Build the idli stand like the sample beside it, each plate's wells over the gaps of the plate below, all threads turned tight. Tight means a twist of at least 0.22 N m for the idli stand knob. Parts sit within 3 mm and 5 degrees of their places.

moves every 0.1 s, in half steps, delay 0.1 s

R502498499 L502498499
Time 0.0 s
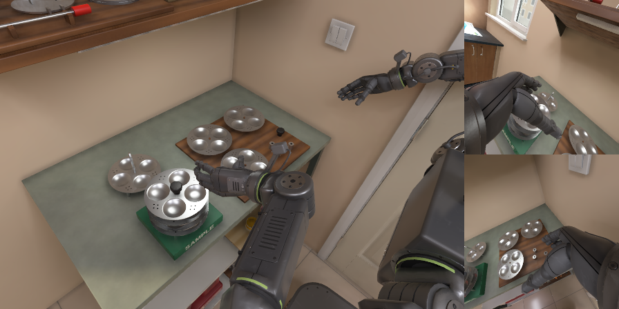C546 R597615425427560468485531594081t513490603i518589604m503590605r489590602l476588586e692556379 L502616354479542588597496525081t513510603i518411604m503411605r489410602l476412586e510594251

Rm500499500
Ri498500500m500484499r500491501l500498501
Ri496500500m500463488r500464495l502480506
R501500497i496500500m501452468r502446473l505455497 L501500497
Ri497500500m502464463r502456456l506448473
Rm502483472l504466460
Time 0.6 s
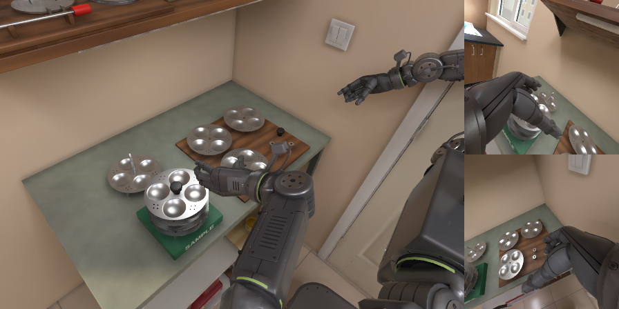C546 R597615425427560468485532594069t513490603i514589604m504553593r489554597l478567591e692556379 L502616354479542588597496525081t513510603i518411604m503411605r489410602l476412586e510593251

Rm501496488
Rm500498494l500500487
Rm500500496r500500498l501500498
Rr500500498l500500498
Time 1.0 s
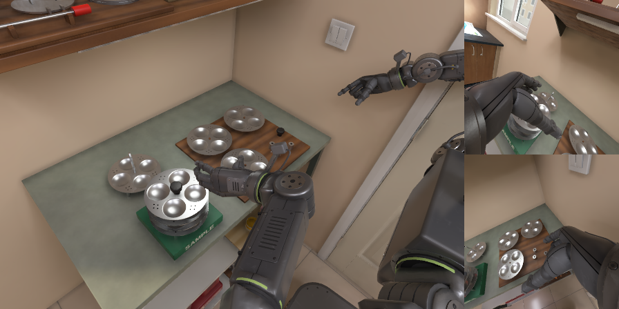C546 R597616425427560468485532594061t513489603i513589604m505536566r491533559l482532552e692556379 L502616354479542588597496525081t513510603i518411604m503411605r489410602l476412586e510594251

Li501500500r500509501l500502501
Rr500500498 Lm501500500r500536496l502520506
Li502500500m502500500r502554473l505545497
Rr500500498 Lr502545457l506552473
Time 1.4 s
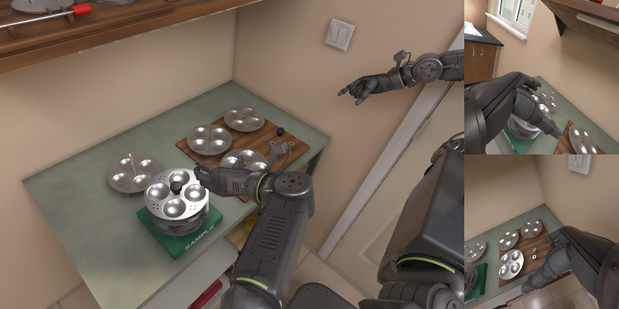C546 R597616425427560468485532594061t513489603i513589604m505537563r491533557l482533551e692556379 L502616354479542588597496525081t513510603i518411604m504411605r489422603l477417588e510594251

Lr502522461l504534460
hold
Ll500500487
Lr500500498l501500498
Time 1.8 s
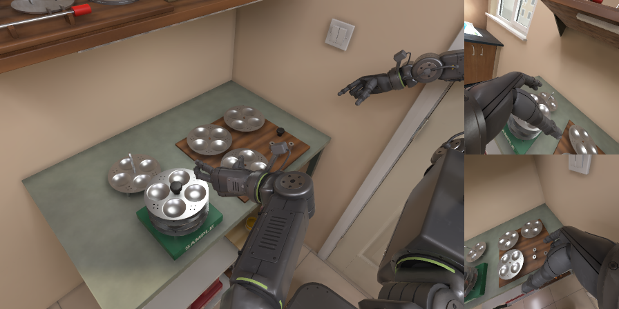C546 R597616425427560468485532594061t513489603i513589604m505537563r491533556l482532550e692556379 L502616354479542588597496525081t513511603i520411604m505411605r491467560l482468555e510594251

Lr500500498l500500498 B502503499
B508510496
B516519492
Lr500499499 B524528487
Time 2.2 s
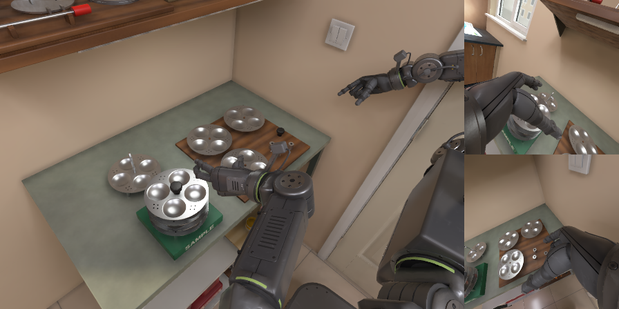C546 R597616425426560468485532594061t513489603i513589604m505537563r491533556l482532550e691556378 L501615354479542588597497524081t513511603i520411604m505411605r491467557l482468551e508594251

B531537484
B537544481
B541548479
Lr500500499 B544550477
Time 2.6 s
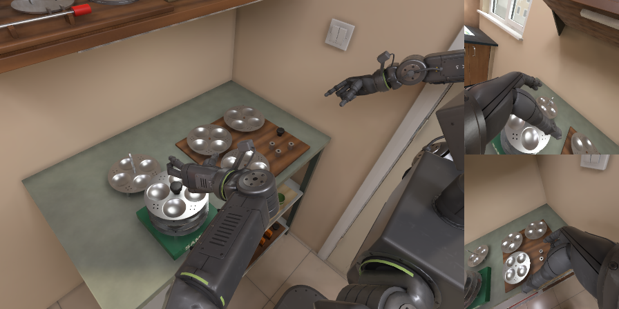C546 R585616423425560471488532594061t513489603i513589604m505537563r491533556l482532550e675556372 L487615356483542589598497521081t513511603i520411604m505411605r491467556l482467550e487594253

B544551477
B543550478
B540547480
B535542482
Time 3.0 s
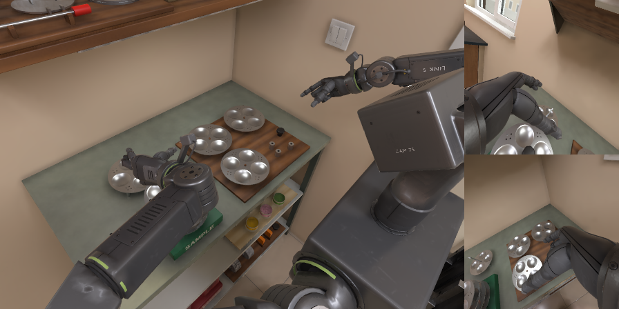C546 R562616421423560476495532595061t513489603i513589604m505537563r491533556l482532550e652556364 L460616361489542590599496513081t513511603i520411604m505411605r492467555l482467550e456594258

B529535484
B523527488
B515518492
B507508497
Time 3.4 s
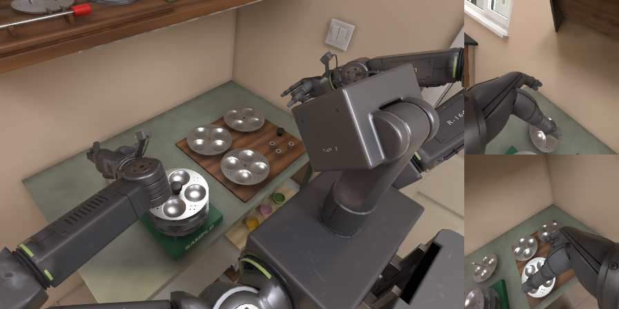C546 R548615419423560480500531595061t513489603i513589604m505537563r491533556l482532550e635557358 L442616364494542590600496509081t513511603i520411604m505411605r492467555l482467550e435594262

hold
hold
hold
hold
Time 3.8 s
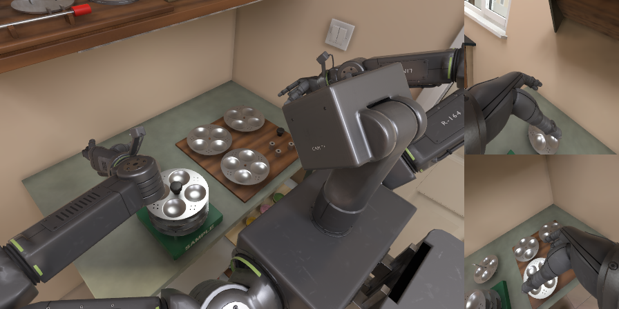C546 R546616419422560480500531595061t513489603i513589604m505537563r491533556l482532550e633557358 L441616365494542590600496508081t513511603i520411604m505411605r492467555l482467550e432593262

hold
hold
hold
R505498498
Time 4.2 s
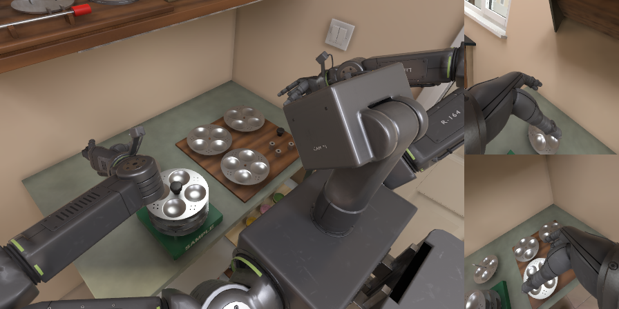C546 R546616420422560480500532595061t513489603i513589604m505537563r491533556l482532550e633556358 L440616365494542590600496508081t513511603i520411604m505411605r492467555l482467550e432594262

hold
hold
hold
hold
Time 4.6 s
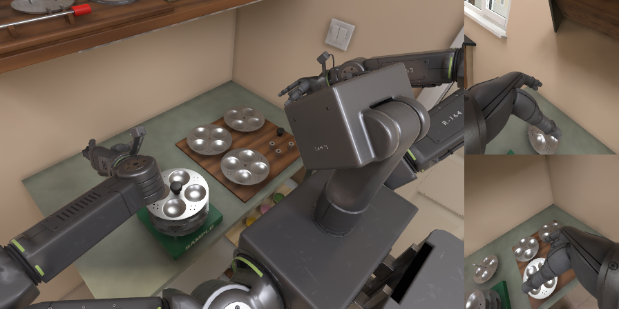C546 R547615419422560480500532595061t513489603i513589604m505537563r491533556l482532550e633556358 L441616365494542590600496508081t513511603i520411604m505411605r492467555l482467550e432594262

hold
hold
R495498498497502503500
R478492499491504513500
R452484500477508528500
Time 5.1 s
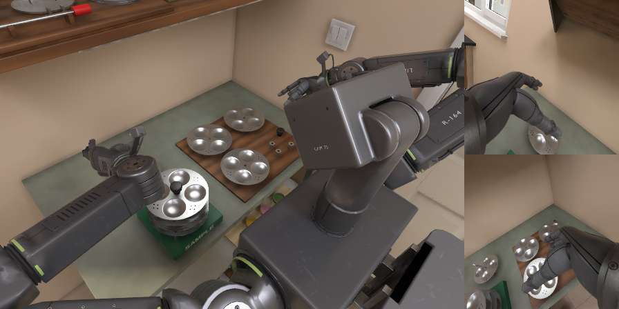C546 R546615419422559480501532595061t513489603i513589604m505537563r491533556l482532550e633556358 L441616365494542590600496508081t513511603i520411604m505411605r492467555l482467550e432594262

R422472502461516549500
R398458507438524567500
R380444512414534587500
R378430527388544601500
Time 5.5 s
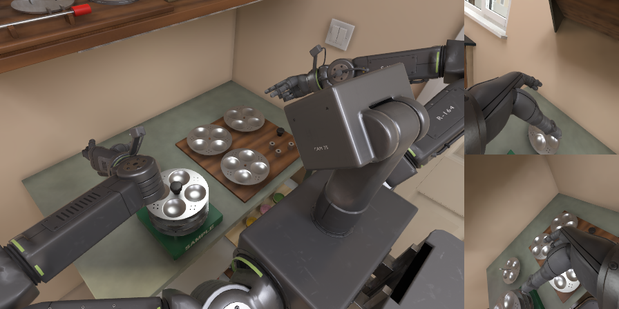C546 R534610420408533478498552586061t513489603i513589604m505537563r491533556l482532550e632558367 L441616365494542590600496508081t513511603i520411604m505411605r492467555l482467550e432594262

R387422547359554615500
R415424578330564623500
R454442611303574631500
R503478646278580636500e510686614
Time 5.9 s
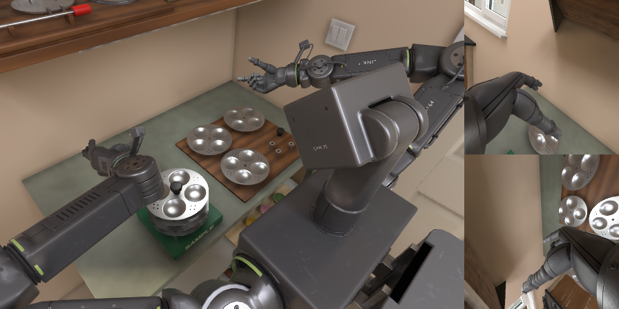C546 R517598426403475499477587544061t513489603i513589604m505537563r491533556l482532550e631570387 L441616365494542590600496508081t513511603i520411604m505411605r492467555l482467550e432594262

R552530668258586639500e517708587
R603590673245588640500e526724552
R646646658239590640500e536724508
R681686624241594640500e549718462
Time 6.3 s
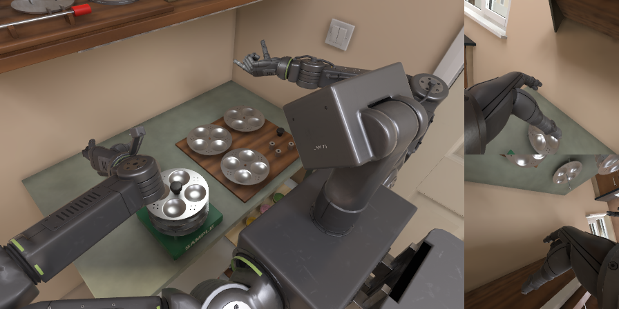C546 R524601456456479588414539467061t513489603i513589604m505537563r491533556l482532550e633598403 L441616365494542590600496508081t513511603i520411604m505411605r492467555l482467550e432594262

R704708577249596638500e554696425
R715708528264596633500e556670396
R715688486285596626500e555640374
R708656454309592615500e554608362
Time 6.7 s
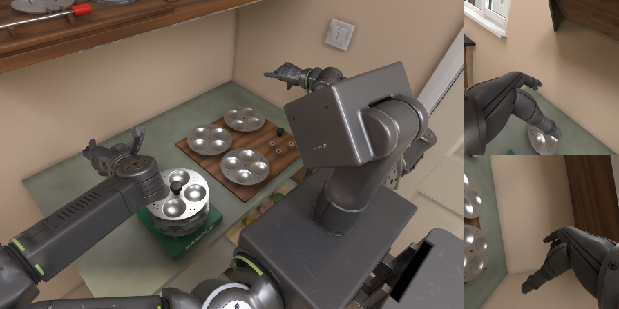C546 R554635469478574563416453526061t513489603i513589604m505537563r491533556l482532550e640630395 L441616365494542590600496508081t513511603i520411604m505411605r492467555l482467550e432594262

R695620436334586604500e546580360
R676588427361576590500e539554368
R650558430389564575500e531534385
R619536437416550558500e523518406
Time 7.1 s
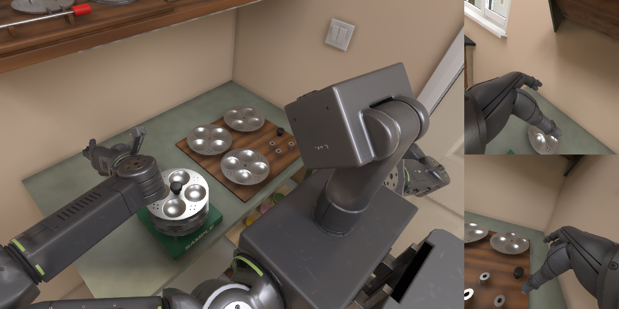C546 R579653460450586509461468587061t513489603i513589604m505537563r491533556l482532550e647645375 L441616365494542590600496508081t513511603i520411604m505411605r492467555l482467550e432594262

R584520453441534540500
R552508470464520523500
hold
hold
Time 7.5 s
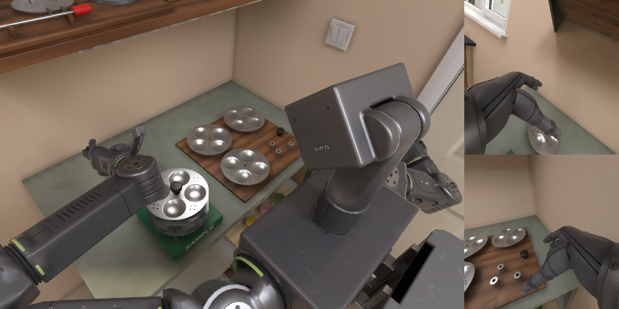C546 R595657451428569492488499599061t513489603i513589604m505537563r491533556l482532550e650648362 L441616365494542590600496508081t513511603i520411604m505411605r492467555l482467550e432594262

R503500497498502501500
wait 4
R500498496
R500496496
hold
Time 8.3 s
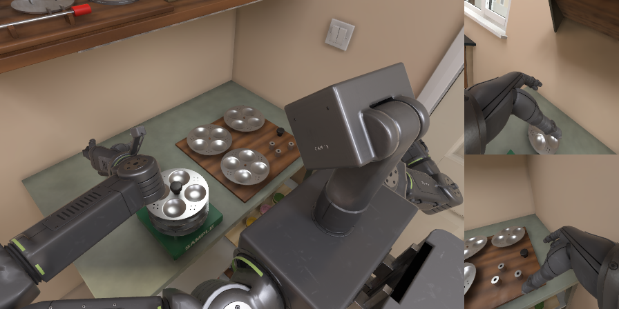C546 R595657450427568492489500599061t513489603i513589604m505537563r491533556l482532550e650648361 L441616365494542590600496508081t513511603i520411604m505411605r492467555l482467550e432594262

R500496496
hold
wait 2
L495504498499498494500
L484512503498494477500e496514502
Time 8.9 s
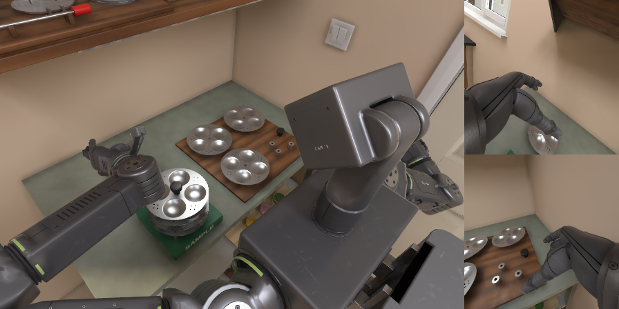C546 R595657450427568492489500599061t513489603i513589604m505537563r491533556l482532550e650648361 L441616365494542590600496508081t513511603i520411604m505411605r492467555l482467550e432594262

L467526509496486453500e492530506
L453538513496480427500e489542505
L447546513497476401500e488558508
L449542512503472380500e487568501
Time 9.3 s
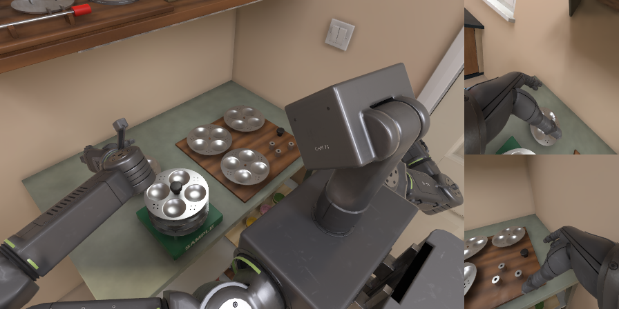C546 R595657450427568492489500599061t513489603i513589604m505537563r491533556l482532550e650648361 L436620367499545589595472516081t513511603i520411604m505411605r492467555l482467550e431597263

L451530509511472365500e490574493
L454512505520472361500e494572492
L456492500527474367500e498564486
L459478497529478384500e498552486
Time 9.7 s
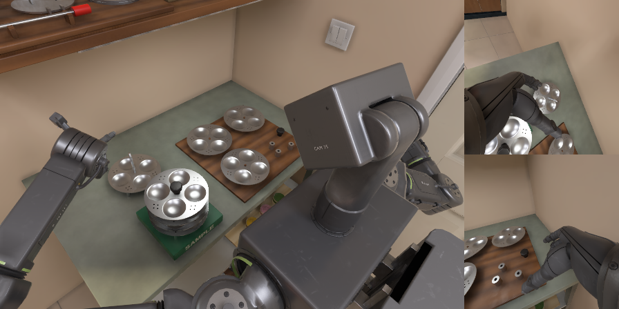C546 R595657450427568492489500599061t513489603i513589604m505537563r491533556l482532550e650648361 L429625369514536592552418524081t513511603i520411604m505411605r492467555l482467550e429607263

L464472494526482411500e503540488
L473478495519488441500e502528490
hold
L494492496
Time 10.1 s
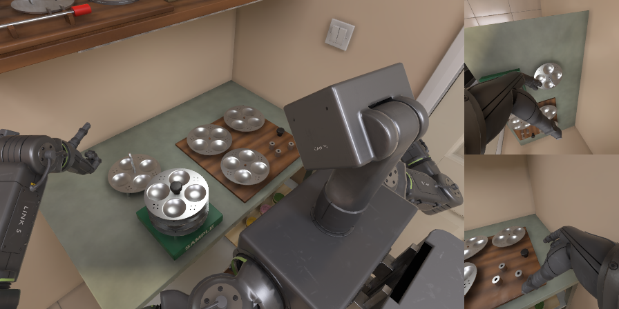C546 R595657450427568492489500599061t513489603i513589604m505537563r491533556l482532550e650648361 L423621369518516597506401515081t513511603i520411604m505411605r492467555l482467550e429614261

hold
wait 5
L502498495
hold
hold
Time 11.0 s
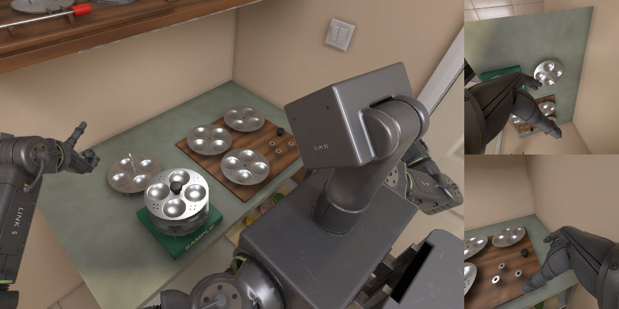C546 R595657450427568492489500599061t513489603i513589604m505537563r491533556l482532550e650648361 L423620369518514597503401514081t513511603i520411604m505411605r492467555l482467550e429615261

hold
hold
R492516497t500504501i500497501 L495502494502498499500t500496501i500507501m500504500
R484534498500498500500t500509501i500491501 L491506489t500491501i500512501m500509500
R471560498t500511501i500489501 L491506489t500489501i500514501m500512500
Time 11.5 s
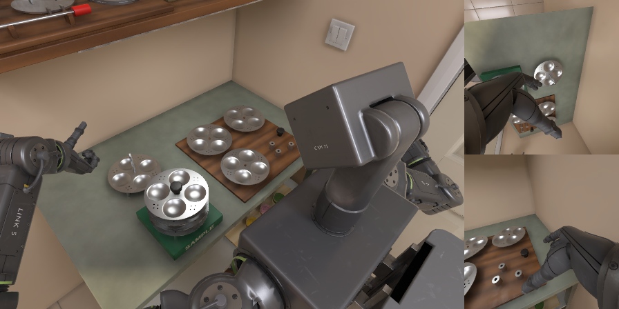C546 R595657450427568492489500599060t513490603i513588604m505537563r491533556l482532550e650648361 L423620368517514597503401514081t513510603i520413605m505411605r492467555l482467550e429615260

R462576499t500513500i500488500 L494502492500498500500t500487500i500512500m500512500
R458582499502498499500t500512500i500488500 Lt500488500i500511500m500512500
R458580499502498499500t500512500i500487500e489520505 Lt500488500i500511500m500512500
R466568498t500505500i500495500e491516504 Lt500487500i500511500m500512500
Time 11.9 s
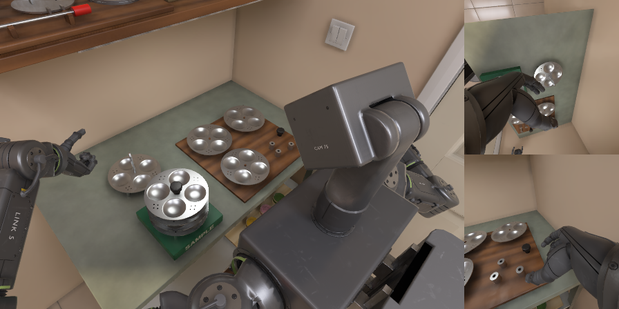C546 R590667450428568491488500599038t513505604i513574605m505537563r491533556l482532550e649651361 L422621367516514598502401514055t513495604i520429606m505426605r492467555l482467550e430615259

R473554499500498500500t501514499i501487499m500500498r500501498l501501498e492512506 Lt500488500i500512500m500512500
R484534498t500503500i500497500m500500499r500501500l501500500e494508505 Lt500490500i500511500m500512500
Rt500502500m500500501e497504503 Lt500490500i500506500m500510500
Rt499498500m500500501r500500501l500500501 L501500497t500497500i500504500m500505500
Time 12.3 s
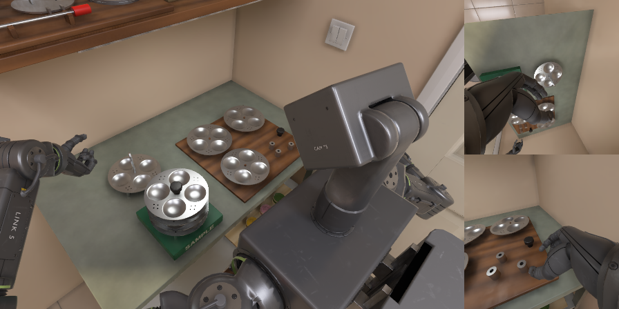C546 R585677450428568490487500599020t513517604i514561605m505537561r491534554l482533549e647653362 L422621367516514598502401514027t513481605i520443606m505441605r492467555l482467550e430615259

Ri499501500 Lt500496500m500503500
Lt500498499i500503499m500502499
Lt501491497i499505498m500505498r500499499l500500498
R499500498t500501500 Lt500499500i500501500m500501500r500499500l501500500
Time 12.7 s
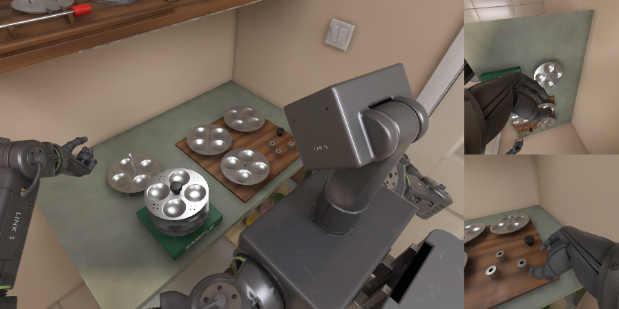C546 R585678450428569490487500599023t512515604i513563605m505537562r492534556l482533550e647653362 L422621367516514598502401514015t513475604i520448605m505447605r492467555l482467550e430616259

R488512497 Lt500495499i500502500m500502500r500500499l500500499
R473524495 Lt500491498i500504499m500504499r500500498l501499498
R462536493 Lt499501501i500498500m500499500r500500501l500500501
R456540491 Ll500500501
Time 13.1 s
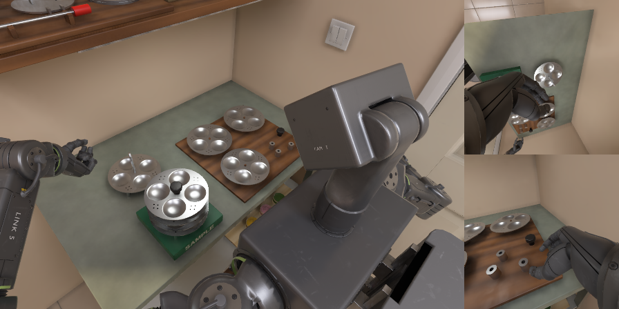C546 R582680450428568490487500599022t513516604i512563605m505537562r492534556l482533550e647654362 L422621367516514598502401514004t513468602i519452604m505451604r492466554l482467548e430616259

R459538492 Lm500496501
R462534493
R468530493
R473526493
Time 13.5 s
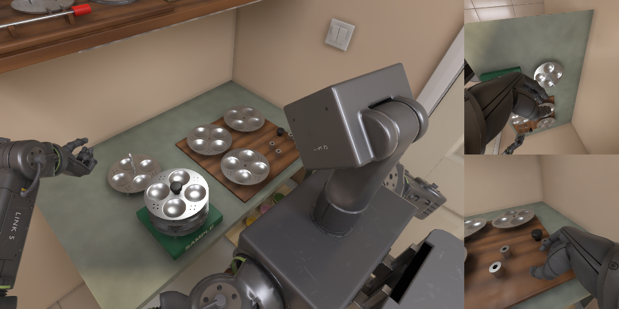C546 R577685449428569490487500599022t513516604i512563605m505537562r492534556l482533550e645656363 L422621367516514598502401514013t512473605i520448605m505448605r492466556l482467550e430616259

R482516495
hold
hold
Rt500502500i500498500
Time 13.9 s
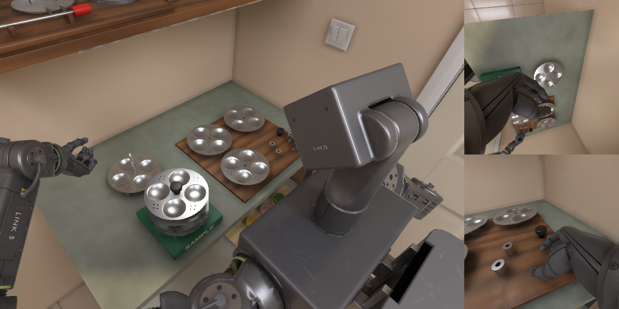C546 R573689449428569490487500599022t513516604i512563605m505537562r492534556l482533550e644657364 L422621367516514598502401514013t512473605i520448605m505447605r492466556l482467550e430616259

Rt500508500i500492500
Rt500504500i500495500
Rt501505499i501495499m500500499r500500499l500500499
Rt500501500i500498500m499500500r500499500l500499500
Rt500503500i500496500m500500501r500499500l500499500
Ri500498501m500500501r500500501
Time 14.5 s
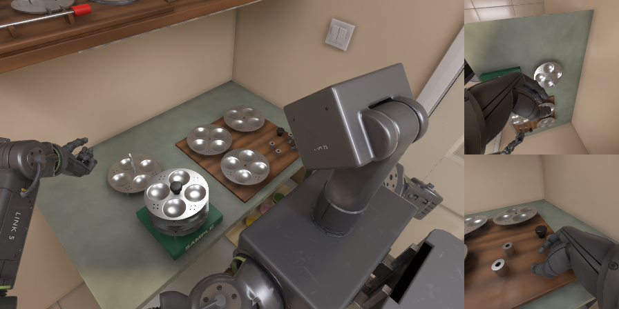C546 R573689449428569490487500599012t513522604i513557605m505537562r492533555l482533550e644657364 L422621367516514598502401514013t512473605i520448605m505447605r492466556l482467550e430616259

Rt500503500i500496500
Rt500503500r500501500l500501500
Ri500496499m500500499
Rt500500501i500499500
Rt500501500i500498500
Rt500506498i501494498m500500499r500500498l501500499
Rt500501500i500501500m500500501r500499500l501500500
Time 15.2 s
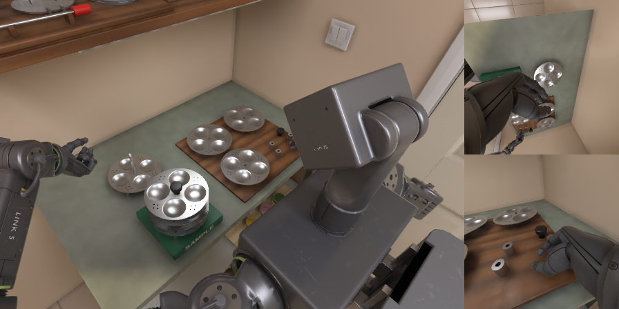C546 R573689449428569490487500599007t513525605i513552605m505537562r492534556l482533550e644657364 L422621367516514598502401514013t512473605i520448605m505447605r492466556l482467550e430616259

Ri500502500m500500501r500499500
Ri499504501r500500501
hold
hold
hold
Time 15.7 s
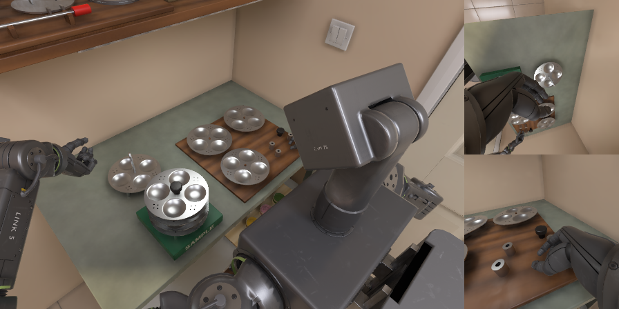C546 R573689449428569490487500599006t513526605i513552605m505537563r492534556l482533550e644657364 L422621367516514598502401514013t512473605i520448605m505447605r492466556l482467550e430616259

hold
R500500500
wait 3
R507482506501502502500t500497500i500503500
R514464511501504502500t500492500i500509500
R519450518501506502500t500490500i500511501
R522444521500506500500
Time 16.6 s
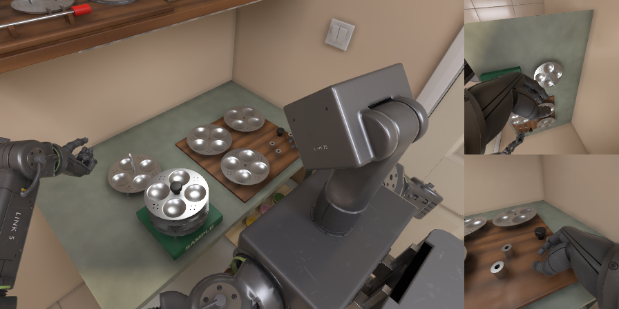C546 R573688449428568491487500599008t513525605i513553605m505537563r492534556l482533550e644657365 L422621367516514598502401514013t512473605i520448605m505447605r492466556l482467550e430616259

R530450528500508500500i500504500
R536460536500512500500
R543478542501514502500e502488514
R545490546501514502500
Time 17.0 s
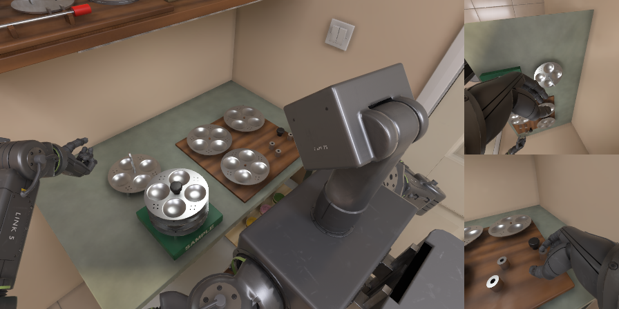C546 R578680454427568494492500600021t513516605i513563605m505537563r492534556l482533550e645655366 L422621367516514598502401514013t512473605i520448605m505447605r492466556l482467550e430616259

R543498542501514502500
R536502536501512502500
R524502524
hold
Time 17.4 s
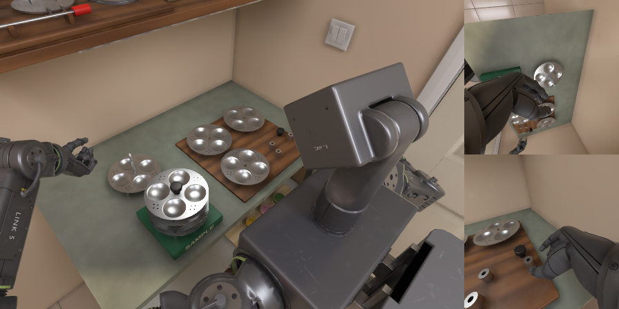C546 R584678460426567499498500600022t513516605i513563605m505537563r492534556l482533550e645654368 L422621367516514598502401514013t512473605i520448605m505447605r492466556l482467550e430616259

hold
hold
hold
R488510497
R475522498
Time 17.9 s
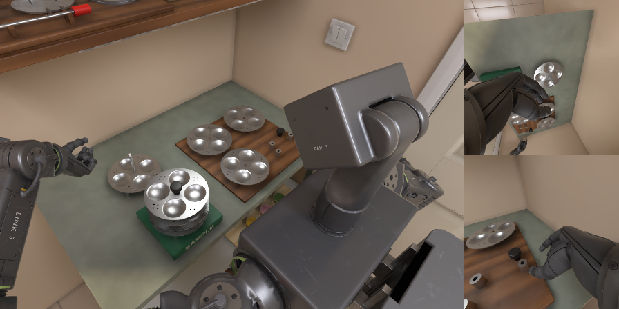C546 R586679463426567501501500600022t513516605i513563605m505537563r492534556l482533550e645654369 L422621367516514598502401514013t512473605i520448605m505447605r492466556l482467550e430616259

R463532497
R460536498
R462534498
R464532499
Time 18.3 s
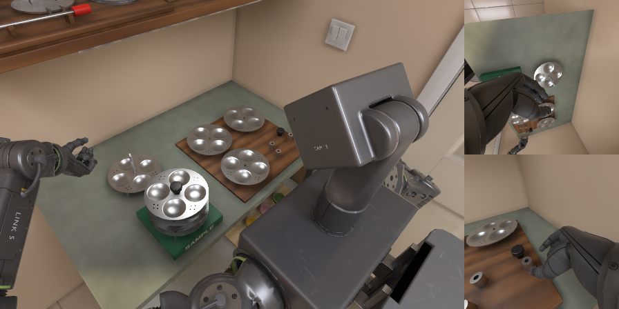C546 R581683463426567501501500600022t513516605i513563605m505537563r492534556l482533550e644655370 L422621367516514598502401514013t512473605i520448605m505447605r492466556l482467550e430616259

R469526499
R475522498
R484514498
R490508498
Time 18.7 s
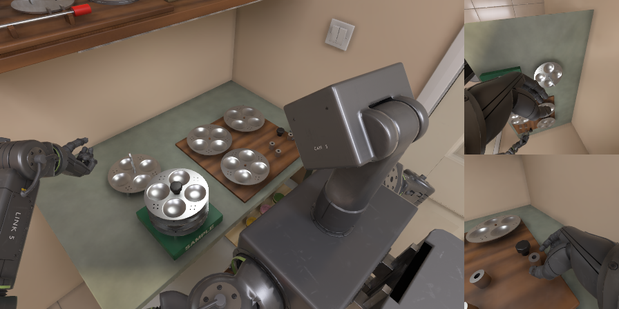C546 R576687463426567501501500600022t513516605i513563605m505537563r492534556l482533550e642657372 L422621367516514598502401514013t512473605i520448605m505447605r492466556l482467550e430616259

hold
Rt500504500i500498500
Rt500507500i500492500
Ri500489500
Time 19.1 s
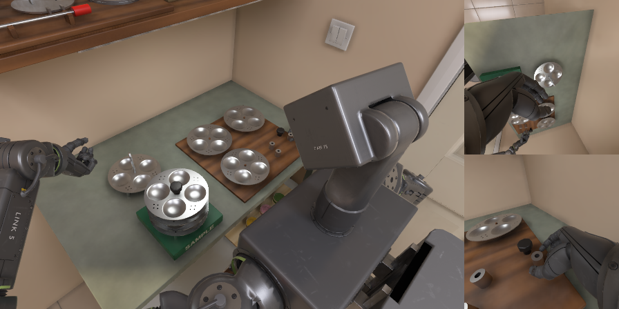C546 R575689463426567501501500600021t513516605i513563605m505537563r492534556l482533550e641657372 L422621367516514598502401514013t512473605i520448605m505447605r492466556l482467550e430616259

Rt500505500i500495500
Rt500505500i500495500
Rt500501499i500498499
Rt500505498i500493498m500500499r500500499l500500499
Rt500508497i501490497m500500497r500500497l500500498
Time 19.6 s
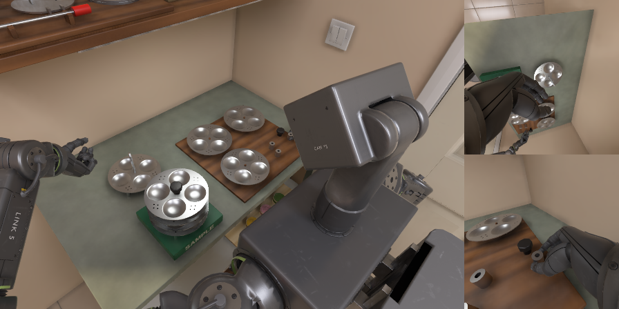C546 R575689463426567501501500600010t513523605i513555606m505537563r492534556l482533550e641657372 L422621367516514598502401514013t512473605i520448605m505447605r492466556l482467550e430616259

hold
R501498497t501508498i501492498m500500497l501500498
Rt501504500m500500497r500500498l501500498
Rt500499501i500502501r500500498
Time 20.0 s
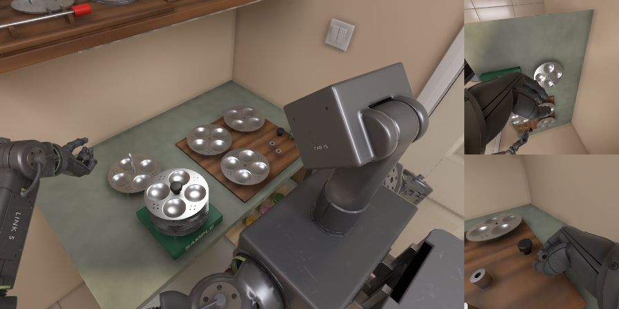C546 R575689463426567501501500600000t513529602i514547603m505537559r492534553l482533548e641657372 L422621367516514598502401514013t512473605i520448605m505447605r492466556l482467550e430616259

Rm500500497r500500498l500500498
Ri500501501m500500499r500501499
Rt500501500r500501499l500501499
Rt500494501i499508501m500500503r500499503l500500502
Rt500489501i499514501
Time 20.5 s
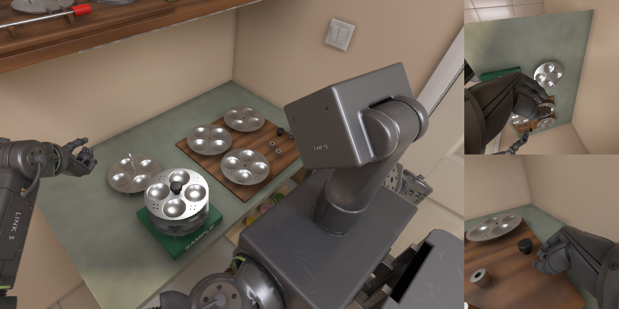C546 R575689463426567501501500600001t513528603i514548604m505537556r492534551l482533546e641657372 L422621367516514598502401514013t512473605i520448605m505447605r492466556l482467550e430616259

Rt500488501i499513501
Rm500500502l500500501
Rm500500502r500501501l500500501
Rm500500503l500500501
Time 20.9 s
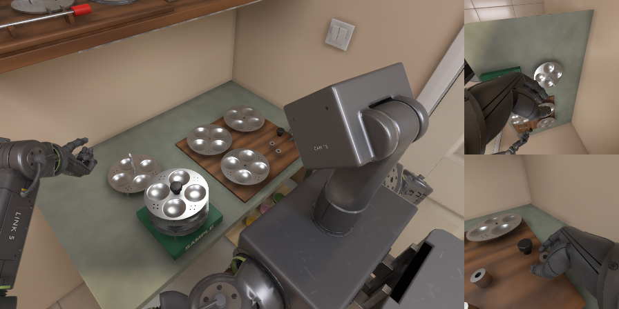C546 R575689463426567501501500600019t513518604i513561605m505537559r492533554l482533548e641657372 L422621367516514598502401514013t512473605i520448605m505447605r492466556l482467550e430616259

Rl500500501
Rm500500503r500501501l500500501
R502500499l500500501
R508498499m500500501
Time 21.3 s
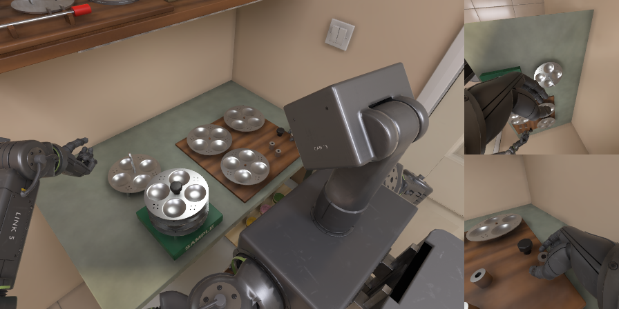C546 R575689463426567501501500600021t513516604i513562605m506536562r492534555l482533549e641657372 L422621367516514598502401514013t512473605i520448605m505447605r492466556l482467550e430616259

R517498499
R526498499499500498500m500500499
R528498498
R522498499
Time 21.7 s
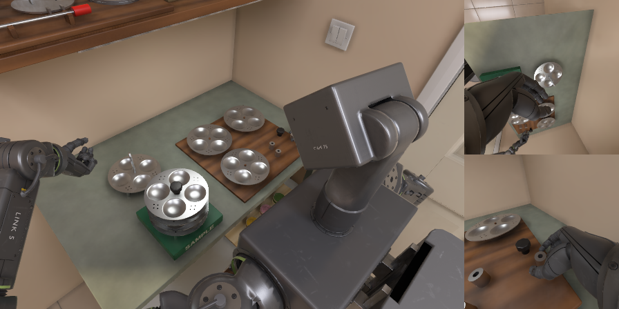C546 R576689463426567501501500600021t513516604i513562605m506536563r492534555l482533550e641657372 L422621367516514598502401514013t512473605i520448605m505447605r492466556l482467550e430616259

hold
hold
hold
hold
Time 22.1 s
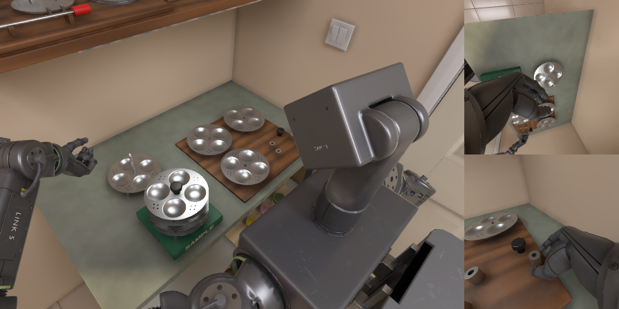C546 R579689463426568500501500600021t513516604i513562605m506536562r492534555l482533550e642657371 L422621367516514598502401514013t512473605i520448605m505447605r492466556l482467550e430616259

R495500498
R493500499t500503500i500497500
R491498500t500509500i500495500
R495498498t500505500i500495500
Rt500505500i500495500
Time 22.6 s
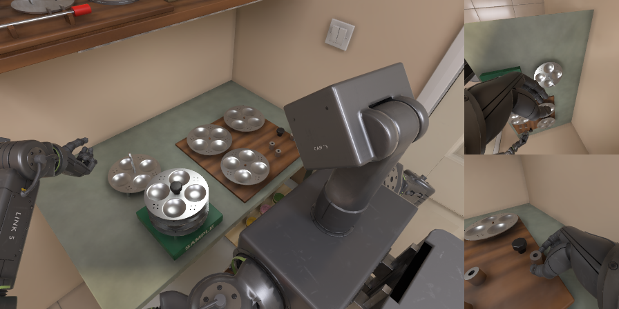C546 R578689463426568500501500600014t513521605i513559605m506536562r492534555l482533550e642657371 L422621367516514598502401514013t512473605i520448605m505447605r492466556l482467550e430616259

Rt500504500i500495500
Ri500495500
Rt500502499i500496499
Rt500506498i501492498m500500498r500500498l500500499
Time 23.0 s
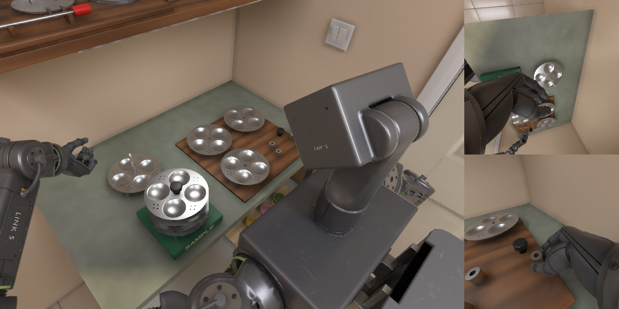C546 R578689463426568500501500600010t513524605i513555606m506536562r492534555l482533550e642657371 L422621367516514598502401514013t512473605i520448605m505447605r492466556l482467550e430616259

Rt500509497i501491497m500500497l501500498
Rt500510497r500500497
Ri501492498m500500497l501500498
Rt501509498m500500497r500500498l500500498
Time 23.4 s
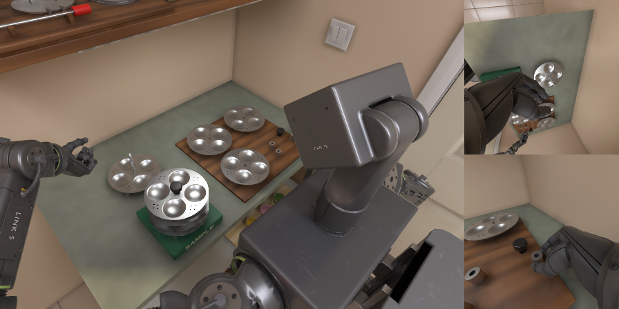C546 R578689463426568500501500600008t513524604i513553605m506536560r492534553l483533548e642657371 L422621367516514598502401514013t512473605i520448605m505447605r492466556l482467550e430616259

Rr500500498l500500498
Ri502491497m500500497r500500498l500500498
hold
R501494497m500500497r499500498l500500498
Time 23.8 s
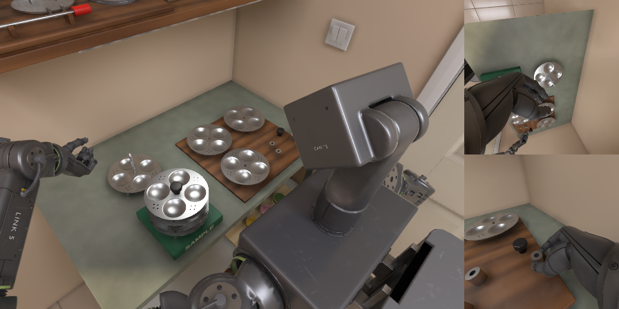C546 R578689463426568500501500600008t513525604i513553605m506537557r492534551l482533546e642657371 L422621367516514598502401514013t512473605i520448605m505447605r492466556l482467550e430616259

R499476498e508486503
R497454497m500501498r500500498l500501498
R483434492502498499500
R465422485500494500500
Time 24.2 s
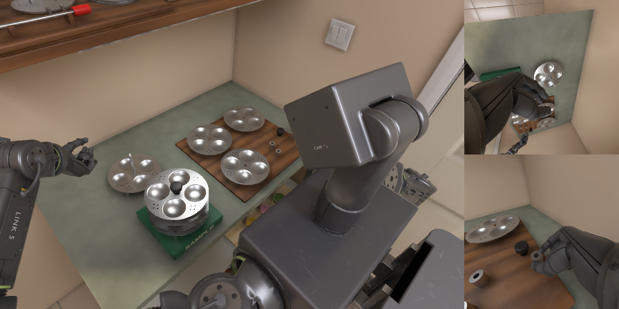C546 R578685463426568500501500600008t513524604i514553605m506537554r492534549l482534544e643655372 L422621367516514598502401514013t512473605i520448605m505447605r492466556l482467550e430615259

R436422474500488500500r500501499l500501499
R409424464500484500500
R391428457501480502500
R381430455501478502500
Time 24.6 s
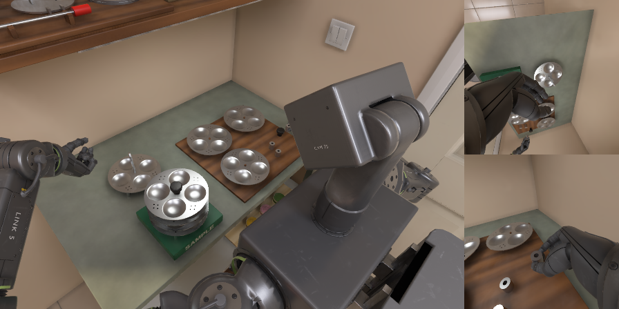C546 R570675460427568497496500600009t513524604i514553605m506538553r492535548l482535543e643652375 L422621367516514598502401514013t512473605i520448605m505447605r492466556l482467550e430615259

R377430452501478502500i500492498r499501499e484464567
R377432452500478500500
R377432451500478500500
R377432451500478500500
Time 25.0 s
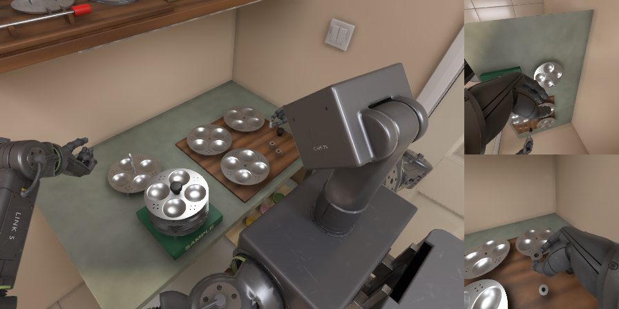C546 R549663452428568488484500599009t513524604i513553605m506538553r491536547l482535542e641647384 L422621367516514598502401514013t512473605i520448605m505447605r492466556l482467550e430616259

R377434451500478500500
R380436453500478500500e450426589
R381444455500480500500e430474578
R378450454500480500500
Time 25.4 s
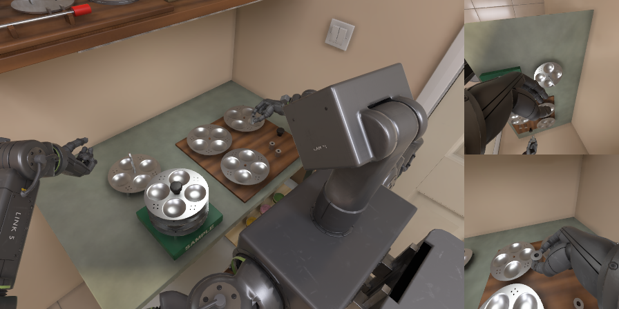C546 R529654445430568480472500596009t513525604i513554605m506538553r491536547l482535542e636637398 L422621367516514598502401514013t512473605i520448605m505447605r492466556l482467550e430616259

R370458451501480502500
R362464448501478502500
R358472444501478502500
R358480444502478499500
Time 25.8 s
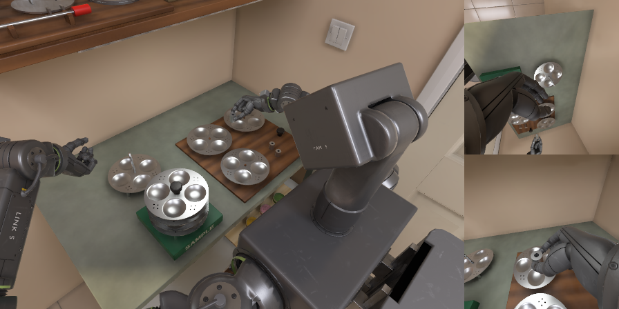C546 R510648438432568473463500593009t513525604i513554605m506538553r491536547l482535542e620643407 L422621367516514598502401514013t512473605i520448605m505447605r492466556l482467550e430616259

R357486442502478499500
R358490444500478500500
R359492445501478502500
R359494445501480502500
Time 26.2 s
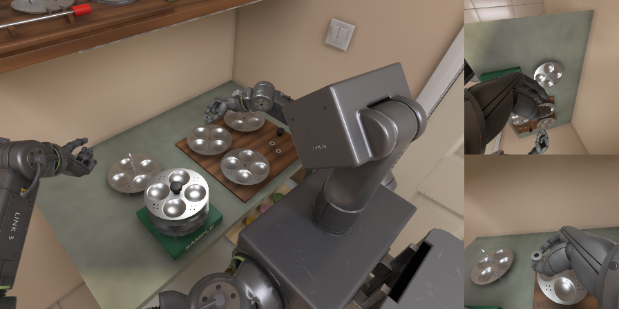C546 R488646430436568465452500588009t513525604i513554605m506538553r491536547l482535542e597651412 L421621367516514598502401514013t512473605i520448605m505447605r492466556l482467550e430616259

R361494445501480502500
R361494445500480500500
R361496445500480500500
R360496447500480500500
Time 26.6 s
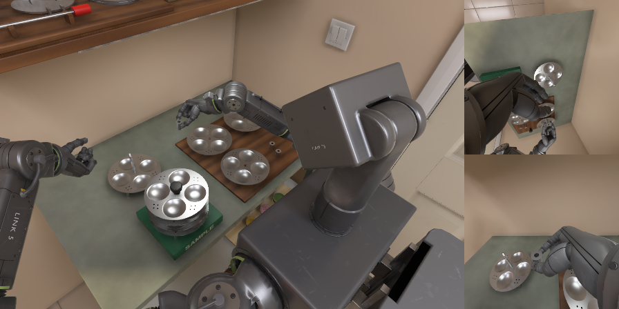C546 R466645422440568458443500582009t513525604i513554605m506538553r491536547l482535542e575652413 L421621367516514598502401514013t512473605i520448605m505447605r492466556l482467550e430616259

R360496447501482502500
R362496446501482502500
R364502447501482502500
R369514449501482502500
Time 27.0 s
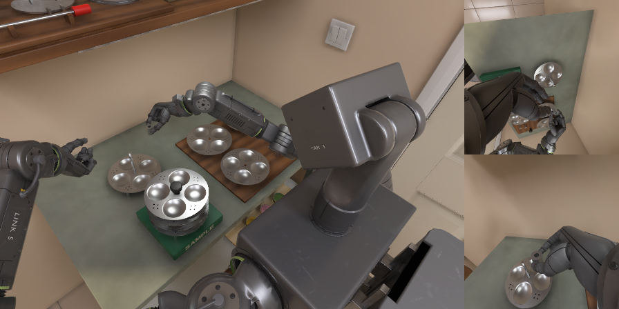C546 R445645414445568452435500576009t513525604i513554605m506538553r491536547l482535542e555649409 L421621367516514598502401514013t512473605i520448605m505447605r492466556l482467550e430616259

R402542463501486502500e415478457
R440570479e454502466
R475580494
R494574501499500503500
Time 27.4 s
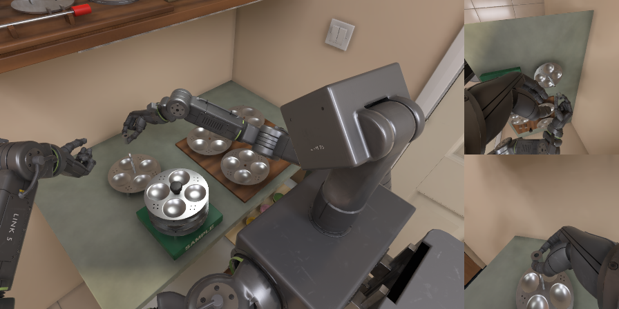C546 R429651408449569448429500570009t513525604i513554605m506538553r491536547l482535542e540645403 L421621367516514598502401514013t512473605i520448605m505447605r492466556l482467550e430615259

R502550504
hold
hold
hold
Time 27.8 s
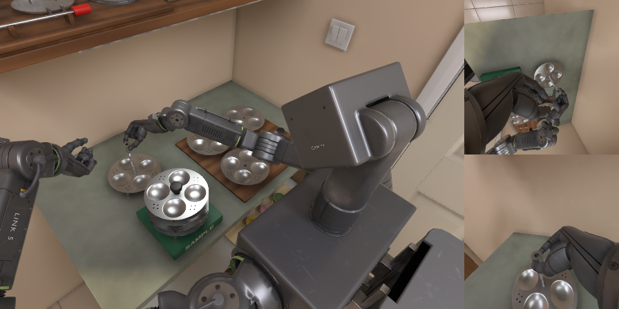C546 R429659408448568448429499570009t513525604i513554605m506538553r491536547l482535542e541648401 L421621367516514598502401514013t512473605i520448605m505447605r492466556l482467550e430615259

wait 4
R504498500
R506498499
hold
hold
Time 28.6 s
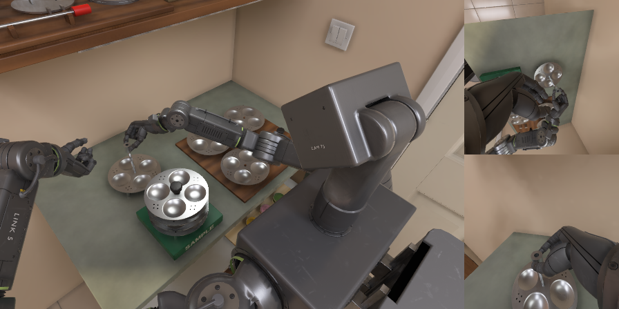C546 R429659408448568448429499570009t513525604i513554605m506538553r491536547l482535542e541649400 L421621367516514598502401514013t512473605i520448605m505447605r492466556l482467550e430615259

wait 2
R504502498
R504506498
R503510497
R504512498
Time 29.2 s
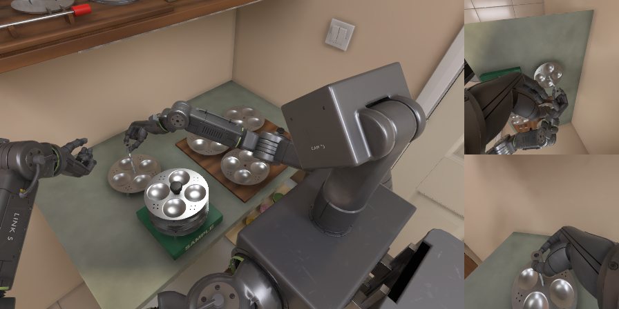C546 R429660408448568448429499570009t513525604i513554605m506538553r491536547l482535542e541649400 L421621367516514598502401514013t512473605i520448605m505447605r492466556l482467550e430615259

R504512498
R504510498
R502510499
R502510499
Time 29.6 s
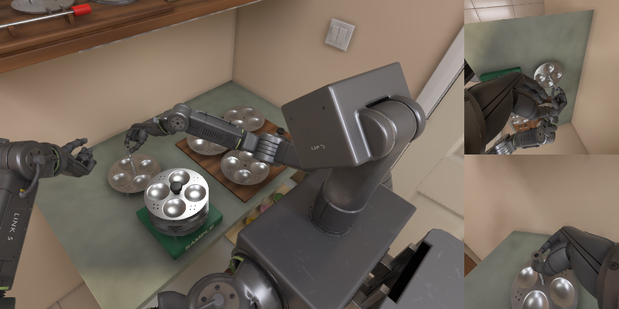C546 R429662408448568448429499570009t513525604i513554605m506538553r491536547l482535542e541650400 L421621367516514598502401514013t512473605i520448605m505447605r492466556l482467550e430615259

R502508499
hold
hold
hold
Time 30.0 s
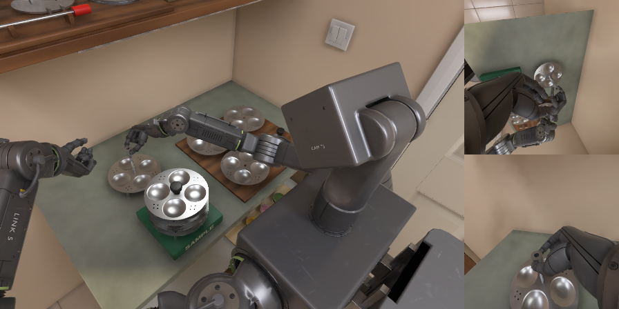C546 R429663408448568448429500570009t513525604i513554605m506538553r491536547l482535542e541651400 L421621367516514598502401514013t512473605i520448605m505447605r492466556l482467550e430615259

R504516500499500503500
R506536499
R506560499
R504574500
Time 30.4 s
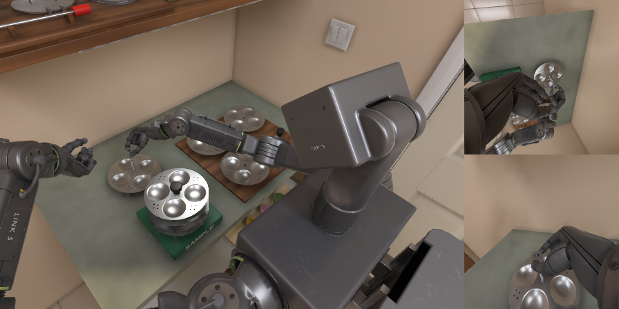C546 R429666408448567448429499570009t513525604i513554605m506538553r491536547l482535542e542652399 L421621367516514598502401514013t512473605i520448605m505447605r492466556l482467550e430615259

R504584498
R502586499
R504576498
R504560500t500506498i501493498
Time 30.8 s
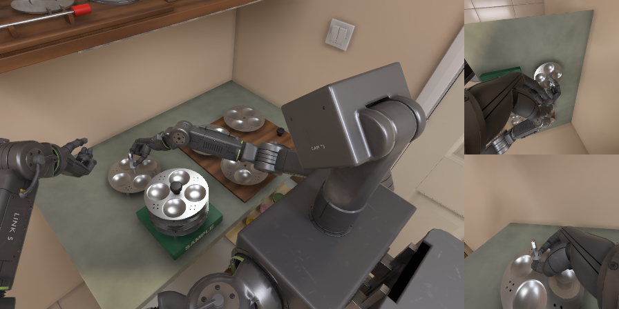C546 R429679408447567448429499570009t513525604i513554605m506538553r491536547l482535542e542656396 L421621367516514598502401514013t512473605i520448605m505447605r492466556l482467550e430615259

R504540500t500502500i500498500
R504520500t500499500i500501500
Rt500499500i500501500
Rt500498500i500502500
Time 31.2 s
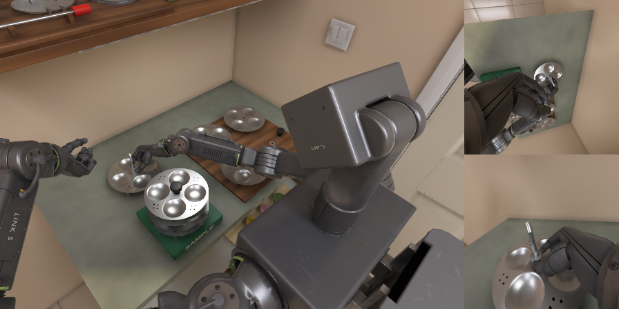C546 R429685408447567448429499570010t513524605i513554606m506538553r491536547l482535542e542658394 L421621367516514598502401514013t512473605i520448605m505447605r492466556l482467550e430615259

Rt500498500i500502500
Rt500495500i500505500m500500501r500499501l500500501
Rt500496500m500499505r501498503l501498502
Rm500498506r500499505l500499504
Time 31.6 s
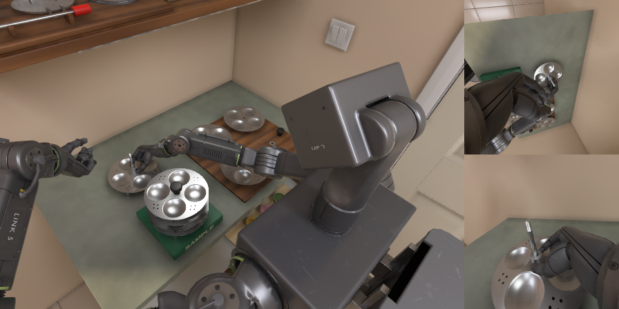C546 R429686408447567448429499570015t513520604i513558606m506538554r491535547l482535543e542658394 L421621367516514598502401514013t512473605i520448605m505447605r492466556l482467550e430615259

R505496502m500499506l500499505 L503500501
R514484511t500496500i500504500m499500505r500500502l500499504 L502514510498492501500
R525470522i500503500r500501503l501499503 L503528521496486502500
R536452530t500497500l501499502 L503538527496482500500
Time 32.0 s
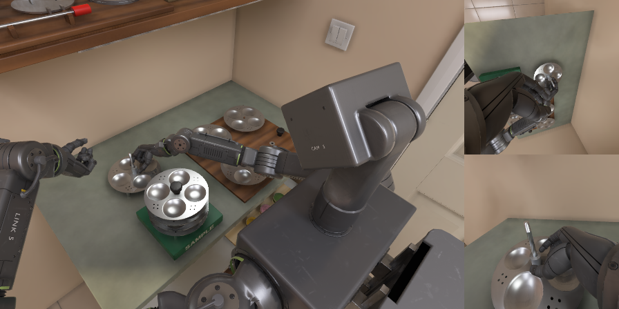C546 R430685409447567448429499570020t513517604i513562606m505536561r491534552l482533548e542658394 L421622368515514598502401514013t512473605i520448605m505447605r492466556l482467550e430616259

R544440535500502500500e537486538 L504536524496482500500
R544428524500504500500r500500501l500500501 L504526518496486502500
R542422510501506497500
R533430496501506497500r500499501
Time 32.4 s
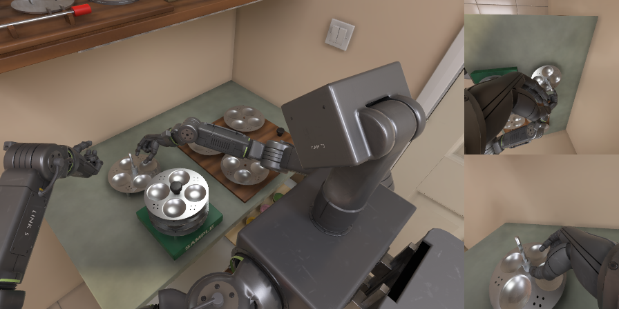C546 R436676414447567449430499571022t513515604i513563606m505536562r492535554l482532550e548657399 L421627371506516598501401516013t512473605i520448605m505447605r492466556l482467550e429617261

R524444489501506497500
R514464492
Rr500500501
hold
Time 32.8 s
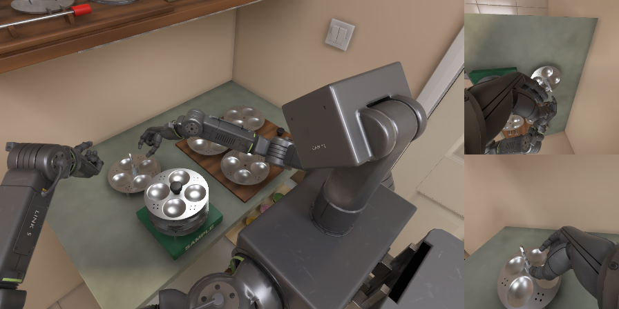C546 R439668413446568451432499574022t513515604i513563606m505536562r492534555l482533550e551656402 L421628371505517598501401517013t512473605i520448605m505447605r492466556l482467550e429617262

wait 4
L504498500
hold
L505498502
hold
L504498500
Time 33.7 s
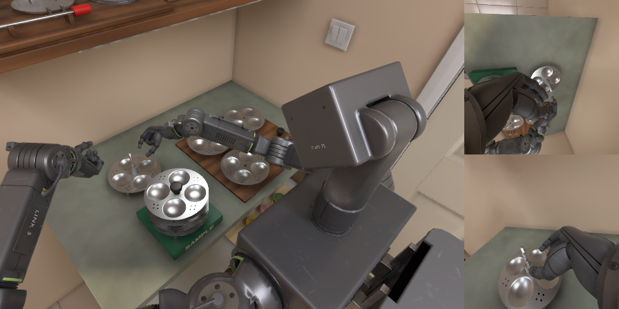C546 R439667412446568451432500574023t513515604i513563606m505536562r492534556l482533550e551656403 L421628372505517598501401517013t512473605i520448605m505447605r492466556l482467550e429617262

hold
hold
B499497498
B495490491
B489479480
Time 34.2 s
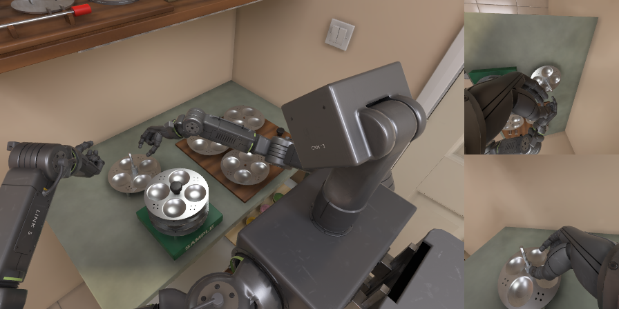C546 R440667413446569451433500574023t513515604i513563606m505536562r492534556l482533550e552656403 L421628372505517598501401517013t512473605i520448605m505447605r492466556l482467550e429617262

B483467469
B478457460
B474449453
B471445448
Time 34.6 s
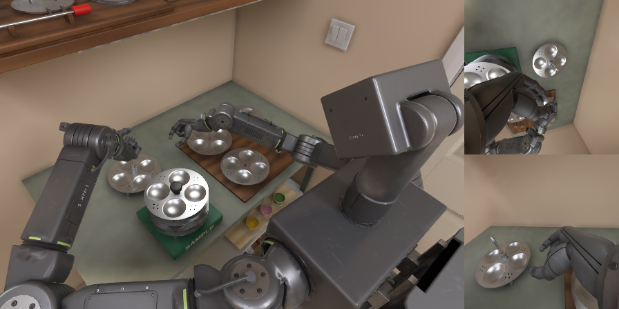C546 R468667428442568456440500580023t513515604i513563606m505536562r492534556l482533550e574656406 L446628389515517597503401517013t512473605i520448605m505447605r492466556l482467550e440617276

B470442446
B469442445
B470443447
B472447451
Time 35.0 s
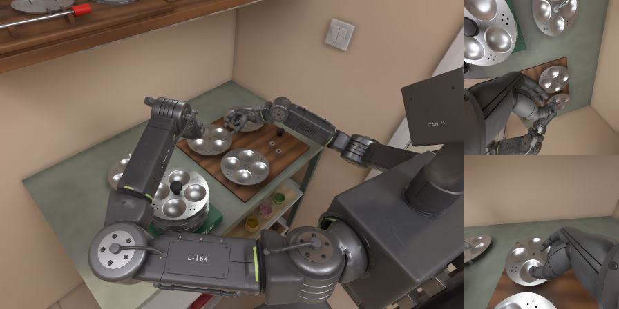C546 R509667444436568465451500587023t513515604i513563606m505536562r492534556l482533550e616656408 L482628409528517595505401516013t512473605i520448605m505447605r492466556l482467550e464617300

B476454457
B481462464
B486472474
B492484485
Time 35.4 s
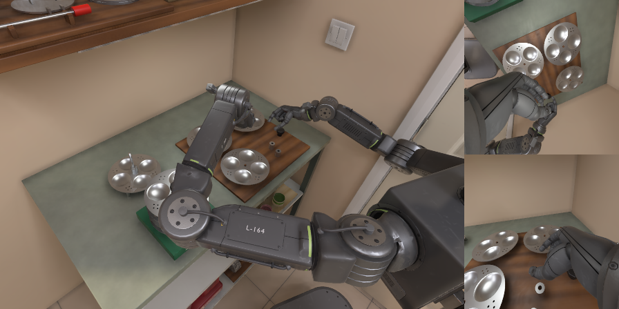C546 R554667454431568474464499593023t513515604i513563606m505536562r492534556l482533550e651656404 L523627423540517590508401515013t512473605i520448605m505447605r492466556l482467550e487617317

hold
hold
hold
hold
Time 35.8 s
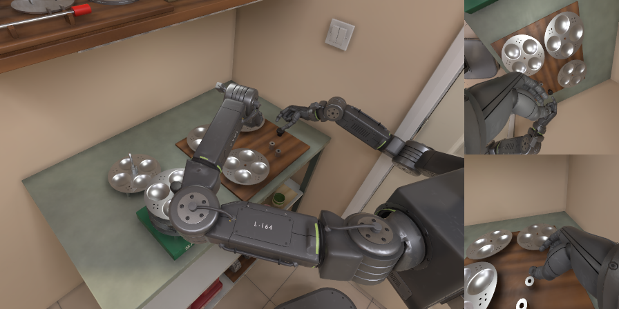C546 R558667455431568475465500594023t513515604i513563606m505536562r492534556l482533550e658655403 L526628424542517589507401515013t512473605i520448605m505447605r492466556l482467550e492617320

hold
R518504485501506502500 L513508505498492501500
R526516471500512500500 L514526516498484501500
R539530451500520500500 L518546529496474500500
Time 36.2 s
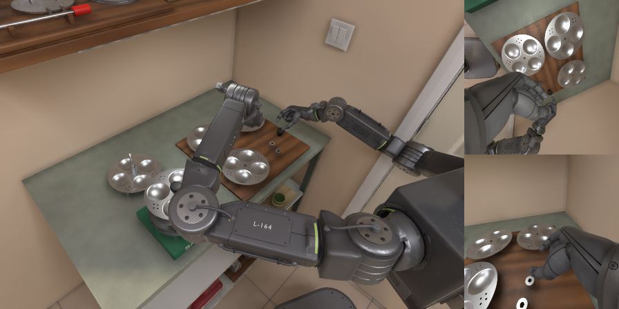C546 R559668454431568476467499594023t513515604i513563606m505536562r492534556l482533550e659656403 L527628425541517590507401516013t512473605i520448605m505447605r492466556l482467550e492617320

R552538439500526500500 L524558538494466501500
R558540434499528503500 L529566544494460501500
R556538435498528501500 L531572550492456501500
R548532445498522501500 L532576551492454501500
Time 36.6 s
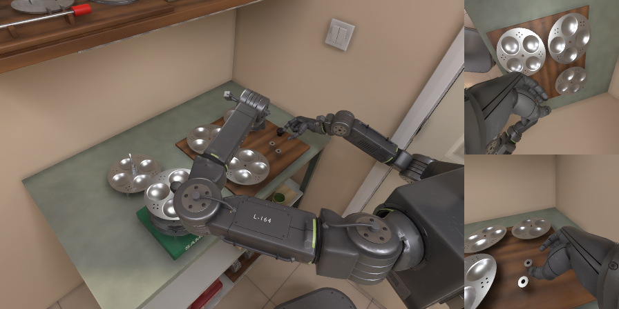C546 R566673446428568485479500598023t513515604i513563606m505536562r492534556l482533550e667664397 L529637431524520595504402520013t512473605i520448605m505447605r492466556l482467550e493619326

R536524457500518500500 L533580553491454500500
R523516472 L530582552491452500500
L533580553494452501500
R507504492 L531580554492452501500
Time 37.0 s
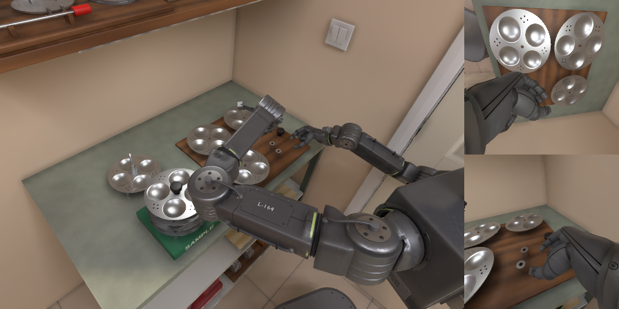C546 R571677440427568492489500599023t513515604i513563606m505536562r492534556l482533550e672671390 L533650439501525597499403525014t512473605i520447605m505447605r492466556l482467550e499623337

L532582556492452501500e564526587
L530586557489454500500e572516590
L528590557488456499500e577510588
L518588553486464498500e577516577
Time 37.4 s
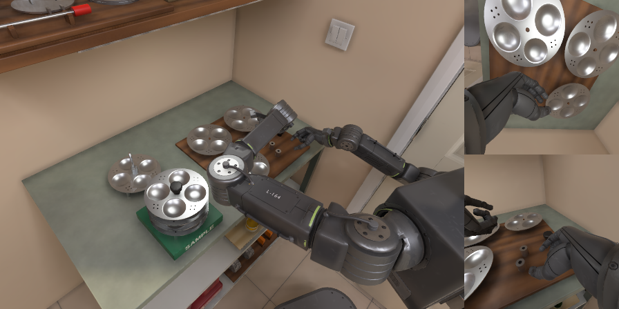C546 R572678439427568492489500599023t513515604i513563606m505536562r492534556l482533550e672672389 L536661447480529594493404528014t512473605i520447605m505447605r492466556l482467550e508628351

L507584549483474497500
L499570538483484497500
L495554527485494496500
L495534513
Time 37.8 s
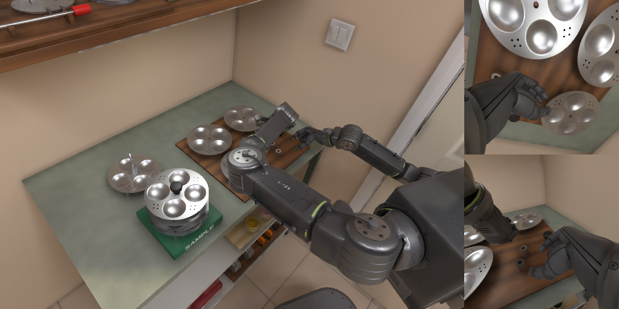C546 R572678439427568492489500599023t513515604i513563606m505536562r492534556l482533550e672672389 L538676456465537586486407535014t512473605i520447605m505447605r492466556l482467550e519630361

hold
hold
hold
hold
hold
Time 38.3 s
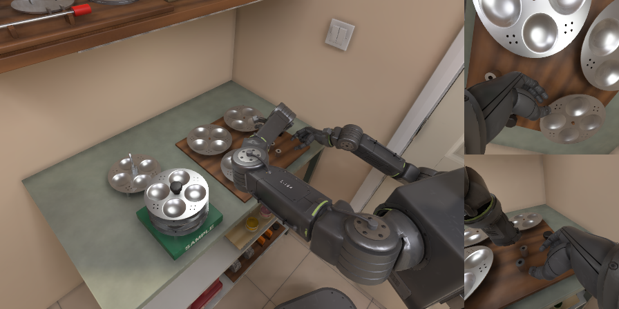C546 R572678439427568492489500599023t513515604i513563606m505536562r492534556l482533550e673672389 L537679457466540585485409538014t512473605i520447605m505447605r492466556l482467550e521632363

hold
R499498498 L499498498
R497498497 L497498499
hold
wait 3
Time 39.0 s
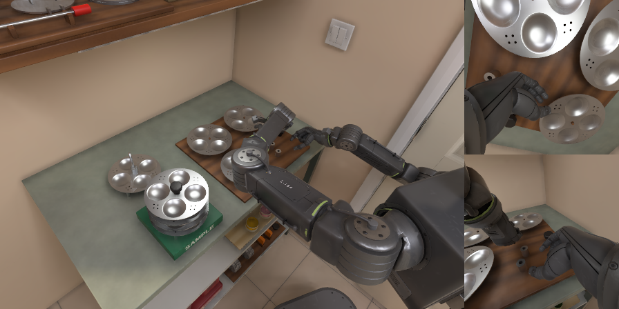C546 R572678439427568492489500599023t513515604i513563606m505536562r492534556l482533550e672672389 L537679457466540585485409538014t512473605i520447605m505447605r492466556l482467550e521632363

R486512498t500501500 L495510504500498500500
R472526495 L491520513
R457538493 L487528524
R453542493 L485528529
R457538493 L485522531
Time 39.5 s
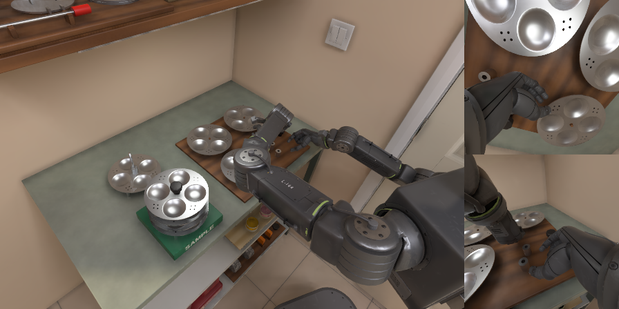C546 R569680439427568492489500599022t513516604i513563606m505536562r492534556l482533550e669673388 L536681458465541584485409538014t512473605i520447605m505447605r492466556l482467550e523633364

R462534493 L485514531
R466530493 L487508530
R473526495 L489504529
R482518495 L491500519
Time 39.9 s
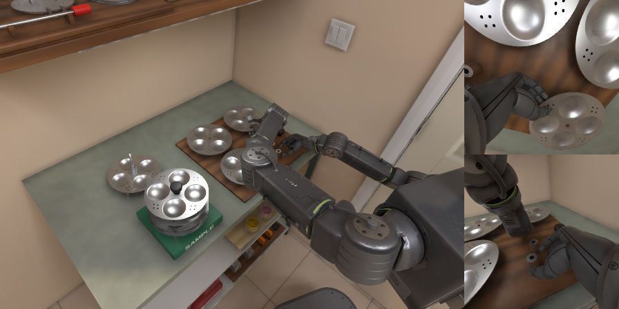C546 R562687438427568492489500599022t513516604i513563606m505536562r492534556l482533550e663674386 L533685464465541584485409538014t512473605i520447605m505447605r492466556l482467550e528634367

L496498511
R497502497
Rt500503500i500496500e499494507 Lt501496500i500502500m500502500
Rt500508500i500491500 Lt501494500i500504500m500504500
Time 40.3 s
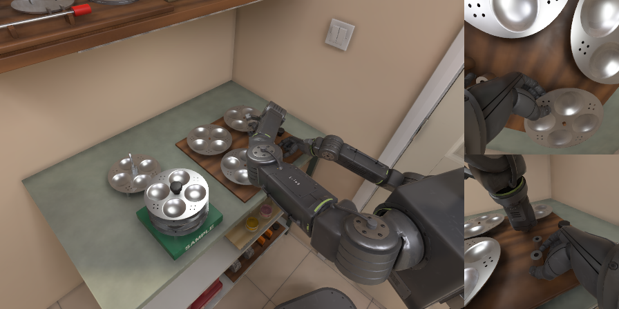C546 R559689438427568492489500599022t513516604i513563606m505536562r492534556l482533550e661675386 L532685467465541584485409538014t512473605i520447605m505447605r492466556l482467550e531633369

Rt500502500i500497500 Lm500504500
Rt500507499i500493499m500500499r500500499l500500499 Lt500495500i500504500m500504500
Rt500503500i500495500m500500501r500499500l501500500 Lt500495500i500504500m500505500
Rt500504500 Lt500495500i500505500
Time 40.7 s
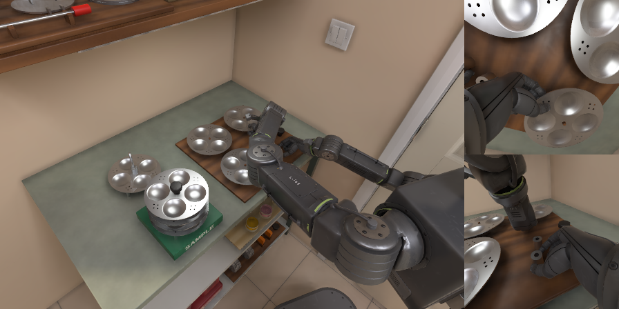C546 R559689438427568492489500599014t513521604i513558606m505536562r492534555l482533550e661674386 L532685467465541584485409538004t513468605i520451605m505451605r492466556l482467550e531633369

Rt500503500i500497500m500500501l500500501 Lt500499500i500505500
Rt500501500i500497499 Lt500492497i499503499m500503498r500500499
Rt500505499i501493498m500500499r500501499l500500499 Lt502480491i498508496m499508495r500500498l500500498
Rt500508498i501490497m500500497r500500497l501500498 Lt504469483i497512493m499513492l501500498
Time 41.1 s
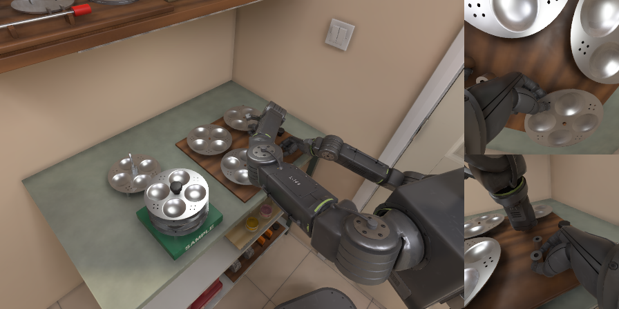C546 R559689438427568492489500599009t513523605i513554606m505536563r492533556l482533550e662674386 L532685467465541584485409538000t513467605i520454606m505454605r492466556l482467550e531633369

Lt505469482i497515493m499514492r500500497
Rt500509498m500500497r500500497l501500498 Li497515493m500515492l501499498
Rt501509498m500500497l501500498 Lt505472484r500500498
Rr500500498 Lt504472484i495516492m501515491r500500498l500500498
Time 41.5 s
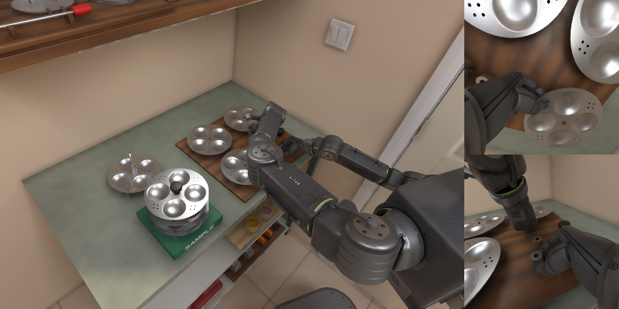C546 R559689438427568492489500599008t513524604i513552605m505536560r492533553l483533548e662674386 L532685467465540584485409538000t512463604i520454605m502454605r492466553l482467548e531633369

Rm500500497r500500498l500500498 Lr500500498l500500498
hold
Rm500500497r500500498l500500498 Lr500500498l500500498
R501494497
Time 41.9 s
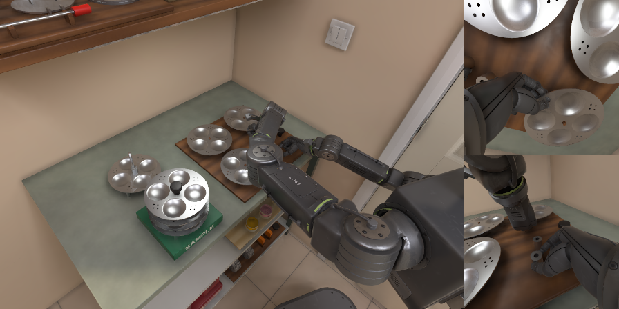C546 R559689438427568492489500599008t513524604i513552605m505536556r492533550l482533546e662674386 L532685467465540585485409537000t513463604i523455605m505454605r492466550l482466545e531633369

R501476497
R501454502m500501498r500501498l500501499 Lr500499498l500499499
R502432510500502500500
R506418524
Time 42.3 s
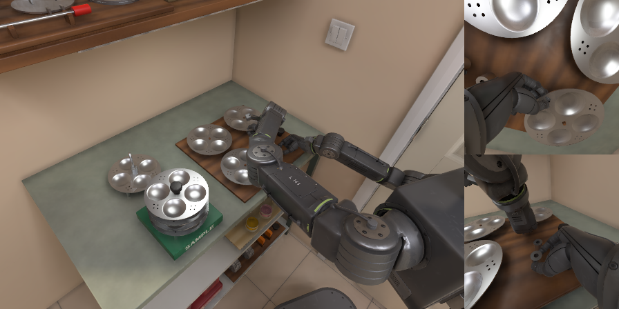C546 R559685438427568492489500599009t513524605i513552605m505537554r492534549l482533544e661674387 L532685467465540585485409537000t513463604i523455605m505454605r492466548l482466544e531633369

R511410548500504500500 L501498497505500502500
R516406570498506501500 L501496497513500505500
R521408589500508500500 L501494497522500510500t504471483i493516491r500499499l500499499
R525410603500510500500e486434557 L500492496530500513500
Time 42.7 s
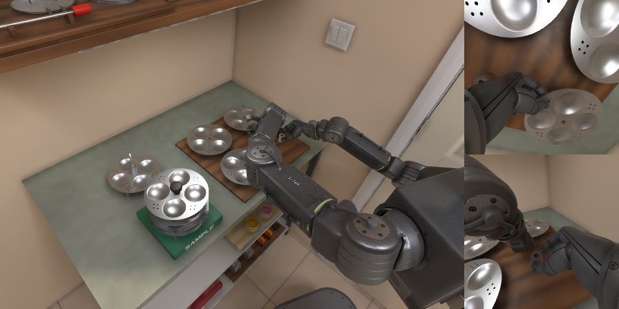C546 R561672446427568493491500600009t513524605i513552605m505537553r492534548l482534544e660669392 L532685467464537586486407534000t513463604i523455605m505454605r492465548l482466543e530634368

R529422612500512500500e487432554 L500488496538502516500
R534432619500512500500e487430550 L500484496542504516500
R537446615501512502500e485436544 L496482495544510515500
R535458607501512502500 L490478493541518512500i497516492
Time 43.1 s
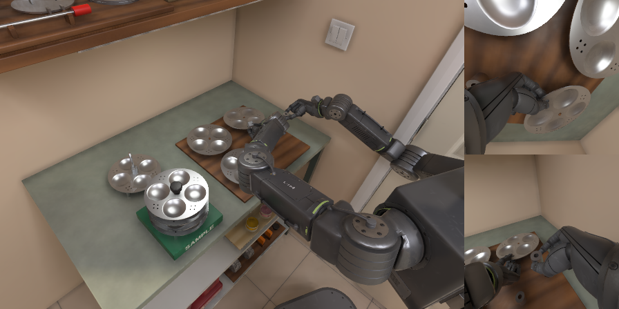C546 R565661463427568497497501600009t513524604i513552605m505537553r492534548l482534544e658659401 L531683467463517591494401516000t513463604i519455604m505455604r492464547l482465542e526636365

R531470587 L483474492537528509500
R523478564502508499500 L476468491532536507500
R516486539 L471462489529542506500i496514493m499513493
L470454487527544505500
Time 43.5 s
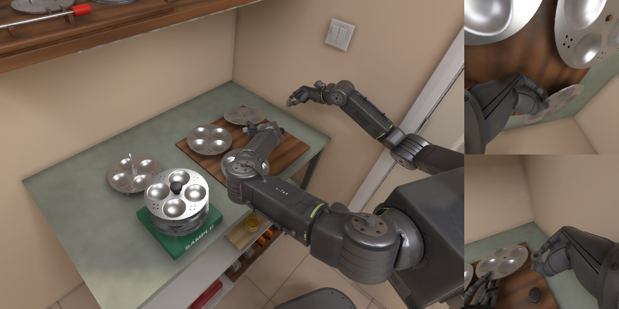C546 R569656476426568500501501600009t513524604i513552605m505537553r492534548l482534544e656651405 L529679467473499596499400499000t513465604i521456604m505455604r492464547l482465542e518638358

L475434483522544505500
L482414480517544503500t504469482i498513494m497512493e444434459
L489392476510542502500
L495378474505540502500
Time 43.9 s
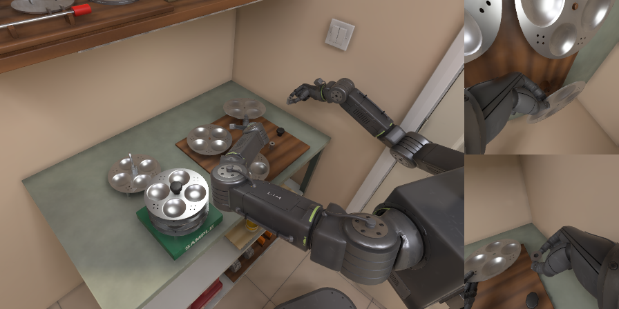C546 R570655479427568502502500600009t513524605i513552605m505537553r492534548l482534544e656650406 L526670465496487599500401487000t514465604i517456604m507455604r492464547l482465542e509634350

L498372472503540501500
L502374471502538499500e488326483
L499392474501532497500e505336491
L493414479502520499500e505390491
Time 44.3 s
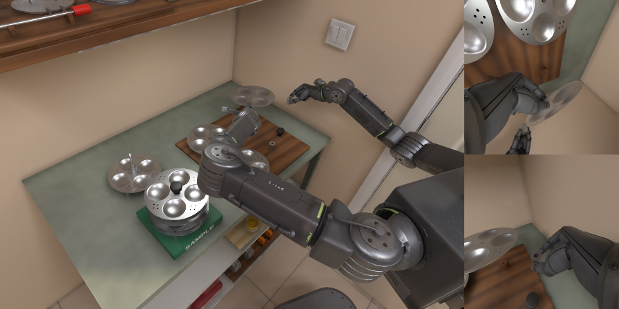C546 R570655479427568502502500600009t513524604i513552605m505537553r492534548l482534544e656650406 L527650461521485597497401486000t514464604i517455604m506455604r492464547l482465542e503614346

L491434484503514501500e494462481
L496444486503512501500t503469482i500513494
L501452487500514500500
L502452484500516500500
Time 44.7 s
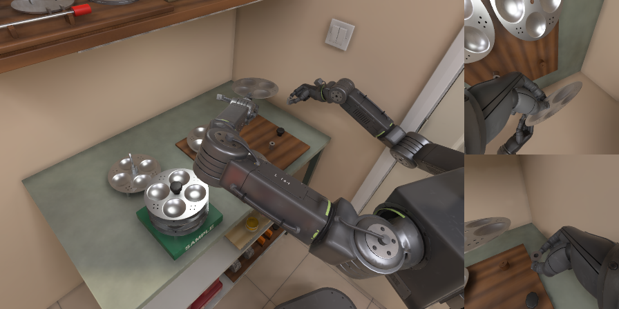C546 R570656479427568502502500600009t513524604i513552605m505537553r492534548l482534544e656650406 L526641459528485595496401485000t514464604i517455604m506455604r492464547l482465542e502602343

L503440479500526500500
L505426472502536499500
L507422466502546499500
L505426463502550499500
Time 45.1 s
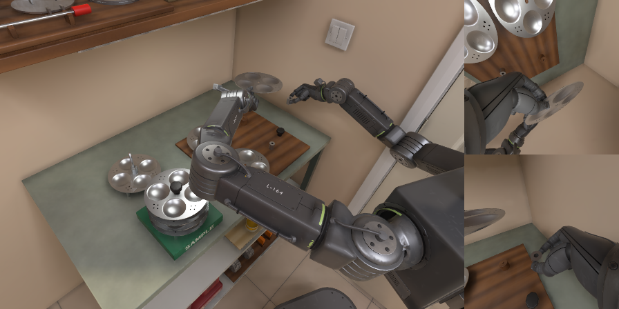C546 R570655479427568502502500600009t513524605i513552605m505537553r492534548l482534544e656650406 L526632456541486590494401487000t513464604i517455604m507455604r492464547l482465542e499607339

L509442463503552501500
Rt501510497i501492498r500501499l500501499 L509454463504552498500
L510466465504552498500t502469482m498513493
L509472467502550499500
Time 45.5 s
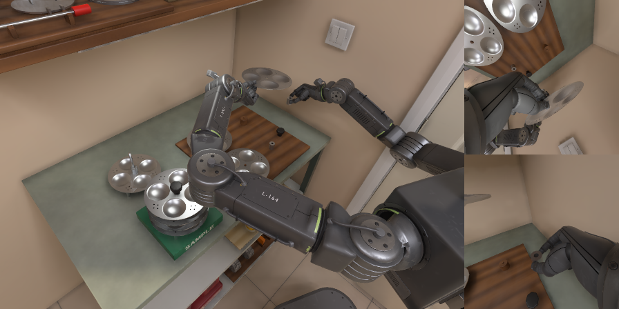C546 R570655479427568502502500600008t513524604i513553605m505537553r492535548l482534543e656650406 L528623450563485576490401489000t513464604i517455604m506455604r492464547l482465542e498611338

L510480469502546499500
Rt501508498i502490497r499501500l500501500 L510482474502540499500
L507486477502532499500
L508488483502524499500
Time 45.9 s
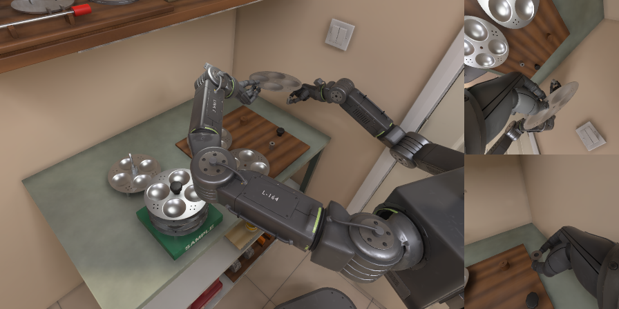C546 R570655479427568502502500600008t513525604i513553606m505537553r492535547l482535543e656650406 L529620445578485561488401491000t512464604i517455605m502456604r492464547l482465542e500612341

L506492489
hold
hold
Lt502470482
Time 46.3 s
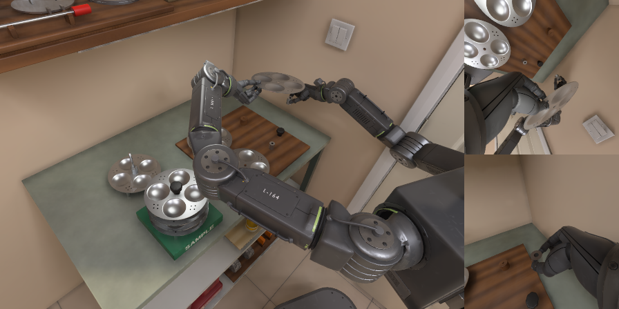C546 R570655479427568502502500600008t513525604i513553606m505537553r491536547l482536543e656650406 L529619443584484552487401492000t512464604i517455605m502456604r492464547l482465542e501612343

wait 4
R504496498 L505498498t501470483
hold
hold
hold
Lt500469482
B501505502
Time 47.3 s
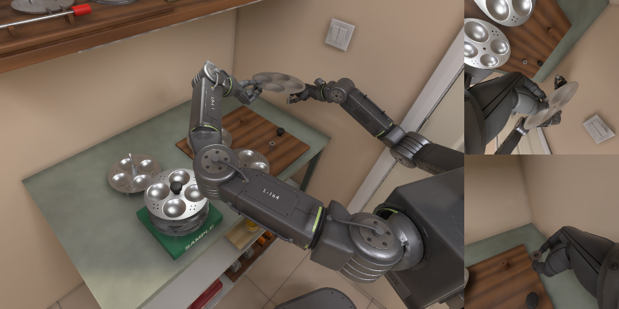C546 R570655479427568502502500600008t513525604i513553606m505537553r491536547l482536543e656650406 L530619443584484552487401492000t512464604i517455605m502456604r492464547l482465542e501612343

B503514506
B506524511
B508534516
B510544520
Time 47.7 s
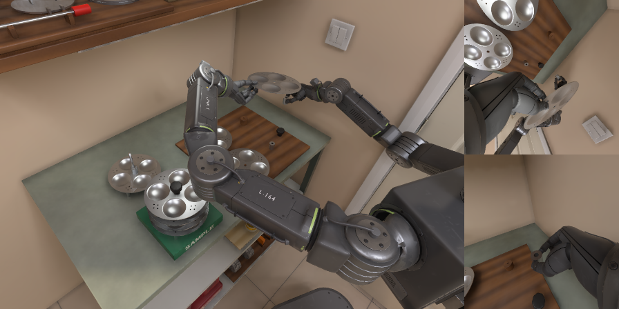C546 R564655478426568501501500600008t513525604i513553606m505537553r491536547l482536543e649650406 L524619441583485553487401492000t512464604i517455605m502456604r492464547l482465542e495612340

B512552523
B513557526
Lt499470482 B514562528
B514565530
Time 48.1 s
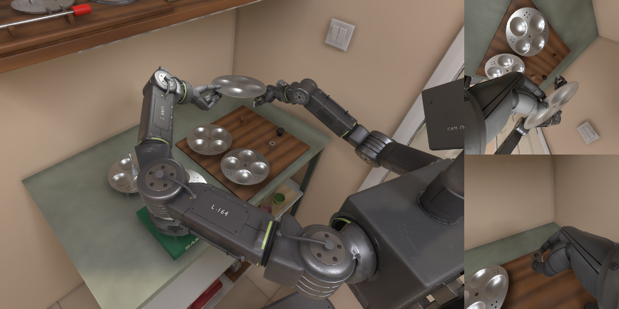C546 R535655472427568497495500600008t513525604i513553606m505537553r491536547l482536543e622650405 L498619433580484558487401491000t512464604i517455605m502456604r492464547l482465542e472612329

B514566530
B514565530
B514563529
B513558527
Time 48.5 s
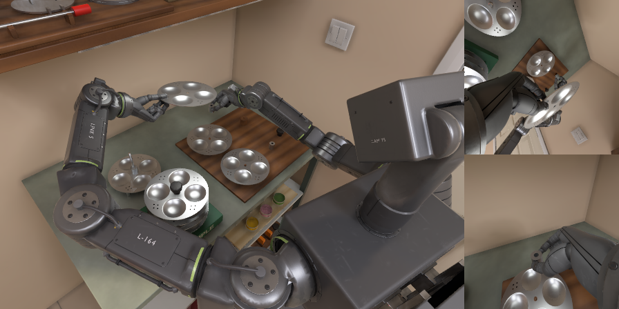C546 R488655458428568490486500599008t513525604i513553606m505537553r491536547l482536543e585650401 L455619416574484565488401490000t511464604i517455605m502456604r492464547l482465542e443612312

R506498499 B512552524
B510545520
B508536516
B506526512
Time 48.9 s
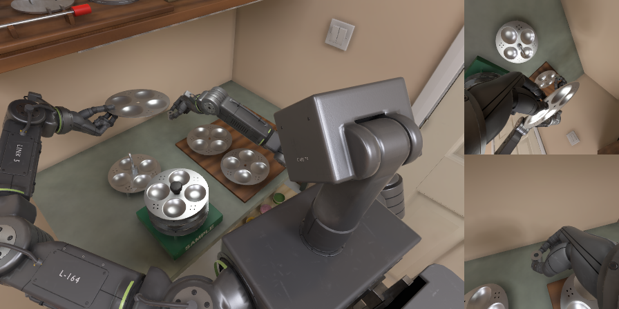C546 R455655445429568484479500598008t513525604i513553606m505537553r491536547l482536543e556650395 L424619401569484570489401489000t511464604i517455605m502456604r492464547l482465542e420612296

B504516508
hold
Rt502509498
Lt498470482
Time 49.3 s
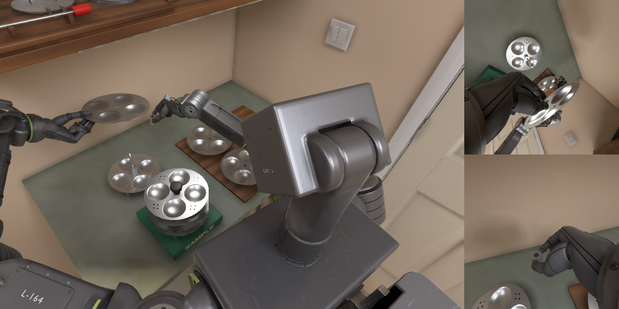C546 R443655440429568483476500597008t513525604i513553606m505537553r491536547l482536543e546650392 L414619395567484572489401489000t511464604i517455605m502456604r492464547l482465542e413612290

hold
hold
hold
hold
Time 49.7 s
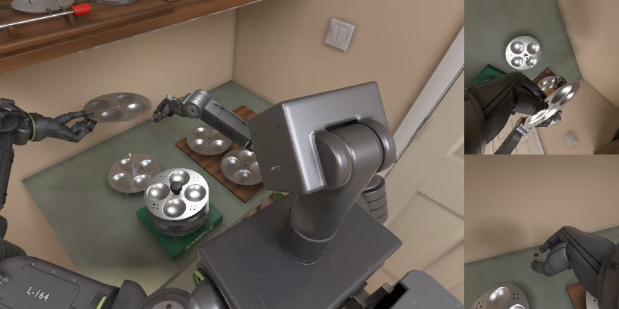C546 R444655440429568483476500597008t514524604i513553606m505537553r491536547l482536543e546650392 L415619395567484572489401489000t511464604i517455604m502456604r492464547l482465542e413612291

hold
L504520498503500501500
L504542498506500499500
L501568497508500499500
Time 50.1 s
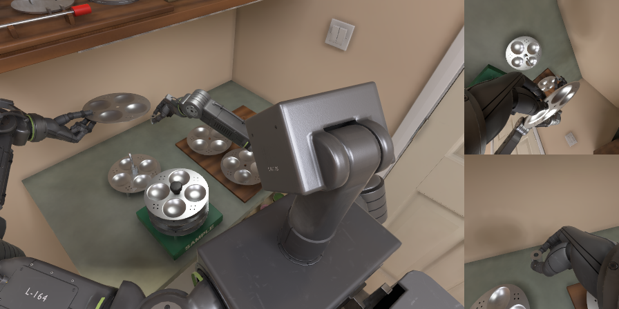C546 R444655440429568483476500597008t514524604i513553606m505537553r491536547l482536543e546650392 L415619395568484572489401488000t511464604i517455604m502456604r492464547l482465542e413613291

L499580498510500498500
L501588497511500500500
L501590497511500500500
L501592497511500500500
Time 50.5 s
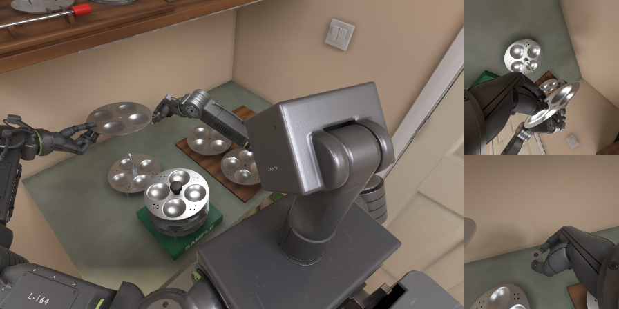C546 R444655440429568483476500597008t514524604i513553606m505537553r491536547l482536543e546650392 L414629395568481571488402485000t511464604i517455604m502456604r492464547l482465542e413619289

L501592497511500500500
L501592497511500500500
L501592497511500500500
L502586499509500500500
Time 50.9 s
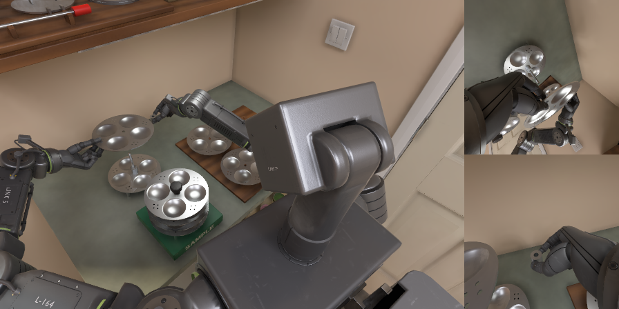C546 R444655440429568483476500597008t514524604i513553606m505537553r491536547l482536543e546650392 L414645395568476570488403478000t511464604i517455604m502456604r492464547l482465542e414628289

L502578499
L504564498504500500500t497470482m502513493
L504552498
L504532498m501512494
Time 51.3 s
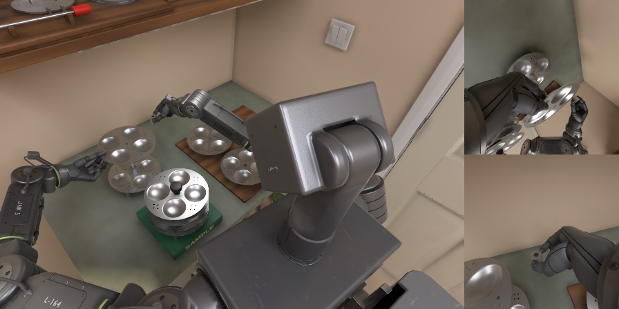C546 R444655440429568483476500597008t514524604i513553606m505537553r491536547l482536543e546650392 L414658395568474569488404475000t511464604i517455604m503455604r492464547l482465542e416635291

Lm499511494
L504504498t504471484i500510496
Lt516480490i500504498m496515491
Lt517491497
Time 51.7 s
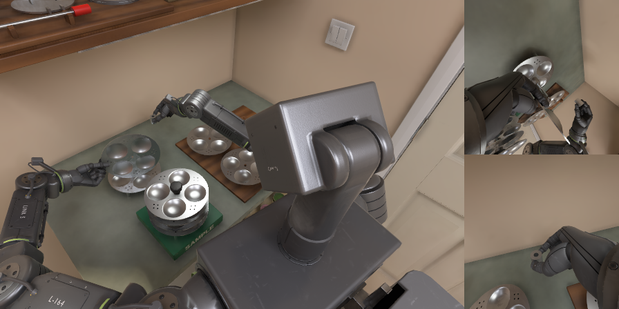C546 R444655440429568483476500597008t514524604i513553606m505537553r491536547l482536543e546650392 L414662395568473568488404474000t498446593i517467599m508456604r492464547l482465542e417637291

hold
Lt518490496m498514492
L504496498498500505500
L504494498496500511500
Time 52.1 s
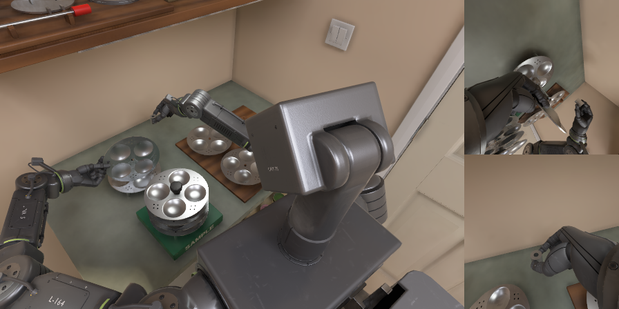C546 R444655440429568483476500597008t514524604i513553606m505537553r491536547l482536543e546650392 L414662395568473568488404474000t496447594i517468599m505456604r492464547l482465542e417637292

Rt500509497i501491497 L504492498494502516500
L504490498492502517500
L504490498493502519500
L504490500493502519500e494472505
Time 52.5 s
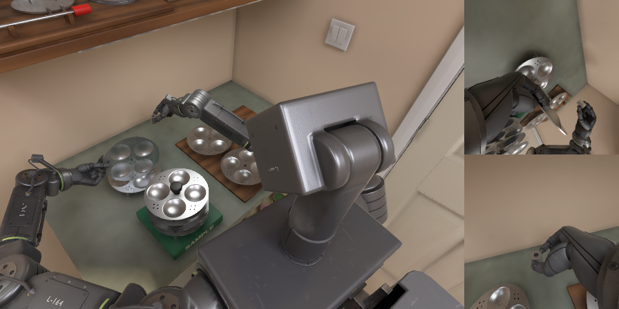C546 R444655440429568483476500597008t514524604i513553605m505537553r491536547l482536543e546650392 L414662395570479569494403477000t497447594i517468599m506457604r492464547l482465542e416635291

L502490499491502519500
L504490500491502519500
L504490500490502522500
L504490500490504522500
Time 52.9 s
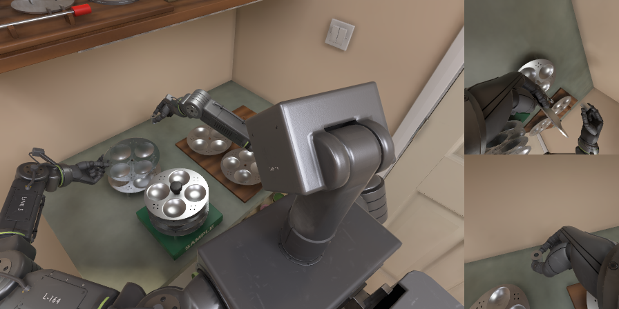C546 R444655440429568483476500597008t513524604i513553605m505537553r491536547l482536543e546650392 L414661395572489568503402481000t496447594i517468599m506457604r492464547l482465542e415631291

L504490500490504522500
L504490498488504523500
L504488500489502525500
L504490500489502525500
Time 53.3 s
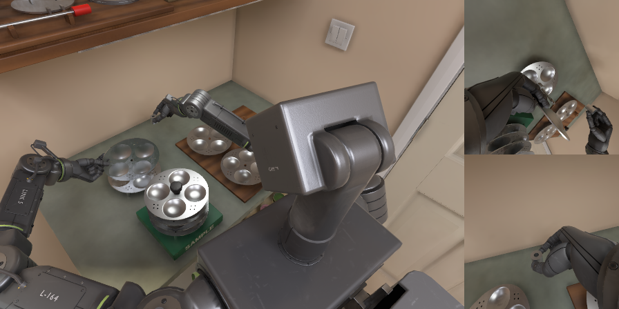C546 R444655440429568483476500597008t513524604i513553605m505537553r491536547l482536543e546650392 L415660395574501567514402486000t496447594i517468599m506458603r492464547l482465542e414627291

L504488500490502526500
L504488500488504527500
L504488500486504528500
L504488500487504530500
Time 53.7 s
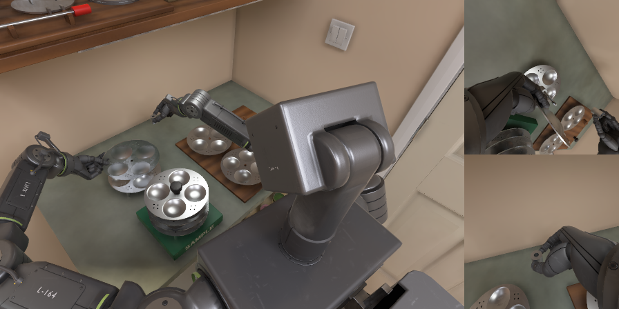C546 R444655440429568483476500597008t513524604i513553605m505537553r491536547l482536543e546650392 L415659395574514566526404491000t496447594i517468599m505459603r492464547l482465542e413622292

L504488500487504530500t519488495
L504488500487504530500
L506490499485506531500
L506490499485506531500
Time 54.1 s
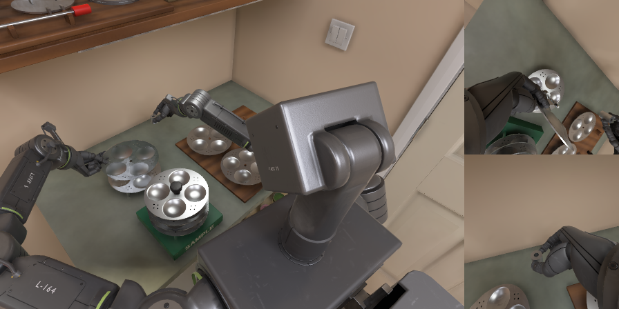C546 R444655440429568483476500597008t513524604i513553605m505537553r491536547l482536543e546650392 L415658395572529563540409496000t496448594i517468599m505460602r492464547l482465542e413617293

hold
L504496498493502514500
hold
hold
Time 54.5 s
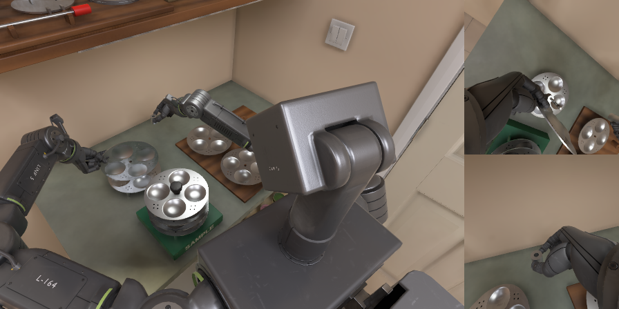C546 R444655440429568483476500597008t513524604i513553605m505537553r491536547l482536543e546650392 L416657395569542559551414500000t496448594i517468599m505460602r492464547l482465542e414614295

hold
L502498499
L502498499499502503500
L503494497496506511500
L504490494492510521500
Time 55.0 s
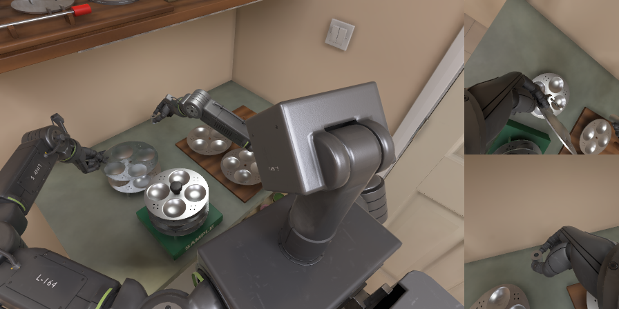C546 R444655440429568483476500597008t513524604i513553605m505537553r491536547l482536543e546650392 L416657395569543559552415501000t496448595i517468599m505460602r492464547l482465542e414613295

L505486491489514529500
L504482489487518534500
L505478487488522536500
L503478483487526539500
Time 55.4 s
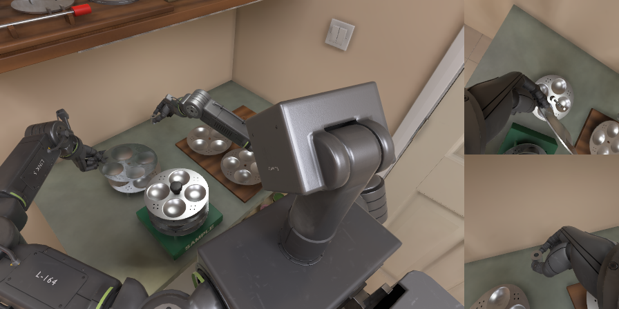C546 R444655440429568483476500597008t513524604i513553605m505537553r491536547l482536543e546650392 L416656394567551554560420501000t496448595i517468599m505460602r492464547l482465542e414610296

L502476479488530541500
L501478478490532542500
L502478475493534543500e503466497
L501478473497534543500
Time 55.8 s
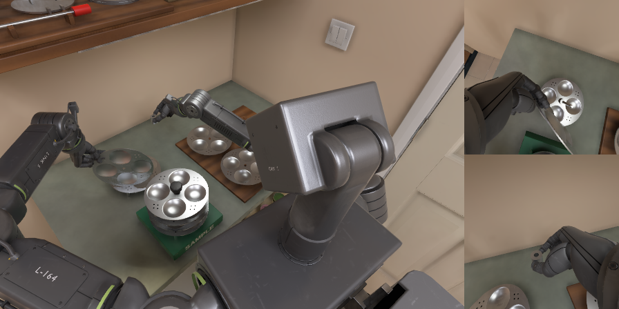C546 R444655440429568483476500597008t513524604i513553605m505537553r491536547l482536543e546650392 L416653391561569539577436495000t496448595i517468599m505460602r492464547l482465542e415605296

L503480472499534542500
L503480472500532539500
L504482474502530539500
L502482475506528537500
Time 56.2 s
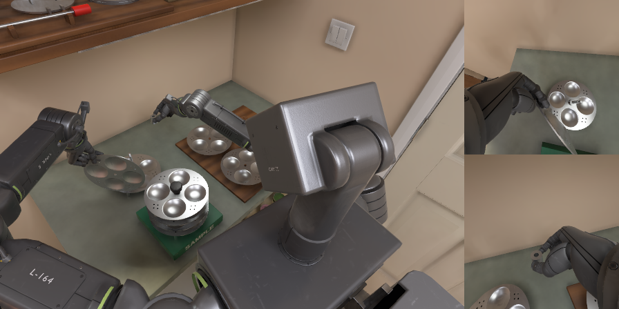C546 R444655440429568483476500597008t513524604i513553605m505537553r491536547l482536543e546650392 L415650387550582529587454481000t496448595i517468599m505460603r492464547l482465542e415601293

L503484477507526534500
L503484477508524532500
L503488479507522530500
L502490481508518527500
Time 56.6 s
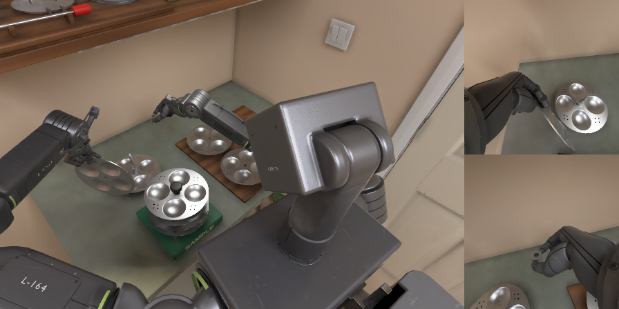C546 R444655440429568483476500597008t513524604i513553605m505537553r491536547l482536543e546650392 L415648383537589525590472467000t496447594i517468599m505459603r492464547l482465542e414599288

L502492484507516525500
L502492486506512524500
L503494488507510521500
L504494489507508521500
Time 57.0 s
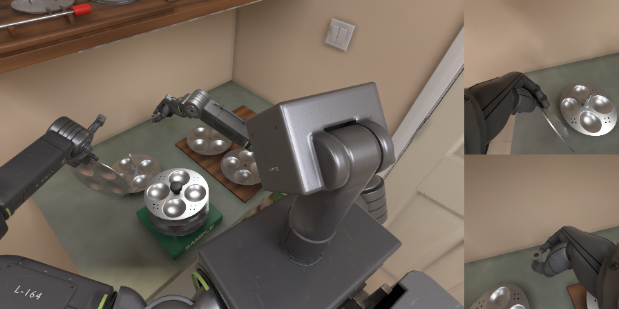C546 R444655440429568483476500597008t513524604i513553605m505537553r491536547l482536543e546650392 L414648381527593526590486458000t496447594i517468599m505459603r492464547l482465542e413598284

L505496491506508524500
L505496491507508525500
L506498493507506525500
L506498495506504524500
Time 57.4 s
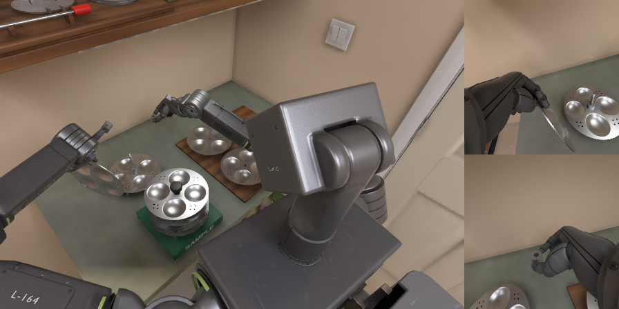C546 R444655440429568483476500597008t513524604i513553605m505537553r491536547l482536543e546650392 L414647380517594528588498453000t496447594i517468599m505459603r492464547l482465542e412598281

L505498496504502518500
hold
hold
hold
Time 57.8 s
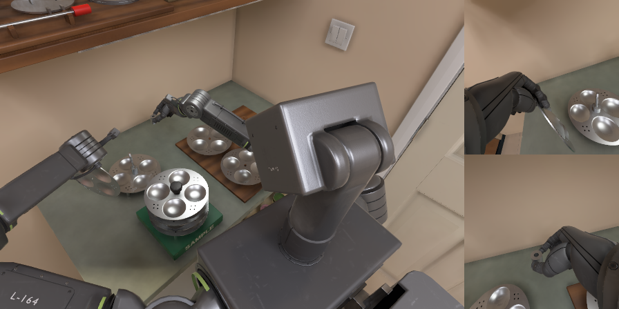C546 R444655440429568483476500597008t513524604i513553605m505537553r491536547l482536543e546650392 L414647379508595531587508452000t496447594i517468599m505459603r492464547l482465542e412598281

hold
L501504488
L500512476
L498520466
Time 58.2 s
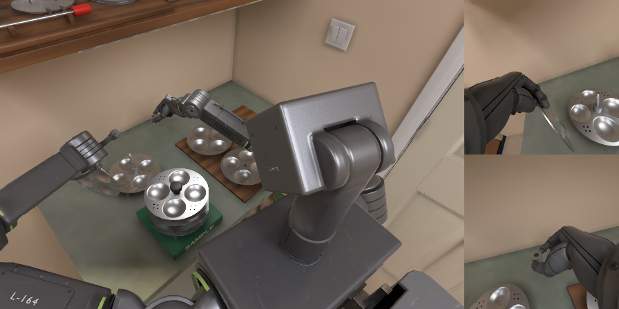C546 R444655440429568483476500597008t513524604i513553605m505537553r491536547l482536543e546650392 L414648379507595531587509452000t496447594i517468599m505459603r492464547l482465542e412598281

L498522461
L496524462
L498524466
L499524474e498504481
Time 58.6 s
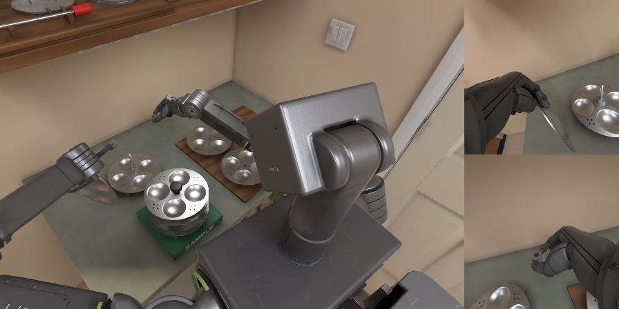C546 R444655440429568483476500597008t513524604i513553605m505537553r491536547l482536543e546650392 L413651373507595531587510452000t496447594i517468599m505459603r492464547l482465542e411601276

L502522484e499504492
L500518491
L503516497
L504512498
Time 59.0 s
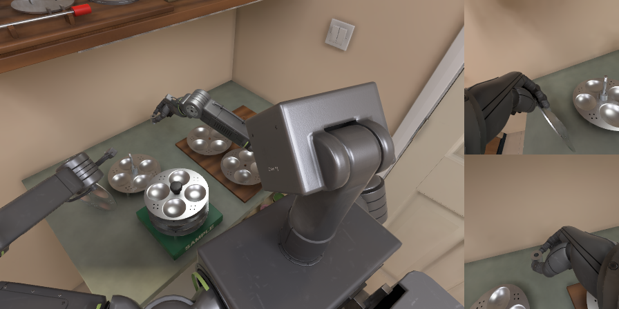C546 R444655440429568483476500597008t513524604i513553605m505537553r491536547l482536543e546650392 L413655371507595531587509452000t496447594i517468599m505459603r492464547l482465542e411602273

L504506498
hold
hold
L502498499
hold
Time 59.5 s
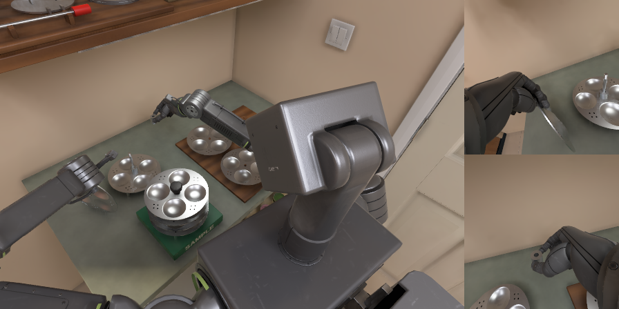C546 R444655440429568483476500597008t513524604i513553605m505537553r491536547l482536543e546650392 L413656370507595531587509452000t496447594i517468599m505459603r492464547l482465542e411602273

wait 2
Lt518493499i501497502m499507496
Lt517498502i501495503m499505497
Lt517502505i501494504m499503499
Lt516504505i501495503m498502499
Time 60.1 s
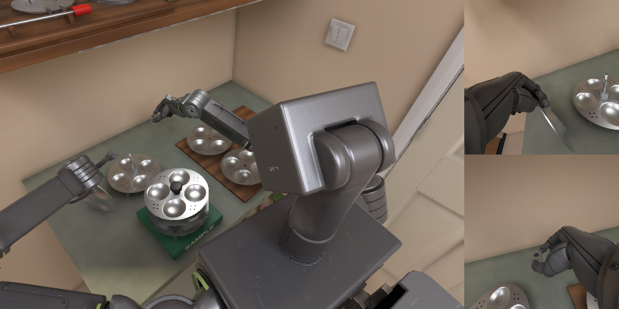C546 R444655440429568483476500597008t513524604i513553605m505537553r491536547l482536543e546650392 L413656371507595531587509452000t497448595i518465601m506459603r492464547l482465542e411602273

Lt516505506i501496502m499502499
Lt516505505m499502499
Lt516505505i501498501m499501499l500500501
Lt516505505r500500501
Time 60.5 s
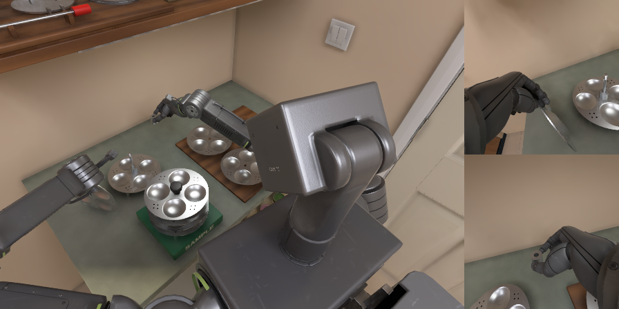C546 R444655440429568483476500597008t513524604i513553605m505537553r491536547l482536543e546650392 L413656371506595531587510452000t497452597i519460603m506458605r492464547l482465542e411602273

Li500499501l501501501
Lm500501499r500500502l501501501
L502502499t513503504i500499500
L499502498494500501500t512506504i501497500m500499499l500500501
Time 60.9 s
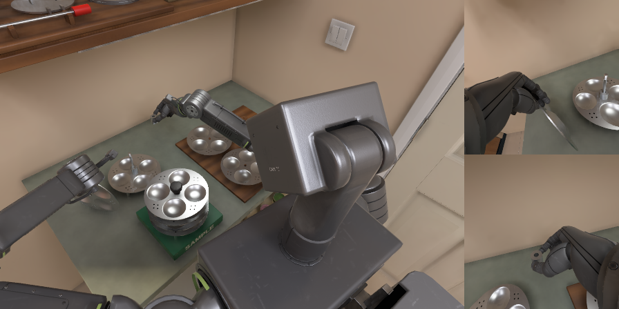C546 R444655440429568483476500597008t513524604i513553605m505537553r491536547l482536543e546649392 L413656371506595531587510452000t497455599i519459605m506457605r492464548l482466544e411602273

L497502499485500500500t510512505i501492501m500494500r499500503l500501504
L495500498472500502500t513517505i501489501m500492500r500502505
L492498497462500504500t513515504m500493500r500501503
L494496496454500505500t511511501m499495500r500500502
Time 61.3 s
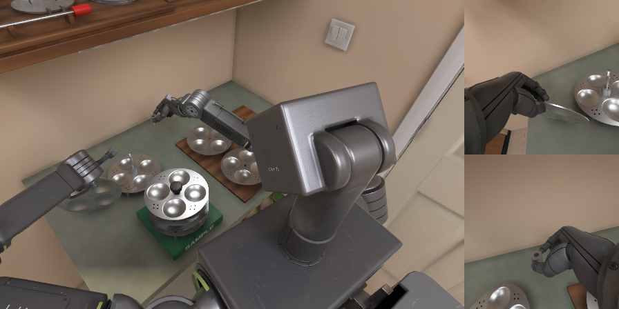C546 R444655440429568483476500597008t513524604i513553605m505537553r491536547l482536543e546650392 L412656370506597523587506451006t507468604i520450605m506449605r492466552l482467547e411601275

Rt499509498i501491498 L494496496454500505500t504505500m499498500r500500502l500500501e517460562
L497496497464500503500t501500500l500500501
Lt499499500l500500501
Lr500500501l500500501
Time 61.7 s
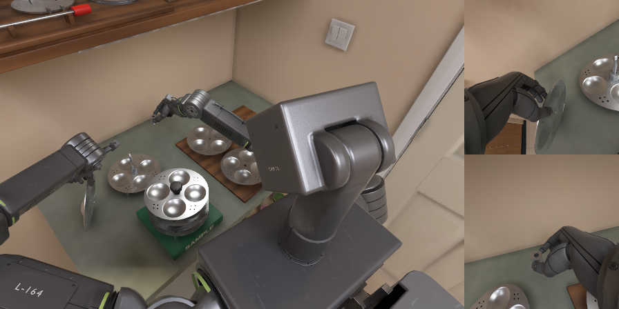C546 R444655440429568483476500597008t512525604i513553606m505537553r491536547l482536543e546650392 L411656369504600501587497451017t514476605i520447605m505446605r492466554l482467549e413596283

Lt499496500i500503500m500503500l501501501
Lt499494500i500505500m500505500
Lt499499500i499500500m500505500
Rt502508498 Lm500505500
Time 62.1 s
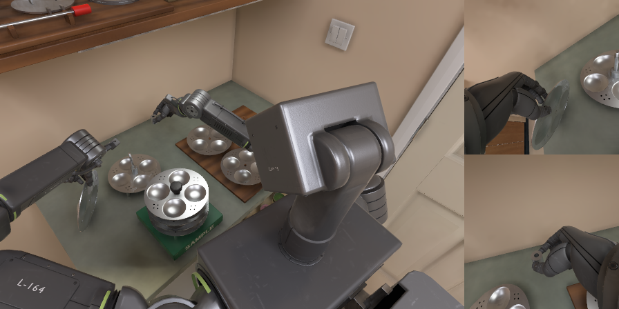C546 R444655440429568483476500597008t512525604i513553606m505537553r491536547l482536543e546650392 L410656369504600498587496451010t513472605i520450606m505450605r492466555l482468550e414595285

Li500497500m500505500
Lm500505500
Lm500505500
Lt501492498i500504499m500502499
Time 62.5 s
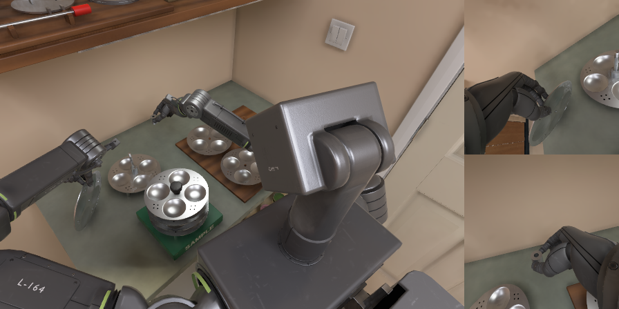C546 R444655440429568483476500597008t512525604i513553606m505537553r491536547l482536543e546650392 L410656369504600498587496451011t512474605i520447605m505455605r492466555l482468550e414595285

Lt500496500i500503500m500502500
Lt500494500i500505500
Li500504500
Lt500499500i500502500
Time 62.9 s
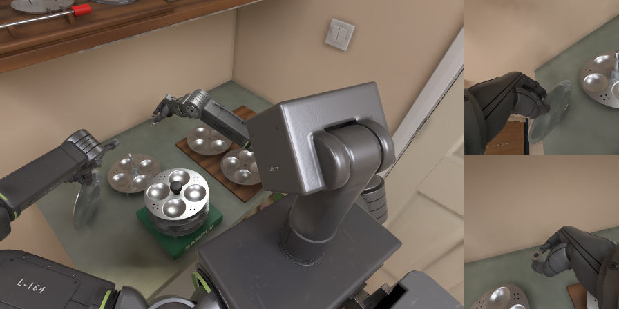C546 R444655440429568483476500597008t512525604i513553606m505537553r491536547l482536543e546650392 L410656369504600498587496451003t513470605i520451606m505458606r492466555l482468550e414595285

Lt501494498i499502499m500503498
Lt501488495i499503498m499506496r500500497l500499498
Lt501485494i499505498m499507496l500500498
Lm499507496
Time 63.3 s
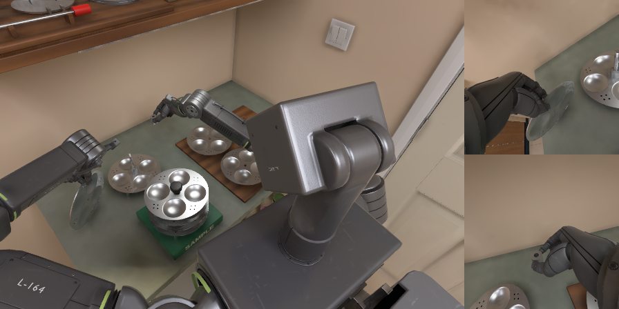C546 R444655440429568483476500597008t512525604i513553606m505537553r491536547l482536543e546650392 L410656369504600498587496451000t513468604i520452605m505458605r492466555l482467549e414595285

Li499505498m500508496r500500498l501500498
Lr500500498
Lr500500498l501499498
Lt499487495i500503500r500500498l500500498
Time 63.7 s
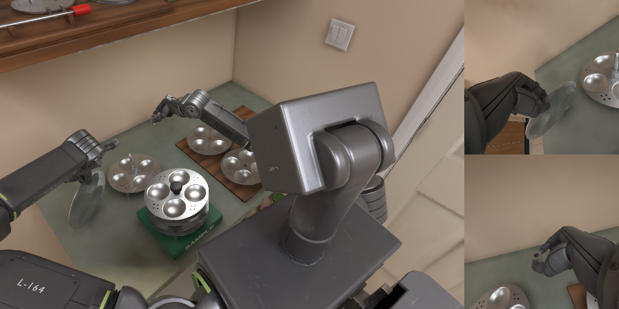C546 R444655440429568483476500597008t512525604i513553606m505537553r491536547l482536543e546650392 L410656369504600498587496451000t514467604i519454604m506458605r492466552l483467547e414595285

hold
Lt498484494i499503499m497510495r500500498l500500498
L505490496498496496500t499482492i499505498m497511494r500500498
L506482495495490494500t499481492r500499498l500499499e508482512
L509472491493486490500t499481491i499504498m497511493e512466512
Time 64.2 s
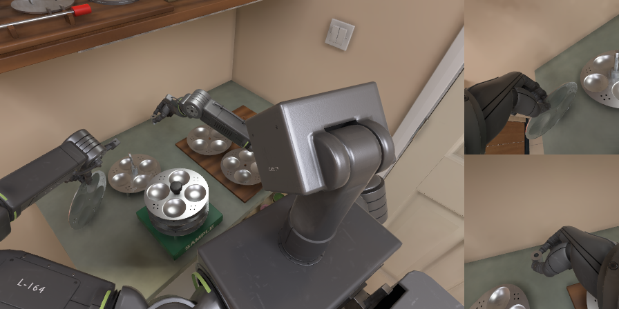C546 R444655440429568483476500597008t512525604i513553606m505537553r491536547l482536543e546650392 L410656369504600498587496451000t515467604i519455604m507458605r492466549l482467544e414595285

L512466492493482485500e517456514
L511462491493480484500e518456516
L509462491492476482500t499484493i499506498m499512493r499499499l500499499e517462514
L507468492491474480500e516466517
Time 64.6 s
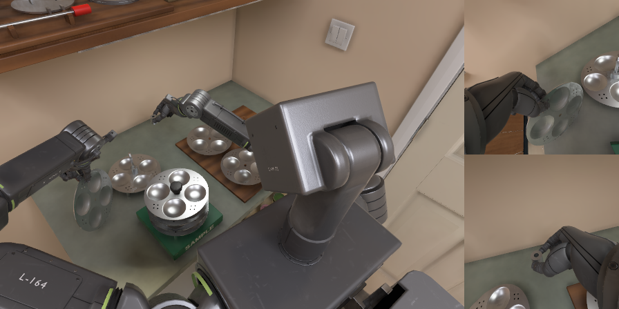C546 R444655440429568483476500597008t512525604i513553606m505537553r491536547l482536543e546650392 L412652368511599495590488459000t514465603i519453605m505458605r492465548l482466543e416589286

L506476493493472479500e517468519
L505484496494472476500e514478520
L503490497494472476500e512484521
L499494498494470476500e512488521
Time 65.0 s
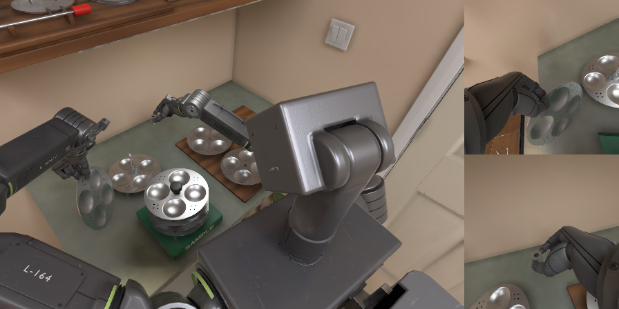C546 R444655440429568483476500597008t512525604i513553606m505537553r491536547l482536543e546650392 L413648367522597494593477473000t514466604i519454605m505459605r491464547l482465543e418584288

L499498498496470476500
L497498497496468476500
L499500498497470475500t498483492m499511493
Rt502509498 L499500498498470477500
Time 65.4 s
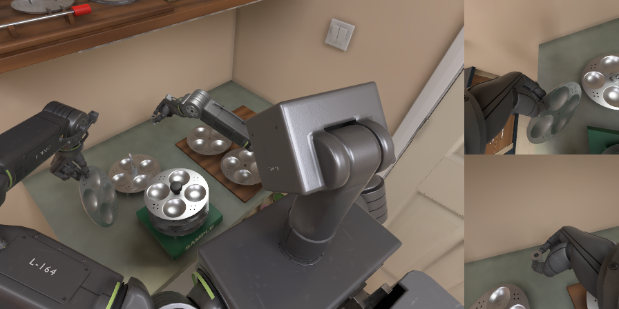C546 R444655440429568483476500597008t512525604i513553606m505537553r491536547l482536543e546650392 L413648367536593496593464489000t514466604i519454605m505459605r491464547l482465543e419583290

L499502498500470476500
L498502496501472478500
L497502497502474479500
L497504499502476481500
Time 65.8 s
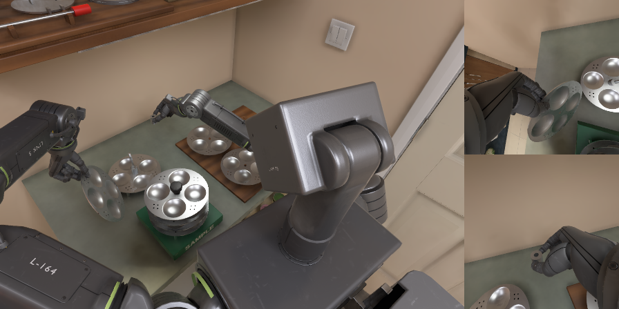C546 R444655440429568483476500597008t513525604i513553606m505537553r491536547l482536543e546650392 L413648367548588502588452503000t514466604i519454605m506459605r491464547l482465543e419585291

Rt501507498i501492498 L497504499502476481500
Rm500500501l500499500 L499504498502478484500
L499504498502482486500t497483492i500504498
Rr500500501l501499501 L501502497502488490500
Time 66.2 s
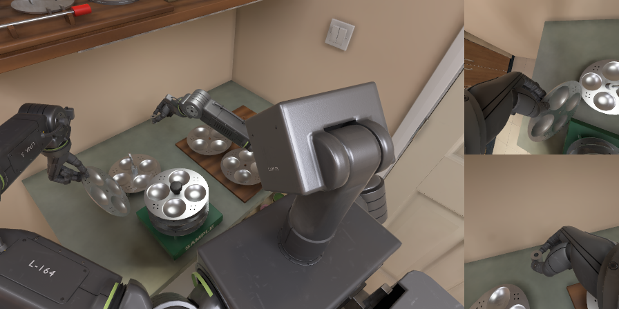C546 R444655440429568483476500597008t514525604i513553606m505537553r491536547l482535543e546650392 L412649367556583509581444514000t514466604i519454605m506459605r491464547l482465543e418587290

hold
L502498499
hold
hold
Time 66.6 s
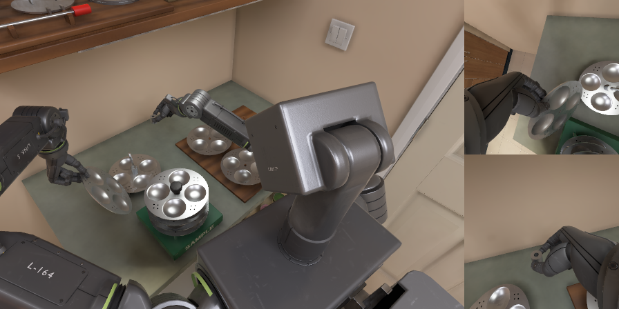C546 R444655440429568483476500597008t514525604i513553606m505537553r491536548l482534544e546650392 L412649367558580513578440517000t514466604i520454604m506459605r491464547l482465543e417588290

hold
L502494499505498498500
L498492501510496493500
L495488502518494487500t496483492i499503499e494506481
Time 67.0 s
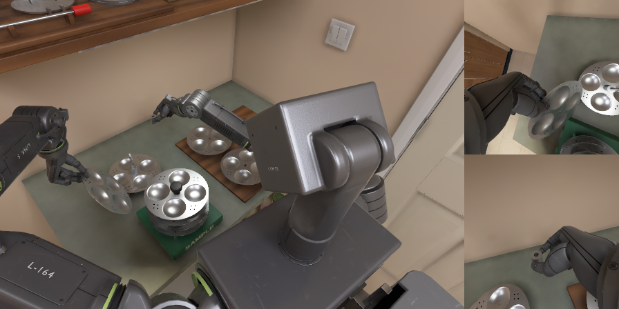C546 R444655440429568483476500597008t514525604i513553606m505537553r491536548l482534544e546650392 L412649367559580514578440517000t514466604i520454604m506458605r491464547l482465543e417588290

Rt500508498i501491497r500501499l500501499 L493486503525492482500
L491484504530490480500
L490482507532490479500
Rm500501499 L490482507531488477500
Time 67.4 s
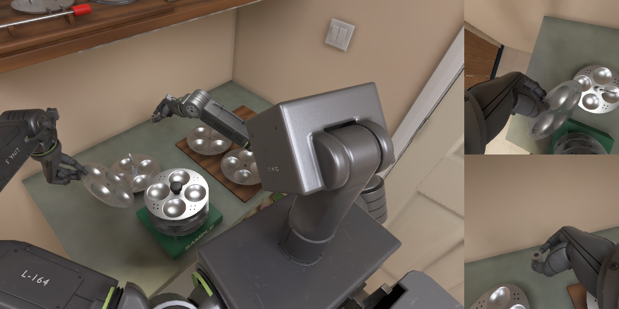C546 R444655440429568483476500597008t513525604i513553606m505537554r491536548l482535543e546650392 L411647368564573524572432513000t513466604i519454604m506458605r491464547l482465543e416590286

L489482509530488475500i500503499m497513492
L490484511530486475500
L491484513530486473500
L491486513529484472500
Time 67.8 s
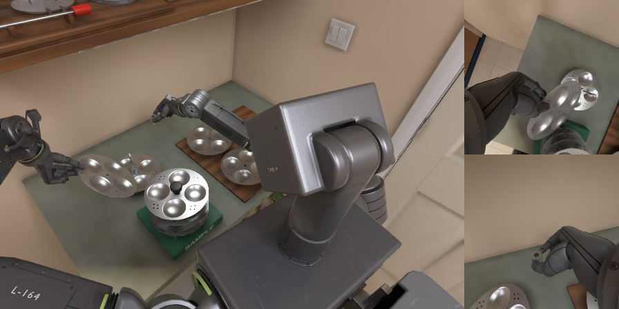C546 R444655440429568483476500597009t513525604i513553605m505538553r491536547l482535543e546650392 L410645370570561537564424506000t513466604i520454604m506458605r491464547l482465543e413594280

L490486516527484472500
L490486518526482471500
L491486519524482470500
L493490523523482468500
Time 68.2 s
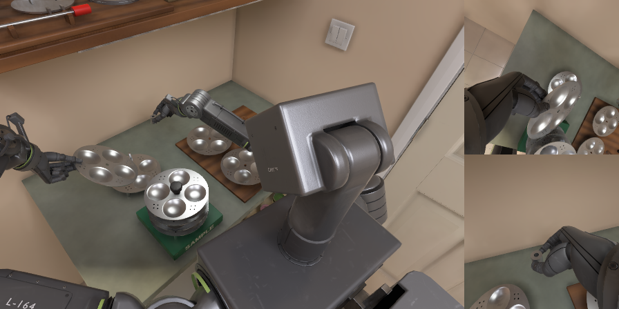C546 R444655440429568483476500597009t513525604i513553605m505538553r491536547l482535543e546650392 L408642373574544551552415499000t513467604i520454604m506458605r491464547l482465543e412598277

L496492524523482468500
L498500529523484468500
L502508534523486468500i500502499
L509524540522490470500
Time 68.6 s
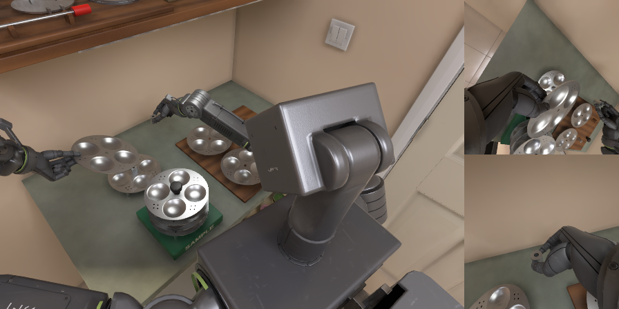C546 R444655440429568483476500597009t513525604i513553605m505538553r491536547l482535543e546650392 L406641378574523563536407492000t513467604i520454604m506458605r491464547l482465543e411603277

L517540547523494472500
L523554551520500476500
L528562553518502477500i499501500m498513491e508558556
L530564552517504479500
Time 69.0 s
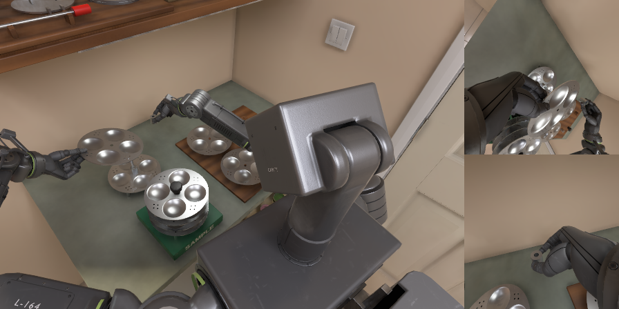C546 R444655440429568483476500597009t513525604i513553605m505538553r491536547l482535543e546650392 L408645385574504568522404482000t513467604i520454604m506458605r491464547l482465543e411610281

L529564549518504481500
L525554541515502484500
L520542530511502486500i500503499m499512493
L515526519
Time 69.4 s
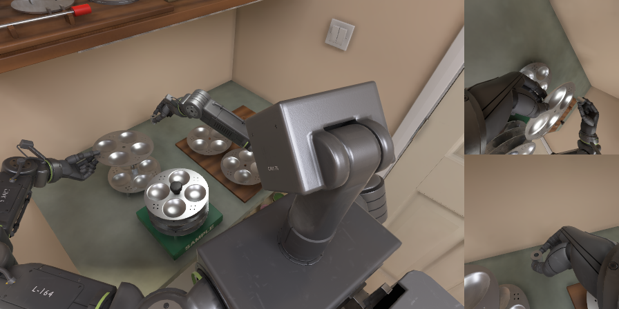C546 R444655440429568483476500597009t513525604i513553605m505538553r491536547l482535543e546650392 L412654393575490566511404474000t512467604i520453605m504458605r491464547l482465543e413619289

hold
Lm498513491
hold
hold
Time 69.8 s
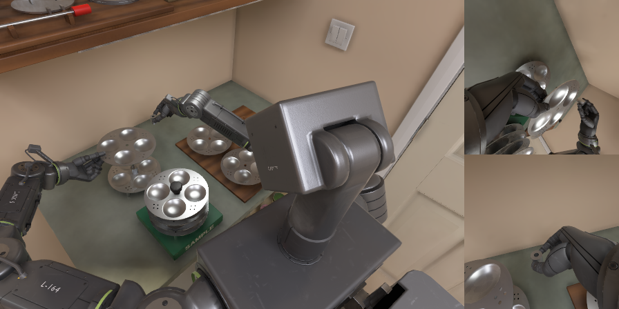C546 R444655440429568483476500597009t513525604i513553605m505538553r491536547l482535543e546650392 L413658395575486565507405471000t513467604i520454604m506458605r491464547l482465543e414623292

L502502499
L502508499502500499500
L502512499501502497500
L504516498
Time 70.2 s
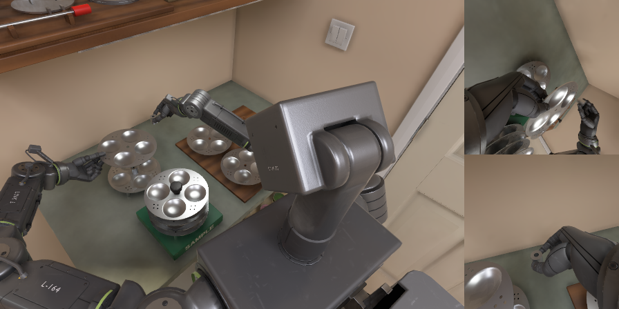C546 R444655440429568483476500597009t513525604i513553605m505538553r491536547l482535543e546650392 L413658395575486565507405471000t512467604i520454604m505458605r491464547l482465543e414623292

L504516498501502497500
L504516498
Rt499508498 L502516499501500497500
L502516499501500497500
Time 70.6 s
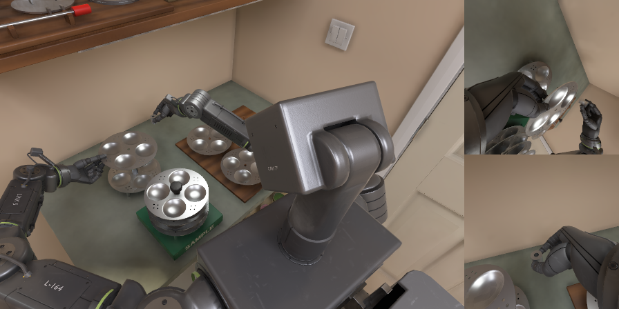C546 R444655440429568483476500597009t513525604i513553605m505538553r491536547l482535543e546650392 L413661395575485564506405471000t512467604i520454604m505458605r491464547l482465543e415625294

L502516499502502495500
L502516499
L504516498
L504516498
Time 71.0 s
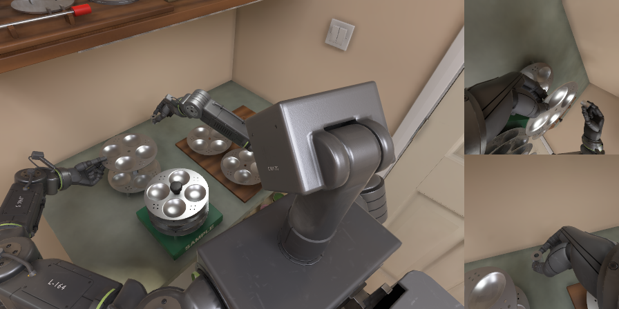C546 R444655440429568483476500597009t512525604i513553605m505538553r491536547l482535543e546650392 L413664395575483563504405470000t512467604i520454604m505458605r491464547l482465543e416628295

L504512498
L502508499
Rt502509498 L504506498
L504506498
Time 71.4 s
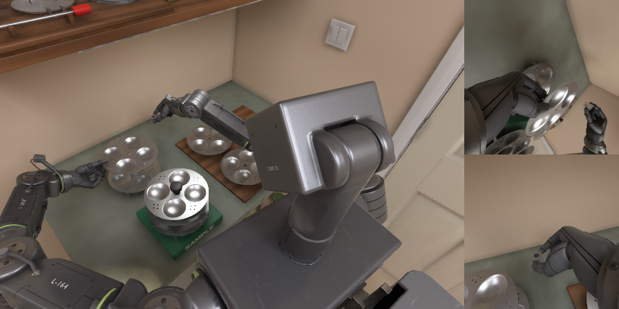C546 R444655440429568483476500597009t512525604i513553605m505538553r491536547l482535543e546650392 L413666395575482563503405470000t512467604i520454604m505458605r491464547l482465543e416629296

L505504498
L506504499
L504504500
L504506498
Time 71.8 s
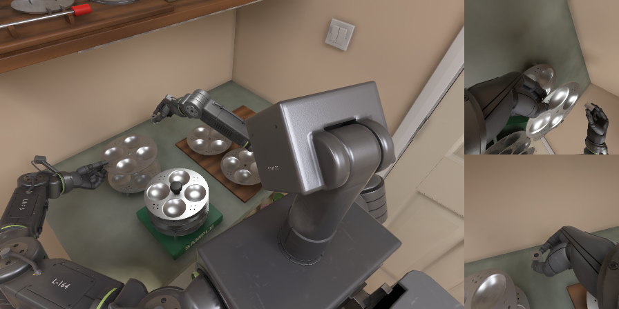C546 R444655440429568483476500597009t512525604i513553605m505538553r491536547l482535543e546650392 L413668395575482563503405470000t512466604i520454604m505458604r491464547l482465543e416630296

hold
hold
hold
hold
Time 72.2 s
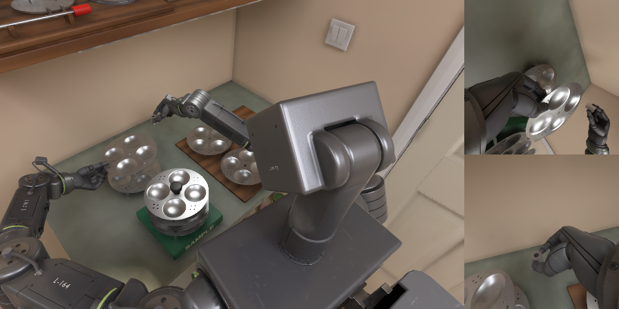C546 R444655440429568483476500597009t512525604i513553605m505538553r491536547l482535543e546650392 L413669395575482563503405470000t512466604i520454604m505458604r491464547l482465543e417631296

L502486499
L502476499
L504466498
L504466498
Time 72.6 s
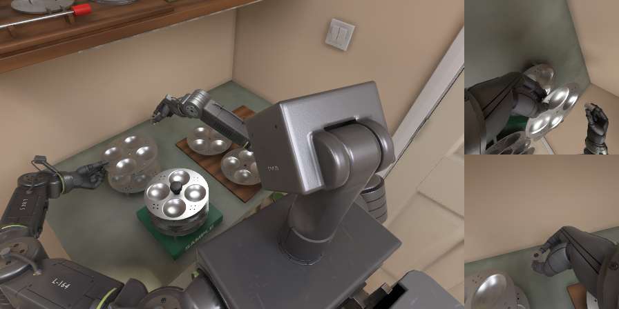C546 R444655440429568483476500597009t512525604i513553605m505538553r491536547l482535543e546650392 L413667395575482563503405470000t512466604i520454604m505458605r491464547l482465543e416630296

L504474498
L504482498
hold
hold
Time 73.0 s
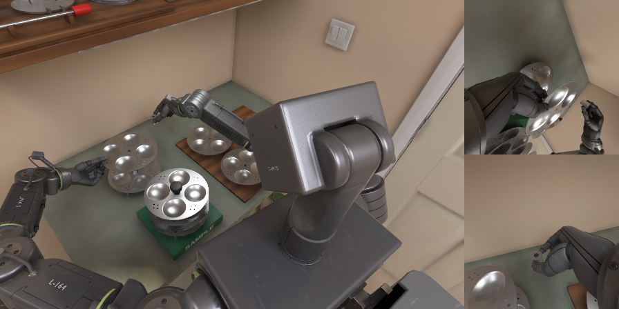C546 R444655440429568483476500597009t512525604i513553605m505538553r491536547l482535543e546650392 L413663395575482563503405470000t512467604i520454604m505458605r491464547l482465543e416628295

hold
hold
L503502497499498498500
L503506497498494496500
L503508497498492495500
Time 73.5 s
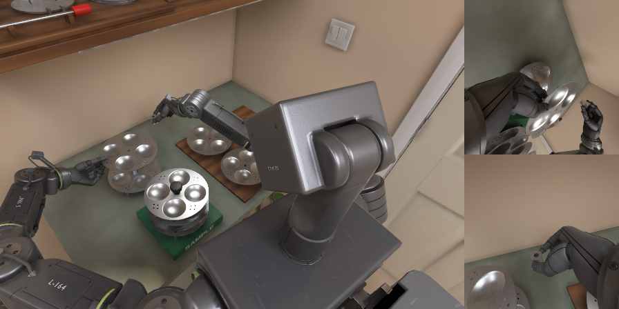C546 R444655440429568483476500597009t512525604i513553605m505538553r491536547l482535543e546650392 L413663395575482564503405470000t512467604i520454604m505458605r491464547l482465543e415628295

L505508496498492495500t499482492m498514492
L505510498
L504512498498496496500
L502512499
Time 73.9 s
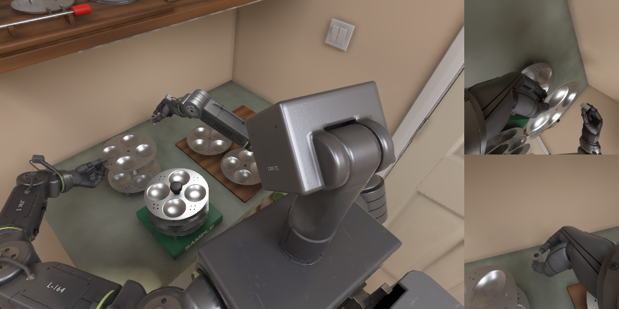C546 R444655440429568483476500597009t512525604i513553605m505538553r491536547l482535543e546650392 L413665395572481567502404472000t513467604i520454604m506458605r491464547l482465543e415628293

L502510499
L504506498
L505504498
L505504498
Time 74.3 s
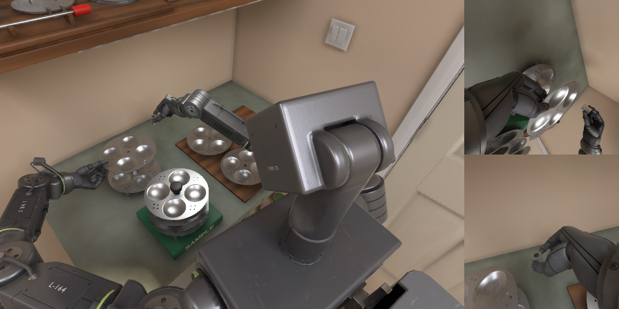C546 R444655440429568483476500597009t512525604i513553605m505538553r491536547l482535543e546650392 L413667395572481567501404472000t513467604i520454604m506458605r491464547l482465543e415630294

L506504499
L504504500
L502504499
hold
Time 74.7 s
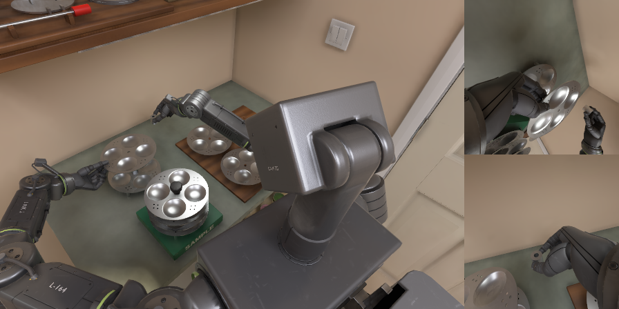C546 R444655440429568483476500597009t512525604i513553605m505538553r491536547l482535543e546650392 L413668395571481567501404472000t513467604i520454604m506458605r491464547l482465543e416630294

hold
L504500498
hold
L504498498
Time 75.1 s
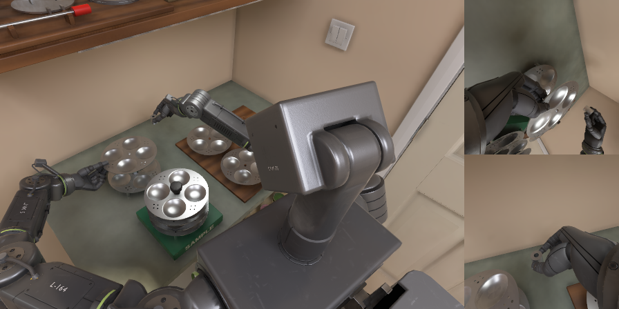C546 R444655440429568483476500597009t512525604i513553605m505538553r491536547l482535543e546650392 L413669395572481567501404472000t513467604i520454604m506458605r491464547l482465543e416631294

hold
L504500498
L502512499502502504500
L501526502501506508500
L499538503499508513500
L500544504497512517500
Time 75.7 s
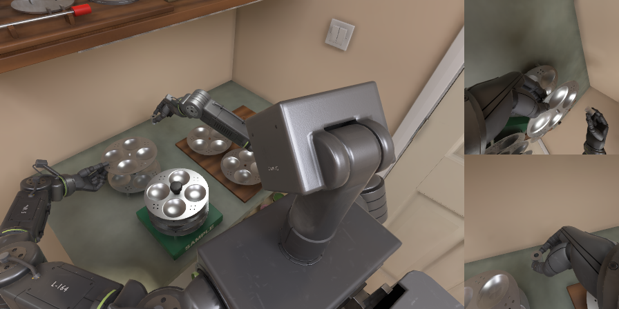C546 R444655440429568483476500597009t512525604i513553605m505538553r491536547l482535543e546650392 L413670395572482567502404472000t513467604i520454604m506458605r491464547l482465543e416632295

L499542507494512520500
L499534507492514521500
L499524507491512519500
L498516505492510517500
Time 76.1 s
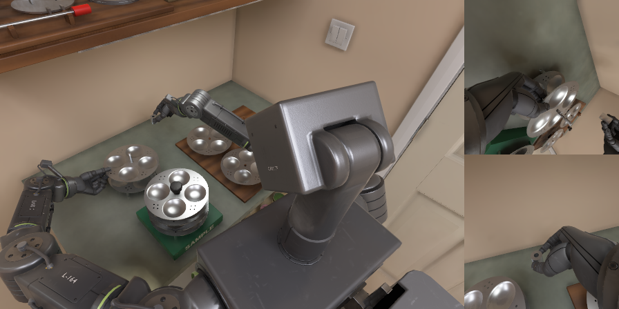C546 R444655440429568483476500597009t512525604i513553605m505538553r491536547l482535543e546650392 L412678396578491562510404473000t513467604i520454604m506458605r491464547l482465543e420634302

L499510503491508515500
L501506502491506515500
L503502501490504518500
L503502501488504521500
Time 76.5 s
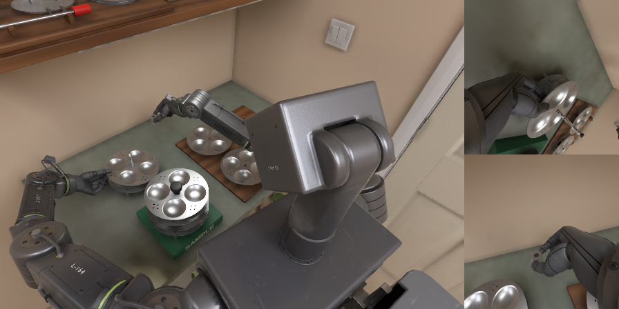C546 R444655440429568483476500597009t512525604i513553605m505538553r491536547l482535543e546650392 L411680397581500558517404477000t513467604i520454604m506458605r491464547l482465543e422633307

L503502501486504526500
L503502501484506527500t498487495i500501500m498510494
L501502502487506525500t499496499i500501500m499503499
L503502501487504519500t500501500i500500499m500499500e506476519
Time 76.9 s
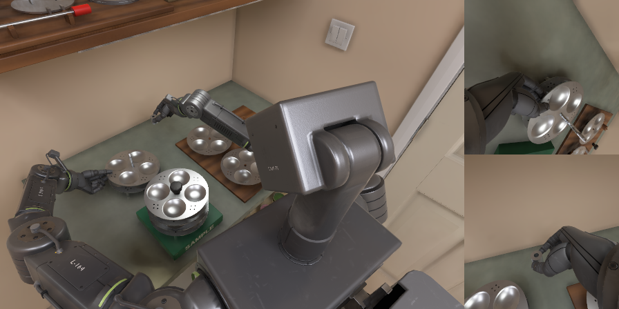C546 R444655440429568483476500597009t512525604i513553605m505538553r491536547l482535543e546650392 L411682398582512556526405483000t513466604i520453605m506459605r491464547l482465543e421630307

Rt502509498 L502500499486498508500t500502500i500499500m500498500
L504498498481492498500t500502500i500498500m500498500
L504496498474486490500t500502500i500497500m500498500
L505496498469482485500t500503500i500497500m500496500
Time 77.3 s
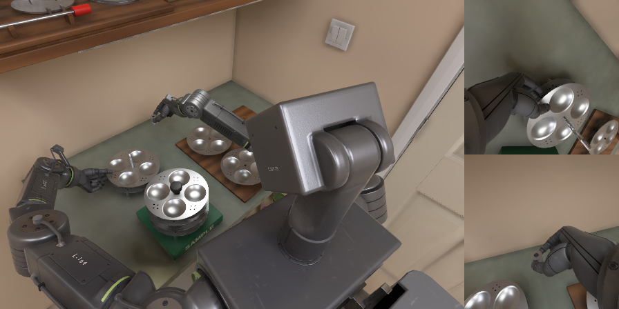C546 R444655440429568483476500597009t513525604i513553605m505538553r491536547l482535543e546650392 L411682398581524554534407490002t513469604i520452605m506456605r491464547l482465543e422626309

L505496498475484487500t500502500i500499500
Lm500498500
Li500501500
hold
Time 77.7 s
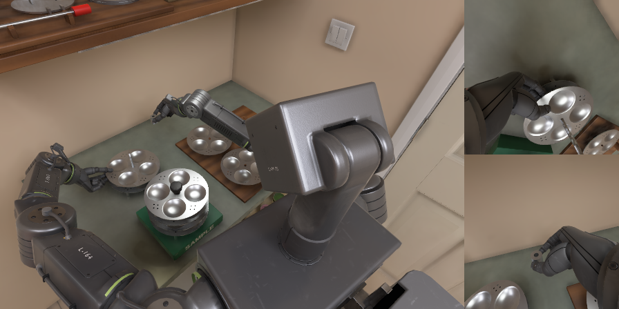C546 R444655440429568483476500597009t513525604i513553605m505538553r491536547l482535543e546650392 L411682398578526557528404506007t513471604i520450605m506452605r491464547l482465543e424625313

hold
L503498497
R501498497 L502498495t500501500i500499500m500499500r500500501l500500501
R496498486500492500500 L499498487498494496500t500502500i500498500m500495499r500500503l500501503
R489498470500484500500 L492496477496488495500m499495500r500501503l501502503
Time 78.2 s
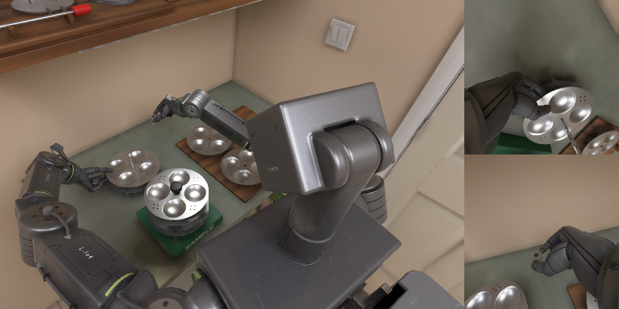C546 R444655440429568483476500597009t513525604i513553605m505538553r491536547l482535543e546650392 L411682398578527557528404507008t513471604i520450605m506452605r491464547l482465543e424625313

R479500453500474500500 L486494465491480491500t500502500i500498500r500502505l501501504
R471500436500466500500 L481490454489476490500r500501504
R466500425500458500500 L477474445491474489500r500500503l500500502
R463500418500454500500 L475456439495472489500r500500502l500500501
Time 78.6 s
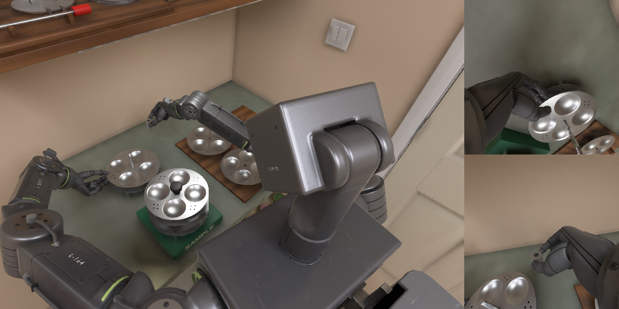C546 R441656433432568473463500593009t513525604i513553605m505538553r491536547l482535543e545650392 L408682393573526564522403514013t513473604i520448605m505447605r491466553l482467547e420623307

R462500416500452500500 L477442436500474491500r500500502l500500501
R459500415500452500500 L478436437503476492500i499500501l500500501
R460504417500456500500 L485440448504482494500l500500501
R464508420501462502500 L488452459505486496500r500500501l500500501
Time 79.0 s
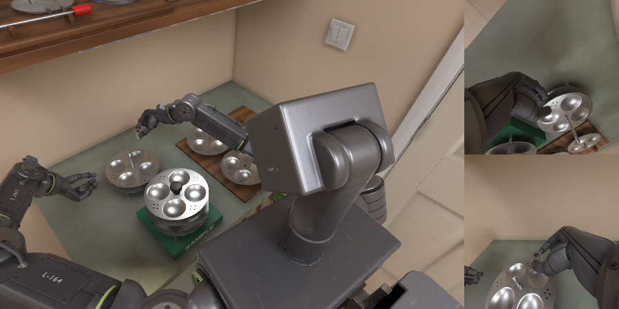C546 R434656420441569457441500581009t513525604i513553605m505538553r491536547l482535543e541649390 L404674385564523573515403517014t513473604i520447605m505447605r491466555l482467549e414616293

R470514434499472503500 L496468476
R479518448 L499482487
R488514468t500509497
hold
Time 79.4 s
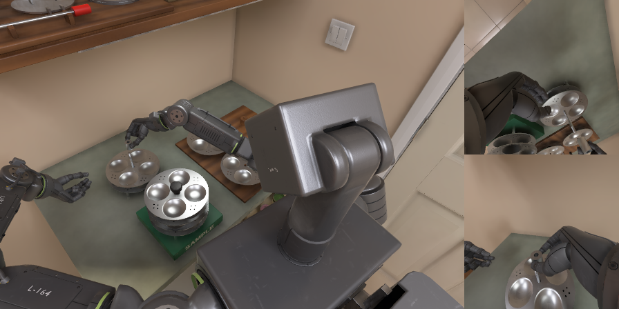C546 R430658410447568449431500572009t514525604i513553605m505538553r491536547l482535543e537649388 L402669381561521577513402516013t513474604i520448606m505447605r491466555l482467549e411613285

hold
L504498498
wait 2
R504500498
R504506498503500503500
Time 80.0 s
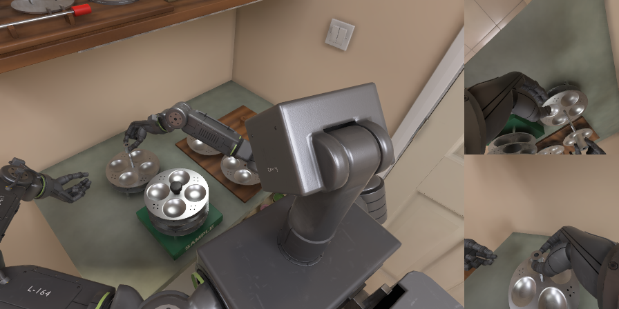C546 R429659408448568449430500571009t513525604i513553605m505538553r491536547l482535543e537650387 L402669381561521577513402516013t513474604i520448606m505447605r491466555l482467549e411613285

R505510498
R504512498
R504512498501500502500
R504512498501500502500
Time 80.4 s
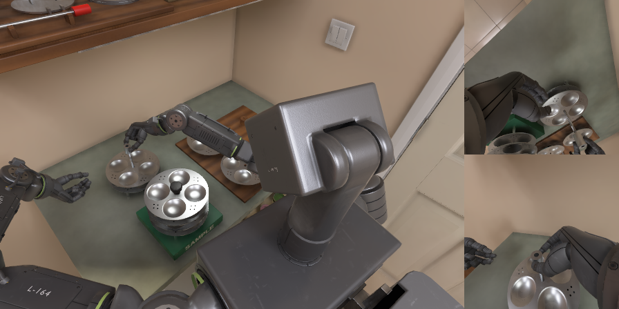C546 R429660408447568450430498571009t513525604i513553605m505538553r491536547l482535543e537651387 L402669381561521577513402516013t513474604i520448606m505447605r491466555l482467549e411613285

R504510498
R504510498
R504508498
R504506498
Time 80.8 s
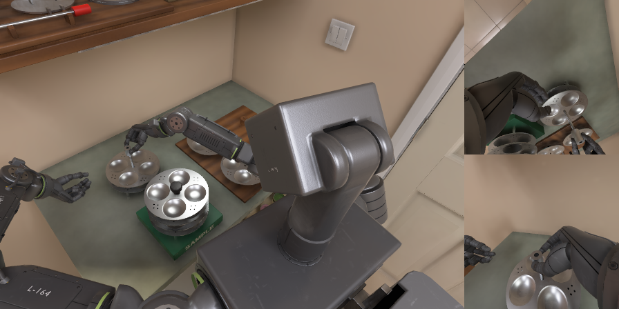C546 R429662408446568450430497571009t513525604i513553605m505538553r491536547l482535543e537652386 L402669381561521577513402516013t513474604i520448606m505447605r491466555l482467549e411613285

hold
hold
hold
R503516501
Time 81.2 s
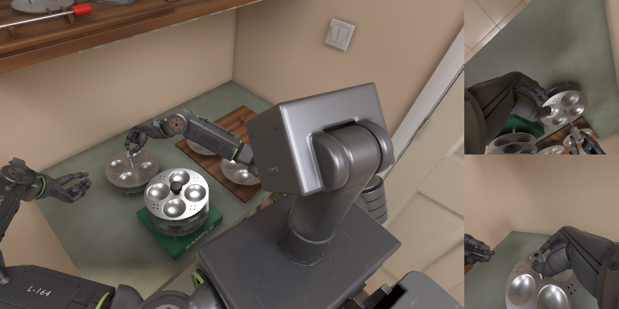C546 R429663408446568450430497571009t513525604i513553605m505538553r491536547l482535543e537652386 L402669381561521577513402516013t513474604i520448606m505447605r491466555l482467549e411613285

R503536501
R503560501
R504572498
R504570498
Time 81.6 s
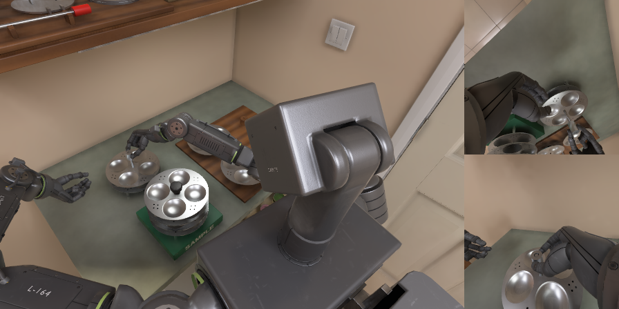C546 R429669408447568450430497571009t513525604i513553605m505538553r491536547l482535543e537654385 L402669381561521577513402516013t513474604i520448606m505447605r491466555l482467549e411613285

R504558498t500507498i501493498
R504538500t500502500i500498500
Rt500499500i500501500
R504508500t500499500i500501500
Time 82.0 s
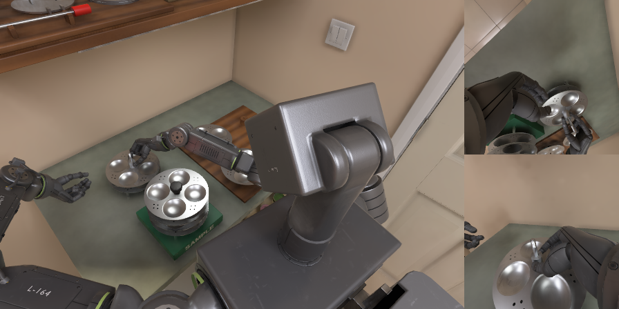C546 R429678408446568450430498571009t513524604i513553606m505538553r491536547l482535543e537657383 L402669381561521577513402516013t513474604i520448606m505447605r491466555l482467549e411613285

Rt500498500i500502500
Rt500498500i500502500
Rt500495500i500506500m500500501r500499501l500499501
Rm500499505l500500502
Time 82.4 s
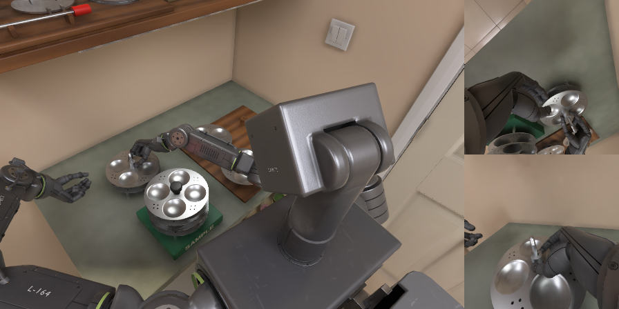C546 R429679408446568450430497571013t513522604i513556606m505538553r491536547l482535543e537657382 L402669381561521577513402516013t513474604i520448606m505447605r491466555l482467549e411613285

Rt500497500r500499503l500499503
Rm500500505r500497504l501497503
Rm500500505r500499505l501498504
hold
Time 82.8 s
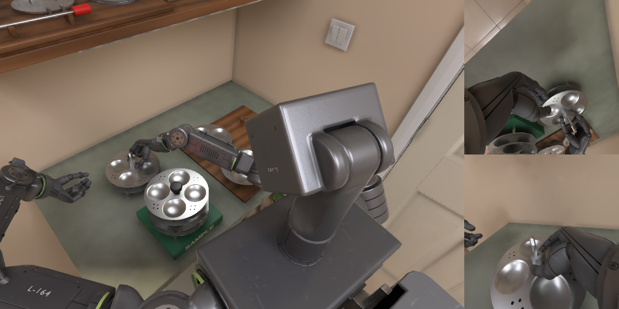C546 R429679408446568450430497571019t513518604i513561606m505537558r492534551l482533546e537657382 L402669381561521577513402516013t513474604i520448606m505447605r491466555l482467549e411613285

Rm500499503r500501503l500500502e496496500 Le500520500
Rr500500502l500500501 Le500536496
Rm500500501l500500501 Le500550491
Rm500500501l500500501 Le501556493
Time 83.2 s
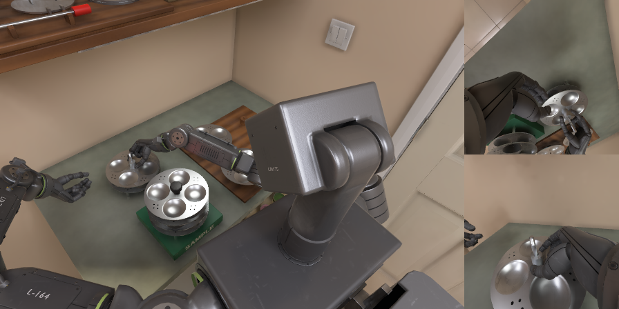C546 R429679408446568450430497571018t512518604i513561606m505537562r492534554l482533549e537657382 L402669381561521576513402516013t513474604i520448606m505447605r491466555l482467549e411615285

Le504562494
Le506562495
Le508560499
Le510558502
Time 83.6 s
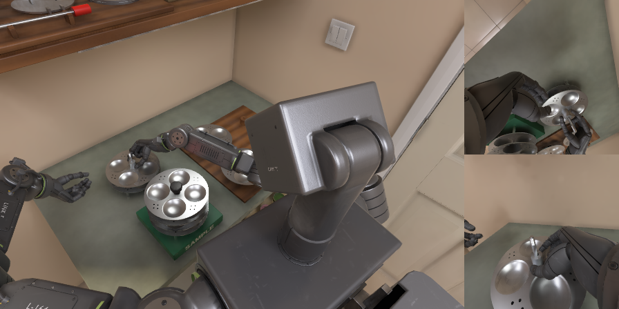C546 R429679408446568450430497571018t512518604i513561606m505536562r492534555l482533550e537657382 L402669381561521576513402516013t513474604i520448606m505447605r491466555l482467549e412623283

hold
Le508534507
hold
hold
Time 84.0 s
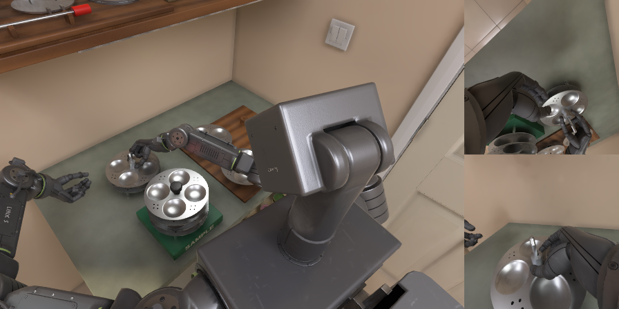C546 R429679408446568450430497571018t512518604i513561606m505536562r492534555l482533550e537657382 L402669381561521576513402516013t513474604i520448606m505447605r491466555l482467549e413630282

hold
hold
hold
R516482510t500497500i500502499 L511480506500498500500
R530466522 L521458512498496501500
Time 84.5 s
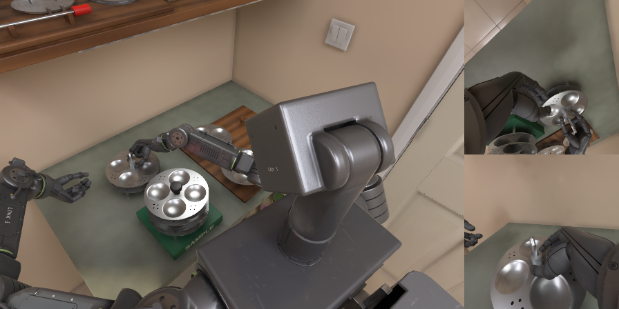C546 R429679408446568450430497571018t512518604i513561606m505536562r492534555l482533550e537657382 L402669381561521577513402516013t513474604i520448606m505447605r491466555l482467549e413632282

R550452537501504502500i500502500e538492531 L534432522496494502500
R565448547500510500500 L544412529496492502500
R582458555498522501500 L550396532497490503500
R594472556497534499500 L551386536497488503500
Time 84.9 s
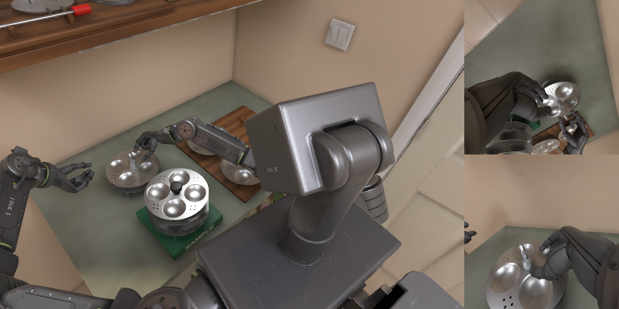C546 R434673413445568451431497573022t512515604i513564605m505537562r492534555l482533550e542656386 L406661383559522578513402518013t513474604i520448606m505447605r491466555l482467549e412629283

R600486556497544499500 L551390534495488504500
R601496553499548498500 L547398531496490502500
R597500548499548498500 L540416526496492502500e502454528
R589502545499544498500 L531436521e502454523
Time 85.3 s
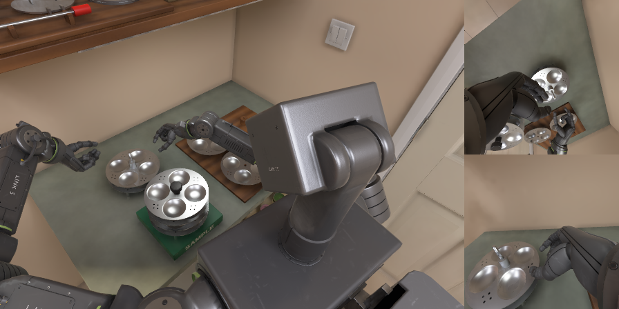C546 R448670422437568462447499585022t512515604i513564606m505537562r492534555l482533550e556660388 L413645389553525581514403521013t513474604i520448606m505447605r491466555l482467549e412622286

R572502538497536499500 L519458513e501460513
R554500528497528499500 Le502480510
R534500517
R519500507500510500500
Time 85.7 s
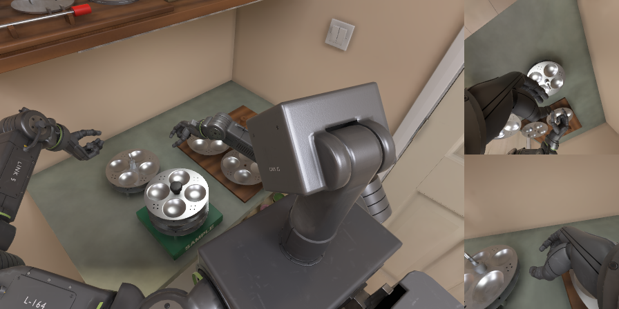C546 R461670429431568476467500594022t512515604i513564606m505537562r492534555l482533550e565664387 L417636392552526582514403522013t513474604i520448606m505447605r491466555l482467549e412616288

hold
hold
hold
hold
hold
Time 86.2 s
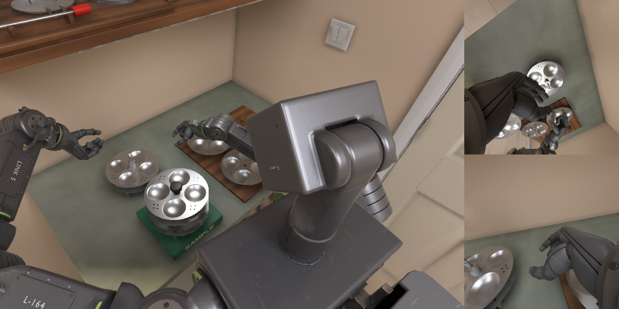C546 R462671430430568478470500595022t512515604i513564606m505537562r492534555l482533550e566665387 L417636392552526582514403522013t513474604i520448606m505447605r491466555l482467549e412616288

B497497502
B493491506
B487484511
B481477515
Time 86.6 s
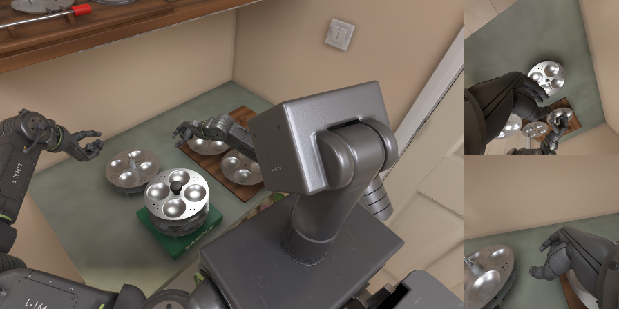C546 R462671429430568478469500595022t512515604i513564606m505537562r492534555l482533550e567665387 L417637391551526582513403522013t513474604i520448606m505447605r491466555l482467549e414616287

L510496498 B476471519
B472465523
B468460527
B464455530
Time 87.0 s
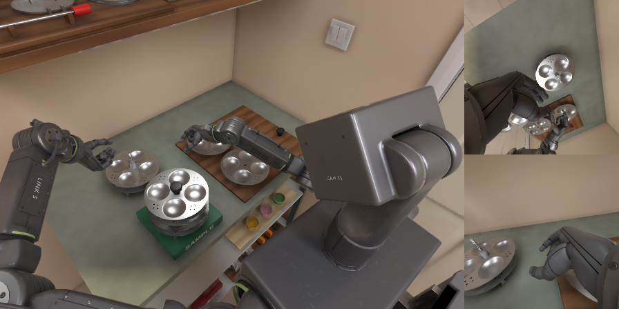C546 R470671424431568474464500593022t512515604i513564606m505537562r492534555l482533550e577665387 L427636383547526585512403522013t513474604i520448606m505447605r491466555l482467549e429616279

B461451532
B459447534
B457445536
B455443538
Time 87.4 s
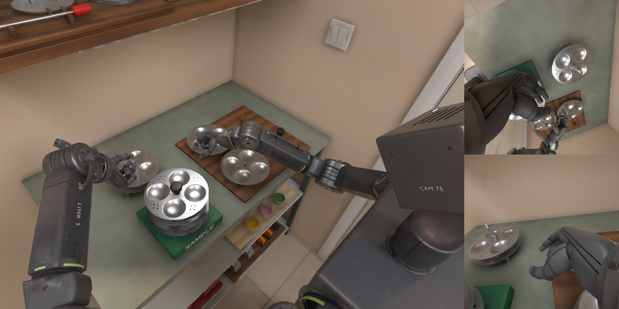C546 R485671414435568467455500589022t512515604i513564606m505537562r492534555l482533550e593665389 L447636369538526589510403524013t513474604i520448606m505447605r491466555l482467549e455616268

B454442538
B455442538
B455442537
B456444537
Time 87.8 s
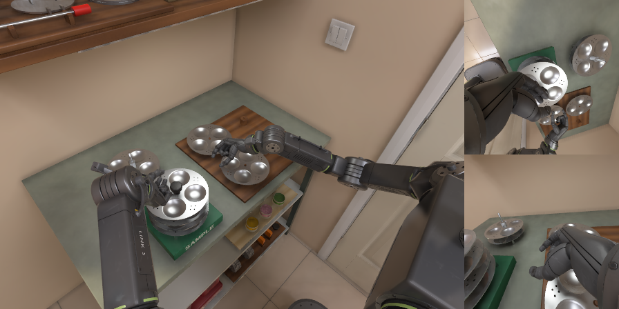C546 R500671407438568461446500584022t512515604i513564606m505537562r492534555l482533550e611665392 L466636358529526592508403524013t513474604i520448606m505447605r491466555l482467549e488616257

B458446535
B461450533
B463454530
B467459528
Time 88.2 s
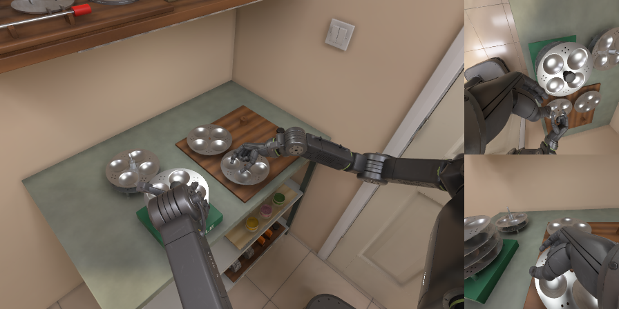C546 R518671401443568454437500578022t512515604i513564606m505537562r492534555l482533550e629665398 L490636349518526595505403525013t513474604i520448606m505447605r491466555l482467549e520616251

B471464524
B475469520
B480475516
B485482512
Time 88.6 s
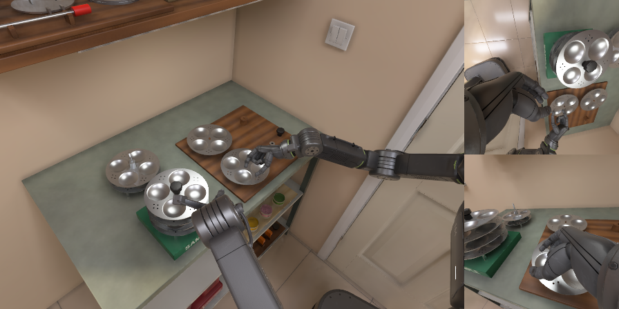C546 R529671398446568450432500573022t512515604i513564606m505537562r492534555l482533550e640665403 L505636344512526596503403526013t513474604i520448606m505447605r491466555l482467549e543616249

B491489508
hold
hold
hold
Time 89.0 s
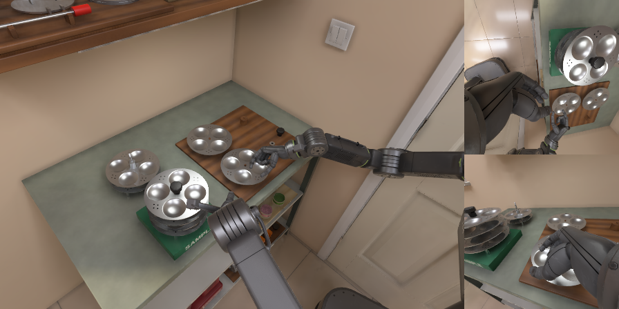C546 R532671398447568449431500572022t512515604i513564606m505537562r492534555l482533550e644665405 L509636343510526596503403526013t513474604i520448606m505447605r491466555l482467549e551616248

hold
hold
hold
hold
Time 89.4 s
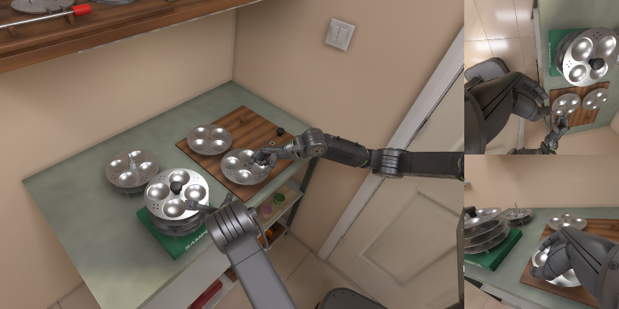C546 R532671397447568449431500572022t512515604i513564606m505537562r492534555l482533550e644665405 L508636343510526596503403526013t513474604i520448606m505447605r491466555l482467549e550616248

hold
hold
hold
hold
R515496513500508500500 L516510517500494500500
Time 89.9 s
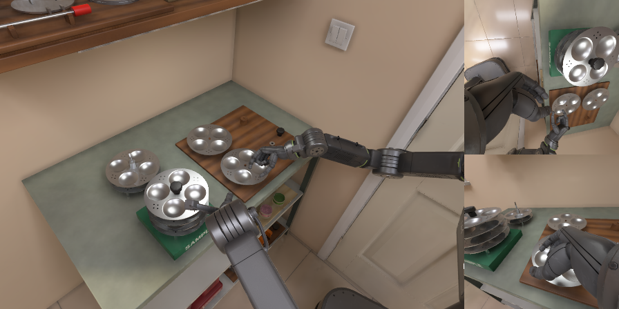C546 R532671397447568449431500572022t512515604i513564606m505537562r492534555l482533550e644665405 L508636343510526596502403526013t513474604i520448606m505447605r491466555l482467549e550616248

R528496529500516500500 L531524534498488501500
R545494550500528500500 L550542556497478499500
R558492566499536503500 L566554573497472499500
R569492579499544503500 L576564586497466499500
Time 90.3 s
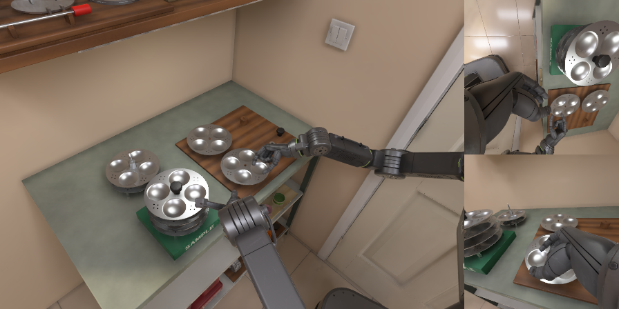C546 R536670402443568454437500578022t512515604i513564606m505537562r492534555l482533550e647666405 L512641348503527596501404527013t513474604i520448606m505447605r491466555l482467549e550617249

R575490582501548502500 L582570594497464499500
R576490586500550500500 L587572599497464499500
R577490588500550500500e549512506 L587574599497462499500
R577492588500550500500e545508508 L587574599497462499500
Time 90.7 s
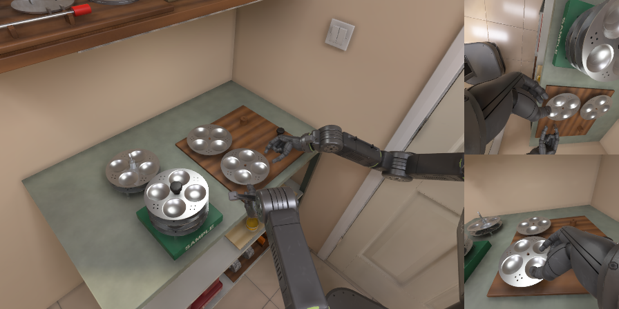C546 R546669415433567469458500591022t512515604i513564606m505537562r492534555l482533550e655669406 L523652362485529595495404528013t513474604i520448606m505447605r491466555l482467549e549619255

R577492588500550500500 L587574599497462499500
R576492586500550500500 L585576600496462500500
R575492587501550502500 L580576598495464498500
R573498588501550502500 L559580587490470498500
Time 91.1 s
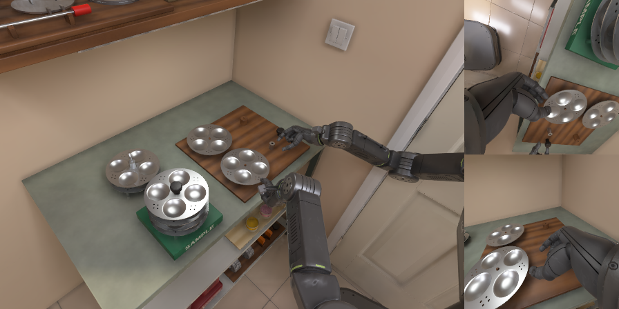C546 R558668429427567488483500599022t512515604i513564606m505537562r492534555l482533550e663671407 L536663378467531589489405529013t513474604i520448606m505447605r491466555l482467549e549623271

R567506586501550502500e522506499 L538582573487478495500
R546528573500542500500e513508494 L516574554486488493500
R525550555500532500500e503510488 L502560534486494493500
R504556533500520500500 L497538517
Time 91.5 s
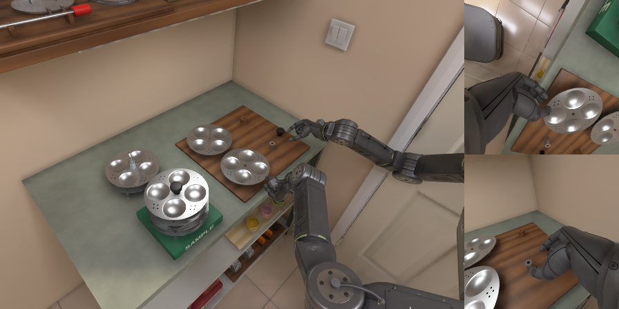C546 R567669441426567504505500600022t512515604i513564606m505537562r492534555l482533550e667672407 L541675389458536583484407532013t513474604i520448606m505447605r491466555l482467549e553629288

R492552517
R492534506
R496518500
hold
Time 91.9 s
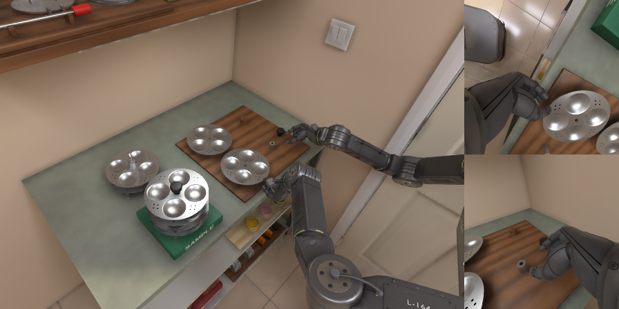C546 R567677446426567510514500599022t512515604i513564606m505537562r492534555l482533550e666673404 L541680391458540581482409536013t513474604i520448606m505447605r491466555l482467549e555630292

hold
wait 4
R498498496 L498498496
hold
hold
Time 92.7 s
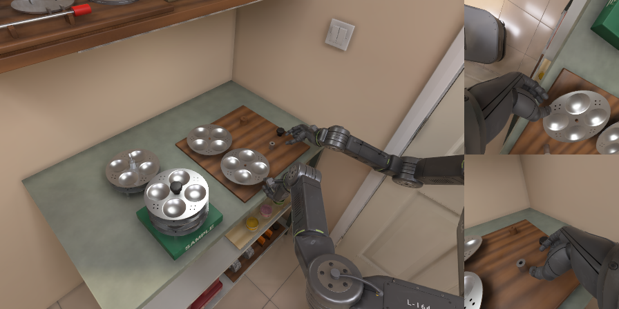C546 R566678446426567510514500599022t512515604i513564606m505537562r492534555l482533550e666674404 L541680391458541581482409536013t513474604i520448606m505447605r491466555l482467549e555630292

hold
hold
R487510499 L498510505
R472524502 L493520514
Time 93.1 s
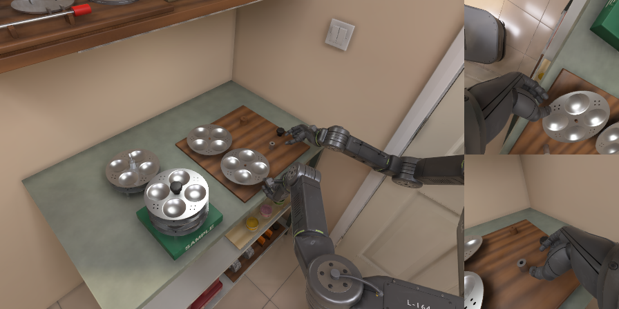C546 R566678446426567510514500599022t512515604i513564606m505537562r492534555l482533550e666674404 L540680391458541581482409536013t513474604i520448606m505447605r491466555l482467549e555630292

R461534502 L488528523
R457538502 L486528528
R460536503 L485522529
R463532501 L485514529
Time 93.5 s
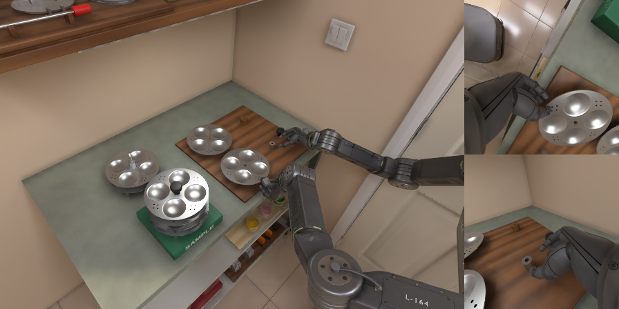C546 R560683447426567510514500599022t512515604i513564606m505537562r492534555l482533550e662674402 L538684395458541581482409536013t513474604i520448606m505447605r491466555l482467549e557632296

R468528501 L485506529
R471522500 L486502526
R482516499 L491500519
hold
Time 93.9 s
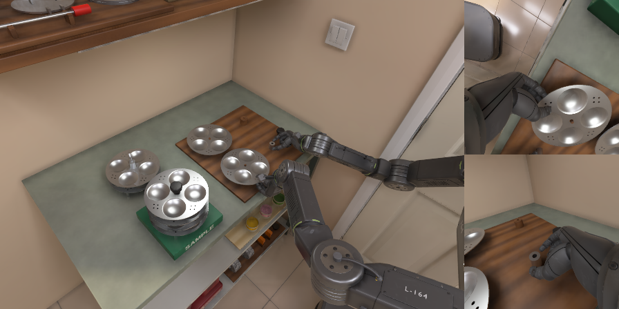C546 R555688448426567510514500599022t512515604i513564606m505537562r492534555l482533550e657674400 L536685399458541581482409536013t513474604i520448606m505447605r491466555l482467549e560633301

hold
Rt500503501i500496500 Lt500499501i500504500m500503500l501501501
Rt500508501i500491500 Lt500497501i500506500m500505500
Rt500502500i500496500 Li500507500m500505500
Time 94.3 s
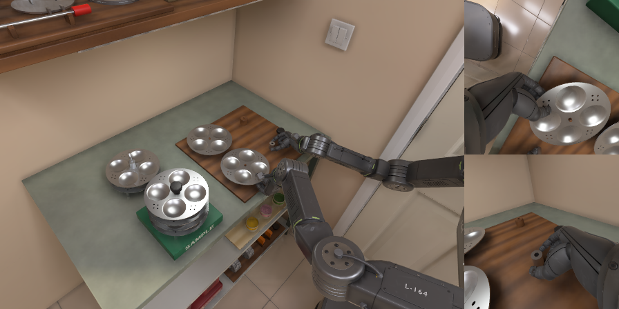C546 R554689448426567510514500599020t512516605i513562606m505537562r492534555l482533550e656674400 L535685400458541581482409536012t513473604i520449606m505449605r491466556l482467550e561633303

Rt501508498i501492498m500500499r500500499l501500499 Lt500494500i500507500m500505500
Rt500505500i500495500m499500500r500500501l501500500 Lt499494500i500506500m500505500
Rt500504500m499500500 Lt499494500m500505500
Rt500498500i500502500r500500501l500500501 Lt500495498i499505498m500502499
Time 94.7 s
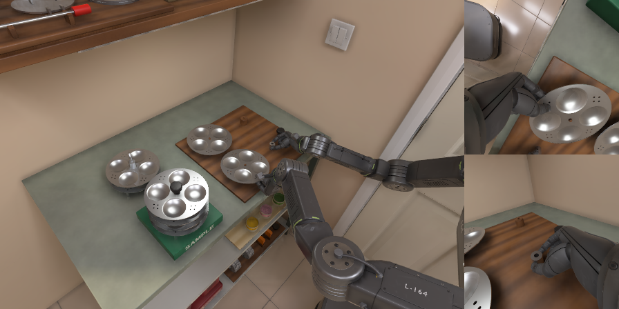C546 R554689448426567510514500599010t513523604i513554605m505536562r492534555l482533549e656674400 L535685400458541581482409536002t513469605i520456606m505455606r491466556l482468550e561633303

Rt500502499i500497499m501500500r500500499 L501498497499500498500t502486494i498507497m500504497r500500498l500500498
Rt501507498i501493497m501500497r500500497l500500498 Lt503478490i498509496m499506495
Rt501510498i501491498 Lt504476489m499507496r500500497l501500498
Lm499506497l501500498
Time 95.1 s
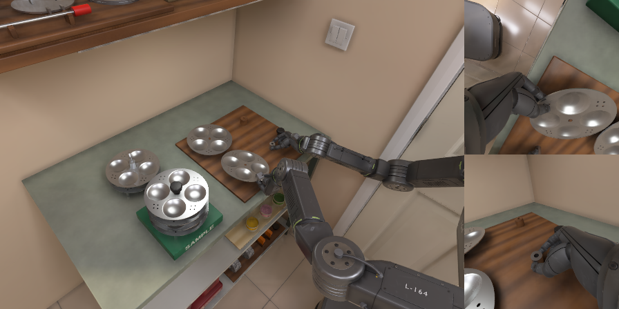C546 R554689448426567510514500599009t513523604i513553605m505536562r492534555l482533550e656674400 L535685401458541581481409536000t512470605i519459605m505457604r492466554l482468549e561633303

Rm500500497r500500498l501501498 Lt505477490r500500498
Rt500508498i501492498r500500498 Lr500500498l500500498
Rm500500497r500500498l501500498
Rm500500497r500500498l500500498 Lr500500498l500500498
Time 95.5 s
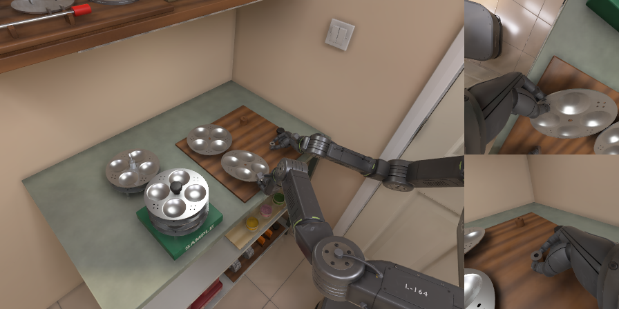C546 R554689448426567510514500599008t513525604i513553605m506537557r492534552l483533547e656674400 L535685401458541581481409536000t511470605i520460605m504457604r492466552l483467546e561633303

hold
Rm500500498r500500498l500500498 Lm501505497r500500498l500499498
R499496498 L501498497500500500500
R499486498m500501498r500501498l500501498 L501498497507498501500
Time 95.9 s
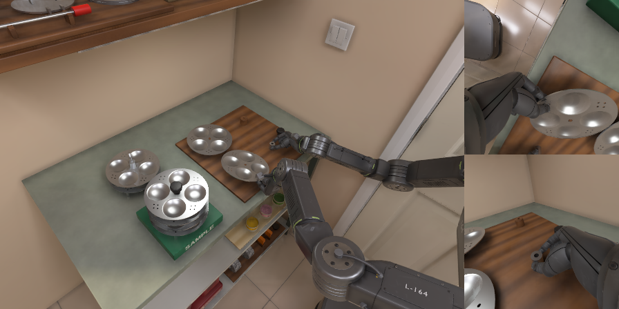C546 R554689448426567510514500599008t513525604i513553605m506537555r492534549l482533545e656674400 L535685401458541581481409536000t511470605i520460605m505457604r492466550l482467544e561633303

R501474497e494490511 L501496497514498502500t506477490i497507497r500499498l500499499
R501466497 L500494496523498503500
R501462497 L500492496533496505500
R498460496r499501499l500501500 L502490495542496505500
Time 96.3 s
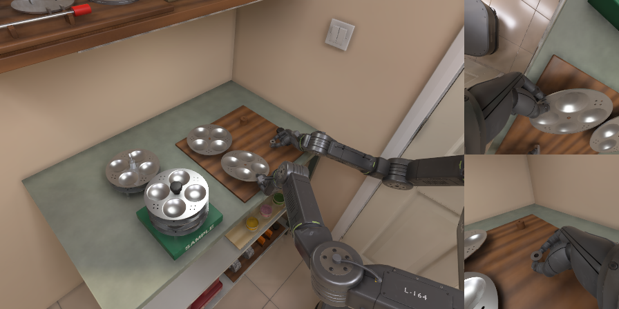C546 R554686448426567510514500599008t513525604i513553605m506538553r492535548l482534543e656673401 L535685401457534584482406528000t512469604i519460605m506457604r492465548l482466543e560634300

R495458494500498500500 L502486495546498505500
R491458491500496500500 L499480494549502506500
R487458486499494498500 L496474491549508506500e490532445
R483460481499492498500 L491464489547516507500e488520444
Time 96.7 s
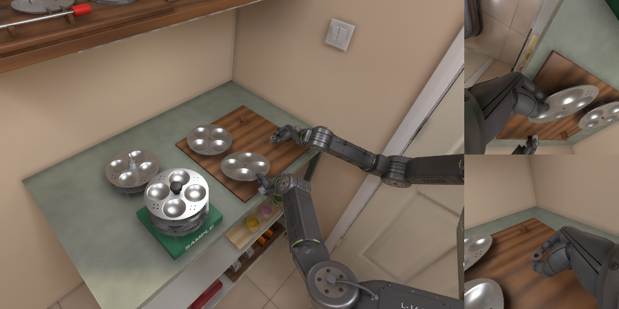C546 R553680447426567509513500599008t513525604i513553605m506538553r491536547l482535543e654672402 L535682401456512589485401505000t513468604i519459605m506457604r492465548l482466543e558639293

R477460478500488500500 L486450484544524509500e482500445
R473462475502486499500 L480428476536526508500e473468446
R472462473502486499500 L473406469529526506500e465432448
R471462474500486500500 L468388464519524502500e461396454
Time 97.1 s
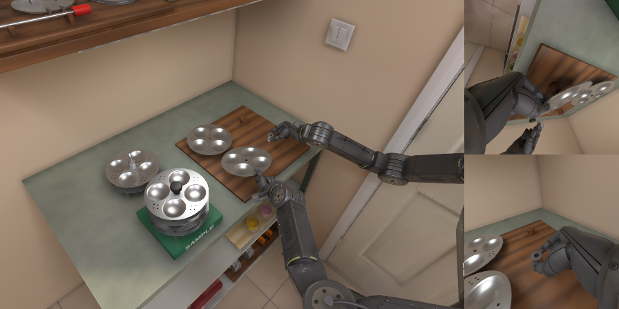C546 R550675445426567506508500600008t513525604i513553605m506538553r491536547l482535543e652670403 L533675399464492593487402487000t513468604i519459605m506457604r492465548l482466543e556640284

R471464474500486500500 L466378463510522502500e464366464
R471464474500486500500 L465372461504518500500e472360467
R472466473500486500500 L464370459501516502500
R472468473500484500500 L463370457501516502500
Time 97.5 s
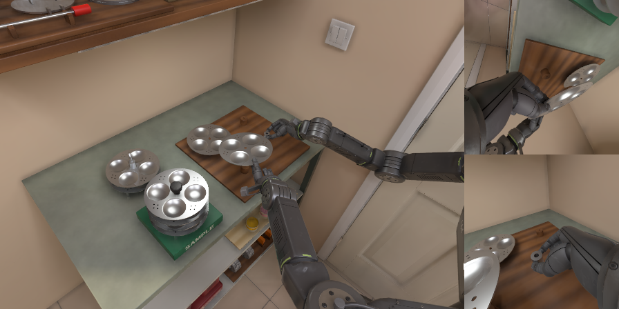C546 R545669441426568500501500600008t513525604i513553605m506538553r491536547l482535543e648668404 L529658394476485596486403481000t513468604i519459605m506457604r492465548l482466543e550623277

R470468472500484500500 L464370455501518502500
R466468469500482500500 L463374448502522499500
R464468464499482498500 L456380441502526499500
R453464453500476500500 L446396430502532499500
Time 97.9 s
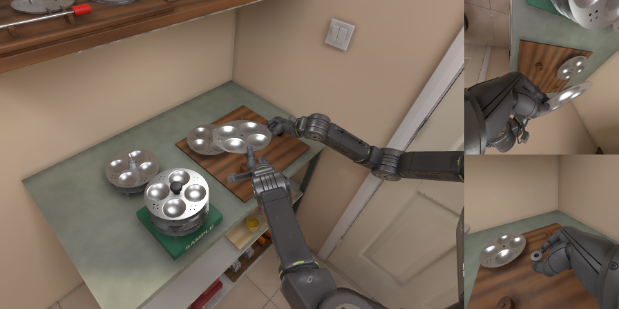C546 R540665436427568494492500600008t513525604i513553605m506538553r491536547l482535543e644665404 L522639388484485598485403483000t513468604i519459605m506457604r492465548l482466543e549615270

R443462442500470500500e455466498 L440412422503536501500
R432462432500464500500 L441434419503536501500
R431464430500462500500 L445452422503534501500
R439470438500466500500 L454468433503528501500
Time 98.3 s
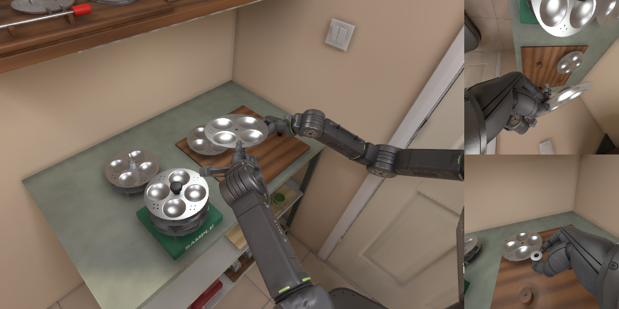C546 R531659427429568482476500597008t512525604i513553605m506538553r491536547l482535543e638661404 L513624375503486599482403486000t513468604i519459605m506457604r492465548l482466543e548616266

R454476451500474500500 L465480448502522499500
R472484467500482500500 L479488468t505477490m499504499r500499499l500499499
hold
hold
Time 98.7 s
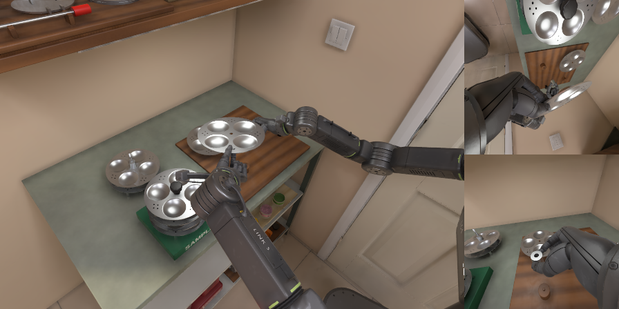C546 R523656419433569472462500593008t512525604i513553605m506538553r491536547l482535543e632657403 L507621368514485598480403488000t513468604i520459605m506457604r492465547l482465543e548616267

hold
L504498498503500501500
hold
hold
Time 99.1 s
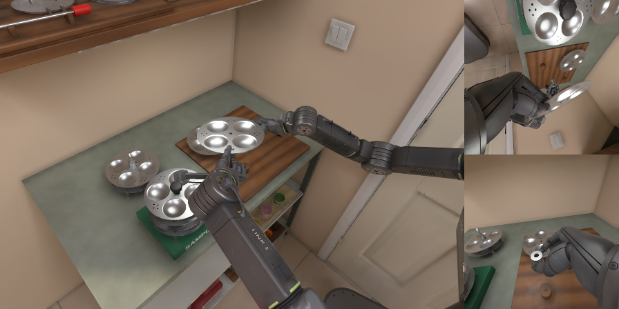C546 R523656419433568472461500592008t512525604i513553605m506538553r491536547l482535543e631657402 L507620367515484598480403488000t513467604i520458605m505457605r492465547l482465542e548616267

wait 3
R504500500 L504498500500500500500
L505498502
hold
hold
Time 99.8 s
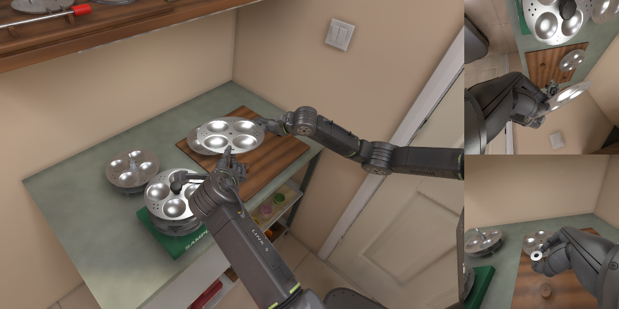C546 R523656419433568472461500592008t512525604i513553605m506538553r491536547l482535543e631657403 L507621367514484598480403487000t513467604i520458605m505457605r492465547l482465542e548616267

R503498501
Rt502507498
hold
hold
B502501500
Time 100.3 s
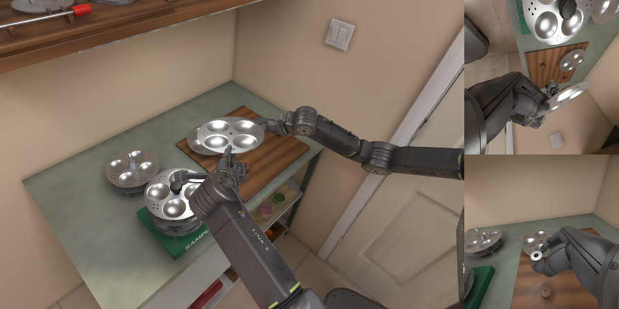C546 R523656419433568472461500592009t513524604i513553605m506538553r491536547l482535543e631657403 L507621368514484598480403487000t513467604i520458605m505457605r492465547l482465542e548616267

B507502500
B514505499
B522508498
B530511498
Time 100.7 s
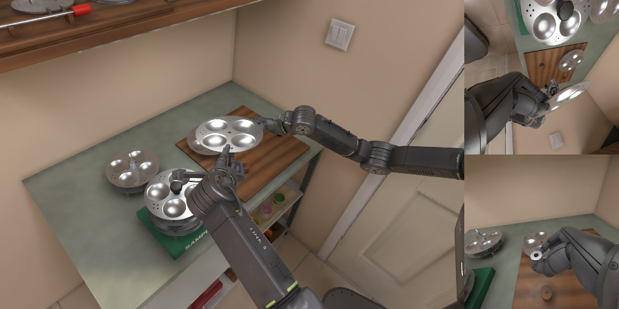C546 R522655419433568472461500592009t514524604i513553605m506538553r491536547l482535543e629657403 L506620368515484598481403487000t513467604i520458605m505457605r492465547l482465542e546616268

B537513498
B542515498
Rt500508498 B547517498
B550518497
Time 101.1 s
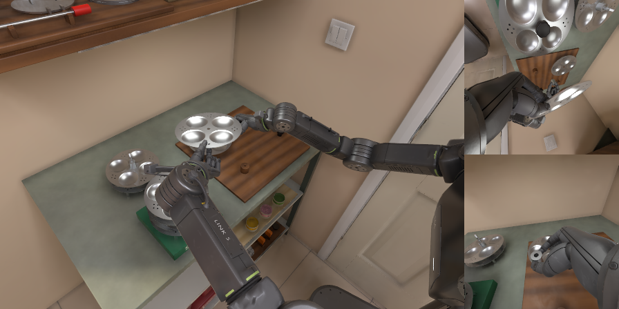C546 R508656423433568472462500592009t514524604i513553605m506538553r491536547l482535543e614656406 L492621371515484598480403487000t513467604i520458605m505457605r492465547l482465542e530616271

B553519497
B555519497
B555519497
B554519497
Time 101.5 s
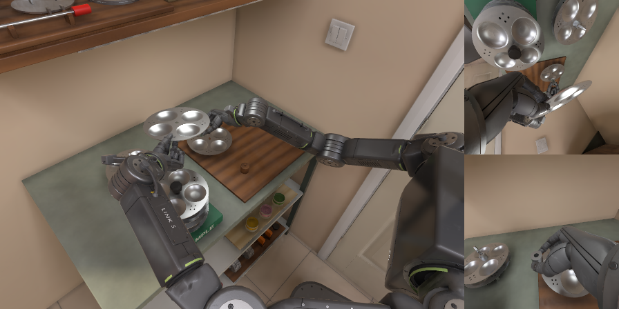C546 R484656428432568473463500593009t513524604i513553605m506538553r491536547l482535543e592657410 L468621377516484597480403488000t513467604i520458605m505457605r492465547l482465542e507616276

B552519497
R505496498 B549517497
B545516497
B540514498
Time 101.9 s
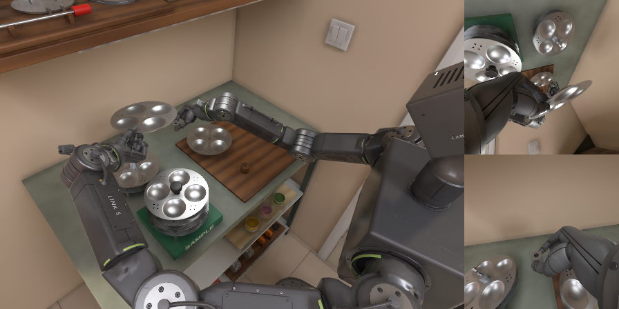C546 R464656433432568473463500593009t513524604i513553605m506538553r491536547l482535543e570657415 L448621382517484597480403488000t513467604i520458605m505457605r492465547l482465542e484616281

Lt504477489r499499500 B534512498
B526509499
B519507499
B512504499
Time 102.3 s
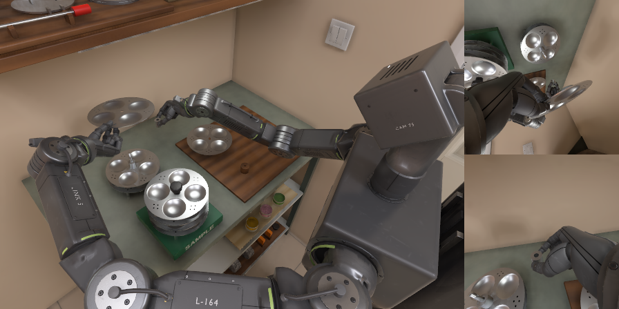C546 R448656437432569474464500593009t513524604i513553605m506538553r491536547l482535543e556657418 L431621386517484597480403488000t513467604i520458605m505457605r491464547l482465542e469616284

hold
hold
hold
hold
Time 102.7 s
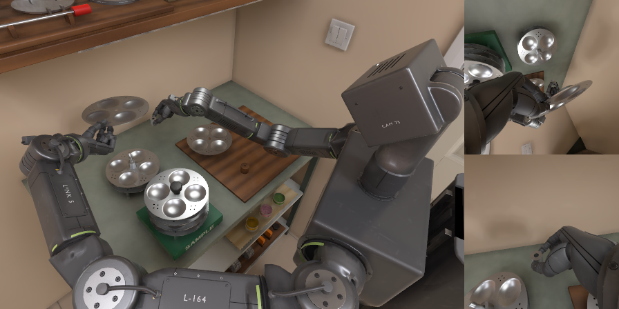C546 R445656438432568474464500593009t513524604i513553605m506538553r491536547l482535543e553657418 L427621387518484597480403488000t513467604i520458605m505457605r491464547l482465542e465616285

hold
L500522500503500501500
L500542500505500502500
Rt499507498 L502566499508500503500
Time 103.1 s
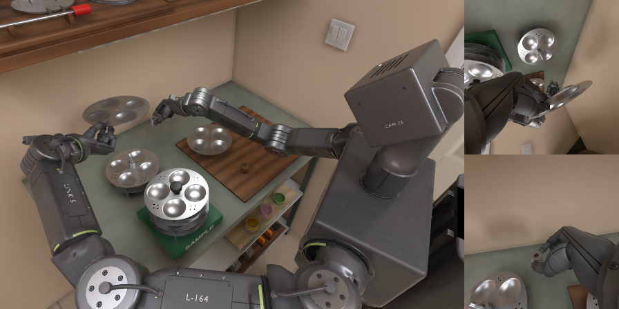C546 R445656438432568474464500593009t513524604i513553605m506538553r491536547l482535543e553657418 L428621387518484597480403488000t513467604i520458605m505457605r491464547l482465542e465616285

L500580500511500504500
L501588502511500504500
L499590503511500506500
L501590502511500504500
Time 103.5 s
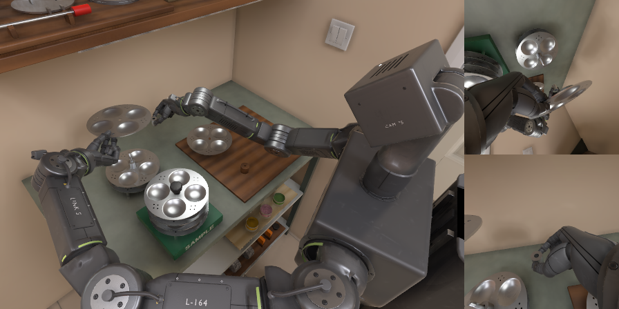C546 R445656438432568474464500593009t512524604i513553605m506538553r491536547l482535543e553657418 L427632388518480596482403483000t513467604i520458605m505457605r491464547l482465542e466623285

L501592502511500504500
L500592500511500504500
Rt502508498 L500590500511500504500
L500586500511500504500
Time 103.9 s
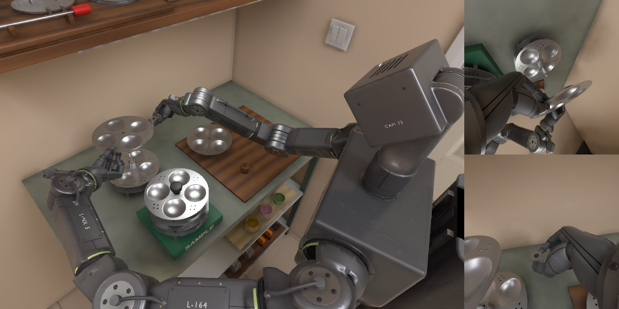C546 R445656438432568474464500593009t512524604i513553605m506538553r491536547l482535543e553657418 L427646388519475595484404478000t513467604i520458605m505457605r491464547l482465542e468632286

L503576501
L503564501505500502500
L503550501
L504534498
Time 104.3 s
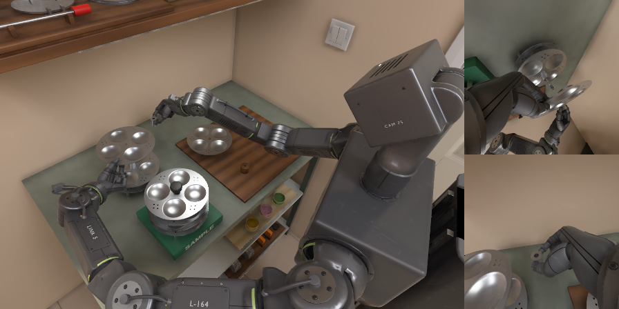C546 R445656438432568474464500593009t513524604i513553605m506538553r491536547l482535543e553657418 L426659388520471594485405474000t513467604i520458605m505457605r491464547l482465542e470639289

L504518498
hold
hold
hold
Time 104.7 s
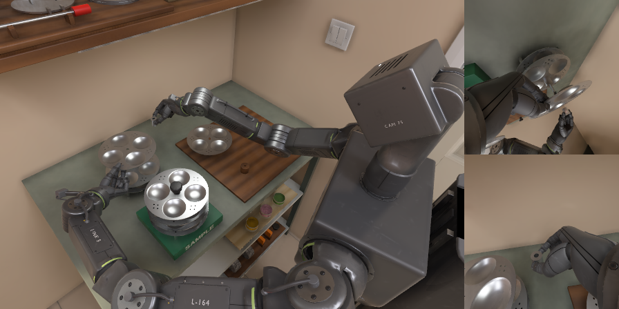C546 R445656438432568474464500593009t513524604i513553605m506538553r491536547l482535543e553657418 L426663388520471594485405473000t513467604i520458605m505457605r491464547l482465542e471641290

L504502498501500502500
L504506498503498501500
L505510498503498503500
L505510498
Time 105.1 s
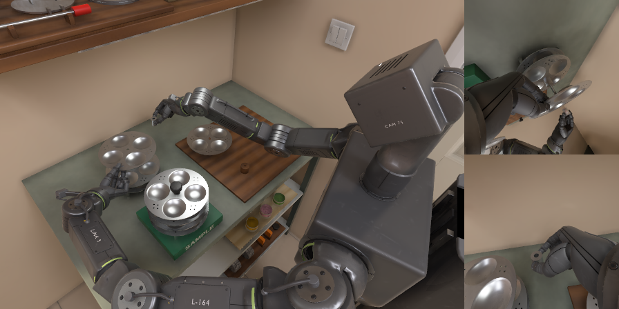C546 R445656438432568474464500593009t513524604i513553605m506538553r491536547l482535543e553657418 L426664388520471594486405473000t513467604i520458605m505457605r491464547l482465542e471642290

L505512498
L504514498
L503512501
L503508501
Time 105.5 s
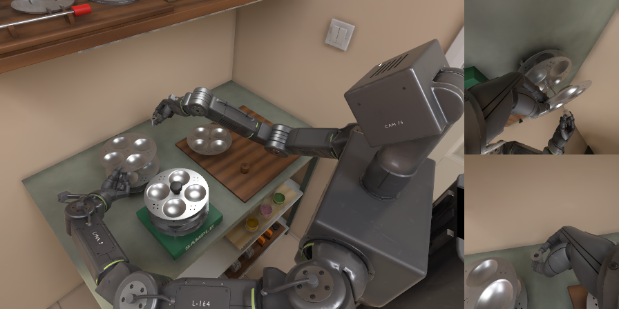C546 R445656438432568474464500593009t513524604i513553605m506538553r491536547l482535543e553657418 L427666388519470593487405472000t513467604i520458605m505457605r491464547l482465542e472643290

L504506498
hold
L505504498
L504504500
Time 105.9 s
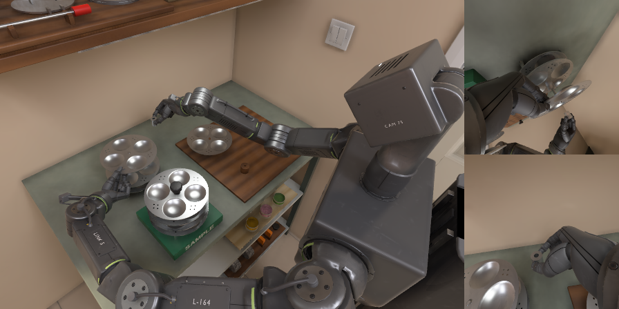C546 R445656438432568474464500593009t513524604i513553605m506538553r491536547l482535543e553657418 L427667388519470593487405472000t513467604i520458605m505457605r491464547l482465542e472644291

L504506500
L504506498
hold
hold
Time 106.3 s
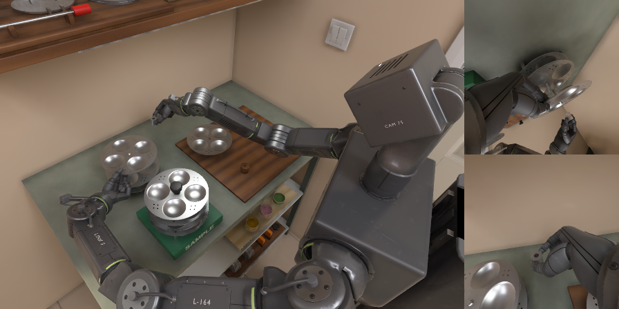C546 R445656438432568474464500593009t513524604i513553605m506538553r491536547l482535543e553657418 L427669388519470593487405472000t513467604i520458605m505457605r491464547l482465542e473644291

hold
hold
L504500498496498502500
L504504498490498507500t504477489i498507497m499504498
L504506498483498510500
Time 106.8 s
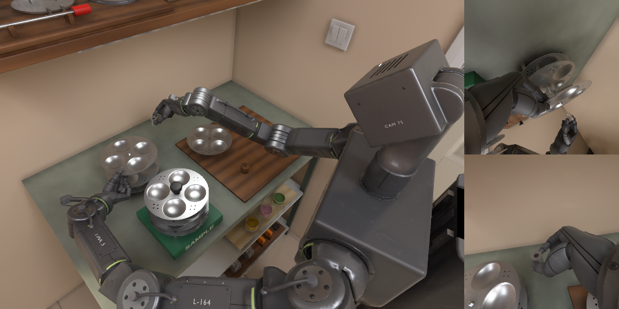C546 R445656438432568474464500593009t513524604i513553605m506538553r491536547l482535543e553657418 L427669388519470594487405473000t513467604i520458605m505457605r491464547l482465542e473644291

L501510497477498513500
L501510497474498514500
L503512497472498515500
L504510498474500514500
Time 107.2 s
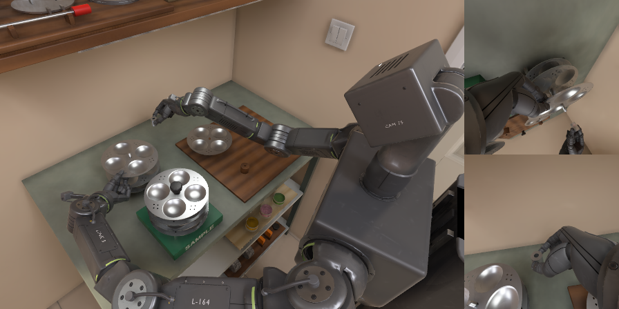C546 R445656438432568474464500593009t513524604i513553605m506538553r491536547l482535543e553657418 L427671388519482596493402483000t513467604i520458605m504456605r491464547l482465542e471642290

L504508498478500510500
L504504498481500506500
L504502498480500505500
L504500498476500506500
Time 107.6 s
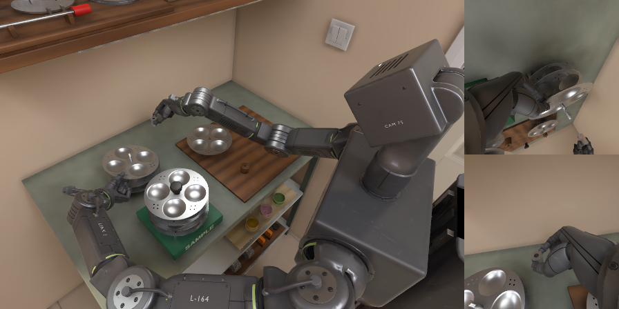C546 R445656438432568474464500593009t513524604i513553605m506538553r491536547l482535543e553657418 L427674388520497598499400497000t513467604i520458605m504456605r491464547l482465542e470638289

L503500501472500506500t503482493i499505499m500503499
L503502501468500508500t501494498i500502500m500501500
L502502499466500507500t500501500i500499500m500499500
L502500499468500508500t500502500
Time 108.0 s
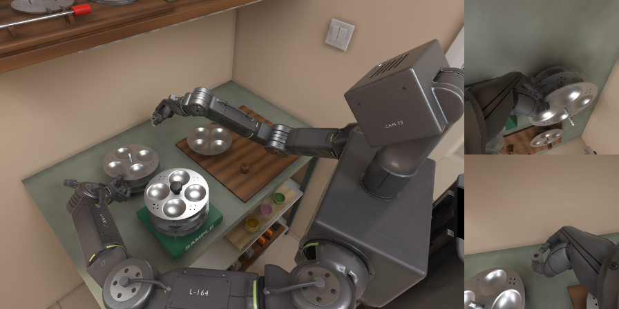C546 R445656438432568474464500593009t513524604i513553605m506538553r491536547l482535543e553657418 L427675388520509598502400509000t513466604i520456606m504455605r491464547l482465542e469634291

L504500500474500505500t500502500i499499500m500498499
Lt500502500i500495501m500497500
Lt500505499i500492500m500494500r500501501l500500501
L502498499t500505499i501488500r500500503l500501503
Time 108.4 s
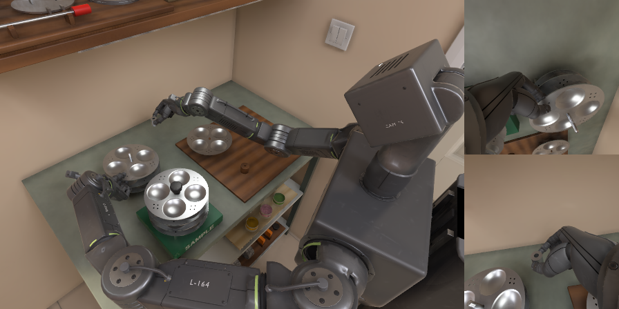C546 R445656438432568474464500593009t513524604i513553605m506538553r491536547l482535543e553657418 L427676388519524595505403524003t513471605i519457606m504453605r491464547l482465542e468629294

L502496499498500501500t500503500m501497500r500502505l501502505
Lt500500501i500495500r500501503l500501503
Li500499500r501502503l501502503
R501498497 L503498497m500498501r501501503l501501502
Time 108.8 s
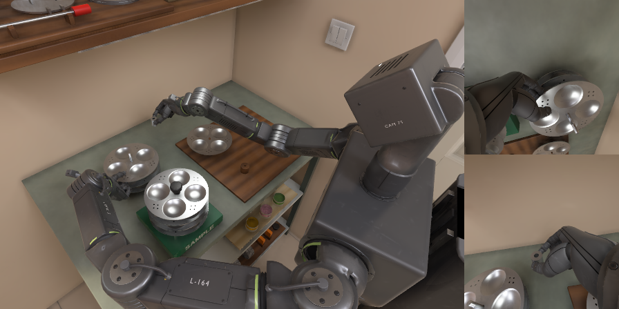C546 R445656438432568474464500593009t513524604i513553605m506538553r491536547l482535543e553657418 L427675388519526595505403525014t513474605i520447606m505449605r491465551l482466546e468629295

R494498483500492500500 L502498479r500501503l501501502
R483498464500484500500 L501496462
R470498439499474503500 L499492445t500501500r500500502l500500501e491490451
R459498420499466503500 L500486436502500499500l500500501
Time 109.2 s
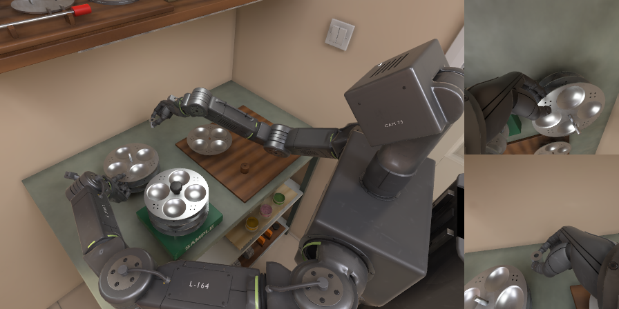C546 R444656436433568472462501592009t513524604i513553605m506538553r491536547l482535543e552656418 L427675386519526595505403525014t513473605i520447605m505447606r492467554l482468548e468629292

R451498406499458503500 L498476428504500500500
R447500399499454503500e463468491 L499468426508500499500
R448502400499458503500e463464491 L499464435508500499500
R453506407499464503500 L500468447508500499500
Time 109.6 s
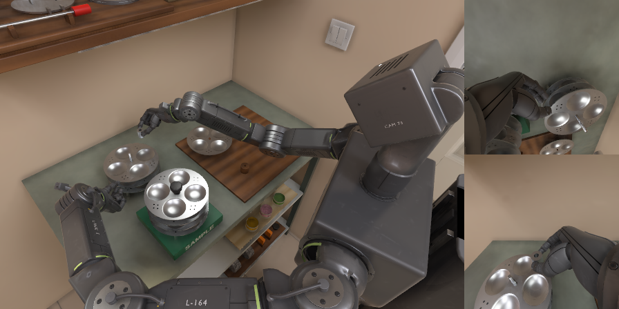C546 R436656421440568457441500581009t513524604i513553605m506538553r491536547l482535543e548654415 L426672375519523595505403523015t513474605i520447605m505447606r492467555l482468549e466627281

R464512426499474503500 L502478466
R473516446 L502488481
R485514467
hold
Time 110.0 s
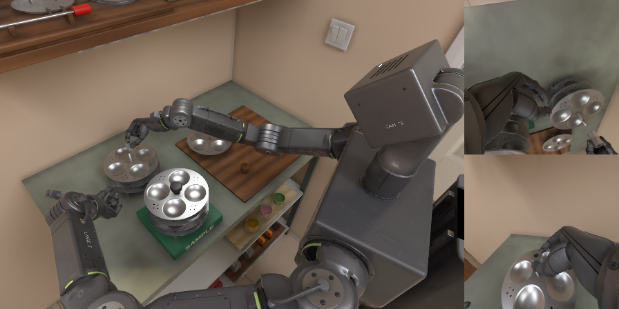C546 R430658409446567449431500572009t513524604i513553605m506538553r491536547l482535543e543651413 L425669369519521596505402520015t512474605i520447605m505447606r492467555l482468549e467626274

hold
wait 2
R504500498
R504504498
R504508500499500503500
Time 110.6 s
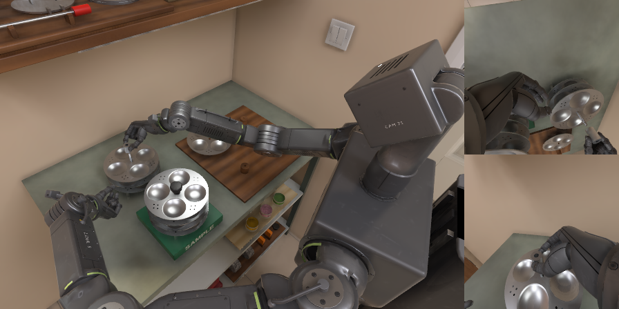C546 R429659408446567448431500572009t513524604i513553605m506538553r491536547l482535543e542651412 L425669369519520596504402520015t512474605i520447605m505447606r492467555l482468549e467626274

R503512501
R503512501
R503512501
R502510499
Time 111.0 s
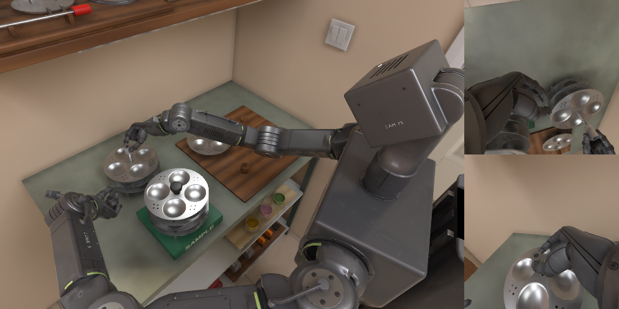C546 R429660408446566448431500572009t513524604i513553605m506538553r491536547l482535543e543652411 L425669369519520596504402520015t512474605i520447605m505447606r492467555l482468549e467626274

R504510500
R504510500
R504508500
hold
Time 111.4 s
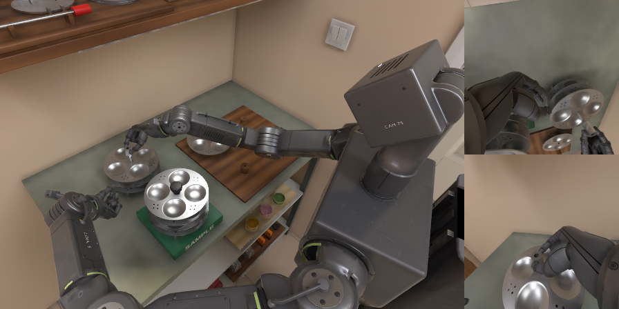C546 R429662408446566448431499572009t513524604i513553605m506538553r491536547l482535543e543653411 L425669369519520596504402520015t512474605i520447605m505447606r492467555l482468549e467626274

hold
hold
hold
R503518501
R503534501
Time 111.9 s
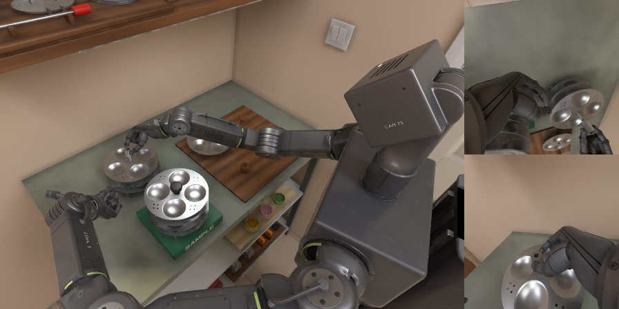C546 R429663408446566448431499572009t513524604i513553605m506538553r491536547l482535543e543653411 L425669369519520596504402520015t512474605i520447605m505447606r492467555l482468549e467626274

R503546501
R503544501t501505499i501494498
R504532500t500502500i500498500
Rt500499500i500501500
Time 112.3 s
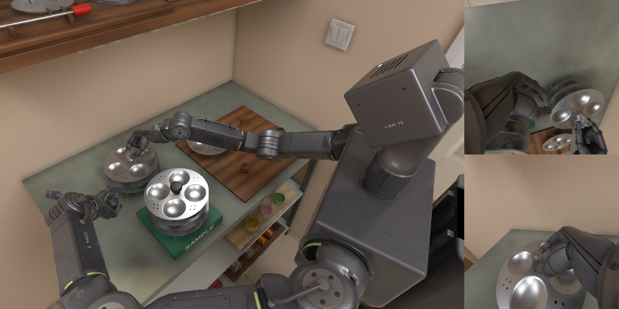C546 R429668408446566448431500572009t513524604i513553605m506538553r491536547l482535543e544655410 L425669369519520596504402520015t512474605i520447605m505447606r492467555l482468549e467626274

R504508500t500499500i500502500
Rt500498500i500502500
Rt500498500i500502500
Rt500496500i500504500
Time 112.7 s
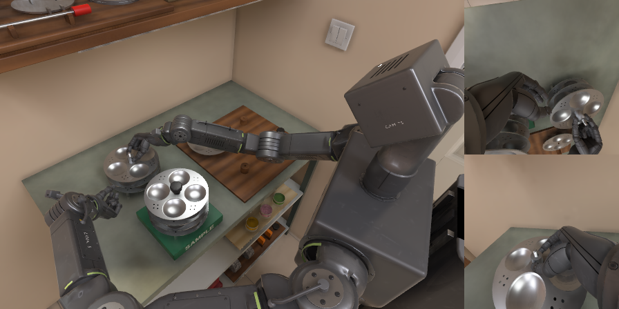C546 R429672408446566448431499572012t513522604i513555605m506538553r491536547l482535543e544656409 L426669369519520596504402520015t512474605i520447605m505447606r492467555l482468549e467626274

Rt500497500i500505500m500499504r500498502l500500502
Rm500500505r500499505l500498504
R505496502t500498500m500500506r501499505l500499503 L502494499
R513486509t500496500i499504500m500500505r500500503l501498504 L498480496497492499500
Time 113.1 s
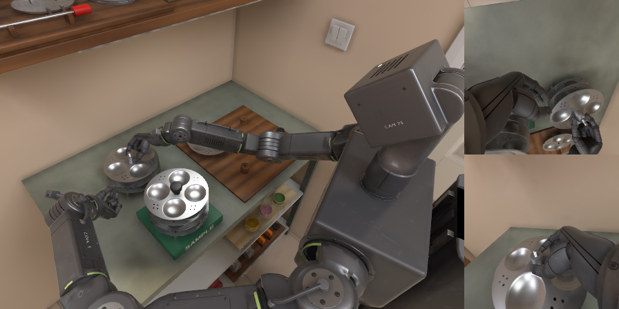C546 R429672408446566448431499572017t513519604i513560605m506537556r491534549l481535545e544656409 L425669369519520596504402520015t512474605i520447605m505447606r492467555l482468549e467626274

R524472520m500499504r500500502l501499503 L491460491496484500500
R536456530501500497500i500503500m500499503r500500502 L483434486494472501500
R542444538503500497500i500501500 L477412482491464500500
R542432540508500490500r500500502l500500501 L471402480489460500500
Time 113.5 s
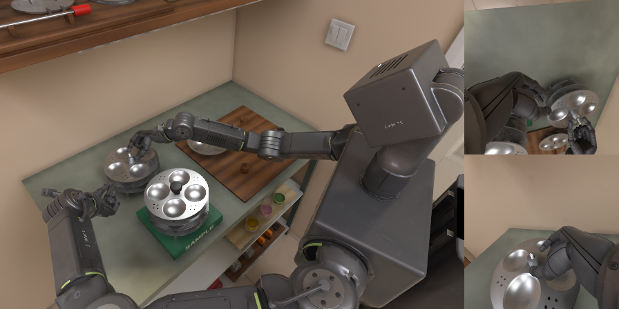C546 R431670410446566448431499572021t512516604i512563605m506536561r491534553l482533548e546656412 L424665369515522596503402521015t513474605i520447605m505447606r492467555l482468549e466623272

R538424540517500484500l500500501 L472404482489460500500
R531422534522500477500 L476418485492466501500
R524424529527502472500 L482436489494474501500
R519432522526502471500 L490460492496484500500
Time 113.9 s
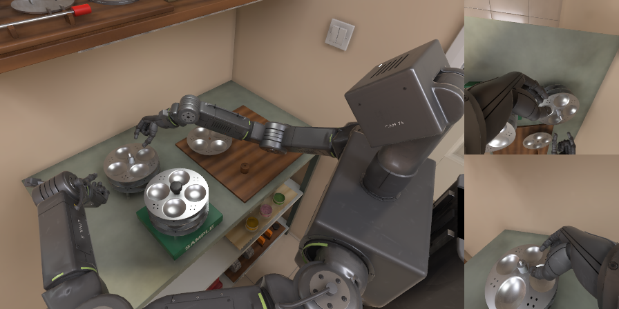C546 R437658417451573453431500572022t512515604i512564605m506536562r492534555l482533550e547652417 L419650365493527596498404527015t513474605i520447605m505447606r492467555l482468549e466614269

R515440518523502474500 L496478495
R511452515519502478500
R509462511515500484500 L502496499500498500500
L504498500
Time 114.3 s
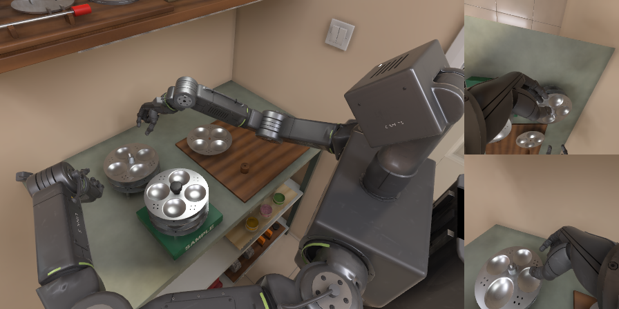C546 R440649420461585464432500573022t512515604i512564605m506536562r492534555l482533550e543642420 L417645364486529595496404529015t512474605i520447605m505447606r492467555l482468549e466611269

L504498500
hold
hold
R503498501
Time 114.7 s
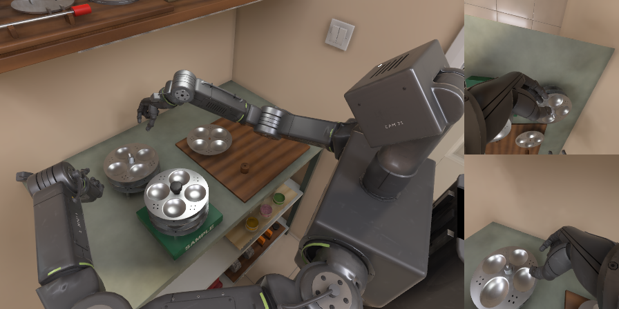C546 R440647421465588467431500573022t512515604i512564605m506536562r492534555l482533550e542639420 L417645364486529595496404529015t512474605i520447605m505447606r492467555l482468549e466611269

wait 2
Rt500497501i501504501m499500504
Rt500489501i502512501m499502517
Rt500481500i505520500m499519535
Rt500478498i505520498m500547538
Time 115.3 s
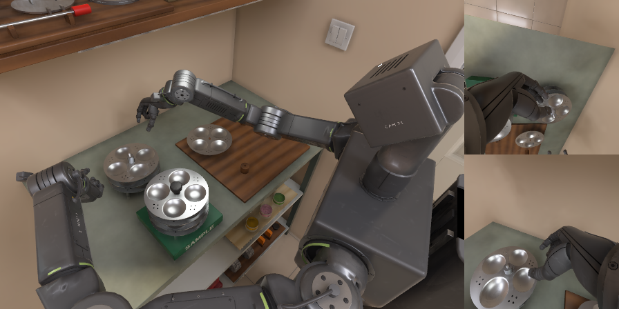C546 R440647421465588467431500573028t512512605i513568606m505536567r492534555l482533550e542639420 L417645364486529595496404529015t513474605i520447605m505447606r492467555l482468549e466611269

Ri505512499m501546526
Ri503507498m501533509
Rm501517500
Rm500508499
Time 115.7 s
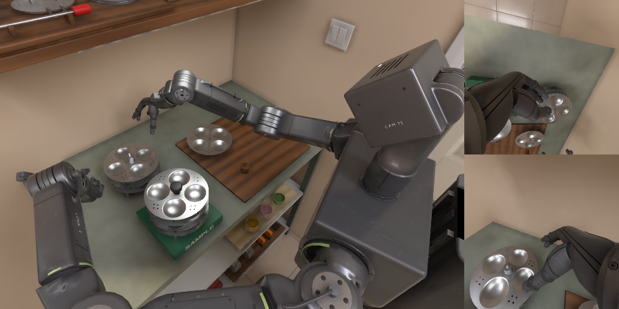C546 R440647421465588467431500573081t512491603i519587605m505582606r492534555l482533550e542639420 L417645364486529595496404529015t513474605i520447605m505447606r492467555l482468549e466611269

hold
hold
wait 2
B499499498
B492495490
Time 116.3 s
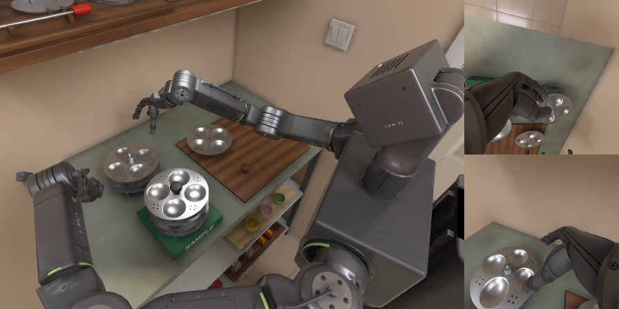C546 R440647421465588467431500573081t512490603i519586605m505590605r492534555l482533550e542639420 L417645364486529595496404529015t512474605i520447605m505447606r492467555l482468549e466611269

B481489476
B468482460
B458477447
B449473438
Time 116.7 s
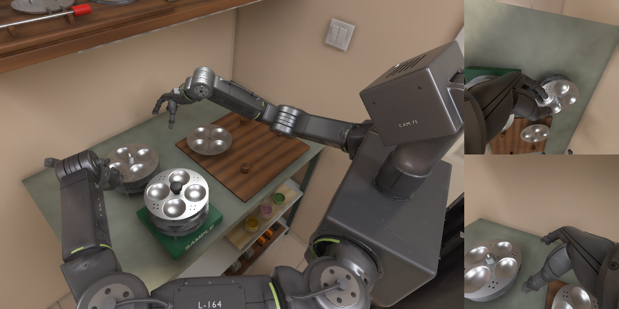C546 R454647430463588469436500577081t512490603i519586605m505590605r492534555l482533550e557639423 L427646374492529595497404529015t513474605i520447605m505447606r492467555l482468549e472611276

R506496499500500500500 B445470432
R500498496e496490500 B443469430
B445471431
B449474437
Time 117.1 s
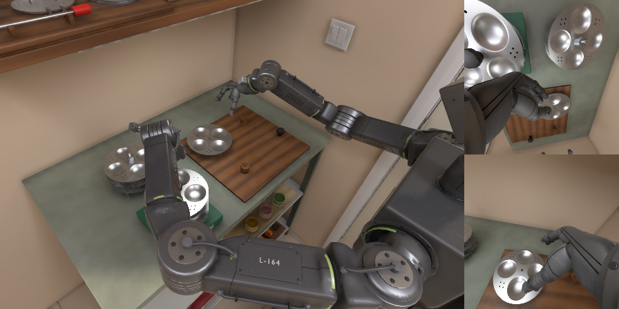C546 R511647453457588478454500589081t512490603i519586605m505590605r492534555l482533550e602639424 L473645404512529595504404529015t513474605i520447605m505447606r492467555l482468549e491611296

B457477446
B467481458
B479488473
B491495488
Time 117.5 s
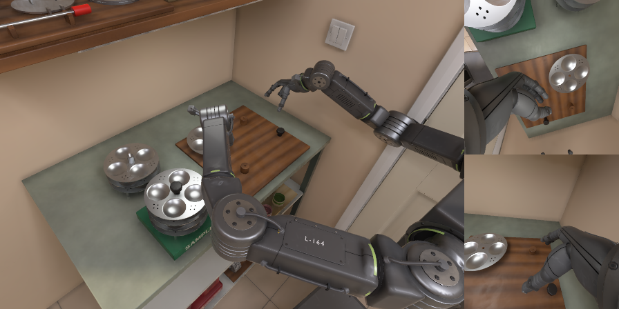C546 R548646460454588484467500594081t512490603i519586605m505590605r492534555l482533550e640638418 L504645417525529592508404528015t512474605i520447605m505447606r492467555l482468549e510611310

hold
hold
hold
hold
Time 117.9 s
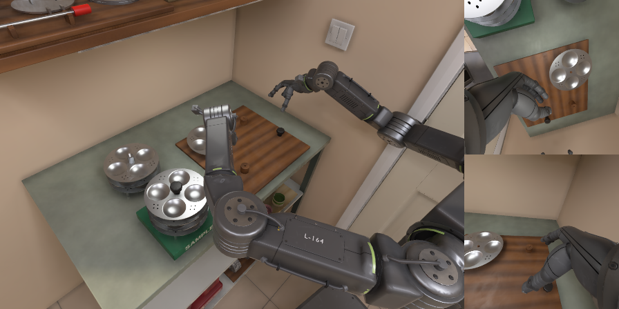C546 R552647461455588485469500595081t512490603i519587605m505590605r492534555l482533550e645638417 L506646420527529592508404528015t513474605i520447605m505447606r492467556l482468549e512611312

hold
hold
hold
hold
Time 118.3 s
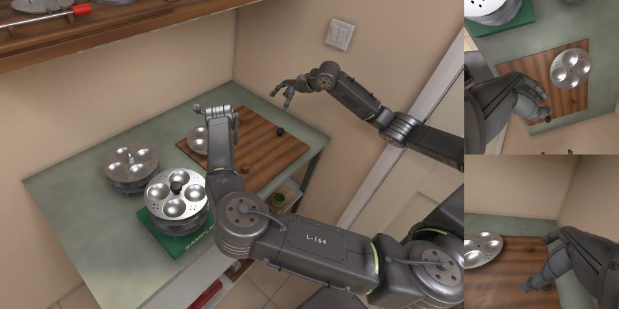C546 R553646461454588485469500595081t512490603i519587605m505590605r492534555l482533550e645638417 L508645419527529592508404528015t513474605i520447605m505447606r492467555l482468549e512611312

hold
hold
hold
hold
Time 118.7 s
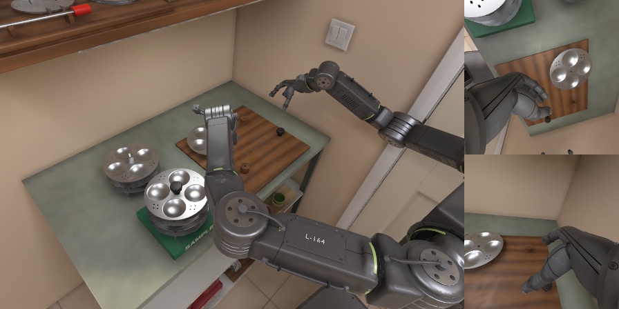C546 R553647461455588485469500595081t512490603i519587605m505590605r492534555l482533550e645638417 L507645419527529592508404528015t513474605i520447605m505447606r492467555l482468549e512611312

hold
hold
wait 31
R508512503503500492500t500509501i500495500m500495500 L496512495500494500500
R514528507506500484500t500515501i500490500m500490500e500490504 L488526492500486500500
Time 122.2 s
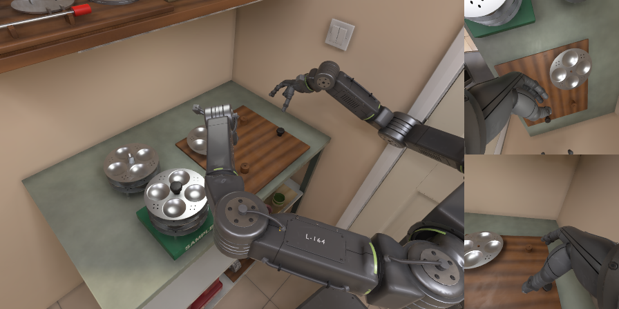C546 R553647461455588485469500595081t512490603i519588605m505590605r492534555l482533550e645638417 L507645419527529592508404528015t513474605i520447605m505447606r492467555l482468549e512611312

R521548512509502472500t500516501i501489500m500488500e501482506 L480546489498474501500
R527562516512502464500t500513500m500488500e502474510 L472560486498466501500
R533574520514504458500t500507500i500492499m500488500e497474508 L467574484498460501500
R537580523514504454500t500503500i500499500m500496500e487480501 L461582482498456501500
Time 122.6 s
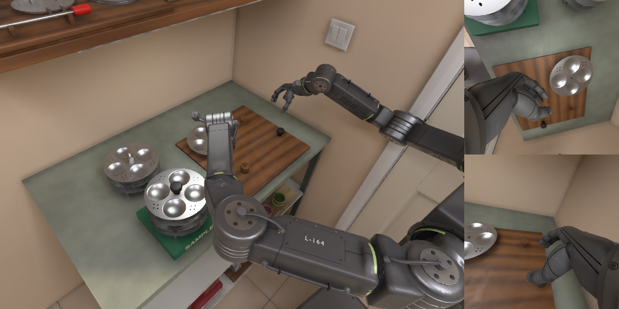C546 R555651462463592488469500595061t512505604i520577606m505579605r492534555l482533550e645637418 L505650419520530594506404529015t513474605i520447605m505447606r492467555l482468549e512612310

R535580524515504456500t501508500i500496500m500498500r500500499l500500499e480488496 L458590486496456500500
R531574521514502458500t500503500i500497500m500498500r500500501l501500500 L461596491494456501500
R527560516512502464500i500495500m500495500 L467594504489464500500
R523546512509500472500i500499500m500498500r500500501l500500501 L476590515485474500500
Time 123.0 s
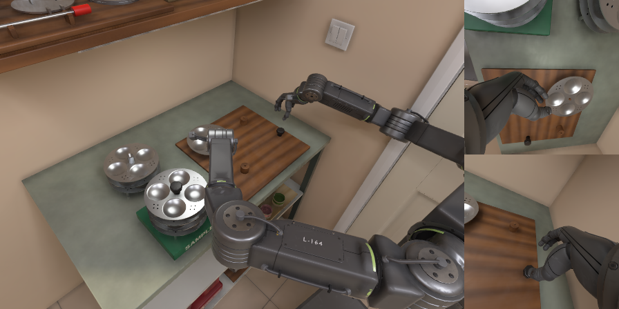C546 R561665466487599496471500596046t513513604i520571605m505572605r492534555l482533549e644634418 L497665416495531595498405531015t513474605i520447605m505447606r492467556l482468549e512616310

R517528508t500504500i500498500m500498500r500500499l500500499 L485574520484486498500
Rt500499500i500498500m500498500r500500499l499500500 L493556519486494498500
Rt500502500l500500499 L499532512
Rt500498500i500498500r500500501l500500501
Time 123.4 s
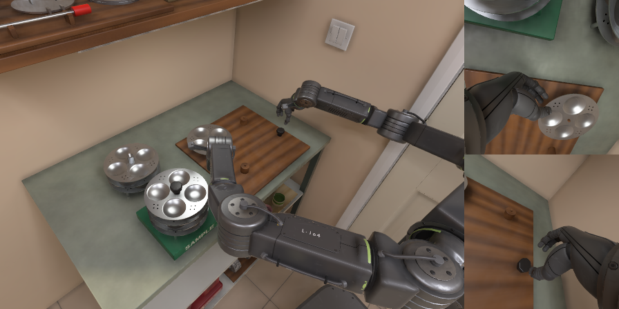C546 R564672468500600500471500596042t513514604i520568605m505568605r492534555l482533550e642635417 L493678419486539591494408538015t513474605i520447605m505447606r492467556l482468549e514620318

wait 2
Rt500499500
hold
R502500499
R501516497500502500500
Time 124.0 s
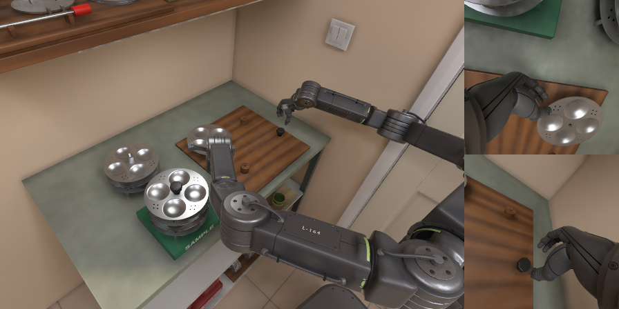C546 R564672468500600500471500596042t512512604i520567605m505567605r492534556l482533550e642635417 L493680420486540590493409540015t513474605i520447605m505447606r492467556l482468549e515621320

R501534497 L503500501
R501544497 L501508508
R504548498 L500518520498498501500
R504542498 L500526529
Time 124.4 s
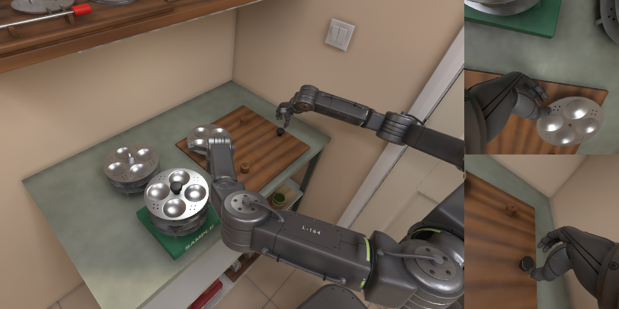C546 R563676468500600500472500596042t512512604i520567605m505567605r492534556l482533550e641636416 L493681420486540590493409540015t513474605i520447605m505447606r492467556l482468549e516621320

R504536498 L498526534
R501532497 L499520536
R503530497 L496512535
R503528497 L496506535
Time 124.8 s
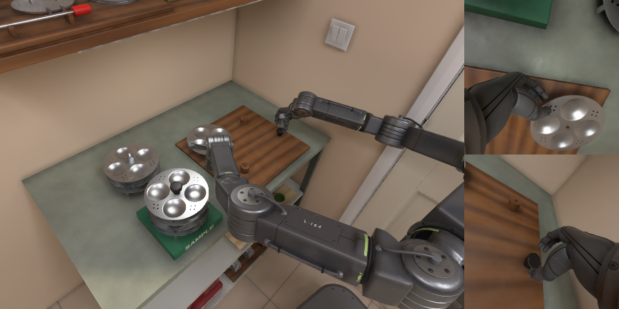C546 R564682468500600500472500596042t512512604i520567605m505567605r492534556l482533550e641639415 L492684426485541590493409541015t513474605i520447605m505447606r492467556l482468549e519624327

R504526498 L496504530
L499500522
R504510498
hold
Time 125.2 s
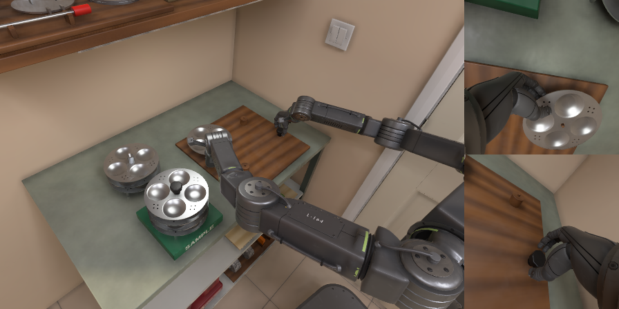C546 R564686468500600500472500596042t512512604i520567605m505567605r492534556l482533550e641641414 L491685431485541590493409541015t513474605i520447605m505447606r492467556l482468549e523627334

Rt500503500i500497500m500497500 Lt500496500i500503500m500504500
Rt500505500i500495500m500495500 Lt500493500i500505500m500506500
Ri500495500m500495500 Li500506500
R502498499t500504500i500495500m500495500 Lt500494500i500506500m500506500
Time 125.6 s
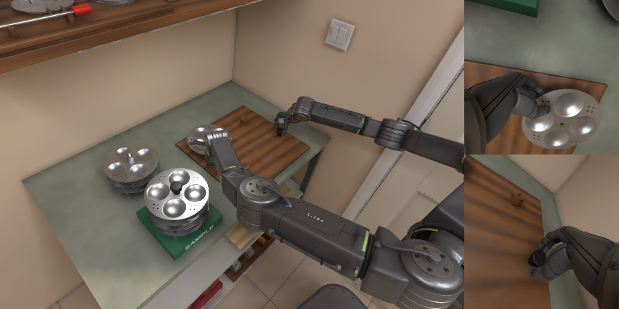C546 R564687468500600500472500596037t512514604i520564605m505564605r492534556l482533550e641641414 L491685431485541590493409541009t513472605i520450606m505450606r492467556l482468549e524627334

Rt500504500i500495500m500495500 Lt500494500i500506500m500506500
Ri500495500m500495500 Lt500497499i500502499m500502499
Rt500499500i500495500m501500500 Lt501489495i499505497m500504496r500500499
Rt500501500i500499500m500499500 Lt502480491i498508496m499507495r500500497l500499498
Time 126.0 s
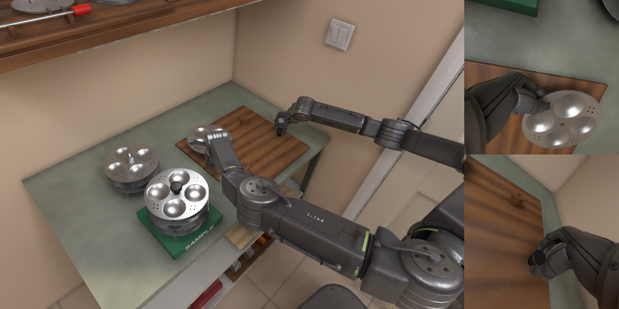C546 R564687468500600500472500596029t513517605i520558605m505559606r492534556l482533550e640641414 L491685431485541590493409541000t512467605i520455606m505455606r492467555l482468549e524627334

Rt501510498i499497499m500495498r500500499l501500499 Lt503477489i498510495m499510494l501500498
Rt502519495i499494498m500491497r500500497l501500498 Lt503480491
Rt501518496m500492497 Lr500500498l501500498
Ri499493498m500491497l501500498 Lr500500498
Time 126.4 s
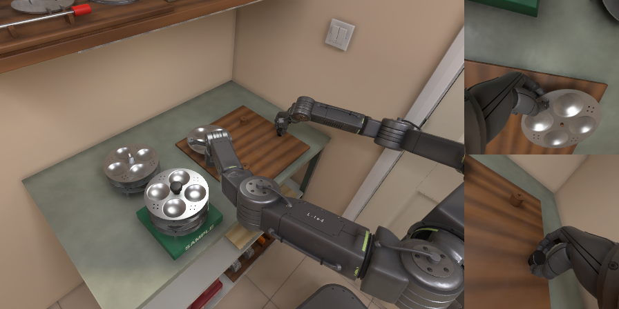C546 R564687468500600500472500596027t513519604i520557605m505559605r492534554l482533549e640641414 L491685431485541590493409541000t513465604i521455605m505455605r492467553l483468547e524627334

Ri499492498r500500498l501500498 Li496510496r500500498l500500498
Rt501517496r500500498 Lr500500498l500500498
Rr500500498l500500498
Rt501518495m499490497r500500498l500500498 Li498511495r500500498l500499498
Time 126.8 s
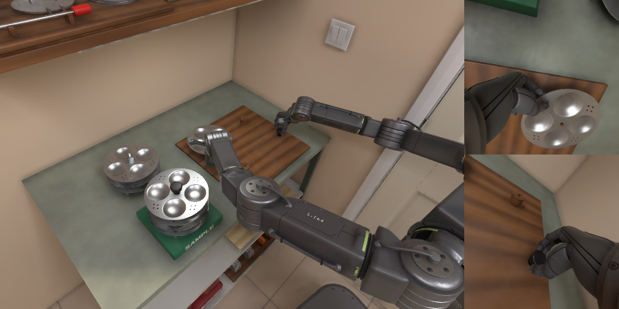C546 R564687468500600500472500596026t513519604i520557605m506559605r492534552l483533547e640641414 L491685431485541590493409541000t512464604i519455605m505455605r492467550l483467545e524627334

Ri499492498r500500498l500500498
R504494498t501519495i499491498r500500498l500500498
R504476498r500500498 L504496498507498501500r499499499l500499499
R504454498r500501498l500501499 L505494498513496505500
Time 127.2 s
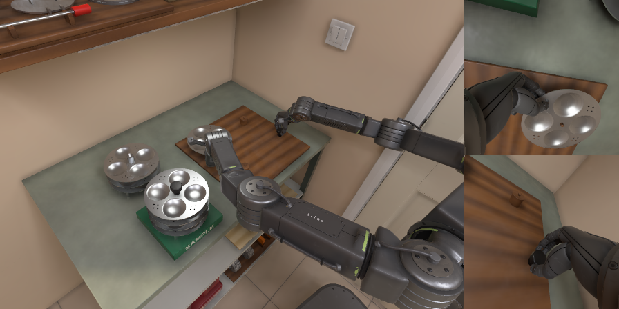C546 R564686468500600500472500596026t513519604i520557605m505558605r492534550l482533545e640641414 L491685431485541590493409540000t512465604i519455605m505455605r492467549l482466544e524627334

R502430499t502520494m500489496l500501499 L509492496523492507500
R502414499i499491497 L511490495530490508500
R503402503500502500500t502521494i499490497r500501499l500501499 L514490496536488508500r500499499l500499500
R505394506500504500500e492438517 L515488495542486510500
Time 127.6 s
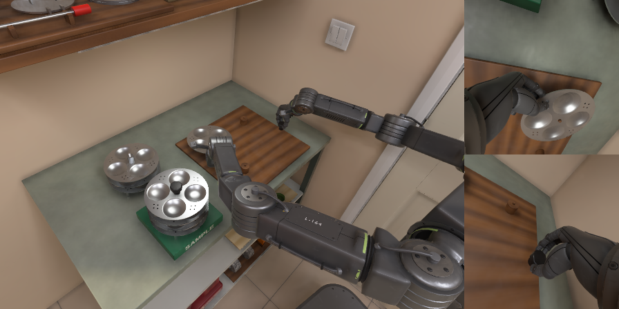C546 R564677469500600500472500596026t513519604i520557605m505558605r492534548l482534543e641638416 L492684431479530593495405529000t512465604i519455605m505455605r491466548l482466543e521627330

R507390516500508500500e490424516 L518484496544486511500
R511392524500510500500t502522493r499501499l500501500e490410516 L521478497544486511500
R512408525500512500500e484418509 L523466498544486511500
R511430524500510500500e486430504 L524450500543488511500
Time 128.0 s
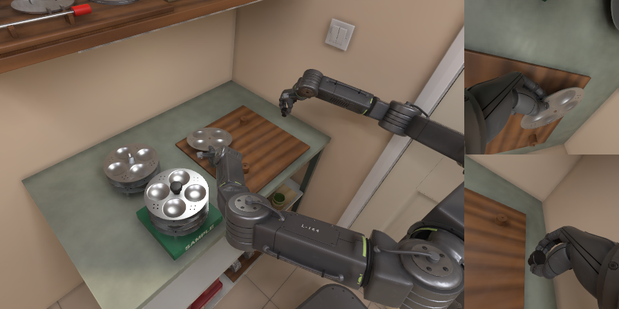C546 R564662471500600500475500597026t513519604i520557605m505558605r492535547l482535543e641628419 L493682431472510595499401510000t512465604i519456605m505455604r492465547l482465543e518628324

R509454516500508500500 L525432497537496509500
L531416497530510508500t503479490i498509497m500509496r500499499e487502466
L537408499520524506500e481462473
L544406500512538503500
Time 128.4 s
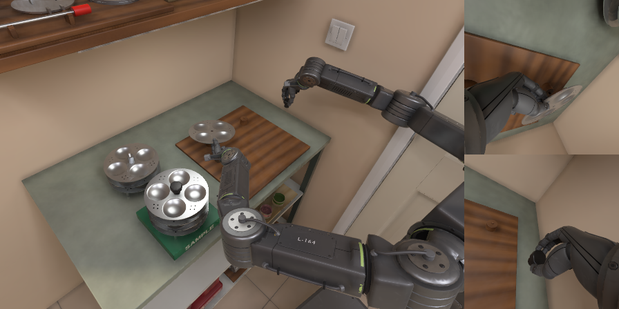C546 R565653474500600500480500598026t513520604i520557605m505559605r491536547l482535543e640619419 L497671431470488595504401489000t512466604i519456605m505455605r492465547l482465543e516632317

L549406502505546502500
L554410502502550499500
L549418502502548499500
L537422499503544501500e542304564
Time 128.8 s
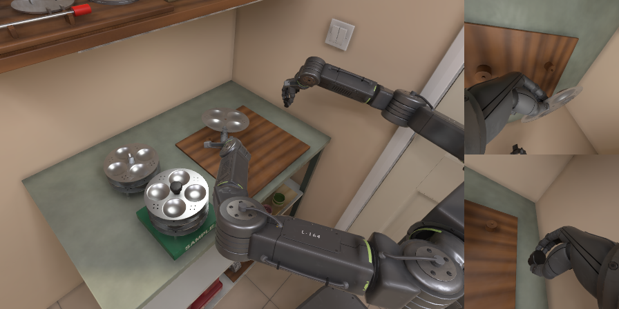C546 R565653474500600500480500598026t513520604i520557605m505559605r491536547l482535543e640619419 L506658432494485599501401485000t512466604i519456605m506455605r492464547l482465543e513619315

L525426493503542503500e548336557
L522430490502542504500e539390537
L533444490498548501500e528438523
L540458491496550500500e518472520
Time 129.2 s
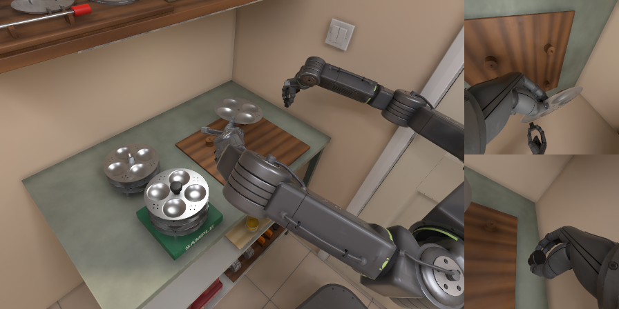C546 R565653474500600500480500598026t513520604i520557605m505559605r491536547l482535543e640619419 L512647432517483597498401483000t512466604i519456605m506455605r492464547l482465543e518594322

R501498497 L541468493497550499500e514490522
L541474494498550501500e511502524
L541478494500550500500e510512526
L541480494500548500500e510516531
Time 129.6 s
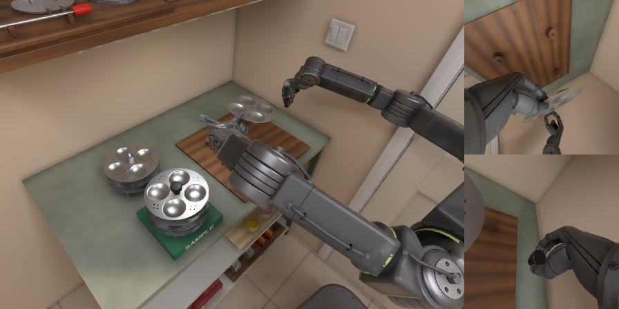C546 R565653474500600500480500598026t513520604i520557605m505559605r491536547l482535543e639619419 L519642431542485589494401486000t512466604i519456605m506455605r492464547l482465543e521590324

L538482496500544500500
L531484497500538500500
L528488498500532500500
L521490497500524500500
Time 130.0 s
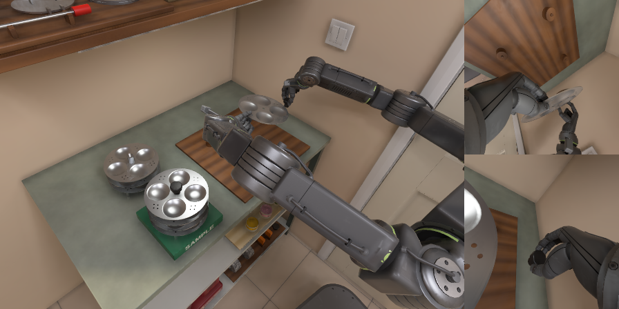C546 R565653474500600500480500598026t513520604i520557605m505559605r491536547l482535543e639619419 L524640430561485578491401488000t512466604i519456605m506455605r492464547l482465543e522591328

L516492497502516499500
hold
L505496498
hold
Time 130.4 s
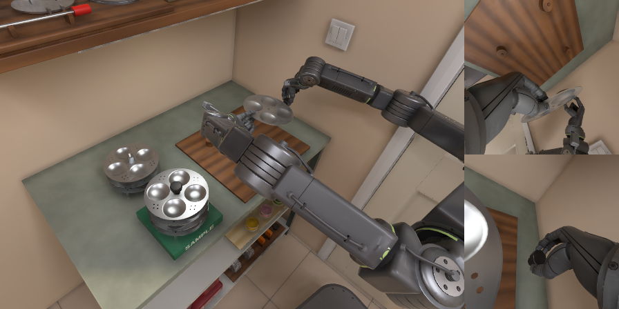C546 R565653474500600500480500598026t513520604i520557605m505559605r491536547l482535543e639619419 L527639430568485572490401489000t512466604i519456605m506455605r492464547l482465543e523592330

hold
hold
L517514488504494494500
L529530478508488488500
L539542469511482482500
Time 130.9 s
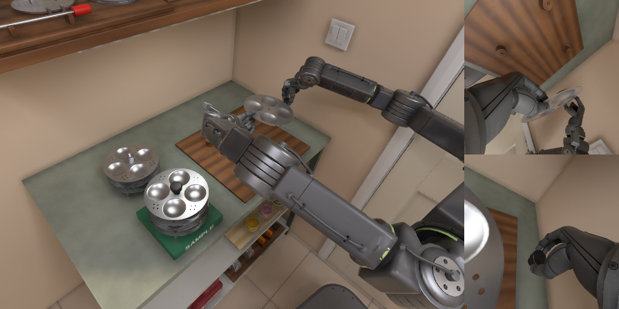C546 R565653474500600500480500598026t513520604i520557605m505559605r491536547l482535543e639619419 L528640430567483572488401488000t512466604i519456605m506455605r492464547l482465543e523593330

L542544466513480481500t503478489i499508496
L543546463513478481500
L546546461513476481500
L545546460513474481500
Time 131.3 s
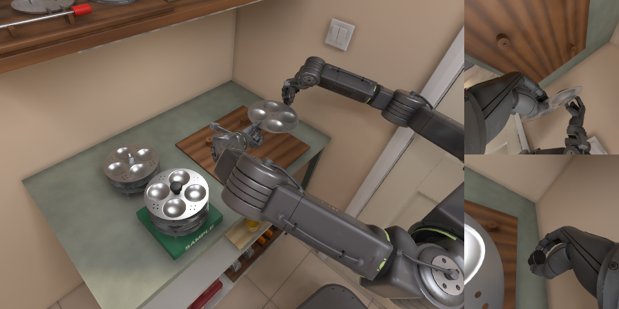C546 R565653474500600500480500598026t513520604i520557605m505559605r491536547l482535543e639619419 L532646426558474577481404481000t512466604i519456605m506455605r492464547l482465543e518597322

L545544460513472481500i499507497
L540538462512470483500
L533530465511470486500
L522520470507470492500
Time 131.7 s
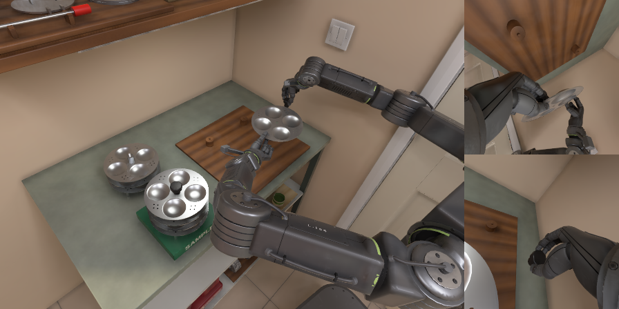C546 R565653474500600500480500598026t513520604i520557605m505559605r491536547l482535543e639619419 L539653420541462583475408470000t512466604i520457605m506455605r492464547l482465543e512609312

L509506476503472497500
L490480483495472502500
L473452488485472507500
L458428495478472510500
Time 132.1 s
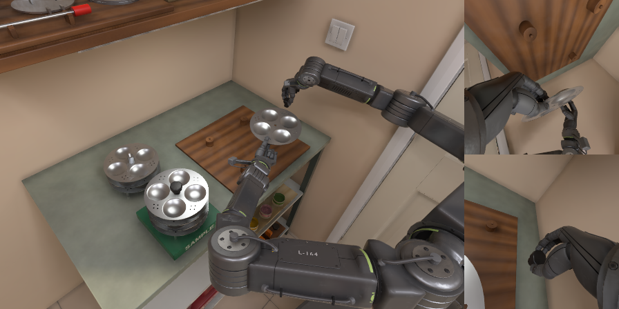C546 R565653474500600500480500598026t513520604i520557605m505559605r491536547l482535543e639619419 L539654417527461588479408466000t512466604i520457605m506455605r492464547l482465543e511623302

L449416499473474512500
Re495498498 L443410506469478514500e494408505
L442414513468480512500e498400516
L447432528472488511500
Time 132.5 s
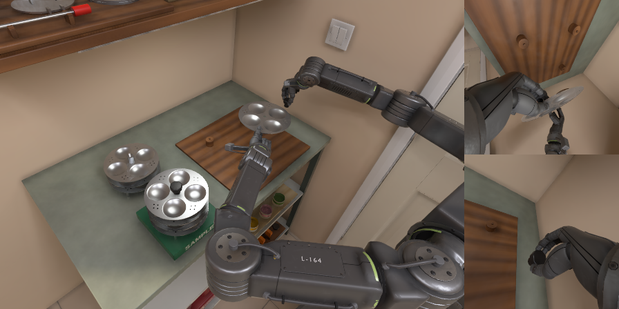C546 R565653474500600500480500598026t513520604i520557605m505559605r491536547l482535543e639619419 L531642417517476596489403478000t512466604i520457605m506455605r492464547l482465543e510618297

L457456546475494509500
L476482568481504506500
L495500581487512506500t504478489i498506497m498510495
Ri498489497m500488495 L509510577493518503500
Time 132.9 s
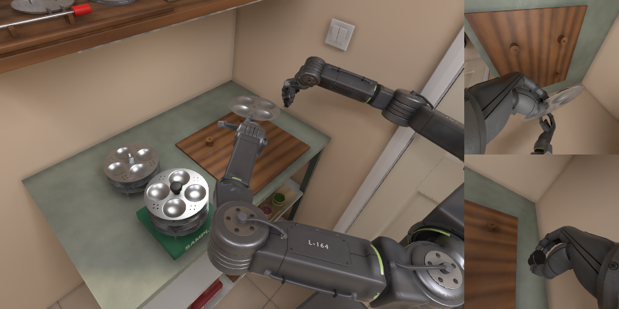C546 R565653474500600500480500598026t513520604i520557605m505559605r491536547l482535543e639618419 L524637423514488598494401489000t512466604i520457605m506455605r492464547l482465543e510607304

L514512564496522502500
L511508539502524499500t504478490i498508497m500508496
L506502519505524498500
L501498502509524496500
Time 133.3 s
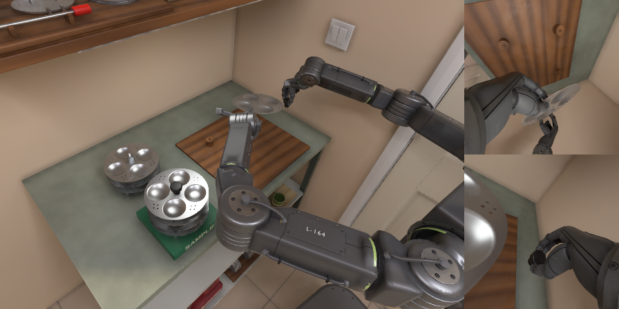C546 R565653474500600500480500598026t513519604i520557605m506558605r491536547l482535543e640618419 L525638434526492596494400494000t513465604i519455605m504455605r492464547l482465543e513611315

L497494493511524495500
L496490486512524492500
L496488482514524492500
hold
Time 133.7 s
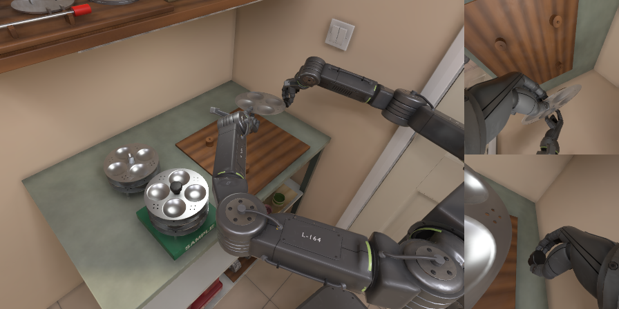C546 R565653474500600500480500598026t513519604i520557605m506558605r491536547l482535543e640618419 L525638433538487591490401490000t513465604i519455605m505455605r492464547l482465543e513618316

L500492489507510497500
hold
hold
hold
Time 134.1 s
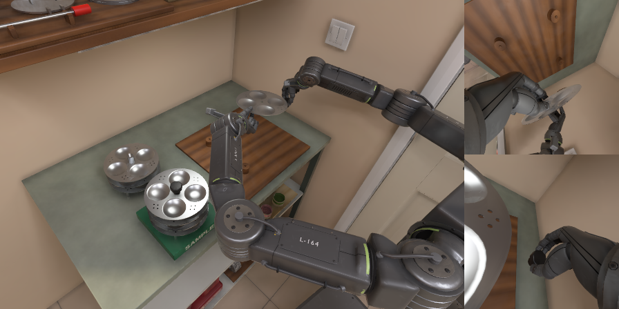C546 R565653474500600500480500598026t513519604i520557605m506558605r491536547l482535543e640618419 L525637432543483589487402487000t513465604i519455605m505455605r492464547l482465543e513621315

hold
hold
B502504501
B505512501
B508522502
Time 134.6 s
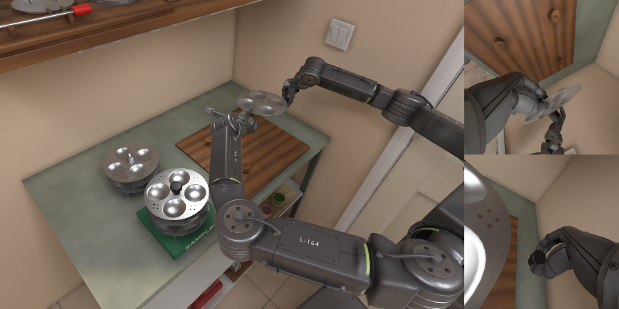C546 R565653474500600500480500598026t513519604i520557605m506558605r491536547l482535543e639618419 L525637432543483589487402487000t513465604i519455605m505455605r492464547l482465543e513621315

B511531503
B514539505
B517546506
B519552507
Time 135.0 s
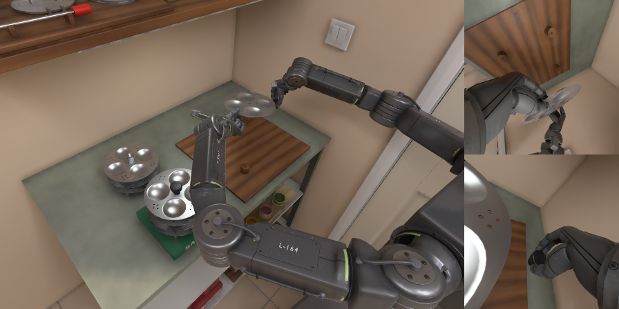C546 R551653470500600500479500598026t513519604i520557605m506558605r491536547l482535543e626618416 L511637428542483589488402487000t513465604i519455605m505455605r492464547l482465543e501621311

B521557507
Lt502479490 B522562507
B524565508
B525567508
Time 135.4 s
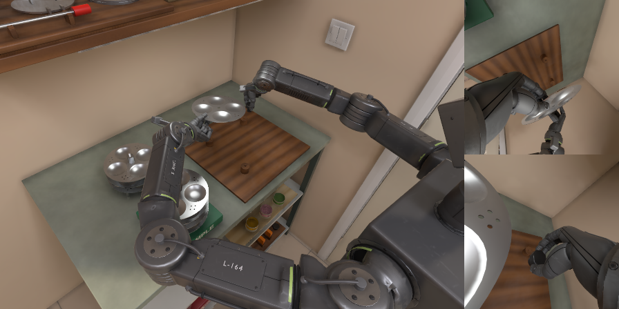C546 R524653463500600500477500597026t513519604i520557605m506558605r491536547l482535543e599618410 L485637419541483590488402487000t513465604i519455605m505455605r492464547l482465543e477621302

B525568508
B524568508
B524566508
B523563508
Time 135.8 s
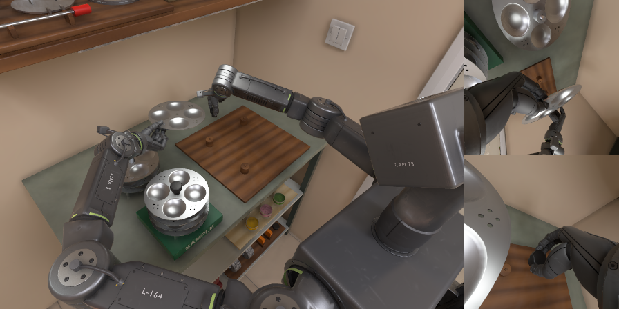C546 R491654452500600500475500597026t513519604i520557605m506558605r491536547l482535543e568618401 L453637408539483591488402487000t512465604i519455605m505455605r492464547l482465543e448621290

B521559507
B519553507
B517547506
B515540505
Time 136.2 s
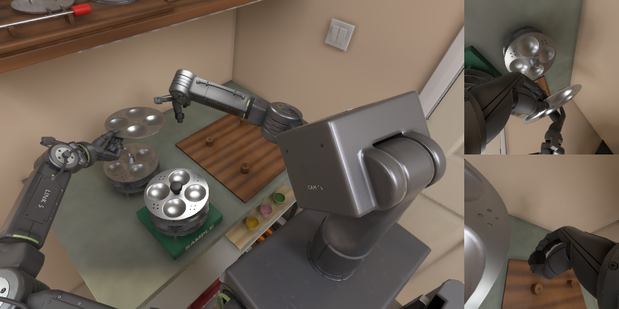C546 R462653442500600500473500596026t513519604i520557605m506558605r491536547l482535543e541618393 L425637397537483591488402486000t512465604i519455605m505455605r492464547l482465543e422621279

B512532503
B509523503
B505514502
hold
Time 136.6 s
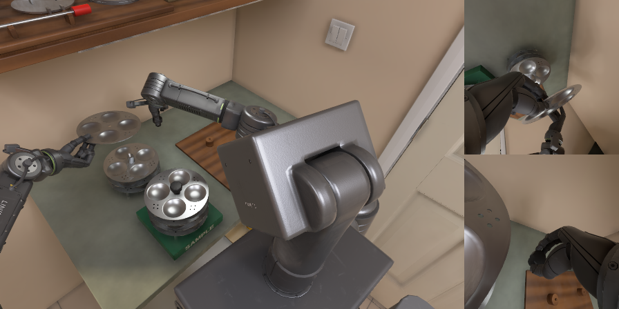C546 R445653436500600500471500596026t513519604i520557605m506558605r491536547l482535543e525618388 L409637391536483592488402486000t512465604i519455605m505455605r492464547l482465543e408621273

hold
hold
hold
hold
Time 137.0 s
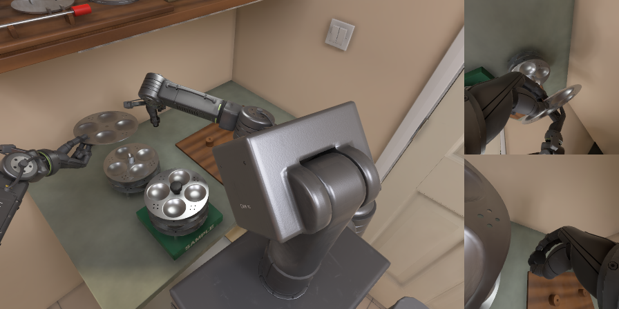C546 R445653436500600500471500596026t513519604i520557605m506558605r491536547l482535543e524618388 L409637390535483592489402486000t512465604i519455605m505455605r492464547l482465543e407621272

hold
hold
hold
L506500499
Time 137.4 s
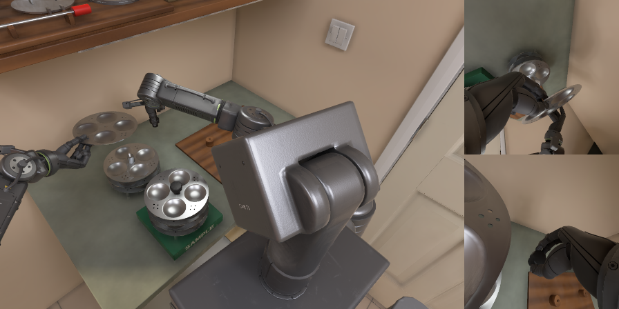C546 R444653436500600500471500596026t513519604i520557605m506558605r491536547l482535543e523618388 L408637390535483592488402486000t512465604i519455605m505455605r492464547l482465543e407621272

L508512503503508501500
L511530506503516501500
L517550512505524502500
L521564517505530502500
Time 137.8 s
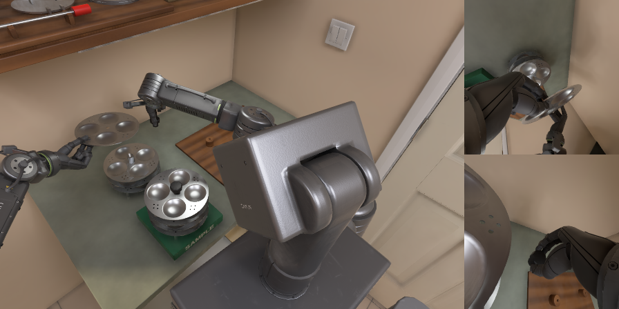C546 R444653436500600500471500596026t513519604i520557605m506558605r491536547l482535543e523618388 L409639390538482591488402486000t512465604i519455605m505455605r492464547l482465543e407623273

L522574519507534501500
L523576518507536501500
L523572516505532502500
L519566513505526502500
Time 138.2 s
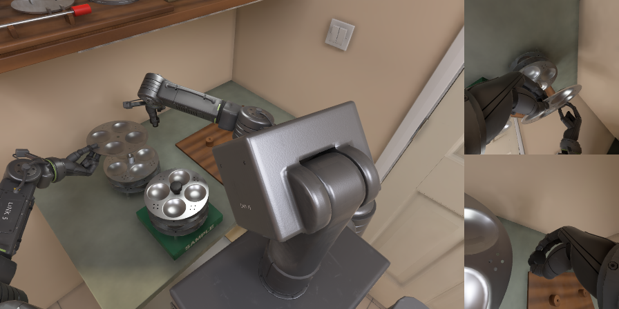C546 R444653436500600500471500596026t513519604i520557605m506558605r491536547l482535543e523618388 L412649393553481582487402485000t512465604i519455605m505455605r492464547l482465543e411631281

L515556509
L511546504503508501500
L506530499
hold
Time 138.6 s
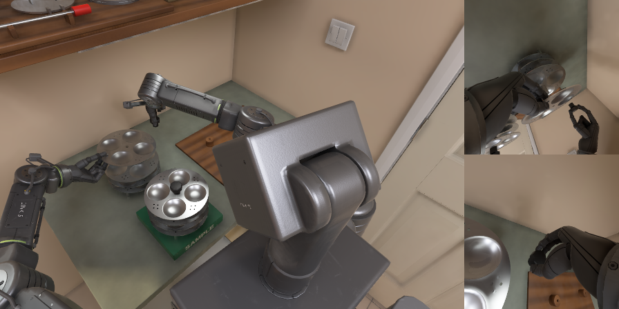C546 R444653436500600500471500596026t513519604i520557605m506558605r491536547l482535543e523618388 L414659395562479575486402485000t512465604i519455605m505455605r492464547l482465543e416635289

hold
hold
hold
L504502498
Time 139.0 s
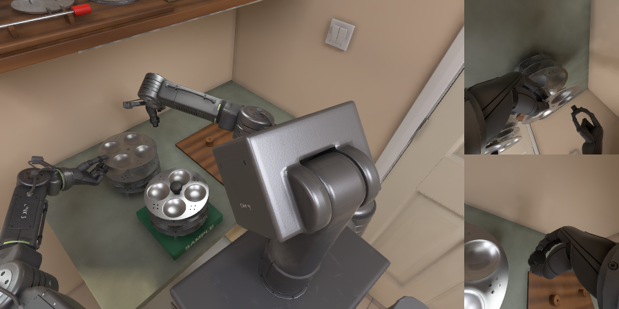C546 R444653436500600500471500596026t513519604i520557605m506558605r491536547l482535543e523618388 L414661395563480575486402485000t512465604i519455605m505455605r492464547l482465543e416636289

L503506497
L503510497
L501510497
L501512497
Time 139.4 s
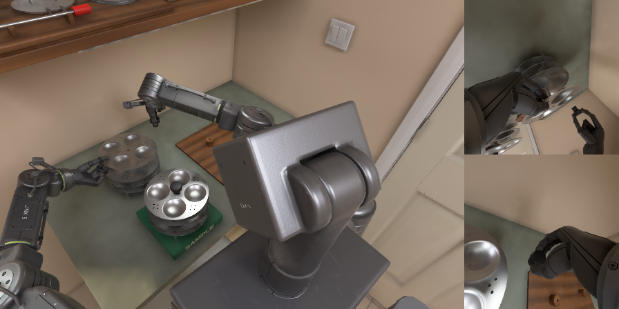C546 R444653436500600500471500596026t513519604i520557605m506558605r491536547l482535543e523618388 L414662395563480575486402485000t512465604i519455605m505455605r492464547l482465543e417637289

L503512497
L501512497
L502508499498500501500
hold
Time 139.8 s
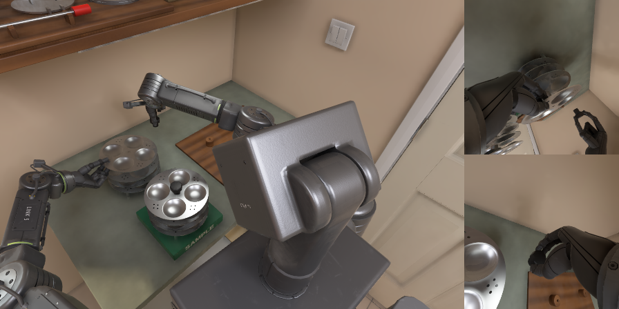C546 R444653436500600500471500596026t513519604i520557605m506558605r491536547l482535543e523618388 L414665395563480575486402485000t512465604i519455605m505455605r492464547l482465543e417638290

L505500496497500503500
L505500498497500503500
L505498498498500505500
L504498498495500504500
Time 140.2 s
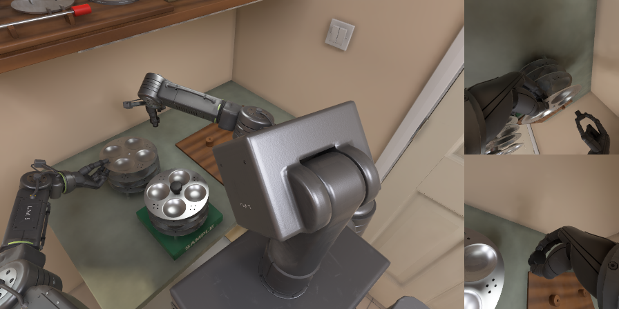C546 R444653436500600500471500596026t513519604i520557605m506558605r491536547l482535543e523618388 L414665395563482576488402487000t512465604i519455605m505455605r492464547l482465543e417638290

Rm500489496 L504498498495500504500
L503500497497500503500
hold
L503498497
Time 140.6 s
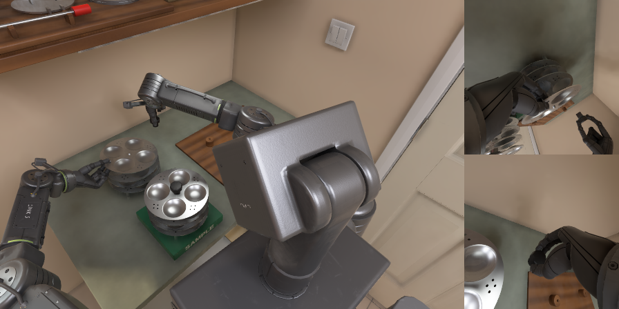C546 R444653436500600500471500596026t513519604i520557605m506558605r491536547l482535543e523618388 L414666395563485576490401489000t512465604i519455605m505455605r492464547l482465543e417637290

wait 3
L502498499496500502500
L501498497494500505500
L501498497491498509500
L503498497489498509500
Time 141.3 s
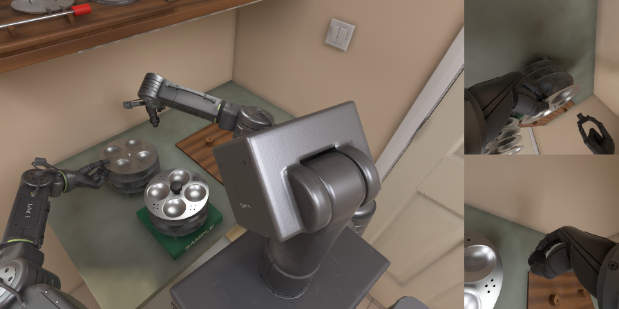C546 R444653436500600500471500596026t513519604i520557605m506558605r491536547l482535543e523618388 L414666395564486576491401489000t512465604i519455605m505455605r492464547l482465543e417636290

L503500497489498509500
L503500497489500509500
L504500498489500509500
L504500498487500510500t502479489i499508497m500507497
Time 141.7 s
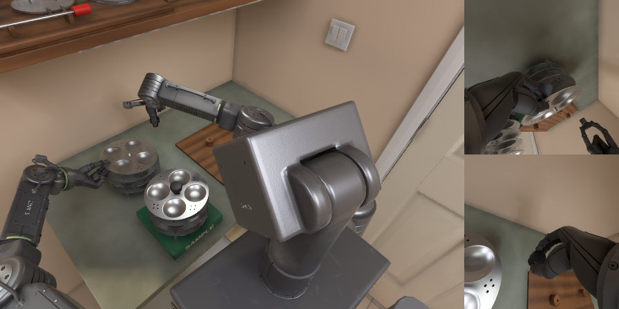C546 R444653436500600500471500596026t513519604i520557605m506558605r491536547l482535543e523618388 L414666395563494577496400496000t512465604i519455605m505455605r492464547l482465543e416634290

L504500498482500515500
L504502498478500519500t501484493i499506498m500506498
L504500498475500522500t500495498i499502499m499502499
L504502498473500523500t500501501i499500500m499500500
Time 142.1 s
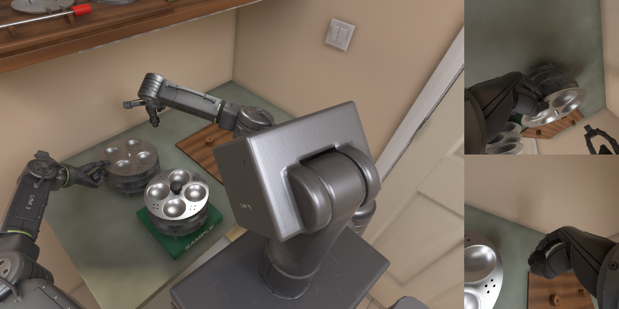C546 R444653436500600500471500596026t513519604i520557605m506558605r491536547l482535543e523618388 L414667395564503577502400503000t512464604i520455605m506455605r492464547l482465543e416631291

L502502499476500520500t500502500i499499499m499499499
L502500499479500516500t500502500i500498500m500498500
Lt500502500i500497500m500497500
Lt500505500i500495500m500495500r500501501l500501501
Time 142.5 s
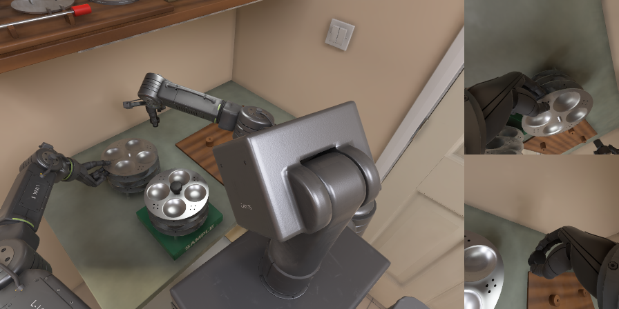C546 R444653436500600500471500596026t513519604i520557605m506558605r491536547l482535543e523618388 L414668395562520576513402516001t512467605i519454605m505454605r492464547l482465543e416626294

L503498497497500503500m500497500l500500502
Lt500504500i500497500m500498500r500500504l500501503
Lr500501504l501503504
Lr500501506l501502504
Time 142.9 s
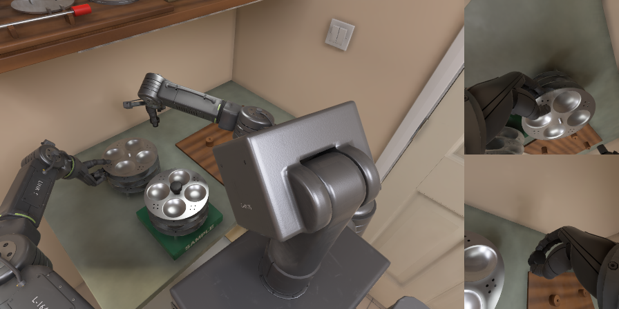C546 R444653436500600500471500596026t513519604i520557605m506558605r491536547l482535543e523618388 L414668395562526574516403520010t512472604i519449605m505449605r492465548l482465545e417625295

R503498497500498500500 Ll500500502
R499498494500492500500 Lr500500504l500500502
R497498488500484500500e508492503 Lr500500502
R494498481500472500500e512492508 Ll500500501
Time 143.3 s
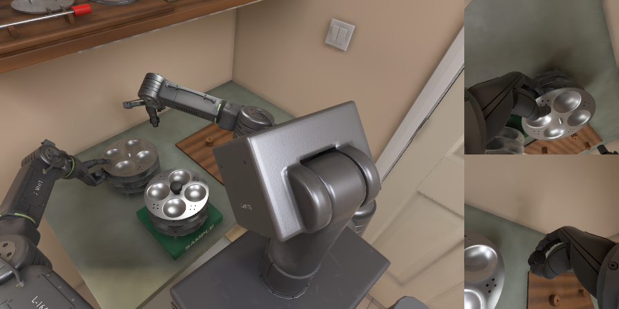C546 R444653436500600500470500595026t513519604i520557605m506558605r491536547l482535543e524618388 L414668395562526574517403520011t512473604i520449605m505449605r492466554l482467548e416624295

R491498475500464500500t503522493m499489496 Ll500500501
R489500472500458500500
R489500470500454500500
R486500469500452500500
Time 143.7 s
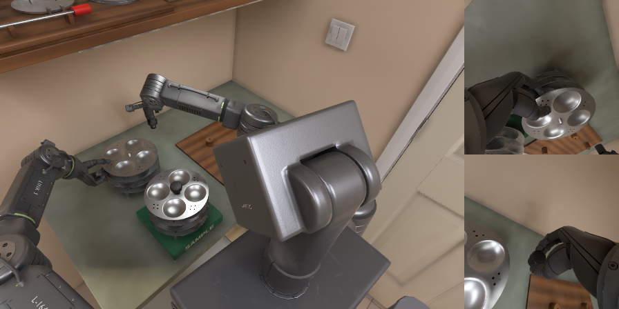C546 R443653433500600500455500589026t513519604i520557605m506558605r491536547l482535543e526618389 L414668395562526574517403520011t512473604i520448605m505449605r492466555l482467550e417624295

R487498471499450503500
R487498471499450503500
R487498471498450501500
R486498469500450500500
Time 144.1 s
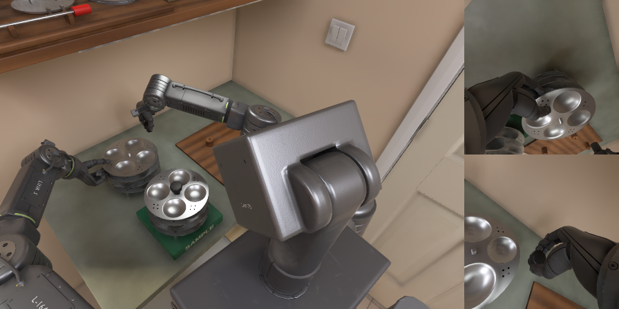C546 R440654429500600500434500575026t514520604i520557605m506558605r491536547l482535543e529619391 L414668395562526574517403520011t512473604i520448605m505449605r492466555l482467550e417624295

R486498469500452500500
R488498468500452500500
R486498469501452502500
R486498469501450502500
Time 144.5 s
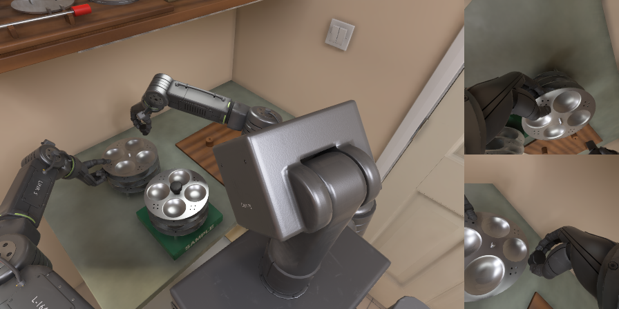C546 R438654424500600500416500555026t514520604i520557605m506558605r491536547l482535543e529620391 L414668395562526574517403520011t512473604i520448605m505449605r492466555l482467550e417624295

R486498469501450502500
R486498469498450501500
R486500469498450501500
R485500467498452501500
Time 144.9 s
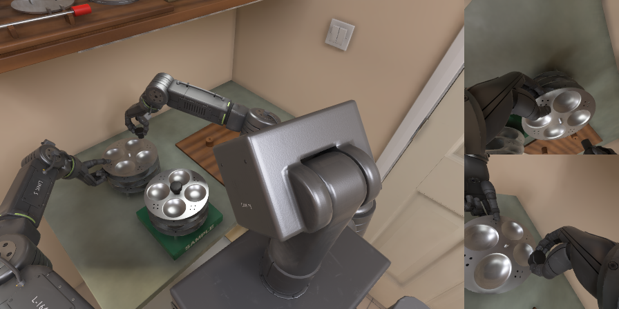C546 R435654420500600500405500531026t514520604i520557605m506558605r491536547l482535543e528621390 L414668395562526574517403520011t512473604i520448605m505449605r492466555l482467550e417624295

R485502467500452500500
R484500465500452500500
R486502465500452500500
R485504463500454500500
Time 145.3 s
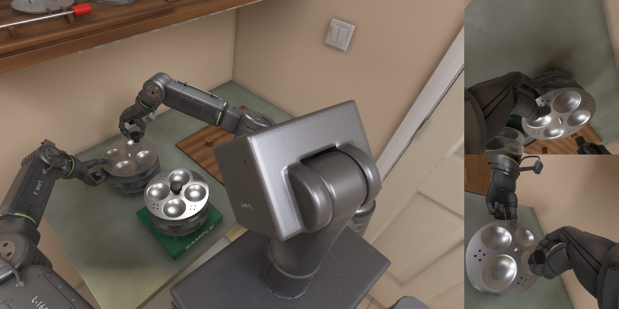C546 R433654415500600500400500506026t514520604i520557605m506558605r491536547l482535543e524622388 L414668395562526574517403520011t512473604i520448605m505449605r492466555l482467550e417624295

R483506462501458502500
R483512462500470500500t501522494
R483514464
R489512472
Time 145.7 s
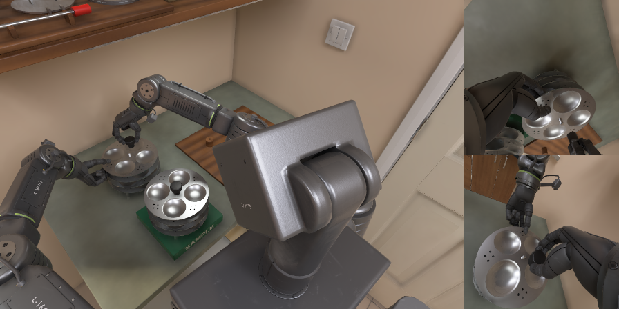C546 R430655410500600500401500483026t514519604i520557605m506558605r491536547l482535543e519621384 L414668395562526574517403520011t512473604i520448605m505449605r492466555l482467550e417624295

hold
hold
hold
hold
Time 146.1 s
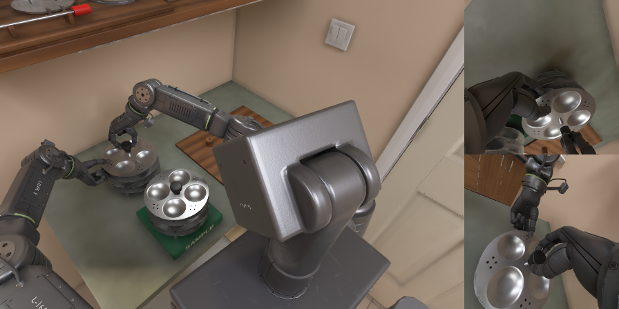C546 R428657407500600500402500480026t513519605i520557605m506558605r491536547l482535543e517622383 L414668395562526574517403520011t512473604i520448605m505449605r492466555l482467550e417624295

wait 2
R505504498
R505508498502500499500e497498499
R505512498e496498500
R504510498
R504510498
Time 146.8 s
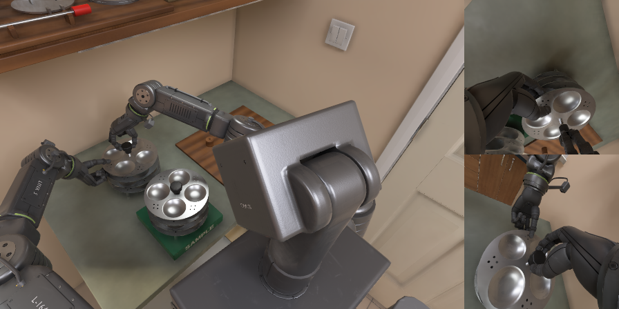C546 R428658406501600500402501480026t513519605i520557605m506558605r491536547l482535543e518622383 L414668395562526574517403520011t512473604i520448605m505449605r492466555l482467550e417624295

R503510497
R505512496
R503512497
R504510498
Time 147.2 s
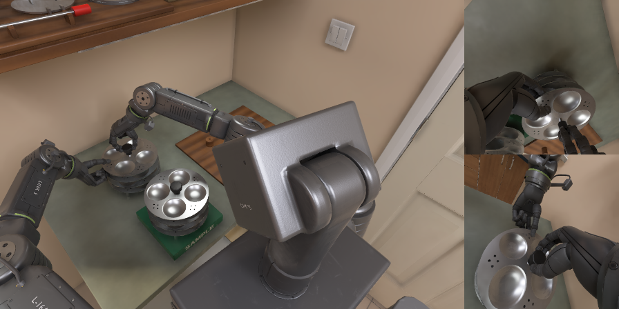C546 R428660406501600500402501480026t513519605i520557605m506558605r491536547l482535543e518623383 L414668395562526574517403520011t512473604i520448605m505449605r492466555l482467550e416624295

R504510498
R504508498
hold
hold
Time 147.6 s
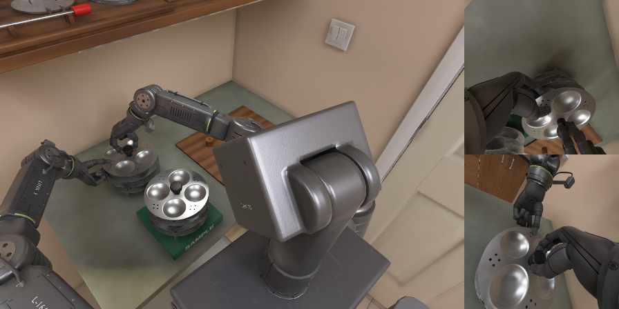C546 R428661406501600500402501480026t513519605i520556605m506558605r491536547l482535543e518624383 L414668395562526574517403520011t512473604i520448605m505449605r492466555l482467550e416624295

R504498498
hold
hold
hold
hold
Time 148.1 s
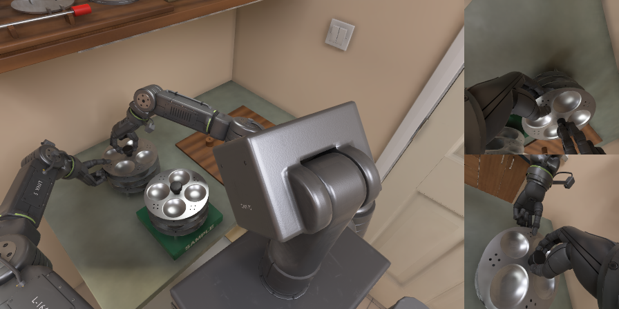C546 R428661407501600500402501480026t513519605i520556605m506558605r491536547l482535543e518624383 L414668395562526574517403520011t512473604i520448605m505449605r492466555l482467550e417625295

hold
R504500498500544500500
R504502498500586500500t501523493i498490497m499490497
R504502498499624503500
R504502498500638504500
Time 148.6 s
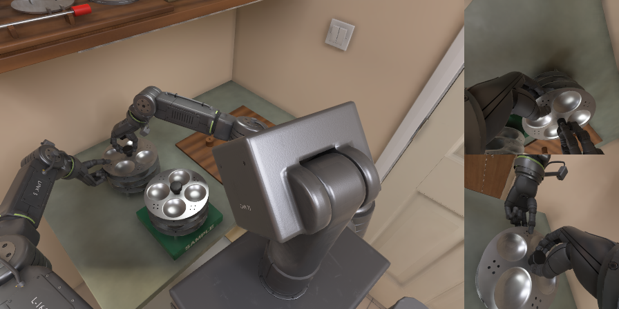C546 R428661406502600500400502504026t512520605i520557605m505559605r491536547l482535543e521625385 L414668394562526574516403520011t512473604i520448605m505449605r492466555l482467550e417624295

R502502499500644504500e486484493
R501502497502648504500e454460475
R502502499501648502500e427434456
R502504499503648501500t504521493m500487496e405424431
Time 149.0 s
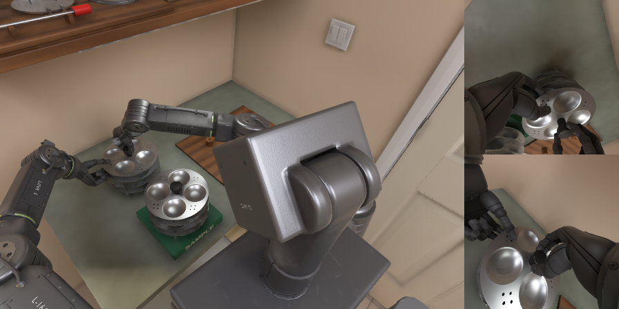C546 R428662406501600499430501571026t511521604i520557605m505560606r491536547l482535543e521623386 L414668395562526574517403520011t512473604i520448605m505449605r492466555l482467550e417624295

R504504500504636498500e394426407 Le504502505
R507506501503622497500e387438382
R507504501503606497500t503515496i499491498m500490497
R504498500503574501500t499505499i499496499m500496499
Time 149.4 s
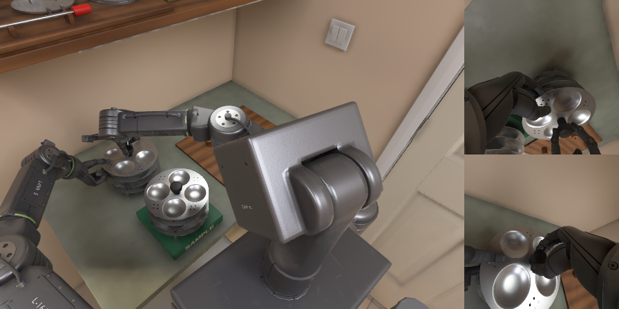C546 R428662407501600499493501600026t513521604i520558605m505560605r491536547l482535543e507611375 L414668394562526574517403520011t512473604i520448605m505449605r492466555l482467550e417625295

Rt497500500i499500500m500501500
R501498497502518504500t497499500i499501500m500502501
R505498498t499499500i500502500m500502500
Rt500499500i500503500m500503500
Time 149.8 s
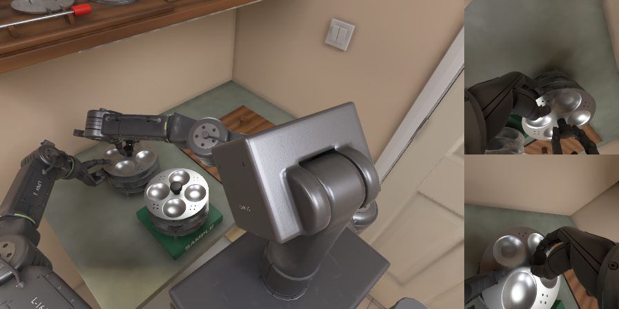C546 R427662407500600500518500598030t511518604i519559605m506561606r491536547l482535543e497609362 L414669395562526574516403520011t512473604i520448605m505449605r492466555l482467550e417625295

Rt500495500i500505500m500505500r500499501l500499501
Rt501495500m500503500r500498503l500500502
R505498498t501496500r500499505l500499503
Rt501499500l501498504
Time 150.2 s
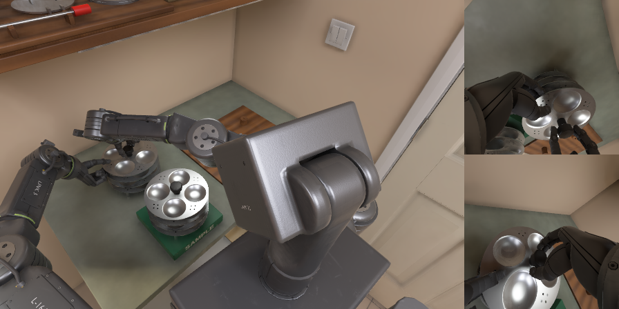C546 R427662407500600500518500598038t512514604i520564605m506565605r491534549l481535544e497609362 L414668395562526574516403520011t512473604i520448605m505449605r492466555l482467550e417625295

Rr500500502l501498504
Rr500500502l500500502
Rl500500501
Rr500500502l500500501
Rl501499502
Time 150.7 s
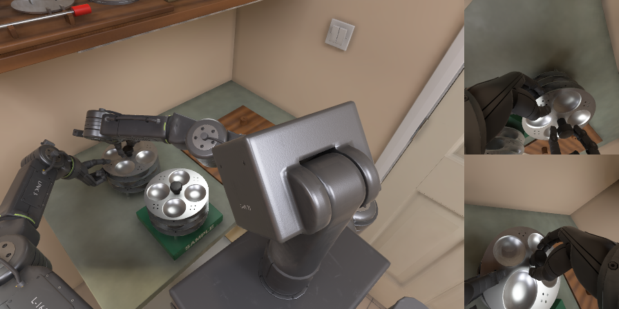C546 R427662407500600500518500598039t512513604i519564605m506565605r491534553l482533549e497609361 L414668395562526574516403520011t512473604i520448605m505449605r492466555l482467550e417625295

Rr500500502l501500501
Rl501500501
hold
hold
R508498499
R510498498
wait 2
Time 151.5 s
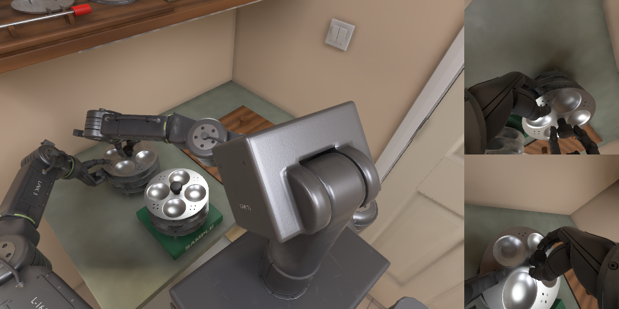C546 R427662407500600500518500598039t512513604i519564605m506565605r491534555l482533550e497609362 L414668395562526574516403520011t512473604i520448605m505449605r492466555l482467550e417625295

hold
hold
R508502499500468500500
R508500499500434500500e564468583
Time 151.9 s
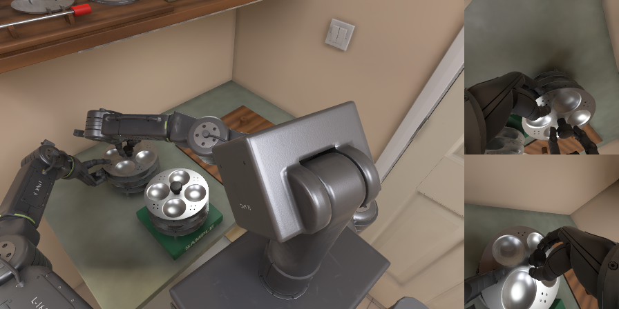C546 R428662407500600500518500598039t512513604i519564605m506565605r491534555l482533550e498608363 L414668395562526574516403520011t512473604i520448605m505449605r492466555l482467550e417625295

R510498498498400501500e591464608
R507496497498376501500e603482607
R506494495498358501500e606496597
R505494496499346503500e597514583
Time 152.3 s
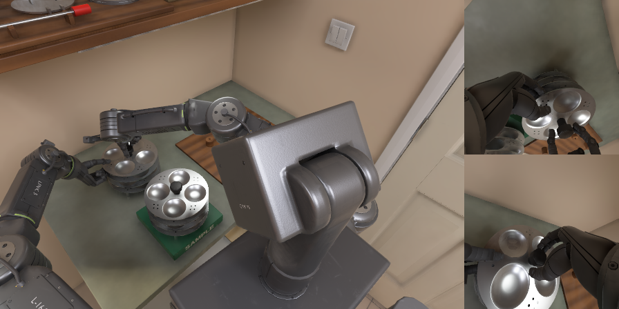C546 R428662407501600500477500597039t512513604i519564605m506565605r491534555l482533550e509603376 L414668395562526574516403520011t512473604i520448605m505449605r492466555l482467550e417625295

R505494496499342503500
R504496500500342504500
R503494503500348504500
R502496504501356506500
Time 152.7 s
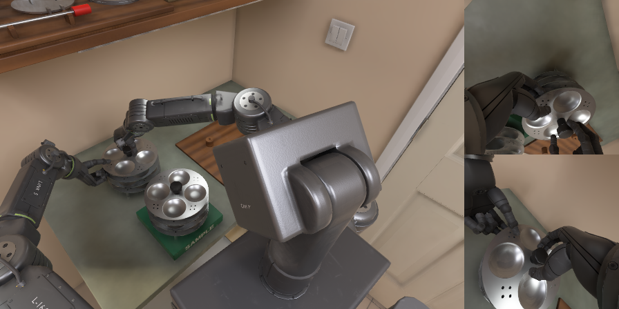C546 R429662406503600499413503550040t512513604i520565605m506566605r491534555l482533550e523606387 L414668395562526574517403520011t512473604i520448605m505449605r492466555l482467550e417625295

R500496504500366504500
R500498500498390505500t500505500i500495500m500495500
R503500497498426505500
Rt500505500m500495500
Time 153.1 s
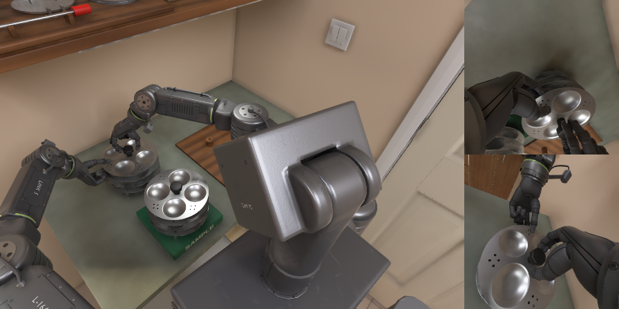C546 R428661407502600500402502481038t512514604i519564605m506564605r491534555l482533550e518616385 L414668395561526574517403520011t512473604i520448605m505449605r492466555l482467550e416625295

Rt500501500i500499500m500499500
Rt501506499i500497500m500497499
Rt501514497i500493499m499493498r500500498l500500498
R505500498502520499500t502522494i499489497m499489496
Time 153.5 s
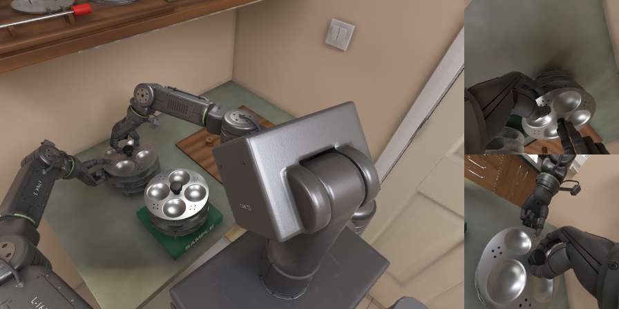C546 R428662407500600500407500464030t512518604i520561605m506561605r491534555l482533550e514617381 L414668395562526574517403520011t512473604i520448605m505449605r492466555l482467550e416625295

R505498498502556499500t502519494i499489497r500500498e551486540
R505498498500590500500m500489497r500500498l501500498
R506498495499618503500t502517495m500491497r500500498
R506500495499634503500t502515496i499491498r500500498l501500498
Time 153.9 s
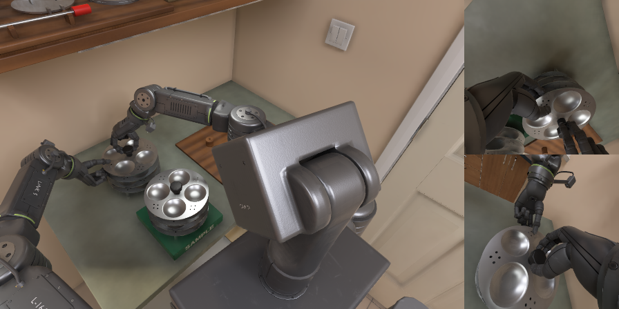C546 R428662407501600501401502485026t512521604i520559605m505559605r491534553l482533548e520615386 L414668394562526574516403520011t512473604i520448605m505449605r492466555l482467550e417624295

R506500493499644503500t501514497m500492498r500500498l500500498e493426490
R504500494500650504500t502512497i499493499m500493498r500500498e461436467
R503498497502652504500t502511498r500500498l500500498
R502498499503654503500t504510498i499494499m500493498r500501498
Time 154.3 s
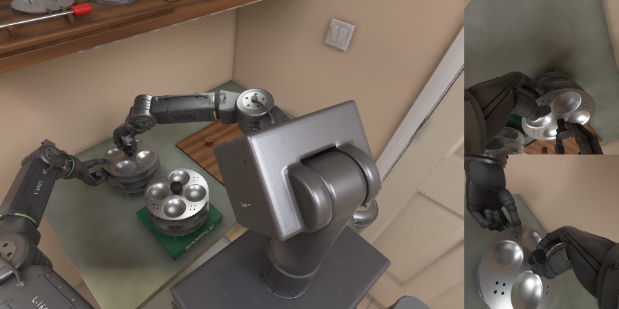C546 R429662407502600499411502546026t511521604i520559605m505560605r492534551l482533546e523605387 L414669395562526574517403520011t512473604i520448605m505449605r492466555l482467550e416625295

R499498498504652500500t504509499r500501498l500501498
R502500499504646498500t503508499i499495499m500494499
R503502497504622498500t501505499i500498499m500498499l500501500e388540379
R504500494504586498500t500502499i500501500m500501500r500499501l500499501
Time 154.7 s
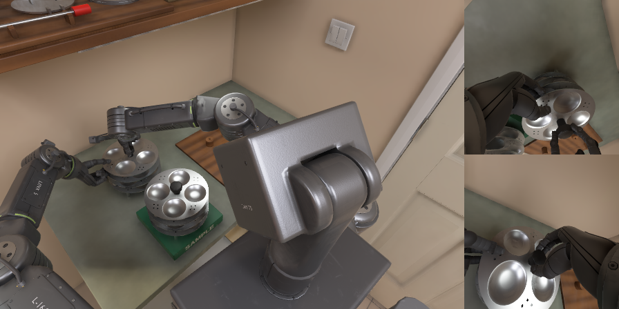C546 R429662407500600499480501598027t512519605i520558605m505559605r492535548l482534543e509604376 L414668395562526574517403520011t512473604i520448605m505449605r492466555l482467550e417625295

R502498495503550501500t500501499i500502500m500503500l500499501
R502496495503524501500t500499500i500503501
Rt500498500i500503500m500502500
Rt500497500i500504500m500503500
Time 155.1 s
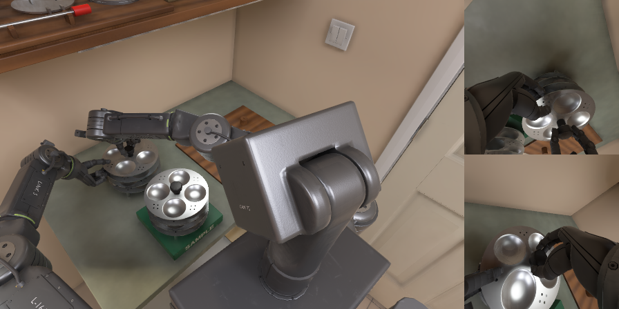C546 R428662407500600499517501599030t511518604i520560605m505562605r492534549l482533544e498608364 L414669395562526574516403520011t512473604i520448605m505449605r492466555l482467550e417625295

R505496498t500497500m500504500
hold
Rt501498500i500501500m500501500r500500502l501500501
R509500500500480500500m500499500l501500504
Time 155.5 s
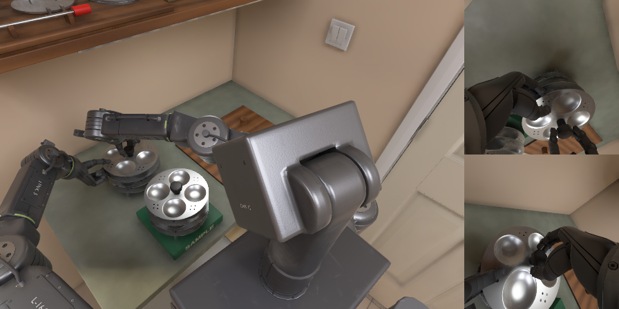C546 R428662406500600500518500598037t511515604i520564605m506566605r492534549l482533544e498608363 L414668394562526574516403520011t512473604i520448605m505449605r492466555l482467550e417624295

R511502500500446500500t502499500r500501504e555470572
R511500500500416500500r500500503e581466597
R510498498498386501500r500500504e601474606
R507496497498364501500r500500502l500500502
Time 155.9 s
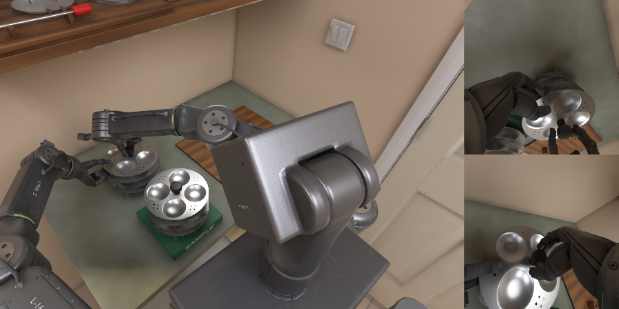C546 R428662407501600500505500600038t512514604i520565605m505565605r492534552l482533548e504604370 L414668394562526574516403520011t512473604i520448605m505449605r492466555l482467550e417625295

R505494496498350501500r500500502
R505494496499342503500
R504494498499342503500
R505494502500344504500
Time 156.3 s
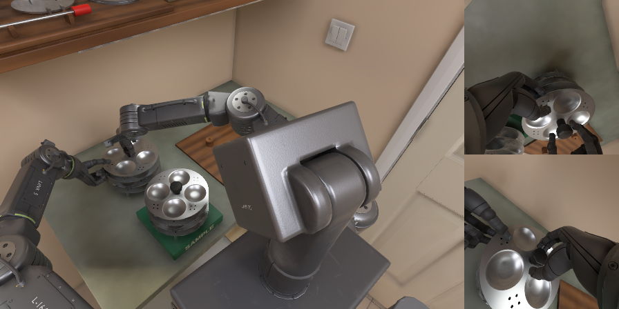C546 R429662406502600499431502573038t513514604i520565605m505565605r492534555l482533550e519603385 L414668395562526574517403520011t512473604i520448605m505449605r492466555l482467550e416625295

R502494505501350506500
R501496506499358507500
R501498502499376507500t500504500i500496500m500496500
R503500497498414505500i500495500m500495500
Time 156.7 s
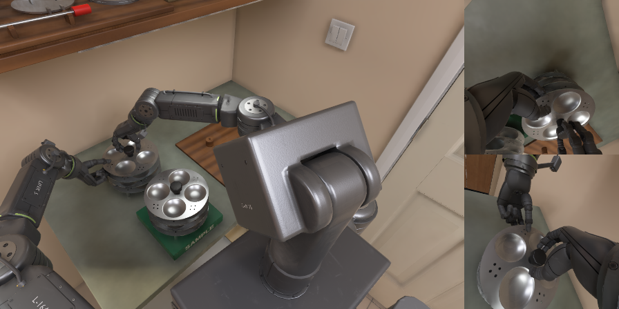C546 R429661407503600500400503502038t513514604i520565605m505565605r492534555l482533550e523613388 L414668395561526574517403520011t512473604i520448605m505449605r492466555l482467550e416625295

Rt500504500i500495500m500495500
R506498493499480503500t500503500i500496500m500496500
R505498498t500501500i499499500m500499500
R505500498t501509498i499495499m500495498r500500498l500500499
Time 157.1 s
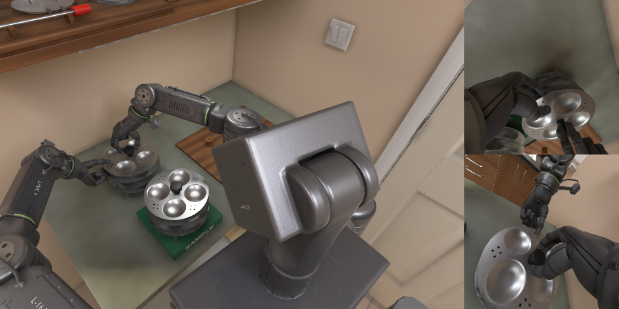C546 R429662407500600500406500466030t513518604i520561605m505560605r492534555l482533550e516617383 L414669395562526574516403520011t512473604i520448605m505449605r492466555l482467550e416625295

R504500498502514499500t501518496i499491498m500491497l500500498
R504500498502552499500t501520494i499489497m499490496r500500497l501500498e544488533
R505498498502590499500t501520494i499489497m499489496l501500498
R505498496500620500500t502519495m499490497r500500498l501500498
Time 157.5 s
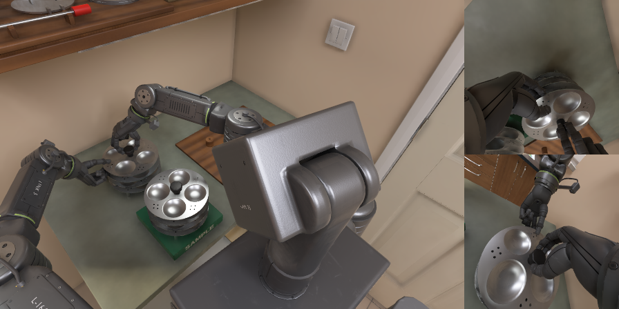C546 R429662407500600500405500468027t513520604i520559605m506559605r492534554l482533549e517617384 L414668395562526574517403520011t512473604i520448605m505449605r492466555l482467550e416625295

R504500494499636503500t502516496i499491498m500491498r500500498e528424514
R504500494500644504500t502515496m500492498r500500498l500500498
R502500495500650504500t503513497i499493499m500493498r500500498l500500498
R502500495502652504500t503511498i499494499m500493498r500500498
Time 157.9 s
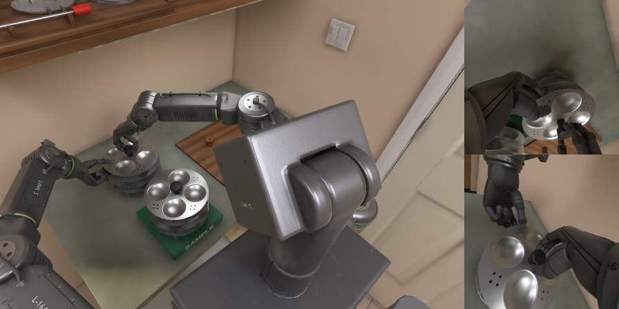C546 R429662407502600500404502528026t511520604i520559605m505559605r492534551l483533546e524607388 L414668395562526574516403520011t512473604i520448605m505449605r492466555l482467550e417624295

R499498498503656503500t504509498m500494498r500500498l500501498e407488426
R499498498505652502500t504508499r500501498
R499500498504646500500t504507499i499495499m500495499
R501500497504620498500t501504500i499498500m500498500e391542380
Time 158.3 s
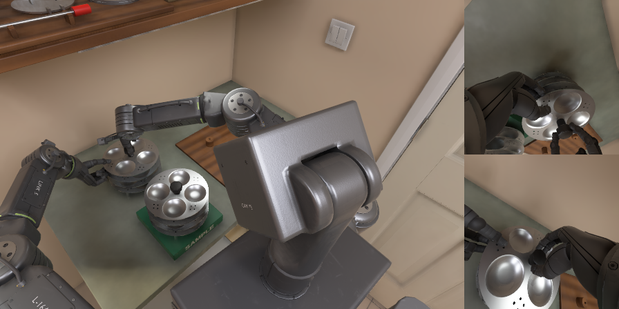C546 R429662407500600498462502592027t512519604i520558605m505559605r492534549l482534544e513602380 L414668395562526574517403520011t512473604i520448605m505449605r492466555l482467550e417625295

R502500495502586499500t500502499i500501500m500501500r500499501l500499501
R501496493502550499500t500501499i500502500m500502500
Rt500500499i501503500m500503500
Rt501499500i500503500m500502500
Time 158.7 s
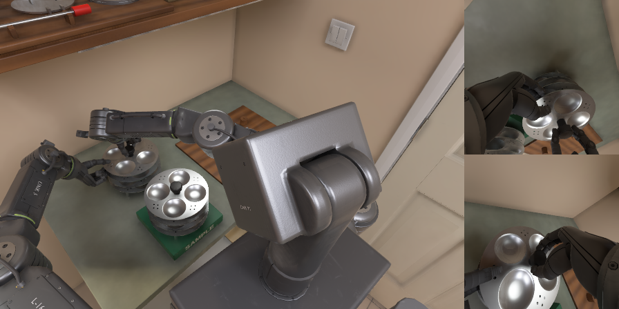C546 R428662407500600499514501599029t511518604i520559605m505560605r492534549l482533544e499607365 L414669394562526574516403520011t512473604i520448605m505449605r492466555l482467550e417625295

Rt501497500i500504500m500503500
Rt500496500i500504500m500504500
Rt500497500m500503500
Rm500501500r500500502l500500501
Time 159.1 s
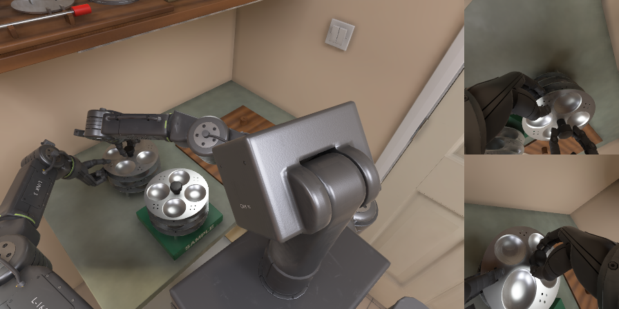C546 R428662407500600500518500598034t511517604i520563605m505563605r492533549l482533545e498608362 L414668395562526574517403520011t512473604i520448605m505449605r492466555l482467550e417625295

R509500500500480500500t501499501r500500503
R511502500500446500500l500500503e555468572
R512500501500416500500i499500500l500500503e584464598
R511498500498386501500r500500502e604476609
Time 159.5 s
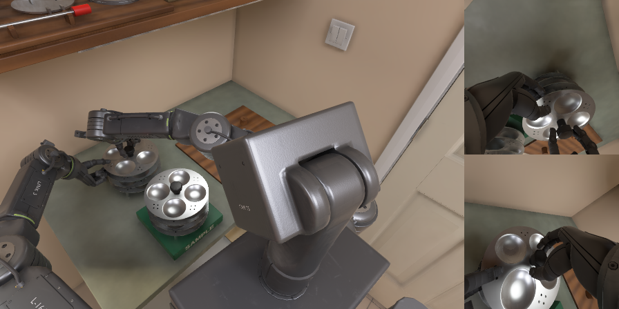C546 R428662407501600500510500599039t512514604i521565605m505565605r492533552l482533546e500606366 L414668394562526574516403520011t512473604i520448605m505449605r492466555l482467550e417625295

R507496497499364503500e608490603
R505494496499350503500l500500501e607506590
R505494496499344503500r499501502l501500502
R505494498499342503500
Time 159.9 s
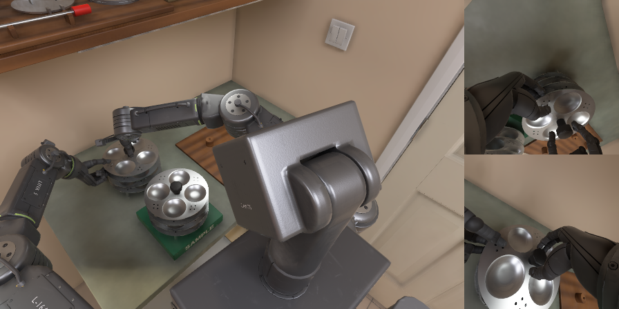C546 R429662407501600499448501585039t512514605i520565605m505565605r492533553l482533548e516602382 L414668395562526574517403520011t512473604i520448605m505449605r492466555l482467550e417625295

R504496500500344504500
R502494505501350506500r500500501
R501496506501356506500
R502498504499376507500t501505500i500496500m500496500
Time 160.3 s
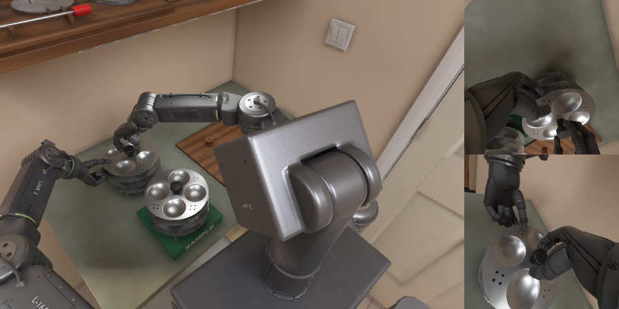C546 R430662406503600500402503520039t512514605i520565605m505565605r491534555l482533550e525610389 L414668395561526574517403520011t512473604i520448605m505449605r492466555l482467550e417625295

R501498497498414505500i500495500m500495500
R503500492498452505500t500505500i500495500m500495500
Rt500501500i500499500m500499500
Rt501508498i500497499m500497499r500500499l500500499
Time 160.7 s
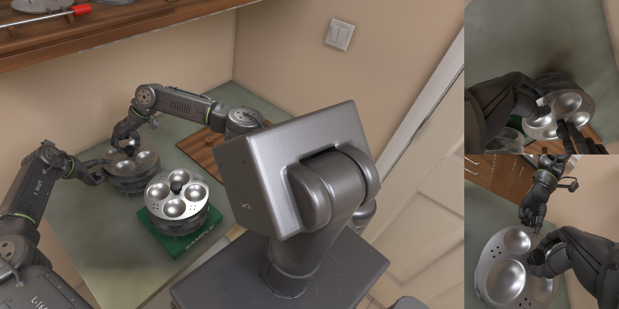C546 R429662407500600500405500468031t513518605i520561605m505561605r492534556l482533550e516617383 L414669395562526574516403520011t512473604i520448605m505449605r492466555l482467550e417624295

R505500498t502517496i499493499m500493498r500500497l500500498
R504500498502514499500t502522493i499489497m500490496
R502498499502552499500t502520494m500490497l501500498e544486530
R503498497502590499500r500500498l501500498
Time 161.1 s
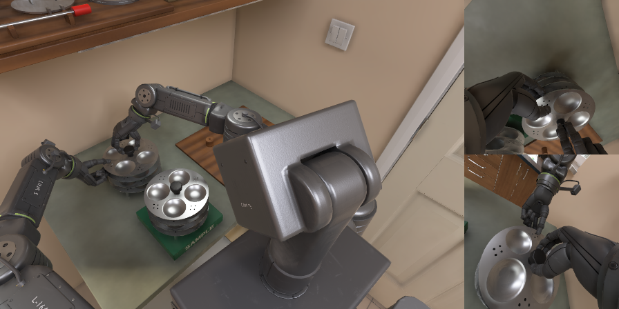C546 R429662407500600500406500466027t513521604i520560605m505560605r492534553l482533549e516617383 L414668395562526574517403520011t512473604i520448605m505449605r492466555l482467550e417624295

R503500497500620500500t502518495i499491498r500500498
R504500494499636503500t501516496i499492499m500492498r500500498l500500498e525426513
R504500494498644505500t502514496m500493498r500500498l500500498
R502500495500650504500t502512497i499493499m500494498r500500498
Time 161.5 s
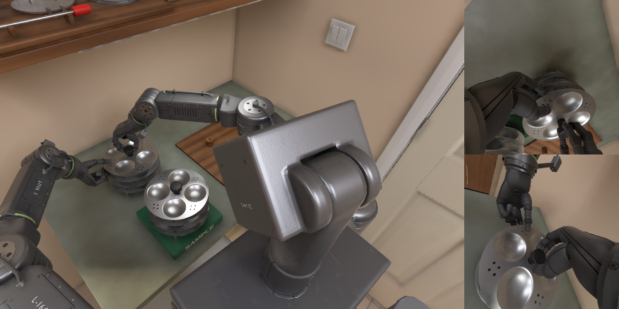C546 R429662407502600501402502519026t512521604i520560605m505560605r492534551l483533546e524610388 L414668395562526574517403520011t512473604i520448605m505449605r492466555l482467550e417624295

R500500496502654504500t503510498i499494499r500500498l500500498
R499498498503656503500t504509498i499495499m499494499r500501498l500501498e404488425
R499498498503652503500i499494499
R499500498504646500500t503509498i499495499
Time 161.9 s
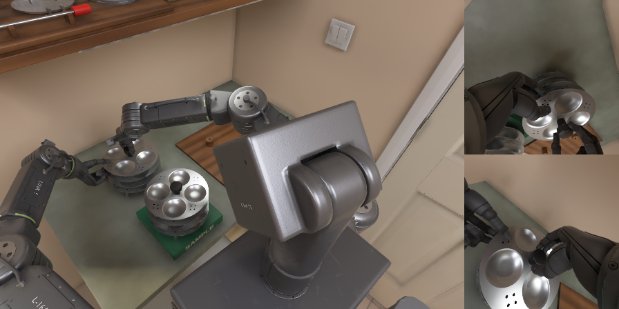C546 R429662407501600499444501583027t511521604i520560605m506560605r492534549l482533544e517602383 L414668395562526574517403520011t512473604i520448605m505449605r492466555l482467550e417625295

R501502497502620499500t501505499i500498499m500498499e386544380
R502500495501586497500t499501500i500501500m501501500r500499501l500499501
R503496492500550500500t500501500i500502500m501503500
Rt501500500i500503501m500503500
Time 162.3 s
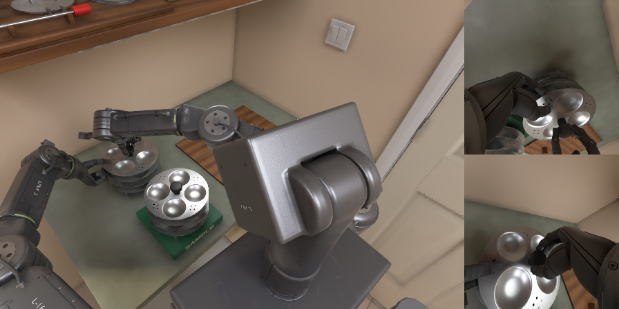C546 R428662407500600500508500600028t511519604i520559605m505560605r492534548l482534544e501606367 L414668394562526574516403520011t512473604i520448605m505449605r492466555l482467550e417625295

Rt501499500i500503500m500503500
Rt500497500i500504500m500503500
Rt500496500m500503500
Rt500496500m500502500r500500501l500500501
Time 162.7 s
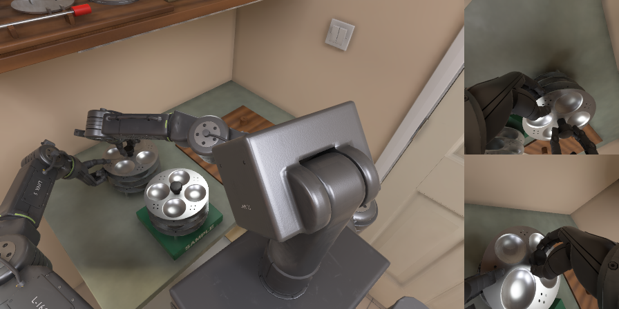C546 R428662407500600500518500598032t512518604i520562605m505563605r492533549l482533544e498608363 L414669395562526574516403520011t512473604i520448605m505449605r492466555l482467550e417625295

Rt501497500m500499500r500500503l500500502
R507502501500480500500m500499500l501500503 L503498501500502500500
R510502502500448500500l501499502 L502498504500504500500
R510500502500416500500r500500502l500500501e581466595 L502498505500508500500
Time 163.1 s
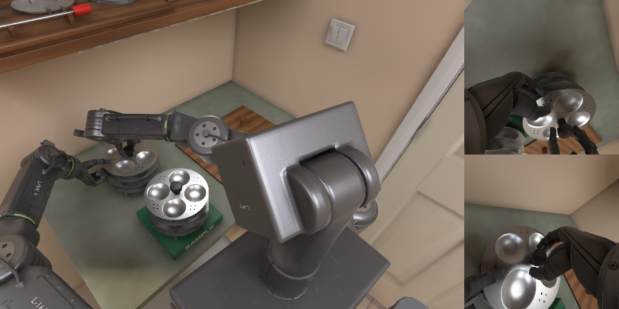C546 R428662407500600500517500599038t512514604i520565605m505565605r492533551l482533546e498608363 L414668395562526574516403520011t512473604i520448605m505449605r492466555l482467550e417625295

R509498500500386500500l500500501e599478607 L503498507500510500500
R508496499498364501500r500500502l500500502e606494603 L501498508500512500500
R505494498499350503500e605506591
R505494496499342503500r500500502
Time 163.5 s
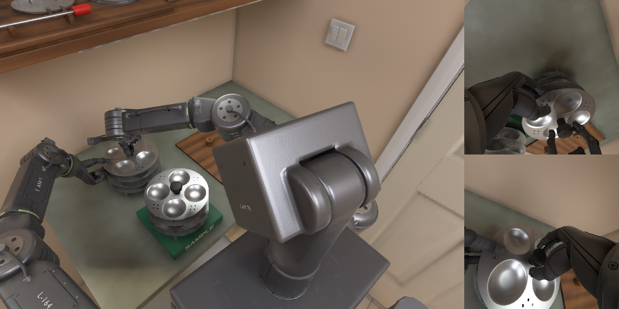C546 R429663407501600500467501594039t512514604i520565605m505565605r492533553l482532548e511603378 L414668396565526571517403519011t512473604i520448605m505449605r492466555l482467550e419625298

R505496498499342503500l500500501
R504496500500344504500
R502494504501352506500
R501496506501362506500
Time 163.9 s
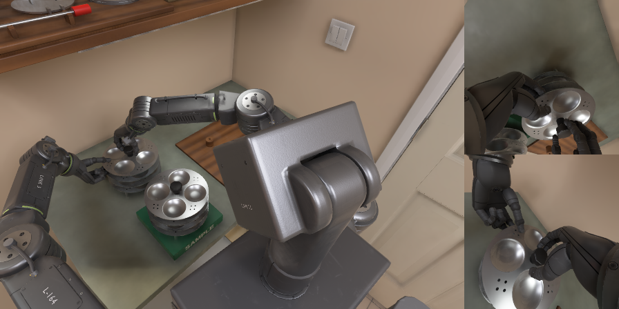C546 R429662406503600499412503548039t512514604i520565605m505565605r492533555l482532549e524608388 L414668396567526570518403519011t512473604i520448605m505449605r492466555l482467550e420625300

R501498502499378507500t500503500i500497500m500497500
R503500497498412505500t500505500i500495500m500495500
R503500492
Rt500504500i500496500m500496500
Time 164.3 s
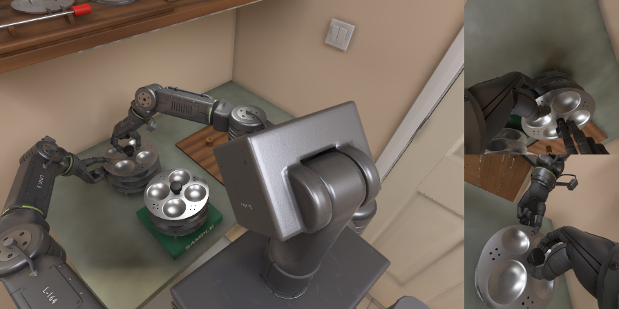C546 R429662408501600500403501474034t512516604i520562605m505562605r492533555l482532550e517617384 L413669396567526570518403519011t512473604i520448605m505449605r492466555l482467550e420625300

Rt501502500i500499500m500499500
Rt501511498i499495499m500496499r500501499l500501499
R505500498502508499500t502519495i499491498m500492497r500500497l501500498
R504498498502540499500t502520494i499490497m499490496
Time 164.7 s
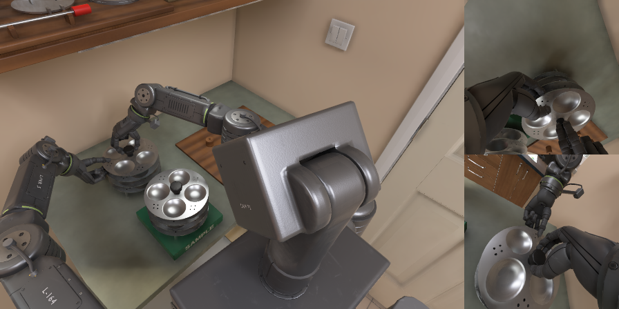C546 R429662407500600500406500465029t512519604i520560605m505560605r492533555l482532550e515617382 L413668396567526570518403519011t512473604i520448605m505449605r492466555l482467550e420625300

R504498498502576499500t502520494i499489497m499489496r500500498l501500498e559476543
R503498497501608502500t502518495i499490498m499490497r500500498l501500498
R504498494499626503500t502517496m500491498r500500498
R503500492500638504500t502515496i498491498m500493498r500500498l500500498e506426499
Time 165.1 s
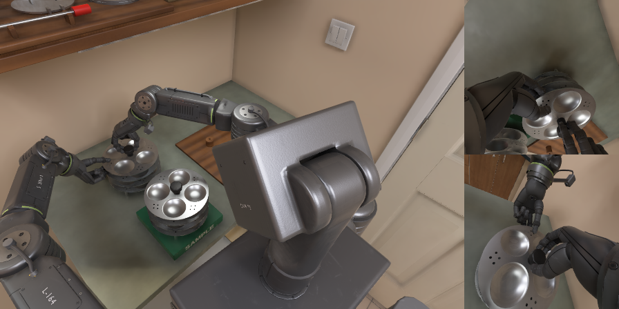C546 R429662408502600501400502495026t512520604i520559605m505559604r492534552l483533547e522614387 L413668396567526570518403519011t512473604i520448605m505449605r492466555l482467550e420625300

R503500492500646504500t502513496i498493498r500500498l500500498
R501500493500652504500t502510498i499494499m500494499r500500498
R500498496502656504500t503508498i499495499m501495499r499501498l500501499e414472431
R498498496503654503500t503510498i499493499m500494498l500501499
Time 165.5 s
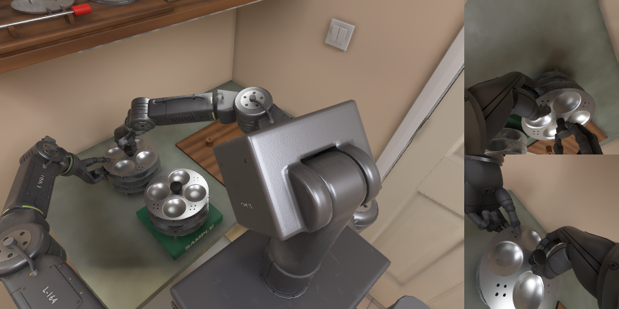C546 R429662407501600499423502564027t511520604i520559605m505560605r492533550l483533545e521604386 L414668396567526570518403519011t512473604i520448605m505449605r492466555l482467550e420625300

R497496497504646500500m500493498e388538399
R500500496504632498500t502508499i499496499m500495499e382550380
R504502494501600497500t501503500i500499500m500499500e402544386
R506498493500566500500t500501500i500502500m500502500
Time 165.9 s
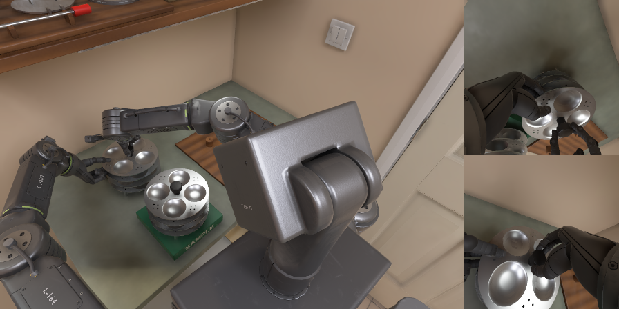C546 R428662407500600500489500599027t511519604i520558605m505558605r492534548l482534544e506605373 L413668396567526570518403519011t512473604i520448605m505449605r492466555l482467550e420625300

R506496493501536502500t500500499i500503500m500503500
Rt500499500i500503500m500503500
Rt500497500i500503500m500502500
R505498496500502500500t500496500i500503500m500503500
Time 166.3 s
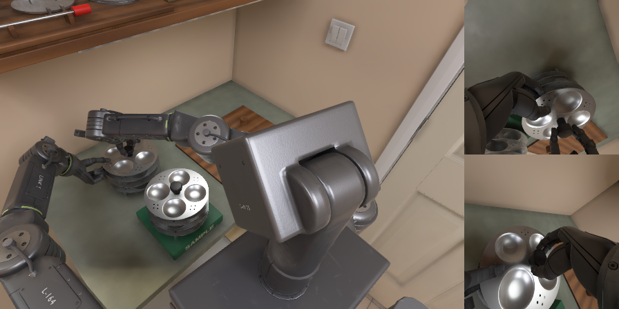C546 R428662407500600500518500598031t510518604i520561605m505562605r491534548l482534544e498608363 L413669396567526570518403519011t512473604i520448605m505449605r492466555l482467550e420625300

R505498496t501497500r500500502l500499502
Rt502498500r500500503l500499503
Rt502499500
R506500499500492500500l500501503
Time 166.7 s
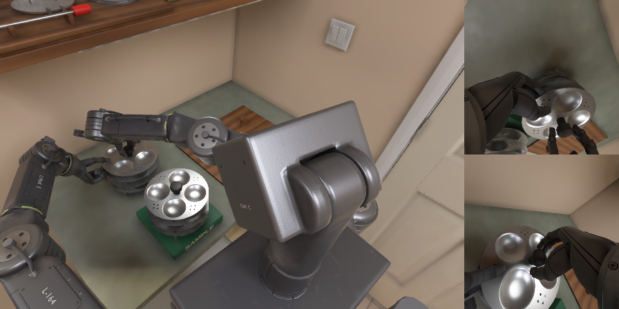C546 R428662407500600500519500598037t511515604i520564605m505565605r492534550l482533545e497609362 L413668396567526570518403519011t512473604i520448605m505449605r492466555l482467550e420625300

R509502500500464500500r500500502l500500503
R509502500500434500500e567470584
R509498500500404500500r500500502e586474604
R506496499498378501500r500500502l501500501e602482603
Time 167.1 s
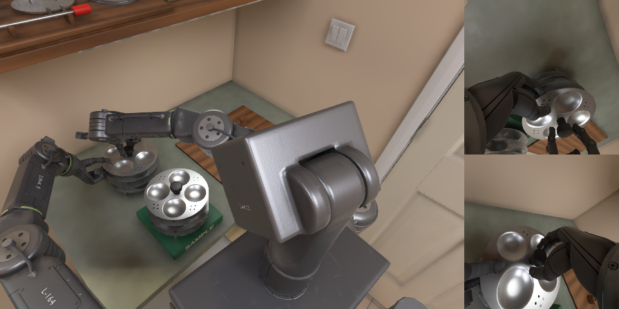C546 R428662407500600501505499600038t512514604i520564605m505565605r492534553l482533549e502606368 L413668396567526570517403519011t512473604i520448605m505449605r492466555l482467550e420625300

R505494498498360501500
R505494498498348501500r500500502
R505496498499342503500
R504496500499342503500
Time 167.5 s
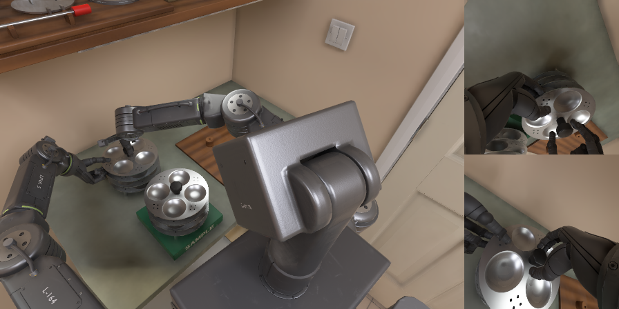C546 R429662407502600499441501581038t512514604i520564605m505565605r492534555l482533550e517603383 L413668396567526570518403519011t512473604i520448605m505449605r492466555l482467550e420625300

R503494503500348504500
R502494505501360506500
R500496504501370506500
R501500502498390505500t500504500i500496500m500496500
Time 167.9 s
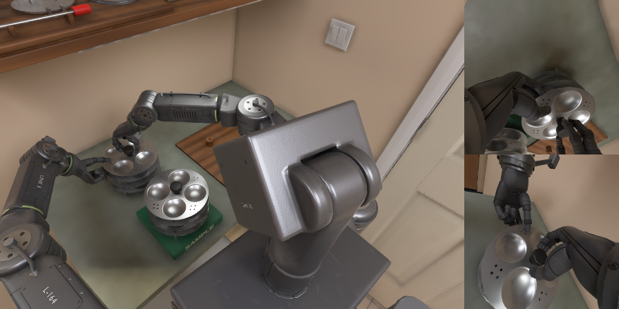C546 R429662407503600500401503514038t512514604i520564605m505565605r492534556l482533550e524612388 L414668396567526570518403519011t512473604i520448605m505449605r492466555l482467550e420625300

R503500497498424505500i500495500m500495500
Rt500504500i500495500
Rt500503500i500496500m500496500
Rt500503500i500498500m500499500
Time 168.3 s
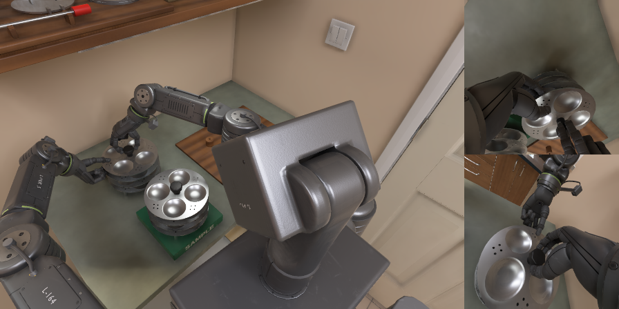C546 R428662408500600500406500467031t512518604i520561605m505561605r492534556l482533550e515617382 L413669396567526570518403519011t512473604i520448605m505449605r492466555l482467550e420625300

Rt501511498i499494499m500495499r500500498l500500498
R504500498502514499500t502519495i499490497m500491497
R504498498502546499500t502519494i499489497r500500497e542492534
R505498496500580500500t502518495i499489497m500490497l501500498
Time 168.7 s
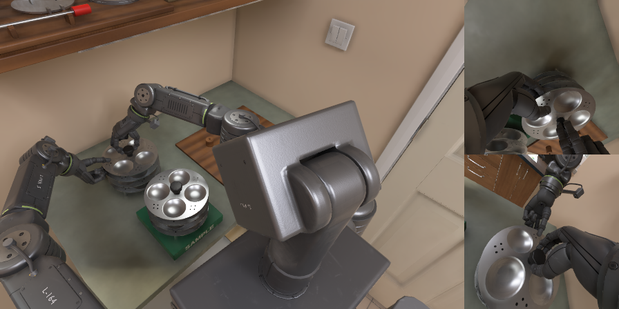C546 R428662408500600500406500465028t512520604i520560605m505560605r492534555l482533549e514617381 L413668396567526570518403519011t512473604i520448605m505449605r492466555l482467550e420625300

R505498496500608500500t502517496i498490498m500492498r500500498e561452543 Le505500506
R505500491499626503500t502515496i498491498r500500498l501500498
R503500492499640503500t502514497m500493498r500500498l500500498
R503500492500648504500t503511498i499493499m500494498r500500498
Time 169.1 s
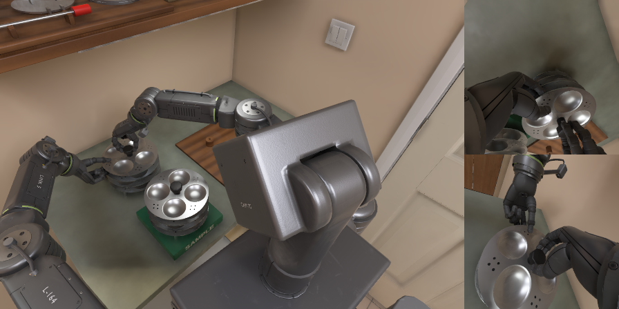C546 R428662408502600501401502513026t512520604i520559605m505559605r492534552l483533547e523611388 L413669396567526570518403519011t512473604i520448605m505449605r492466555l482467550e420625300

R501500493502652504500t503509498i499494499m500495498r500500498l500500498e436452450
R500498496503654503500t504508498r500500498
R499498498505652502500t504507499i499495499m500495499r500501498l500501499
R497498499504646500500t504508499i499494499l500501499
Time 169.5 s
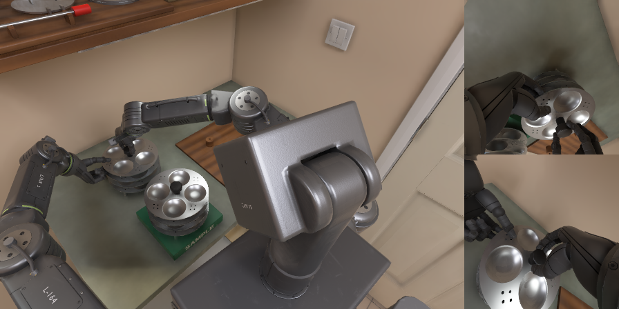C546 R429662407501600498439502579027t511520604i520559605m506560605r492533549l482533544e517602383 L414668396567526570518403519011t512473604i520448605m505449605r492466555l482467550e420624300

R500502496504630498500t503507499i499496499m500497499e381548374
R502502495502596499500t501503500i500501500m500500499r500499501l500499500
R503498492502562499500t500501499i500502500m500502500r500499501
Rt500500499i500503500m500502500
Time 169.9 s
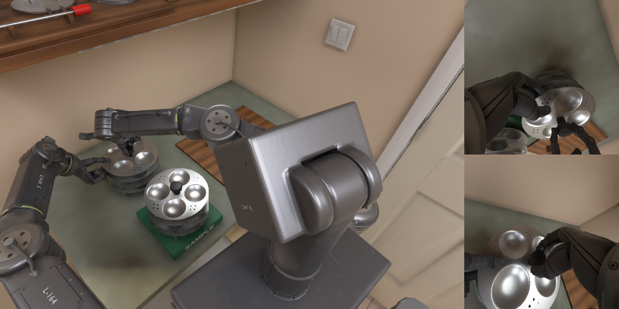C546 R428662407500600499499501600028t511518604i520558605m506558605r492534548l482534544e501607368 L414668396567526570518403519011t512473604i520448605m505449605r492466555l482467550e420624300

R504496494t500499499i500503500m500502500
Rt500498500i500503500m500502500
Rt500497500i500503500m500503500
Rm500503500
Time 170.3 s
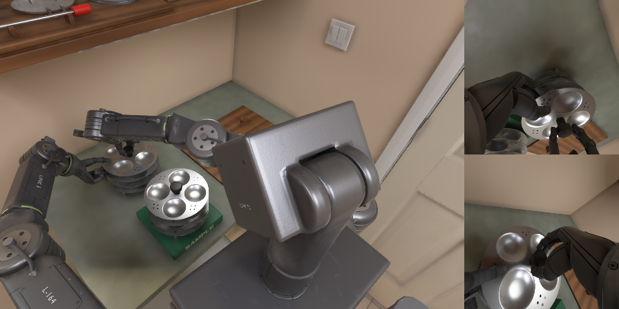C546 R427662407500600500518500598032t511518604i520562605m506562605r492533549l482533544e497609361 L413669396567526570518403519011t512473604i520448605m505449605r492466555l482467550e420624300

hold
R506500499500492500500t501499500i500501500m500500501r500500502l500500502
R509500500500466500500t502499501m500499500r500500503 L503498501501504502500
R512500501500438500500m500499500l501499503e566464588 L501498502501506502500
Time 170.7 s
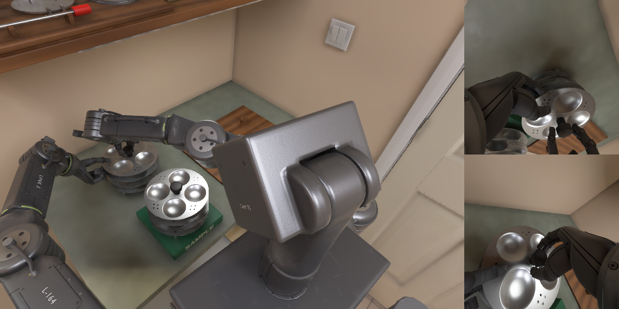C546 R427662407501600500518500598037t511515604i520564605m506565605r492533549l482533544e497609361 L413668396567526570518403519011t512473604i520448605m505449605r492466555l482467550e420624300

R512498501499412503500l500501503e588466607 L501498502500508500500
R511496500499388503500r500500502l500500503 L502498504500508500500
R507494497499366503500 L499498503500508500500
R505494496498350501500r500500502 L500498500
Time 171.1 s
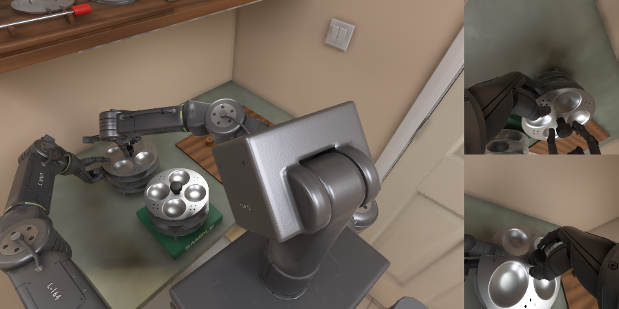C546 R428663407501600500480500598038t512514605i520565605m506564605r492533552l482533548e508604375 L413669397569526568518403518011t512473604i520448605m505449605r492466555l482467550e423624303

R505496496498342501500l501500501
R504496498499342503500r500500501
R503494501500346504500r500500501
R502494505501356506500
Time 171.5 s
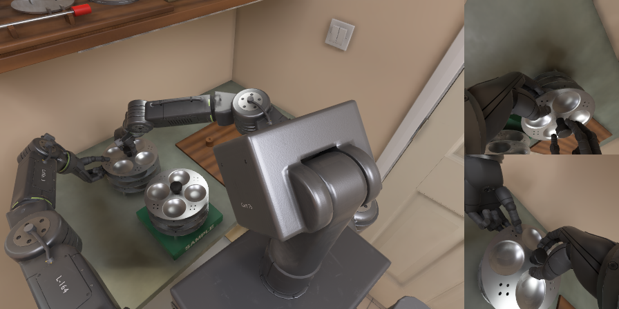C546 R429663406503600499422503562038t512514605i520565605m506565605r492533554l482532549e522606387 L412669397571526566519403518011t512473604i520448605m505449605r492466555l482467550e425624307

R501496506501366506500
R501498502499384507500t500504500i500496500m500497500
R503500497498418505500t500505500i500495500m500495500
Rt500505500
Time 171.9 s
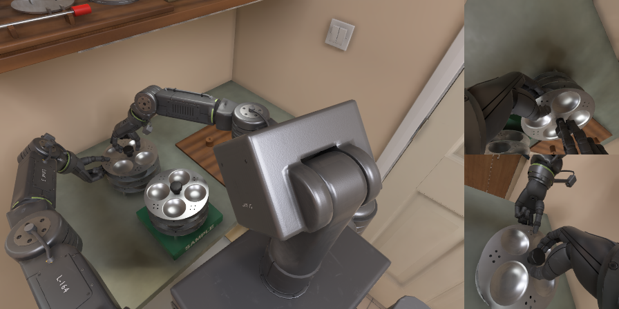C546 R429662408502600501401502484037t512515605i520564605m506564605r492533555l483533550e519616385 L412669397571526566519403518011t512473604i520448605m505449605r492466555l482467550e425624307

R506500493t500501500i500499500m499500500
Rt501506499i500498500m500499500
Rt501514496i499494498m500494498r500501498l500500498
R504498498500510500500t502522494i499489498m500490497r500500497
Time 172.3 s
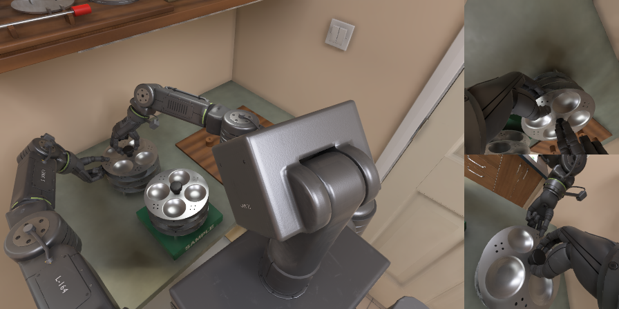C546 R428662407500600500406500465031t512518605i520561605m505561605r492533555l483533550e514617381 L412669397571526566519403518011t512473604i520448605m505449605r492466555l482467550e425624307

R503498497502542499500t502519495e545488532
R503498497500576500500t502520494i499489498m499490497r500500498l501500498
R505498496501606502500t502519494m499491497r500500498
R506500493499626503500t502516496i499492498m500493498r500500498l501500498
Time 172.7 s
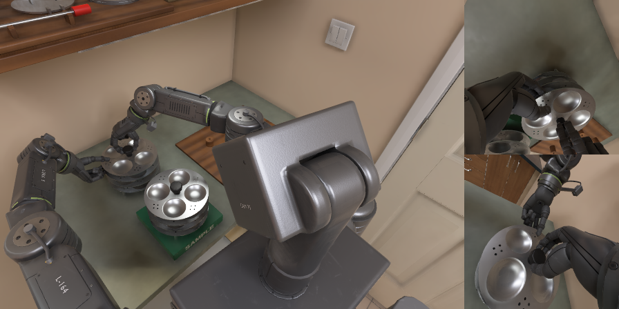C546 R428662408501600501402501480026t512521604i520560605m505559605r492533552l483533547e519616385 L412669397571526566519403518011t512473604i520448605m505449605r492466555l482467550e425624307

R505500491499640503500t501512497i499493498m500494498r499500498l500500498
R503500492499648503500t502510498i499494499m500495499r499500498l500500498
R501498493502652504500t503508498i499495499m500495499r500501498
R500498496503656503500l500501499e414476431
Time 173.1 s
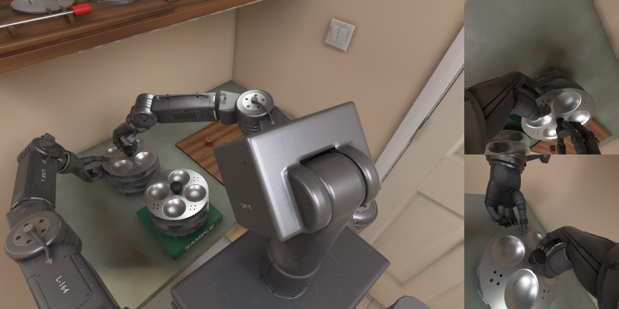C546 R428662407502600499412502547027t511521604i521560605m505560605r492533550l483533545e523606387 L412669397571526566519403518011t512473604i520448605m505449605r492466555l482467550e425624307

R499498498503652503500t504507499i499494499r500501499l500501499
R497496497505646502500t503509498
R500500496504632498500t502508498i499496499m500496499e382548376
R502500495502600499500t501503499i500499500m500500499
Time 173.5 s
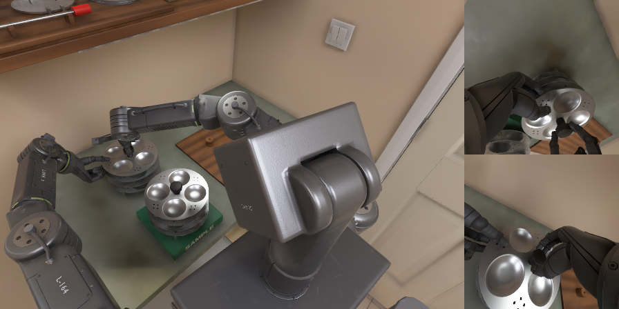C546 R428662407500600499472501596027t511519604i520559605m505559605r492534548l482534544e510603377 L412668397571526566519403518011t512473604i520448605m505449605r492466555l482467550e425624307

R503498492502566499500t500501500i500502500m500502500
Rt501500500i500503500m500503500
R506496493500516500500t501499500i500503500m500503500
Rt501498500i500503500m500503500
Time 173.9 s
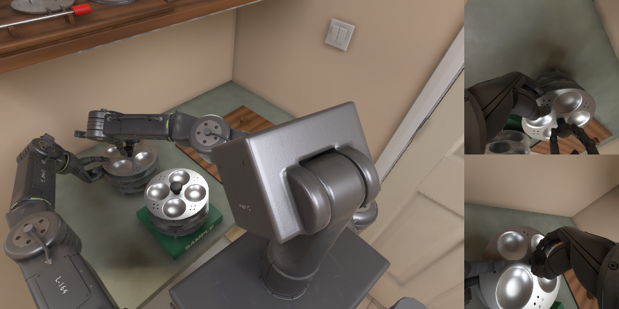C546 R427662407500600500516500599030t511519604i520561605m505562605r492534548l482534544e498609363 L412669397571526566519403518011t512473604i520448605m505449605r492466555l482467550e425624307

Rt500497500i500503500m500503500
Rt500496500m500502500r500500502l500500501
Rt501497500r500498503l500498502
Rr500499505l500499504
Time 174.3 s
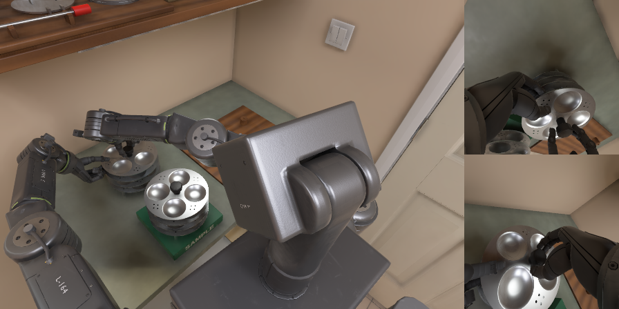C546 R427662407500600500519500598036t511516604i520564605m505565605r492534548l482534544e497609361 L412669397571526566519403518011t512473604i520448605m505449605r492466555l482467550e425624307

Rr500500503
Rr500500502 L506496495
Rr500500502l500500501 L508496494
Rt500499500l500500501
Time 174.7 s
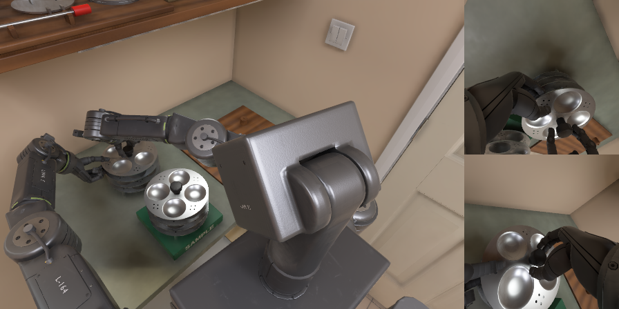C546 R427662407500600500519500598038t512515604i520565605m505565605r492533553l482533547e497609361 L412669397571526566519403518011t512473604i520448605m505449605r492466555l482467550e425624307

Rl500500501
Rr500501501l501500501
Rl501500501 L505498498
Rr500501501l500500501
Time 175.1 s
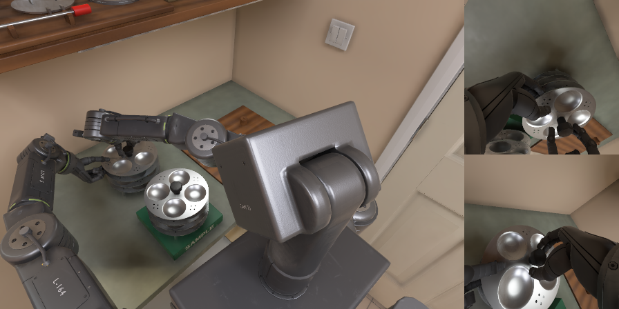C546 R427662407500600500519500598039t512514604i520565605m505565605r492533555l482532549e497609361 L413668397571526566519403518011t512473604i520448605m505449605r492466555l482467550e424624306

hold
R507500501500482500500 L504498498
R507502501500452500500 L502498499
R508502503500424500500e573470594 L501498502
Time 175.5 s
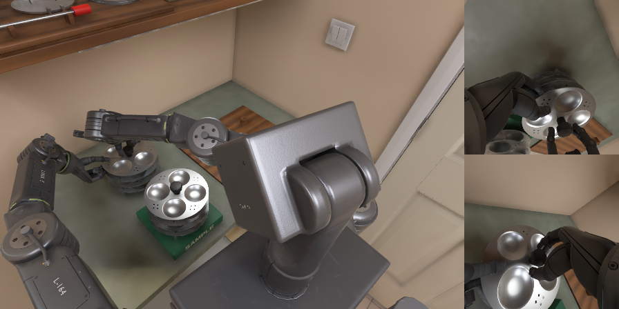C546 R427662407500600500515500599039t512514604i520565605m505565605r492534555l482532550e497609362 L412668397571526566519403518011t512473604i520448605m505449605r492466555l482467550e425624306

R509498500498398501500
R506496499499374503500
R505494498499356503500
R505494496499346503500
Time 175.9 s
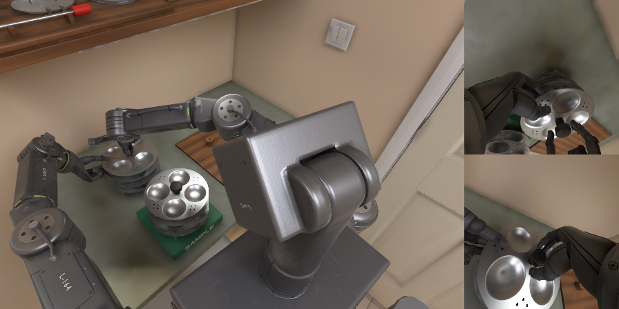C546 R428663407501600500471501596039t512514604i520565605m505565605r492534555l482532550e510604377 L412669398571526566519403518011t512473604i520448605m505449605r492466555l482467550e427624308

R505494498499344503500
R504494500500344504500
R502496504500352504500 L503498497
R500496504501364506500
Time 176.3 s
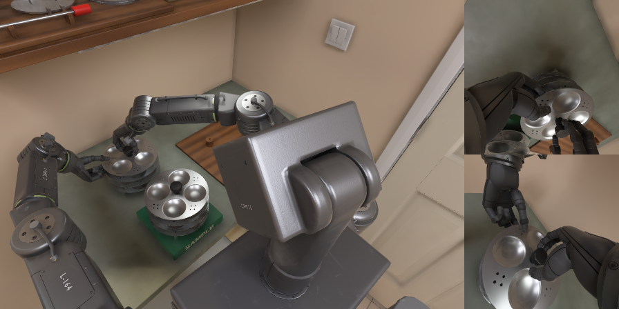C546 R429662406503600499411503545039t512514604i520565605m505565605r492534555l482532550e523608387 L412668398571526566519403518011t512473604i520448605m505449605r492466555l482467550e427624308

R500498504500376504500
R502498499498400505500t500505500i500495500m500496500
R504500494498434505500
Rm500496500
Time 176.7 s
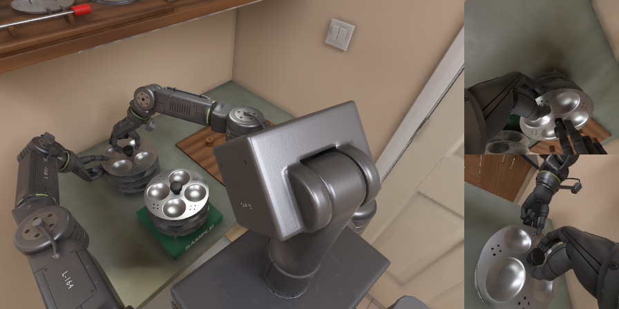C546 R428662408501600500403501474035t512516604i520562605m505564605r492534555l482532550e517616384 L412669398571526566519403518011t512473604i520448605m505449605r492466555l482467550e428624309

Rt500504500i500497500m500496500
Rt501503500m500499500
Rt501511498i499494499m500496499r500500498l501501499
R504498498502518499500t502519495i498490498m500492498l501500498
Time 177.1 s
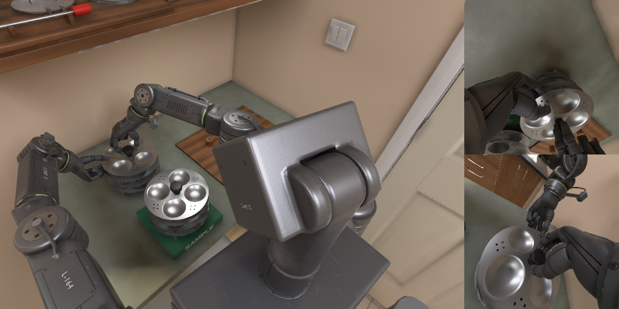C546 R428662407500600499406500465030t512518604i520560605m505560605r492534555l482532550e513617381 L412668398571526566519403518011t512473604i520448605m505449605r492466555l482467550e428624309

R504498498502548499500t502520494i498489497m500491497r500500497e548486538
R505498496502580499500t502520494i499488497m500491497l500500498
R506500495500606500500t502518495i499489498r500500498l500500498
R506500493499624503500t502516496i499490498m499493498r500500498
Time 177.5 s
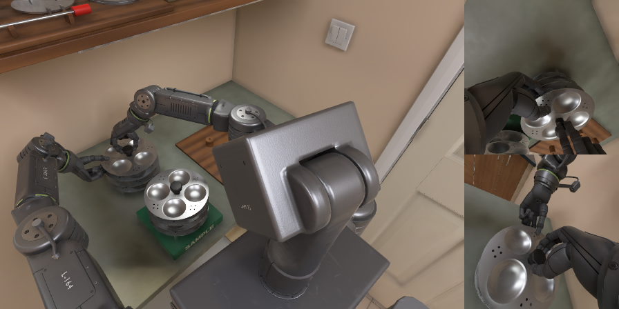C546 R428662408501600501401501490026t512520604i520559605m506559605r492534552l482533547e519616385 L412669398571526566519403518011t512473604i520448605m505449605r492466555l482467550e428624309

R505500491499638503500t503514496i498491498r500500498l501501498
R503500492500646504500t503512497i498493498m500494498r500500498
R501500493502652504500t504510498i499494499m500495499r500500498l500500498
R500498496503656503500t504509498m500496499r499500498l500500498e409478429
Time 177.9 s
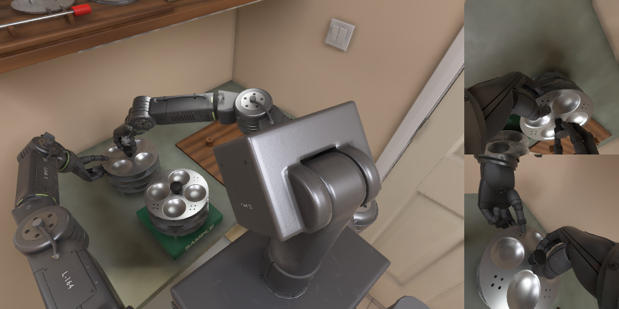C546 R428662407501600499418502558027t511520604i520559605m505560605r492534550l483534545e522606387 L412668398571526566519403518011t512473604i520448605m505449605r492466555l482467550e428624309

R498498496505652502500m500495499
R498498496504644500500t504510498r500501498l500501499e390538398
R500502496504628498500t503507499i499496499m500497499r500501499e387550378
R502502495502596499500t501502500i500499500m499500500r500500501l500500501
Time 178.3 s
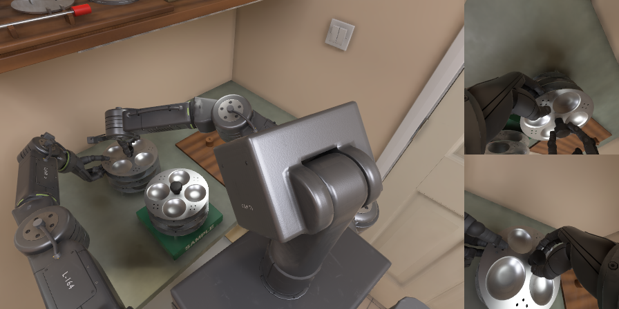C546 R428662407500600499483500598027t511519604i520558605m505559605r492534548l482534543e509604377 L412668398571526566519403518011t512473604i520448605m505449605r492466555l482467550e428624309

R504498494502564499500t500501500i500502500m500502500l500499501
Rt500499500i500503500m500502500
R504496494i500503500m500502500
Rt500498500i500503500m500503500
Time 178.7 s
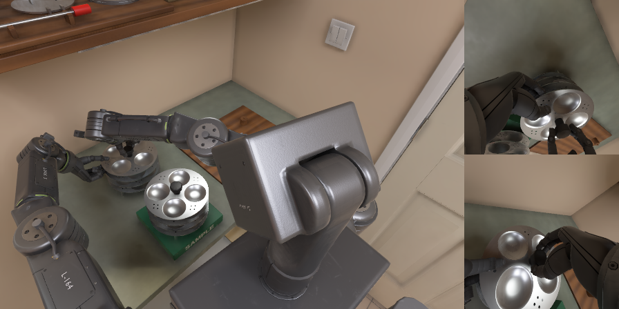C546 R427662407500600500518500598031t511518604i520561605m505562605r492534549l482533544e498609362 L412669398571526566519403518011t512473604i520448605m505449605r492466555l482467550e428624309

Rt500497500i500504500m500504500
Ri500503500
Rt501497500m500501500r500500502l501500501
R508500499500492500500l500500503
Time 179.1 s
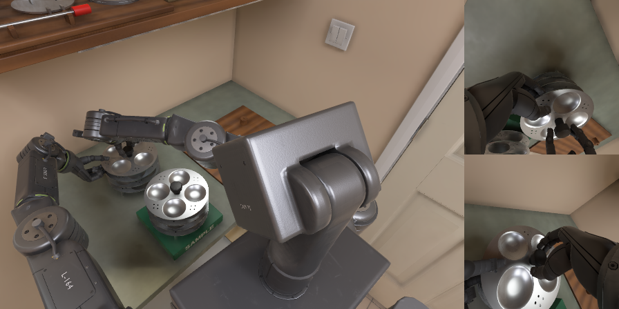C546 R427662407500600500519500598037t510515604i520565605m505565605r492534549l482533544e496610361 L412668398571526566519403518011t512473604i520448605m505449605r492466555l482467550e428624309

R509502500500466500500t502499500l500499503 L505500496500496500500
R510500502500436500500r500500502l500499502e566464588 L505504496500492500500
R509498500498412501500l501499502e583466601 L504506498501490502500t500497500i500502500m500502500
R508496499498388501500r500500502e596474601 L505504496501492502500t500495500i500504500m500505500
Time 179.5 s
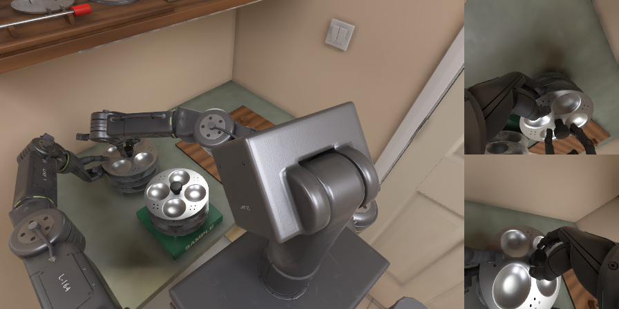C546 R428663407501600500500500600038t512514604i520565605m505565605r492534552l482532547e501606367 L412669398569526567518403518011t512473604i520448605m505449605r492466555l482467550e427624308

R505494498499366503500r500500502e603484596
R505496498498350501500l500500501 L505498496500496500500t500495500i500504500m500505500
R505496498499344503500r500500502 Lt500495500i500504500m500505500
R504496500499344503500l500501501 Lt500495500i500504500
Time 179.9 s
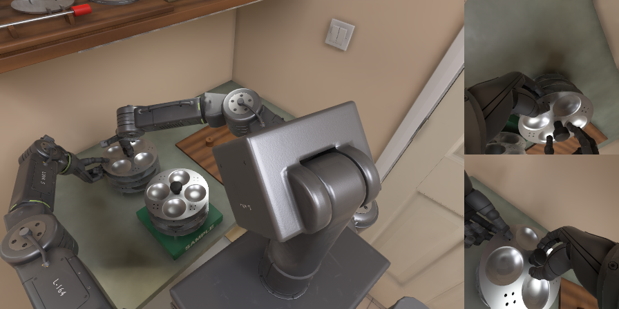C546 R428663407501600500445501583038t513514604i520565605m505565605r492534554l482532549e516603382 L411670398567526569518403518003t512468605i520452605m505454605r492466555l482467550e424625305

R503494503500350504500 L503498497500500500500t500501500i500505500m500500499
R502494504501358506500 Lt501494498i500501499m500503498
R502496505501370506500 Lt502488495i499503498m500505497r500500498l501500498
R502498504498382505500t500502500i500497500m500498500 Lt502482493i498505497m500508497
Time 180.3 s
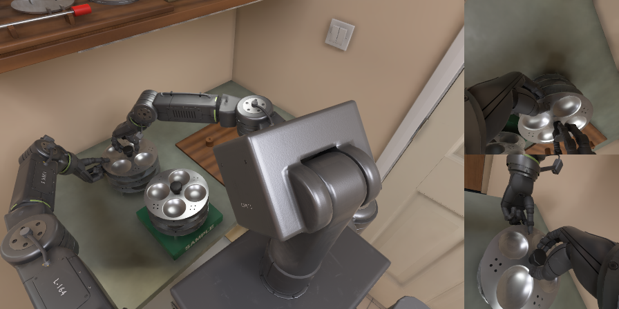C546 R428662407503600500402503518038t513514604i520565605m505565605r492534555l482533550e523611388 L411670398567526570518403519000t512468605i520456606m505455605r492466555l482467550e424625305

R504500498498416505500t500505500i500495500m500496500 Lr500500497
R503502492i500495500 Lt502485494m499508496l501500498
R505502491499478503500t500504500i500495500m500496500 Li499507497r500500498
R506500495501492502500t500504500m500496501 Lr500500498l500500498
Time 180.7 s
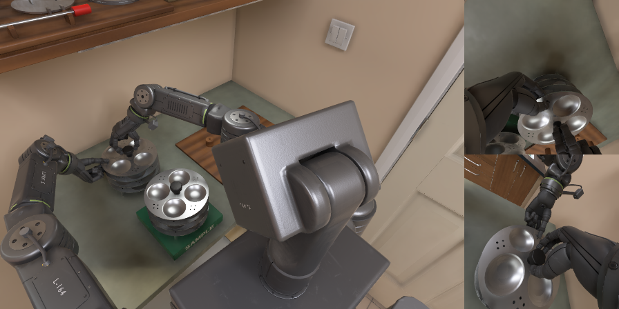C546 R428662408500600500405500468031t513518604i520561605m505562605r492534555l482533550e514617382 L411670398567526570518403519000t513465604i519455605m506455606r492466553l483467548e424625305

Rt500502499i499498499m501500500
Rt501507499i499495499m500498499r500500499l500500499 Li499506498r500500498l500500498
Rt502513497i499492498m500495498r500500497l500500498
R505498498502506499500t502514497l501500498 Lr500500498l500499498
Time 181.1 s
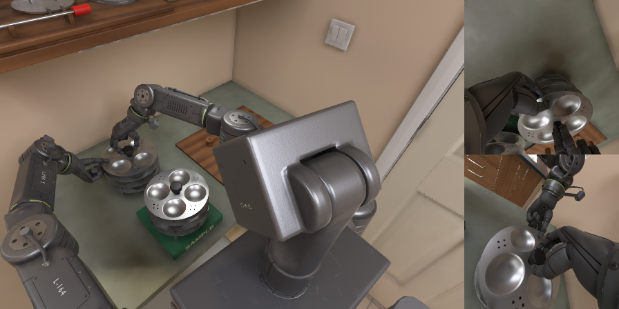C546 R428662407500600500406500465028t512519604i520560605m505560605r492534555l482533549e514617381 L411670398567526570518403519000t513465604i520455605m505455605r492466550l482467545e424625305

R504498498502534499500t501514497i499491498m500494498l501500498e534494526
R503500497502566499500r500500498l501500498
R505500496500598500500r500500498e564462548 Lr500499499l500499499
R506500493499620503500r500500498l500500498
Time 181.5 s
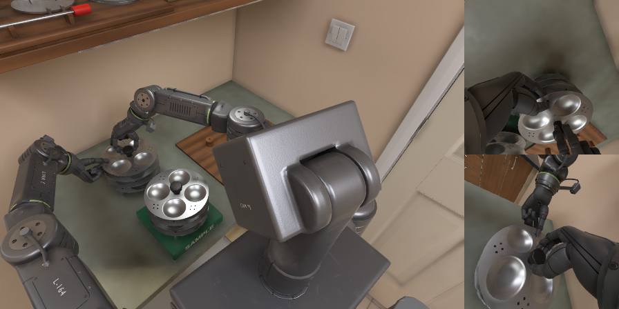C546 R428662408501600501401501484027t512520604i521560605m505559604r492534552l483533547e518616384 L411669398567526570518403519000t513465604i520455605m505455605r492466549l482466544e424625305

R505502491497634503500e514426507
R503502492498644505500t503513496r500500498l500500498e480424480
R502500495500650504500 Lt501486494i498506497r499499499
R502500495501654502500
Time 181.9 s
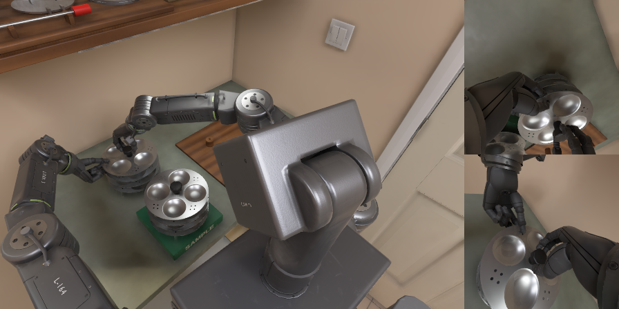C546 R428663407501600499414501551027t510521604i521560605m505560604r492534550l482533545e523606387 L411670398567526570518403519000t513465604i520455605m505455605r492465548l482465543e424625305

R500498496503654501500t505512497i498490498m500492498r500501498l500501499
R498498496504648500500e397542408
R501502497504640498500t504511498i499492499m500494499e385554381
R504502494502610499500t501506499i500498500m500499500r500500501e394550383
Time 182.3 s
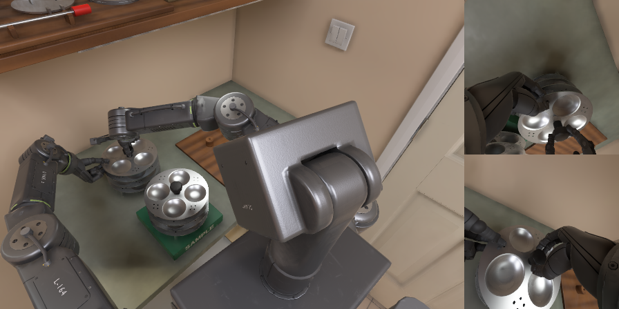C546 R428662407500600499467501594027t512520604i520559605m505559604r492534548l482534544e511603378 L412669398567526570518403519000t512465604i519455605m505456605r491465547l482465543e424625305

R506500493502576499500t500502500i501502500m500502500l500499501
R503498492501542502500t500501500i500503500m500503500r500499501e449526431
Rt500499500i500503500m500503500 Le509498509
R505496496500508500500t500498500i500503500m500503500
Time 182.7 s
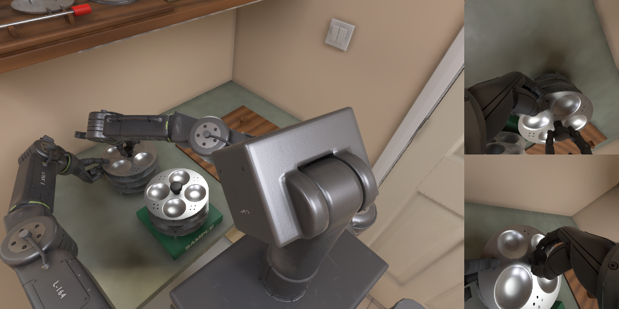C546 R428663407500600500517500599030t511519604i521561605m505561604r492534549l482533544e498609363 L411670398567526570518403519000t512465604i519455605m505456605r491465547l482465543e424626305

Rt500497500i500503500m500503500
Rt501497500m500502500r500500501l500500501
Rt501497500r500500503
Ri499501500m500500501l500501503
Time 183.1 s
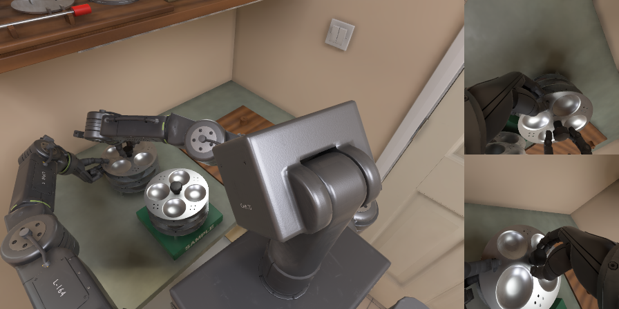C546 R428663407500600500519500598036t511516604i521564605m505564604r492533549l482533545e497608361 L411669398567526570518403519000t512465604i519455605m505456605r491465547l482465543e424625305

R505498498500498500500l500500503 L505498498
R506498499500476500500r500500502e527490540
R507498501500444500500t501499500r499501503l501499502e560480583
R507496501500416500500l500500501
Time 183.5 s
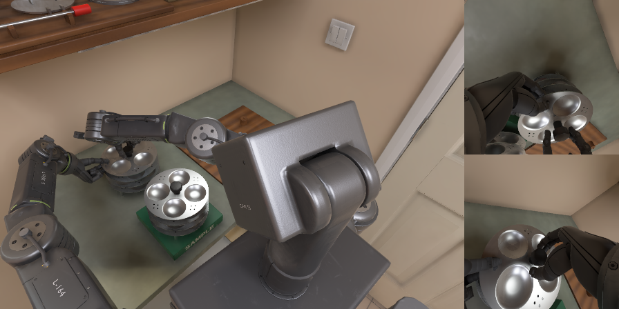C546 R428663407501600500513500599038t512515604i520565605m505564605r492533553l482533548e497608362 L411670398567526570518403519000t512465604i519455605m505456605r491465547l482465543e424625305

R504492500499388503500r500500502l500500501
R504492498499368503500l500500501
R505494496499352503500r500500501
R505496496499344503500
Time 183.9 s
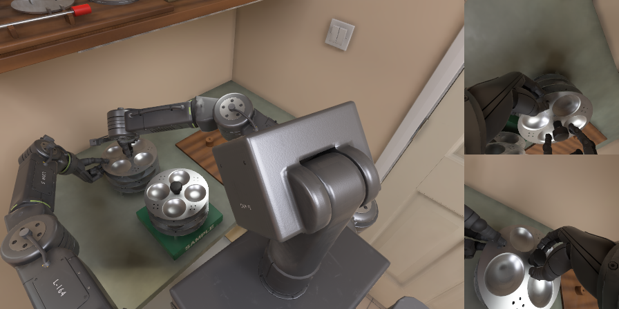C546 R428663407501600500457501590038t513514604i520565605m505564605r492534555l482533549e511603378 L411669398567526570518403519000t512465604i519455605m505456605r491465547l482465543e424625305

R504496498499342503500
R503494503500344504500
R502494504500356504500
R502496505501368506500
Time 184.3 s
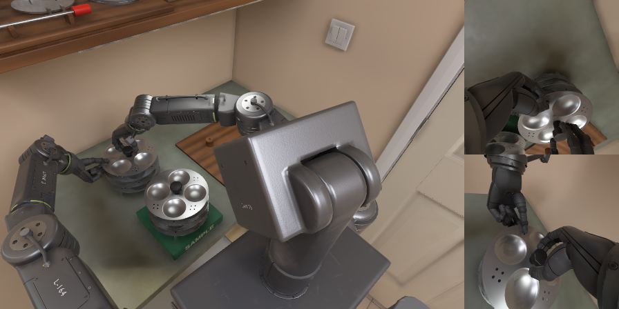C546 R428662406503600500405503530038t513514604i520565605m505565605r492534555l482532550e523608387 L411669398567526570518403519000t512465604i519455605m505456605r491465547l482465543e424625305

R502498504498382505500t500501501i500498500m500498500
R504502498498410505500t500507501i500493500m500495500
Rt500510500i500495500m500495500
R505502491t500506500i500495500m500495500
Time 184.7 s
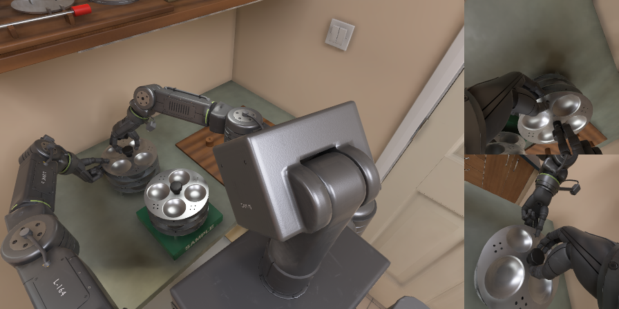C546 R428662408501600500404501472032t513517605i520562606m505561605r492534555l482532550e516617383 L411670398567526570518403519000t512465604i519455605m505456605r491465547l482465543e424625305

Rt500500499i500500499m500495500
R505498496500496500500t500505499i500497499m500498499
Rt501511498i499494499m500496498r500500498l500501499 Lt502486495i499505498m499509495r500499499l500499500
Rt502517496i499492499m500494497l501500498
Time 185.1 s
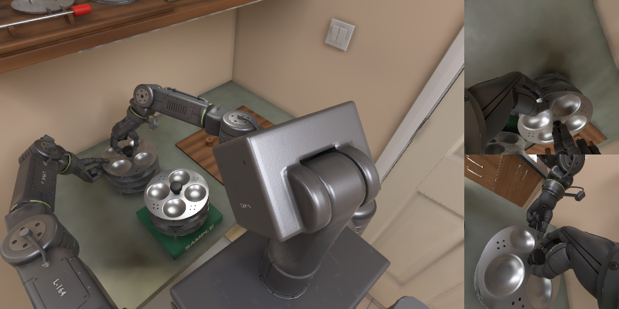C546 R428662407500600500406500465029t512519604i520560605m505559606r492534555l482533550e513617380 L411670398567526570518403519000t512465604i519455605m505456605r491465547l482465543e424625305

Rt501514497i499493499r500500497
Rl501501498
Rr500500498l501500498
Rt501514496r500500498
Rr500500498l500500498
Rt502515496i499493498r500500498l500500498
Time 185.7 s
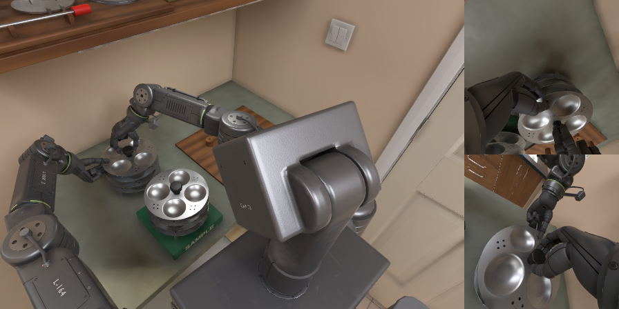C546 R428662408500600500406500465027t512520605i520560605m505559605r492534552l483533547e512617380 L411670398567526570518403519000t512465604i519455605m504456605r491464547l482464543e424625305

Ri499492498r500500498
Rr500500498l500501498
Rm500494498r500501498
R504498494
R503498492
hold
Rr500501499l500501499
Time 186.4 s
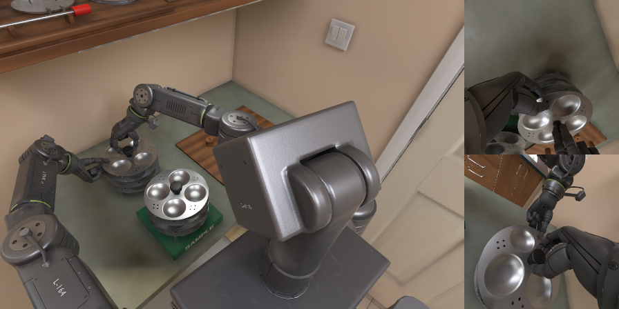C546 R428662407500600500406500465027t512520604i520560605m505559605r492535548l482534543e513617380 L411670398567526570518403519000t512465604i519455605m504456605r491464547l482464543e424625305

hold
hold
R504500494500510500500t502519495i499491498m500493498
R504504494500520500500t503529489i499486496m500488495l500500501
R504504494500542500500t504532487i499484496m500486495e544496535
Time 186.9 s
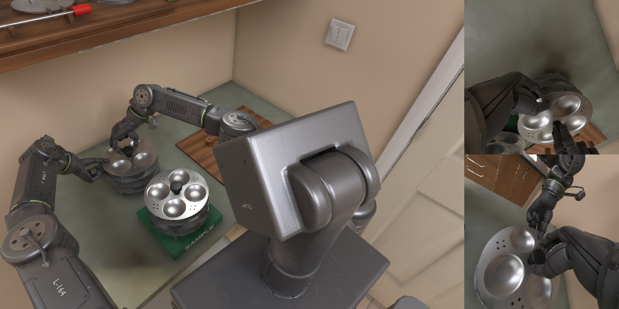C546 R428662407500600500406500465027t512520604i520559605m505558605r492535547l482535542e513617380 L411670398567526570518403519000t512465604i519455605m504456605r491464547l482464543e424625305

R504504494500560500500t505533487r499501500
R504502494501574502500m499486495
R504504494499582503500t507532487i497485495
R503504497499584503500m499485494l500500499
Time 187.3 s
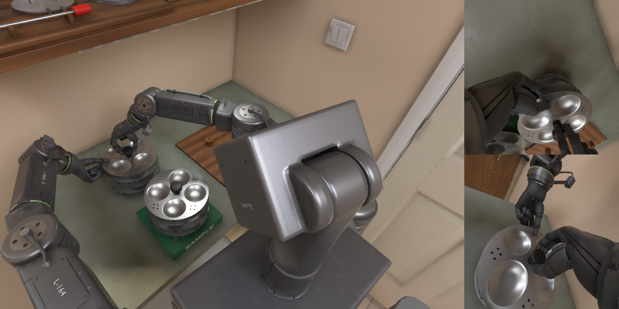C546 R428662407501600500400501491025t510521604i521558605m506558605r491536547l482535543e521615386 L411669398567526570518403519000t512465604i519455605m504456605r491464547l482464543e424625305

R503504497499586503500e503456503
R503504497500586500500t509532486
R501504497500586500500
R501502497500586500500
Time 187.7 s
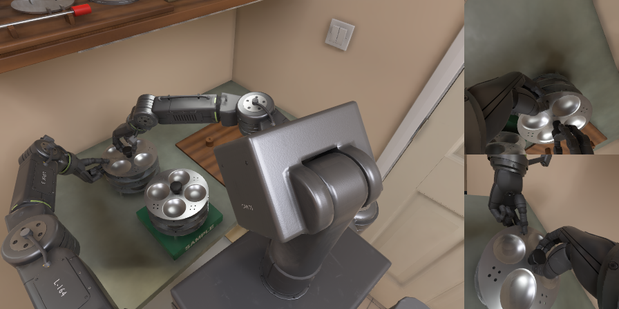C546 R428663407500600500406500535025t510521604i521558605m505558605r491536547l481535542e524609388 L411669398567526570518403519000t512465604i519455605m504456605r491464547l482464543e424625305

R501502497501586502500e456474470 Lt501486494
R501502497501586502500
R501502497502586499500
R499502498502586499500
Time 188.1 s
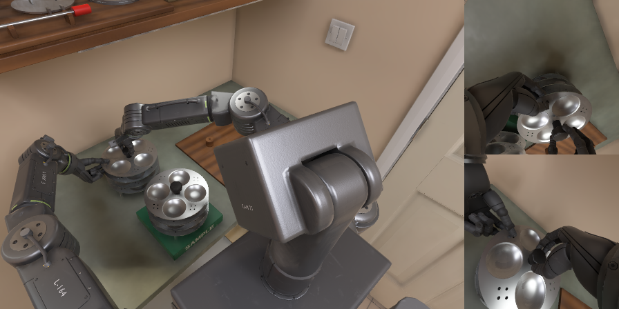C546 R428663407500600499435500576025t511521604i521559605m505558605r491536547l481535542e519604384 L411669398567526570518403519000t512465604i519455605m504456605r491464547l482464543e424625305

R499502498502586499500
R499502498502586499500
R499502498500586500500t508532486i497484495e430544433
R502506499500588500500e420546416
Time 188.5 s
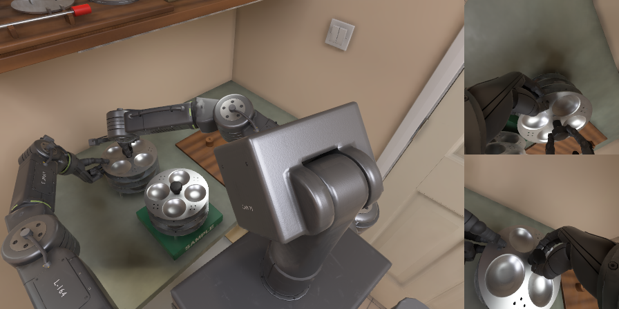C546 R428663407500600500475500597025t511521604i520559605m505558605r491536547l481535542e510604378 L411669398567526570518403519000t512465604i519455605m504456605r491464547l482464543e424625305

R504506498499584498500
R503502497502562499500
hold
R501502497501516502500
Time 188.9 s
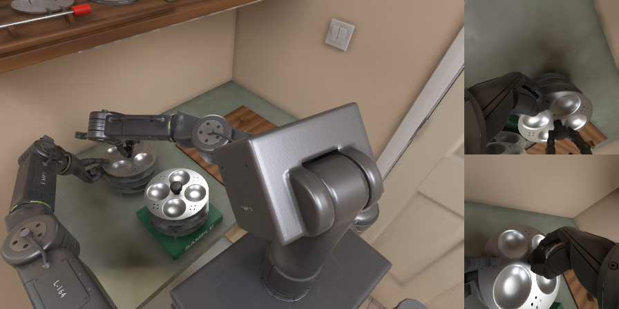C546 R428663407500600500515500599025t512521604i519559605m505558604r491536547l481535542e499609365 L411669398567526570518403519000t512465604i519455605m504456605r491464547l482464543e425625306

hold
hold
R504502498t509532487
hold
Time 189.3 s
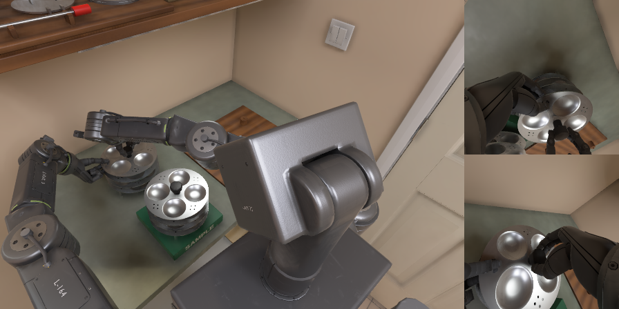C546 R428663407500600500519500598025t511521604i519559605m505558605r491536547l481535542e497610361 L411669398567526570518403519000t512465604i519455605m504456605r491464547l482464543e425625306

L504500500500502500500
L503500501
L502500504500504500500
L502500504500504500500
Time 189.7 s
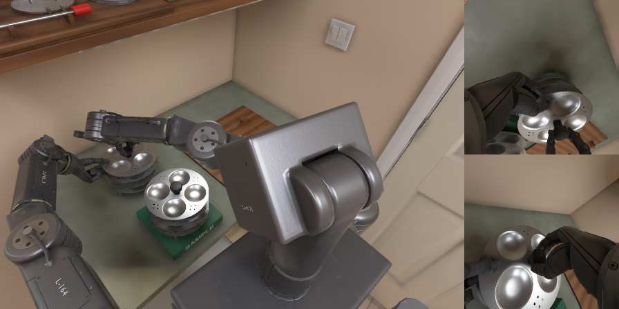C546 R428663407500600500519500598025t512521604i519559605m505558605r491536547l481535542e497610361 L411669398567526569518403518000t512465604i519455605m504456605r491464547l482464543e425625306

L503500503500504500500
hold
hold
hold
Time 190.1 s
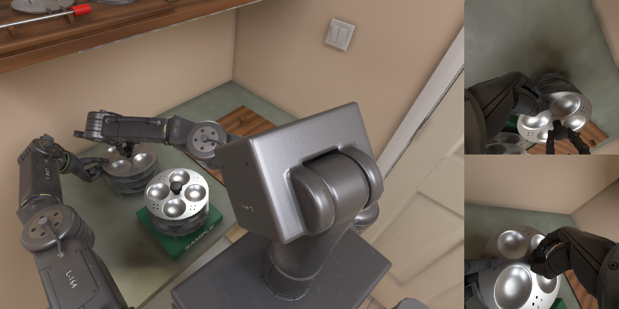C546 R428663407500600500519500598025t513521604i519559605m505558605r491536547l481535542e497610361 L411669398569526568518403518000t512465604i519455605m504456605r491464547l482464543e430625311

hold
hold
R504500498
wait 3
Rt504520494i499490498m500491497
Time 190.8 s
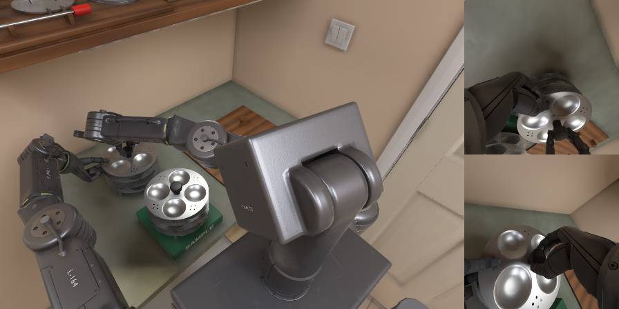C546 R428663407500600500519500598026t513520604i519560605m505558605r491536547l481535542e497610361 L411669399569526568518403518000t512465604i519455605m504456605r491464547l482464543e430624312

Rt501504500i500498500m500498500
Rt500499500i500501500m500501500
Rt500499500i500501500m500501500
Rt501499500i500502500m500502500 L505498498
Rt501498500i500502500m500502500
Rt501492500i500507500m500507500r500499502l500499502
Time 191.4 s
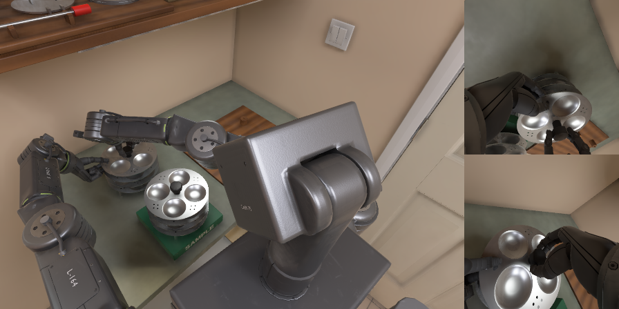C546 R427663407500600500519500598031t513518604i520562605m505561605r491536547l481535542e497610361 L411669399569526568518403518000t512465604i519455605m504456605r491464547l482464543e430624312

R506498499t500493500i500507500m500508500
Rt500496500i500504500m500506500r500498505l501498505
Ri501500500m500501500r500500504l501499503
R506498499500488500500t500503500i501500500r500499506l501499505
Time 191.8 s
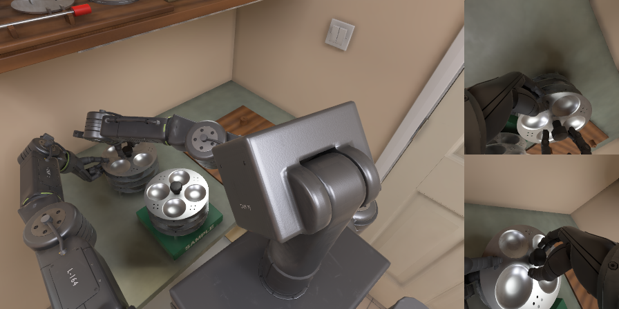C546 R427663407500600500519500598044t513512604i520568605m505568605r491535550l481534545e497610361 L411669399569526568518403518000t512465604i519455605m504456605r491464547l482464543e431624312

R505498498500458500500t500507500i500498500m500497500r500499503e542480564
R505498496500428500500t500501500i500497500r500499503e572482597
R505494496500398500500t500505500i499496500m500497500r500500501
R503492497499374503500t499498500i500498500m500499500
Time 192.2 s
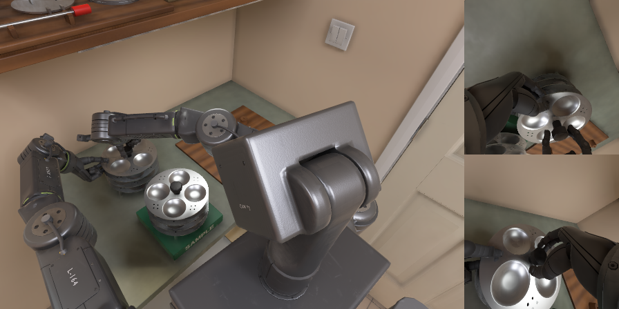C546 R428663407501600500497500600038t513516605i520566605m505566605r491534555l482533550e502608368 L411669399569526568518403518000t512465604i519455605m504456605r491464547l482464543e431624312

R503492497499356503500
R503494497499346503500
R505494496499342503500t500498500
R504494498499344503500
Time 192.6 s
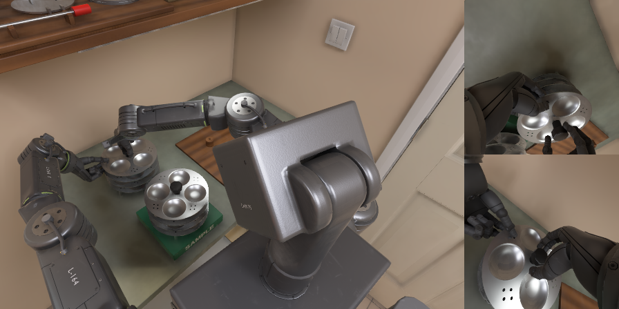C546 R427663406502600499430502572038t512515605i520564605m505565605r491534556l482533550e517607384 L411669399569526568518403518000t512465604i519455605m504456605r491464547l482464543e431624312

R503494501500350504500
R502496504501362506500
R500498504501374506500
R501500502498398505500t500505500i500495500m500495500
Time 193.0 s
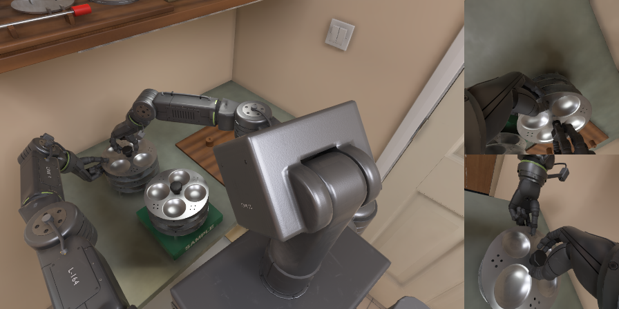C546 R428662407502600500400502502039t512514605i520564605m505565605r491534556l482533550e522614387 L411669399569526568519403518000t512465604i519455605m504456605r491464547l482464543e431624312

R502502495498432505500m500490500
Rt500505500i500495500m500495500
R506500493501484502500t500505500i500495500m500495500
Rt501500500i500497500m500499500
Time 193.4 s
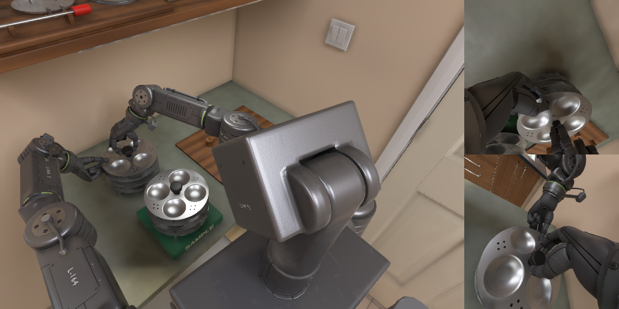C546 R427662407500600500406500466030t512517605i520559605m505559605r491534556l482533550e513618381 L411669399569526568518403518000t512465604i519455605m504456605r491464547l482464543e431624312

Rt501505499m500496499r500500499
Rt501511498i499496499m500493498r500500497l500500498
Rt501516496i499494498m500492497l501500498
hold
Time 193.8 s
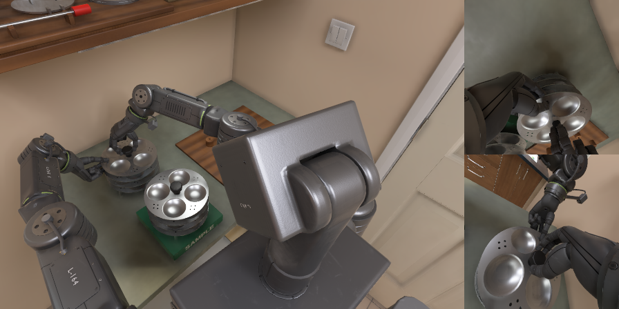C546 R427662407500600500406500465028t513518605i520558606m505558606r491534555l482533549e512618380 L411669399569526568518403518000t512465604i519455605m504456605r491464547l482464543e431624312

Rt501514497m500492497r500500498l501501498
Rt500511498m500493498r500500498
Rr500500498l500500498
Rr500500498l500500498
Ri499496499r500500498
hold
R505500498500504500500t501517496i499493499m500490497r500501498l500501498
R505504498500512500500t502523493i499490497m500487495
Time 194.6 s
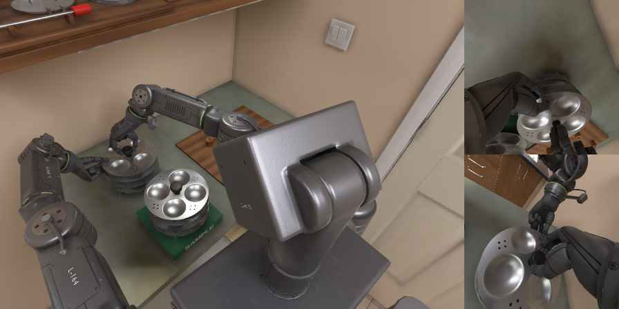C546 R427662407500600500406500465027t513518605i520557605m505558605r492534550l482534545e512618380 L411669399569526568518403518000t512465604i519455605m504456605r491464547l482464543e431624312

R505506498500526500500
R505506498500540500500t502526492i499489497m500486495r500501499l500501499e544498533
R505506498501552502500t503528490i498488496m500485494
R505504498499560503500t505531488i498486496m499483493r500501499 Lt501487495m500509495
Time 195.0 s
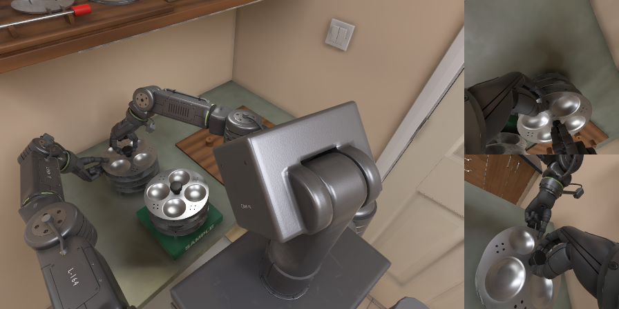C546 R427662407500600500403500478025t511519604i520556605m505558605r492535548l482535543e516618383 L411669399569526568518403518000t512465604i519455605m504456605r491464547l482464543e431624312

R505504498499564503500t506533487m499482492
R505504498498564501500t507532487
R504504498498564501500m500481492
R504504498500564500500
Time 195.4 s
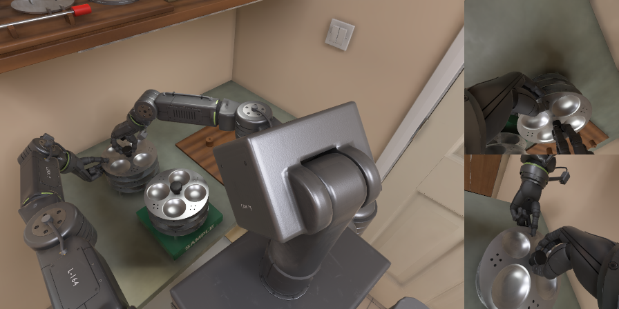C546 R427662406500600500400500506025t509520604i521556605m505559605r492536547l482535543e523615388 L411669399569526568518403518000t512466604i519455605m505456605r491464547l482464543e431624312

R504504498500566500500e498470496
R505504498500566500500
R505504498500566500500t509531488i497485495m499480492
R505504498500566500500
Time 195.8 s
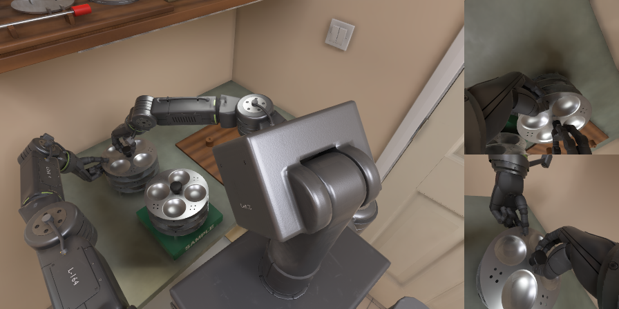C546 R427662406500600500409500542024t509521604i521556605m505559605r492536547l482535543e524610388 L411670399569526568518403518000t512466604i519455605m505456605r491464547l482464543e431624312

R504504498500560500500e471482480
R504504500500548500500t511531488
R504504498500536500500
R504504500500530500500
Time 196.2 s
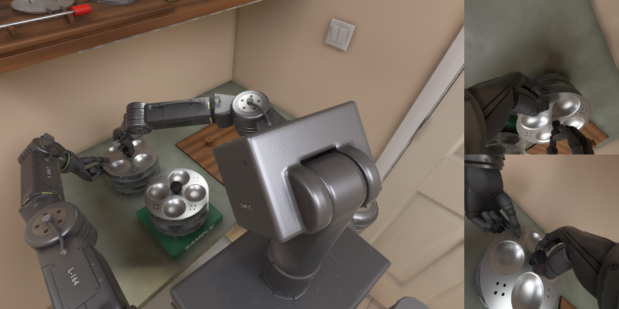C546 R427662406499600500425499567024t509521604i521556605m505559605r492536547l482535543e521607386 L411670399569526568518403518000t512466604i519455605m505456605r491464547l482464543e431624312

R504504498500526500500
R504504498500524500500t511531487
R504504498499524498500
R504504498499524498500
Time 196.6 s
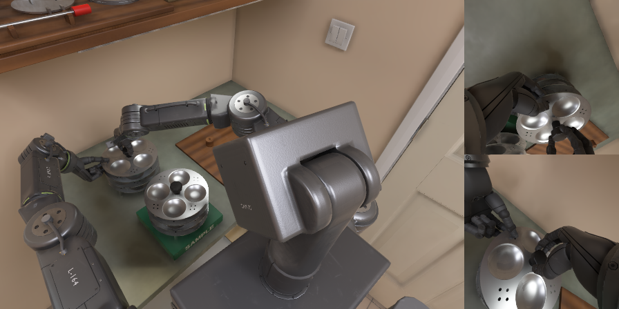C546 R427662406499600500435499576024t510521604i521556605m505559605r492536547l482535543e519606385 L411670399569526568518403518000t512466604i519455605m505456605r491464547l482464543e431624312

R504504498499524498500t512531487i496484494
R505504498500524500500
R505504498500522500500
R502498499500494500500
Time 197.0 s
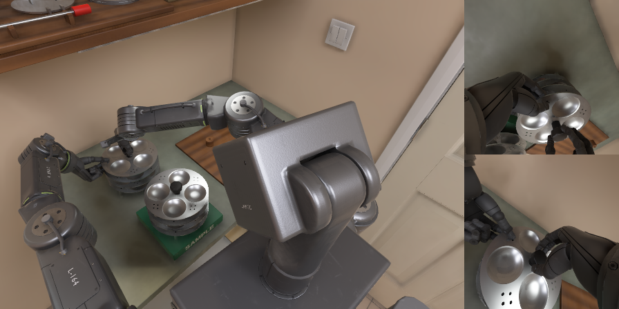C546 R427662406499600500444500583025t511521604i520556605m505559605r492536547l482535543e517606383 L411670399569526568518403518000t512466604i519455605m505456605r491464547l482464543e431624312

hold
hold
hold
hold
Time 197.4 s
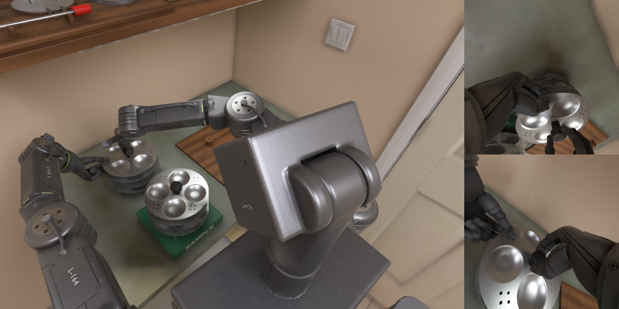C546 R427662407500600500440500580025t512520604i520556605m505558605r492536547l482535543e517606383 L411670399569526568519403518000t512466604i519455605m505456605r491464547l482464543e431624312

R501502497500508500500
R502504499500516500500
R502504499500520500500
R502504499500522500500
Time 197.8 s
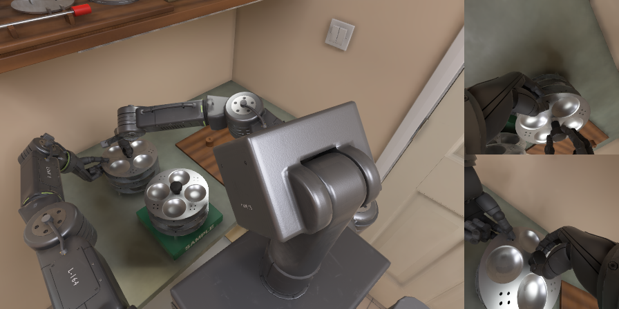C546 R427662406500600500443500582025t513519604i520556605m505557605r492536547l482535543e517606383 L411669399569526568519403518000t512466604i519455605m505456605r491464547l482464543e431624312

R502504499500524500500
R502504499500524500500t510533486i498485495
R504504498500520500500
R502504499502516499500
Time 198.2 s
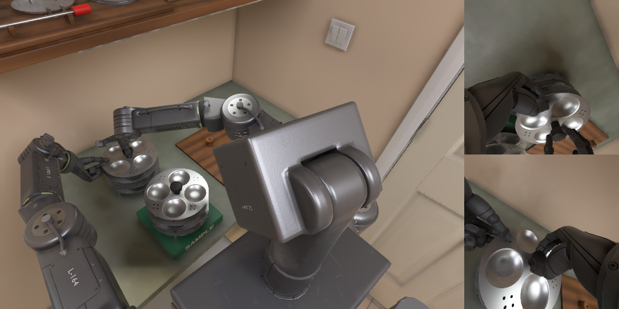C546 R427662406500600500453500588025t512519604i520556605m505557605r492536547l482535543e515606381 L411669399569526568519403518000t512466604i519455605m505456605r491464547l482464543e431624312

R502504499502512499500
R502504499500512500500
R502498499500498500500
hold
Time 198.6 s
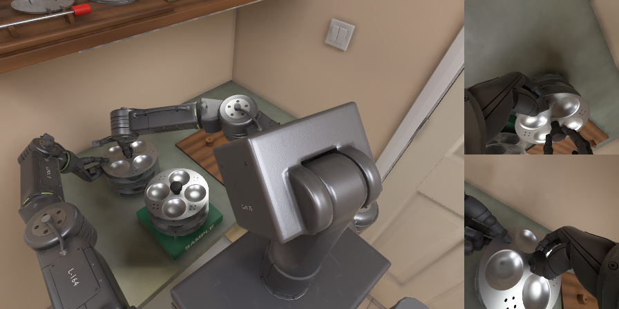C546 R427662406500600500458500591025t512519604i520555605m505557605r492536547l482535543e513606380 L411669399569526568519403518000t512466604i519455605m505456605r491464547l482464543e431624312

hold
hold
R502500499
Rt505520495i498492498m500490497 Lt501492497i500503499m500505497
Rt500502500i500499500m500499500 Lt500499500i500501500m500501500
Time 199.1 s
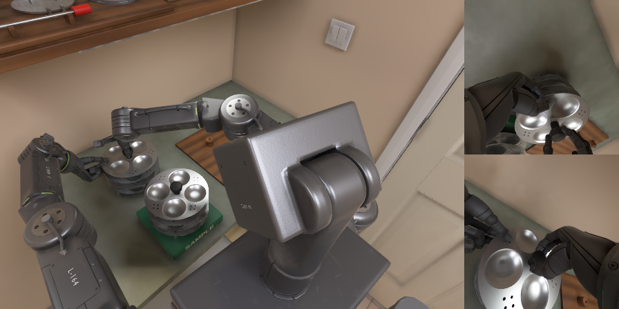C546 R427662406500600500455500589025t513519604i520556605m505557605r492536547l482535543e514606381 L411670399569526568519403518000t512466604i519455605m505456605r491464547l482464543e431624312

Rt500499500i500501500m500501500 Lt500501500i500499500m500499500
Rt500499500i500502500m500501500 Lt500502500i500498500m500499500
Rt501499500i500502500m500502500 Lt500502500i500498500m500498500
Rt501498500i500503500m500503500 Lt500502500i500497500m500497500
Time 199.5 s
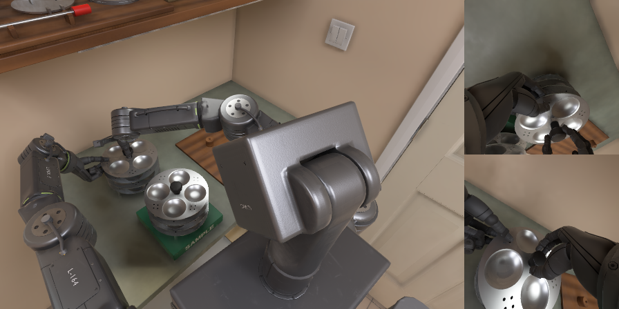C546 R427662406500600500455500589030t512516605i520557605m505559606r492536547l482535543e514606381 L411670399569526568518403518002t512468605i520454605m505454605r491464547l482464543e431624312

Rt501494499i500508500m500508499r500499502l500500501 Lt500506500i500495500m500494500r500500501l500500501
Ri500507500r500499503l501498504 Lt500505500m500494500r500502505l500502504
Rt500497500m501504500l500499503 Lm500493500r500501504l501503504
Rt499500500i500502500r500499505l501498505 Lm500493501r500503504l500501503
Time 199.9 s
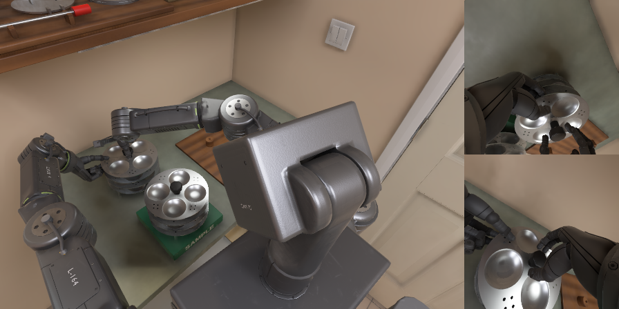C546 R427663406500600500455500590042t513511604i520565605m505566605r492535549l482534545e514606381 L411669399569526568518403518010t512473605i520449605m505452604r491465549l481466545e431624312

R502496499 Lm500493502r500502503l500500501
R502494499t500502500r500499504 Li500499500m500492502l500500501
R502484499t500498500i500504500m500504500 L501498488t501503500i500497500m500490502r500500502
R504466498r500500502l500500501 L492496477m500489502l501500501
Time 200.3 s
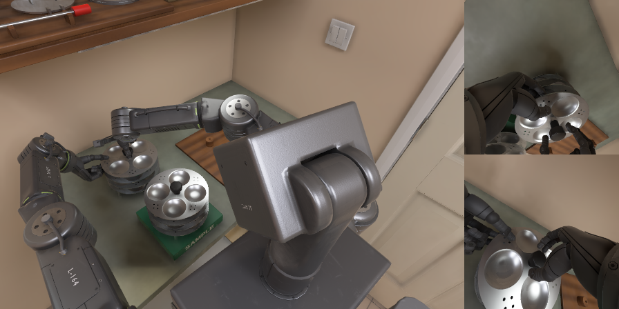C546 R427662406500600500455500590042t512512604i520566605m506566605r492534554l482533549e514606381 L411669399569526568519403518012t512474605i520448605m505450604r492467553l481467547e431624312

R505450498l500500501 L483496464m500489502l501500501
R509440491 L478496455m500490502r500499501l500500501
R520438480 L475494450t500502500i500498500m500490501l500500501
R533440467e531458515 L475490445m500498500r500499501l500500501
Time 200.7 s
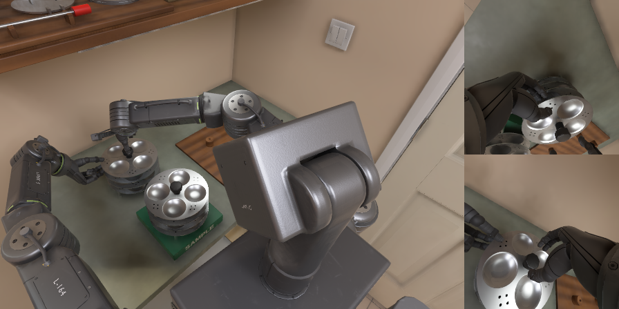C546 R428655406500600500455500590048t512510604i520569605m506570605r492534556l482533550e515603381 L408669395569526568519403518021t513476605i520445605m505440606r492467554l482467548e424625306

R548446456e541448517 L475486441m500504499
R557452448e543434513 L476484436m500506499r500500501
R557460448e542428505 L477486436l500500501
R551470453e533436500 L481486443
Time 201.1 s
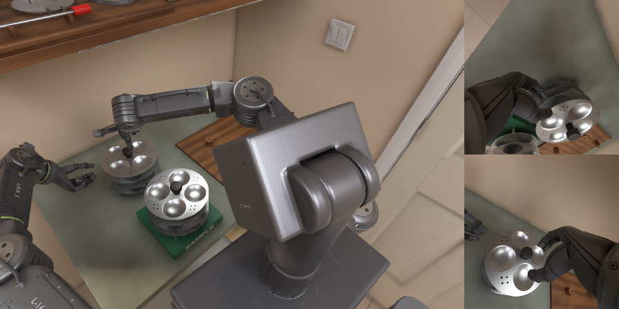C546 R433648401500600501455499589048t512510604i520569605m506570605r492534556l482533550e520596383 L404667387569526568519403518023t513478605i520444605m505441605r492466555l482467549e417625295

R539480465e523456498 L487490457
R525488478e513476499 L493492475
Re504490498 L499496487
L502498495
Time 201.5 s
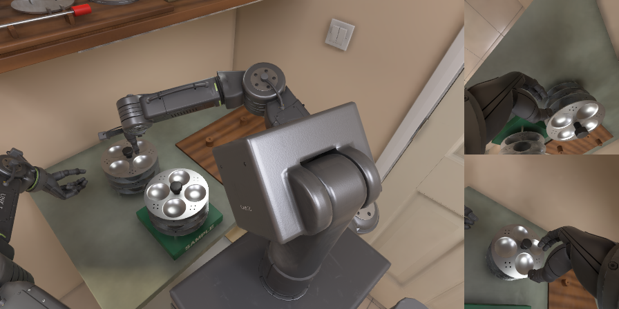C546 R439644394500600500455499590048t512510604i520569605m506570605r492534556l482533550e525587384 L401666380569526568519403518022t513478605i520444605m505443605r492466556l482467550e412624287

hold
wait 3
R503500501 L502498499
R501500502 L501498502
hold
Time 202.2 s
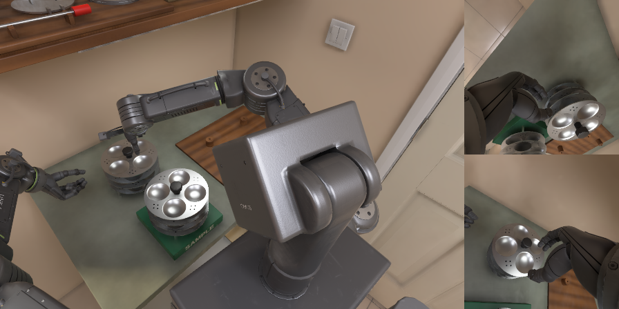C546 R440644394500600500455500590048t512510604i520569605m506570605r492534556l482533550e525586384 L401666380569526568518403518022t513478605i520444605m505443605r492466556l482467550e412624287

hold
R503498501
L504498498
hold
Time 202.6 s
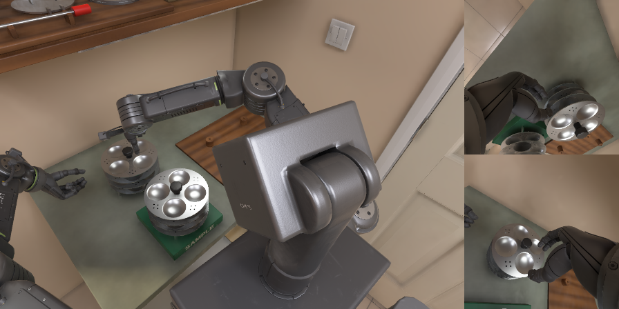C546 R439644394500600500455500590048t512510604i520569605m506570605r492534556l482533550e525586383 L400666380569526568518403518022t513478605i520444605m505443605r492466556l482467550e412624288

hold
hold
hold
hold
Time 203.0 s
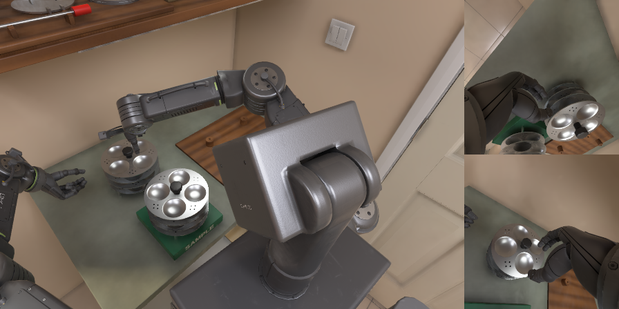C546 R439644394500600500455500590048t512510604i520569605m506570605r492534556l482533550e525586384 L400666380569526568518403518022t513478605i520444605m505443605r492466556l482467550e412624288

hold
hold
hold
hold
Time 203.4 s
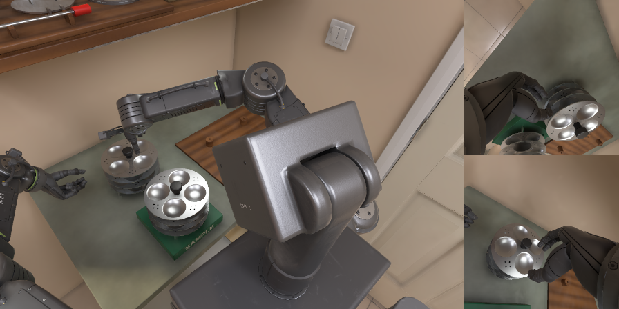C546 R439644394500600500455500590048t512510604i520569605m506570605r492534556l482533550e525586384 L400666380569526568518403518022t513478605i520444605m505443605r492466556l482467550e412624288

done
